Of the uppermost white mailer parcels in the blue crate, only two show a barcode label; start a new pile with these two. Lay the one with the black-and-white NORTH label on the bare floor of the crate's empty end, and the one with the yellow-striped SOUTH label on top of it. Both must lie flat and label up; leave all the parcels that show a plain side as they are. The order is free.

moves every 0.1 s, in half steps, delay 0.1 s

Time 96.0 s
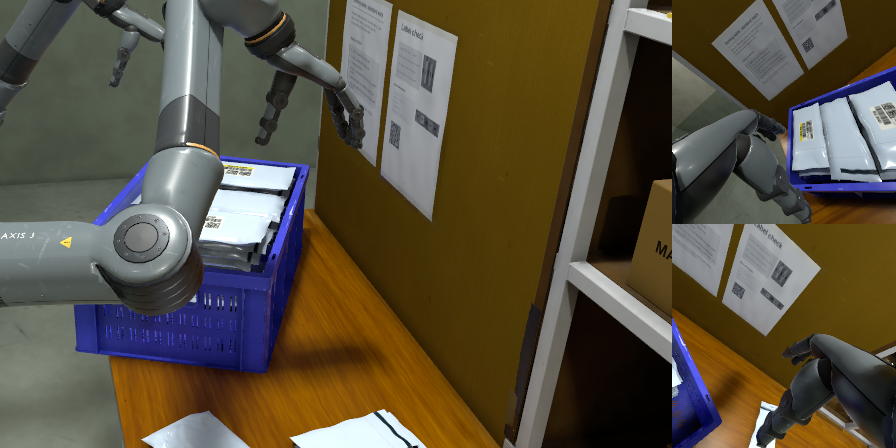C525 R497585501501600500593499536096t517487622i529606624m506607625r482607621e463595422 L422599598499600500406499465096t517513622i529394623m506393625r482393621e342619595

hold
Rm500498500
Rm500481499r501490501
Rm500456486r504458495
Ri500499500m500445464r505437468
Rm500459457r504449449
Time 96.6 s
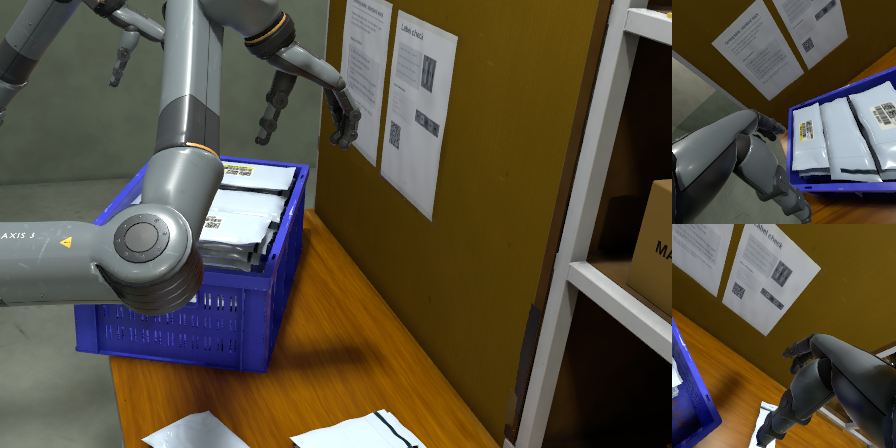C525 R497585501501600500593499536086t517487622i529606624m506573617r485577620e463595422 L422599598499600500406499465096t517513622i529394623m506393625r482393621e342619595

Rm500482469r501477454
hold
Rm500499494
Rm500500496r500500498
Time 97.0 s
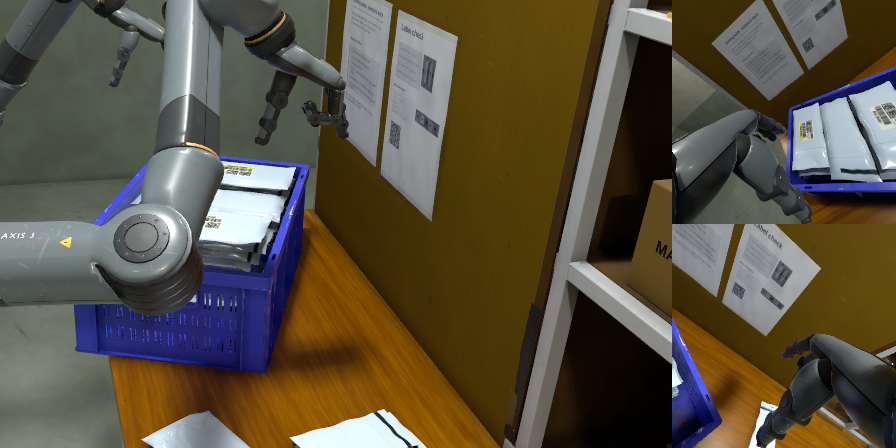C525 R497585501501600500593499536071t517487622i529605624m506544579r487540568e463595422 L422599598499600500406499465096t517513622i529394623m506393625r482393621e342619595

R494510510499502502500m500500497e499492497
R485524528498508503500e498480503
R476542546496514507500e496468510
R467556562494516510500e494462525
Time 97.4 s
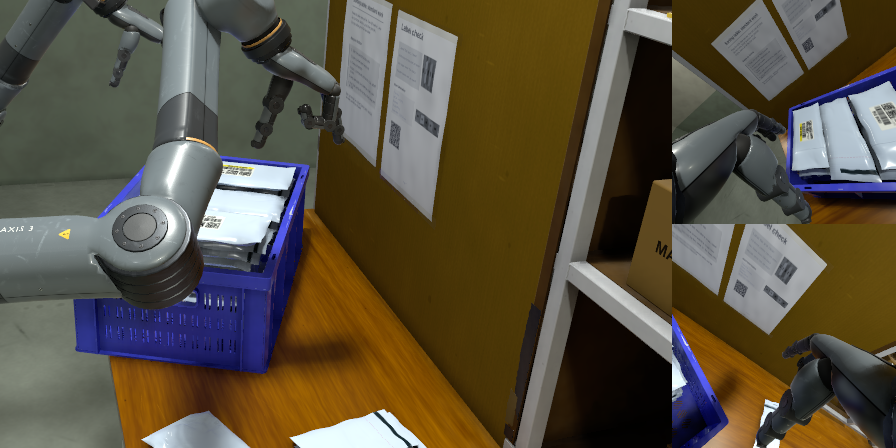C525 R495588505499600499595502532071t517487622i529605624m506544575r487540567e463593422 L422599598499600500406499465096t517513622i529394623m506393625r482393621e342619595

R461564570494518510500e492458540
R462566573494520510500e488456546
R462564573495520511500e485462554
R461566570496518510500e486486564
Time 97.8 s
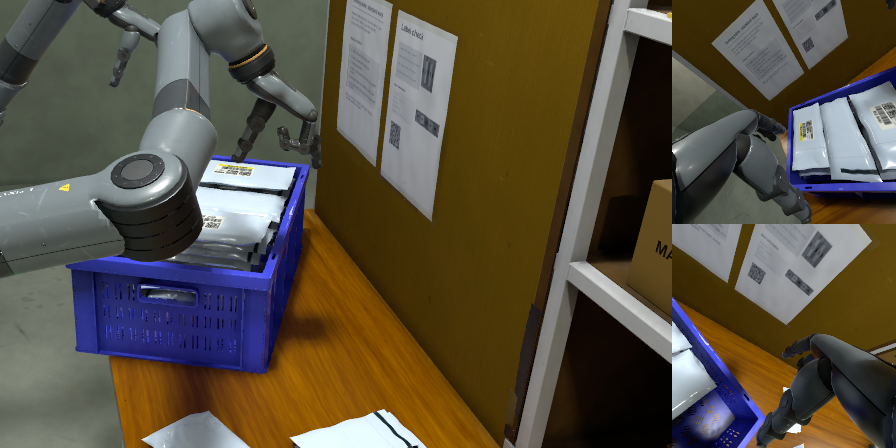C525 R486602520490599494598511518071t517487622i529605624m506544575r487540567e461584430 L422599599499600500406499465096t517513622i529394623m506393625r482393621e342619595

R461566570496518510500e485510573
R462566573497518512500e481520580
R462566573497518512500
R461566570498518511500
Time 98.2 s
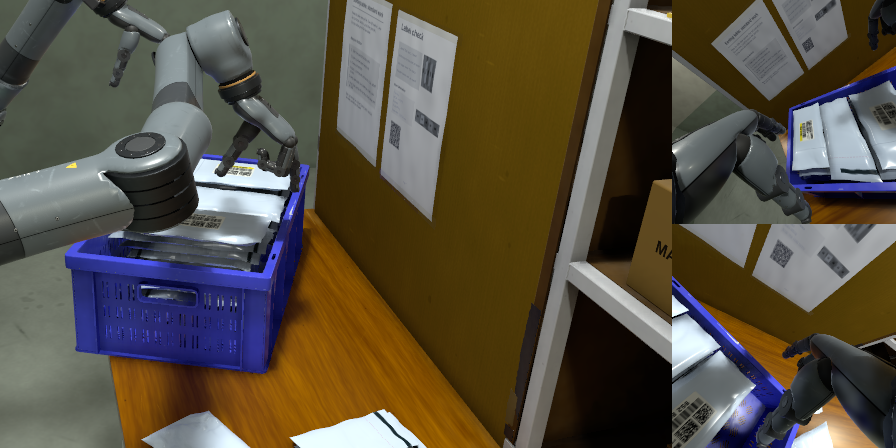C525 R478617536480598493598520504071t517487622i529605624m506544575r487540567e457584446 L422599598499600500406499465096t517513622i529394623m506393625r482393621e342619595

R466558559497516508500
R474544545499512506500
R484526525500508504500
R495510508
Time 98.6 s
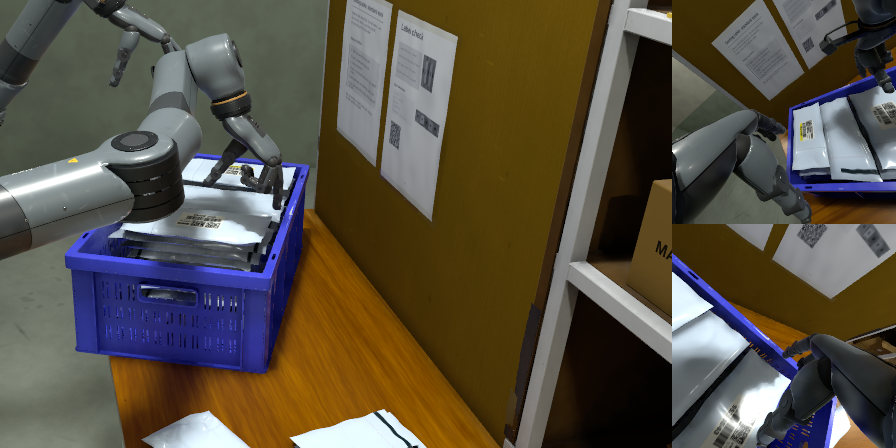C525 R471628548473596494596526493071t517487622i529605624m506544575r487540567e451589461 L422599599499600500406499465096t517513622i529394623m506393625r482393621e342619595

R500502500
hold
hold
R499510502
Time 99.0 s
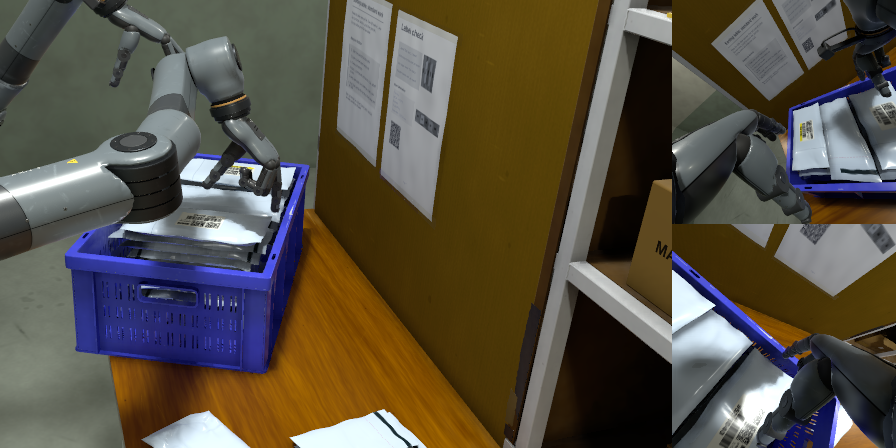C525 R471629548473596494596527492071t517487622i529605624m506544575r487540567e450589462 L422599598499600500406499465096t517513622i529394623m506393625r482393621e342619595

R499528502
R499540502502498501500
R499544502
R500542500
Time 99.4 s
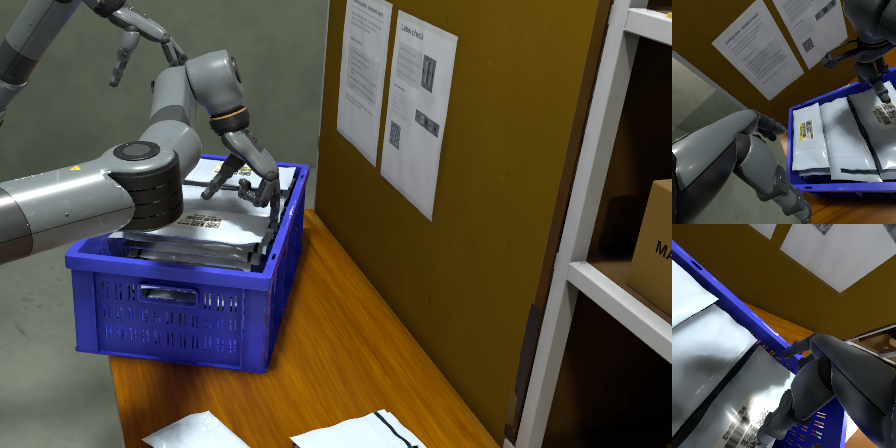C525 R470635549472596494596527493071t517487622i529605624m506544575r487540567e451592462 L422599599499600500406499465096t517513622i529394623m506393625r482393621e342619595

R500536500e503510495
R500532500
R498528499
R498524499
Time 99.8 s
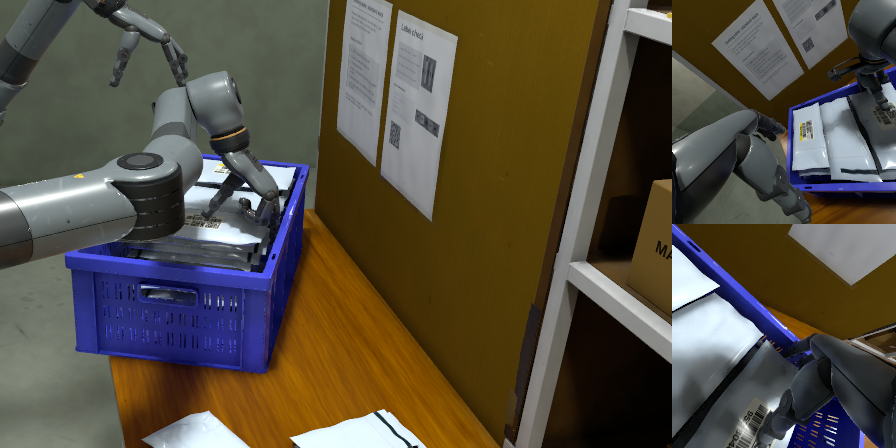C525 R470643549472596494596527493071t517487622i529605624m506544575r487540567e452595461 L422599599499600500406499465096t517513622i529394623m506393625r482393621e342619595

R500520500
R500520500
R500520500i500499501
R500514500t500505501i499495501
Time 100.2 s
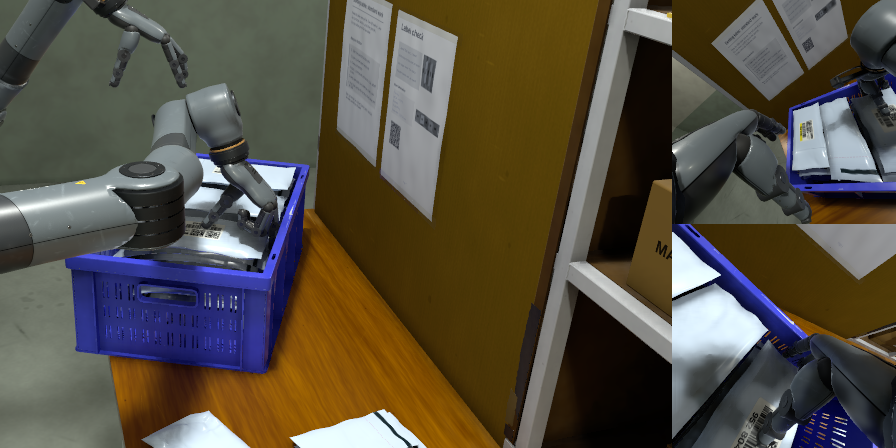C525 R470648549472596494596527493071t517487622i529605624m506544575r487540567e452598461 L422599599499600500406499465096t517513622i529394623m506393625r482393621e342619595

hold
R498502499501500503500t500504501i499494501
Rt500505502i500498501
Rt500514503i499490502m500500498r500500498
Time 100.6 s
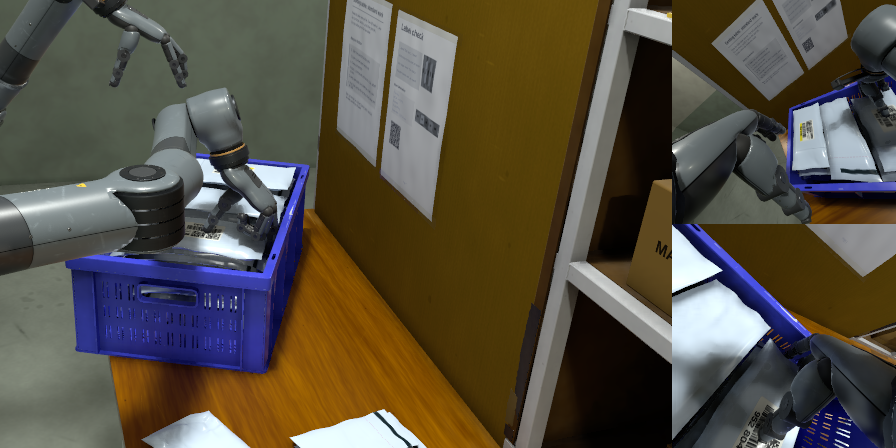C525 R470649549471596495596528493065t517490623i528599625m506544575r487540567e452599461 L422599599499600500406499465096t517513622i529394623m506393625r482393621e342619595

R498500499t501522503i499482502m500500497r500500497
R498498499499500497500t501525502i499478501m500500497r500500497
R498498499m500500497r500500497
R497498501499500494500t501516499i499488499m500500497r500500497
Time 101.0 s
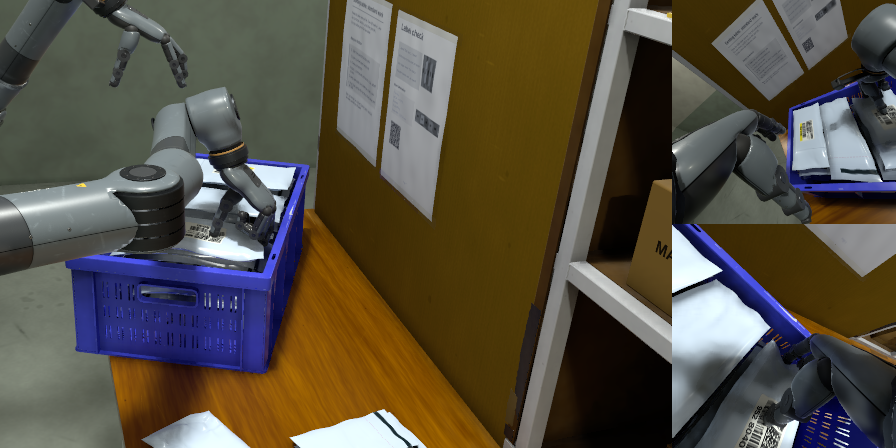C525 R470649549472596495596528493040t517507626i527583627m506544572r487540564e452599461 L422599598499600500406499465096t517513622i529394623m506393625r482393621e342619595

R497498501499500494500t501514499i500491499m500500497r500500497
R497498501500500493500t501520496i499485496m500500497r500500497
R496498500500500493500t501513497i499490497m500500497r500500497
R496498500500500493500t501509497i500495498m500500499r500500499
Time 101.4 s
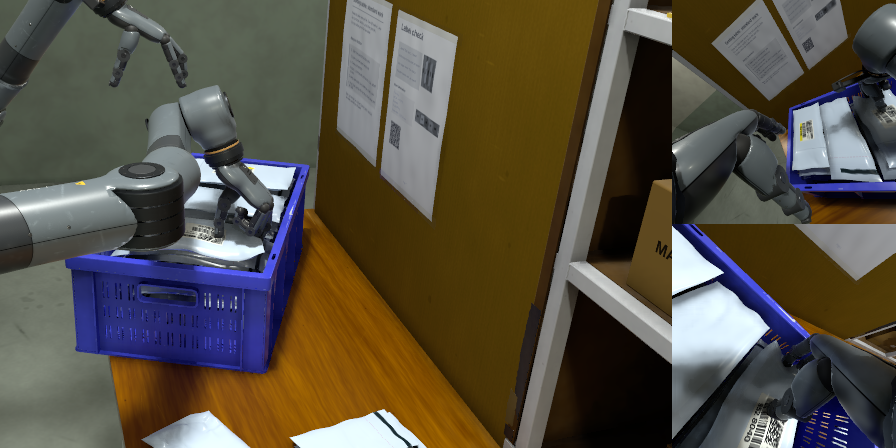C525 R469648549476597494597524493024t516518624i526572625m506544568r487540560e452598461 L422599599499600500406499465096t517513622i529394623m506393625r482393621e342619595

R494498501500500493500t501503499i500501500m500500503r500500503
R494498501499500490500t501496500i501508501m500500506r500500506
R494498501499500490500t500498500i500504501m500500506r500500506
R494498501500500493500i500502501m500500506
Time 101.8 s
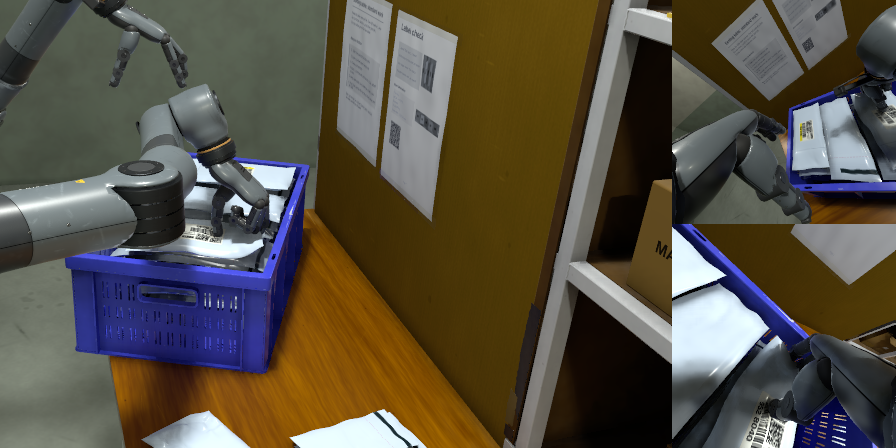C525 R468647549482598494598518493028t516516623i526576624m506544572r487540564e452598461 L422599598499600500406499465096t517513622i529394623m506393625r482393621e342619595

R494498501500500496500t501502501i500501501
R496498500499500497500i500499500m500500501
R496498500499500497500t501510499i499491498m500500498r500500499
R496498500499500497500t502518497i499483497m500499497r500500497
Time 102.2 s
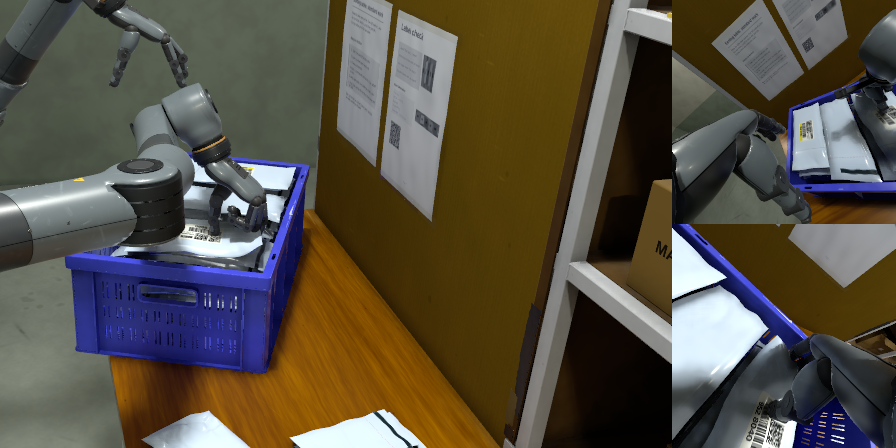C525 R467647549485599494599515493029t516516624i526578625m506544576r487540566e452597462 L422599598499600500406499465096t517513622i529394623m506393625r482393621e342619595

R497498501499500497500t502523495i498479495m500500497
Rt502521495i499482496m500500497r500500497
R500498500t502518496i499486497m500500497r500500497
Rt502515496i499489497m500500497r500500497
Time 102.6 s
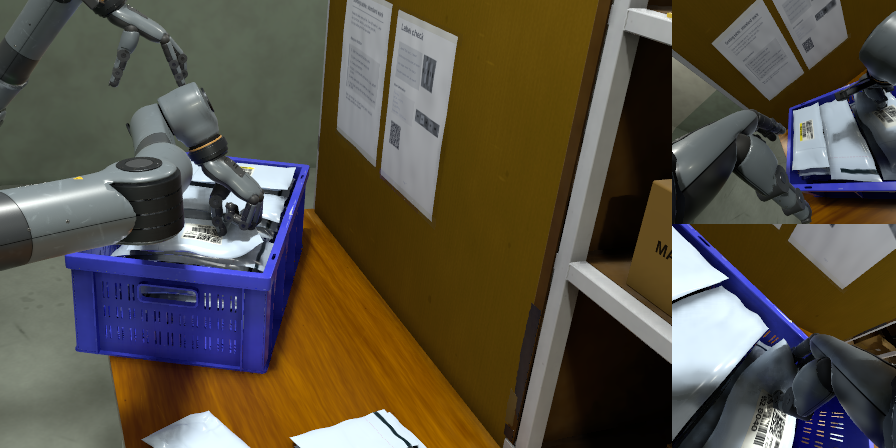C525 R467646549486599493599514493005t516531621i525560622m506544572r487540563e451597462 L421599599499600500406499465096t517513622i529394623m506393625r482393621e342619595

R503496499t502515496i499490497m500500497r500500497
R503496499501500503500t502515496i499489497m500500497r500500497
R503496499t502515496m500500497
Rt502516495i499489496m500500497r500501498
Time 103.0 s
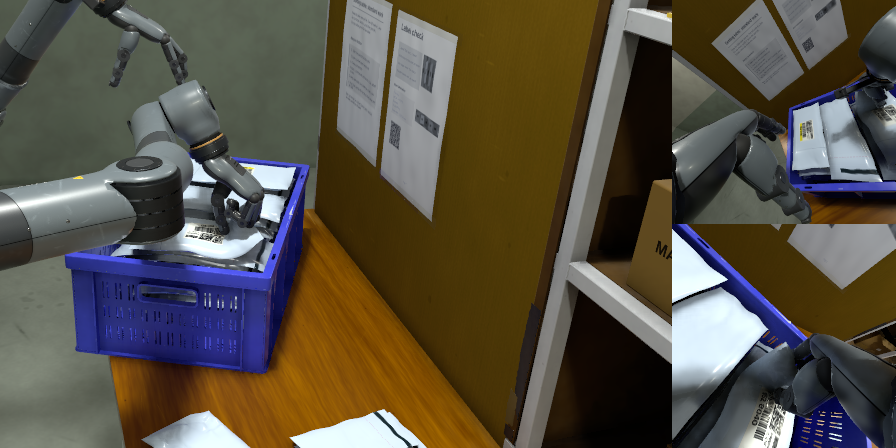C525 R467646549485599494599515493000t516534622i524557622m506543568r487540559e452597462 L422599599499600500406499465096t517513622i529394623m506393625r482393621e342619595

Rt503517495i499488496m500500497
Rm500501498r500501499
Rt503513496i499489496r500501499
Rt502509497i499491497m500501499r500501499
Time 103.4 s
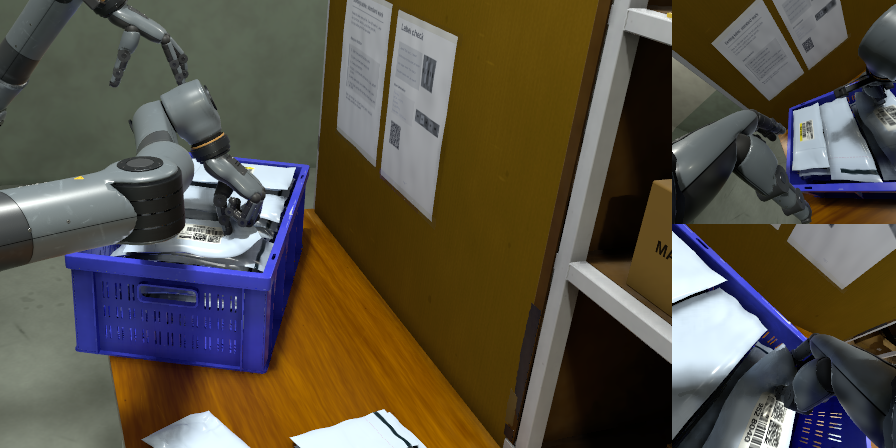C525 R467645549485599494599515493000t516538622i524556623m506544564r487541557e452597462 L422599599499600500406499465096t517513622i529394623m506393625r482393621e342619595

Rt502506498i500494498r500502499
Rt502508498i499492498
R500498500t502510497i499491497
R500490500501500503500i499490496
R500476500500500507500t502511497i499489496
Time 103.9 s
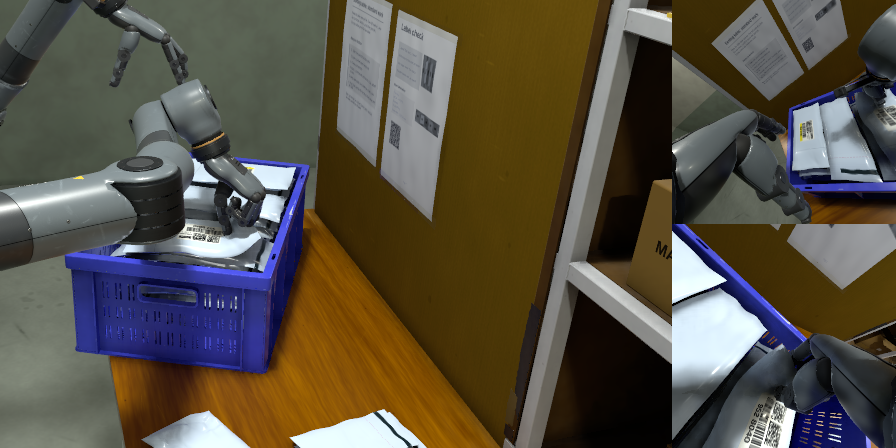C525 R467645549484599494599515493000t516537622i524557624m506545564r486543556e452597462 L422599599499600500406499465096t517513622i529394623m506393625r482393621e342619595

R503464499501500510500
R503456499500500512500
R501452498499502513500t503512496e494474501
R496448500498502515500t503513496i499490496e490460505
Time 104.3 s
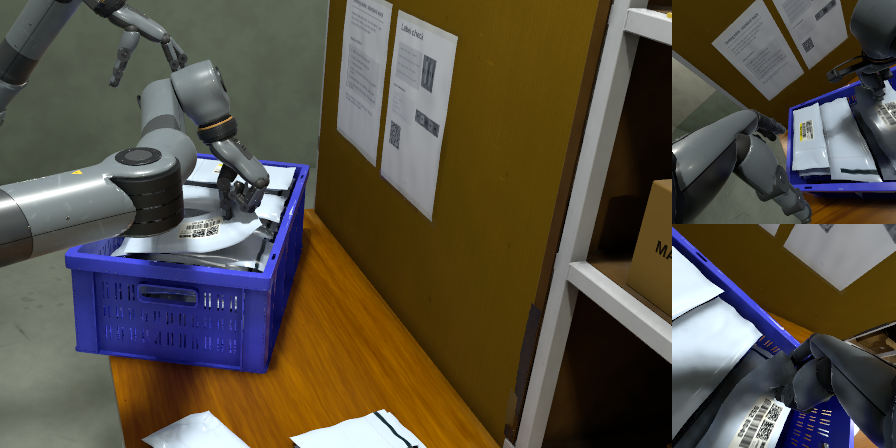C525 R467637549476597494597523492000t515537623i524555623m506545564r486543556e451594462 L422599599499600500406499465096t517513622i529394623m506393625r482393621e342619595

R491442499498504515500e486446508
R487436499497506517500e478438512
R481432500498510518500e473436514
R475432499498512518500e470440514
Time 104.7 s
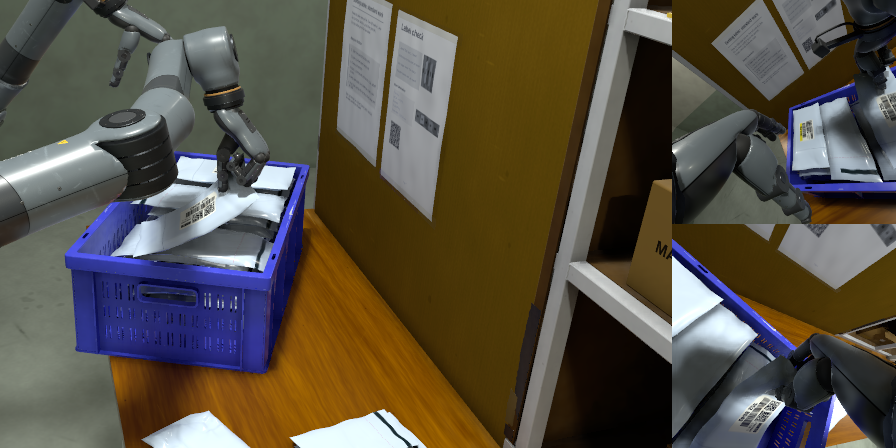C525 R465624549464593493593535488000t514538623i524555623m506545563r486543556e448583464 L422599599499600500406499465096t517513622i529394623m506393625r482393621e342619595

R471430498497512517500i499490496e465444511
R467432496498514515500e466444509
R463436496500516514500e467444503
R458438493502518513500e474454496
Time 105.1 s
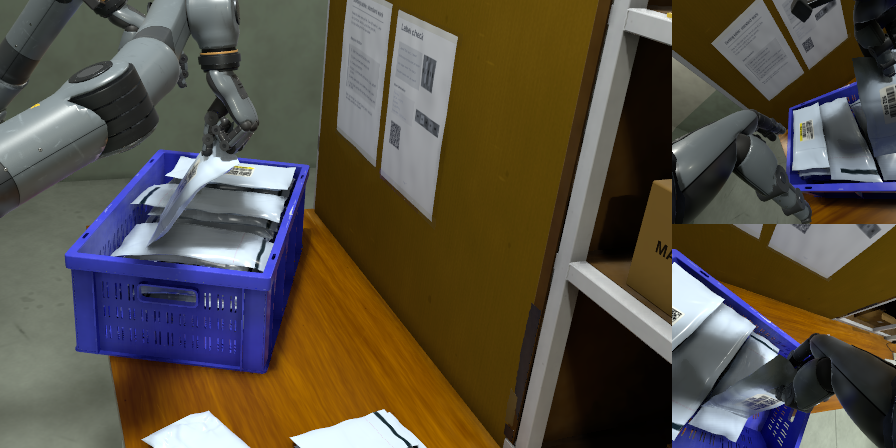C525 R457610549453588496586545478000t514538623i524555623m506545563r486543556e441570466 L422599599499600500406499465096t517513622i529394623m506393625r482393621e342619595

R458444493503520511500e485468493
R462454493503518511500e491478492
R471466494502514508500
R485482498
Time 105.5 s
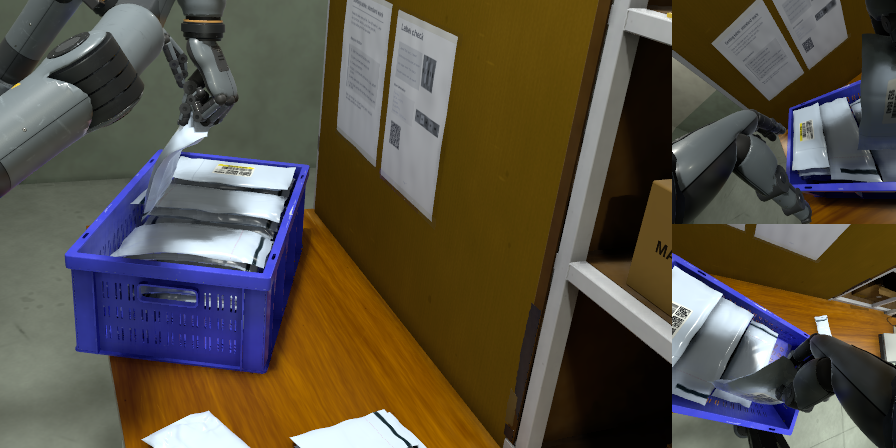C525 R448599548446584505579552468000t514538623i524555623m506545563r486543556e437562465 L422599598499600500406499465096t517513622i529394623m506393625r482393621e342619595

hold
R500500500
hold
hold
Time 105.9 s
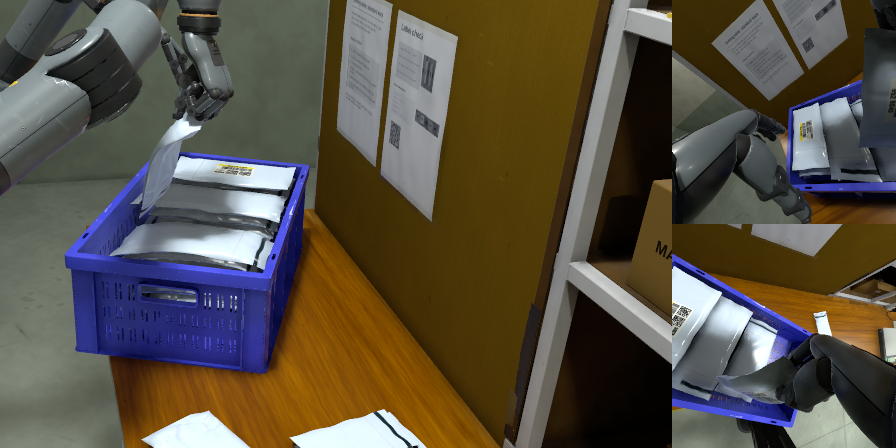C525 R447597548446584506578553466000t514538623i524555623m506545563r486543556e437561465 L422599599499600500406499465096t517513622i529394623m506393625r482393621e342619595

hold
hold
hold
hold
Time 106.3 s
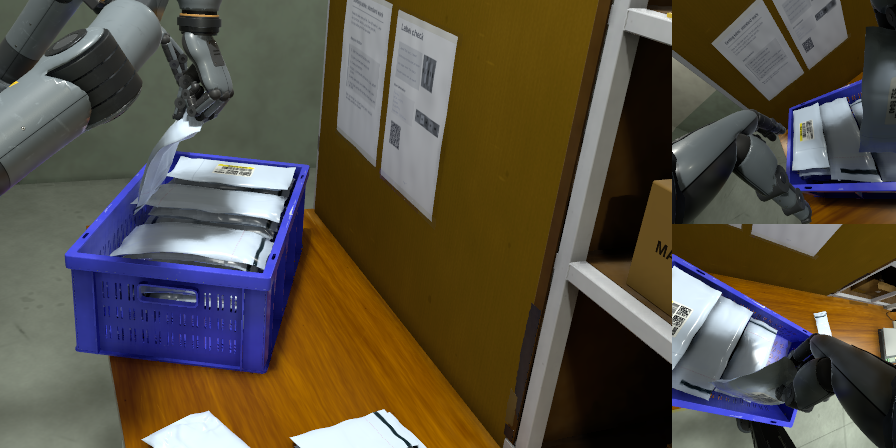C525 R447597548446584506578553466000t514538623i524555623m506545563r486543556e437561465 L422599599499600500406499465096t517513622i529394623m506393625r482393621e342619595

hold
hold
hold
hold
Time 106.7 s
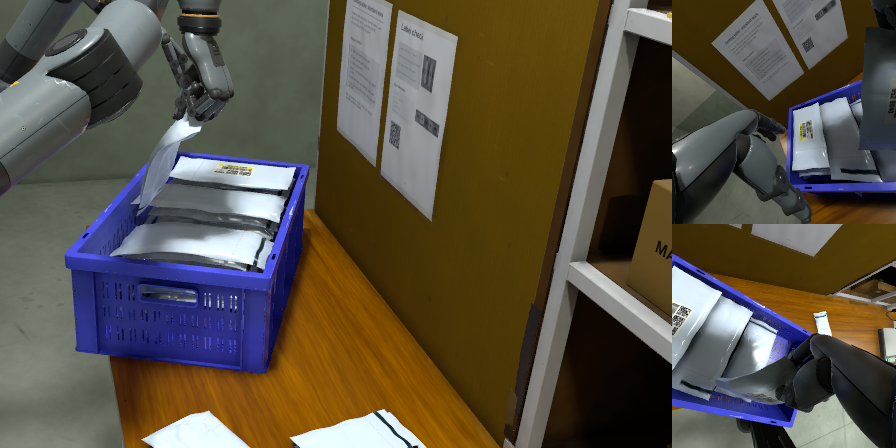C525 R447597548446584506578553466000t514538623i524555623m506545563r486543556e437562465 L422599599499600500406499465096t517513622i529394623m506393625r482393621e342619595

hold
hold
hold
hold
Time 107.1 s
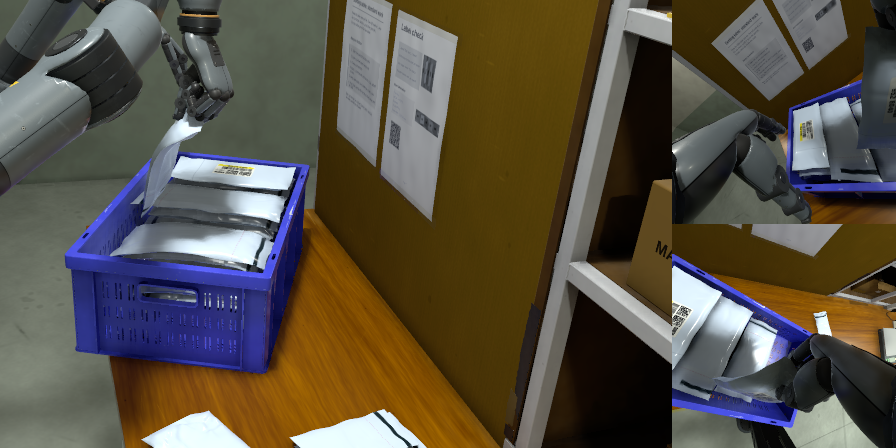C525 R447598548446584506578553466000t514538623i524555623m506545563r486543556e437562465 L422599599499600500406499465096t517513622i529394623m506393625r482393621e342619595

hold
hold
hold
hold
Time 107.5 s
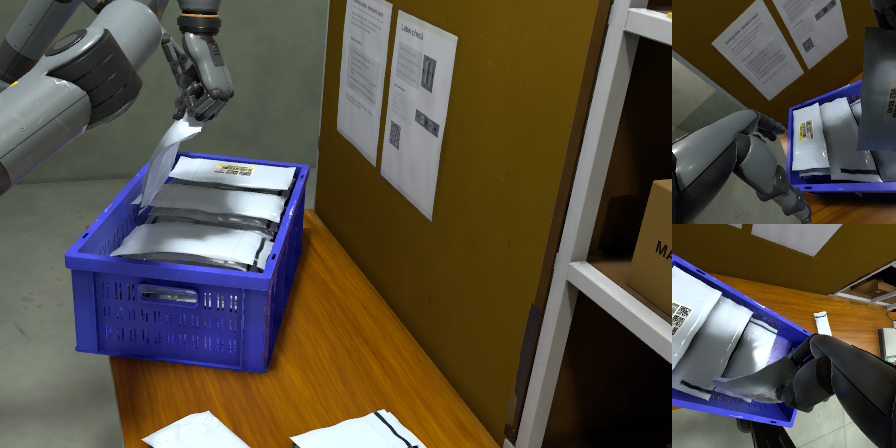C525 R447598548446584506578553466000t514538623i524555623m506545563r486543556e437562465 L422599599499600500406499465096t517513622i529394623m506393625r482393621e342619595

hold
hold
Ri499489496
hold
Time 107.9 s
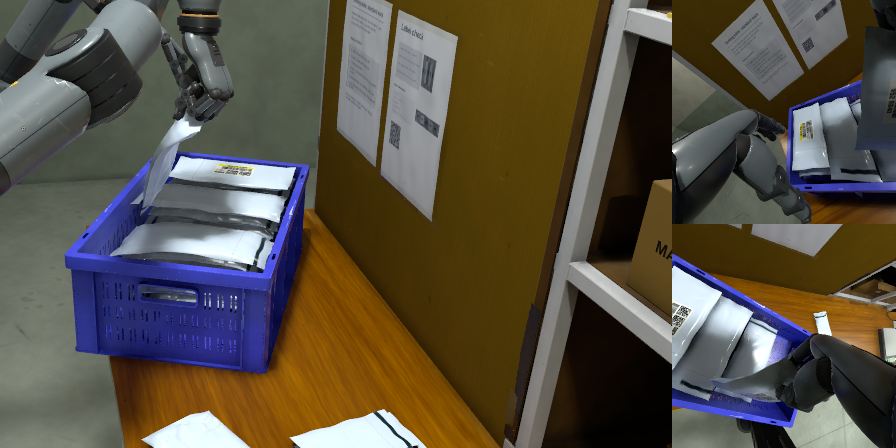C525 R447597548446584506578553466000t514539623i524556624m506545563r486543556e437562465 L422599599499600500406499465096t517513622i529394623m506393625r482393621e342619595

Rt504512496
hold
hold
Ri499488495
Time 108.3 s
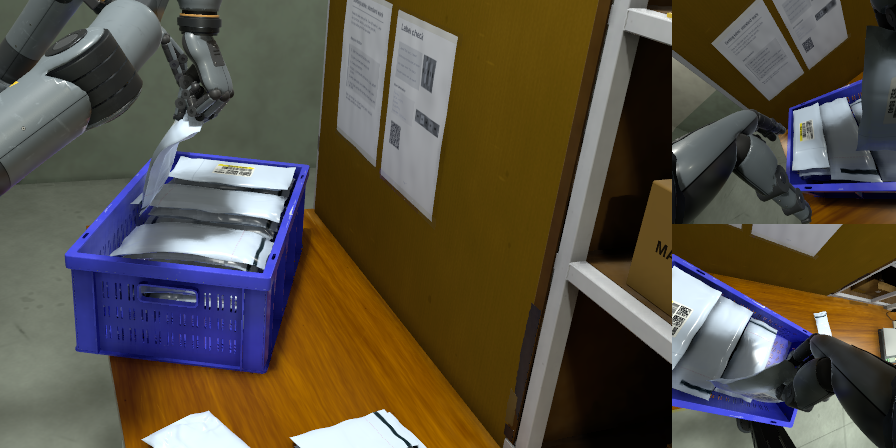C525 R447597548446584506578553466000t514539622i524556624m506545563r486543556e437562465 L422599599499600500406499465096t517513622i529394623m506393625r482393621e342619595

hold
hold
hold
hold
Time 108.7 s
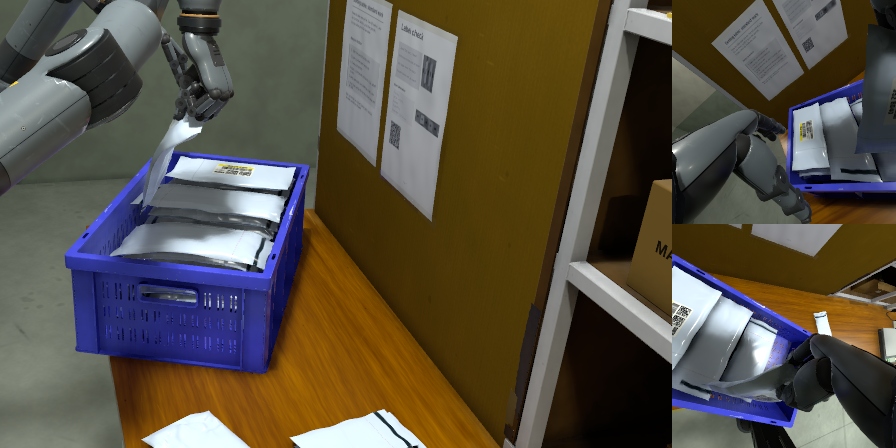C525 R447597548446584506578553466000t514539622i524555624m506545563r486543556e437562465 L422599599499600500406499465096t517513622i529394623m506393625r482393621e342619595

hold
hold
hold
hold
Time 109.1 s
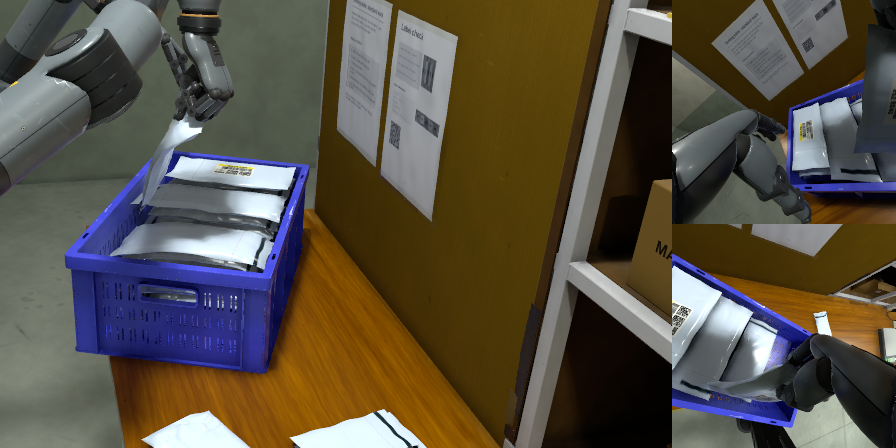C525 R447597548446584506578553466000t514539622i524555624m506545563r486543556e437562465 L422599599499600500406499465096t517513622i529394623m506393625r482393621e342619595

hold
hold
hold
hold
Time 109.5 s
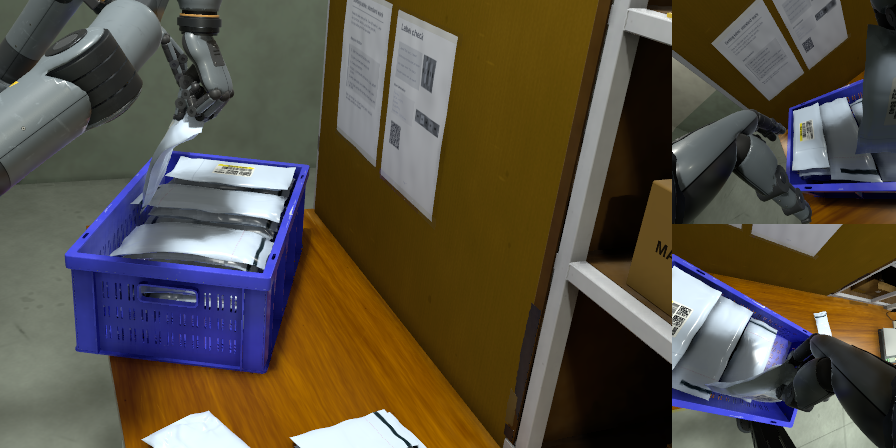C525 R447597548446584506578553466000t514539622i524555624m506545563r486543556e437562465 L422599599499600500406499465096t517513622i529394623m506393625r482393621e342619595

hold
hold
hold
hold
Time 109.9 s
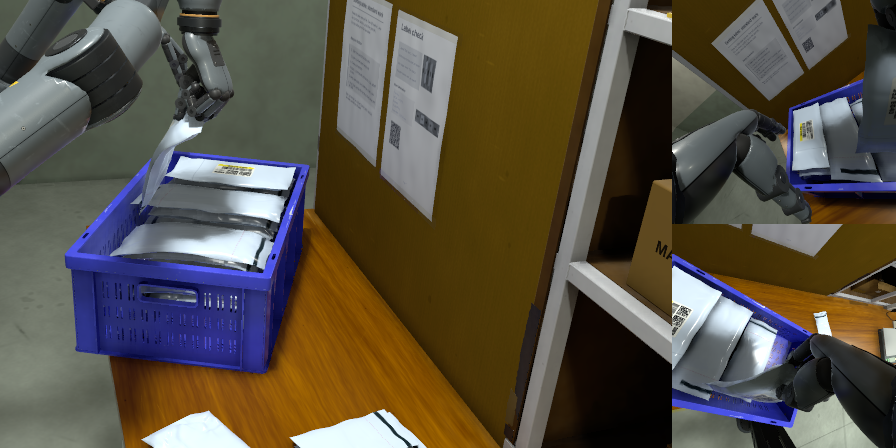C525 R447597548446584506578553466000t514539622i524555624m506545563r486543556e437562465 L422599599499600500406499465096t517513622i529394623m506393625r482393621e342619595

hold
hold
hold
hold
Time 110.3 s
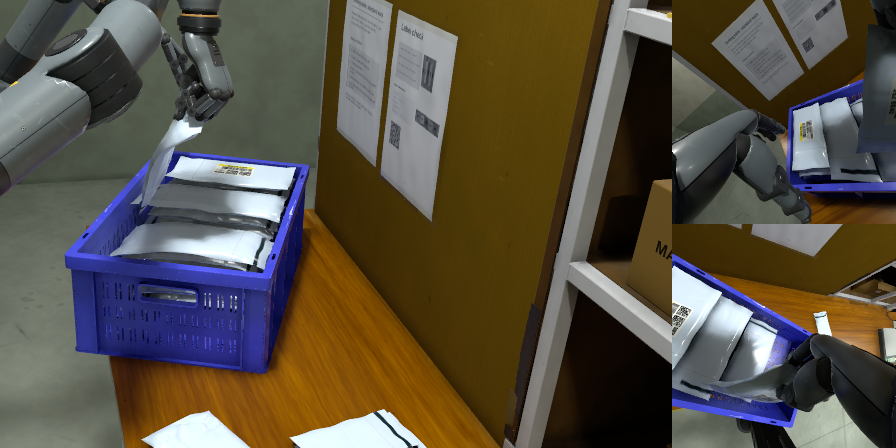C525 R447597548446584506578553466000t514539622i524555624m506545563r486543556e437562465 L422599599499600500406499465096t517513622i529394623m506393625r482393621e342619595

hold
hold
hold
hold
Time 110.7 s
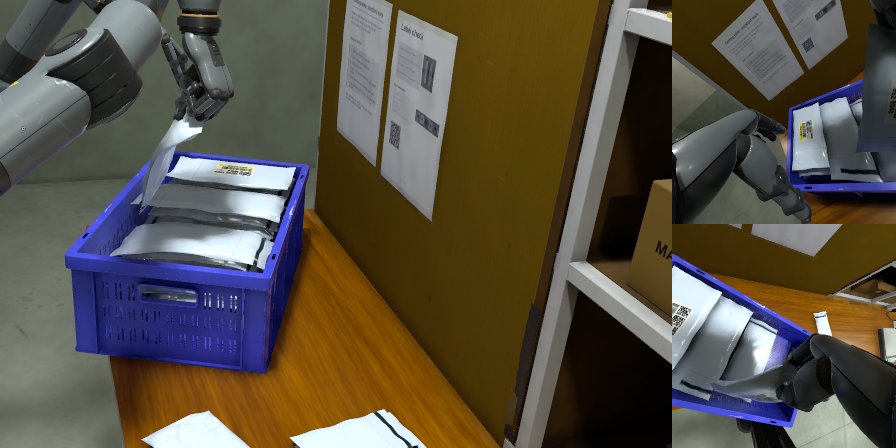C525 R447597548446584506578553466000t514539622i524555624m506545563r486543556e437562465 L422599599499600500406499465096t517513622i529394623m506393625r482393621e342619595

hold
hold
hold
hold
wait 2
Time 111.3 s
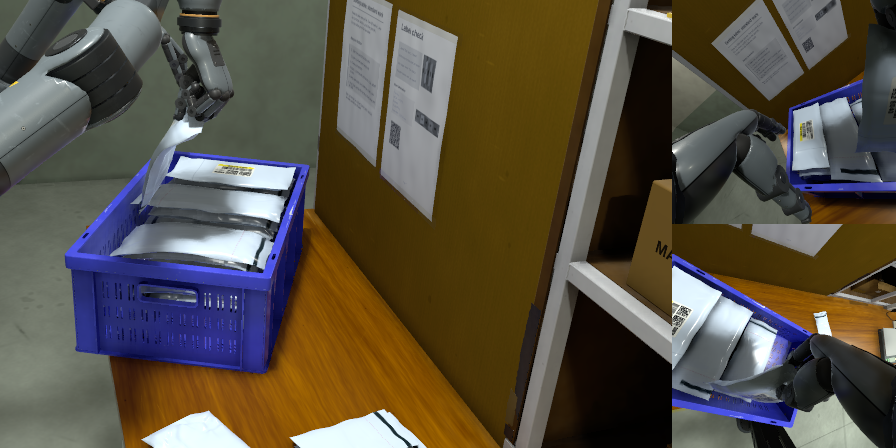C525 R447597548446584506578553466000t514539622i524555624m506545563r486543556e437562465 L422599599499600500406499465096t517513622i529394623m506393625r482393621e342619595

hold
hold
hold
hold
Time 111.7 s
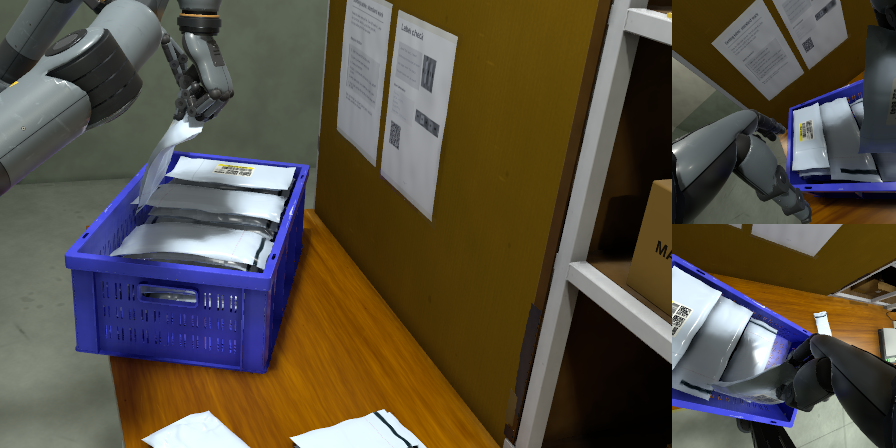C525 R447597548446584506578553466000t514539622i524555624m506545563r486543556e437562465 L422599599499600500406499465096t517513622i529394623m506393625r482393621e342619595

hold
hold
hold
hold
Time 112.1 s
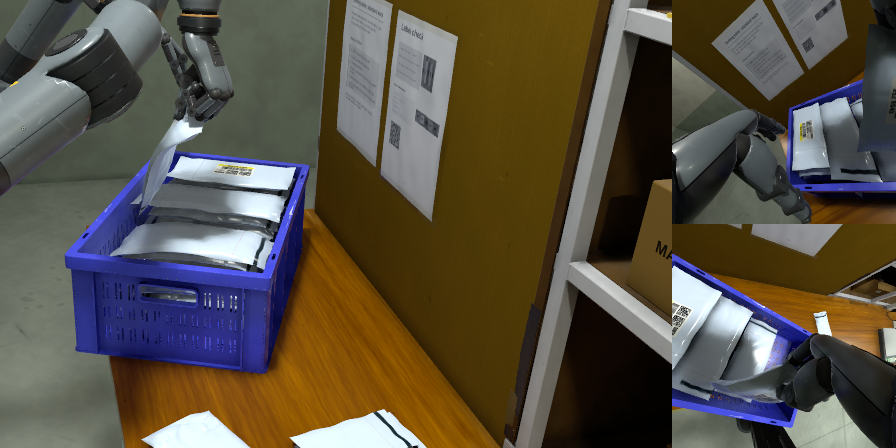C525 R447598548446584506578553466000t514539622i524555624m506545563r486543556e437562465 L422599599499600500406499465096t517513622i529394623m506393625r482393621e342619595

hold
hold
hold
hold
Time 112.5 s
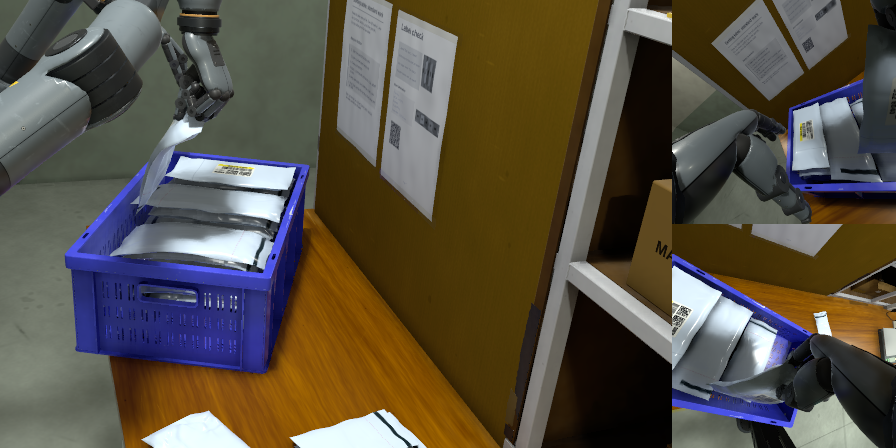C525 R447597548446584506578553466000t514539622i524555624m506545563r486543556e437562465 L422599599499600500406499465096t517513622i529394623m506393625r482393621e342619595

hold
hold
hold
hold
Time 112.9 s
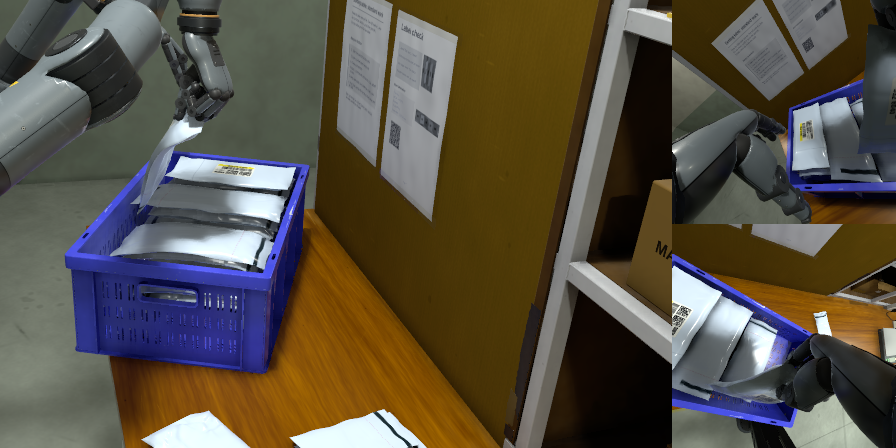C525 R447598548446584506578553466000t514539622i524555624m506545563r486543556e437562465 L422599599499600500406499465096t517513622i529394623m506393625r482393621e342619595

hold
hold
hold
hold
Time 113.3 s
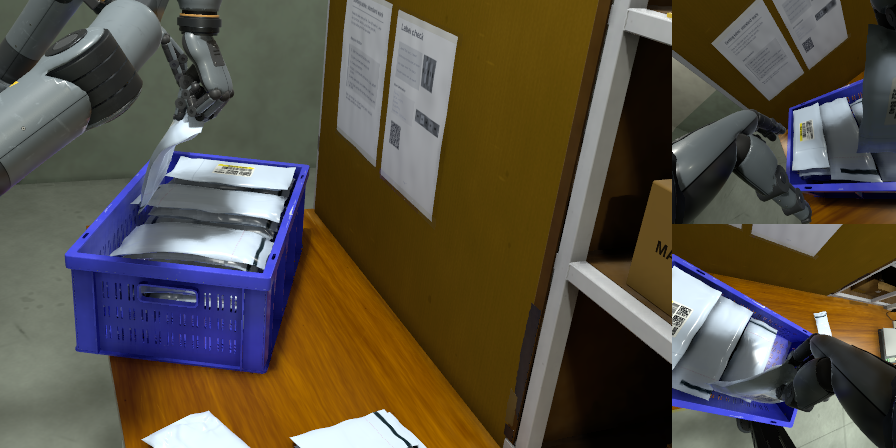C525 R447597548446584506578553466000t514539622i524555624m506545563r486543556e437562465 L422599599499600500406499465096t517513622i529394623m506393625r482393621e342619595

hold
hold
hold
hold
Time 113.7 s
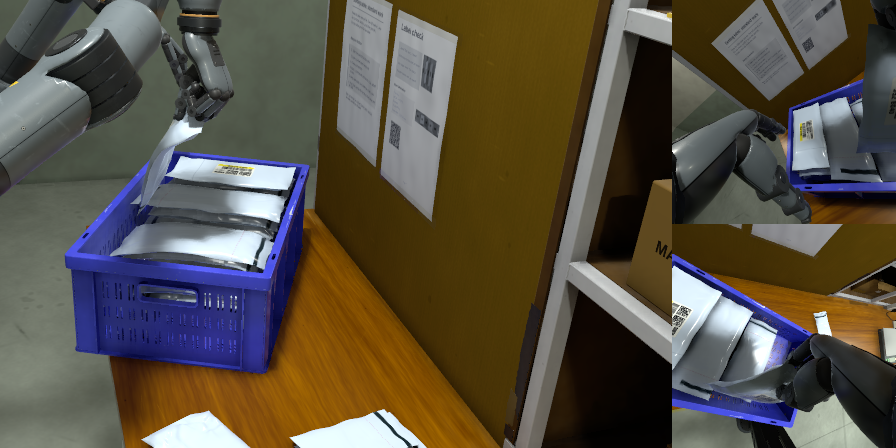C525 R447597548446584506578553466000t514539622i524555624m506545563r486543556e437562465 L422599599499600500406499465096t517513622i529394623m506393625r482393621e342619595

hold
R498502477498496503500e508488479
R494504456495492504500e515476460
R493504439491490504500e522478450 L499498497
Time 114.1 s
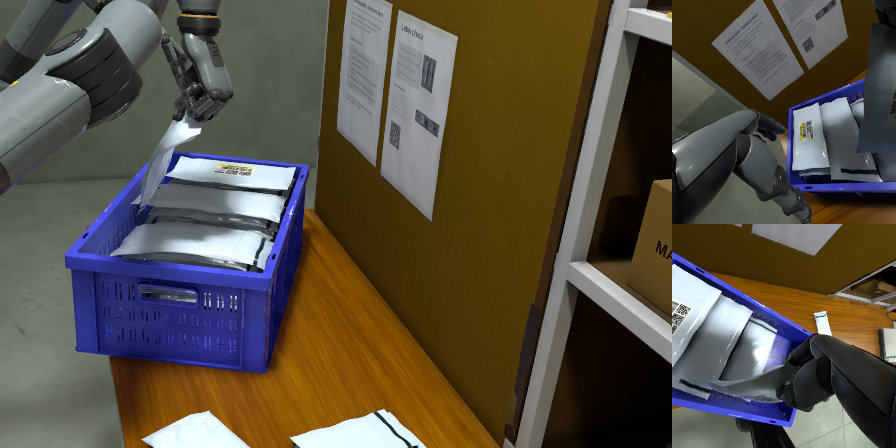C525 R447598546445583504578553467000t514539622i524555624m506545563r486543556e438561463 L422599599499600500406499465096t517513622i529394623m506393625r482393621e342619595

R490504433491488504500e517476449
R491506431490488505500e509472447
R492508434488488504500e509478451
R489518439488488504500
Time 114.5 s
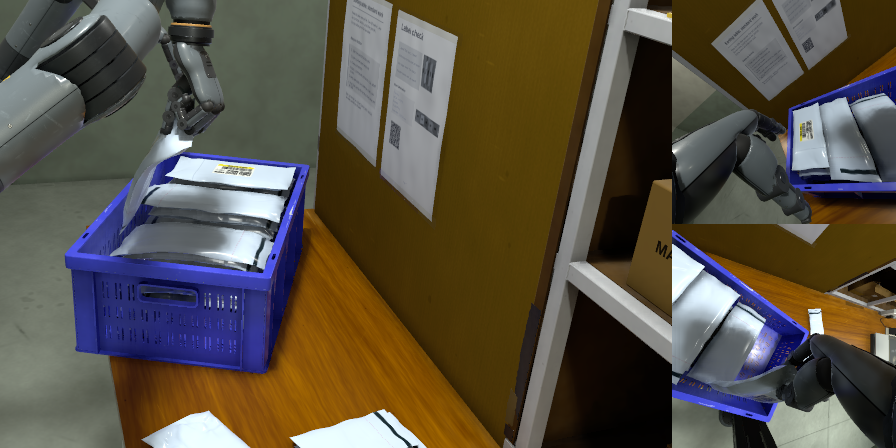C525 R445599532442582494579554470000t514539622i524555624m506545563r486543556e441555451 L422599598499600500406499465096t517513622i529394623m506393625r482393621e342619595

R489534446491490504500
R491552466493494503500
R492566486496496502500
R494572499497498501500
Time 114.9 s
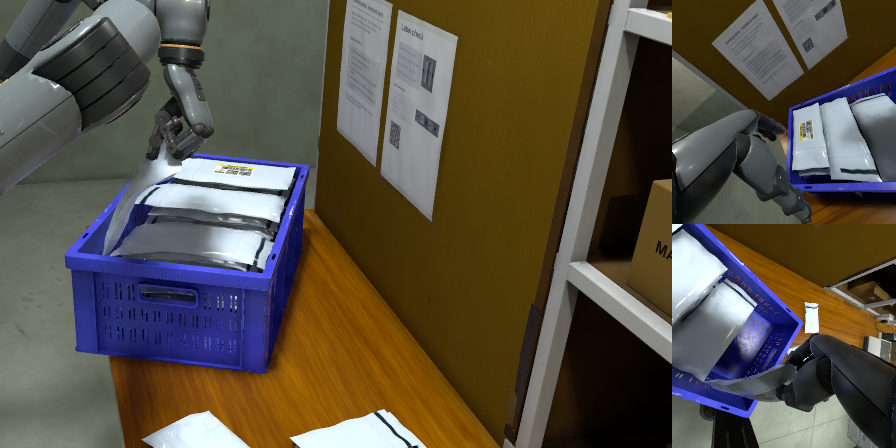C525 R442606520441580485580554472000t514539622i524555624m506545563r486543556e445555443 L422599598499600500406499465096t517513622i529394623m506393625r482393621e342619595

R493574503
R494572501
R497570501499500502500e508518510
R500568500e508520514
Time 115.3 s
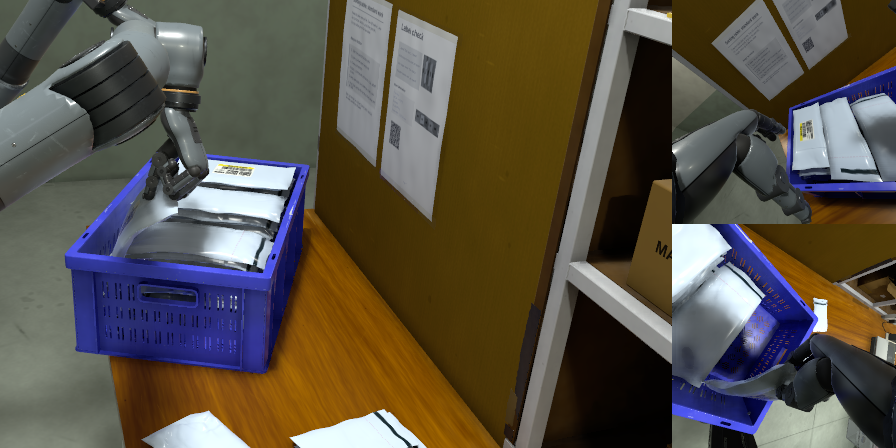C525 R441623520441579483580553472000t514539622i524555624m506545563r486543556e448560444 L422599599499600500406499465096t517513622i529394623m506393625r482393621e342619595

R501566503498498499500
R503564502
R509564501499500497500
R519556500499502494500
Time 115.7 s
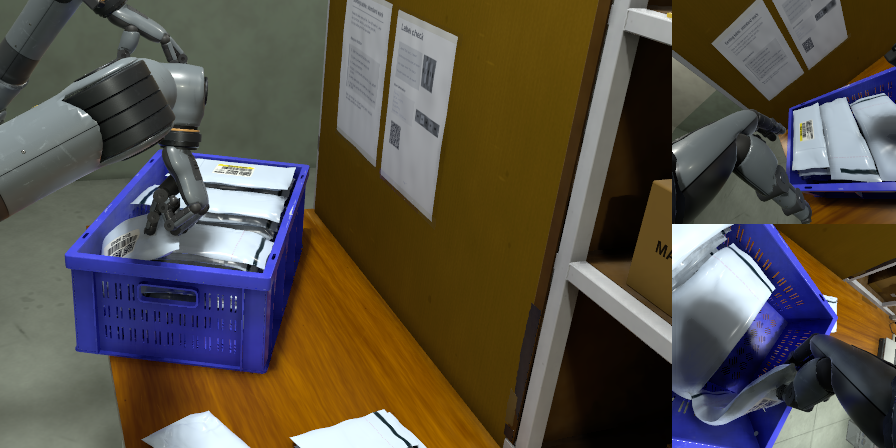C525 R442637520441579481580553472000t513540622i524555624m506545563r486543556e450565446 L422599599499600500406499465096t517513622i529394623m506393625r482393621e342619595

R532548498499502494500
R538540500498502492500
R540538499499504490500
R539534501499504490500
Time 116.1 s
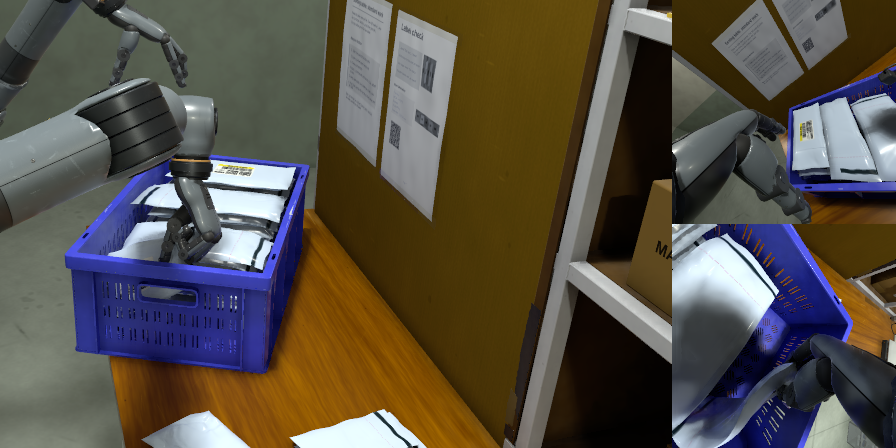C525 R448648520444581481582550470000t513540622i524555624m506545563r486543556e452570449 L422599598499600500406499465096t517513622i529394623m506393625r482393621e342619595

R536534499499504490500
R534536498501504491500
R532536498501506491500
R527536498501506491500
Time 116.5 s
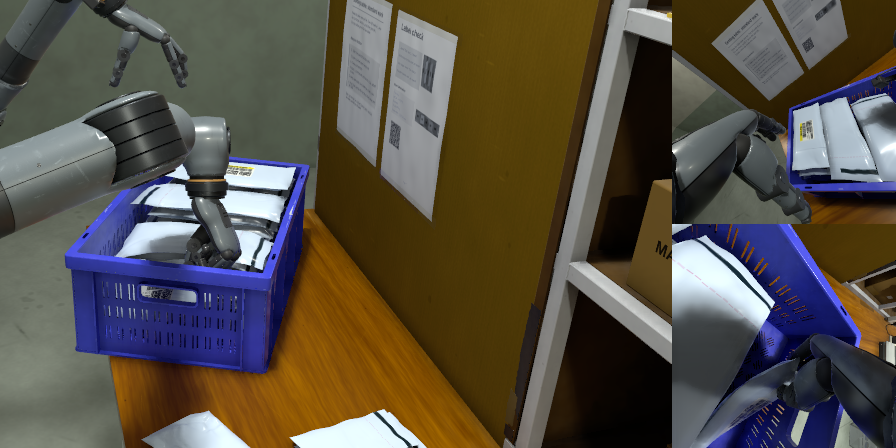C525 R456656520449584482584544468000t513540622i524555624m506545564r486543556e453574450 L422599599499600500406499465096t517513622i529394623m506393625r482393621e342619595

R524534499501504491500
R523534498501504491500
R518534497501504494500
R515532498501502494500
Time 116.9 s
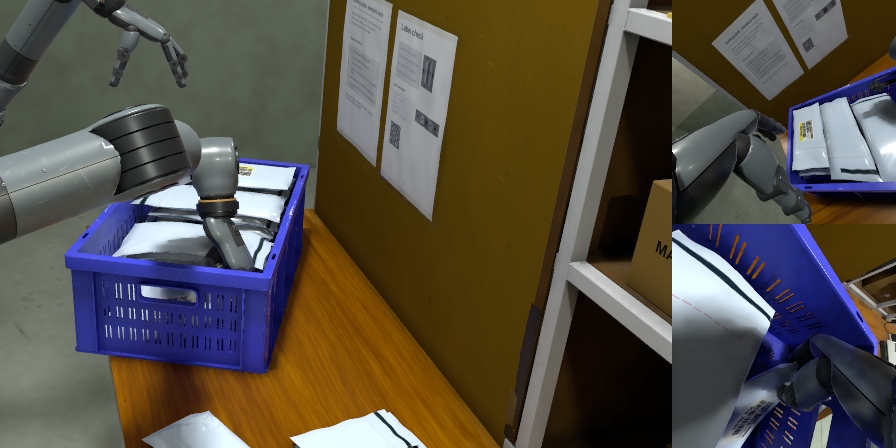C525 R462664520454587484585539465000t513540622i524555624m506545564r486543556e454578451 L422599599499600500406499465096t517513622i529394623m506393625r482393621e342619595

R515530498501502494500
R513530498501502494500
R511528497500502496500
R508516498
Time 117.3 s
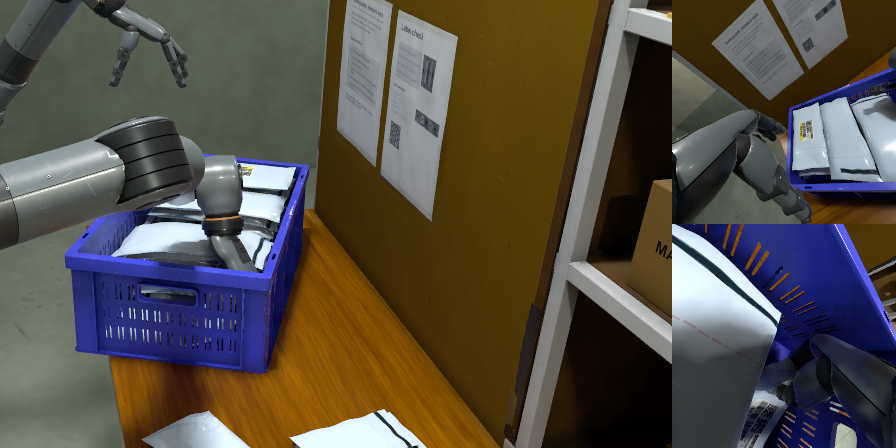C525 R465671520457589486586536463000t513540622i524555624m506545564r486543556e454582452 L422599599499600500406499465096t517513622i529394623m506393625r482393621e342619595

hold
hold
R498500499
hold
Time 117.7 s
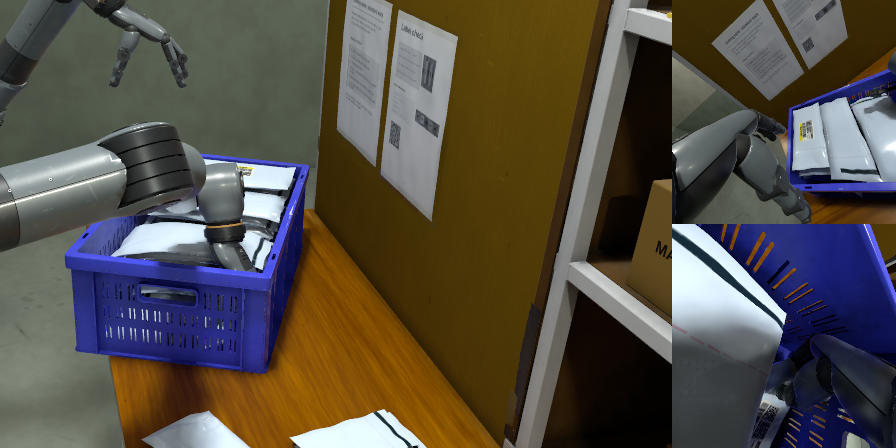C525 R466673520458589486586535463000t514540622i524555624m506545564r486543556e455583453 L422599599499600500406499465096t517513622i529394623m506393625r482393621e342619595

hold
hold
hold
hold
hold
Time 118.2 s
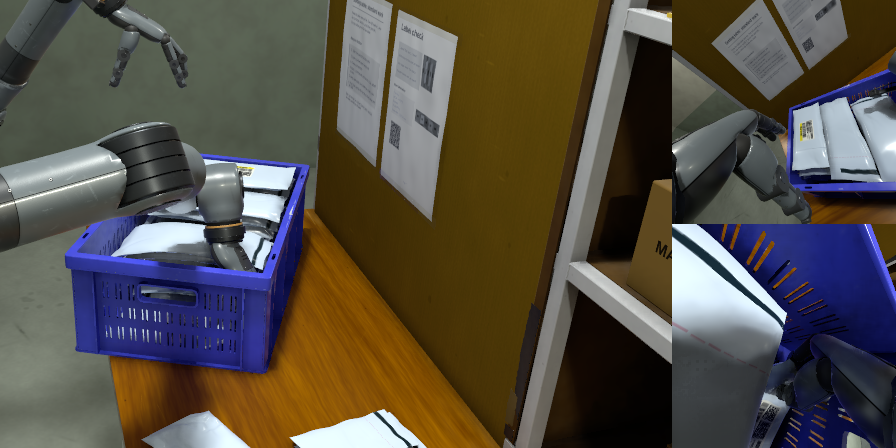C525 R466673520458589486586535463000t514540622i524555624m506545564r486543556e455583453 L422599599499600500406499465096t517513622i529394623m506393625r482393621e342619595

hold
hold
hold
hold
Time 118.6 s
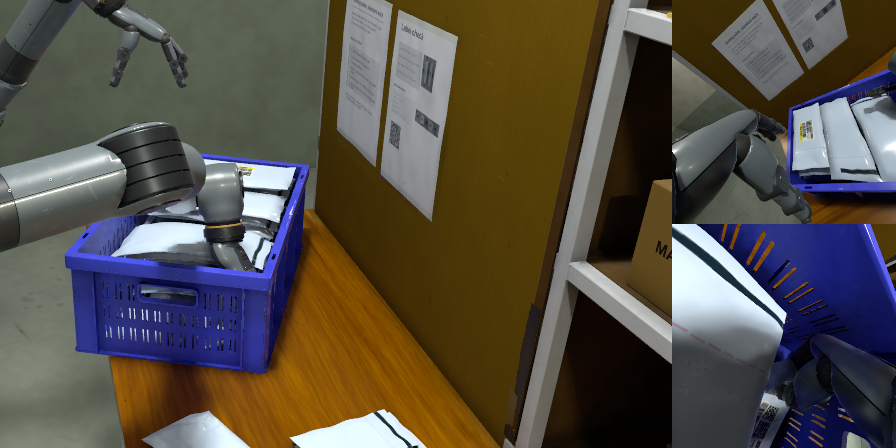C525 R466673520458589486586535463000t514540622i524555624m506545564r486543556e455583453 L422599599499600500406499465096t517513622i529394623m506393625r482393621e342619595

hold
Rt504504499i500495498m500500501r500499501
Rt503480504i502519504m500499505r500499505
Rt503456502i504541502m500498508r500498509
Rt501452499i504544499m500500506r500499507
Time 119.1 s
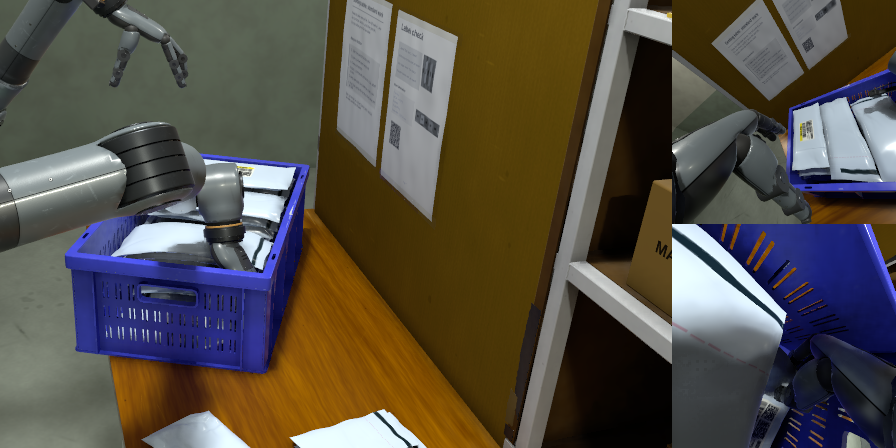C525 R466673520458589486586535463009t516530625i525567627m506544567r487542559e455583453 L422599599499600500406499465096t517513622i529394623m506393625r482393621e342619595

Rt501465496i504537493m500501507r500499505
Rt500484496i502517495r500499503
Ri500503499m500500503
hold
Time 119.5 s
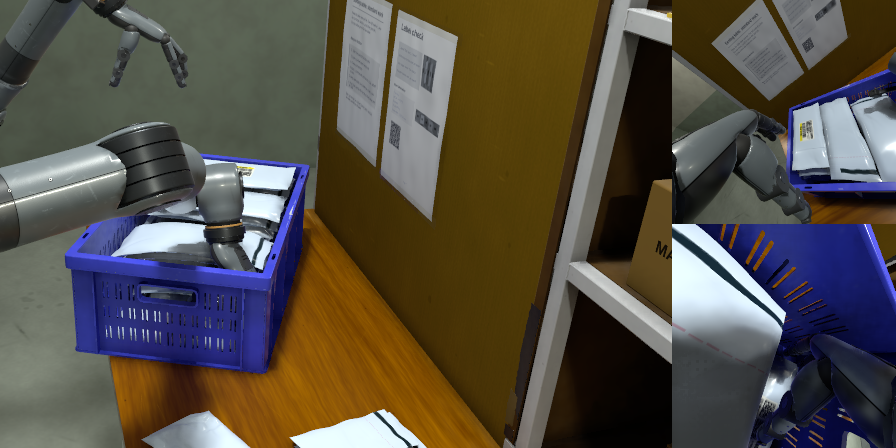C525 R466673520458590486586535463073t517488622i529610622m506544575r487540566e455583452 L422599598499600500406499465096t517513622i529394623m506393625r482393621e342619595

Ri500496501
Ri500498501
hold
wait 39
R500492500501500498500
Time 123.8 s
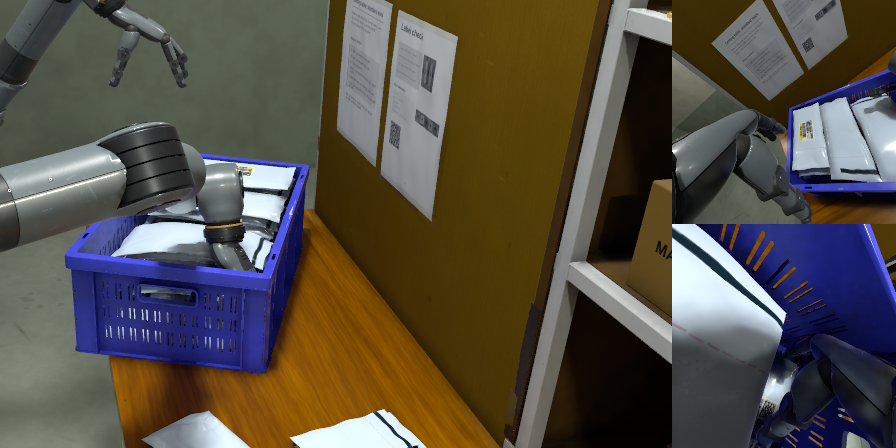C525 R466673520458590486586535463071t517487622i529605624m506544575r487540567e455583453 L422599599499600500406499465096t517513622i529394623m506393625r482393621e342619595

R498480499501502498500
R497466498501502498500
R496458500504500498500
R494448501504498498500
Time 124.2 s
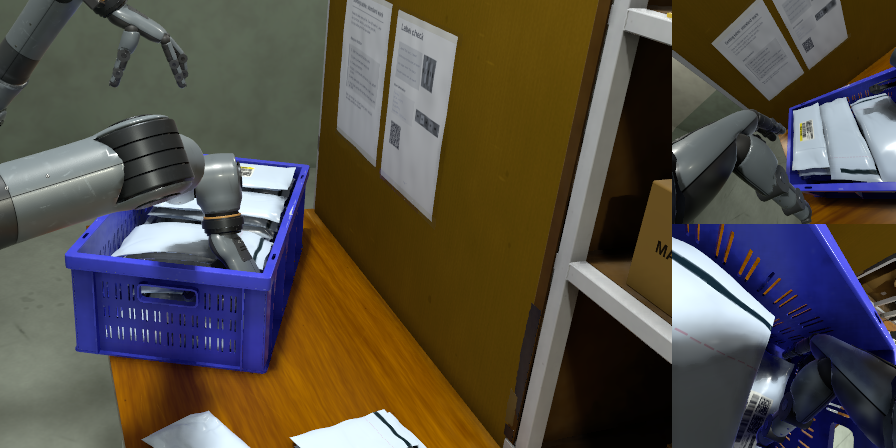C525 R466668520459590487586534463071t517487622i529605624m506544575r487540567e455580451 L422599599499600500406499465096t517513622i529394623m506393625r482393621e342619595

R493436500504498498500e494462482
R492420502507496497500e490450478
R489410503508494498500
R489406503508492498500
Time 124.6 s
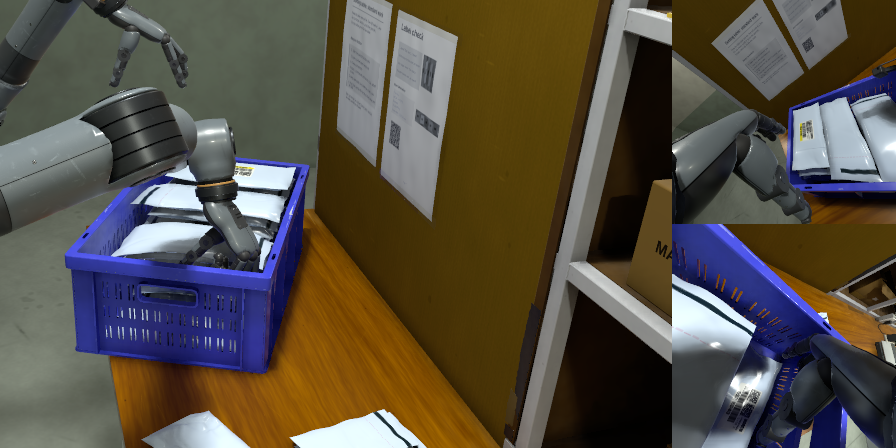C525 R465653520461592491588534467071t517487622i529605624m506544575r487540567e453572447 L422599599499600500406499465096t517513622i529394623m506393625r482393621e342619595

R490404501508492498500
R495408485507492497500
R504416460505494496500e489456442
R512430435503494495500
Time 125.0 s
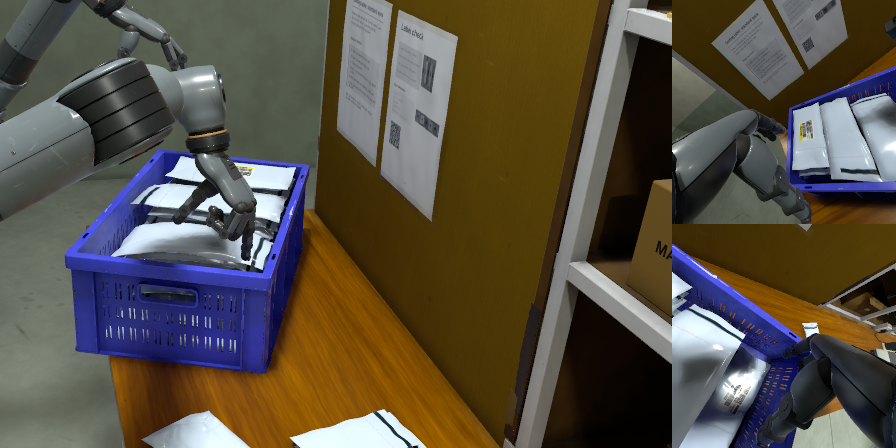C525 R463633518464593494591533474071t517487622i529605624m506544575r487540567e451563439 L422599599499600500406499465096t517513622i529394623m506393625r482393621e342619595

R520450411503494495500
R524462400501494494500
R527464399500494493500
R526464401499494494500e480492400
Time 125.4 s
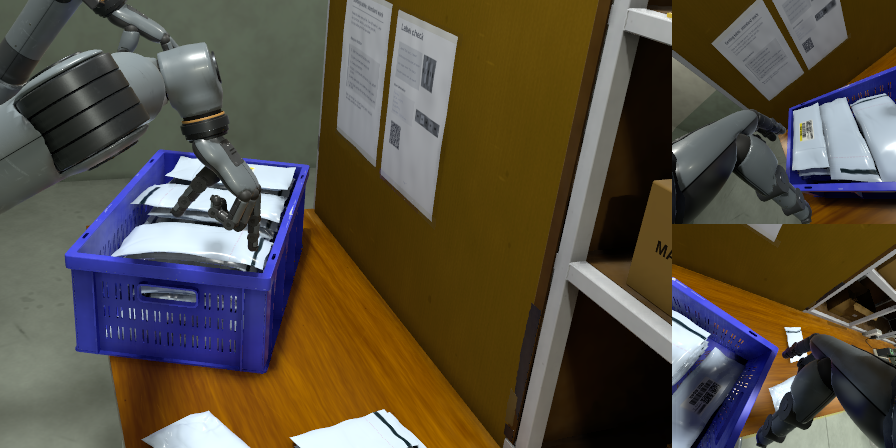C525 R468622499469595495593529479071t517487622i529605624m506544575r487540567e450557419 L422599598499600500406499465096t517513622i529394623m506393625r482393621e342619595

R526464401500494496500e471496399
R523464402500494496500
R524464400499494494500
R524468412500494493500
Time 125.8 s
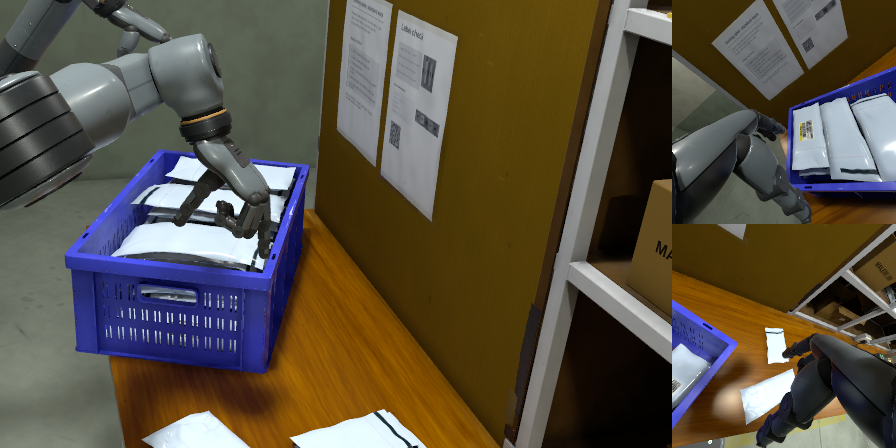C525 R473614477474596494595525483071t517487622i529605624m506544575r487540567e444556396 L421599599499600500406499465096t517513622i529394623m506393625r482393621e342619595

R518474429500496496500
R511484455499498497500
R506494483
hold
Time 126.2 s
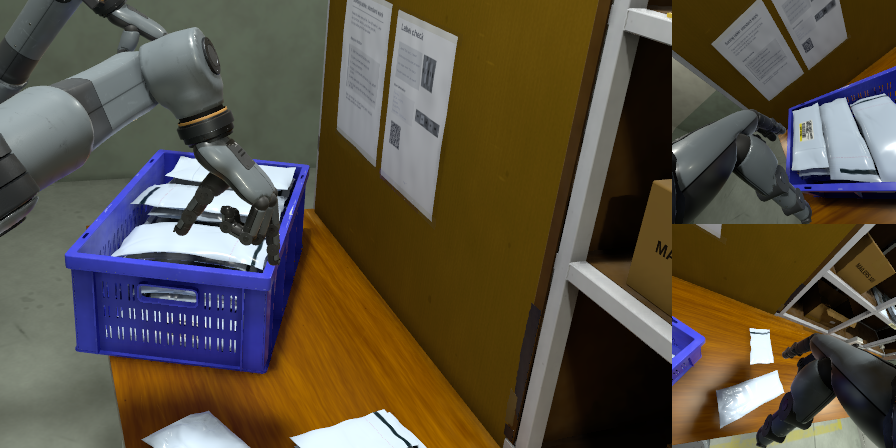C525 R477609464477597494597522486071t517487622i529605624m506544575r487540567e437560382 L422599598499600500406499465096t517513622i529394623m506393625r482393621e342619595

hold
hold
hold
hold
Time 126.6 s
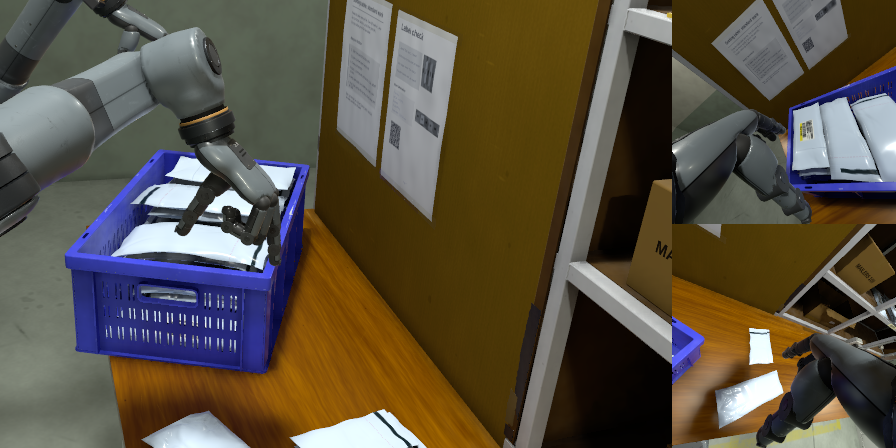C525 R477609464477597494596522486071t517487622i529605624m506544575r487540567e437560382 L422599599499600500406499465096t517513622i529394623m506393625r482393621e342619595

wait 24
Lm500501500
Lm500515500r501508501
Lm500547486r503537497
Li500501500m500555466r505562472
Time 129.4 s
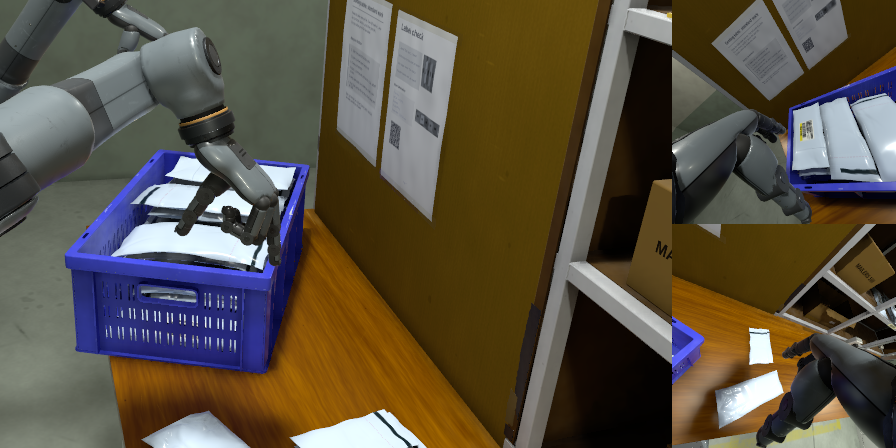C525 R477609464477597494596522486071t517487622i529605624m506544575r487540567e437560382 L422599598499600500406499465096t517513622i529394623m506403625r483399622e342619595

Lm500542454r504554453
Lm500518465r501527452
hold
hold
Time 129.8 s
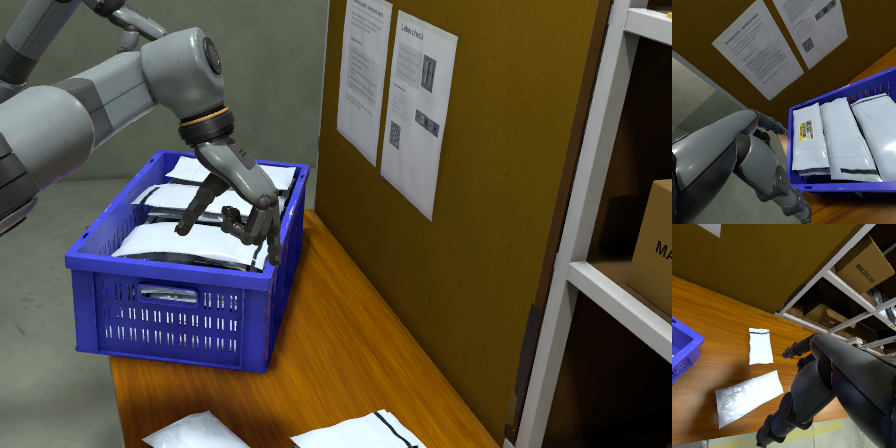C525 R477609464477597494596522486071t517487622i529605624m506544575r487540567e437560382 L422599598499600500406499465071t517513622i529395624m506456578r487460573e342619595

Lr500500497
hold
L512506500499504502500e494492501
L530516505500508504500e491472504
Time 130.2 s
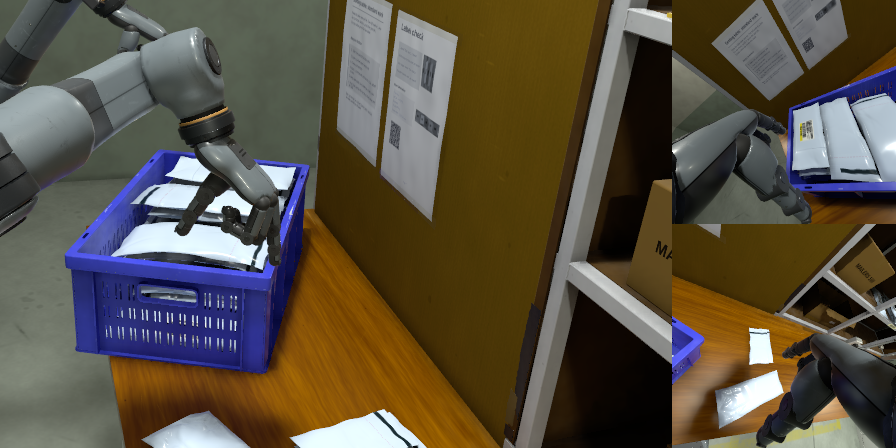C525 R477609464477597494596522486071t517487622i529605624m506544575r487540567e437560382 L422599598499600500406499465071t517513622i529395624m506456575r487460567e342619595

L556526509501514510500e489444507
R500500500 L578538511502522513500e502426508
L590546514502524513500e535448508
L594548516500524512500
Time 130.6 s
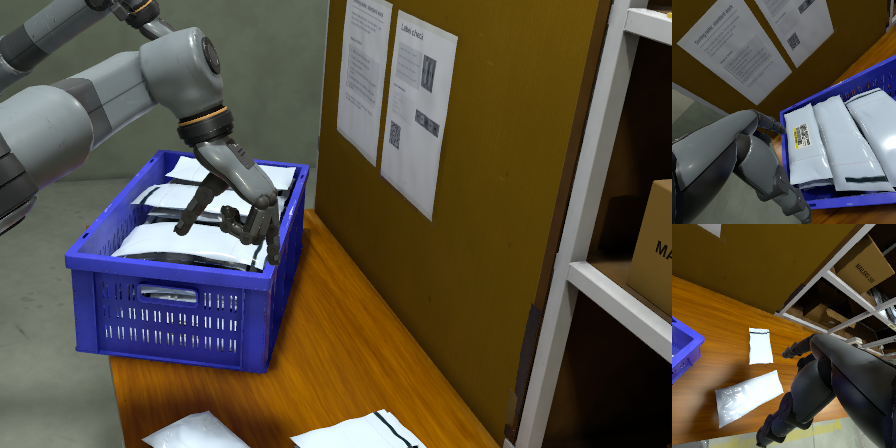C525 R477609464477597494597522485071t517487622i529605624m506544575r487540567e437561382 L435606600490600501403491477071t517513622i529395624m506456575r487460567e341608596

L595550514502526513500
L593554513504526512500
L591556509504526512500
L586560509504524512500
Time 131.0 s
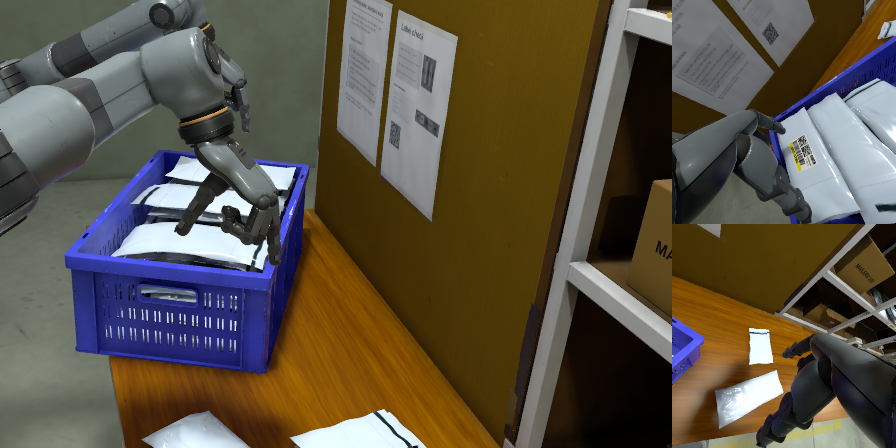C525 R477609464477597494597522485071t517487622i529605624m506544575r487540567e437560382 L454618604480598505402480496071t517513622i529395624m506456575r487460567e359607596

L573556508504520509500
L553548505506516506500
L534530502505510503500
hold
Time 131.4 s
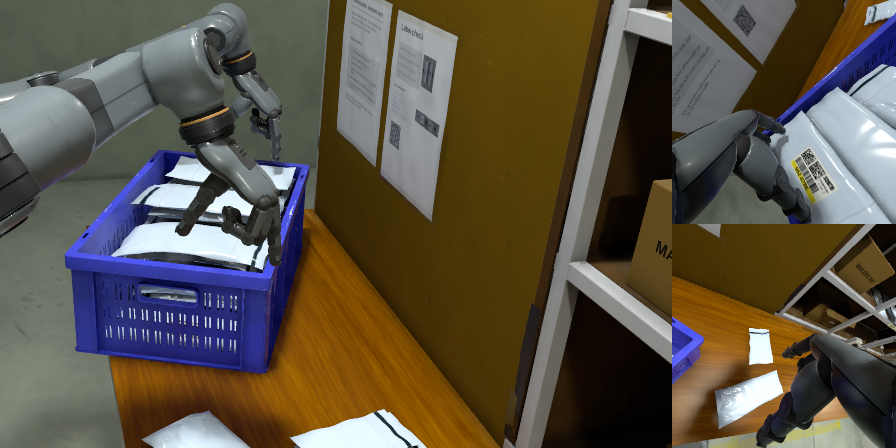C525 R477609464477597494596522485071t517487622i529605624m506544575r487540567e437560382 L468629605474596511404473509071t517513622i529395624m506456575r487460567e376609592

L503502499
L498500499
hold
hold
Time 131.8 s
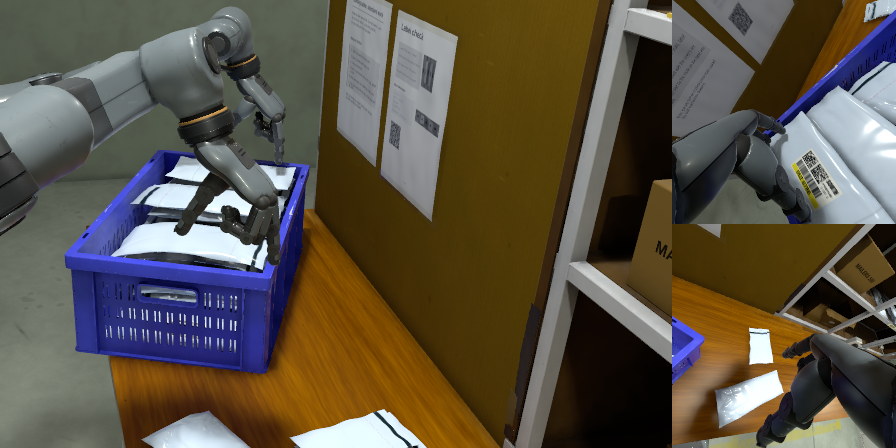C525 R477609464477597494596522486071t517487622i529605624m506544575r487540567e437560382 L469629605474596511404473509071t517513622i529395624m506456575r487460567e378610591

hold
hold
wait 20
L499514502
L499530502
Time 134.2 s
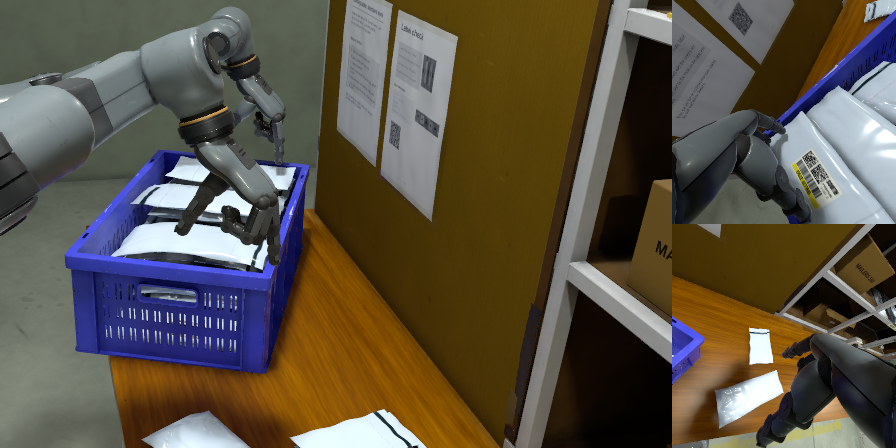C525 R477609464477597494596522486071t517487622i529605624m506544575r487540567e437560382 L469630605474596511404473509071t517513622i529395624m506456575r487460567e378610591

L498538503499500502500
L498538503
L498540503
L496538502
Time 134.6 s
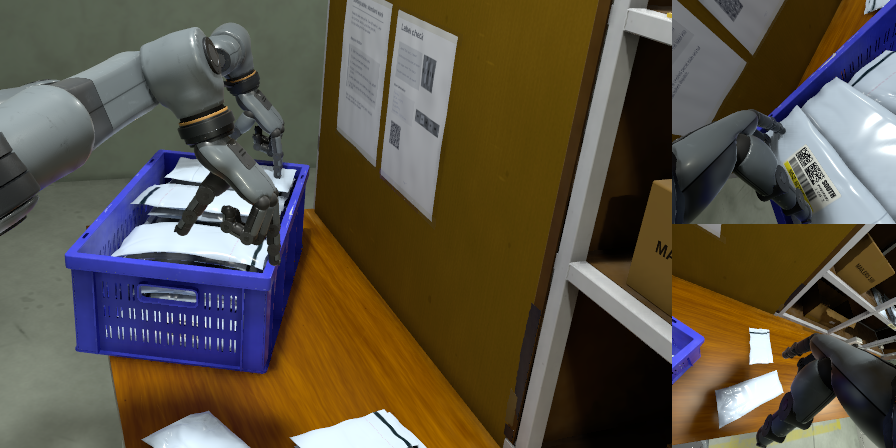C525 R477609464477597494596522486071t517487622i529605624m506544575r487540567e437560382 L469638606474596511404473509071t517513622i529395623m506456575r487460567e376613591

L492532502
L485522502
L478512501
L474504500501500503500
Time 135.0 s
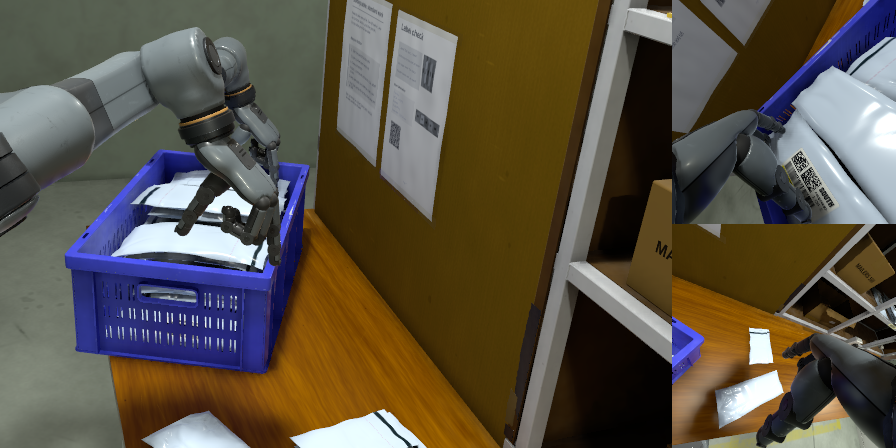C525 R477609464477597494596522485071t517487622i529605624m506544575r487540567e437560382 L466644606474596511404473509071t517513622i529394623m506456575r487460567e373616592

L477486502
L482470503
L494458501500500500500i500503501
L510456499i500504501
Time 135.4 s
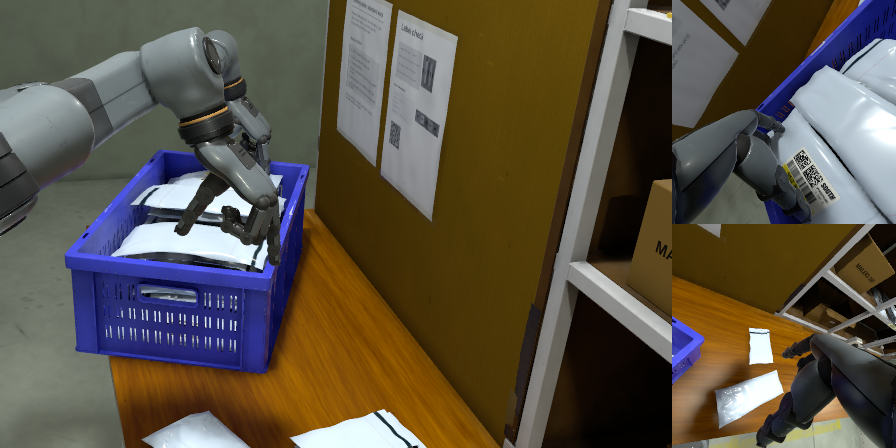C525 R477609464477597494596522486071t517487622i529605624m506544575r487540567e437560382 L462640607473596511404472509072t517513622i529393623m506456575r487460567e369615593

L533466497498500499500i500501501
L551480494
L556488493501500498500i500499500
L548492495
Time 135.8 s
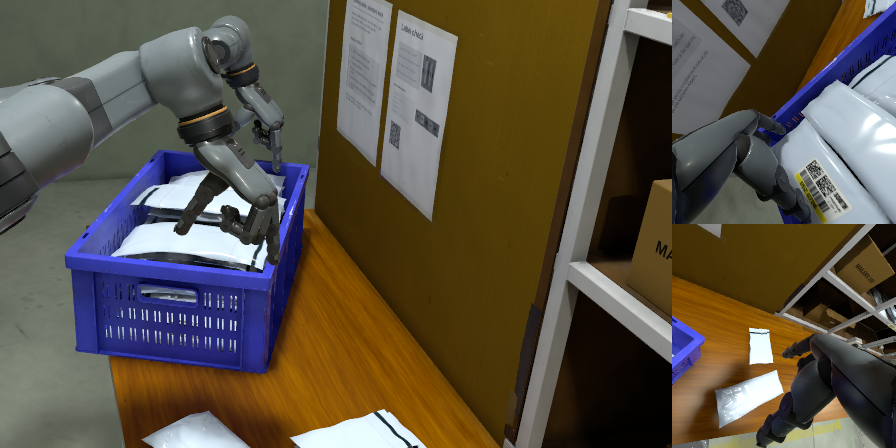C525 R477609464477597494597522486071t517487622i529605624m506544575r487540567e437560382 L470633606474596510404473509071t517513622i529395624m506456575r487460567e377612591

L525496497
hold
hold
hold
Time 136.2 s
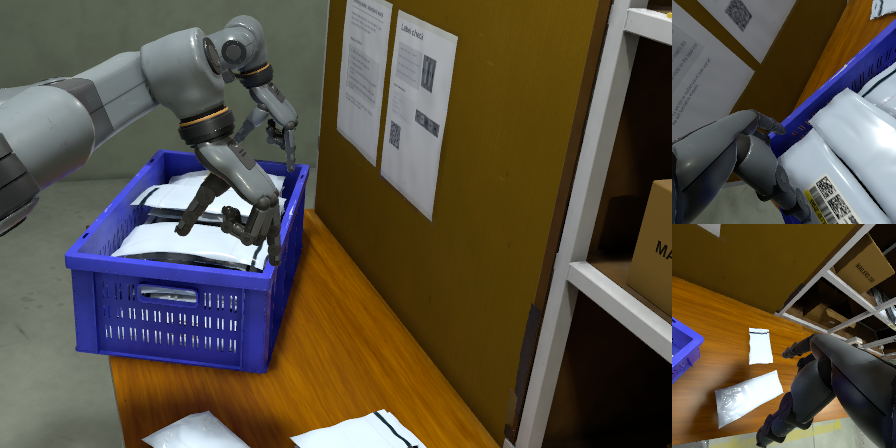C525 R477609464477597494596522485071t517487622i529605624m506544575r487540567e437560382 L475633605474596511404473509071t517513622i529395624m506456575r487460567e383610589

hold
L501498498
hold
hold
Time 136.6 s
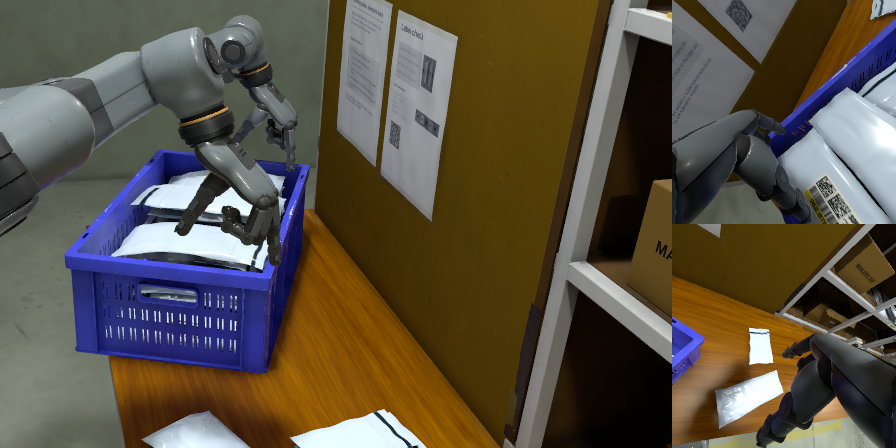C525 R477609464477597494596522486071t517487622i529605624m506544575r487540567e437560382 L475633605474596511404473509071t517513622i529395624m506456575r487460567e383610589

hold
hold
hold
hold
L500500500
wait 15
L493516503499500494500
L488532504498498492500
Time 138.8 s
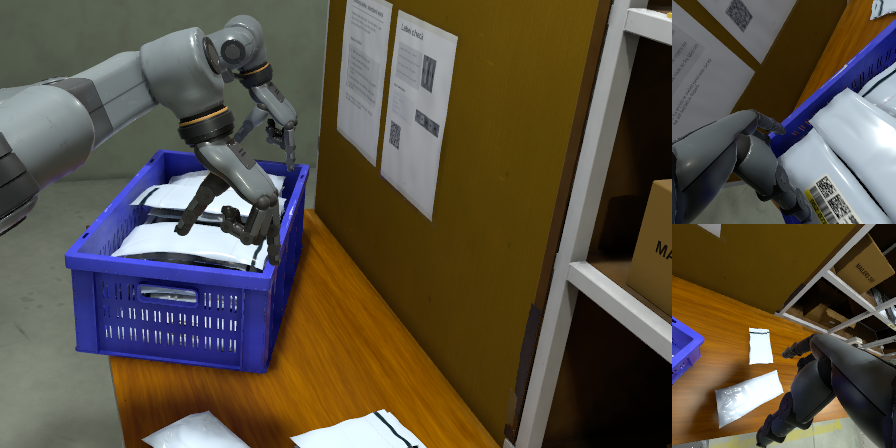C525 R477609464477597494596522485071t517487622i529605624m506544575r487540567e437560382 L475633605474596511404473509071t517513622i529395624m506456575r487460567e383610589

L487540506500496493500
L491538504
L497536501
L501530498
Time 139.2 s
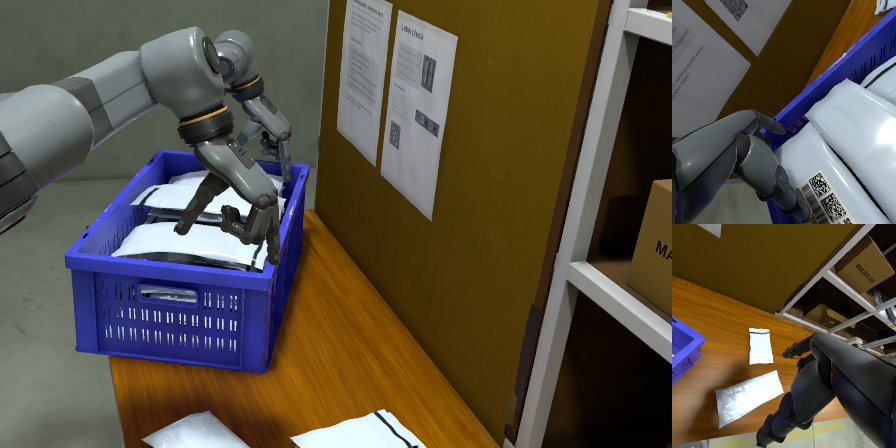C525 R477609464477597494596522486071t517487622i529605624m506544575r487540567e437560382 L473640606479597510403478508071t517513622i529395624m506456575r487460567e377615591

L501526498
L500522500
L500520500
L500518500t500497501i499505501
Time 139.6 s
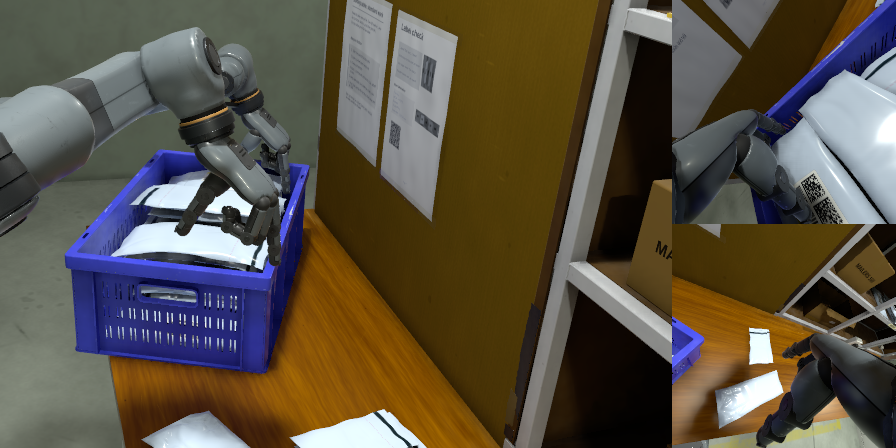C525 R477609464477597494596522486071t517487622i529605624m506544575r487540567e437560382 L473646606479597510403478508071t517513622i529395624m506456575r487460567e376618591

L500512500t500495501
L498506499499500502500i499507501
hold
Lt500493501i499506500
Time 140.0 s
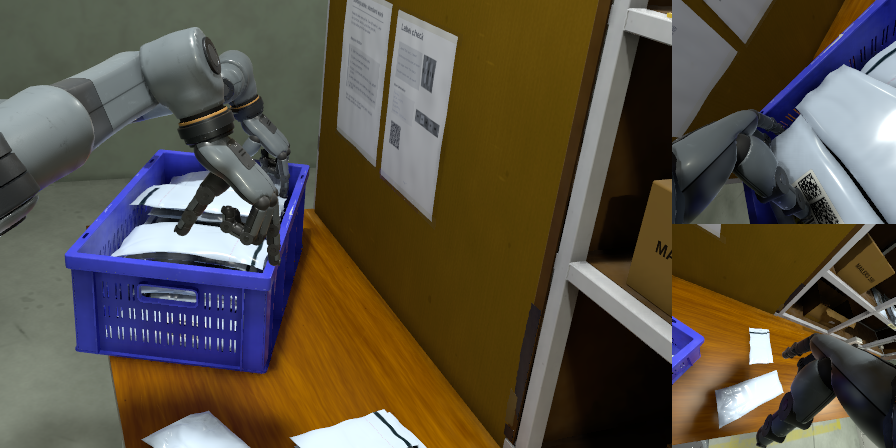C525 R477609464477597494596522486071t517487622i529605624m506544575r487540567e437560382 L473649606478597510403477508066t517511622i528400625m506456575r487460567e376619590

L499500502t500491502i500504501
L497500501t500483503i499512502m500500497r500500498e495494504
L497498501501500498500t501475502i499520501r500500497
L497498501500500496500t501475501i498522500m500500497r500500497
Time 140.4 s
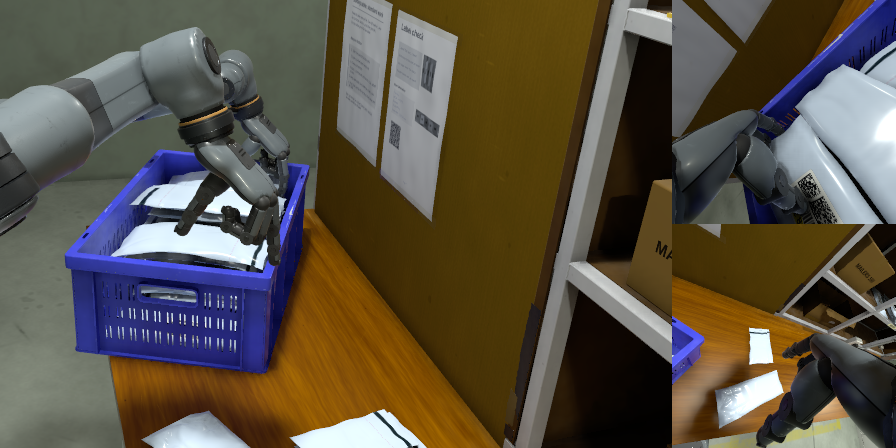C525 R477609464477597494596522485071t517487622i529605624m506544575r487540567e437560382 L472649606478597510403477508057t516505624i528406626m506456575r487460567e375618591

L496498502499500494500m500500497r500500497
L496500502499500494500t501482498i499514498m500500497r500500497
L496502502499500494500t502482496i499516496m500500497r500500497
L494502501500500493500t501486497i499512497
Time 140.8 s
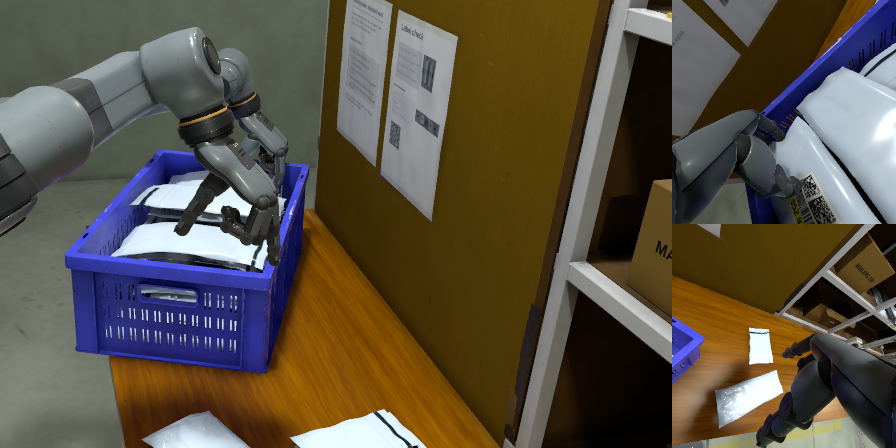C525 R477609464477597494596522486071t517487622i529605624m506544575r487540567e437560382 L472647606481598510402480508028t517484625i526423626m506456570r487460563e373618591

L492502502500500493500t501495499i500504499m500501500r500500501
L492500502500500493500t500504501i501497501m500500504r500500504
L492500502498500492500t500511501i501490501m500500506r500500505
L493500500498500492500t500507501i501495501m500499505r500500504
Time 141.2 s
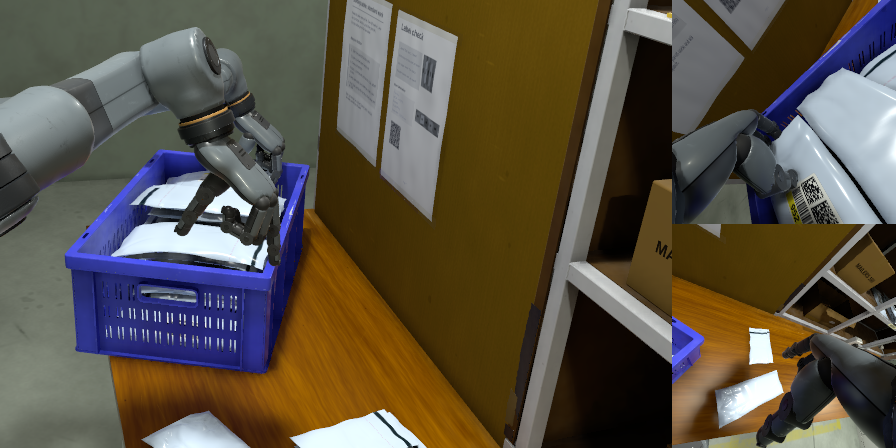C525 R477609464477597494596522486071t517487622i529605624m506544575r487540567e437560382 L471647606486599510401485508017t517476623i526429624m506457570r487460563e370619592

L494500501499500494500t500506501i500497501
L494500501t500500501i500502500
L494502501501500498500t500495500i500504500
L496502502t501487498i499512498m500500498r500499498
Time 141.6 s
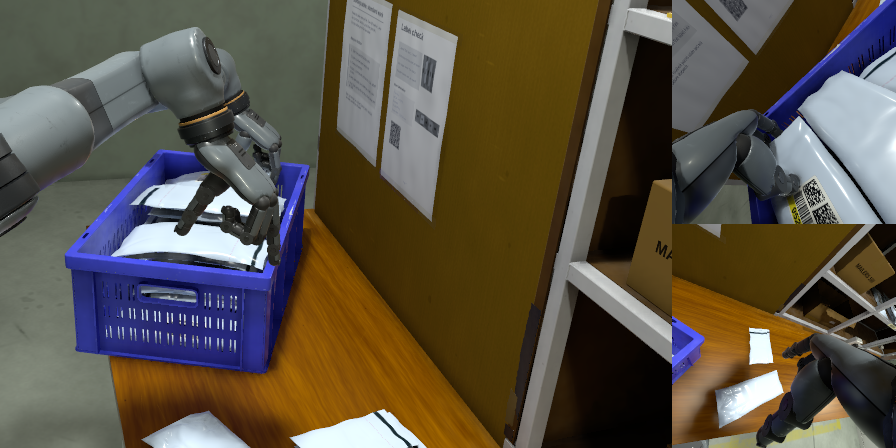C525 R477609464477597494596522486071t517487622i529605624m506544575r487540567e437560382 L470646606490599509401489508026t517481624i526422625m506456575r487460566e367620593

L496500502499500497500t501480495i498519495m500500497r500500497
L496498502t502480495i499521495r500500497
Lt502483496i499516496m500500497r500500497
L498500499i499513497m500500497r500500497
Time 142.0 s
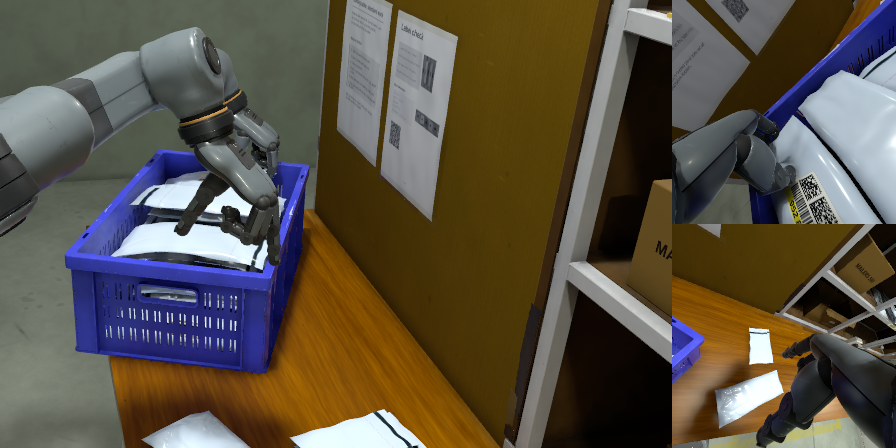C525 R477609464477597494596522486071t517487622i529605624m506544575r487540567e437561382 L470646606491599509401491508005t517467621i525436623m506456572r487460564e366620593

L500500500t501487496i499512496m500500497r500500497
L502498501501500503500t501487496i499512496m500500497r500500497
L502498501500500504500t502486496i499512496m500500497r500500497
Lt501501501i500499501m500500506r500500506
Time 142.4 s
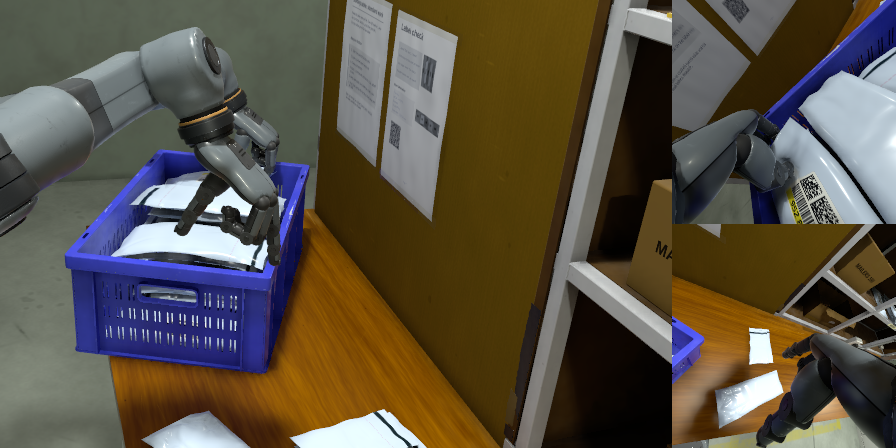C525 R477609464477597494596522486071t517487622i529605624m506544575r487540567e437561382 L470646606490599509401490508000t517463621i525440622m506456569r487460560e366619593

Lt500507502i500493502r500500508
Lt501497500i500502500m500500505r500500506
Lt501488497i499512497m500500499r500499499
Lt501490497i499512497r500500498
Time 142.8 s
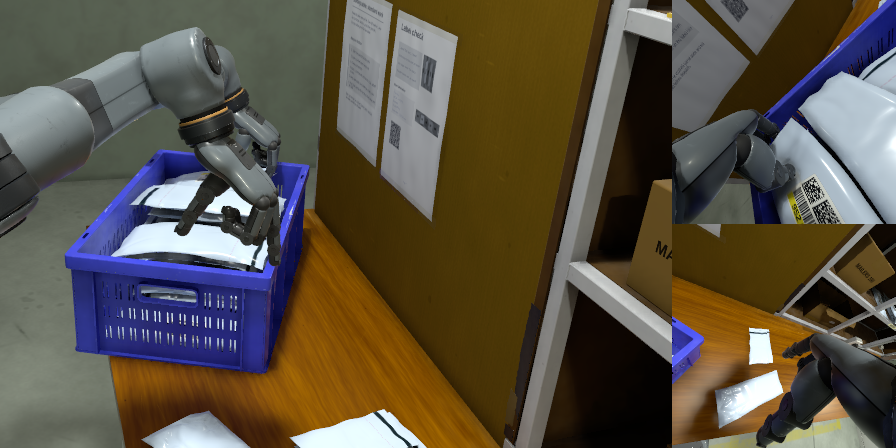C525 R477609464477597494596522485071t517487622i529605624m506544575r487540567e437561382 L470645606489599509401489508005t517467623i525434625m506456574r487460566e367619593

L497502501t500503501i500498501m500500502r500500501
L499502502502500501500t501498500i500502500m500500502r500500502
L500500500501500503500t501491498i499509497m500500498r500500498
Lt502488497i499513496
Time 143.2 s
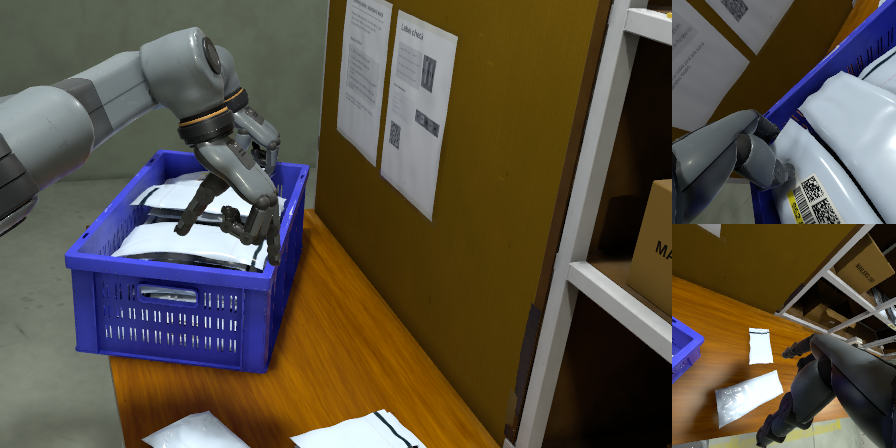C525 R477609464477597494596522486071t517487622i529605624m506544575r487540567e437560382 L470645606489599510401488508003t516466623i525435625m506456574r487460566e367619593

Lt501492498i499509497
Lt501495499i499505499m500500497r500500497
Lt501498499i500503499m500500497
Lt501498500i500502500m500500497r500500497
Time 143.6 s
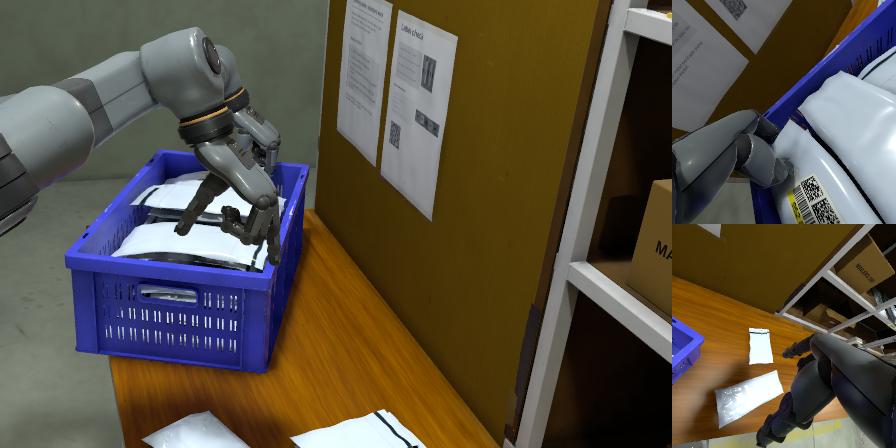C525 R477609464477597494596522486071t517487622i529605624m506544575r487540567e437560382 L470645606488599509401487508000t516463623i525439624m506456570r487460562e367619593

Lt501499500r500499499
Lt501494498i499507498r500499500
L499498502t502489496i499513496r500499500
L502490501501500503500t502486495i499515495m500499498r500499498
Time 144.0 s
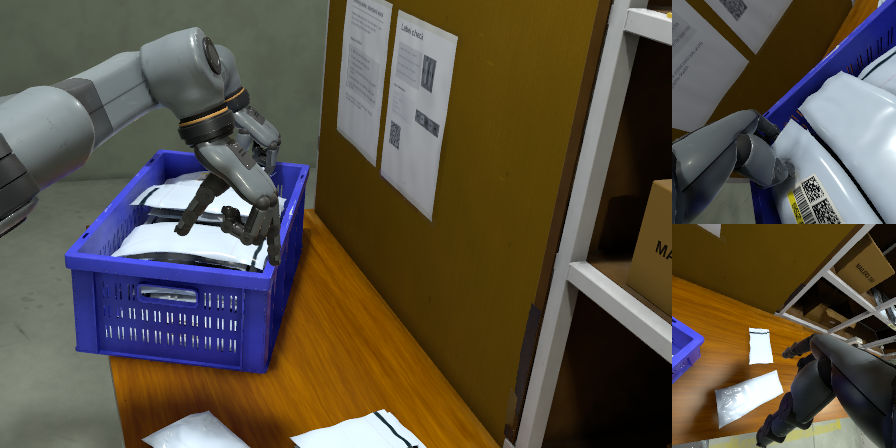C525 R477609464477597494596522486071t517487622i529605624m506544575r487540567e437560382 L470645606488599509401487508000t517463623i525437625m506456567r487459560e367619593

L507476500502500508500
L511466497500500514500m500500497r500499498
L512458496501500517500m500500498r500499498
L508454498502498515500t501502501i500499501m500501510r500502509
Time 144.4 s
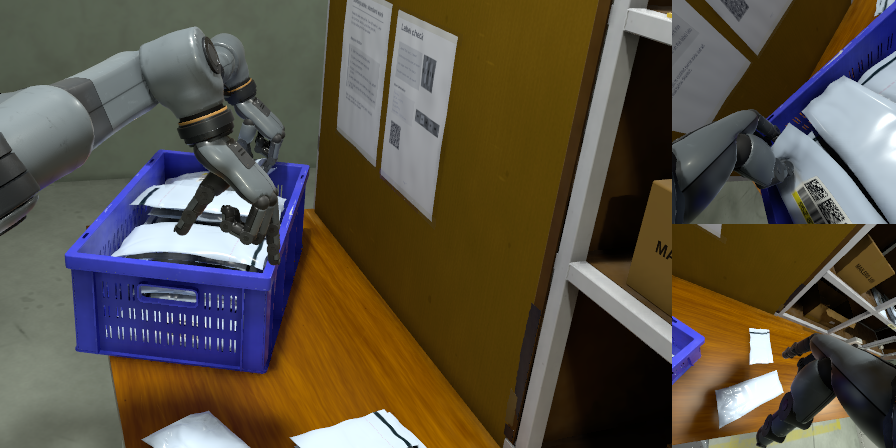C525 R477609464477597494597522486071t517487622i529605624m506544575r487540567e437561382 L471640606480598510402479507000t516462622i525441624m506456565r487458558e372616592

L503466499501498510500t502497499i500504499m500501509r500502508
Lt501502501i500498501
Lt501494498i500506498m500499502r500500502
Lt501489497i499511497m500500498r500500498
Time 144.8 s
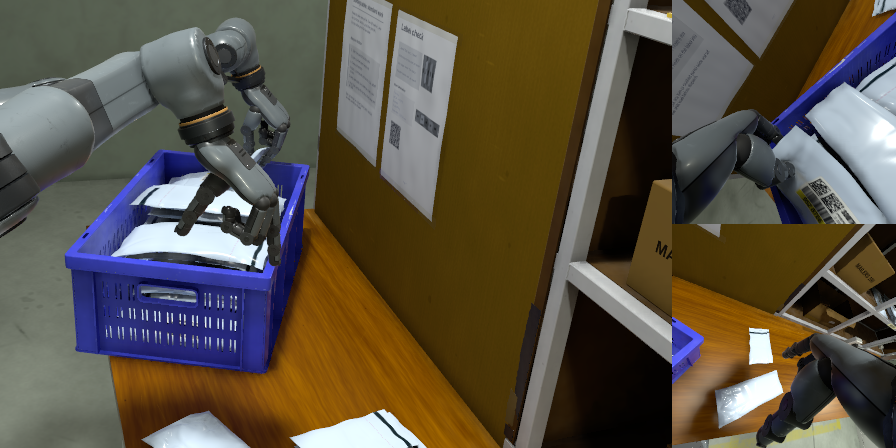C525 R477609464477597494596522485071t517487622i529605624m506544575r487540567e437561382 L471634606474596510404473506001t516465624i525438625m506457573r487459565e379611591

L500500500t500496500i499505500m500500502r500500501
Lt501499500i500501500m500500502
Lt502492498i500508497m500500501r500500501
Lt503485495i499515494m500500497r500500497
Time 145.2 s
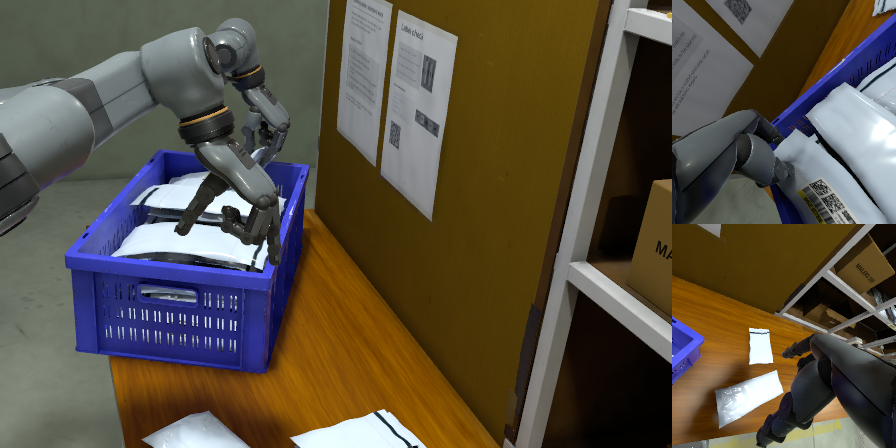C525 R477609464477597494596522485071t517487622i529605624m506544575r487540567e437561382 L471634606474596510404473506000t516465624i525440626m506456575r487460566e379612591

Lt501498499i500502499m500500501r500500501
Lt501494498i499505498m500500501r500500501
Lt502489496i499510496m500500498r500500498
Lt502484495i499515495r500500497
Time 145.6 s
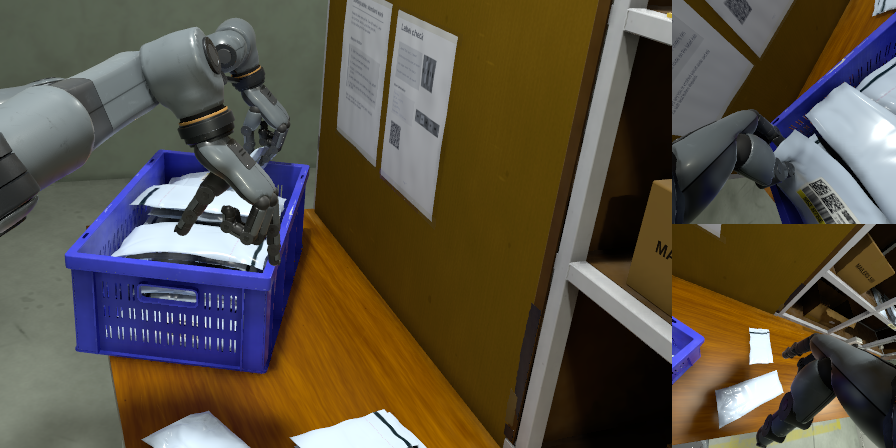C525 R477609464477597494596522485071t517487622i529605624m506544575r487540567e437561382 L471634606474596510404473506000t516464623i525442625m506457574r487460566e379612591

Lm500500497r500500497
Lm500500497r500500497
Lm500500497
Li499513495m500500497r500500497
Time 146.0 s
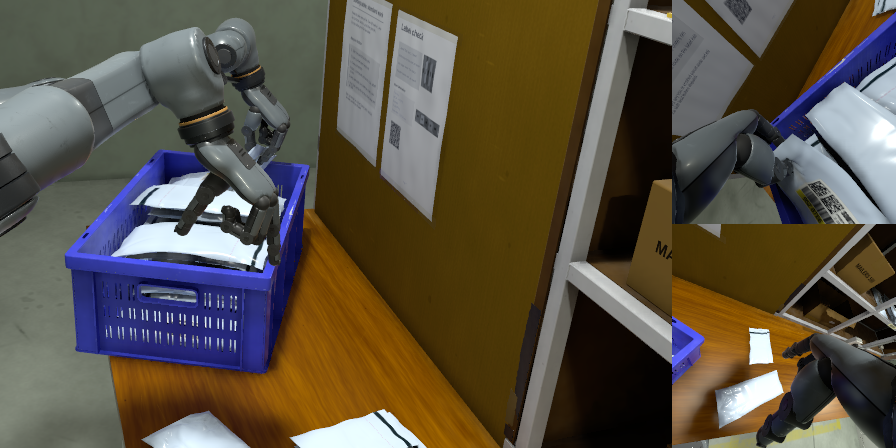C525 R477609464477597494596522485071t517487622i529605624m506544575r487540567e437561382 L471634606474596510404473506000t515462623i524444625m506456570r487459561e379612591

Lm500500497r500500497
Lt503486495m500500497
Lm500500497r500499498
hold
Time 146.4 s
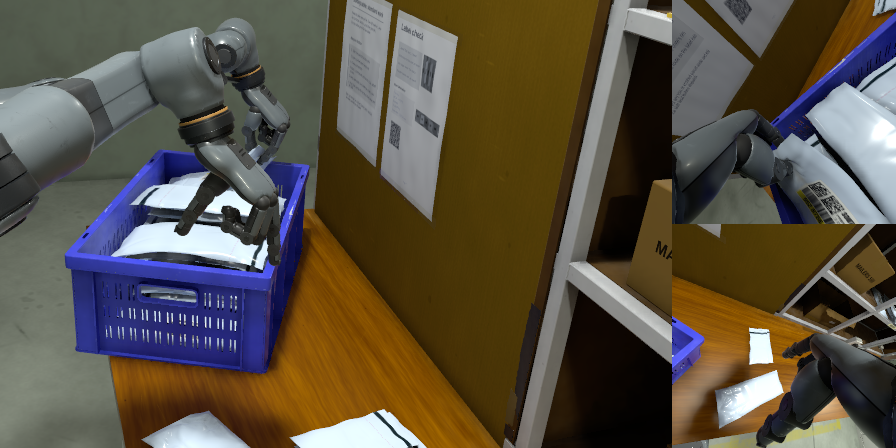C525 R477609464477597494596522485071t517487622i529605624m506544575r487540567e437561382 L471634606474596510404473506000t515461623i524443625m506456566r487459558e379612591

Lm500499498r500499499
Li499514494r500499499
Lr500499499
hold
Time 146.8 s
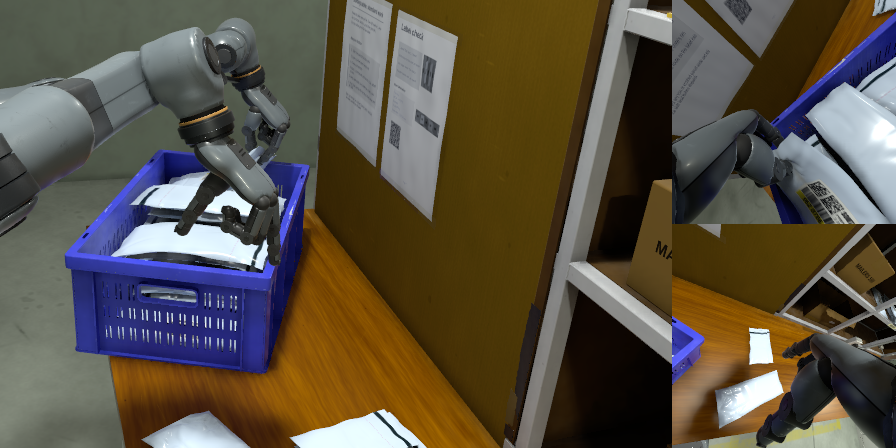C525 R477609464477597494596522485071t517487622i529605624m506544575r487540567e437561382 L471634606474596510404473506000t514461623i524444625m506455564r487458557e379612591

hold
hold
hold
hold
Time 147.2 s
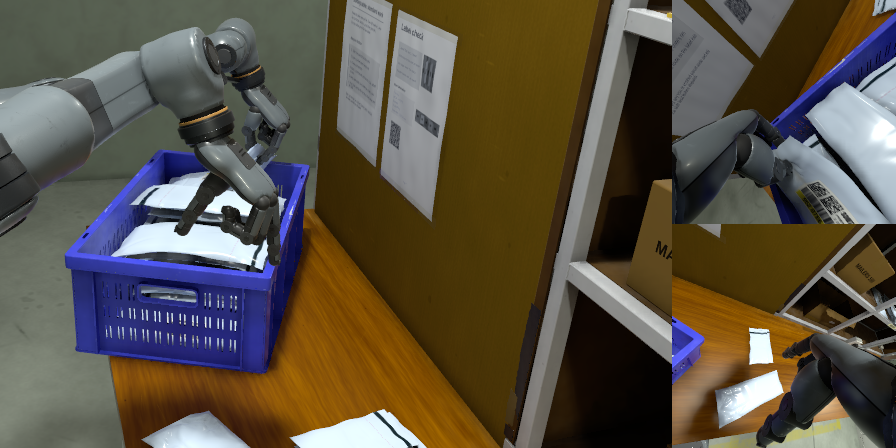C525 R477609464477597494596522485071t517487622i529605624m506544575r487540567e437561382 L471634606474596510404473506000t514461623i524444624m506455564r486458556e379612591

hold
hold
hold
hold
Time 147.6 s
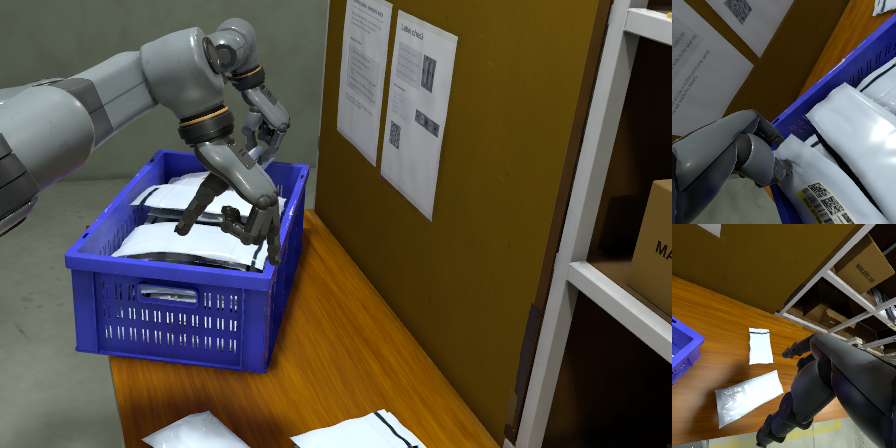C525 R477609464477597494596522485071t517487622i529605624m506544575r487540567e437561382 L471634606474596510404473506000t514461623i524444625m506455564r486458556e379612591

hold
hold
hold
hold
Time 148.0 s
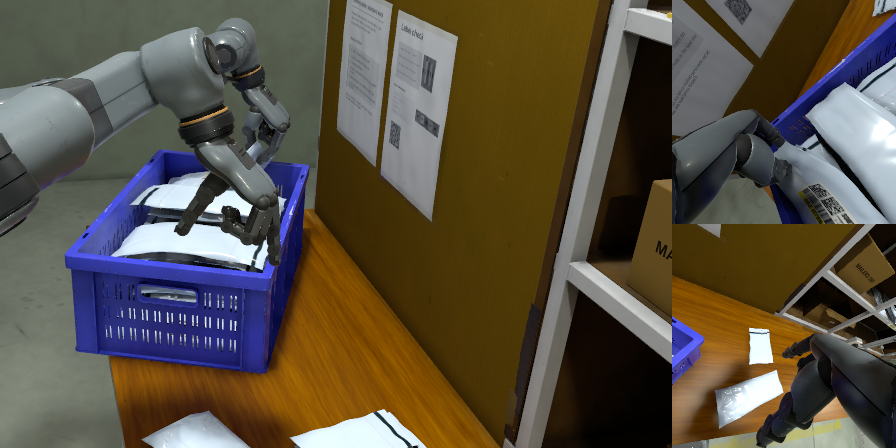C525 R477609464477597494596522485071t517487622i529605624m506544575r487540567e437561382 L472634606474596510404473506000t514461623i524444624m506455564r486458556e379612591

hold
hold
hold
hold
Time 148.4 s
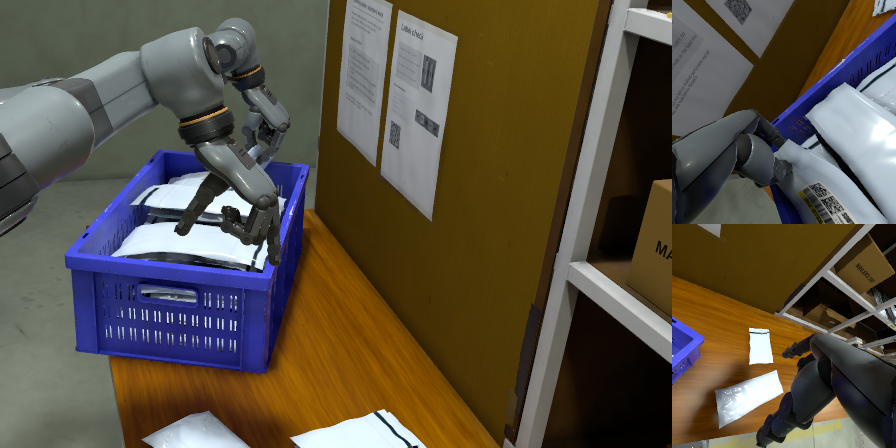C525 R477609464477597494596522485071t517487622i529605624m506544575r487540567e437561382 L472634606474596510404473506000t514461623i524444624m506455564r486457556e379612591

hold
hold
hold
hold
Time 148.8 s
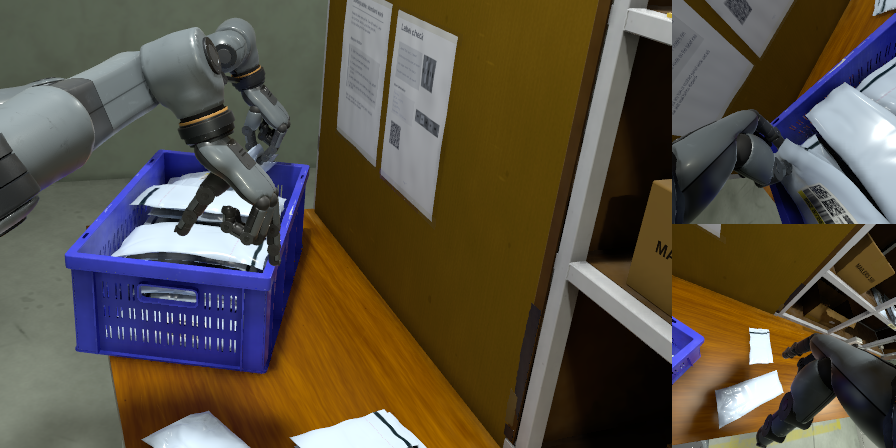C525 R477609464477597494596522485071t517487622i529605624m506544575r487540567e437561382 L472634606474596510404473506000t514460623i524444624m506455564r486458556e379612591

hold
hold
hold
hold
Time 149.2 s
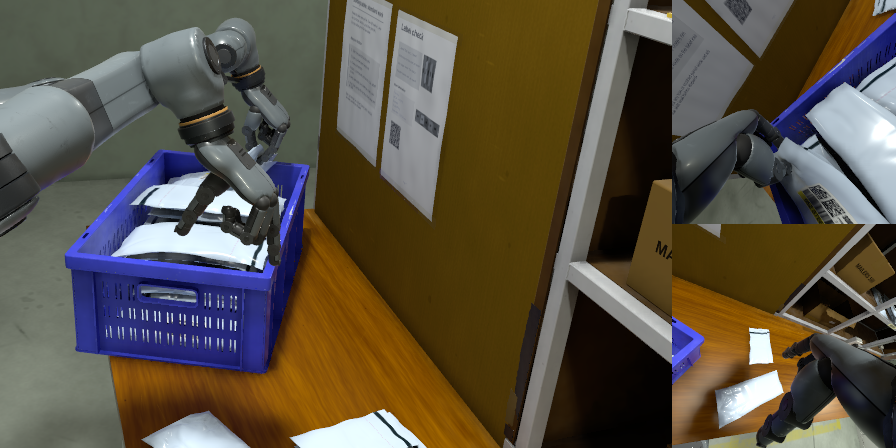C525 R477609464477597494596522485071t517487622i529605624m506544575r487540567e437561382 L471634606474596510404473506000t514460622i524444624m506455564r486458556e379612591

hold
hold
hold
hold
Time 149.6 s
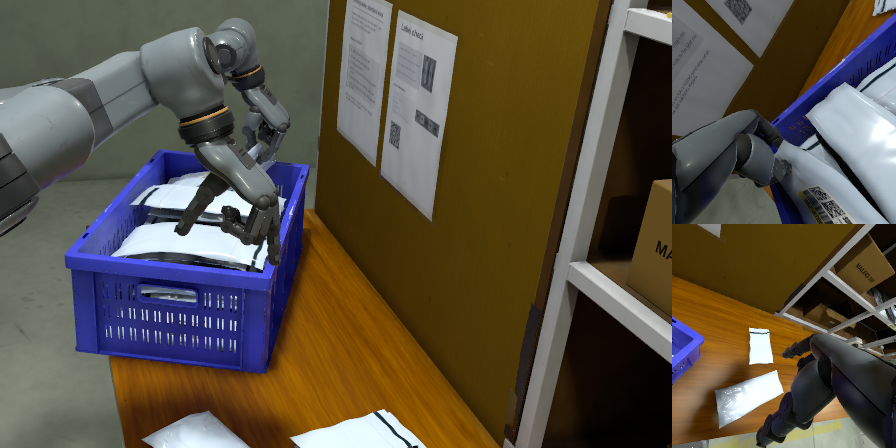C525 R477609464477597494596522485071t517487622i529605624m506544575r487540567e437561382 L471634606474596510404473506000t514460622i524444624m506455564r486458556e379612591

hold
hold
hold
hold
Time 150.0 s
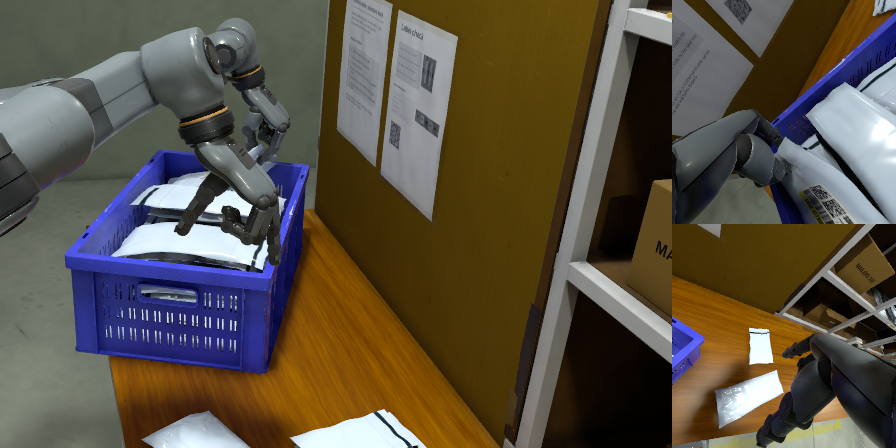C525 R477609464477597494596522485071t517487622i529605624m506544575r487540567e437561382 L471634606474596510404473506000t513459622i524443625m506455564r486457556e379612591

hold
hold
hold
hold
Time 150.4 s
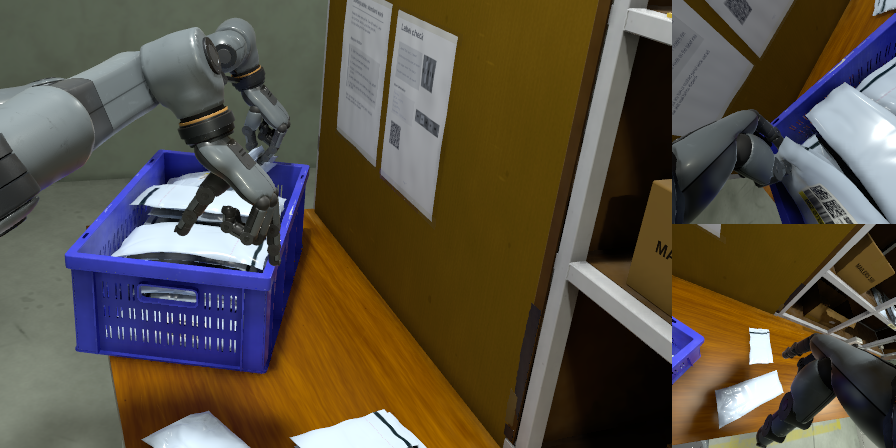C525 R477609464477597494596522485071t517487622i529605624m506544575r487540567e437561382 L472634606474596510404473506000t514459622i524443625m506455564r486458556e379612591

hold
hold
hold
hold
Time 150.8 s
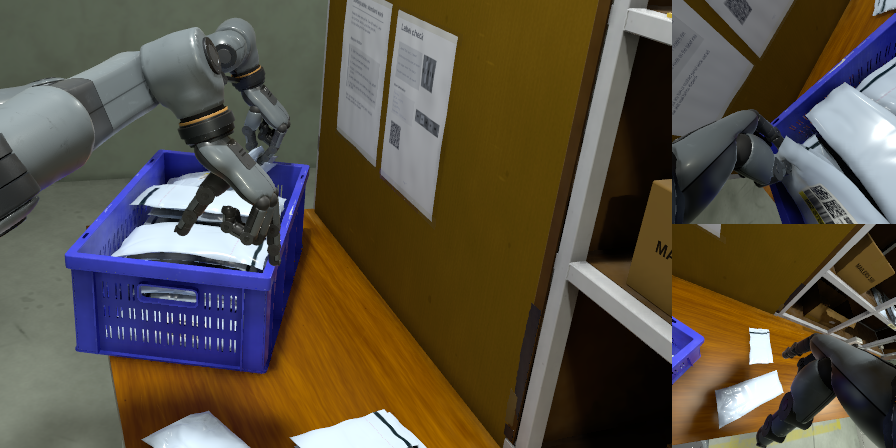C525 R477609464477597494596522485071t517487622i529605624m506544575r487540567e437561382 L472634606474596510404473506000t514460622i524443625m506455564r486458556e379612591

hold
hold
hold
hold
hold
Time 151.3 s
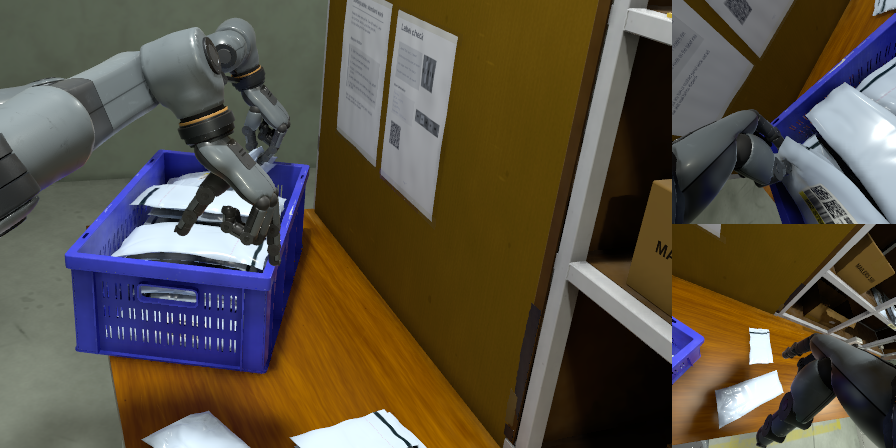C525 R477609464477597494596522485071t517487622i529605624m506544575r487540567e437561382 L471634606474596510404473506000t514460622i524443625m506455564r486458556e379612591

hold
hold
hold
hold
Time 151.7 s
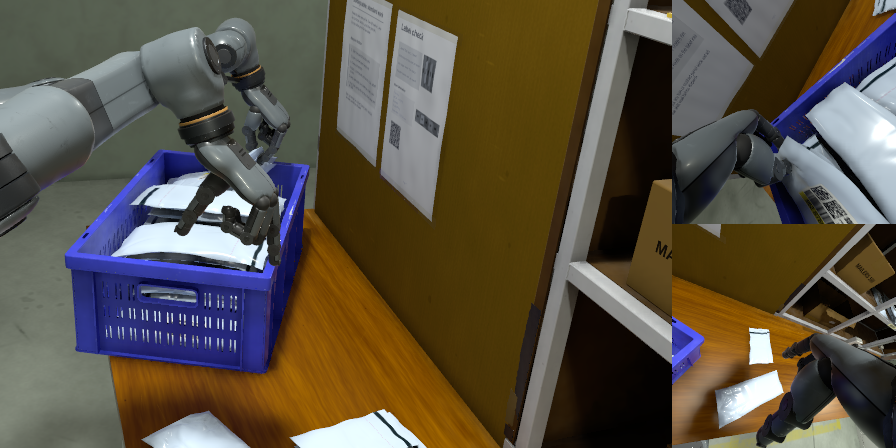C525 R477609464477597494596522485071t517487622i529605624m506544575r487540567e437561382 L472634606474596510404473506000t514460622i524443625m506455564r486458556e379612591

hold
hold
hold
hold
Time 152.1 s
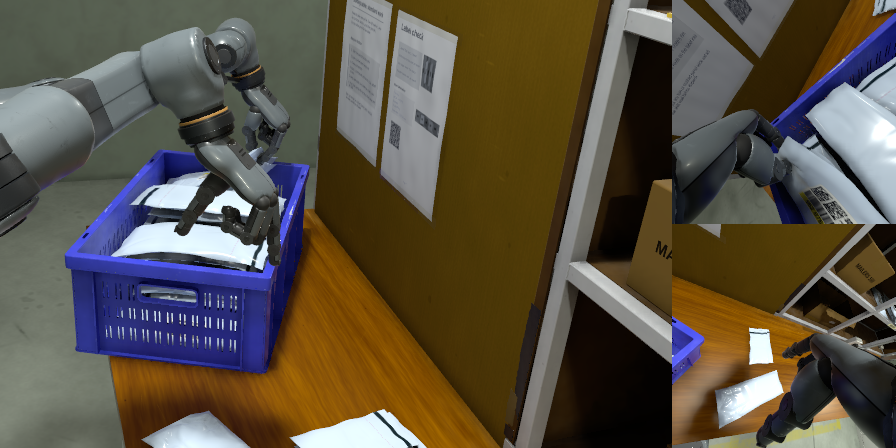C525 R477609464477597494596522485071t517487622i529605624m506544575r487540567e437561382 L471634606474596510404473506000t514459622i524443625m506455564r486458556e379612591

hold
hold
hold
hold
hold
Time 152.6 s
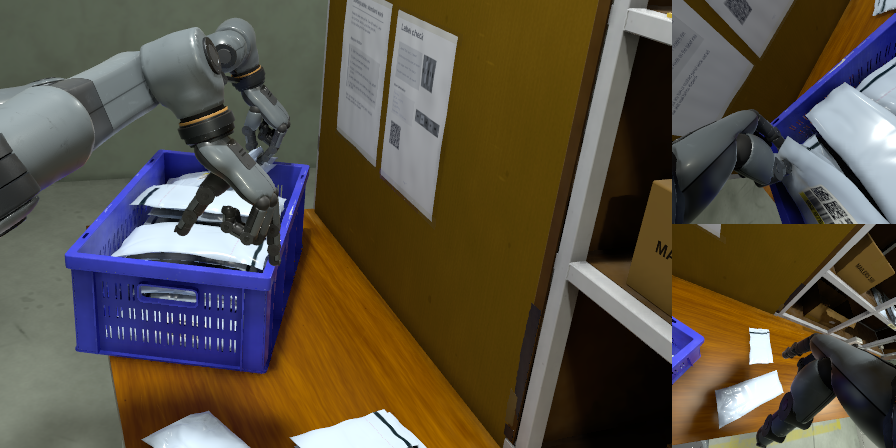C525 R477609464477597494596522485071t517487622i529605624m506544575r487540567e437561382 L471634606474596510404473506000t514459622i524443625m506455564r486458556e379612591

hold
L506506499
L513512498499502497500
L518514497
L518514497500502496500
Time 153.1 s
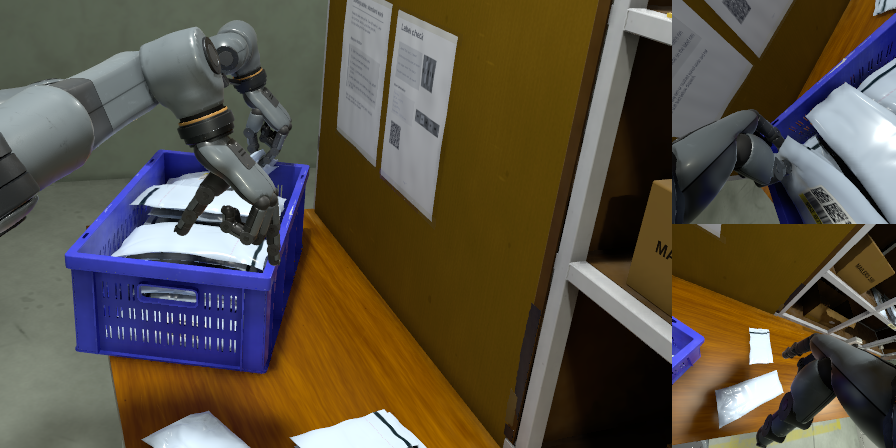C525 R477609464477597494596522485071t517487622i529605624m506544575r487540567e437561382 L473636606475596510404474507000t514459622i524443625m506455564r486458556e380612590

L515516498
L513518498500500496500
L511518497499500494500
L509516496499500494500
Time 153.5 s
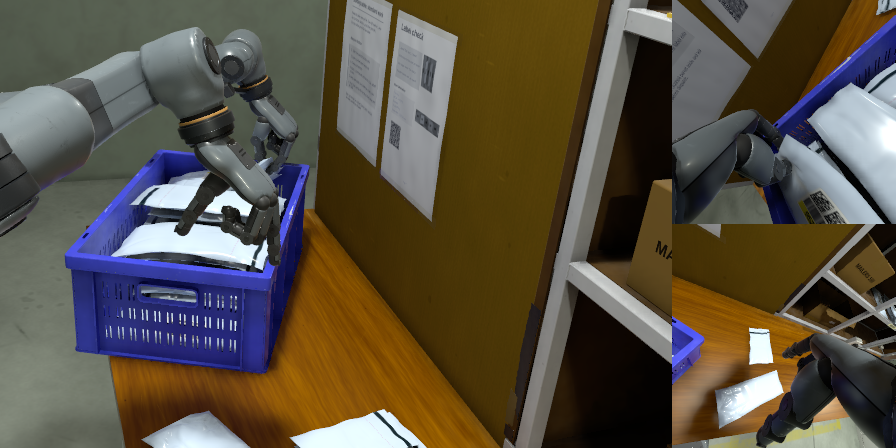C525 R477609464477597494596522486071t517487622i529605624m506544575r487540567e437561382 L476639605478597511403477508000t514459622i524443625m506455564r486457556e381614589

L506510499
L503504499501500498500
hold
hold
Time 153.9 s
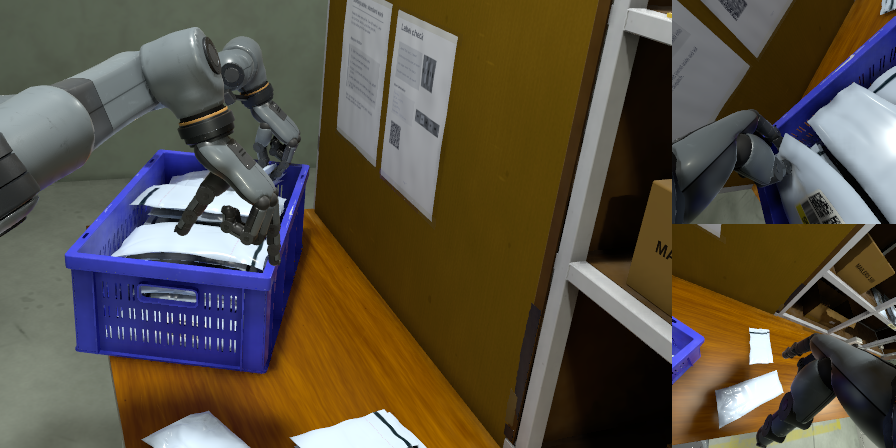C525 R477609464477597494596522486071t517487622i529605624m506544575r487540567e437561382 L478642605480597510402479508000t514459622i524443625m506455564r486457556e381615589

hold
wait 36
Li499513495
L499498502t503496499i499506497m500500503r500501503
Lt503508501i501496500m500500506r500501505
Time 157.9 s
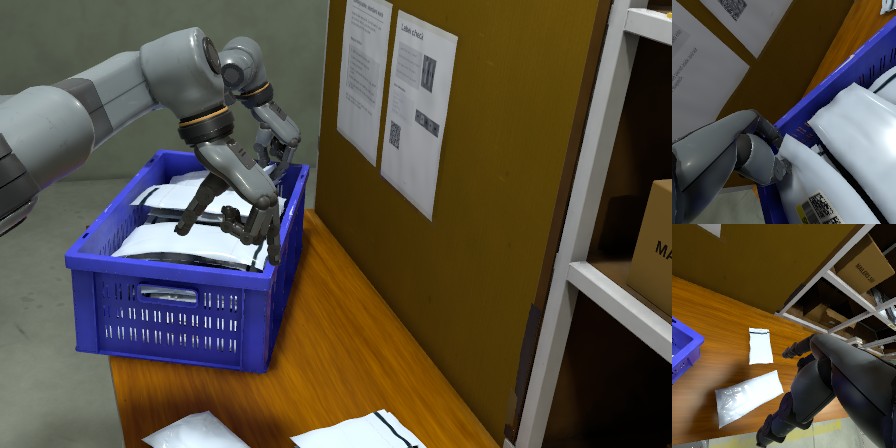C525 R477609464477597494596522486071t517487622i529605624m506544575r487540567e437561382 L478642605480597510402479508000t514459622i524444624m506455564r486457556e381615589

L500496500t502515501i501490500m500501510r500502509
L502496501t502515501i501490500r500502507
Lt501512501i501492500m500500505r500501505
L500498500t500504500i500496500
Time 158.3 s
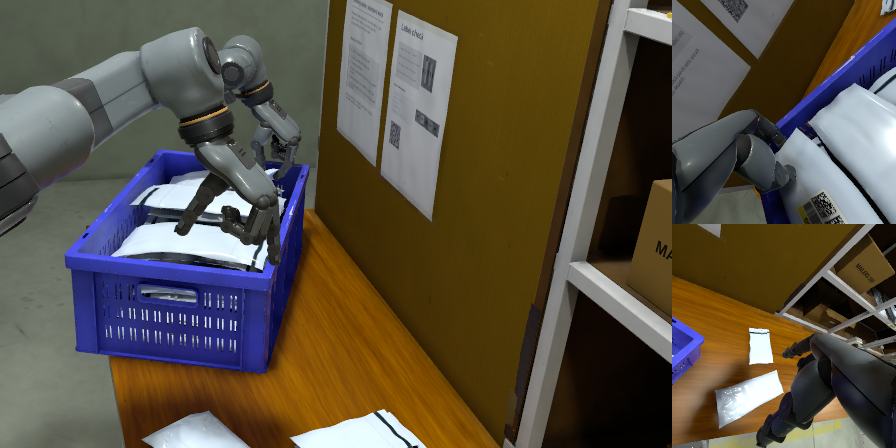C525 R477609464477597494596522486071t517487622i529605624m506544575r487540567e437561382 L478641605480597510402479508009t517471623i525435625m506456573r487460565e381615589

L500496500i500500501
Lt500498500i500502500
Lt500499500
hold
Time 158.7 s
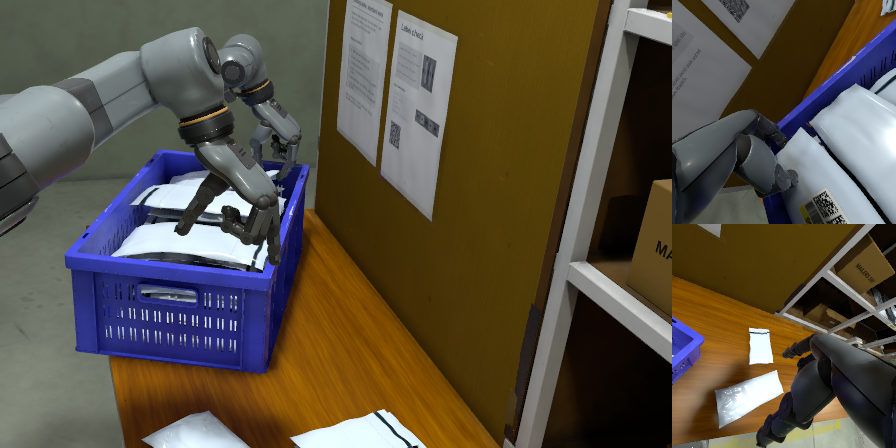C525 R477609464477597494596522486071t517487622i529605624m506544575r487540567e437561382 L478640605480597510402479508014t517475623i525432625m506456575r487460567e381615589

hold
hold
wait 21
L493504500499500497500t500502500i500498500
L485508502t500503500i501496500
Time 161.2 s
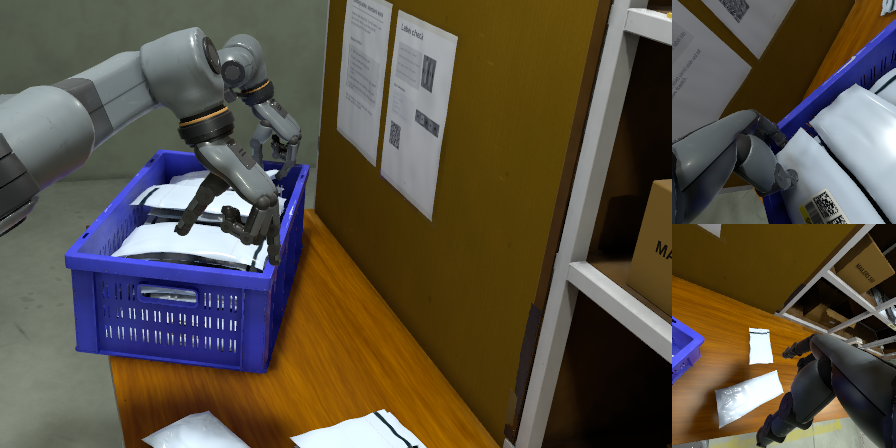C525 R477609464477597494596522486071t517487622i529605624m506544575r487540567e437561382 L478640605480597510402479508014t517475623i525433625m506456575r487460567e381615589

L483508504t500506500i501494500
L487506502499500502500t500503500i500497500
L488508500t500506500i501494500
L490508501500500500500t500503500i500496500
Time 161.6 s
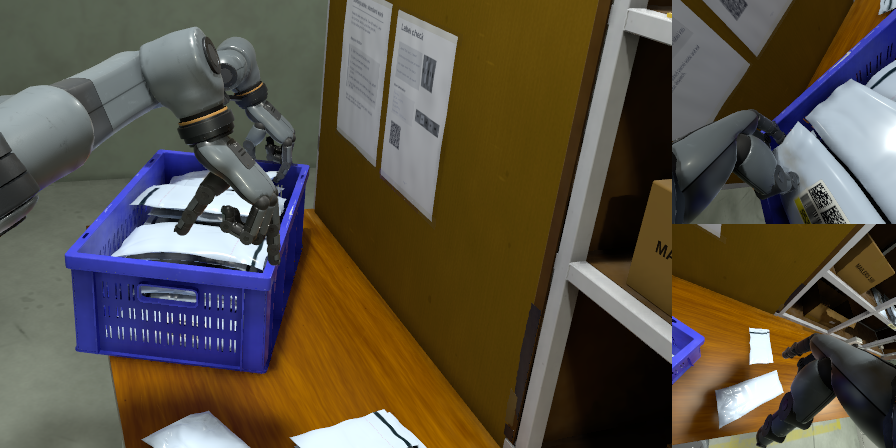C525 R477609464477597494596522486071t517487622i529605624m506544575r487540567e437561382 L475642606481598510402480508021t517479623i526427625m506456575r487460567e378616590

L488508500499500497500t500507500i501492500
L486508500500500496500t500503500i500497500
L485508502500500493500t500507500i501493500
L485510502499500490500t500503500i500497500
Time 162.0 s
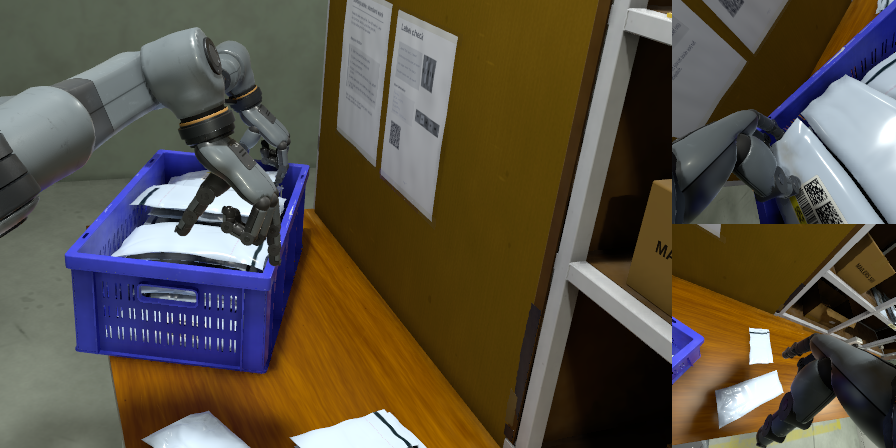C525 R477609464477597494596522486071t517487622i529605624m506544575r487540567e437561382 L473644606482598510402482508030t517485623i527420625m506456575r487460567e374617591

L485512502498500487500
L486510503498500485500t500497500i500502500
L489506503497500489500i500505500
L493502503499500494500t500495500
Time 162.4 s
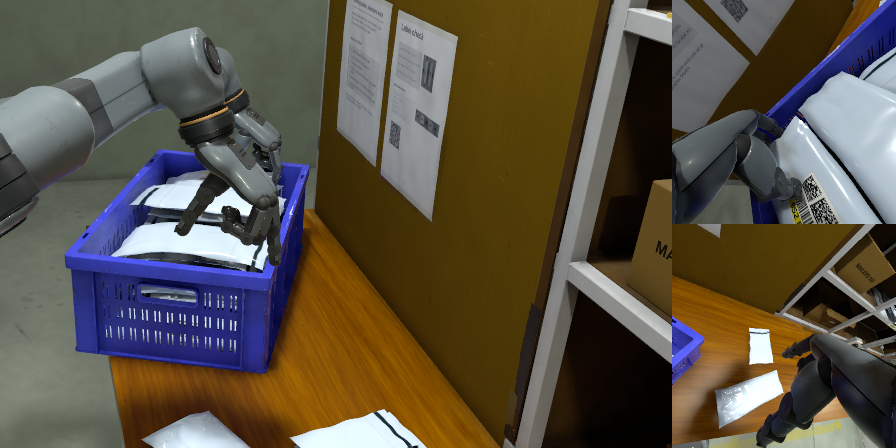C525 R477609464477597494596522486071t517487622i529605624m506544575r487540567e437561382 L470646606492599509401491508033t517486623i527416625m506456575r487460567e366620593

R500500500 L496502502i500505500
L497502501i500505500
L497502501500500500500t500498500
L496502502t500497500i499507500
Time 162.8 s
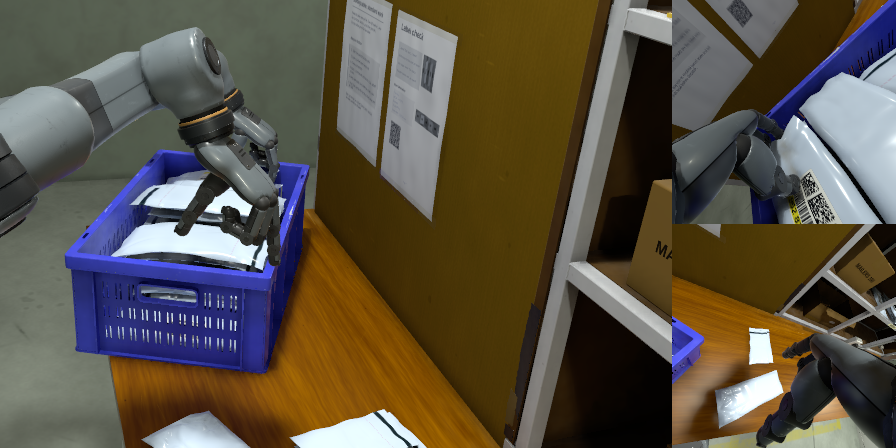C525 R477609464477597494596522486071t517487622i529605624m506544575r487540567e437561382 L469645606495599509400494508027t517482623i527420625m506456575r487460567e364621593

L496502502i499511500
L497500501t500495500i499512500
Lt500497500i500506500
L499500502501500503500t500494500i500507499
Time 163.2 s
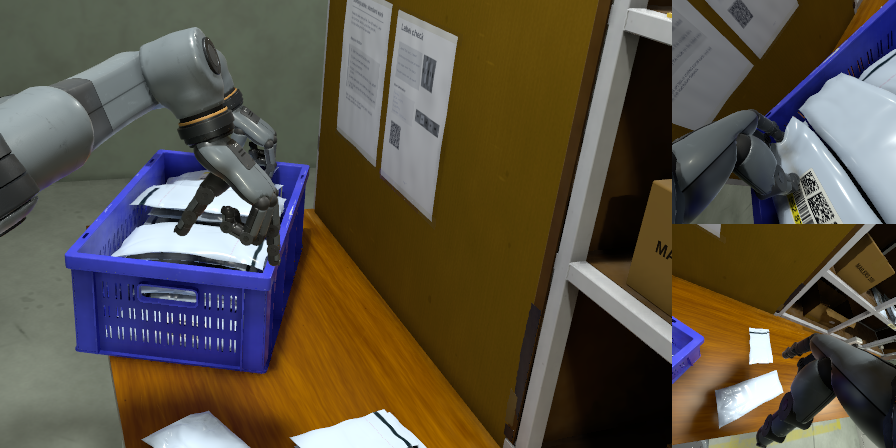C525 R477609464477597494596522486071t517487622i529605624m506544575r487540567e437561382 L469645606495599509400494508021t517480623i526429625m506456575r487460567e363621593

L499500502500500504500t500490500i500507499
L502500501500500504500
Lt500496500i500504500
L500502500501500503500i500502500
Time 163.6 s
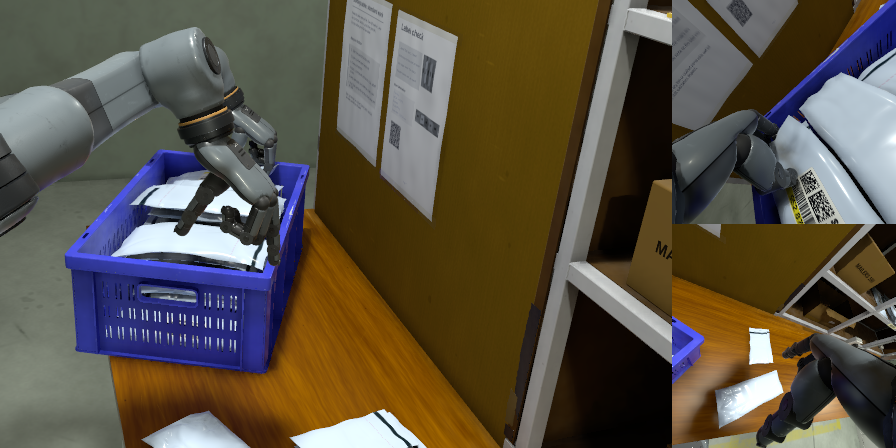C525 R477609464477597494596522486071t517487622i529605624m506544575r487540567e437561382 L469645606492599509401492508009t517472624i525435625m506456575r487460567e365620593

Lt500493498i499507498m500500499r500500499
L500500500t501485496i499515495m500500497r500500497
Lt502480493i498520492
Li499516494m500500497r500500497
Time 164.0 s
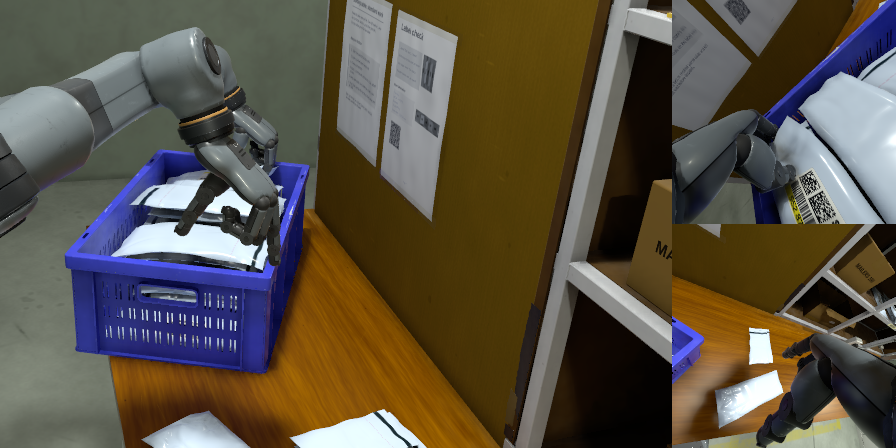C525 R477609464477597494596522486071t517487622i529605624m506544575r487540567e437561382 L469645606491599509401490508001t517466622i525441623m506456573r487460566e365620593

Lt502487495m500500497r500500497
Lt502489496i499510496m500500497r500500497
Lm500500497r500500497
Lt501493498i499507498m500500497r500500497
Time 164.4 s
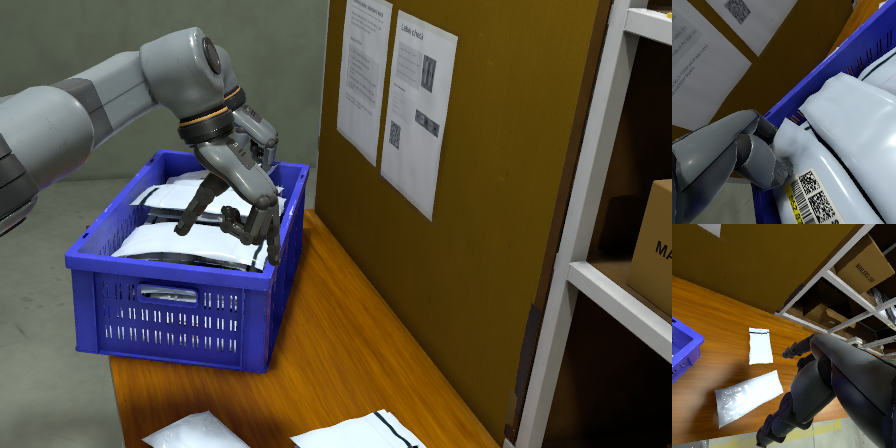C525 R477609464477597494596522486071t517487622i529605624m506544575r487540567e437561382 L469645606491599509401490508000t517462621i524445622m506456569r487460562e365620593

Lt501496499i500504499m500500497
Lt501499500i500502500m500500497r500499498
Lt501499500i500501500
Lt501500500i500500501r500498500
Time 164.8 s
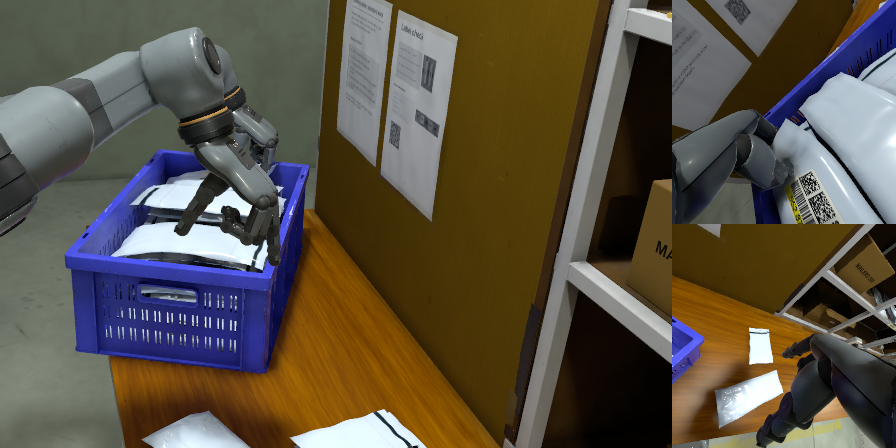C525 R477609464477597494596522485071t517487622i529605624m506544575r487540567e437561382 L469645606491599509401490508000t516463622i524444623m506456566r487460559e365620593

Li500499500m500500502r500499502
Lt500500501m500500503r500500503
Lt500500501i500501500m500500504r500501503
Li500501500m500500504r500501503
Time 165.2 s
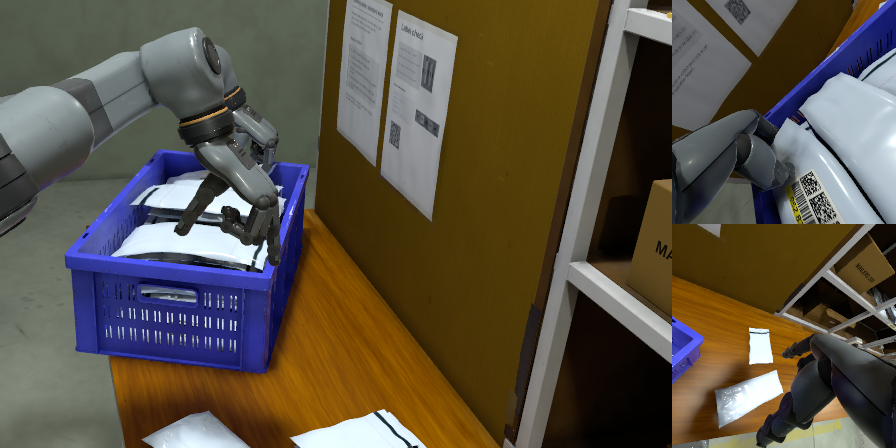C525 R477609464477597494596522485071t517487622i529605624m506544575r487540567e437561382 L469645606491599509401490508000t517465623i525441624m506456567r487458560e366620593

Lt500501500i500501500
Lt501500500m500500503r500500502
Lr500500502
hold
Lm500500501
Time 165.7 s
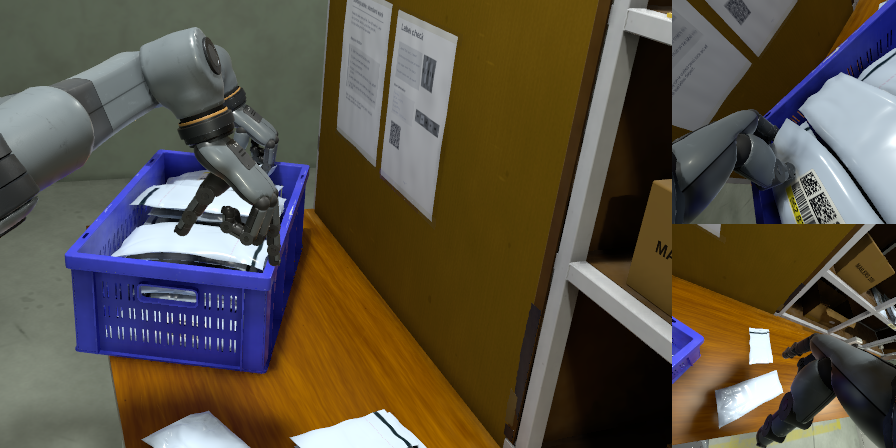C525 R477609464477597494596522485071t517487622i529605624m506544575r487540567e437561382 L469645606491599509401490508001t517466623i525440625m506456572r487459564e366620593

Lr500500501
hold
Lm500500501
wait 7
L502512501
L504522500502500501500t500496499i500505499
L508524498t500492498i499510497m500500498r500500498
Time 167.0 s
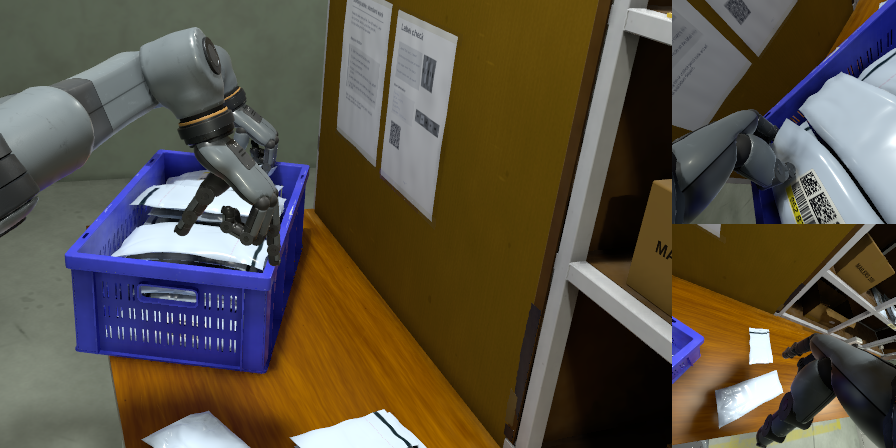C525 R477609464477597494596522485071t517487622i529605624m506544575r487540567e437561382 L469645606491599509401490508001t517465623i525440625m506456573r487459565e366620593

L513520498t501487496i499514495m500500497r500500497
L519514500t502487496i499513495m500500497
L522506499t502488496m500500497r500500497
L520494498501502503500m500500497r500500497
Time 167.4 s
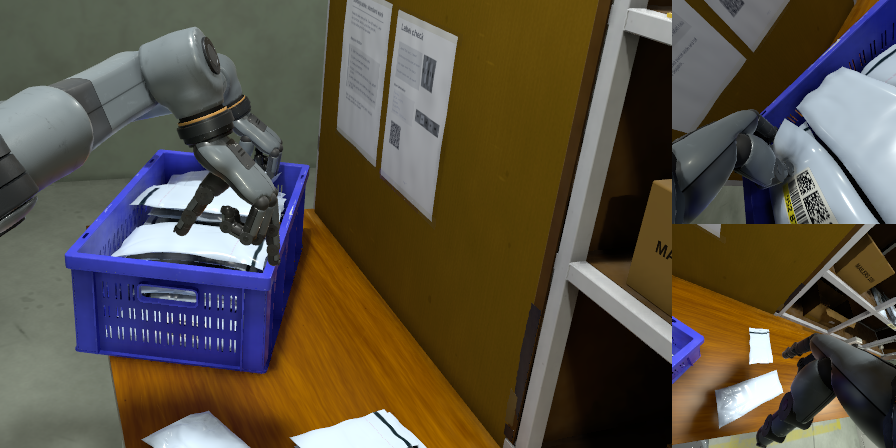C525 R477609464477597494597522486071t517487622i529605624m506544575r487540567e437561382 L472649606490599510401490508000t516462623i524445624m506456571r487459562e368621592

L514480500500500507500m500500497
L508472498500500507500m500500497r500499497
L503470499500500504500m500500497
L500480500501500503500m500500497r500499498
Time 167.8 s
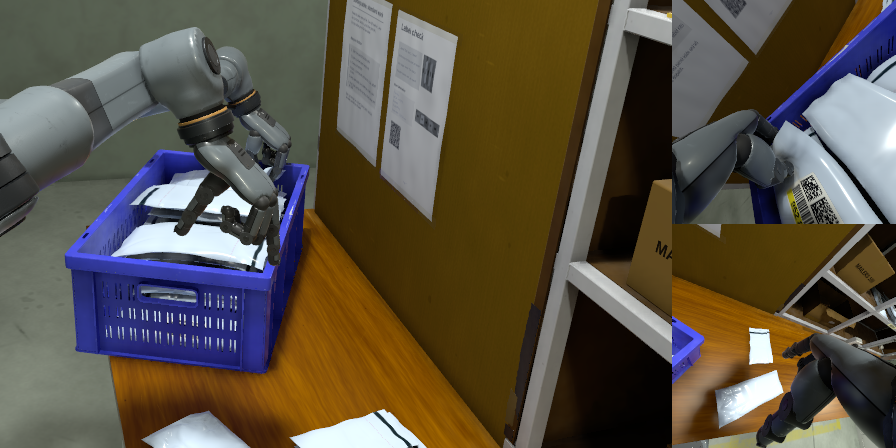C525 R477609464477597494596522486071t517487622i529605624m506544575r487540567e437561382 L475645606486599510401486508000t516462623i524445624m506456567r487459559e374619591

Lr500499498
Lm500499498
hold
hold
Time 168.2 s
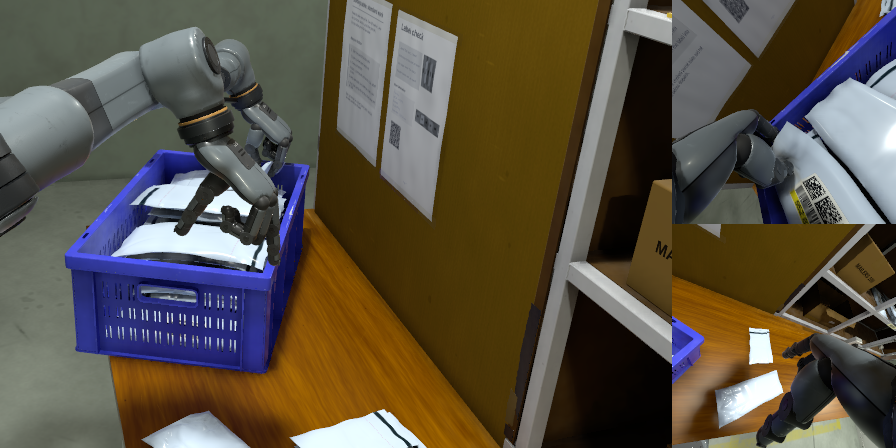C525 R477609464477597494596522485071t517487622i529605624m506544575r487540567e437561382 L475643606485598510402484508000t516462622i524445624m506455564r486457556e375617591

hold
hold
hold
hold
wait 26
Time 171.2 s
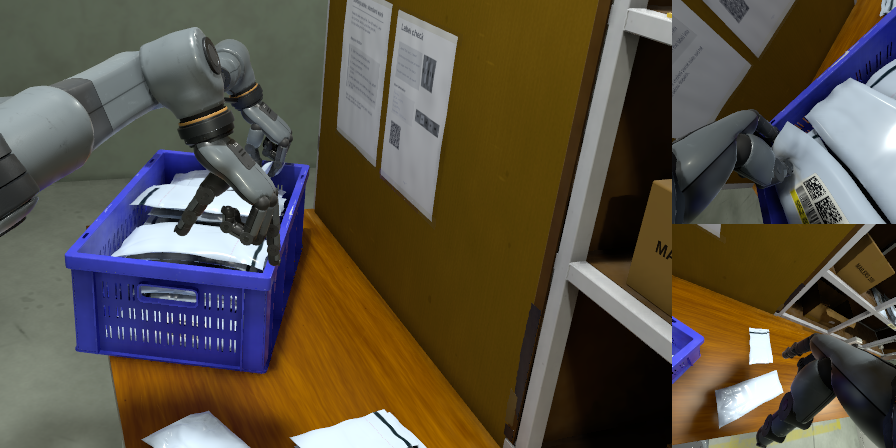C525 R477609464477597494596522485071t517487622i529605624m506544575r487540567e437561382 L475643606485598510402484508000t516461622i524445624m506455563r486457556e375617591

hold
hold
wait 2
Li499511496
hold
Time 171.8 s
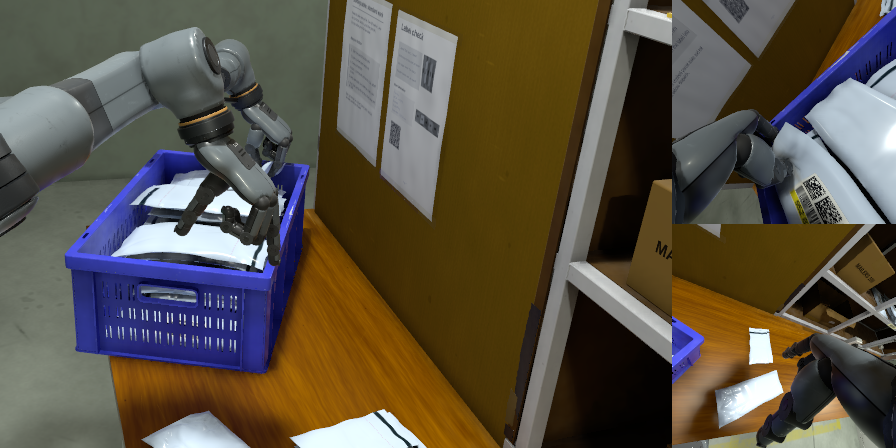C525 R477609464477597494596522485071t517487622i529605624m506544575r487540567e437561382 L475643606485598510402484508000t515461622i524445624m506455563r486457556e375617591

hold
Lt503489496i499511495
Lt503489497
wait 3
L498496499t503489496i499512495
L496486500500500504500
L494472499500500512500
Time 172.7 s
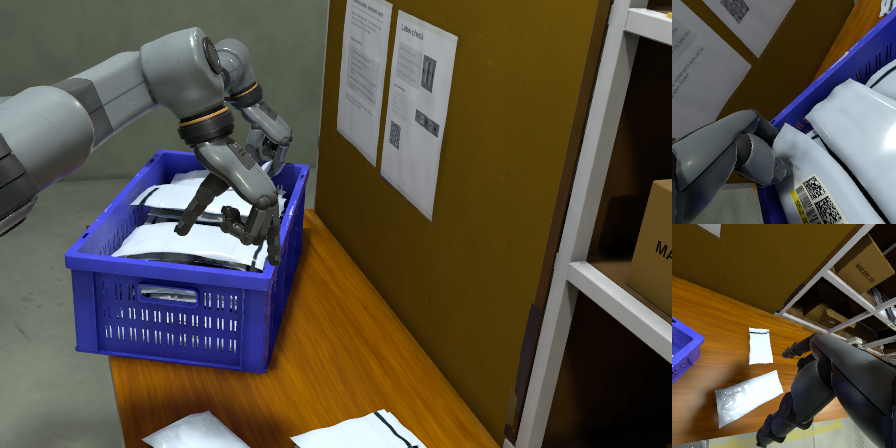C525 R477609464477597494596522485071t517487622i529605624m506544575r487540567e437561382 L474642606485598510402484508000t515460622i524445624m506455563r486457556e375617591

L494462499500498514500
L491456499499496516500
L486450500499494516500
L482446506499490516500
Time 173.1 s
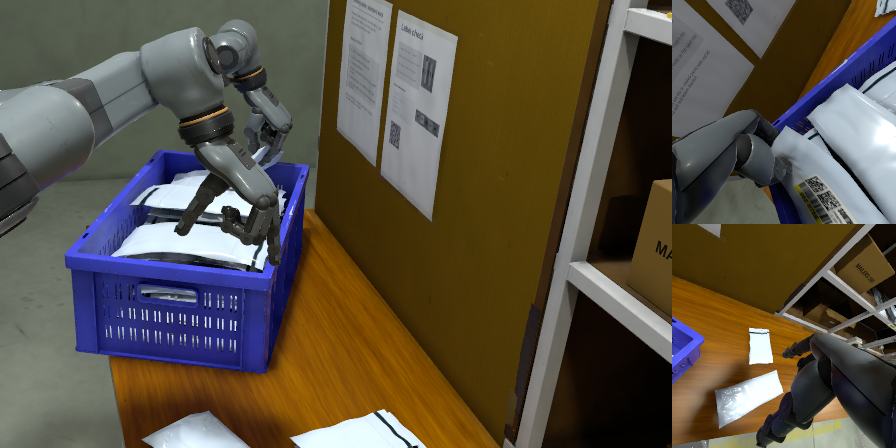C525 R477609464477597494596522485071t517487622i529605624m506544575r487540567e437561382 L472634606473596510404473506000t515460622i524445624m506455563r486457556e380612590

L480442509498488515500
L479438508495486516500
L477436507495482516500
Re500500500 L476436509496482514500e514454492
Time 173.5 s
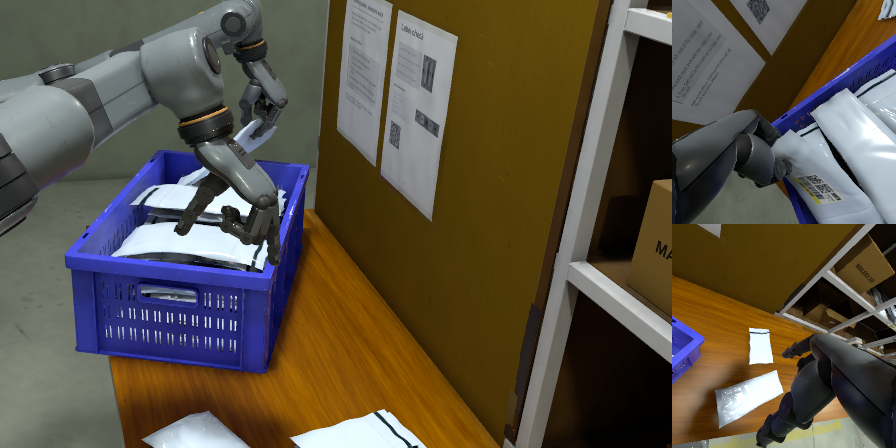C525 R477609464477597494596522485071t517487622i529605624m506544575r487540567e437561382 L467621608462592504408462497000t514460622i524445624m506455563r486457556e385604589

L474436508497482512500e503446495
L471436508498482511500e495440497
L470436507499482509500e490444496
L468438506499482509500e489444495
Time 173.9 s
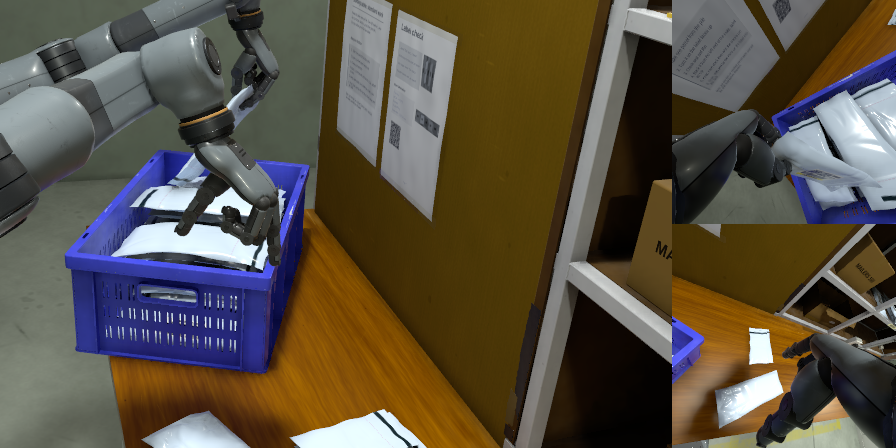C525 R477609464477597494596522485071t517487622i529605624m506544575r487540567e437561382 L462607609454589497413454485000t514460622i524445624m506455563r486457556e386593587

L468438506497482508500e488446493
L468440506497482508500e492446490
L472448506499484506500e495454490
L478458505499486506500e500466488
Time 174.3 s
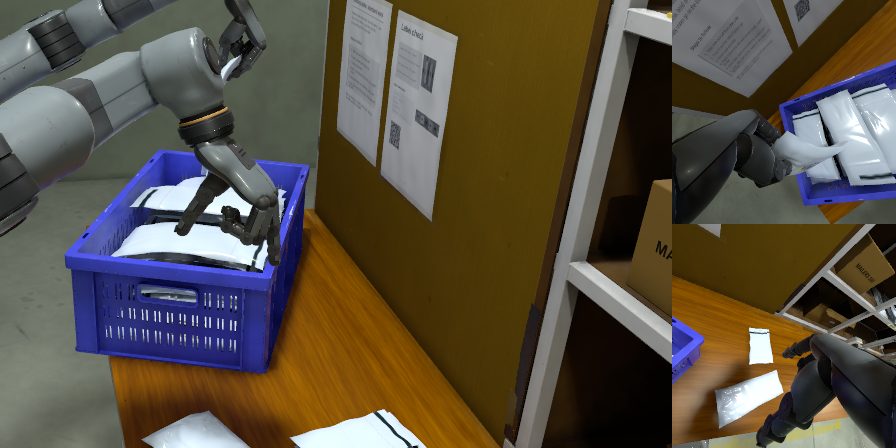C525 R477609464477597494596522485071t517487622i529605624m506544575r487540567e437561382 L455594611450586489418449474000t515460622i524445624m506455563r486457556e384581586

L487474502498492503500
hold
hold
hold
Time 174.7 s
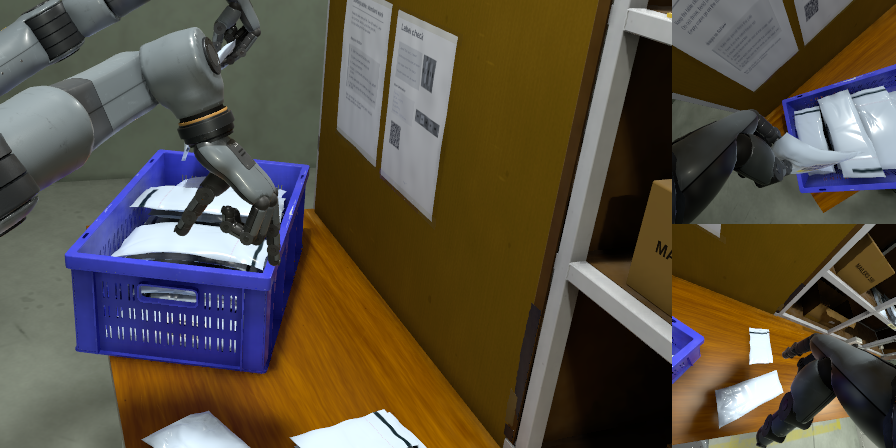C525 R477609464477597494596522486071t517487622i529605624m506544575r487540567e437561382 L452589611449585486421447471000t515460622i524445624m506455563r486457556e384577585

hold
hold
hold
hold
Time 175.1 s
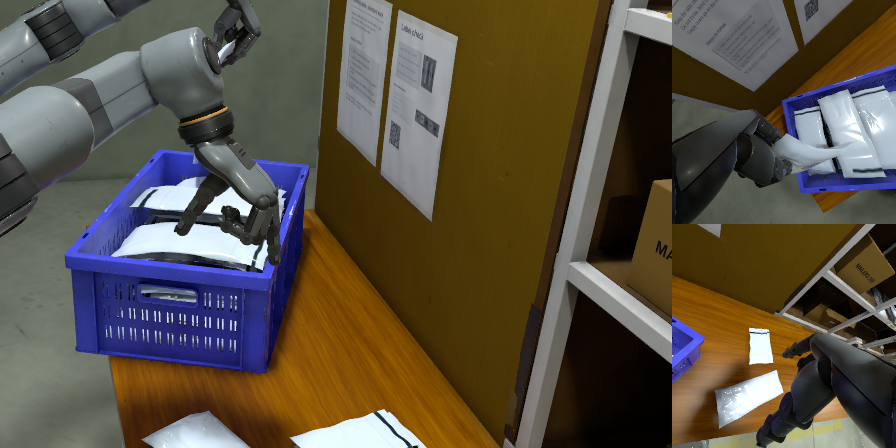C525 R477609464477597494596522486071t517487622i529605624m506544575r487540567e437561382 L453589611449585486421447471000t515460622i524445624m506455563r486457556e384577585

hold
hold
hold
hold
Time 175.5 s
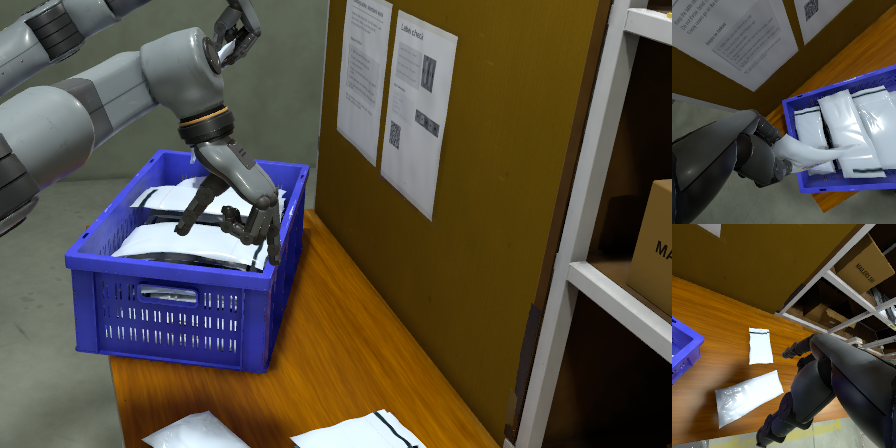C525 R477609464477597494596522486071t517487622i529605624m506544575r487540567e437561382 L453589611449585486421447471000t515460622i524445624m506455563r486457556e384577585

hold
hold
hold
hold
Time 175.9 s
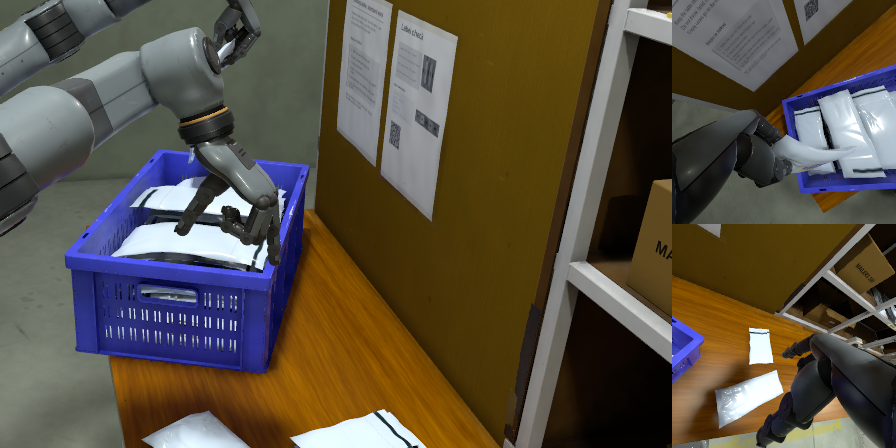C525 R477609464477597494596522486071t517487622i529605624m506544575r487540567e437561382 L453589611449585486421447471000t515460622i524445624m506455563r486457556e384577585

hold
hold
hold
hold
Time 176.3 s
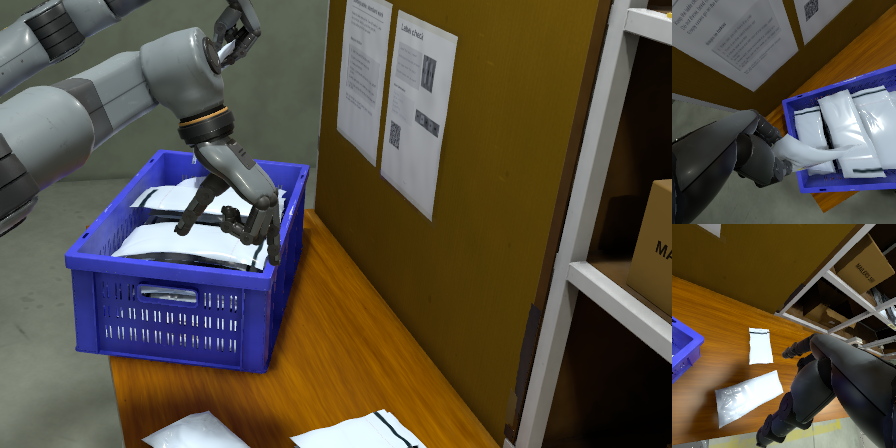C525 R477609464477597494596522486071t517487622i529605624m506544575r487540567e437561382 L453589611449585486420447471000t515460622i524445624m506455563r486457556e384577585

hold
hold
hold
hold
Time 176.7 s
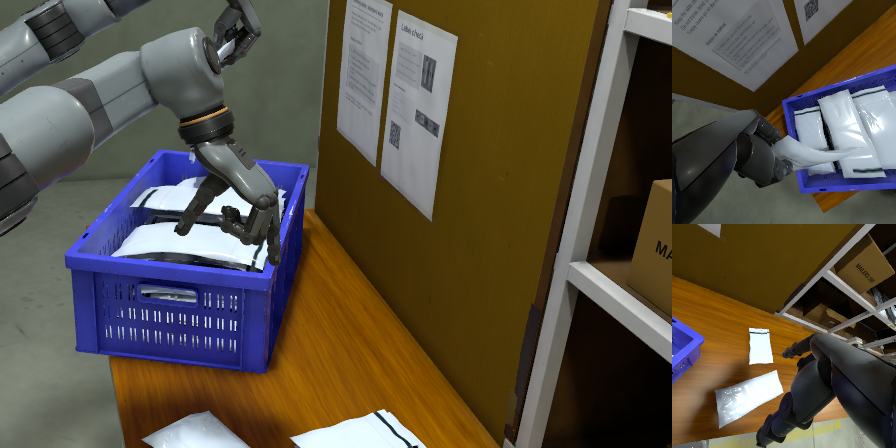C525 R477609464477597494596522486071t517487622i529605624m506544575r487540567e437561382 L453589611449585486420447471000t515460622i524445624m506455563r486457556e384577585

hold
hold
hold
hold
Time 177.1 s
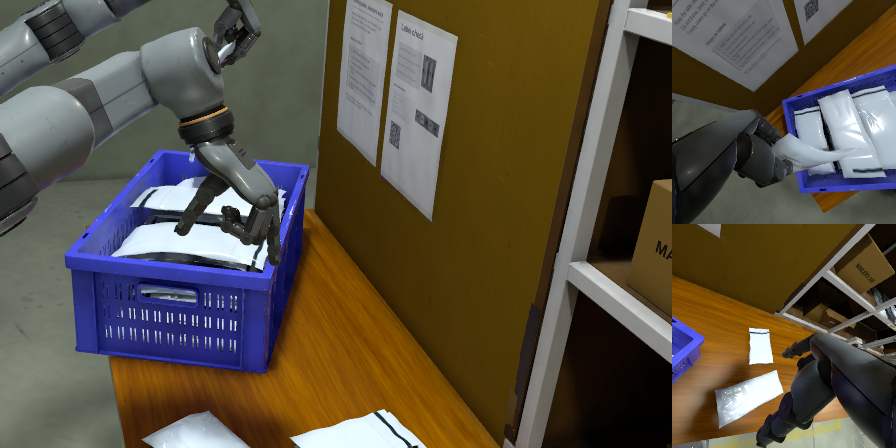C525 R477609464477597494596522486071t517487622i529605624m506544575r487540567e437561382 L453589611449585486420447471000t516460622i524445624m506455563r486457556e384577585

hold
hold
hold
hold
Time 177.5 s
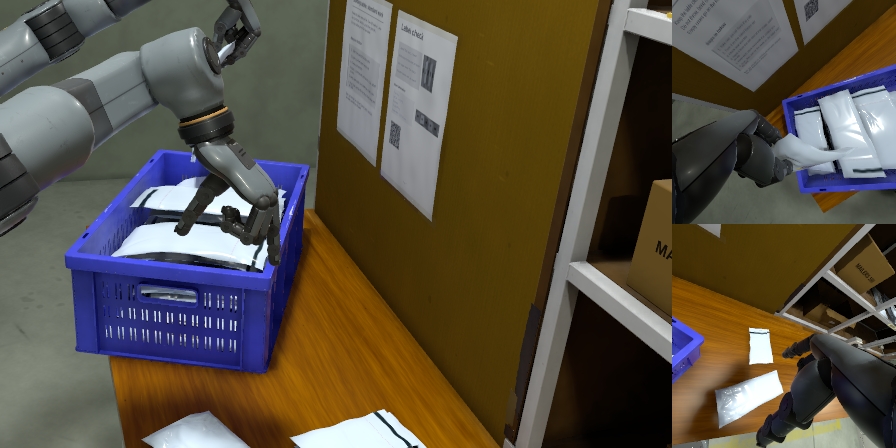C525 R477609464477597494596522486071t517487622i529605624m506544575r487540567e437561382 L453589611449585486420447471000t516460622i524445624m506455563r486457556e384577585

hold
hold
hold
hold
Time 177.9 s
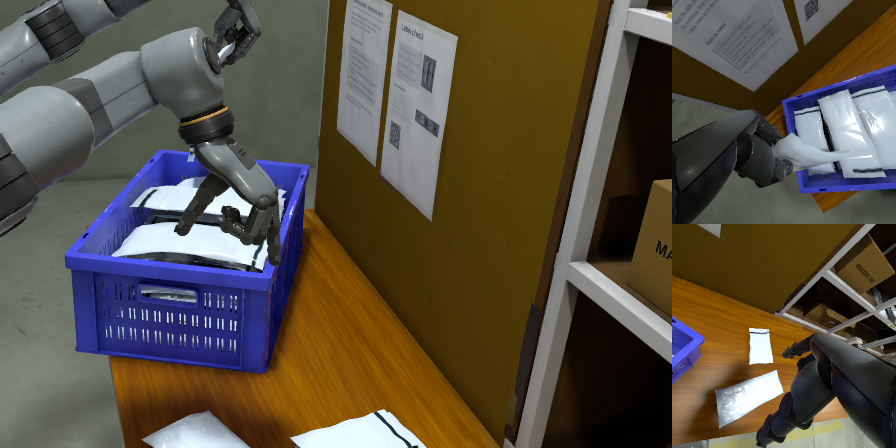C525 R477609464477597494596522486071t517487622i529605624m506544575r487540567e437561382 L453589611449585486420447471000t516460622i524445624m506455563r486457556e384577585

hold
hold
hold
hold
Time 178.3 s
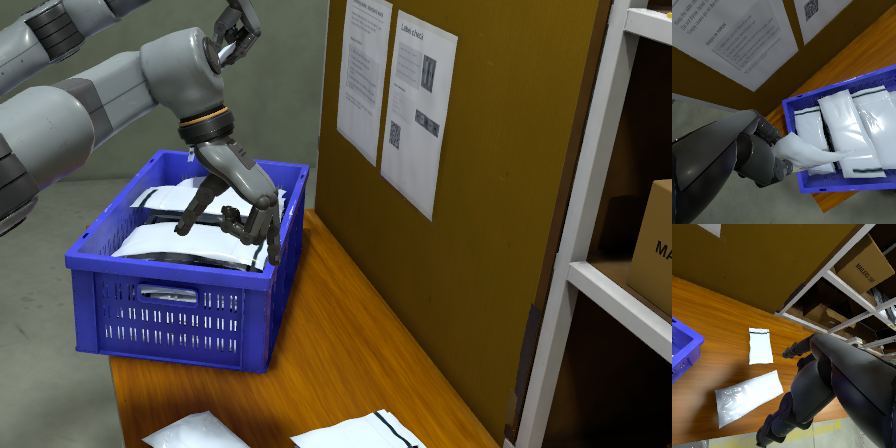C525 R477609464477597494596522486071t517487622i529605624m506544575r487540567e437561382 L453589611449585486420447471000t516460622i524445624m506455563r486457556e384577585

hold
hold
hold
hold
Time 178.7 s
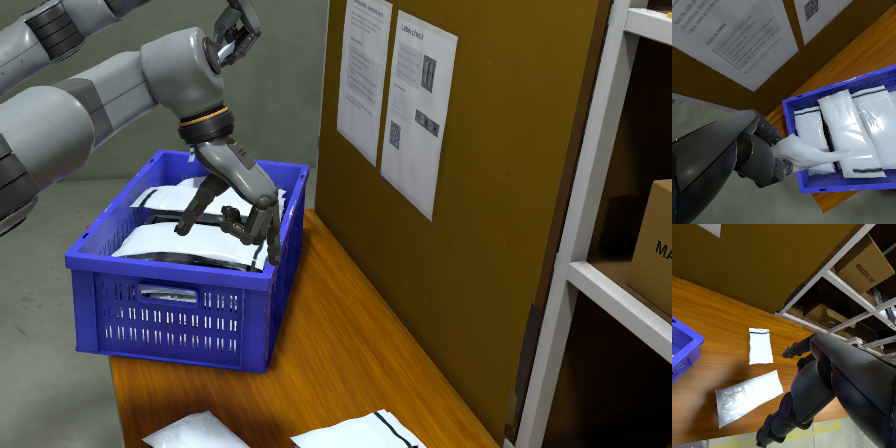C525 R477609464477597494596522486071t517487622i529605624m506544575r487540567e437561382 L453589611449585486420447471000t515460622i524445624m506455563r486457556e384577585

hold
hold
hold
L498500473504504500500
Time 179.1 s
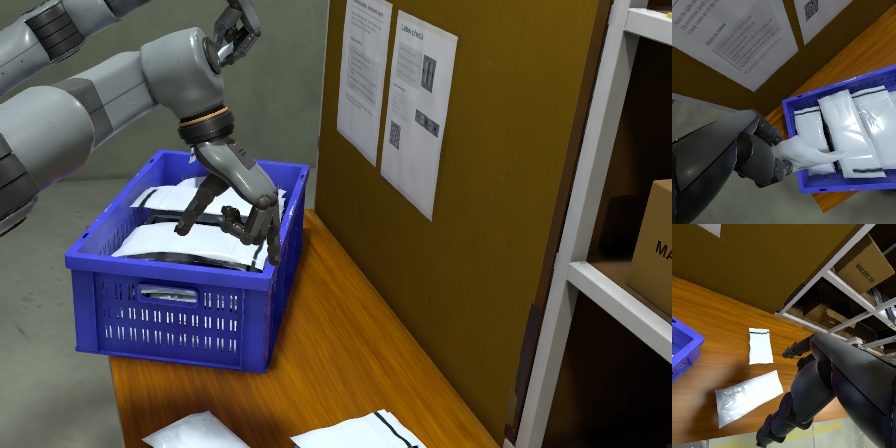C525 R477609464477597494596522486071t517487622i529605624m506544575r487540567e437561382 L453589611449585486420447471000t515460622i524445624m506455563r486457556e384577585

L495500443508510503500e471500513
L492498418511514505500e465494511
L491496400513514506500e472490506
L490500395513516506500e482488503
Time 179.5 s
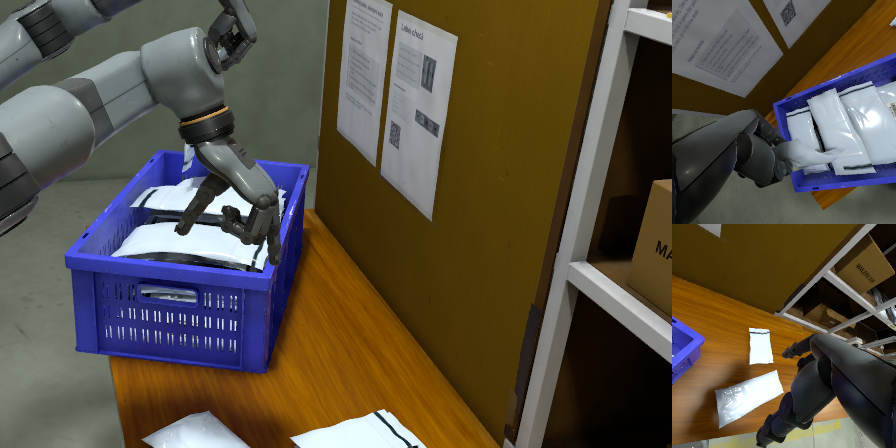C525 R477609464477597494596522486071t517487622i529605624m506544575r487540567e437561382 L451589598446584496419447473000t515460622i524445624m506455563r486457556e379576587

L492500396511516505500e489484498
L492500396511516505500e497480493
L492500396514516504500e505476489
L491500393514516504500e512474484
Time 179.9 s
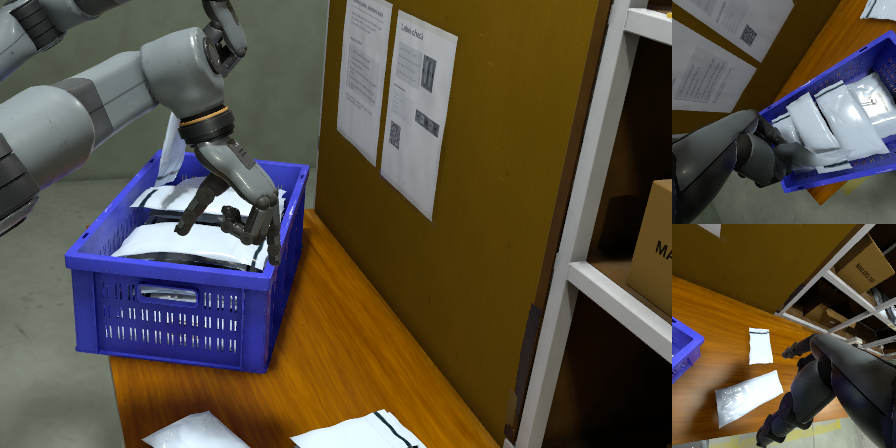C525 R477609464477597494596522485071t517487622i529605624m506544575r487540567e437560382 L449590576444582511418447478000t515460622i524446624m506455563r486457556e376573587

L491500393512516503500e515470479
L492502396512516503500e515458472
L491502400511516505500e512448465
L490508407510512504500e510448464
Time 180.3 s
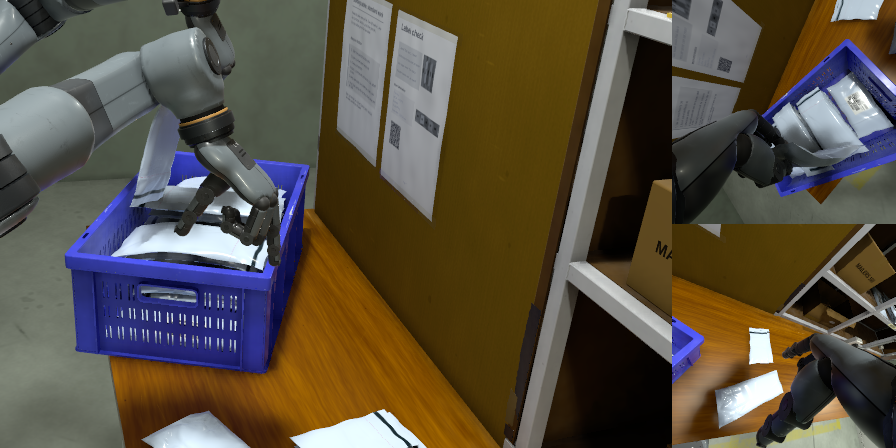C525 R477609464477597494596522485071t517487622i529605624m506544575r487540567e437561382 L447590553445579527417447483000t515460622i524446624m506455563r486457556e379566582

L490514418506510501500e508454465
L490516428504508500500e505456465
L491520431504508500500e505460465
L490522433504506500500e512472470
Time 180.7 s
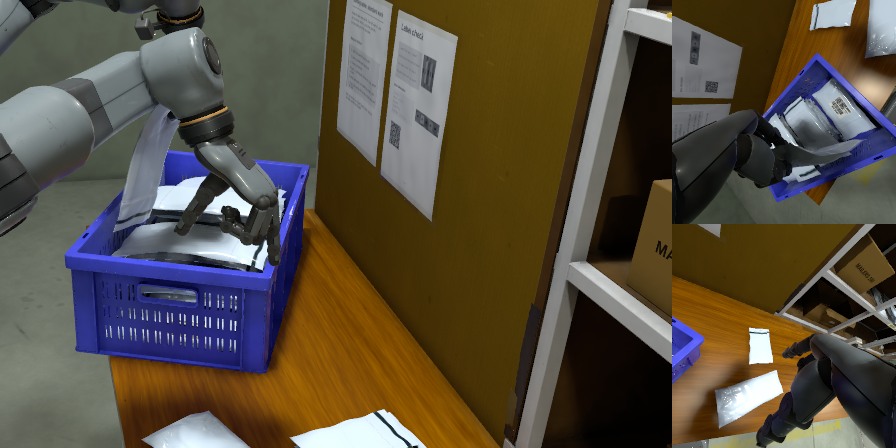C525 R477609464477597494596522485071t517487622i529605624m506544575r487540567e437561382 L444593536446576536416447486000t514461622i524446624m506455563r486457556e381555574

L488526436503506499500e518486476
L487538449502506501500
L486552465502504501500
L486562484
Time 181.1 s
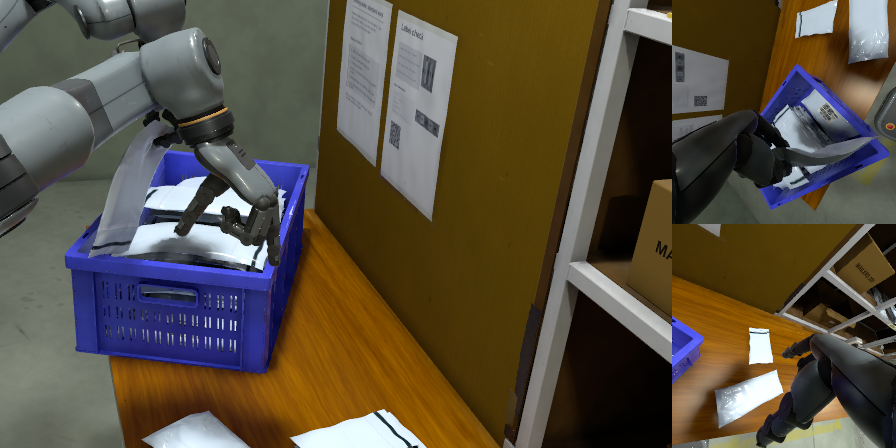C525 R477609464477597494596522486071t517487622i529605624m506544575r487540567e437560382 L442600524447575540416447489000t514461622i524446624m506455563r486457556e384551569

L485568498
L487570502
L489570503e503514511
L492568502
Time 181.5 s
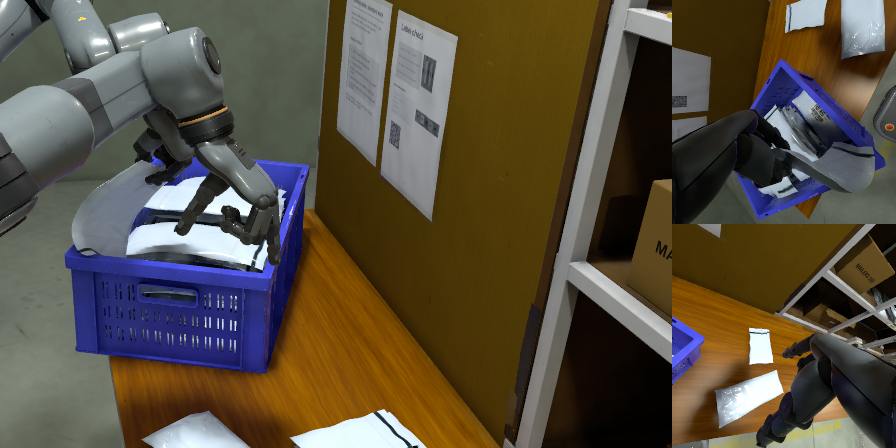C525 R477609464477597494596522486071t517487622i529605624m506544575r487540567e437561382 L438615523447575541416447489000t513461622i524446624m506455563r486457556e386555571

L494566501
L499566502
L505564503501500498500
L516558501500498496500
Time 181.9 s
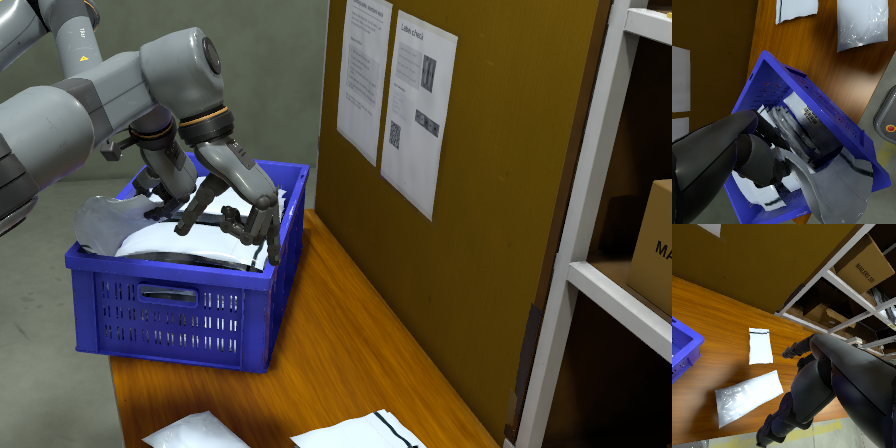C525 R477609464477597494596522485071t517487622i529605624m506544575r487540567e437560382 L438630523447575540416447489000t513460622i524446624m506455563r486457556e388559572

L528550501500498496500
L538540500500498496500
L543534499500498493500
L546534498501498491500
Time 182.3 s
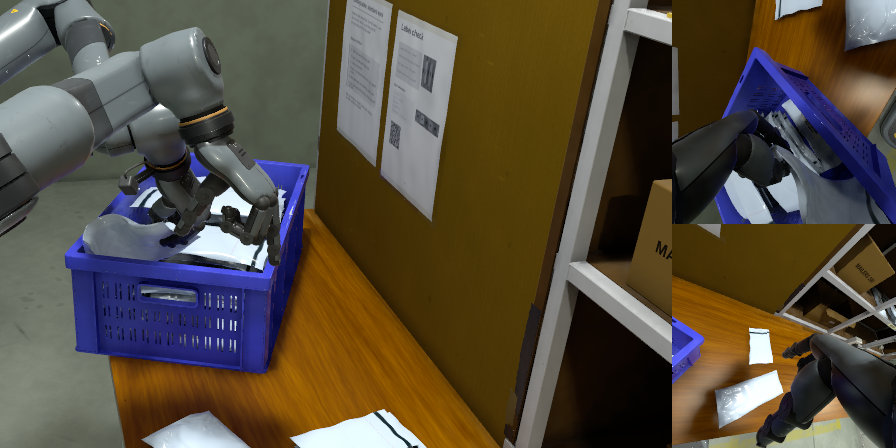C525 R477609464477597494596522485071t517487622i529605624m506544575r487540567e437560382 L444640523449576540415449487000t513460622i524446624m506455563r486457556e394564571

L543534499501498491500
L542534498499498490500
L540536499499498490500
L538538500499496490500
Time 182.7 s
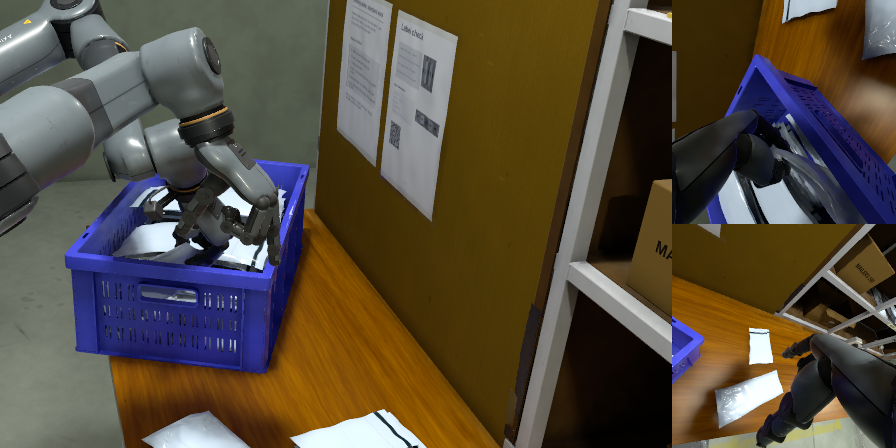C525 R477609464477597494596522486071t517487622i529605624m506544575r487540567e437560382 L454648522453579539412454486000t513459622i524446624m506455563r486457556e400569569

L535540501499496490500
L531540500499498490500
L528538501499498490500
L525536501497496489500
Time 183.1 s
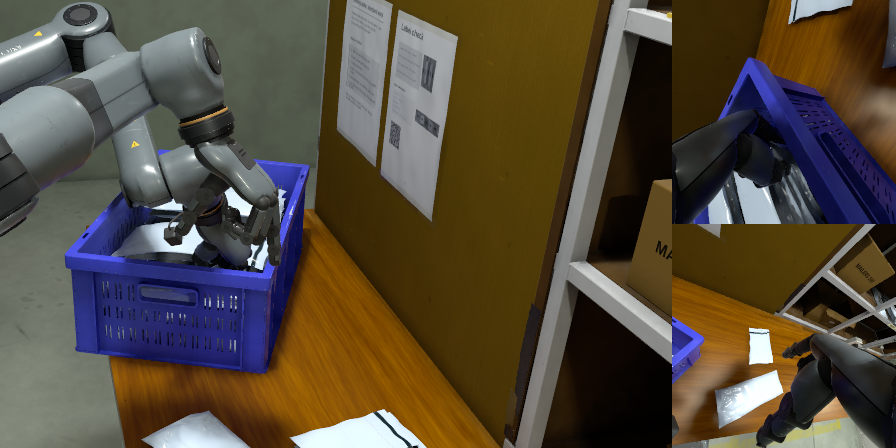C525 R477609464477597494596522486071t517487622i529605624m506544575r487540567e437560382 L461657522457582538410460484000t512459622i524446624m506455563r486457556e404574567

L522536499497496489500
L519534500498496492500
L515532502498496492500
L513532501496498491500
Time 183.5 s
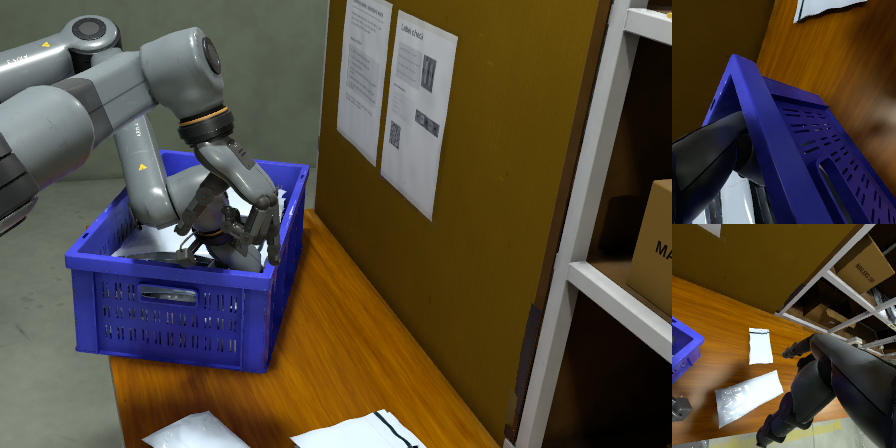C525 R477609464477597494596522486071t517487622i529605624m506544575r487540567e437560382 L466665522461585535408465482000t512459622i524446624m506455563r486457556e407579566

L511528502497498493500
L504516500498498496500
hold
L500500500501500498500
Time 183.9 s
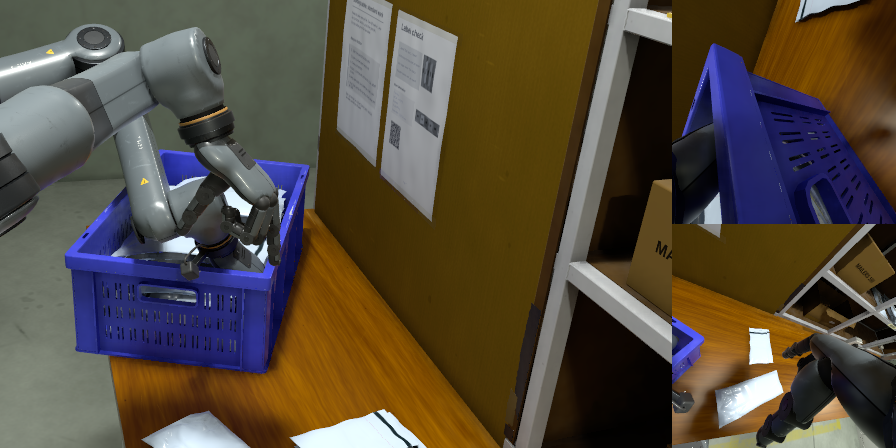C525 R477609464477597494596522486071t517487622i529605624m506544575r487540567e437560382 L468670522464587532407469481000t512459622i524446624m506455563r486457556e408582567

hold
hold
hold
hold
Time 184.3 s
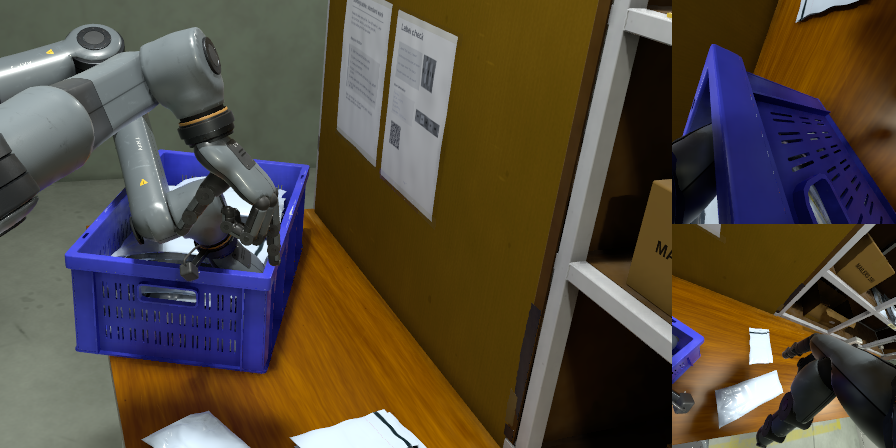C525 R477609464477597494596522486071t517487622i529605624m506544575r487540567e437560382 L468670522464587533407469481000t512459622i524446624m506455563r486457556e408582567

hold
hold
hold
hold
hold
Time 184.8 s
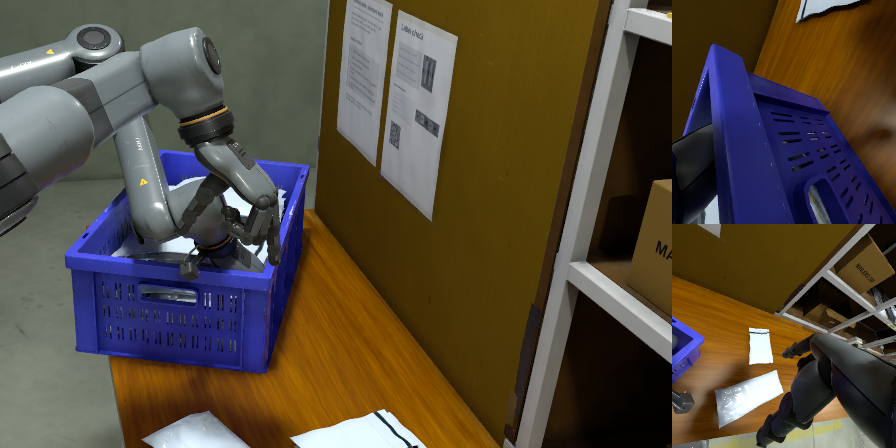C525 R477609464477597494596522486071t517487622i529605624m506544575r487540567e437560382 L468670522464587533407469481000t513459622i524446624m506455563r486457556e408582567

hold
hold
hold
hold
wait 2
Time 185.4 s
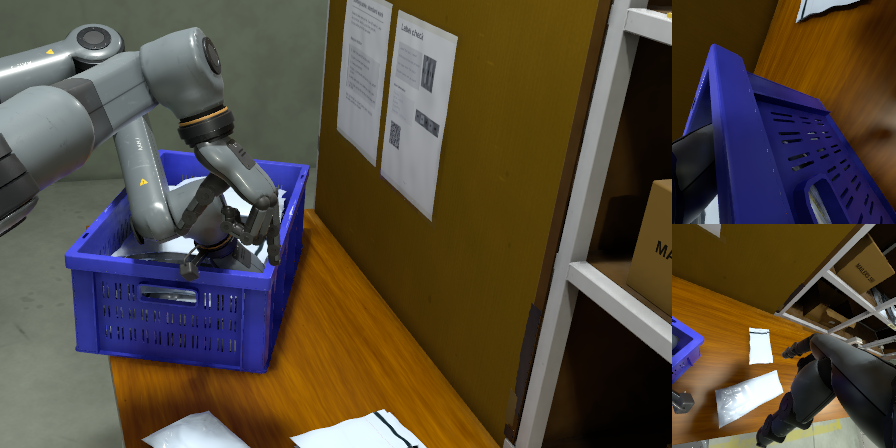C525 R477609464477597494596522486071t517487622i529605624m506544575r487540567e437560382 L468670522464587533407469481000t513459622i524446624m506455563r486457556e408582567

hold
hold
hold
hold
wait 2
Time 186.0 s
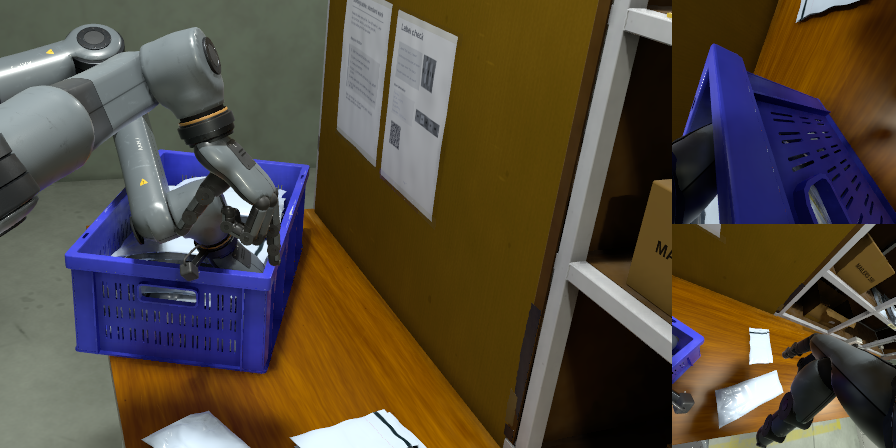C525 R477609464477597494596522486071t517487622i529605624m506544575r487540567e437560382 L468670522464587533407469481000t512459622i524446624m506455563r486457556e408582567

hold
hold
hold
hold
hold
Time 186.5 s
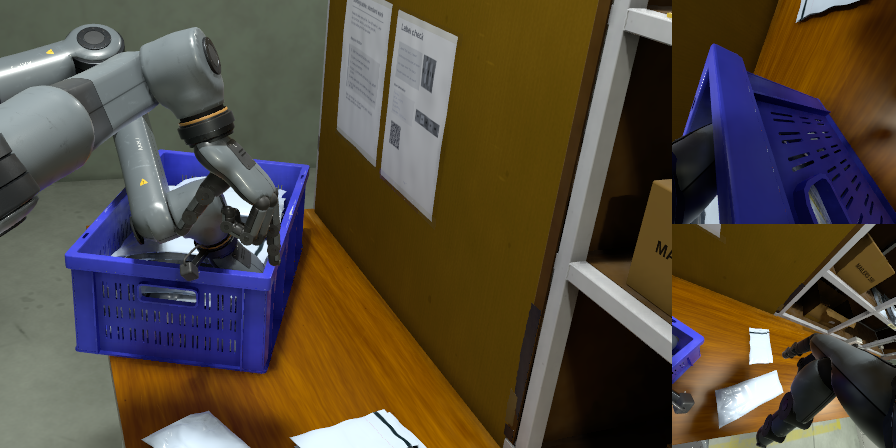C525 R477609464477597494596522486071t517487622i529605624m506544575r487540567e437560382 L468670522464587533407469481000t513459622i524446624m506455563r486457556e408582567

hold
hold
hold
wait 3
L497486501500508500500
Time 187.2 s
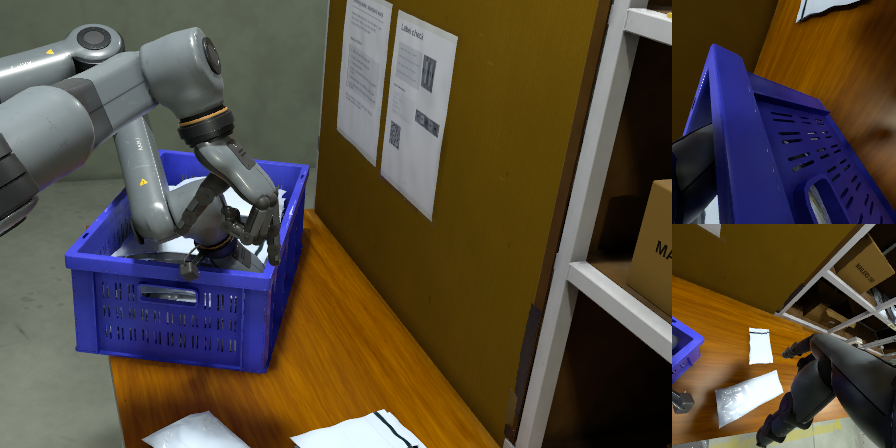C525 R477609464477597494596522486071t517487622i529605624m506544575r487540567e437560382 L468670522464587533407469481000t512459622i524446624m506455563r486457556e408582567

L496472502502516501500
L494466501503522502500
L493466500502524504500e484474507
L493470500502528504500
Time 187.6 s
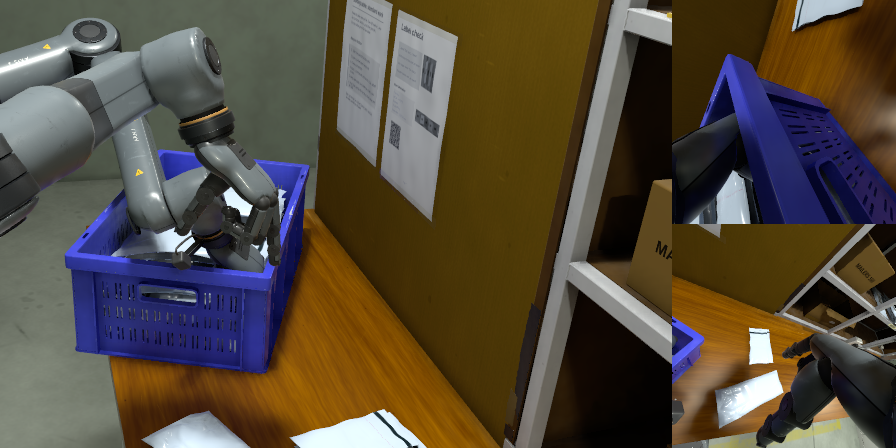C525 R477609464477597494596522486071t517487622i529605624m506544575r487540567e437560382 L467665523467587537406469490000t512459622i524446624m506455563r486457556e406580568

L491474499503534502500
L490478501503534502500
L489480503502530504500
L493488500501520503500
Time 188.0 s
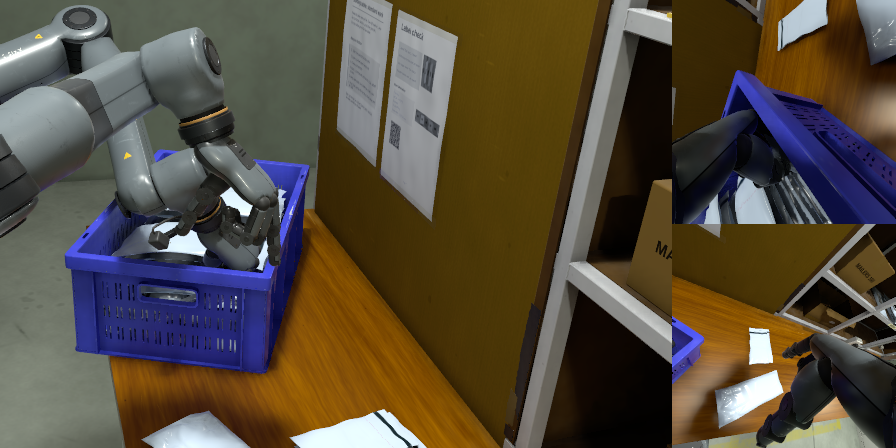C525 R477609464477597494596522486071t517487622i529605624m506544575r487540567e437561382 L466660523476585546406467512000t512459622i524446624m506455563r486457556e402576571

L498496499
hold
hold
hold
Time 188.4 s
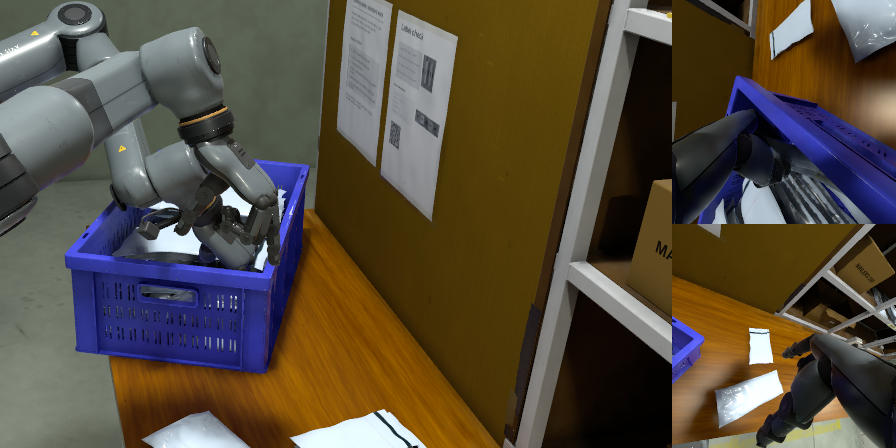C525 R477609464477597494596522486071t517487622i529605624m506544575r487540567e437561382 L465658523479585548408466520000t512459622i524446624m506455563r486457556e400575572

hold
hold
hold
hold
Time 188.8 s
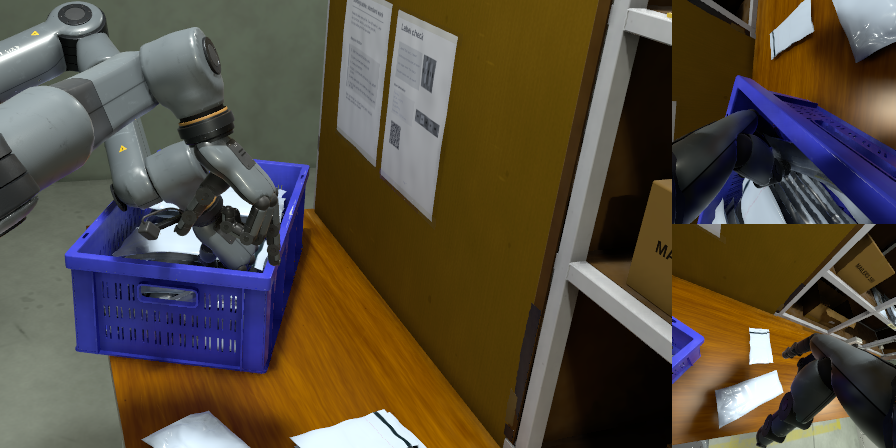C525 R477609464477597494596522486071t517487622i529605624m506544575r487540567e437561382 L465658523479585548408466520000t513459622i524446624m506455563r486457556e400575572

hold
hold
hold
hold
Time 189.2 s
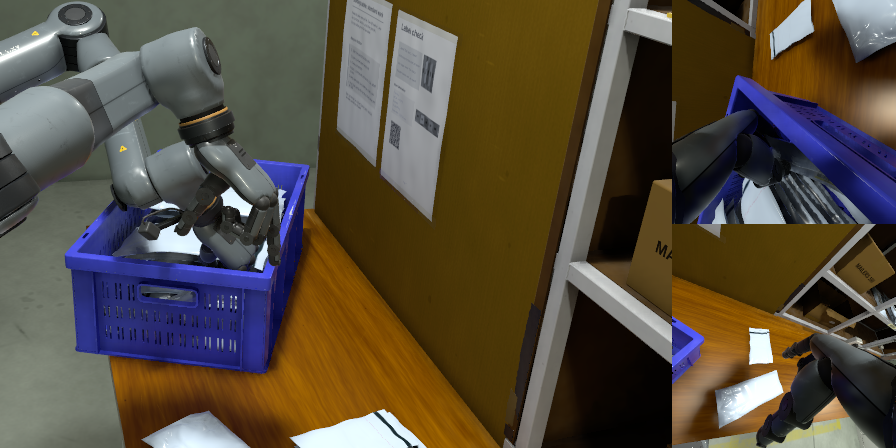C525 R477609464477597494596522486071t517487622i529605624m506544575r487540567e437561382 L465658523479585548408466520000t512459622i524446624m506455563r486457556e400575572

hold
hold
hold
hold
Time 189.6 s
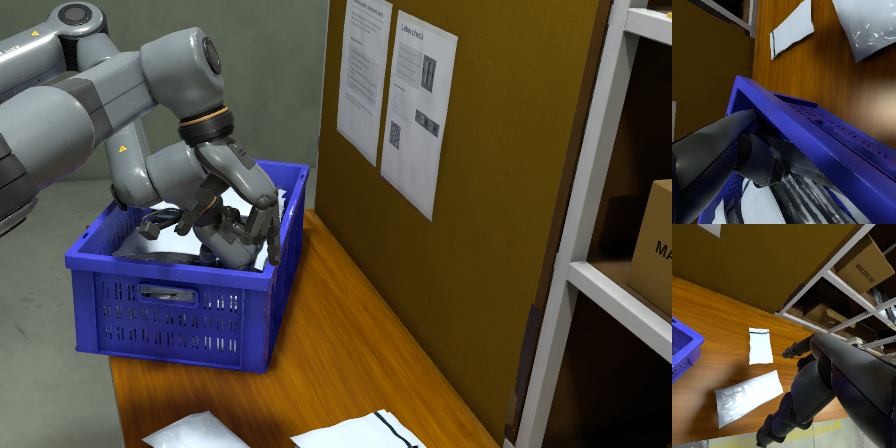C525 R477609464477597494596522486071t517487622i529605624m506544575r487540567e437561382 L465658523479585548408466520000t512459622i524446624m506455563r486457556e400575572

hold
hold
hold
hold
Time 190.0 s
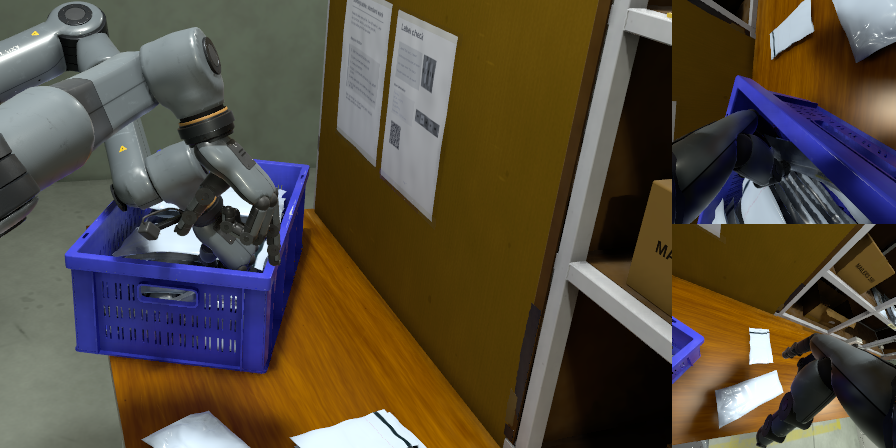C525 R477609464477597494596522486071t517487622i529605624m506544575r487540567e437561382 L465658523479585548408466520000t512459622i524446624m506455563r486457556e400575572

hold
hold
hold
hold
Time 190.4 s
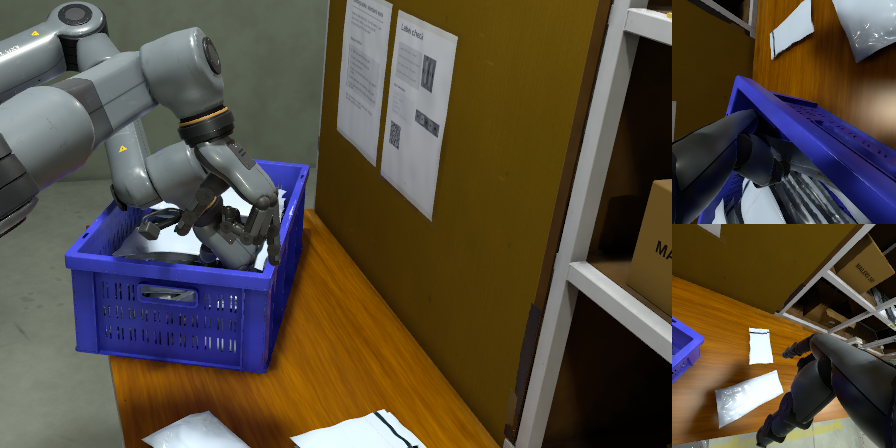C525 R477609464477597494596522486071t517487622i529605624m506544575r487540567e437561382 L465658523479585548408466520000t512459622i524446624m506455563r486457556e400575572

hold
hold
hold
hold
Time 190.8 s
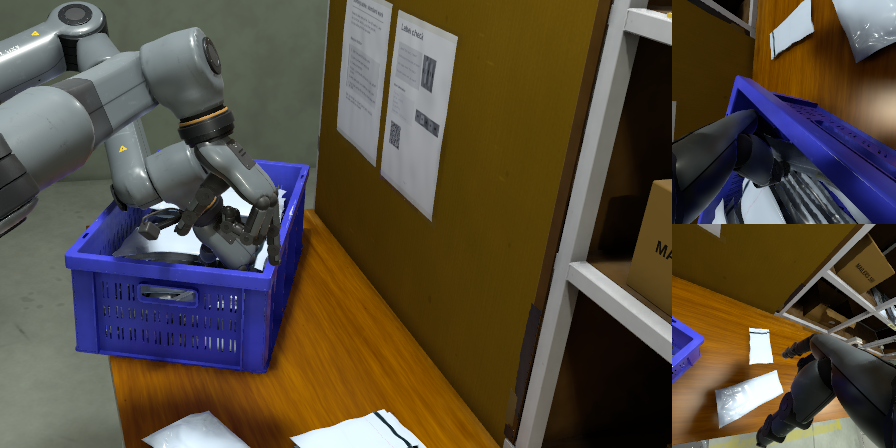C525 R477609464477597494596522486071t517487622i529605624m506544575r487540567e437561382 L465658523479585548408466520000t511459622i524447624m506455563r486457556e400575572

hold
hold
hold
hold
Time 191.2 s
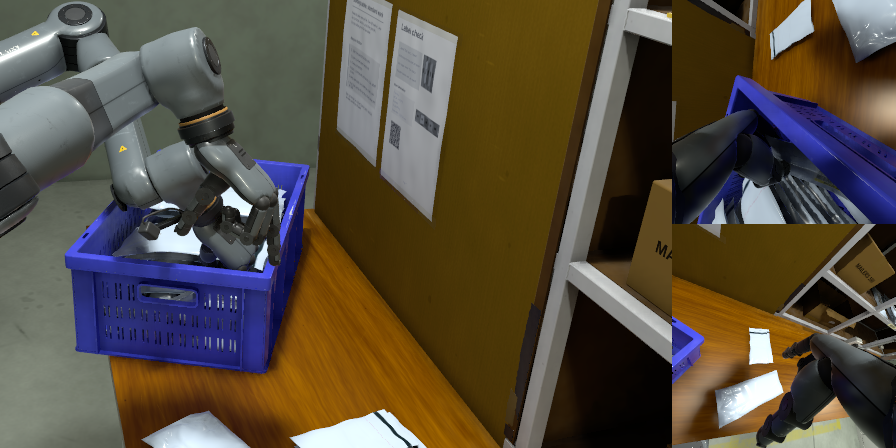C525 R477609464477597494596522486071t517487622i529605624m506544575r487540567e437561382 L465658523479585548408466520000t512459622i524447623m506455563r486457556e400575572

hold
hold
hold
hold
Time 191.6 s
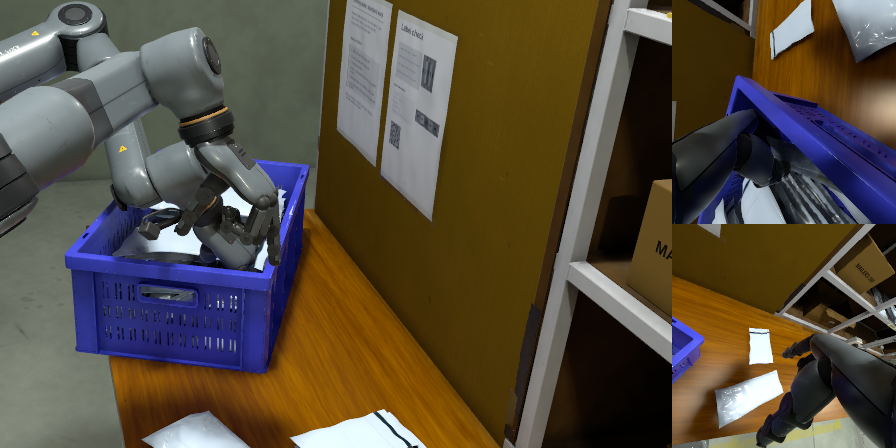C525 R477609464477597494596522486071t517487622i529605624m506544575r487540567e437561382 L465658523479585548408466520000t512459622i524447623m506455563r486457556e400575572

hold
hold
hold
hold
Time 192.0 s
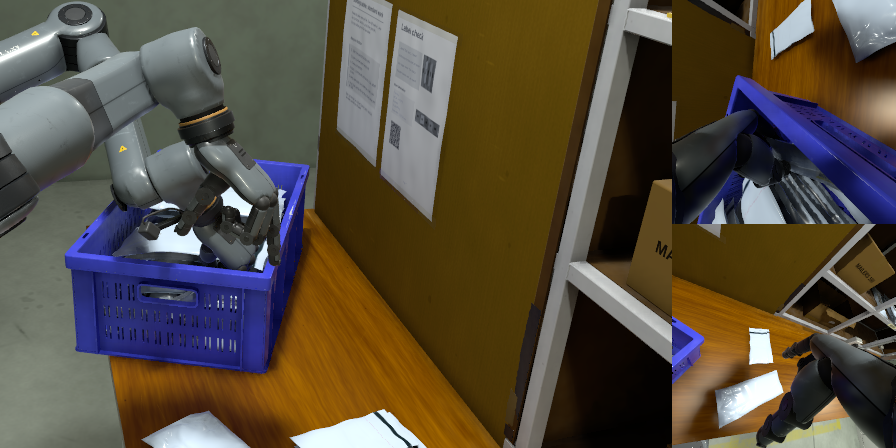C525 R477609464477597494596522486071t517487622i529605624m506544575r487540567e437561382 L465658523479585548408466520000t512459622i524447623m506455563r486457556e400575572

hold
hold
hold
L500502504503514502500
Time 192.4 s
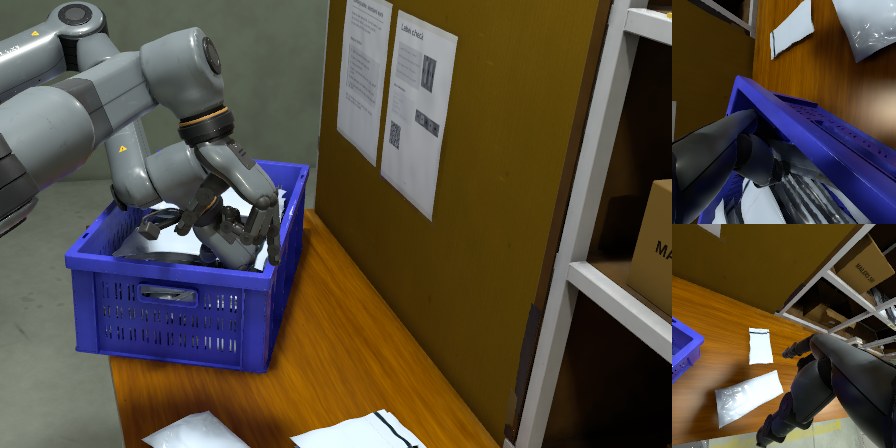C525 R477609464477597494596522486071t517487622i529605624m506544575r487540567e437561382 L465658523479585548408466520000t512459622i524447624m506455563r486457556e400575572

L500506507506528506500
L500510507506532509500
L500514507505530510500e500500500
L503522507500522512500e503504499
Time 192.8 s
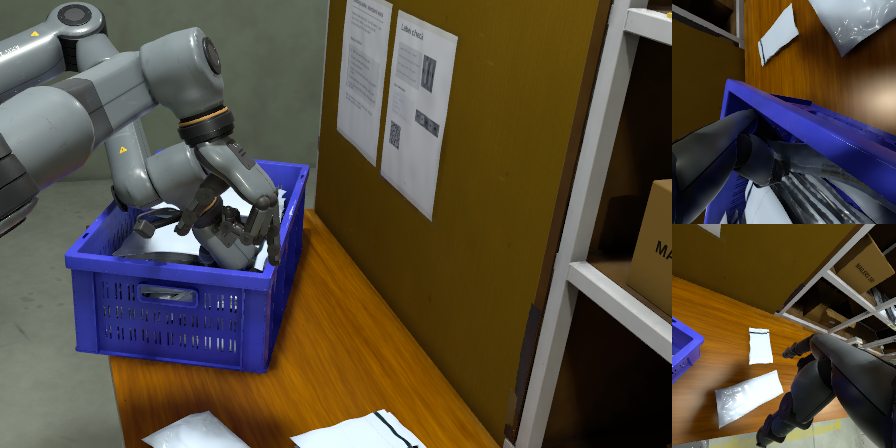C525 R477609464477597494596522486071t517487622i529605624m506544575r487540567e437561382 L465659524484583554414462534000t512459622i524447624m506455563r486457556e399575573

L505528503495510511500e506508499
L505532503494500510500e512518496
L508528503493496507500e510518499
L504518500494498506500
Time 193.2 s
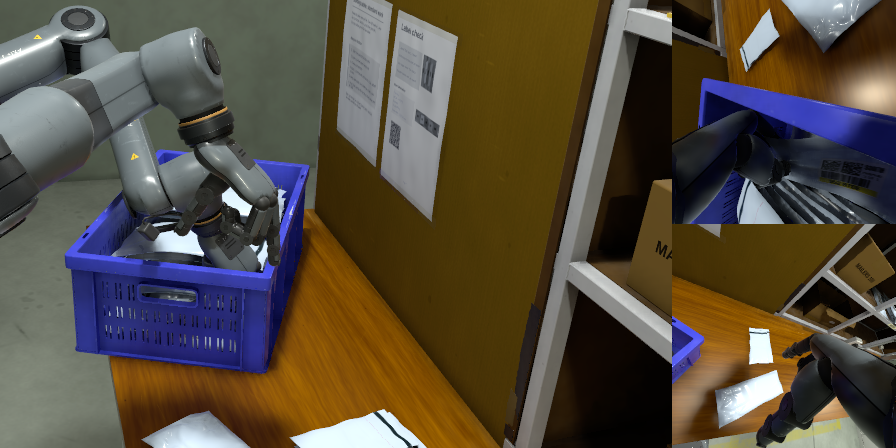C525 R477609464477597494596522486071t517487622i529605624m506544575r487540567e437561382 L466665525482582554421456542000t512459622i524446624m506455563r486457556e401577573

hold
hold
hold
hold
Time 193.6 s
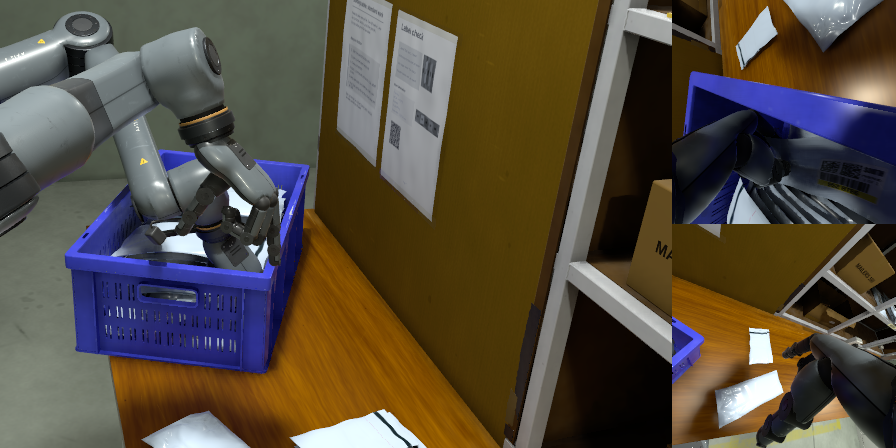C525 R477609464477597494596522485071t517487622i529605624m506544575r487540567e437560382 L467667525480583552422454543000t512459622i524446624m506455563r486457556e402579572

hold
hold
hold
hold
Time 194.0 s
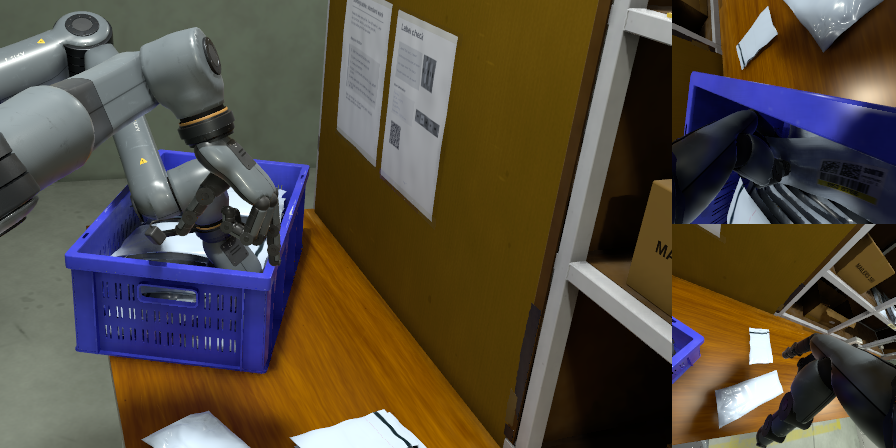C525 R477609464477597494596522486071t517487622i529605624m506544575r487540567e437560382 L467667525480583552422455543000t512459622i524446624m506455563r486457556e402579572

hold
hold
hold
hold
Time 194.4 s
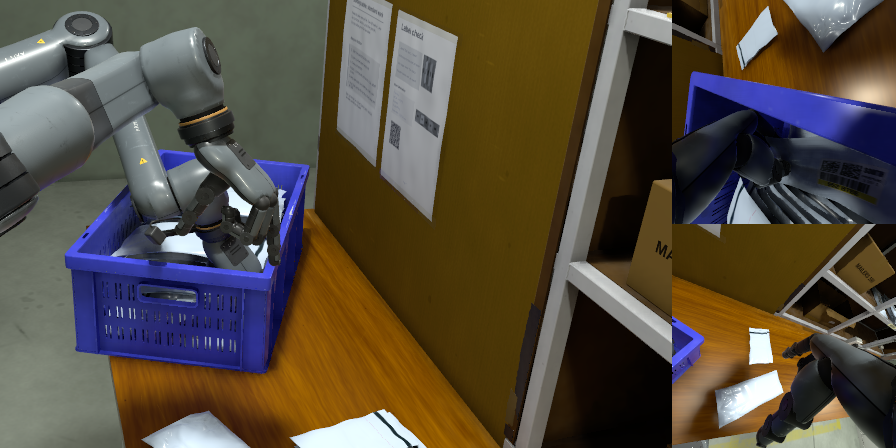C525 R477609464477597494596522486071t517487622i529605624m506544575r487540567e437560382 L467667525480583552422455543000t512459622i524446624m506455563r486457556e402579572

hold
hold
hold
hold
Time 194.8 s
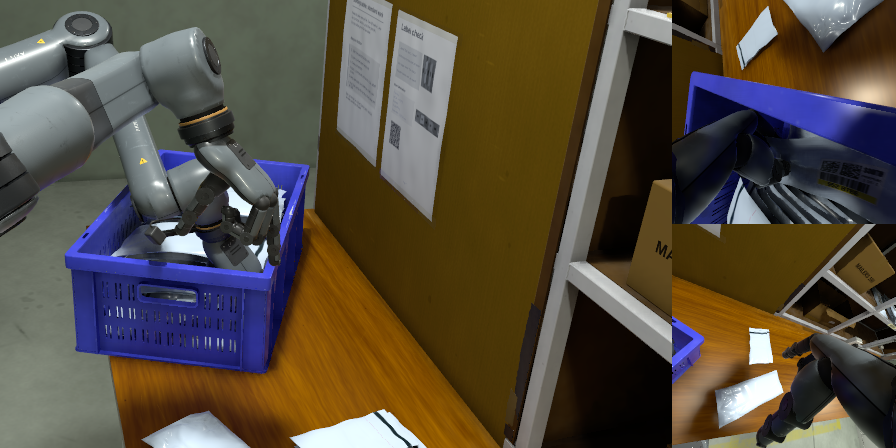C525 R477609464477597494596522486071t517487622i529605624m506544575r487540567e437560382 L467667525480583552422455543000t512459622i524446624m506455563r486457556e402579572

hold
hold
hold
hold
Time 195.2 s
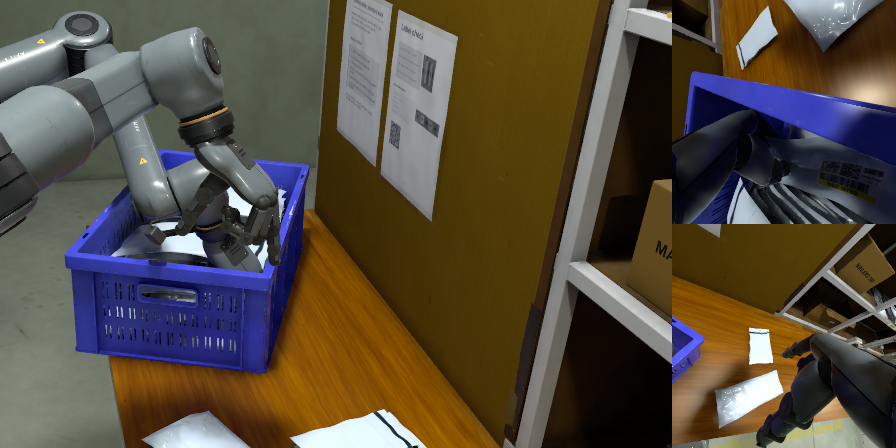C525 R477609464477597494596522486071t517487622i529605624m506544575r487540567e437560382 L467667525480583552422455543000t512459622i524446624m506455563r486457556e402579572

hold
hold
hold
hold
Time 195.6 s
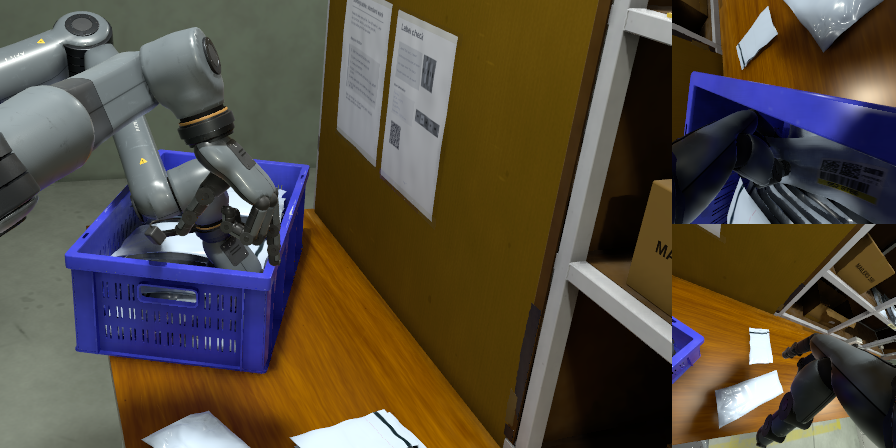C525 R477609464477597494596522486071t517487622i529605624m506544575r487540567e437560382 L467667525480583552422455543000t512459622i524446624m506455563r486457556e402579572

hold
hold
hold
hold
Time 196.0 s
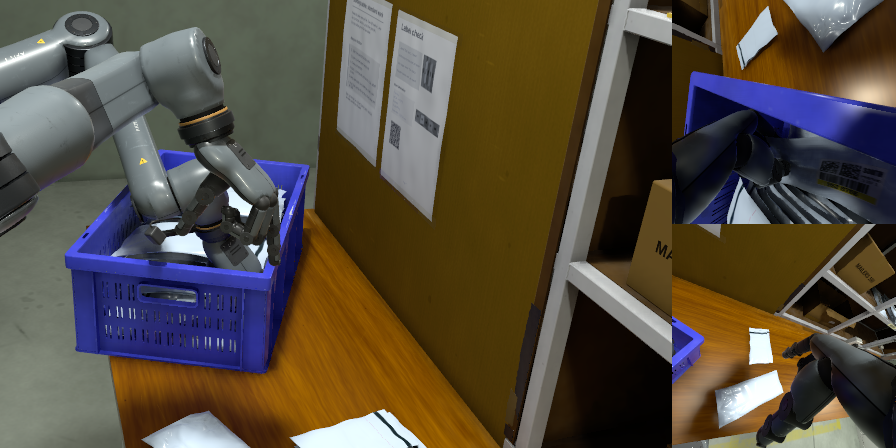C525 R477609464477597494596522486071t517487622i529605624m506544575r487540567e437560382 L467667525480583552422455543000t512459622i524446624m506455563r486457556e402579572

hold
hold
hold
hold
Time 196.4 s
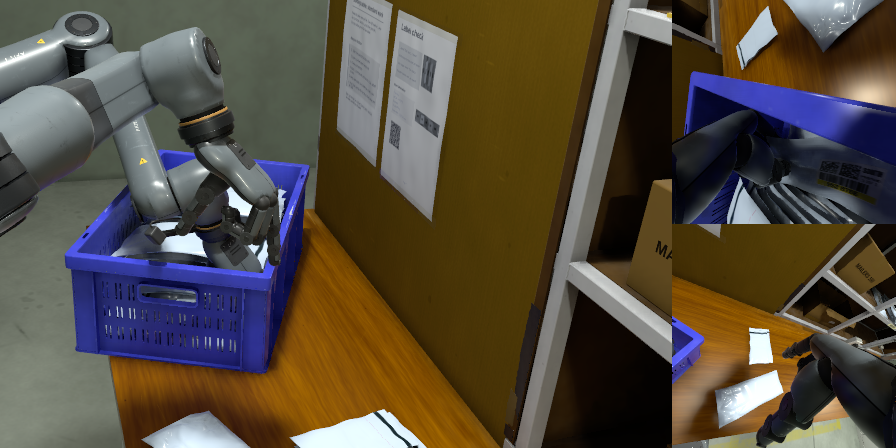C525 R477609464477597494596522486071t517487622i529605624m506544575r487540567e437560382 L467667525480583552422455543000t512459622i524446624m506455563r486457556e402579572

hold
hold
hold
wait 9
L500504496494492499500
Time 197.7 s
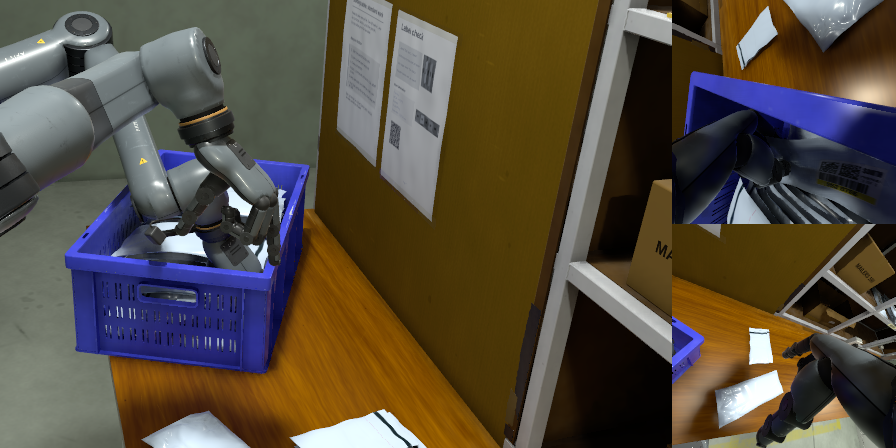C525 R477609464477597494596522486071t517487622i529605624m506544575r487540567e437560382 L467667525480583552422455543000t512459622i524445624m506455563r486457556e402579572

L502506489489482498500
L501508487487480499500
L501508487487482499500
L500504493491488499500
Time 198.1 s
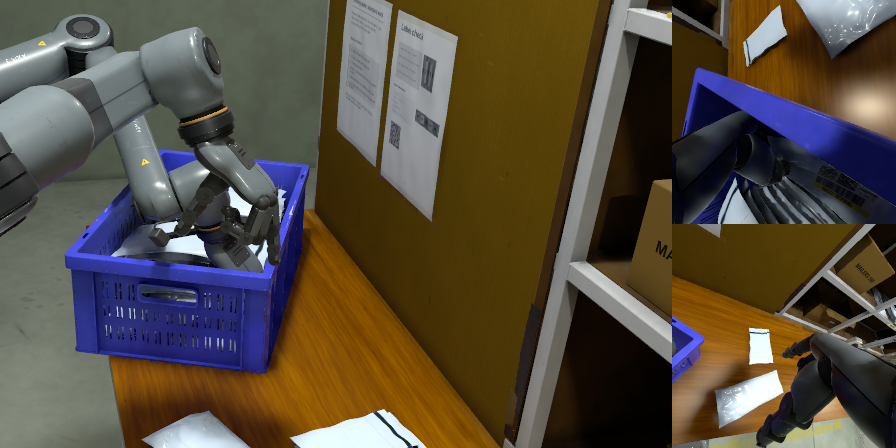C525 R477609464477597494596522486071t517487622i529605624m506544575r487540567e437560382 L467669523475586544417458537000t513459622i524445624m506455563r486457556e402580573

L499500497496496500500
hold
hold
hold
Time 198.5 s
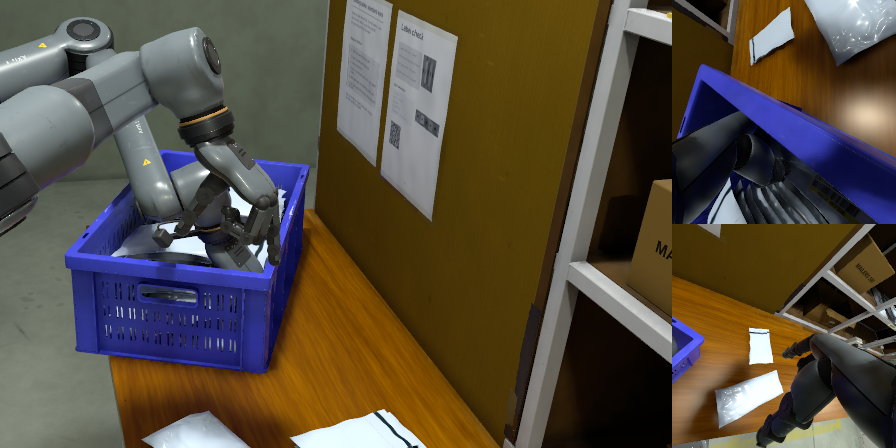C525 R477609464477597494596522486071t517487622i529605624m506544575r487540567e437560382 L467669522473588539415459534000t513459622i524445624m506455563r486457556e401581574

hold
hold
hold
hold
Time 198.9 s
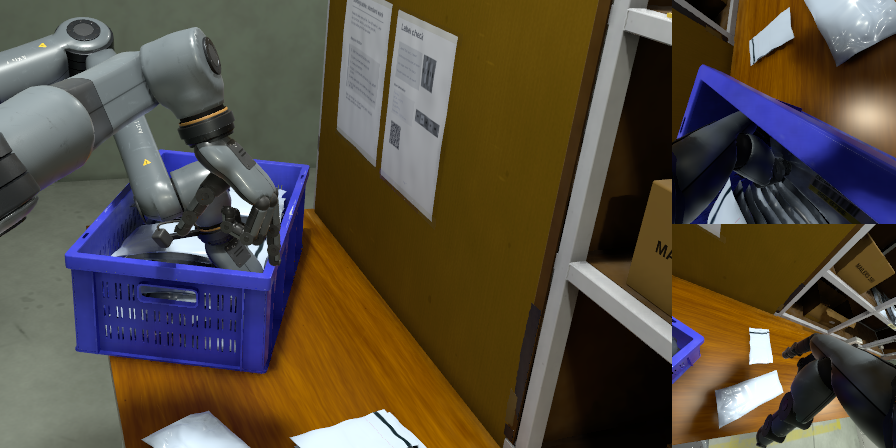C525 R477609464477597494596522485071t517487622i529605624m506544575r487540567e437560382 L467669522474588539415459535000t513459622i524445624m506455563r486457556e401581574

hold
hold
hold
hold
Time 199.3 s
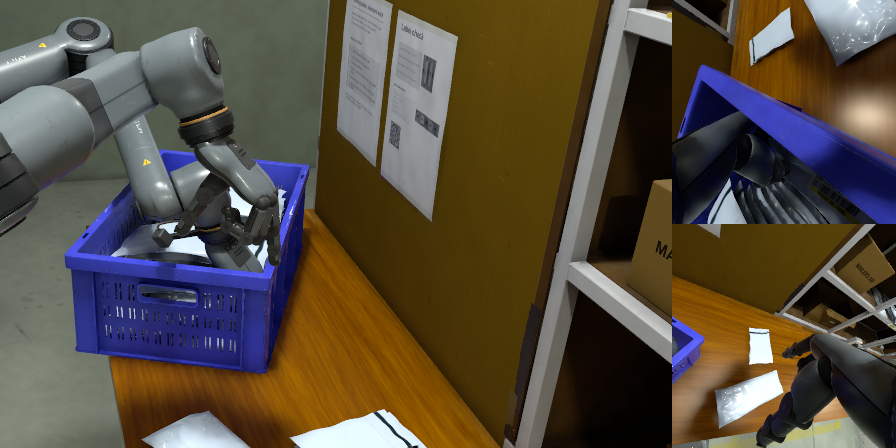C525 R477609464477597494596522485071t517487622i529605624m506544575r487540567e437560382 L467669522474588539415459535000t513459622i524445624m506455563r486457556e401581574

hold
hold
hold
hold
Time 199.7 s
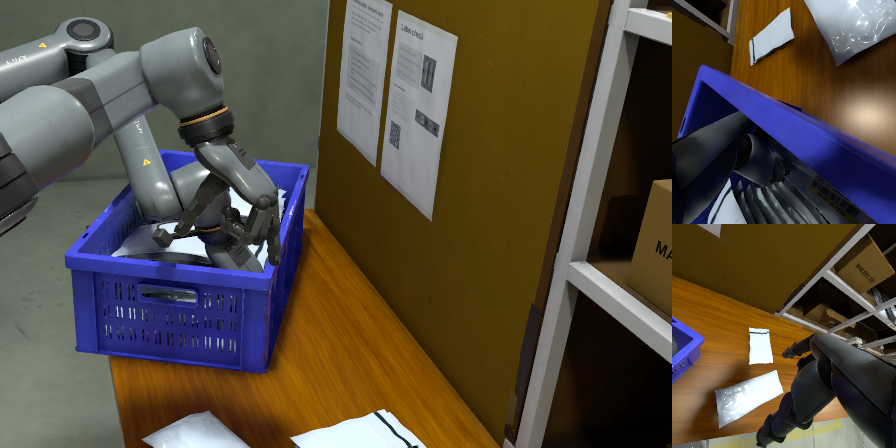C525 R477609464477597494596522485071t517487622i529605624m506544575r487540567e437560382 L467669522474588539415459535000t513459622i524445624m506455563r486457556e401581574

hold
hold
hold
hold
hold
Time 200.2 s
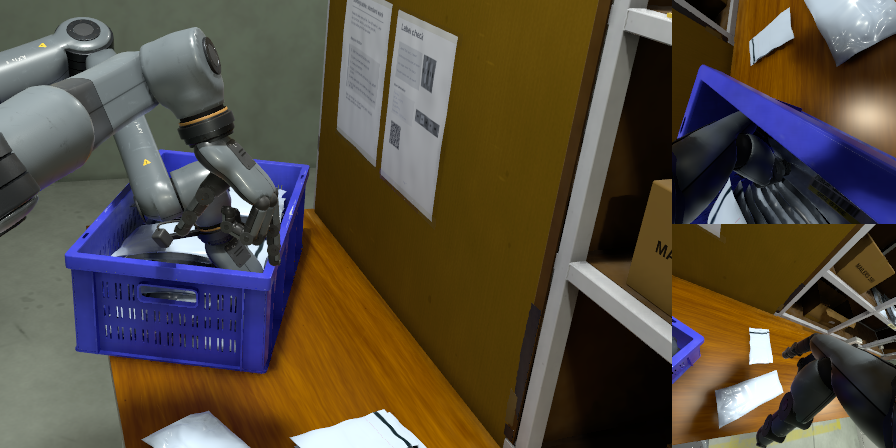C525 R477609464477597494596522486071t517487622i529605624m506544575r487540567e437560382 L467669522474588539415459535000t513459622i524445624m506455563r486457556e401581574

hold
hold
hold
hold
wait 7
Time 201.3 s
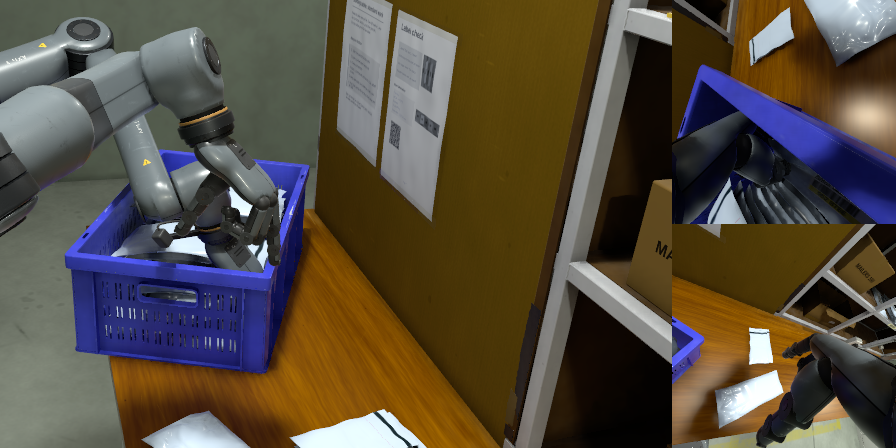C525 R477609464477597494596522486071t517487622i529605624m506544575r487540567e437560382 L467669522474588539415459535000t513459622i524445624m506455563r486457556e401581574

hold
hold
hold
hold
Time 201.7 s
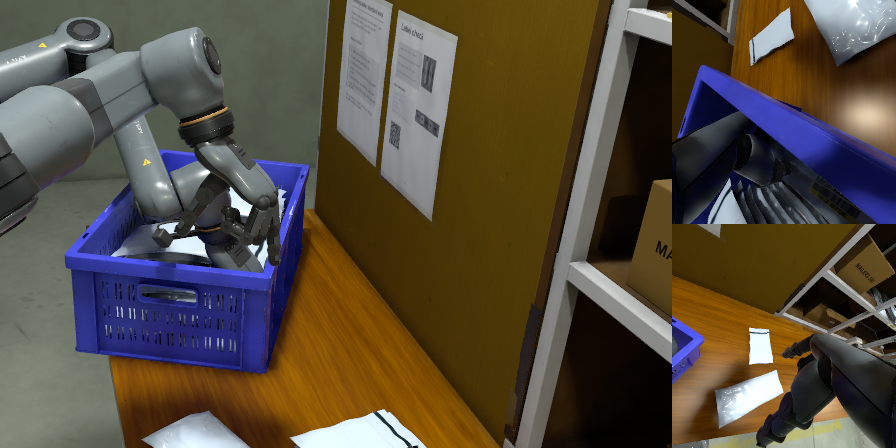C525 R477609464477597494596522485071t517487622i529605624m506544575r487540567e437560382 L467669522474588539415459535000t514460622i524445624m506455563r486457556e401581574

hold
hold
hold
hold
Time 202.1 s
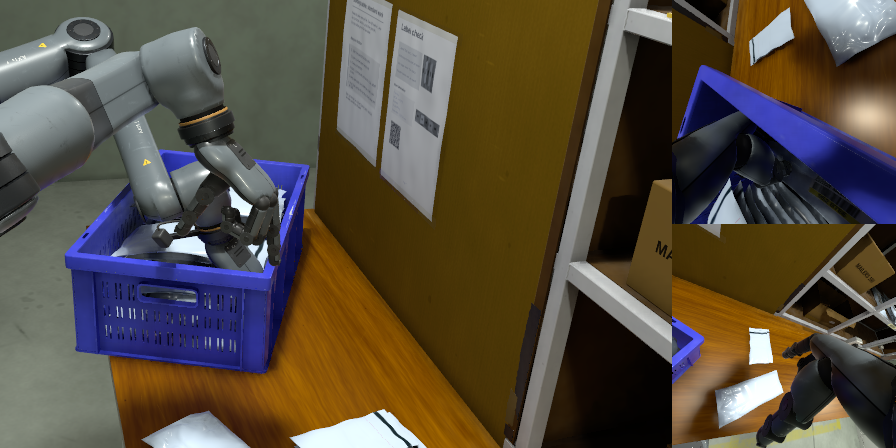C525 R477609464477597494596522486071t517487622i529605624m506544575r487540567e437560382 L467669522474588539415459535000t514460622i524445624m506455563r486457556e401581574

hold
hold
hold
Lt504490497i499511496
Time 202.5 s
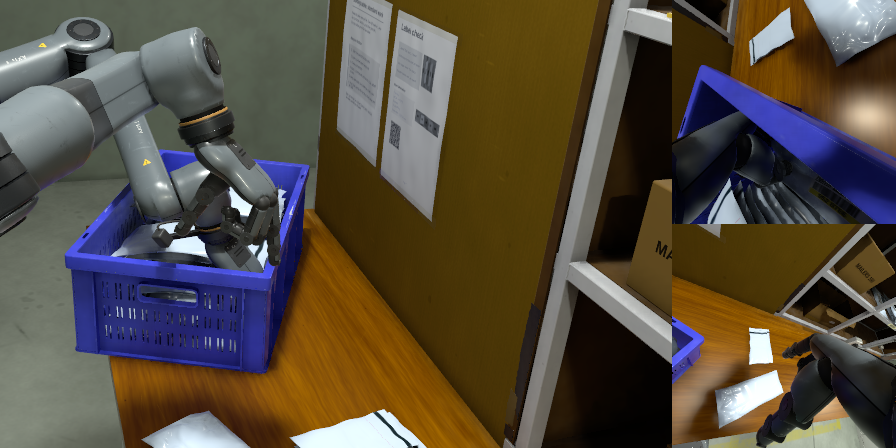C525 R477609464477597494596522486071t517487622i529605624m506544575r487540567e437560382 L467669522474588539415459535000t514460622i524445624m506455563r486457556e401581574

Lt502506502i500495501m500501503r500501503
Lt502534504i503468504m500500506r500502507
Lt502546501i504453500m500501510r500501507
Lt501543497i504458496m500500506r500501506
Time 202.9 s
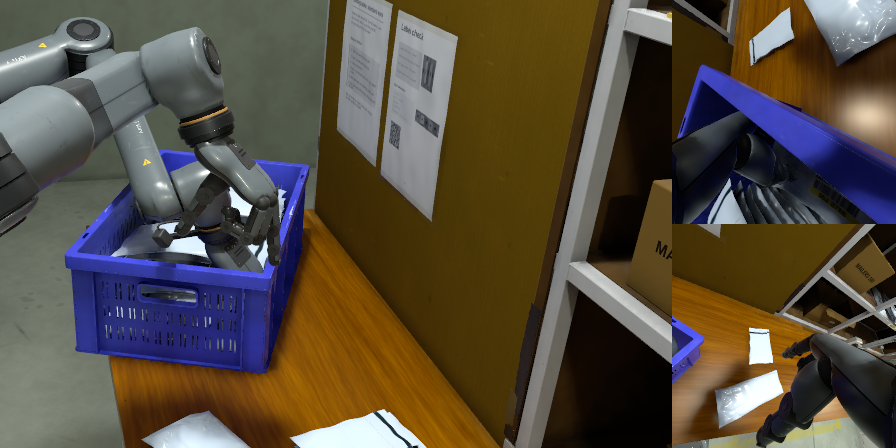C525 R477609464477597494596522486071t517487622i529605624m506544575r487540567e437560382 L467669522474588539415459535023t516480627i526425629m506456567r487459561e401581574

Lt501524495i502479495m500500505r500501505
Lm500500503
hold
hold
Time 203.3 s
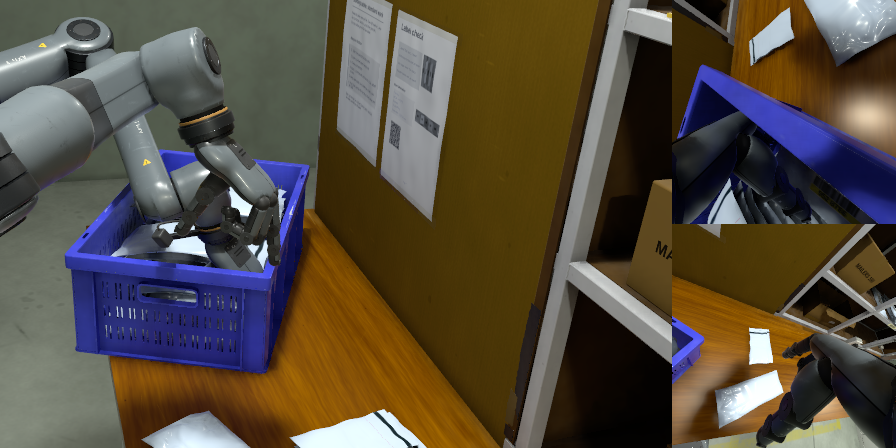C525 R477609464477597494596522486071t517487622i529605624m506544575r487540567e437560382 L467669522474588539415459535069t517512622i529397625m506456574r487460567e401581574

hold
L500498500
L497488501498498496500
L493476500495496492500
L490468501495494492500
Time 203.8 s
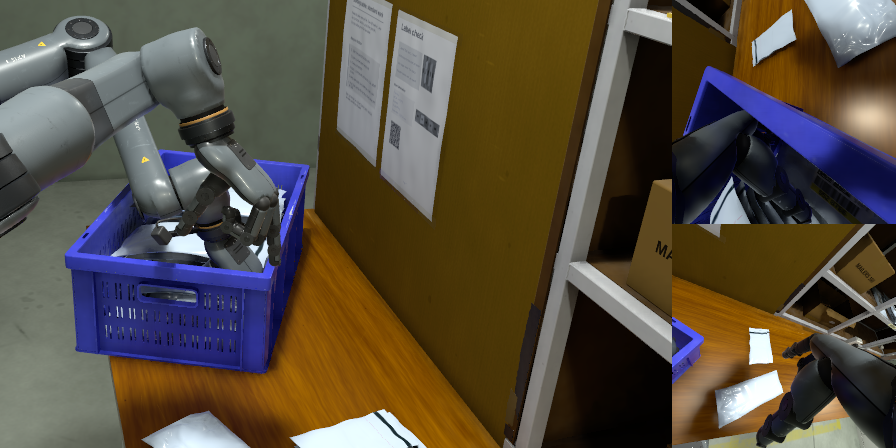C525 R477609464477597494596522486071t517487622i529605624m506544575r487540567e437560382 L467667522475589537414462534070t517513622i529398625m506456575r487460567e401581574

L491462504495492492500
L491452504494490491500
L491442504491488492500e464472516
L488428504488486493500e458466514
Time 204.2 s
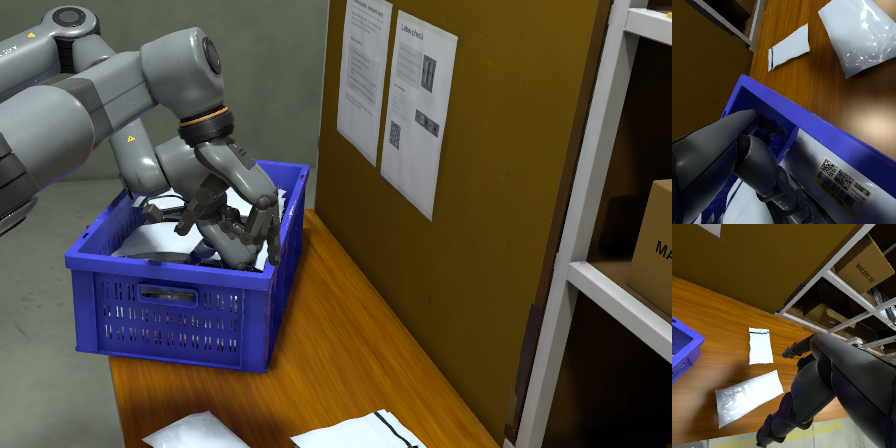C525 R477609464477597494596522486071t517487622i529605624m506544575r487540567e437560382 L465658522479592532410469530069t517513622i529398625m506456575r487460567e395578578

L487420506488486493500e454468516
L486416510489484491500e452472517
L485416517489484491500e447476517
L484422530487484490500e435480521
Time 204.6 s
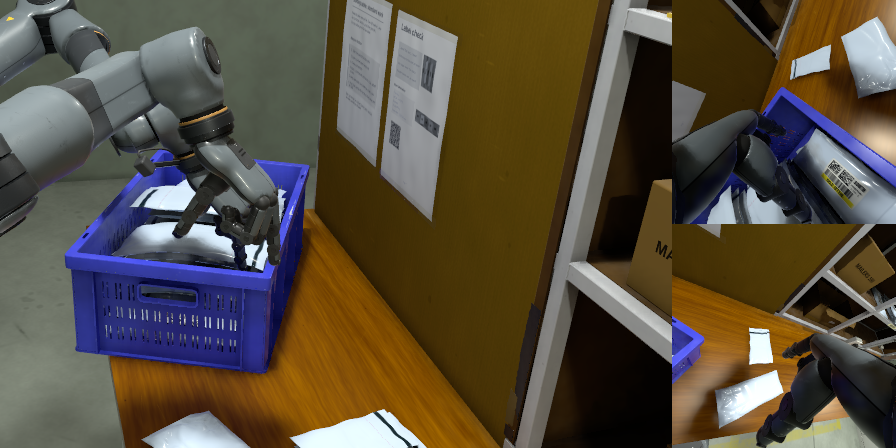C525 R477609464477597494596522486071t517487622i529605624m506544575r487540567e437560382 L462641524482596521405477522069t517513622i529398625m506456575r487460567e385571582

L485432540487486487500
L486448541490490486500
L488468535492494490500
L495486520496496495500
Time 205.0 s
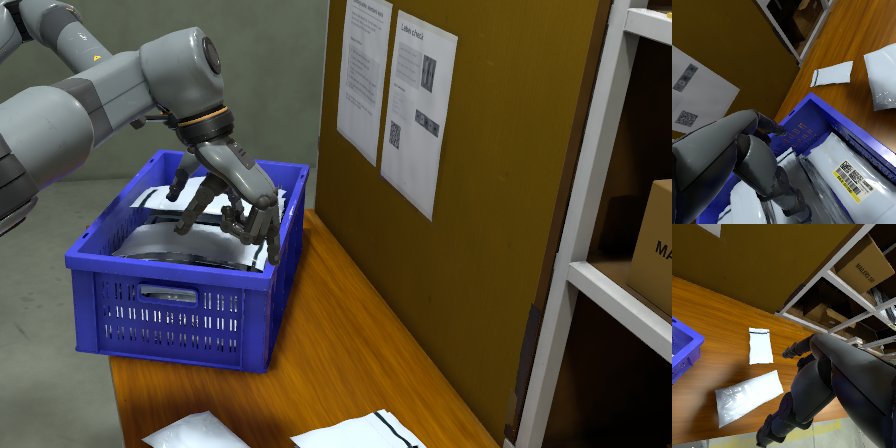C525 R477609464477597494596522486071t517487622i529605624m506544575r487540567e437561382 L460628532490599511402488514069t517513622i529398625m506456575r487460567e371568586

hold
hold
hold
hold
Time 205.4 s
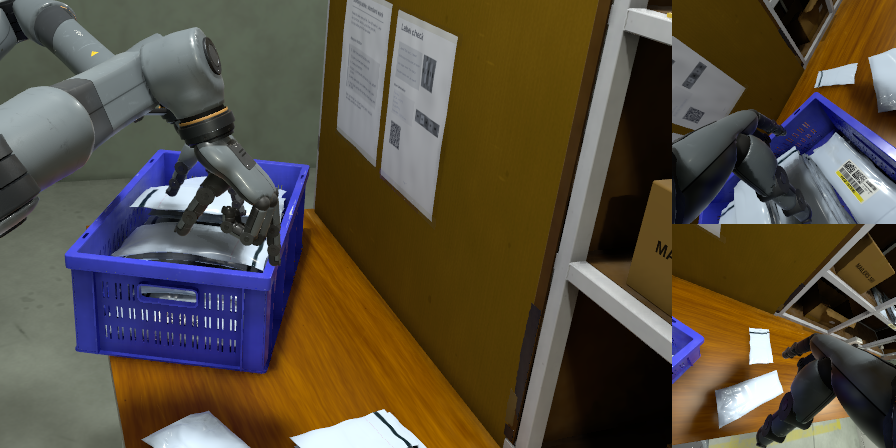C525 R477609464477597494596522486071t517487622i529605624m506544575r487540567e437561382 L459627533491599510401490513069t517513622i529398625m506456575r487460567e367569588

hold
hold
hold
hold
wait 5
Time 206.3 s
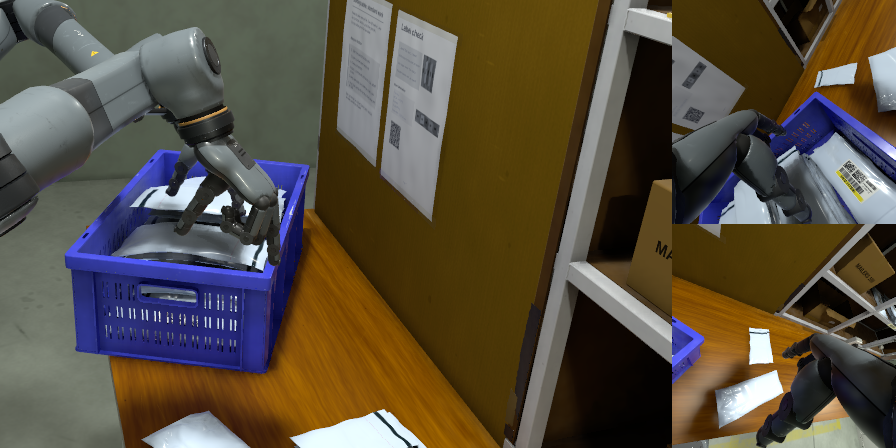C525 R477609464477597494596522485071t517487622i529605624m506544575r487540567e437561382 L459627533491599510401490513069t517513622i529398625m506456575r487460567e367569588

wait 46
L492498528499500494500
L486498557498498492500
L479498583497498489500
L474498599497498486500
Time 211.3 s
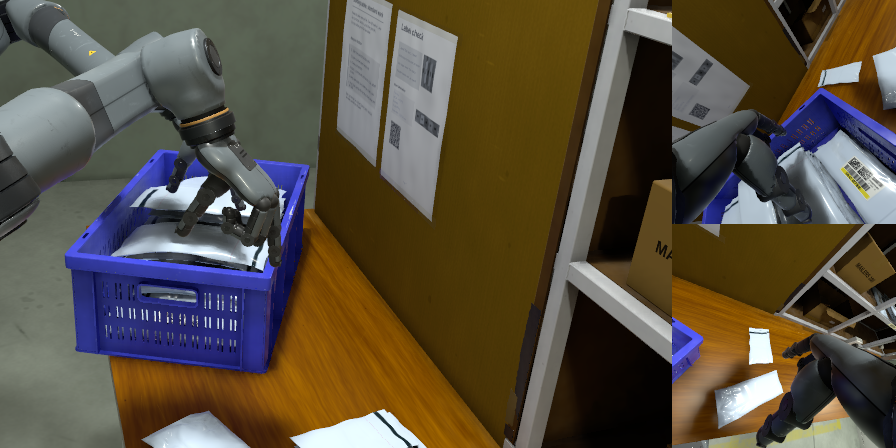C525 R477609464477597494596522486071t517487622i529605624m506544575r487540567e437561382 L458627539494599509401493513069t517513622i529398625m506456575r487460567e361571589

L471496607496498483500
L474496606498498485500
L475498605497498486500
L475500605497498486500
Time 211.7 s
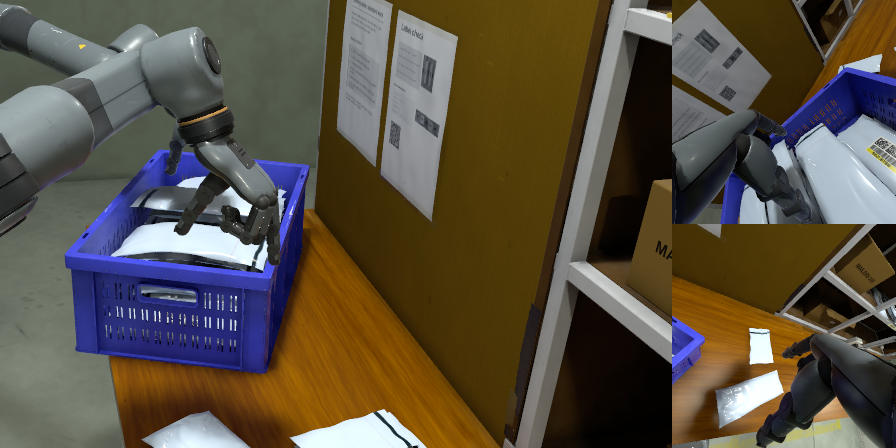C525 R477609464477597494596522486071t517487622i529605624m506544575r487540567e437561382 L453626561506600507401505511069t517513622i529398625m506456575r487460567e341576591

L474498606498498485500
L474498606498498485500
L474500602498498485500
L476506596497498486500
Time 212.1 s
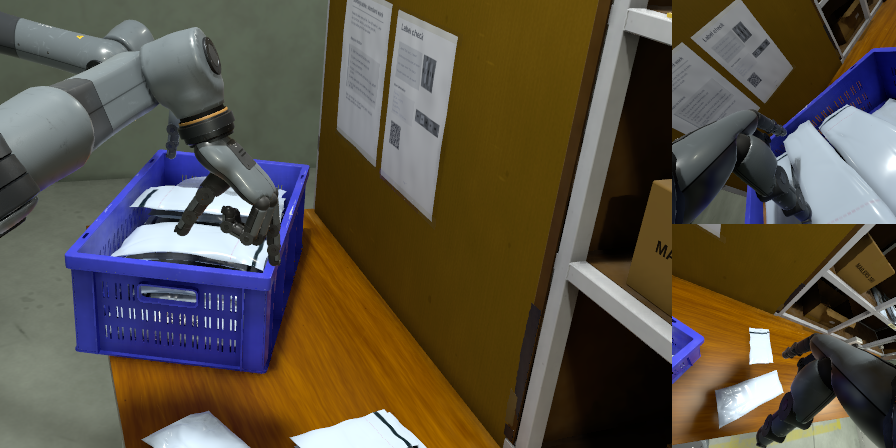C525 R477609464477597494596522485071t517487622i529605624m506544575r487540567e437561382 L448626584517598504402516510069t517513622i529398625m506456575r487460567e327578588

L481518584498498487500
L485530570499498490500
L489534552500500493500
L493532538500500493500
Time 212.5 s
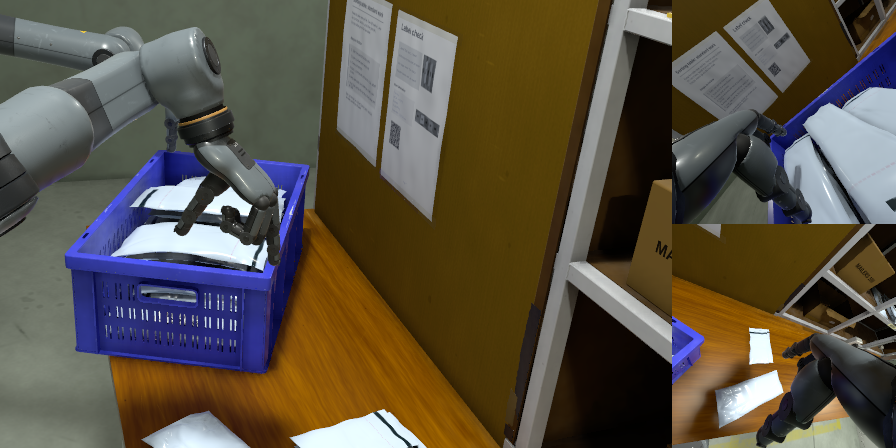C525 R477609464477597494596522486071t517487622i529605624m506544575r487540567e437561382 L444629603526596503404526508069t517513622i529398625m506456575r487460567e322579586

L496520521
hold
hold
hold
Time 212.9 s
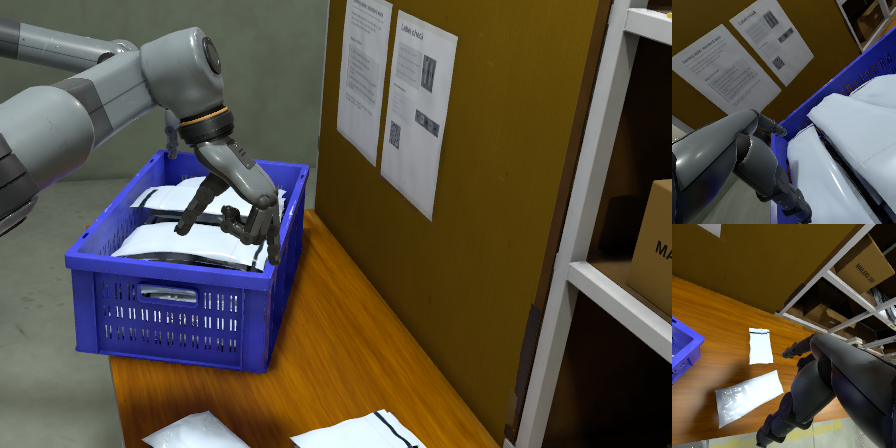C525 R477609464477597494596522486071t517487622i529605624m506544575r487540567e437561382 L444634609529596503405529508069t517513622i529398625m506456575r487460567e322579587

hold
hold
hold
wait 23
L497518501
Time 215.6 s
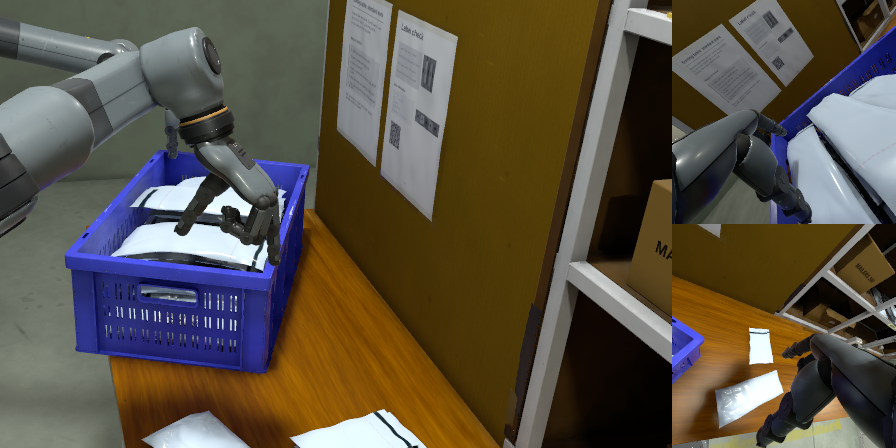C525 R477609464477597494596522485071t517487622i529605624m506544575r487540567e437561382 L444634608529596503405529508069t517513622i529398625m506456575r487460567e322579587

L496538500499500497500
L494550501500500496500
L493554503500500496500
L494552501
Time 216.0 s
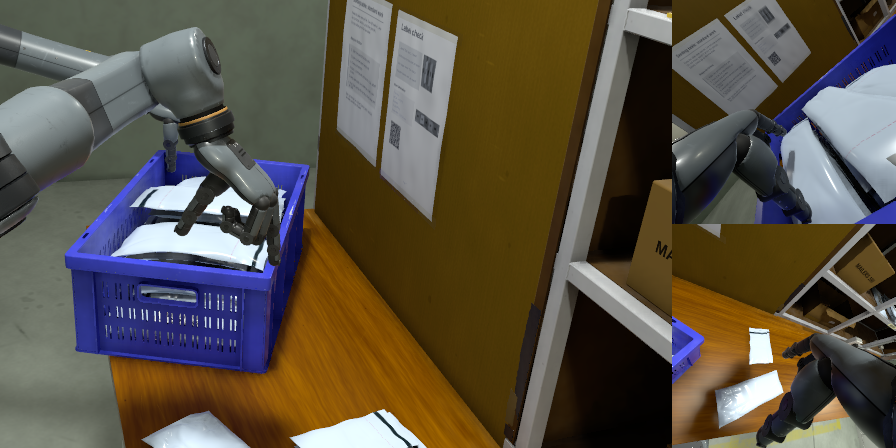C525 R477609464477597494596522486071t517487622i529605624m506544575r487540567e437561382 L443642609531595503405531508069t517513622i529398625m506456575r487460567e322580587

L497548501499498497500
L502538501
L503530499
L508524498
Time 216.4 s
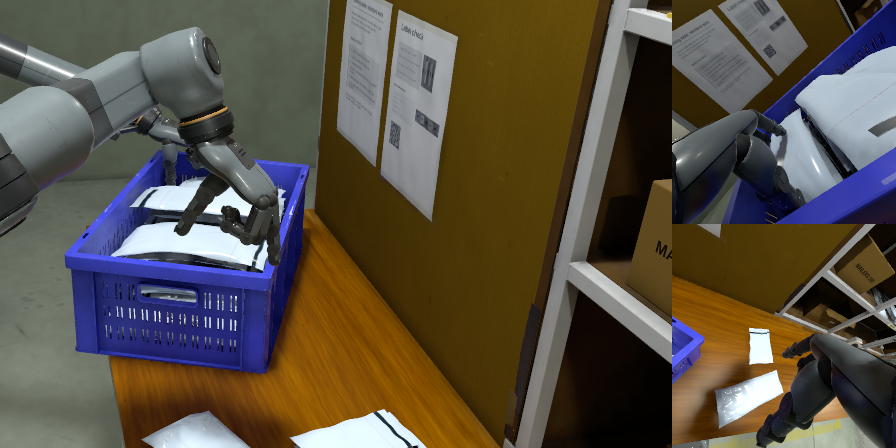C525 R477609464477597494596522486071t517487622i529605624m506544575r487540567e437561382 L442651609533594503406533507070t517513622i529398625m506456575r487460567e324580588

L513522498
L517514499
L523506500i500495498
L526498500t501498501i501494498
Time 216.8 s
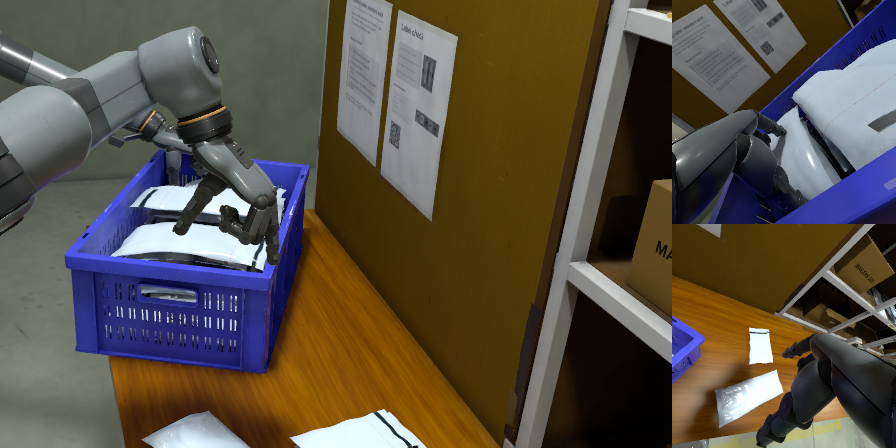C525 R476609464477597494597522486071t517487622i529605624m506544575r487540567e437561382 L445654608533594503406533507072t516516621i529398625m506456575r487460567e327581589

L524486499t501495502i501494498
L516464501502500501500i501494498
R502500501 L507446500501500503500t501493503
L503434499i500501500
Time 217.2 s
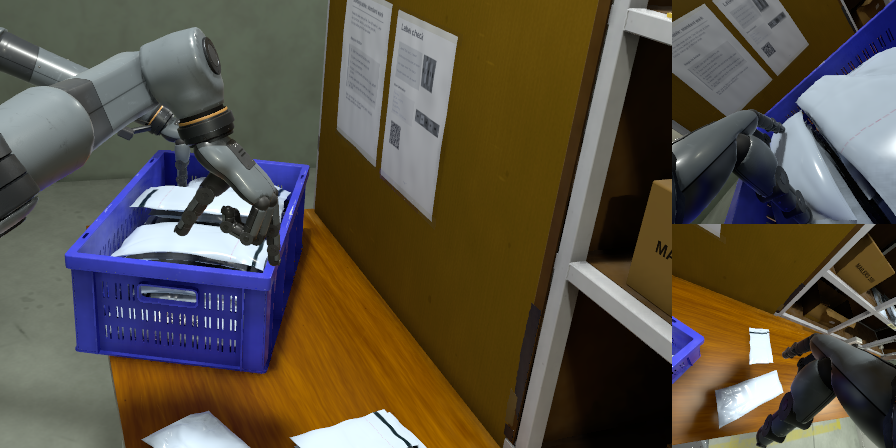C525 R477609464477597494596522485071t517487622i529605624m506544575r487540567e437561382 L449649608531595503405531507074t517515621i529392623m506456575r487460567e329581590

L501434498499500502500i500503501
L499442497501500503500t500501500
R500500500 L500452500501500503500t500502499
L500472500
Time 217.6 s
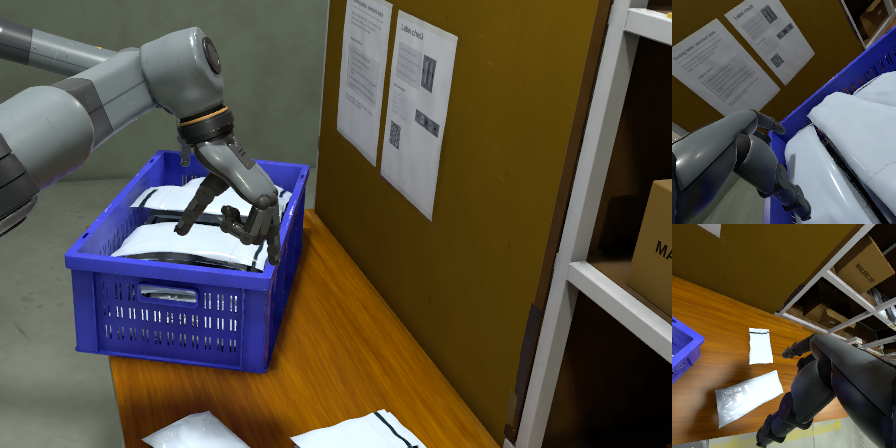C525 R477609464477597494596522485071t517487622i529605624m506544575r487540567e437561382 L449636608530595503405530507069t517511623i529394623m506456575r487460567e327579589

L500490500t500502499
hold
hold
L500500500
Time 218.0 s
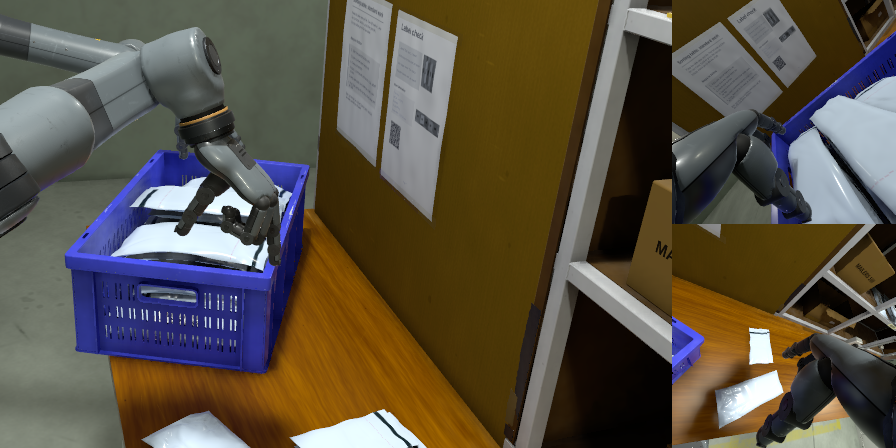C525 R477609464477597494596522486071t517487622i529605624m506544575r487540567e437561382 L449633608530595503405529507071t517513622i529394623m506456575r487460567e327579588

hold
hold
hold
hold
hold
hold
L500500500
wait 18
L490514501
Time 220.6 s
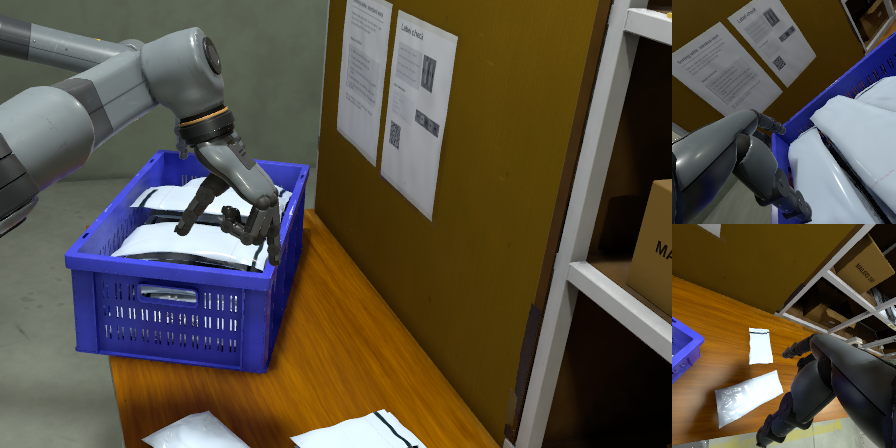C525 R477609464477597494596522485071t517487622i529605624m506544575r487540567e437561382 L449633608530595503405529507071t517513622i529394623m506456575r487460567e327579588

L480532502499500497500
L473544502499500494500
L473548502500500496500
L478548501
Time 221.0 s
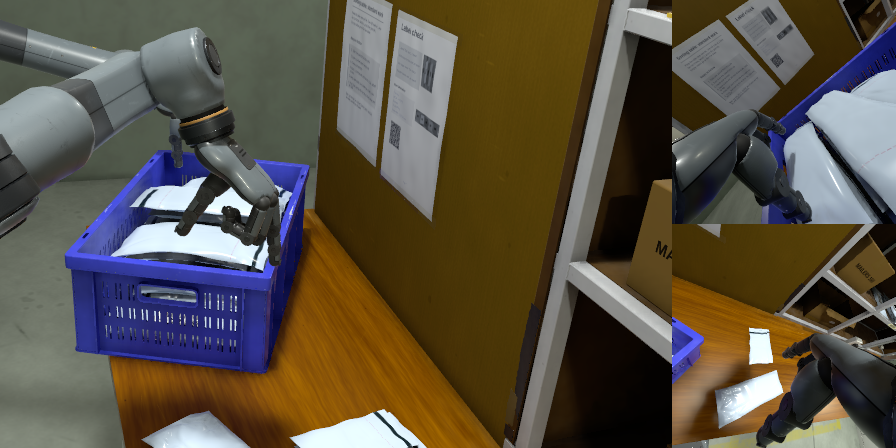C525 R477609464477597494596522486071t517487622i529605624m506544575r487540567e437561382 L445639608531595503405531507071t517513622i529394623m506456575r487460567e324579587

L486548500499500497500
L490546501
L494544501
L499540502
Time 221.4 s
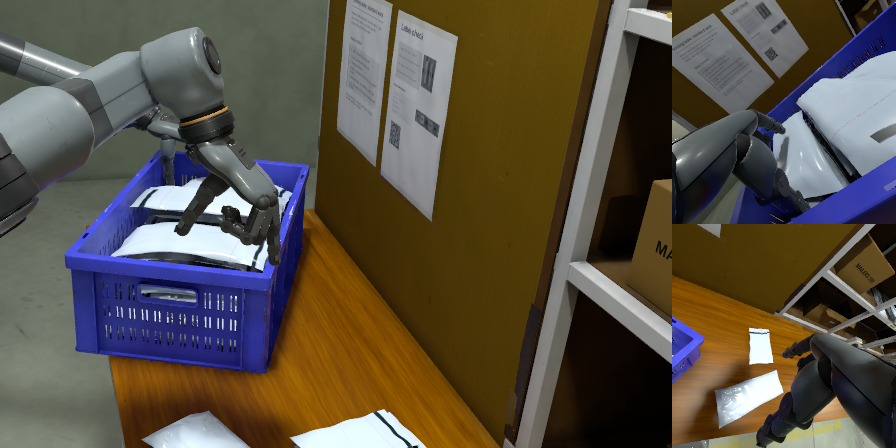C525 R477609464477597494596522486071t517487622i529605624m506544575r487540567e437561382 L442649608533594503406533507071t517513622i529394623m506456575r487460567e324580587

L503534499
L507524500
L510518499i500502501
L514512500
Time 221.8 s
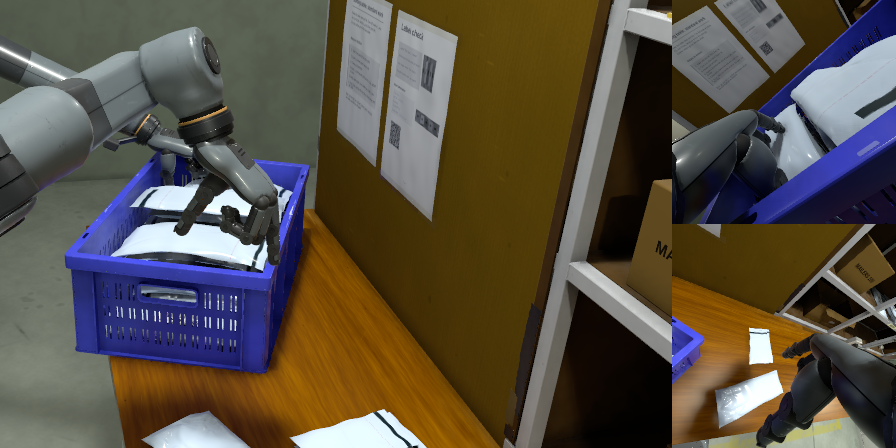C525 R477609464477597494597522486071t517487622i529605624m506544575r487540567e437561382 L442656608534594503406534507072t517513621i529393623m506456575r487460567e326581589

L521508501i500503501
L522504499
L519500500t500499500i500502501
L513486501500500504500
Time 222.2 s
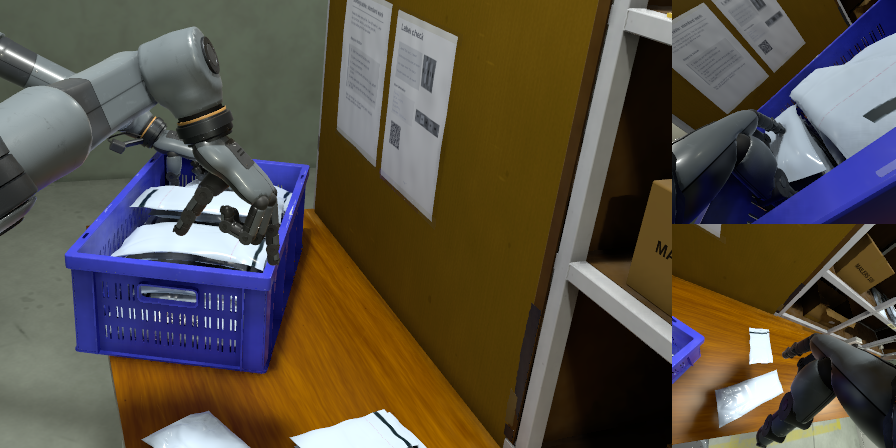C525 R476609464477597494597522486071t517487622i529605624m506544575r487540567e437561382 L445656608534594502406534507072t517514621i529395624m506456575r487460567e329581590

L508468503501500506500
L506450501501500506500t500498500
R502500501 L504438500501500506500t500498500
L501432498501500506500t500497501i500499500
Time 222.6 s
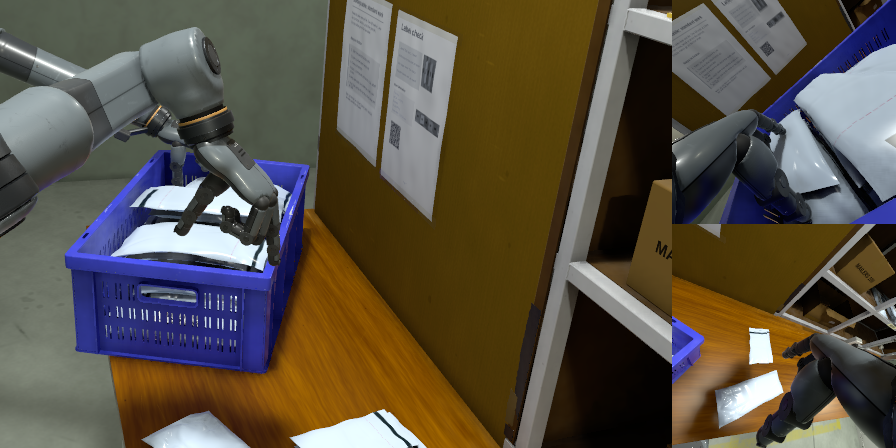C525 R477609464477597494596522485071t517487622i529605624m506544575r487540567e437561382 L447650608531595503405531508070t517513621i529396624m506456575r487460567e328580589

L501430498500500504500t500499501
L500440500500500504500t500501501i500499500
R500500500 L500452500500500504500
L500472500t500501500
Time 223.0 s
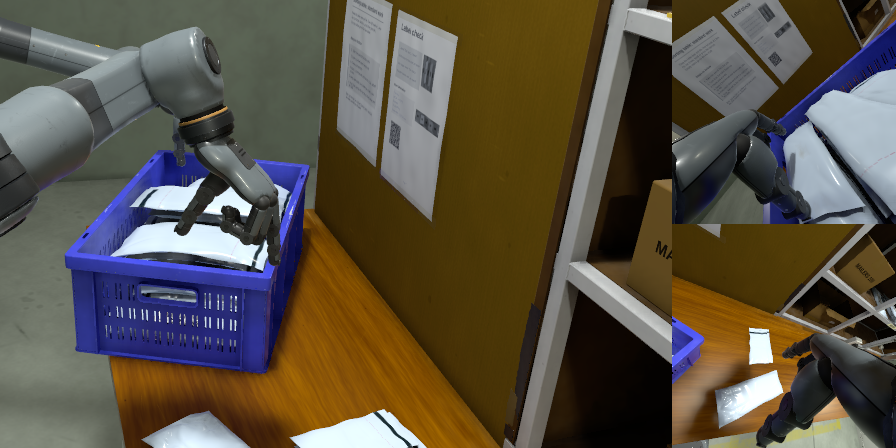C525 R477609464477597494596522485071t517487622i529605624m506544575r487540567e437561382 L447636608528596503404527508069t517512622i529396624m506456575r487460567e326579588

hold
hold
hold
hold
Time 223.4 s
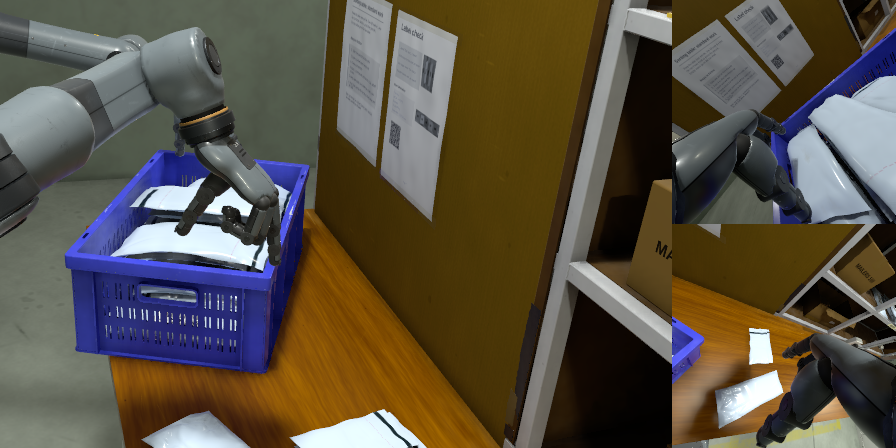C525 R477609464477597494596522486071t517487622i529605624m506544575r487540567e437561382 L447632608526596503404526508071t517513622i529395624m506456575r487460567e326579588

hold
hold
L500500500
hold
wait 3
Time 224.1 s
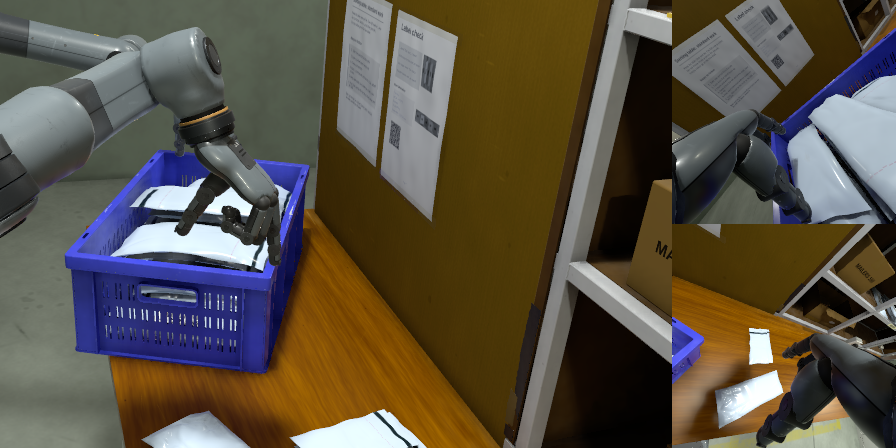C525 R477609464477597494596522486071t517487622i529605624m506544575r487540567e437561382 L447632608526596503404526508071t517513622i529395624m506456575r487460567e326579588

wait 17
L494482499500500504500
L487462499499500509500
L478442498500500514500
L469428497498500518500
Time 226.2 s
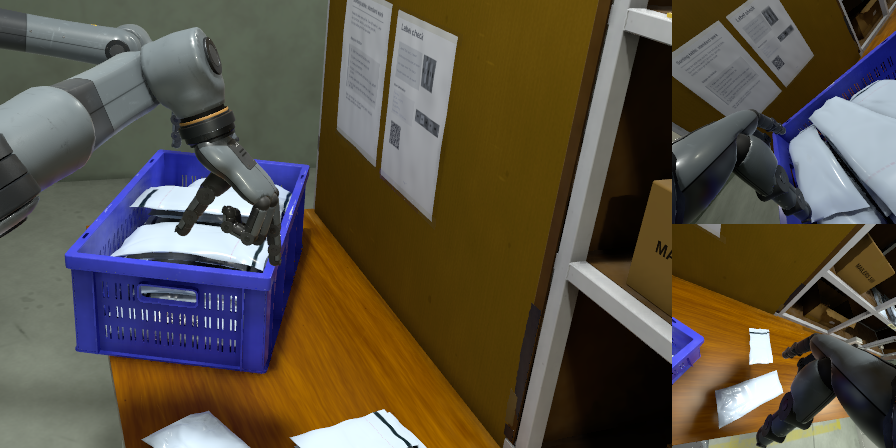C525 R477609464477597494596522485071t517487622i529605624m506544575r487540567e437561382 L445627608522598503403522508071t517513622i529395624m506456575r487460567e325578588

L459426498497500520500
L449432499497500520500
L440438498497500517500
L438444497498502515500
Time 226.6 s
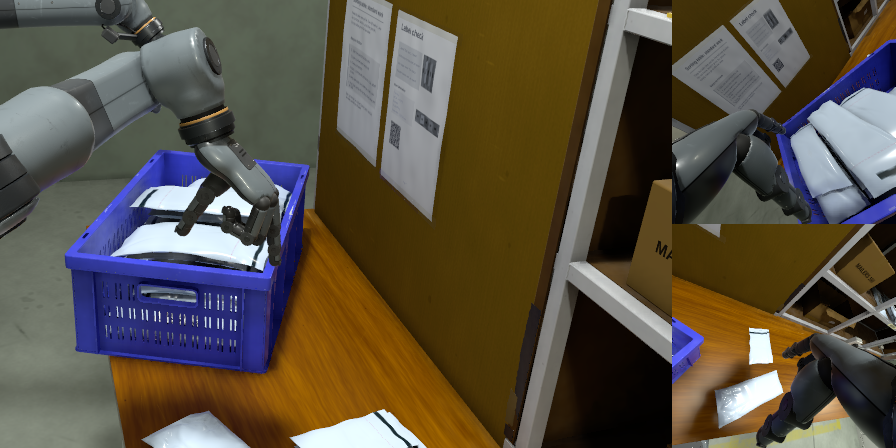C525 R477609464477597494596522485071t517487622i529605624m506544575r487540567e437561382 L435612608509600502401509507071t517513622i529395624m506456575r487460567e323577586

L447456498497502512500
L462468500498500511500e494506499
R500500500 L481482500
hold
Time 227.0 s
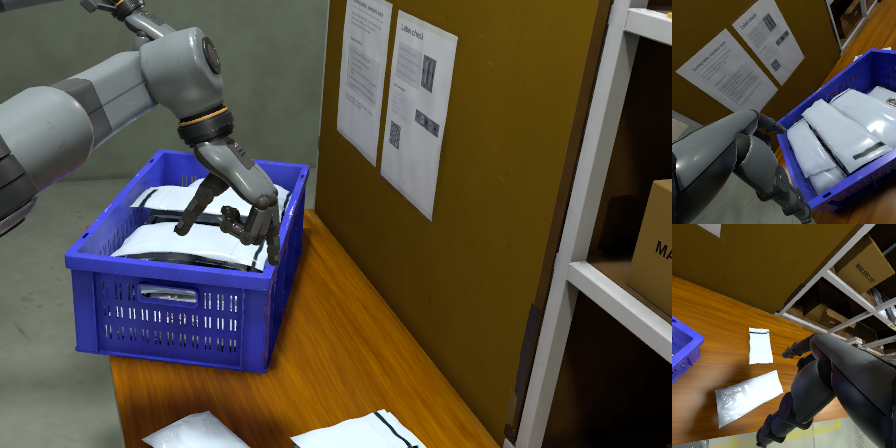C525 R477609464477597494596522486071t517487622i529605624m506544575r487540567e437561382 L425603608501600501400501508071t517513622i529395624m506456575r487460567e319578585

L500500500499500502500
hold
hold
hold
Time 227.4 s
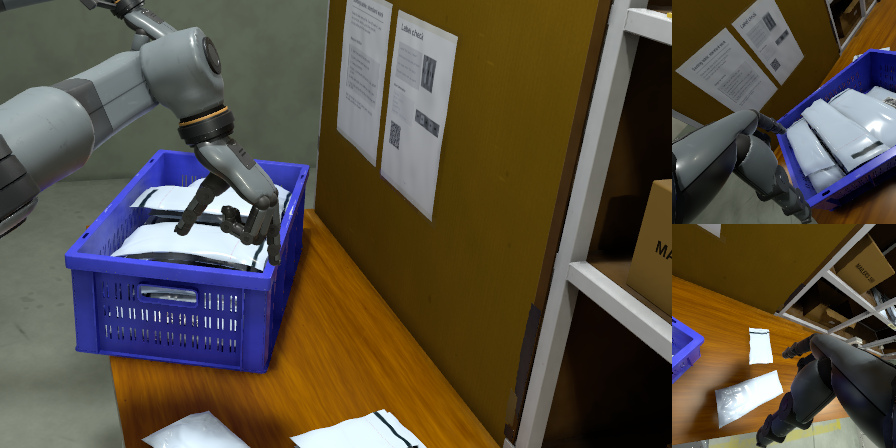C525 R477609464477597494596522485071t517487622i529605624m506544575r487540567e437561382 L425603608500600500400500508071t517513622i529395624m506456575r487460567e319578585

hold
hold
hold
hold
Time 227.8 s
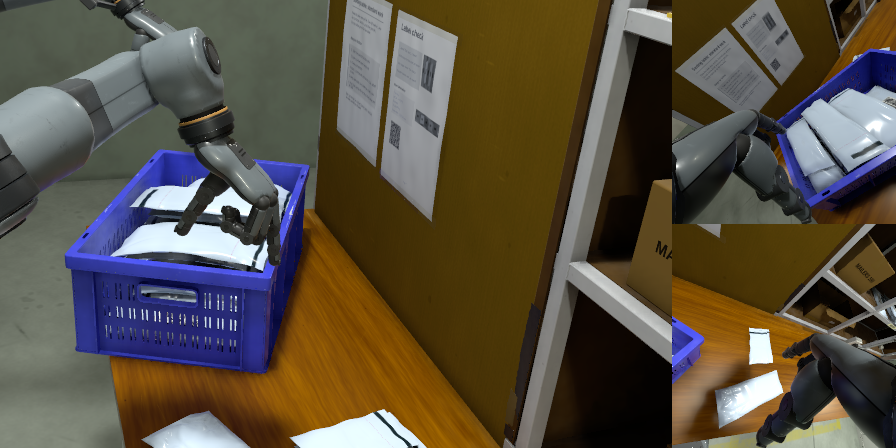C525 R477609464477597494596522485071t517487622i529605624m506544575r487540567e437561382 L425603608500600500400500508071t517513622i529395624m506456575r487460567e319578585

hold
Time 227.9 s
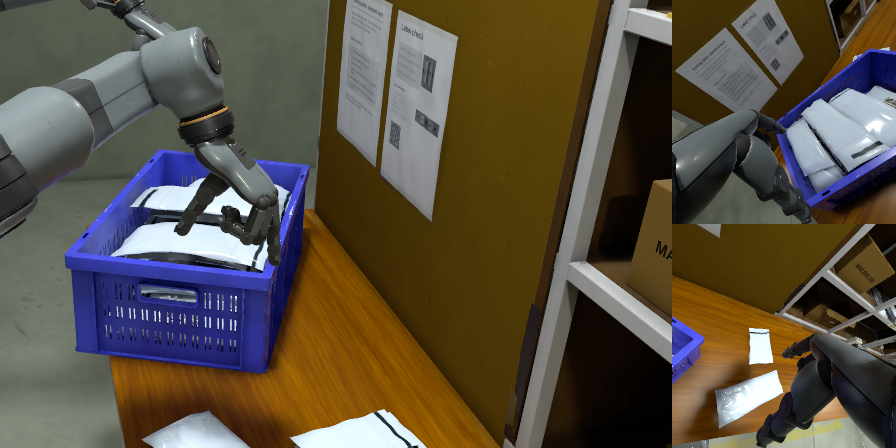C525 R477609464477597494596522485071t517487622i529605624m506544575r487540567e437561382 L425603608500600500400500508071t517513622i529395624m506456575r487460567e319578585

hold
hold
hold
L500500500
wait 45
done
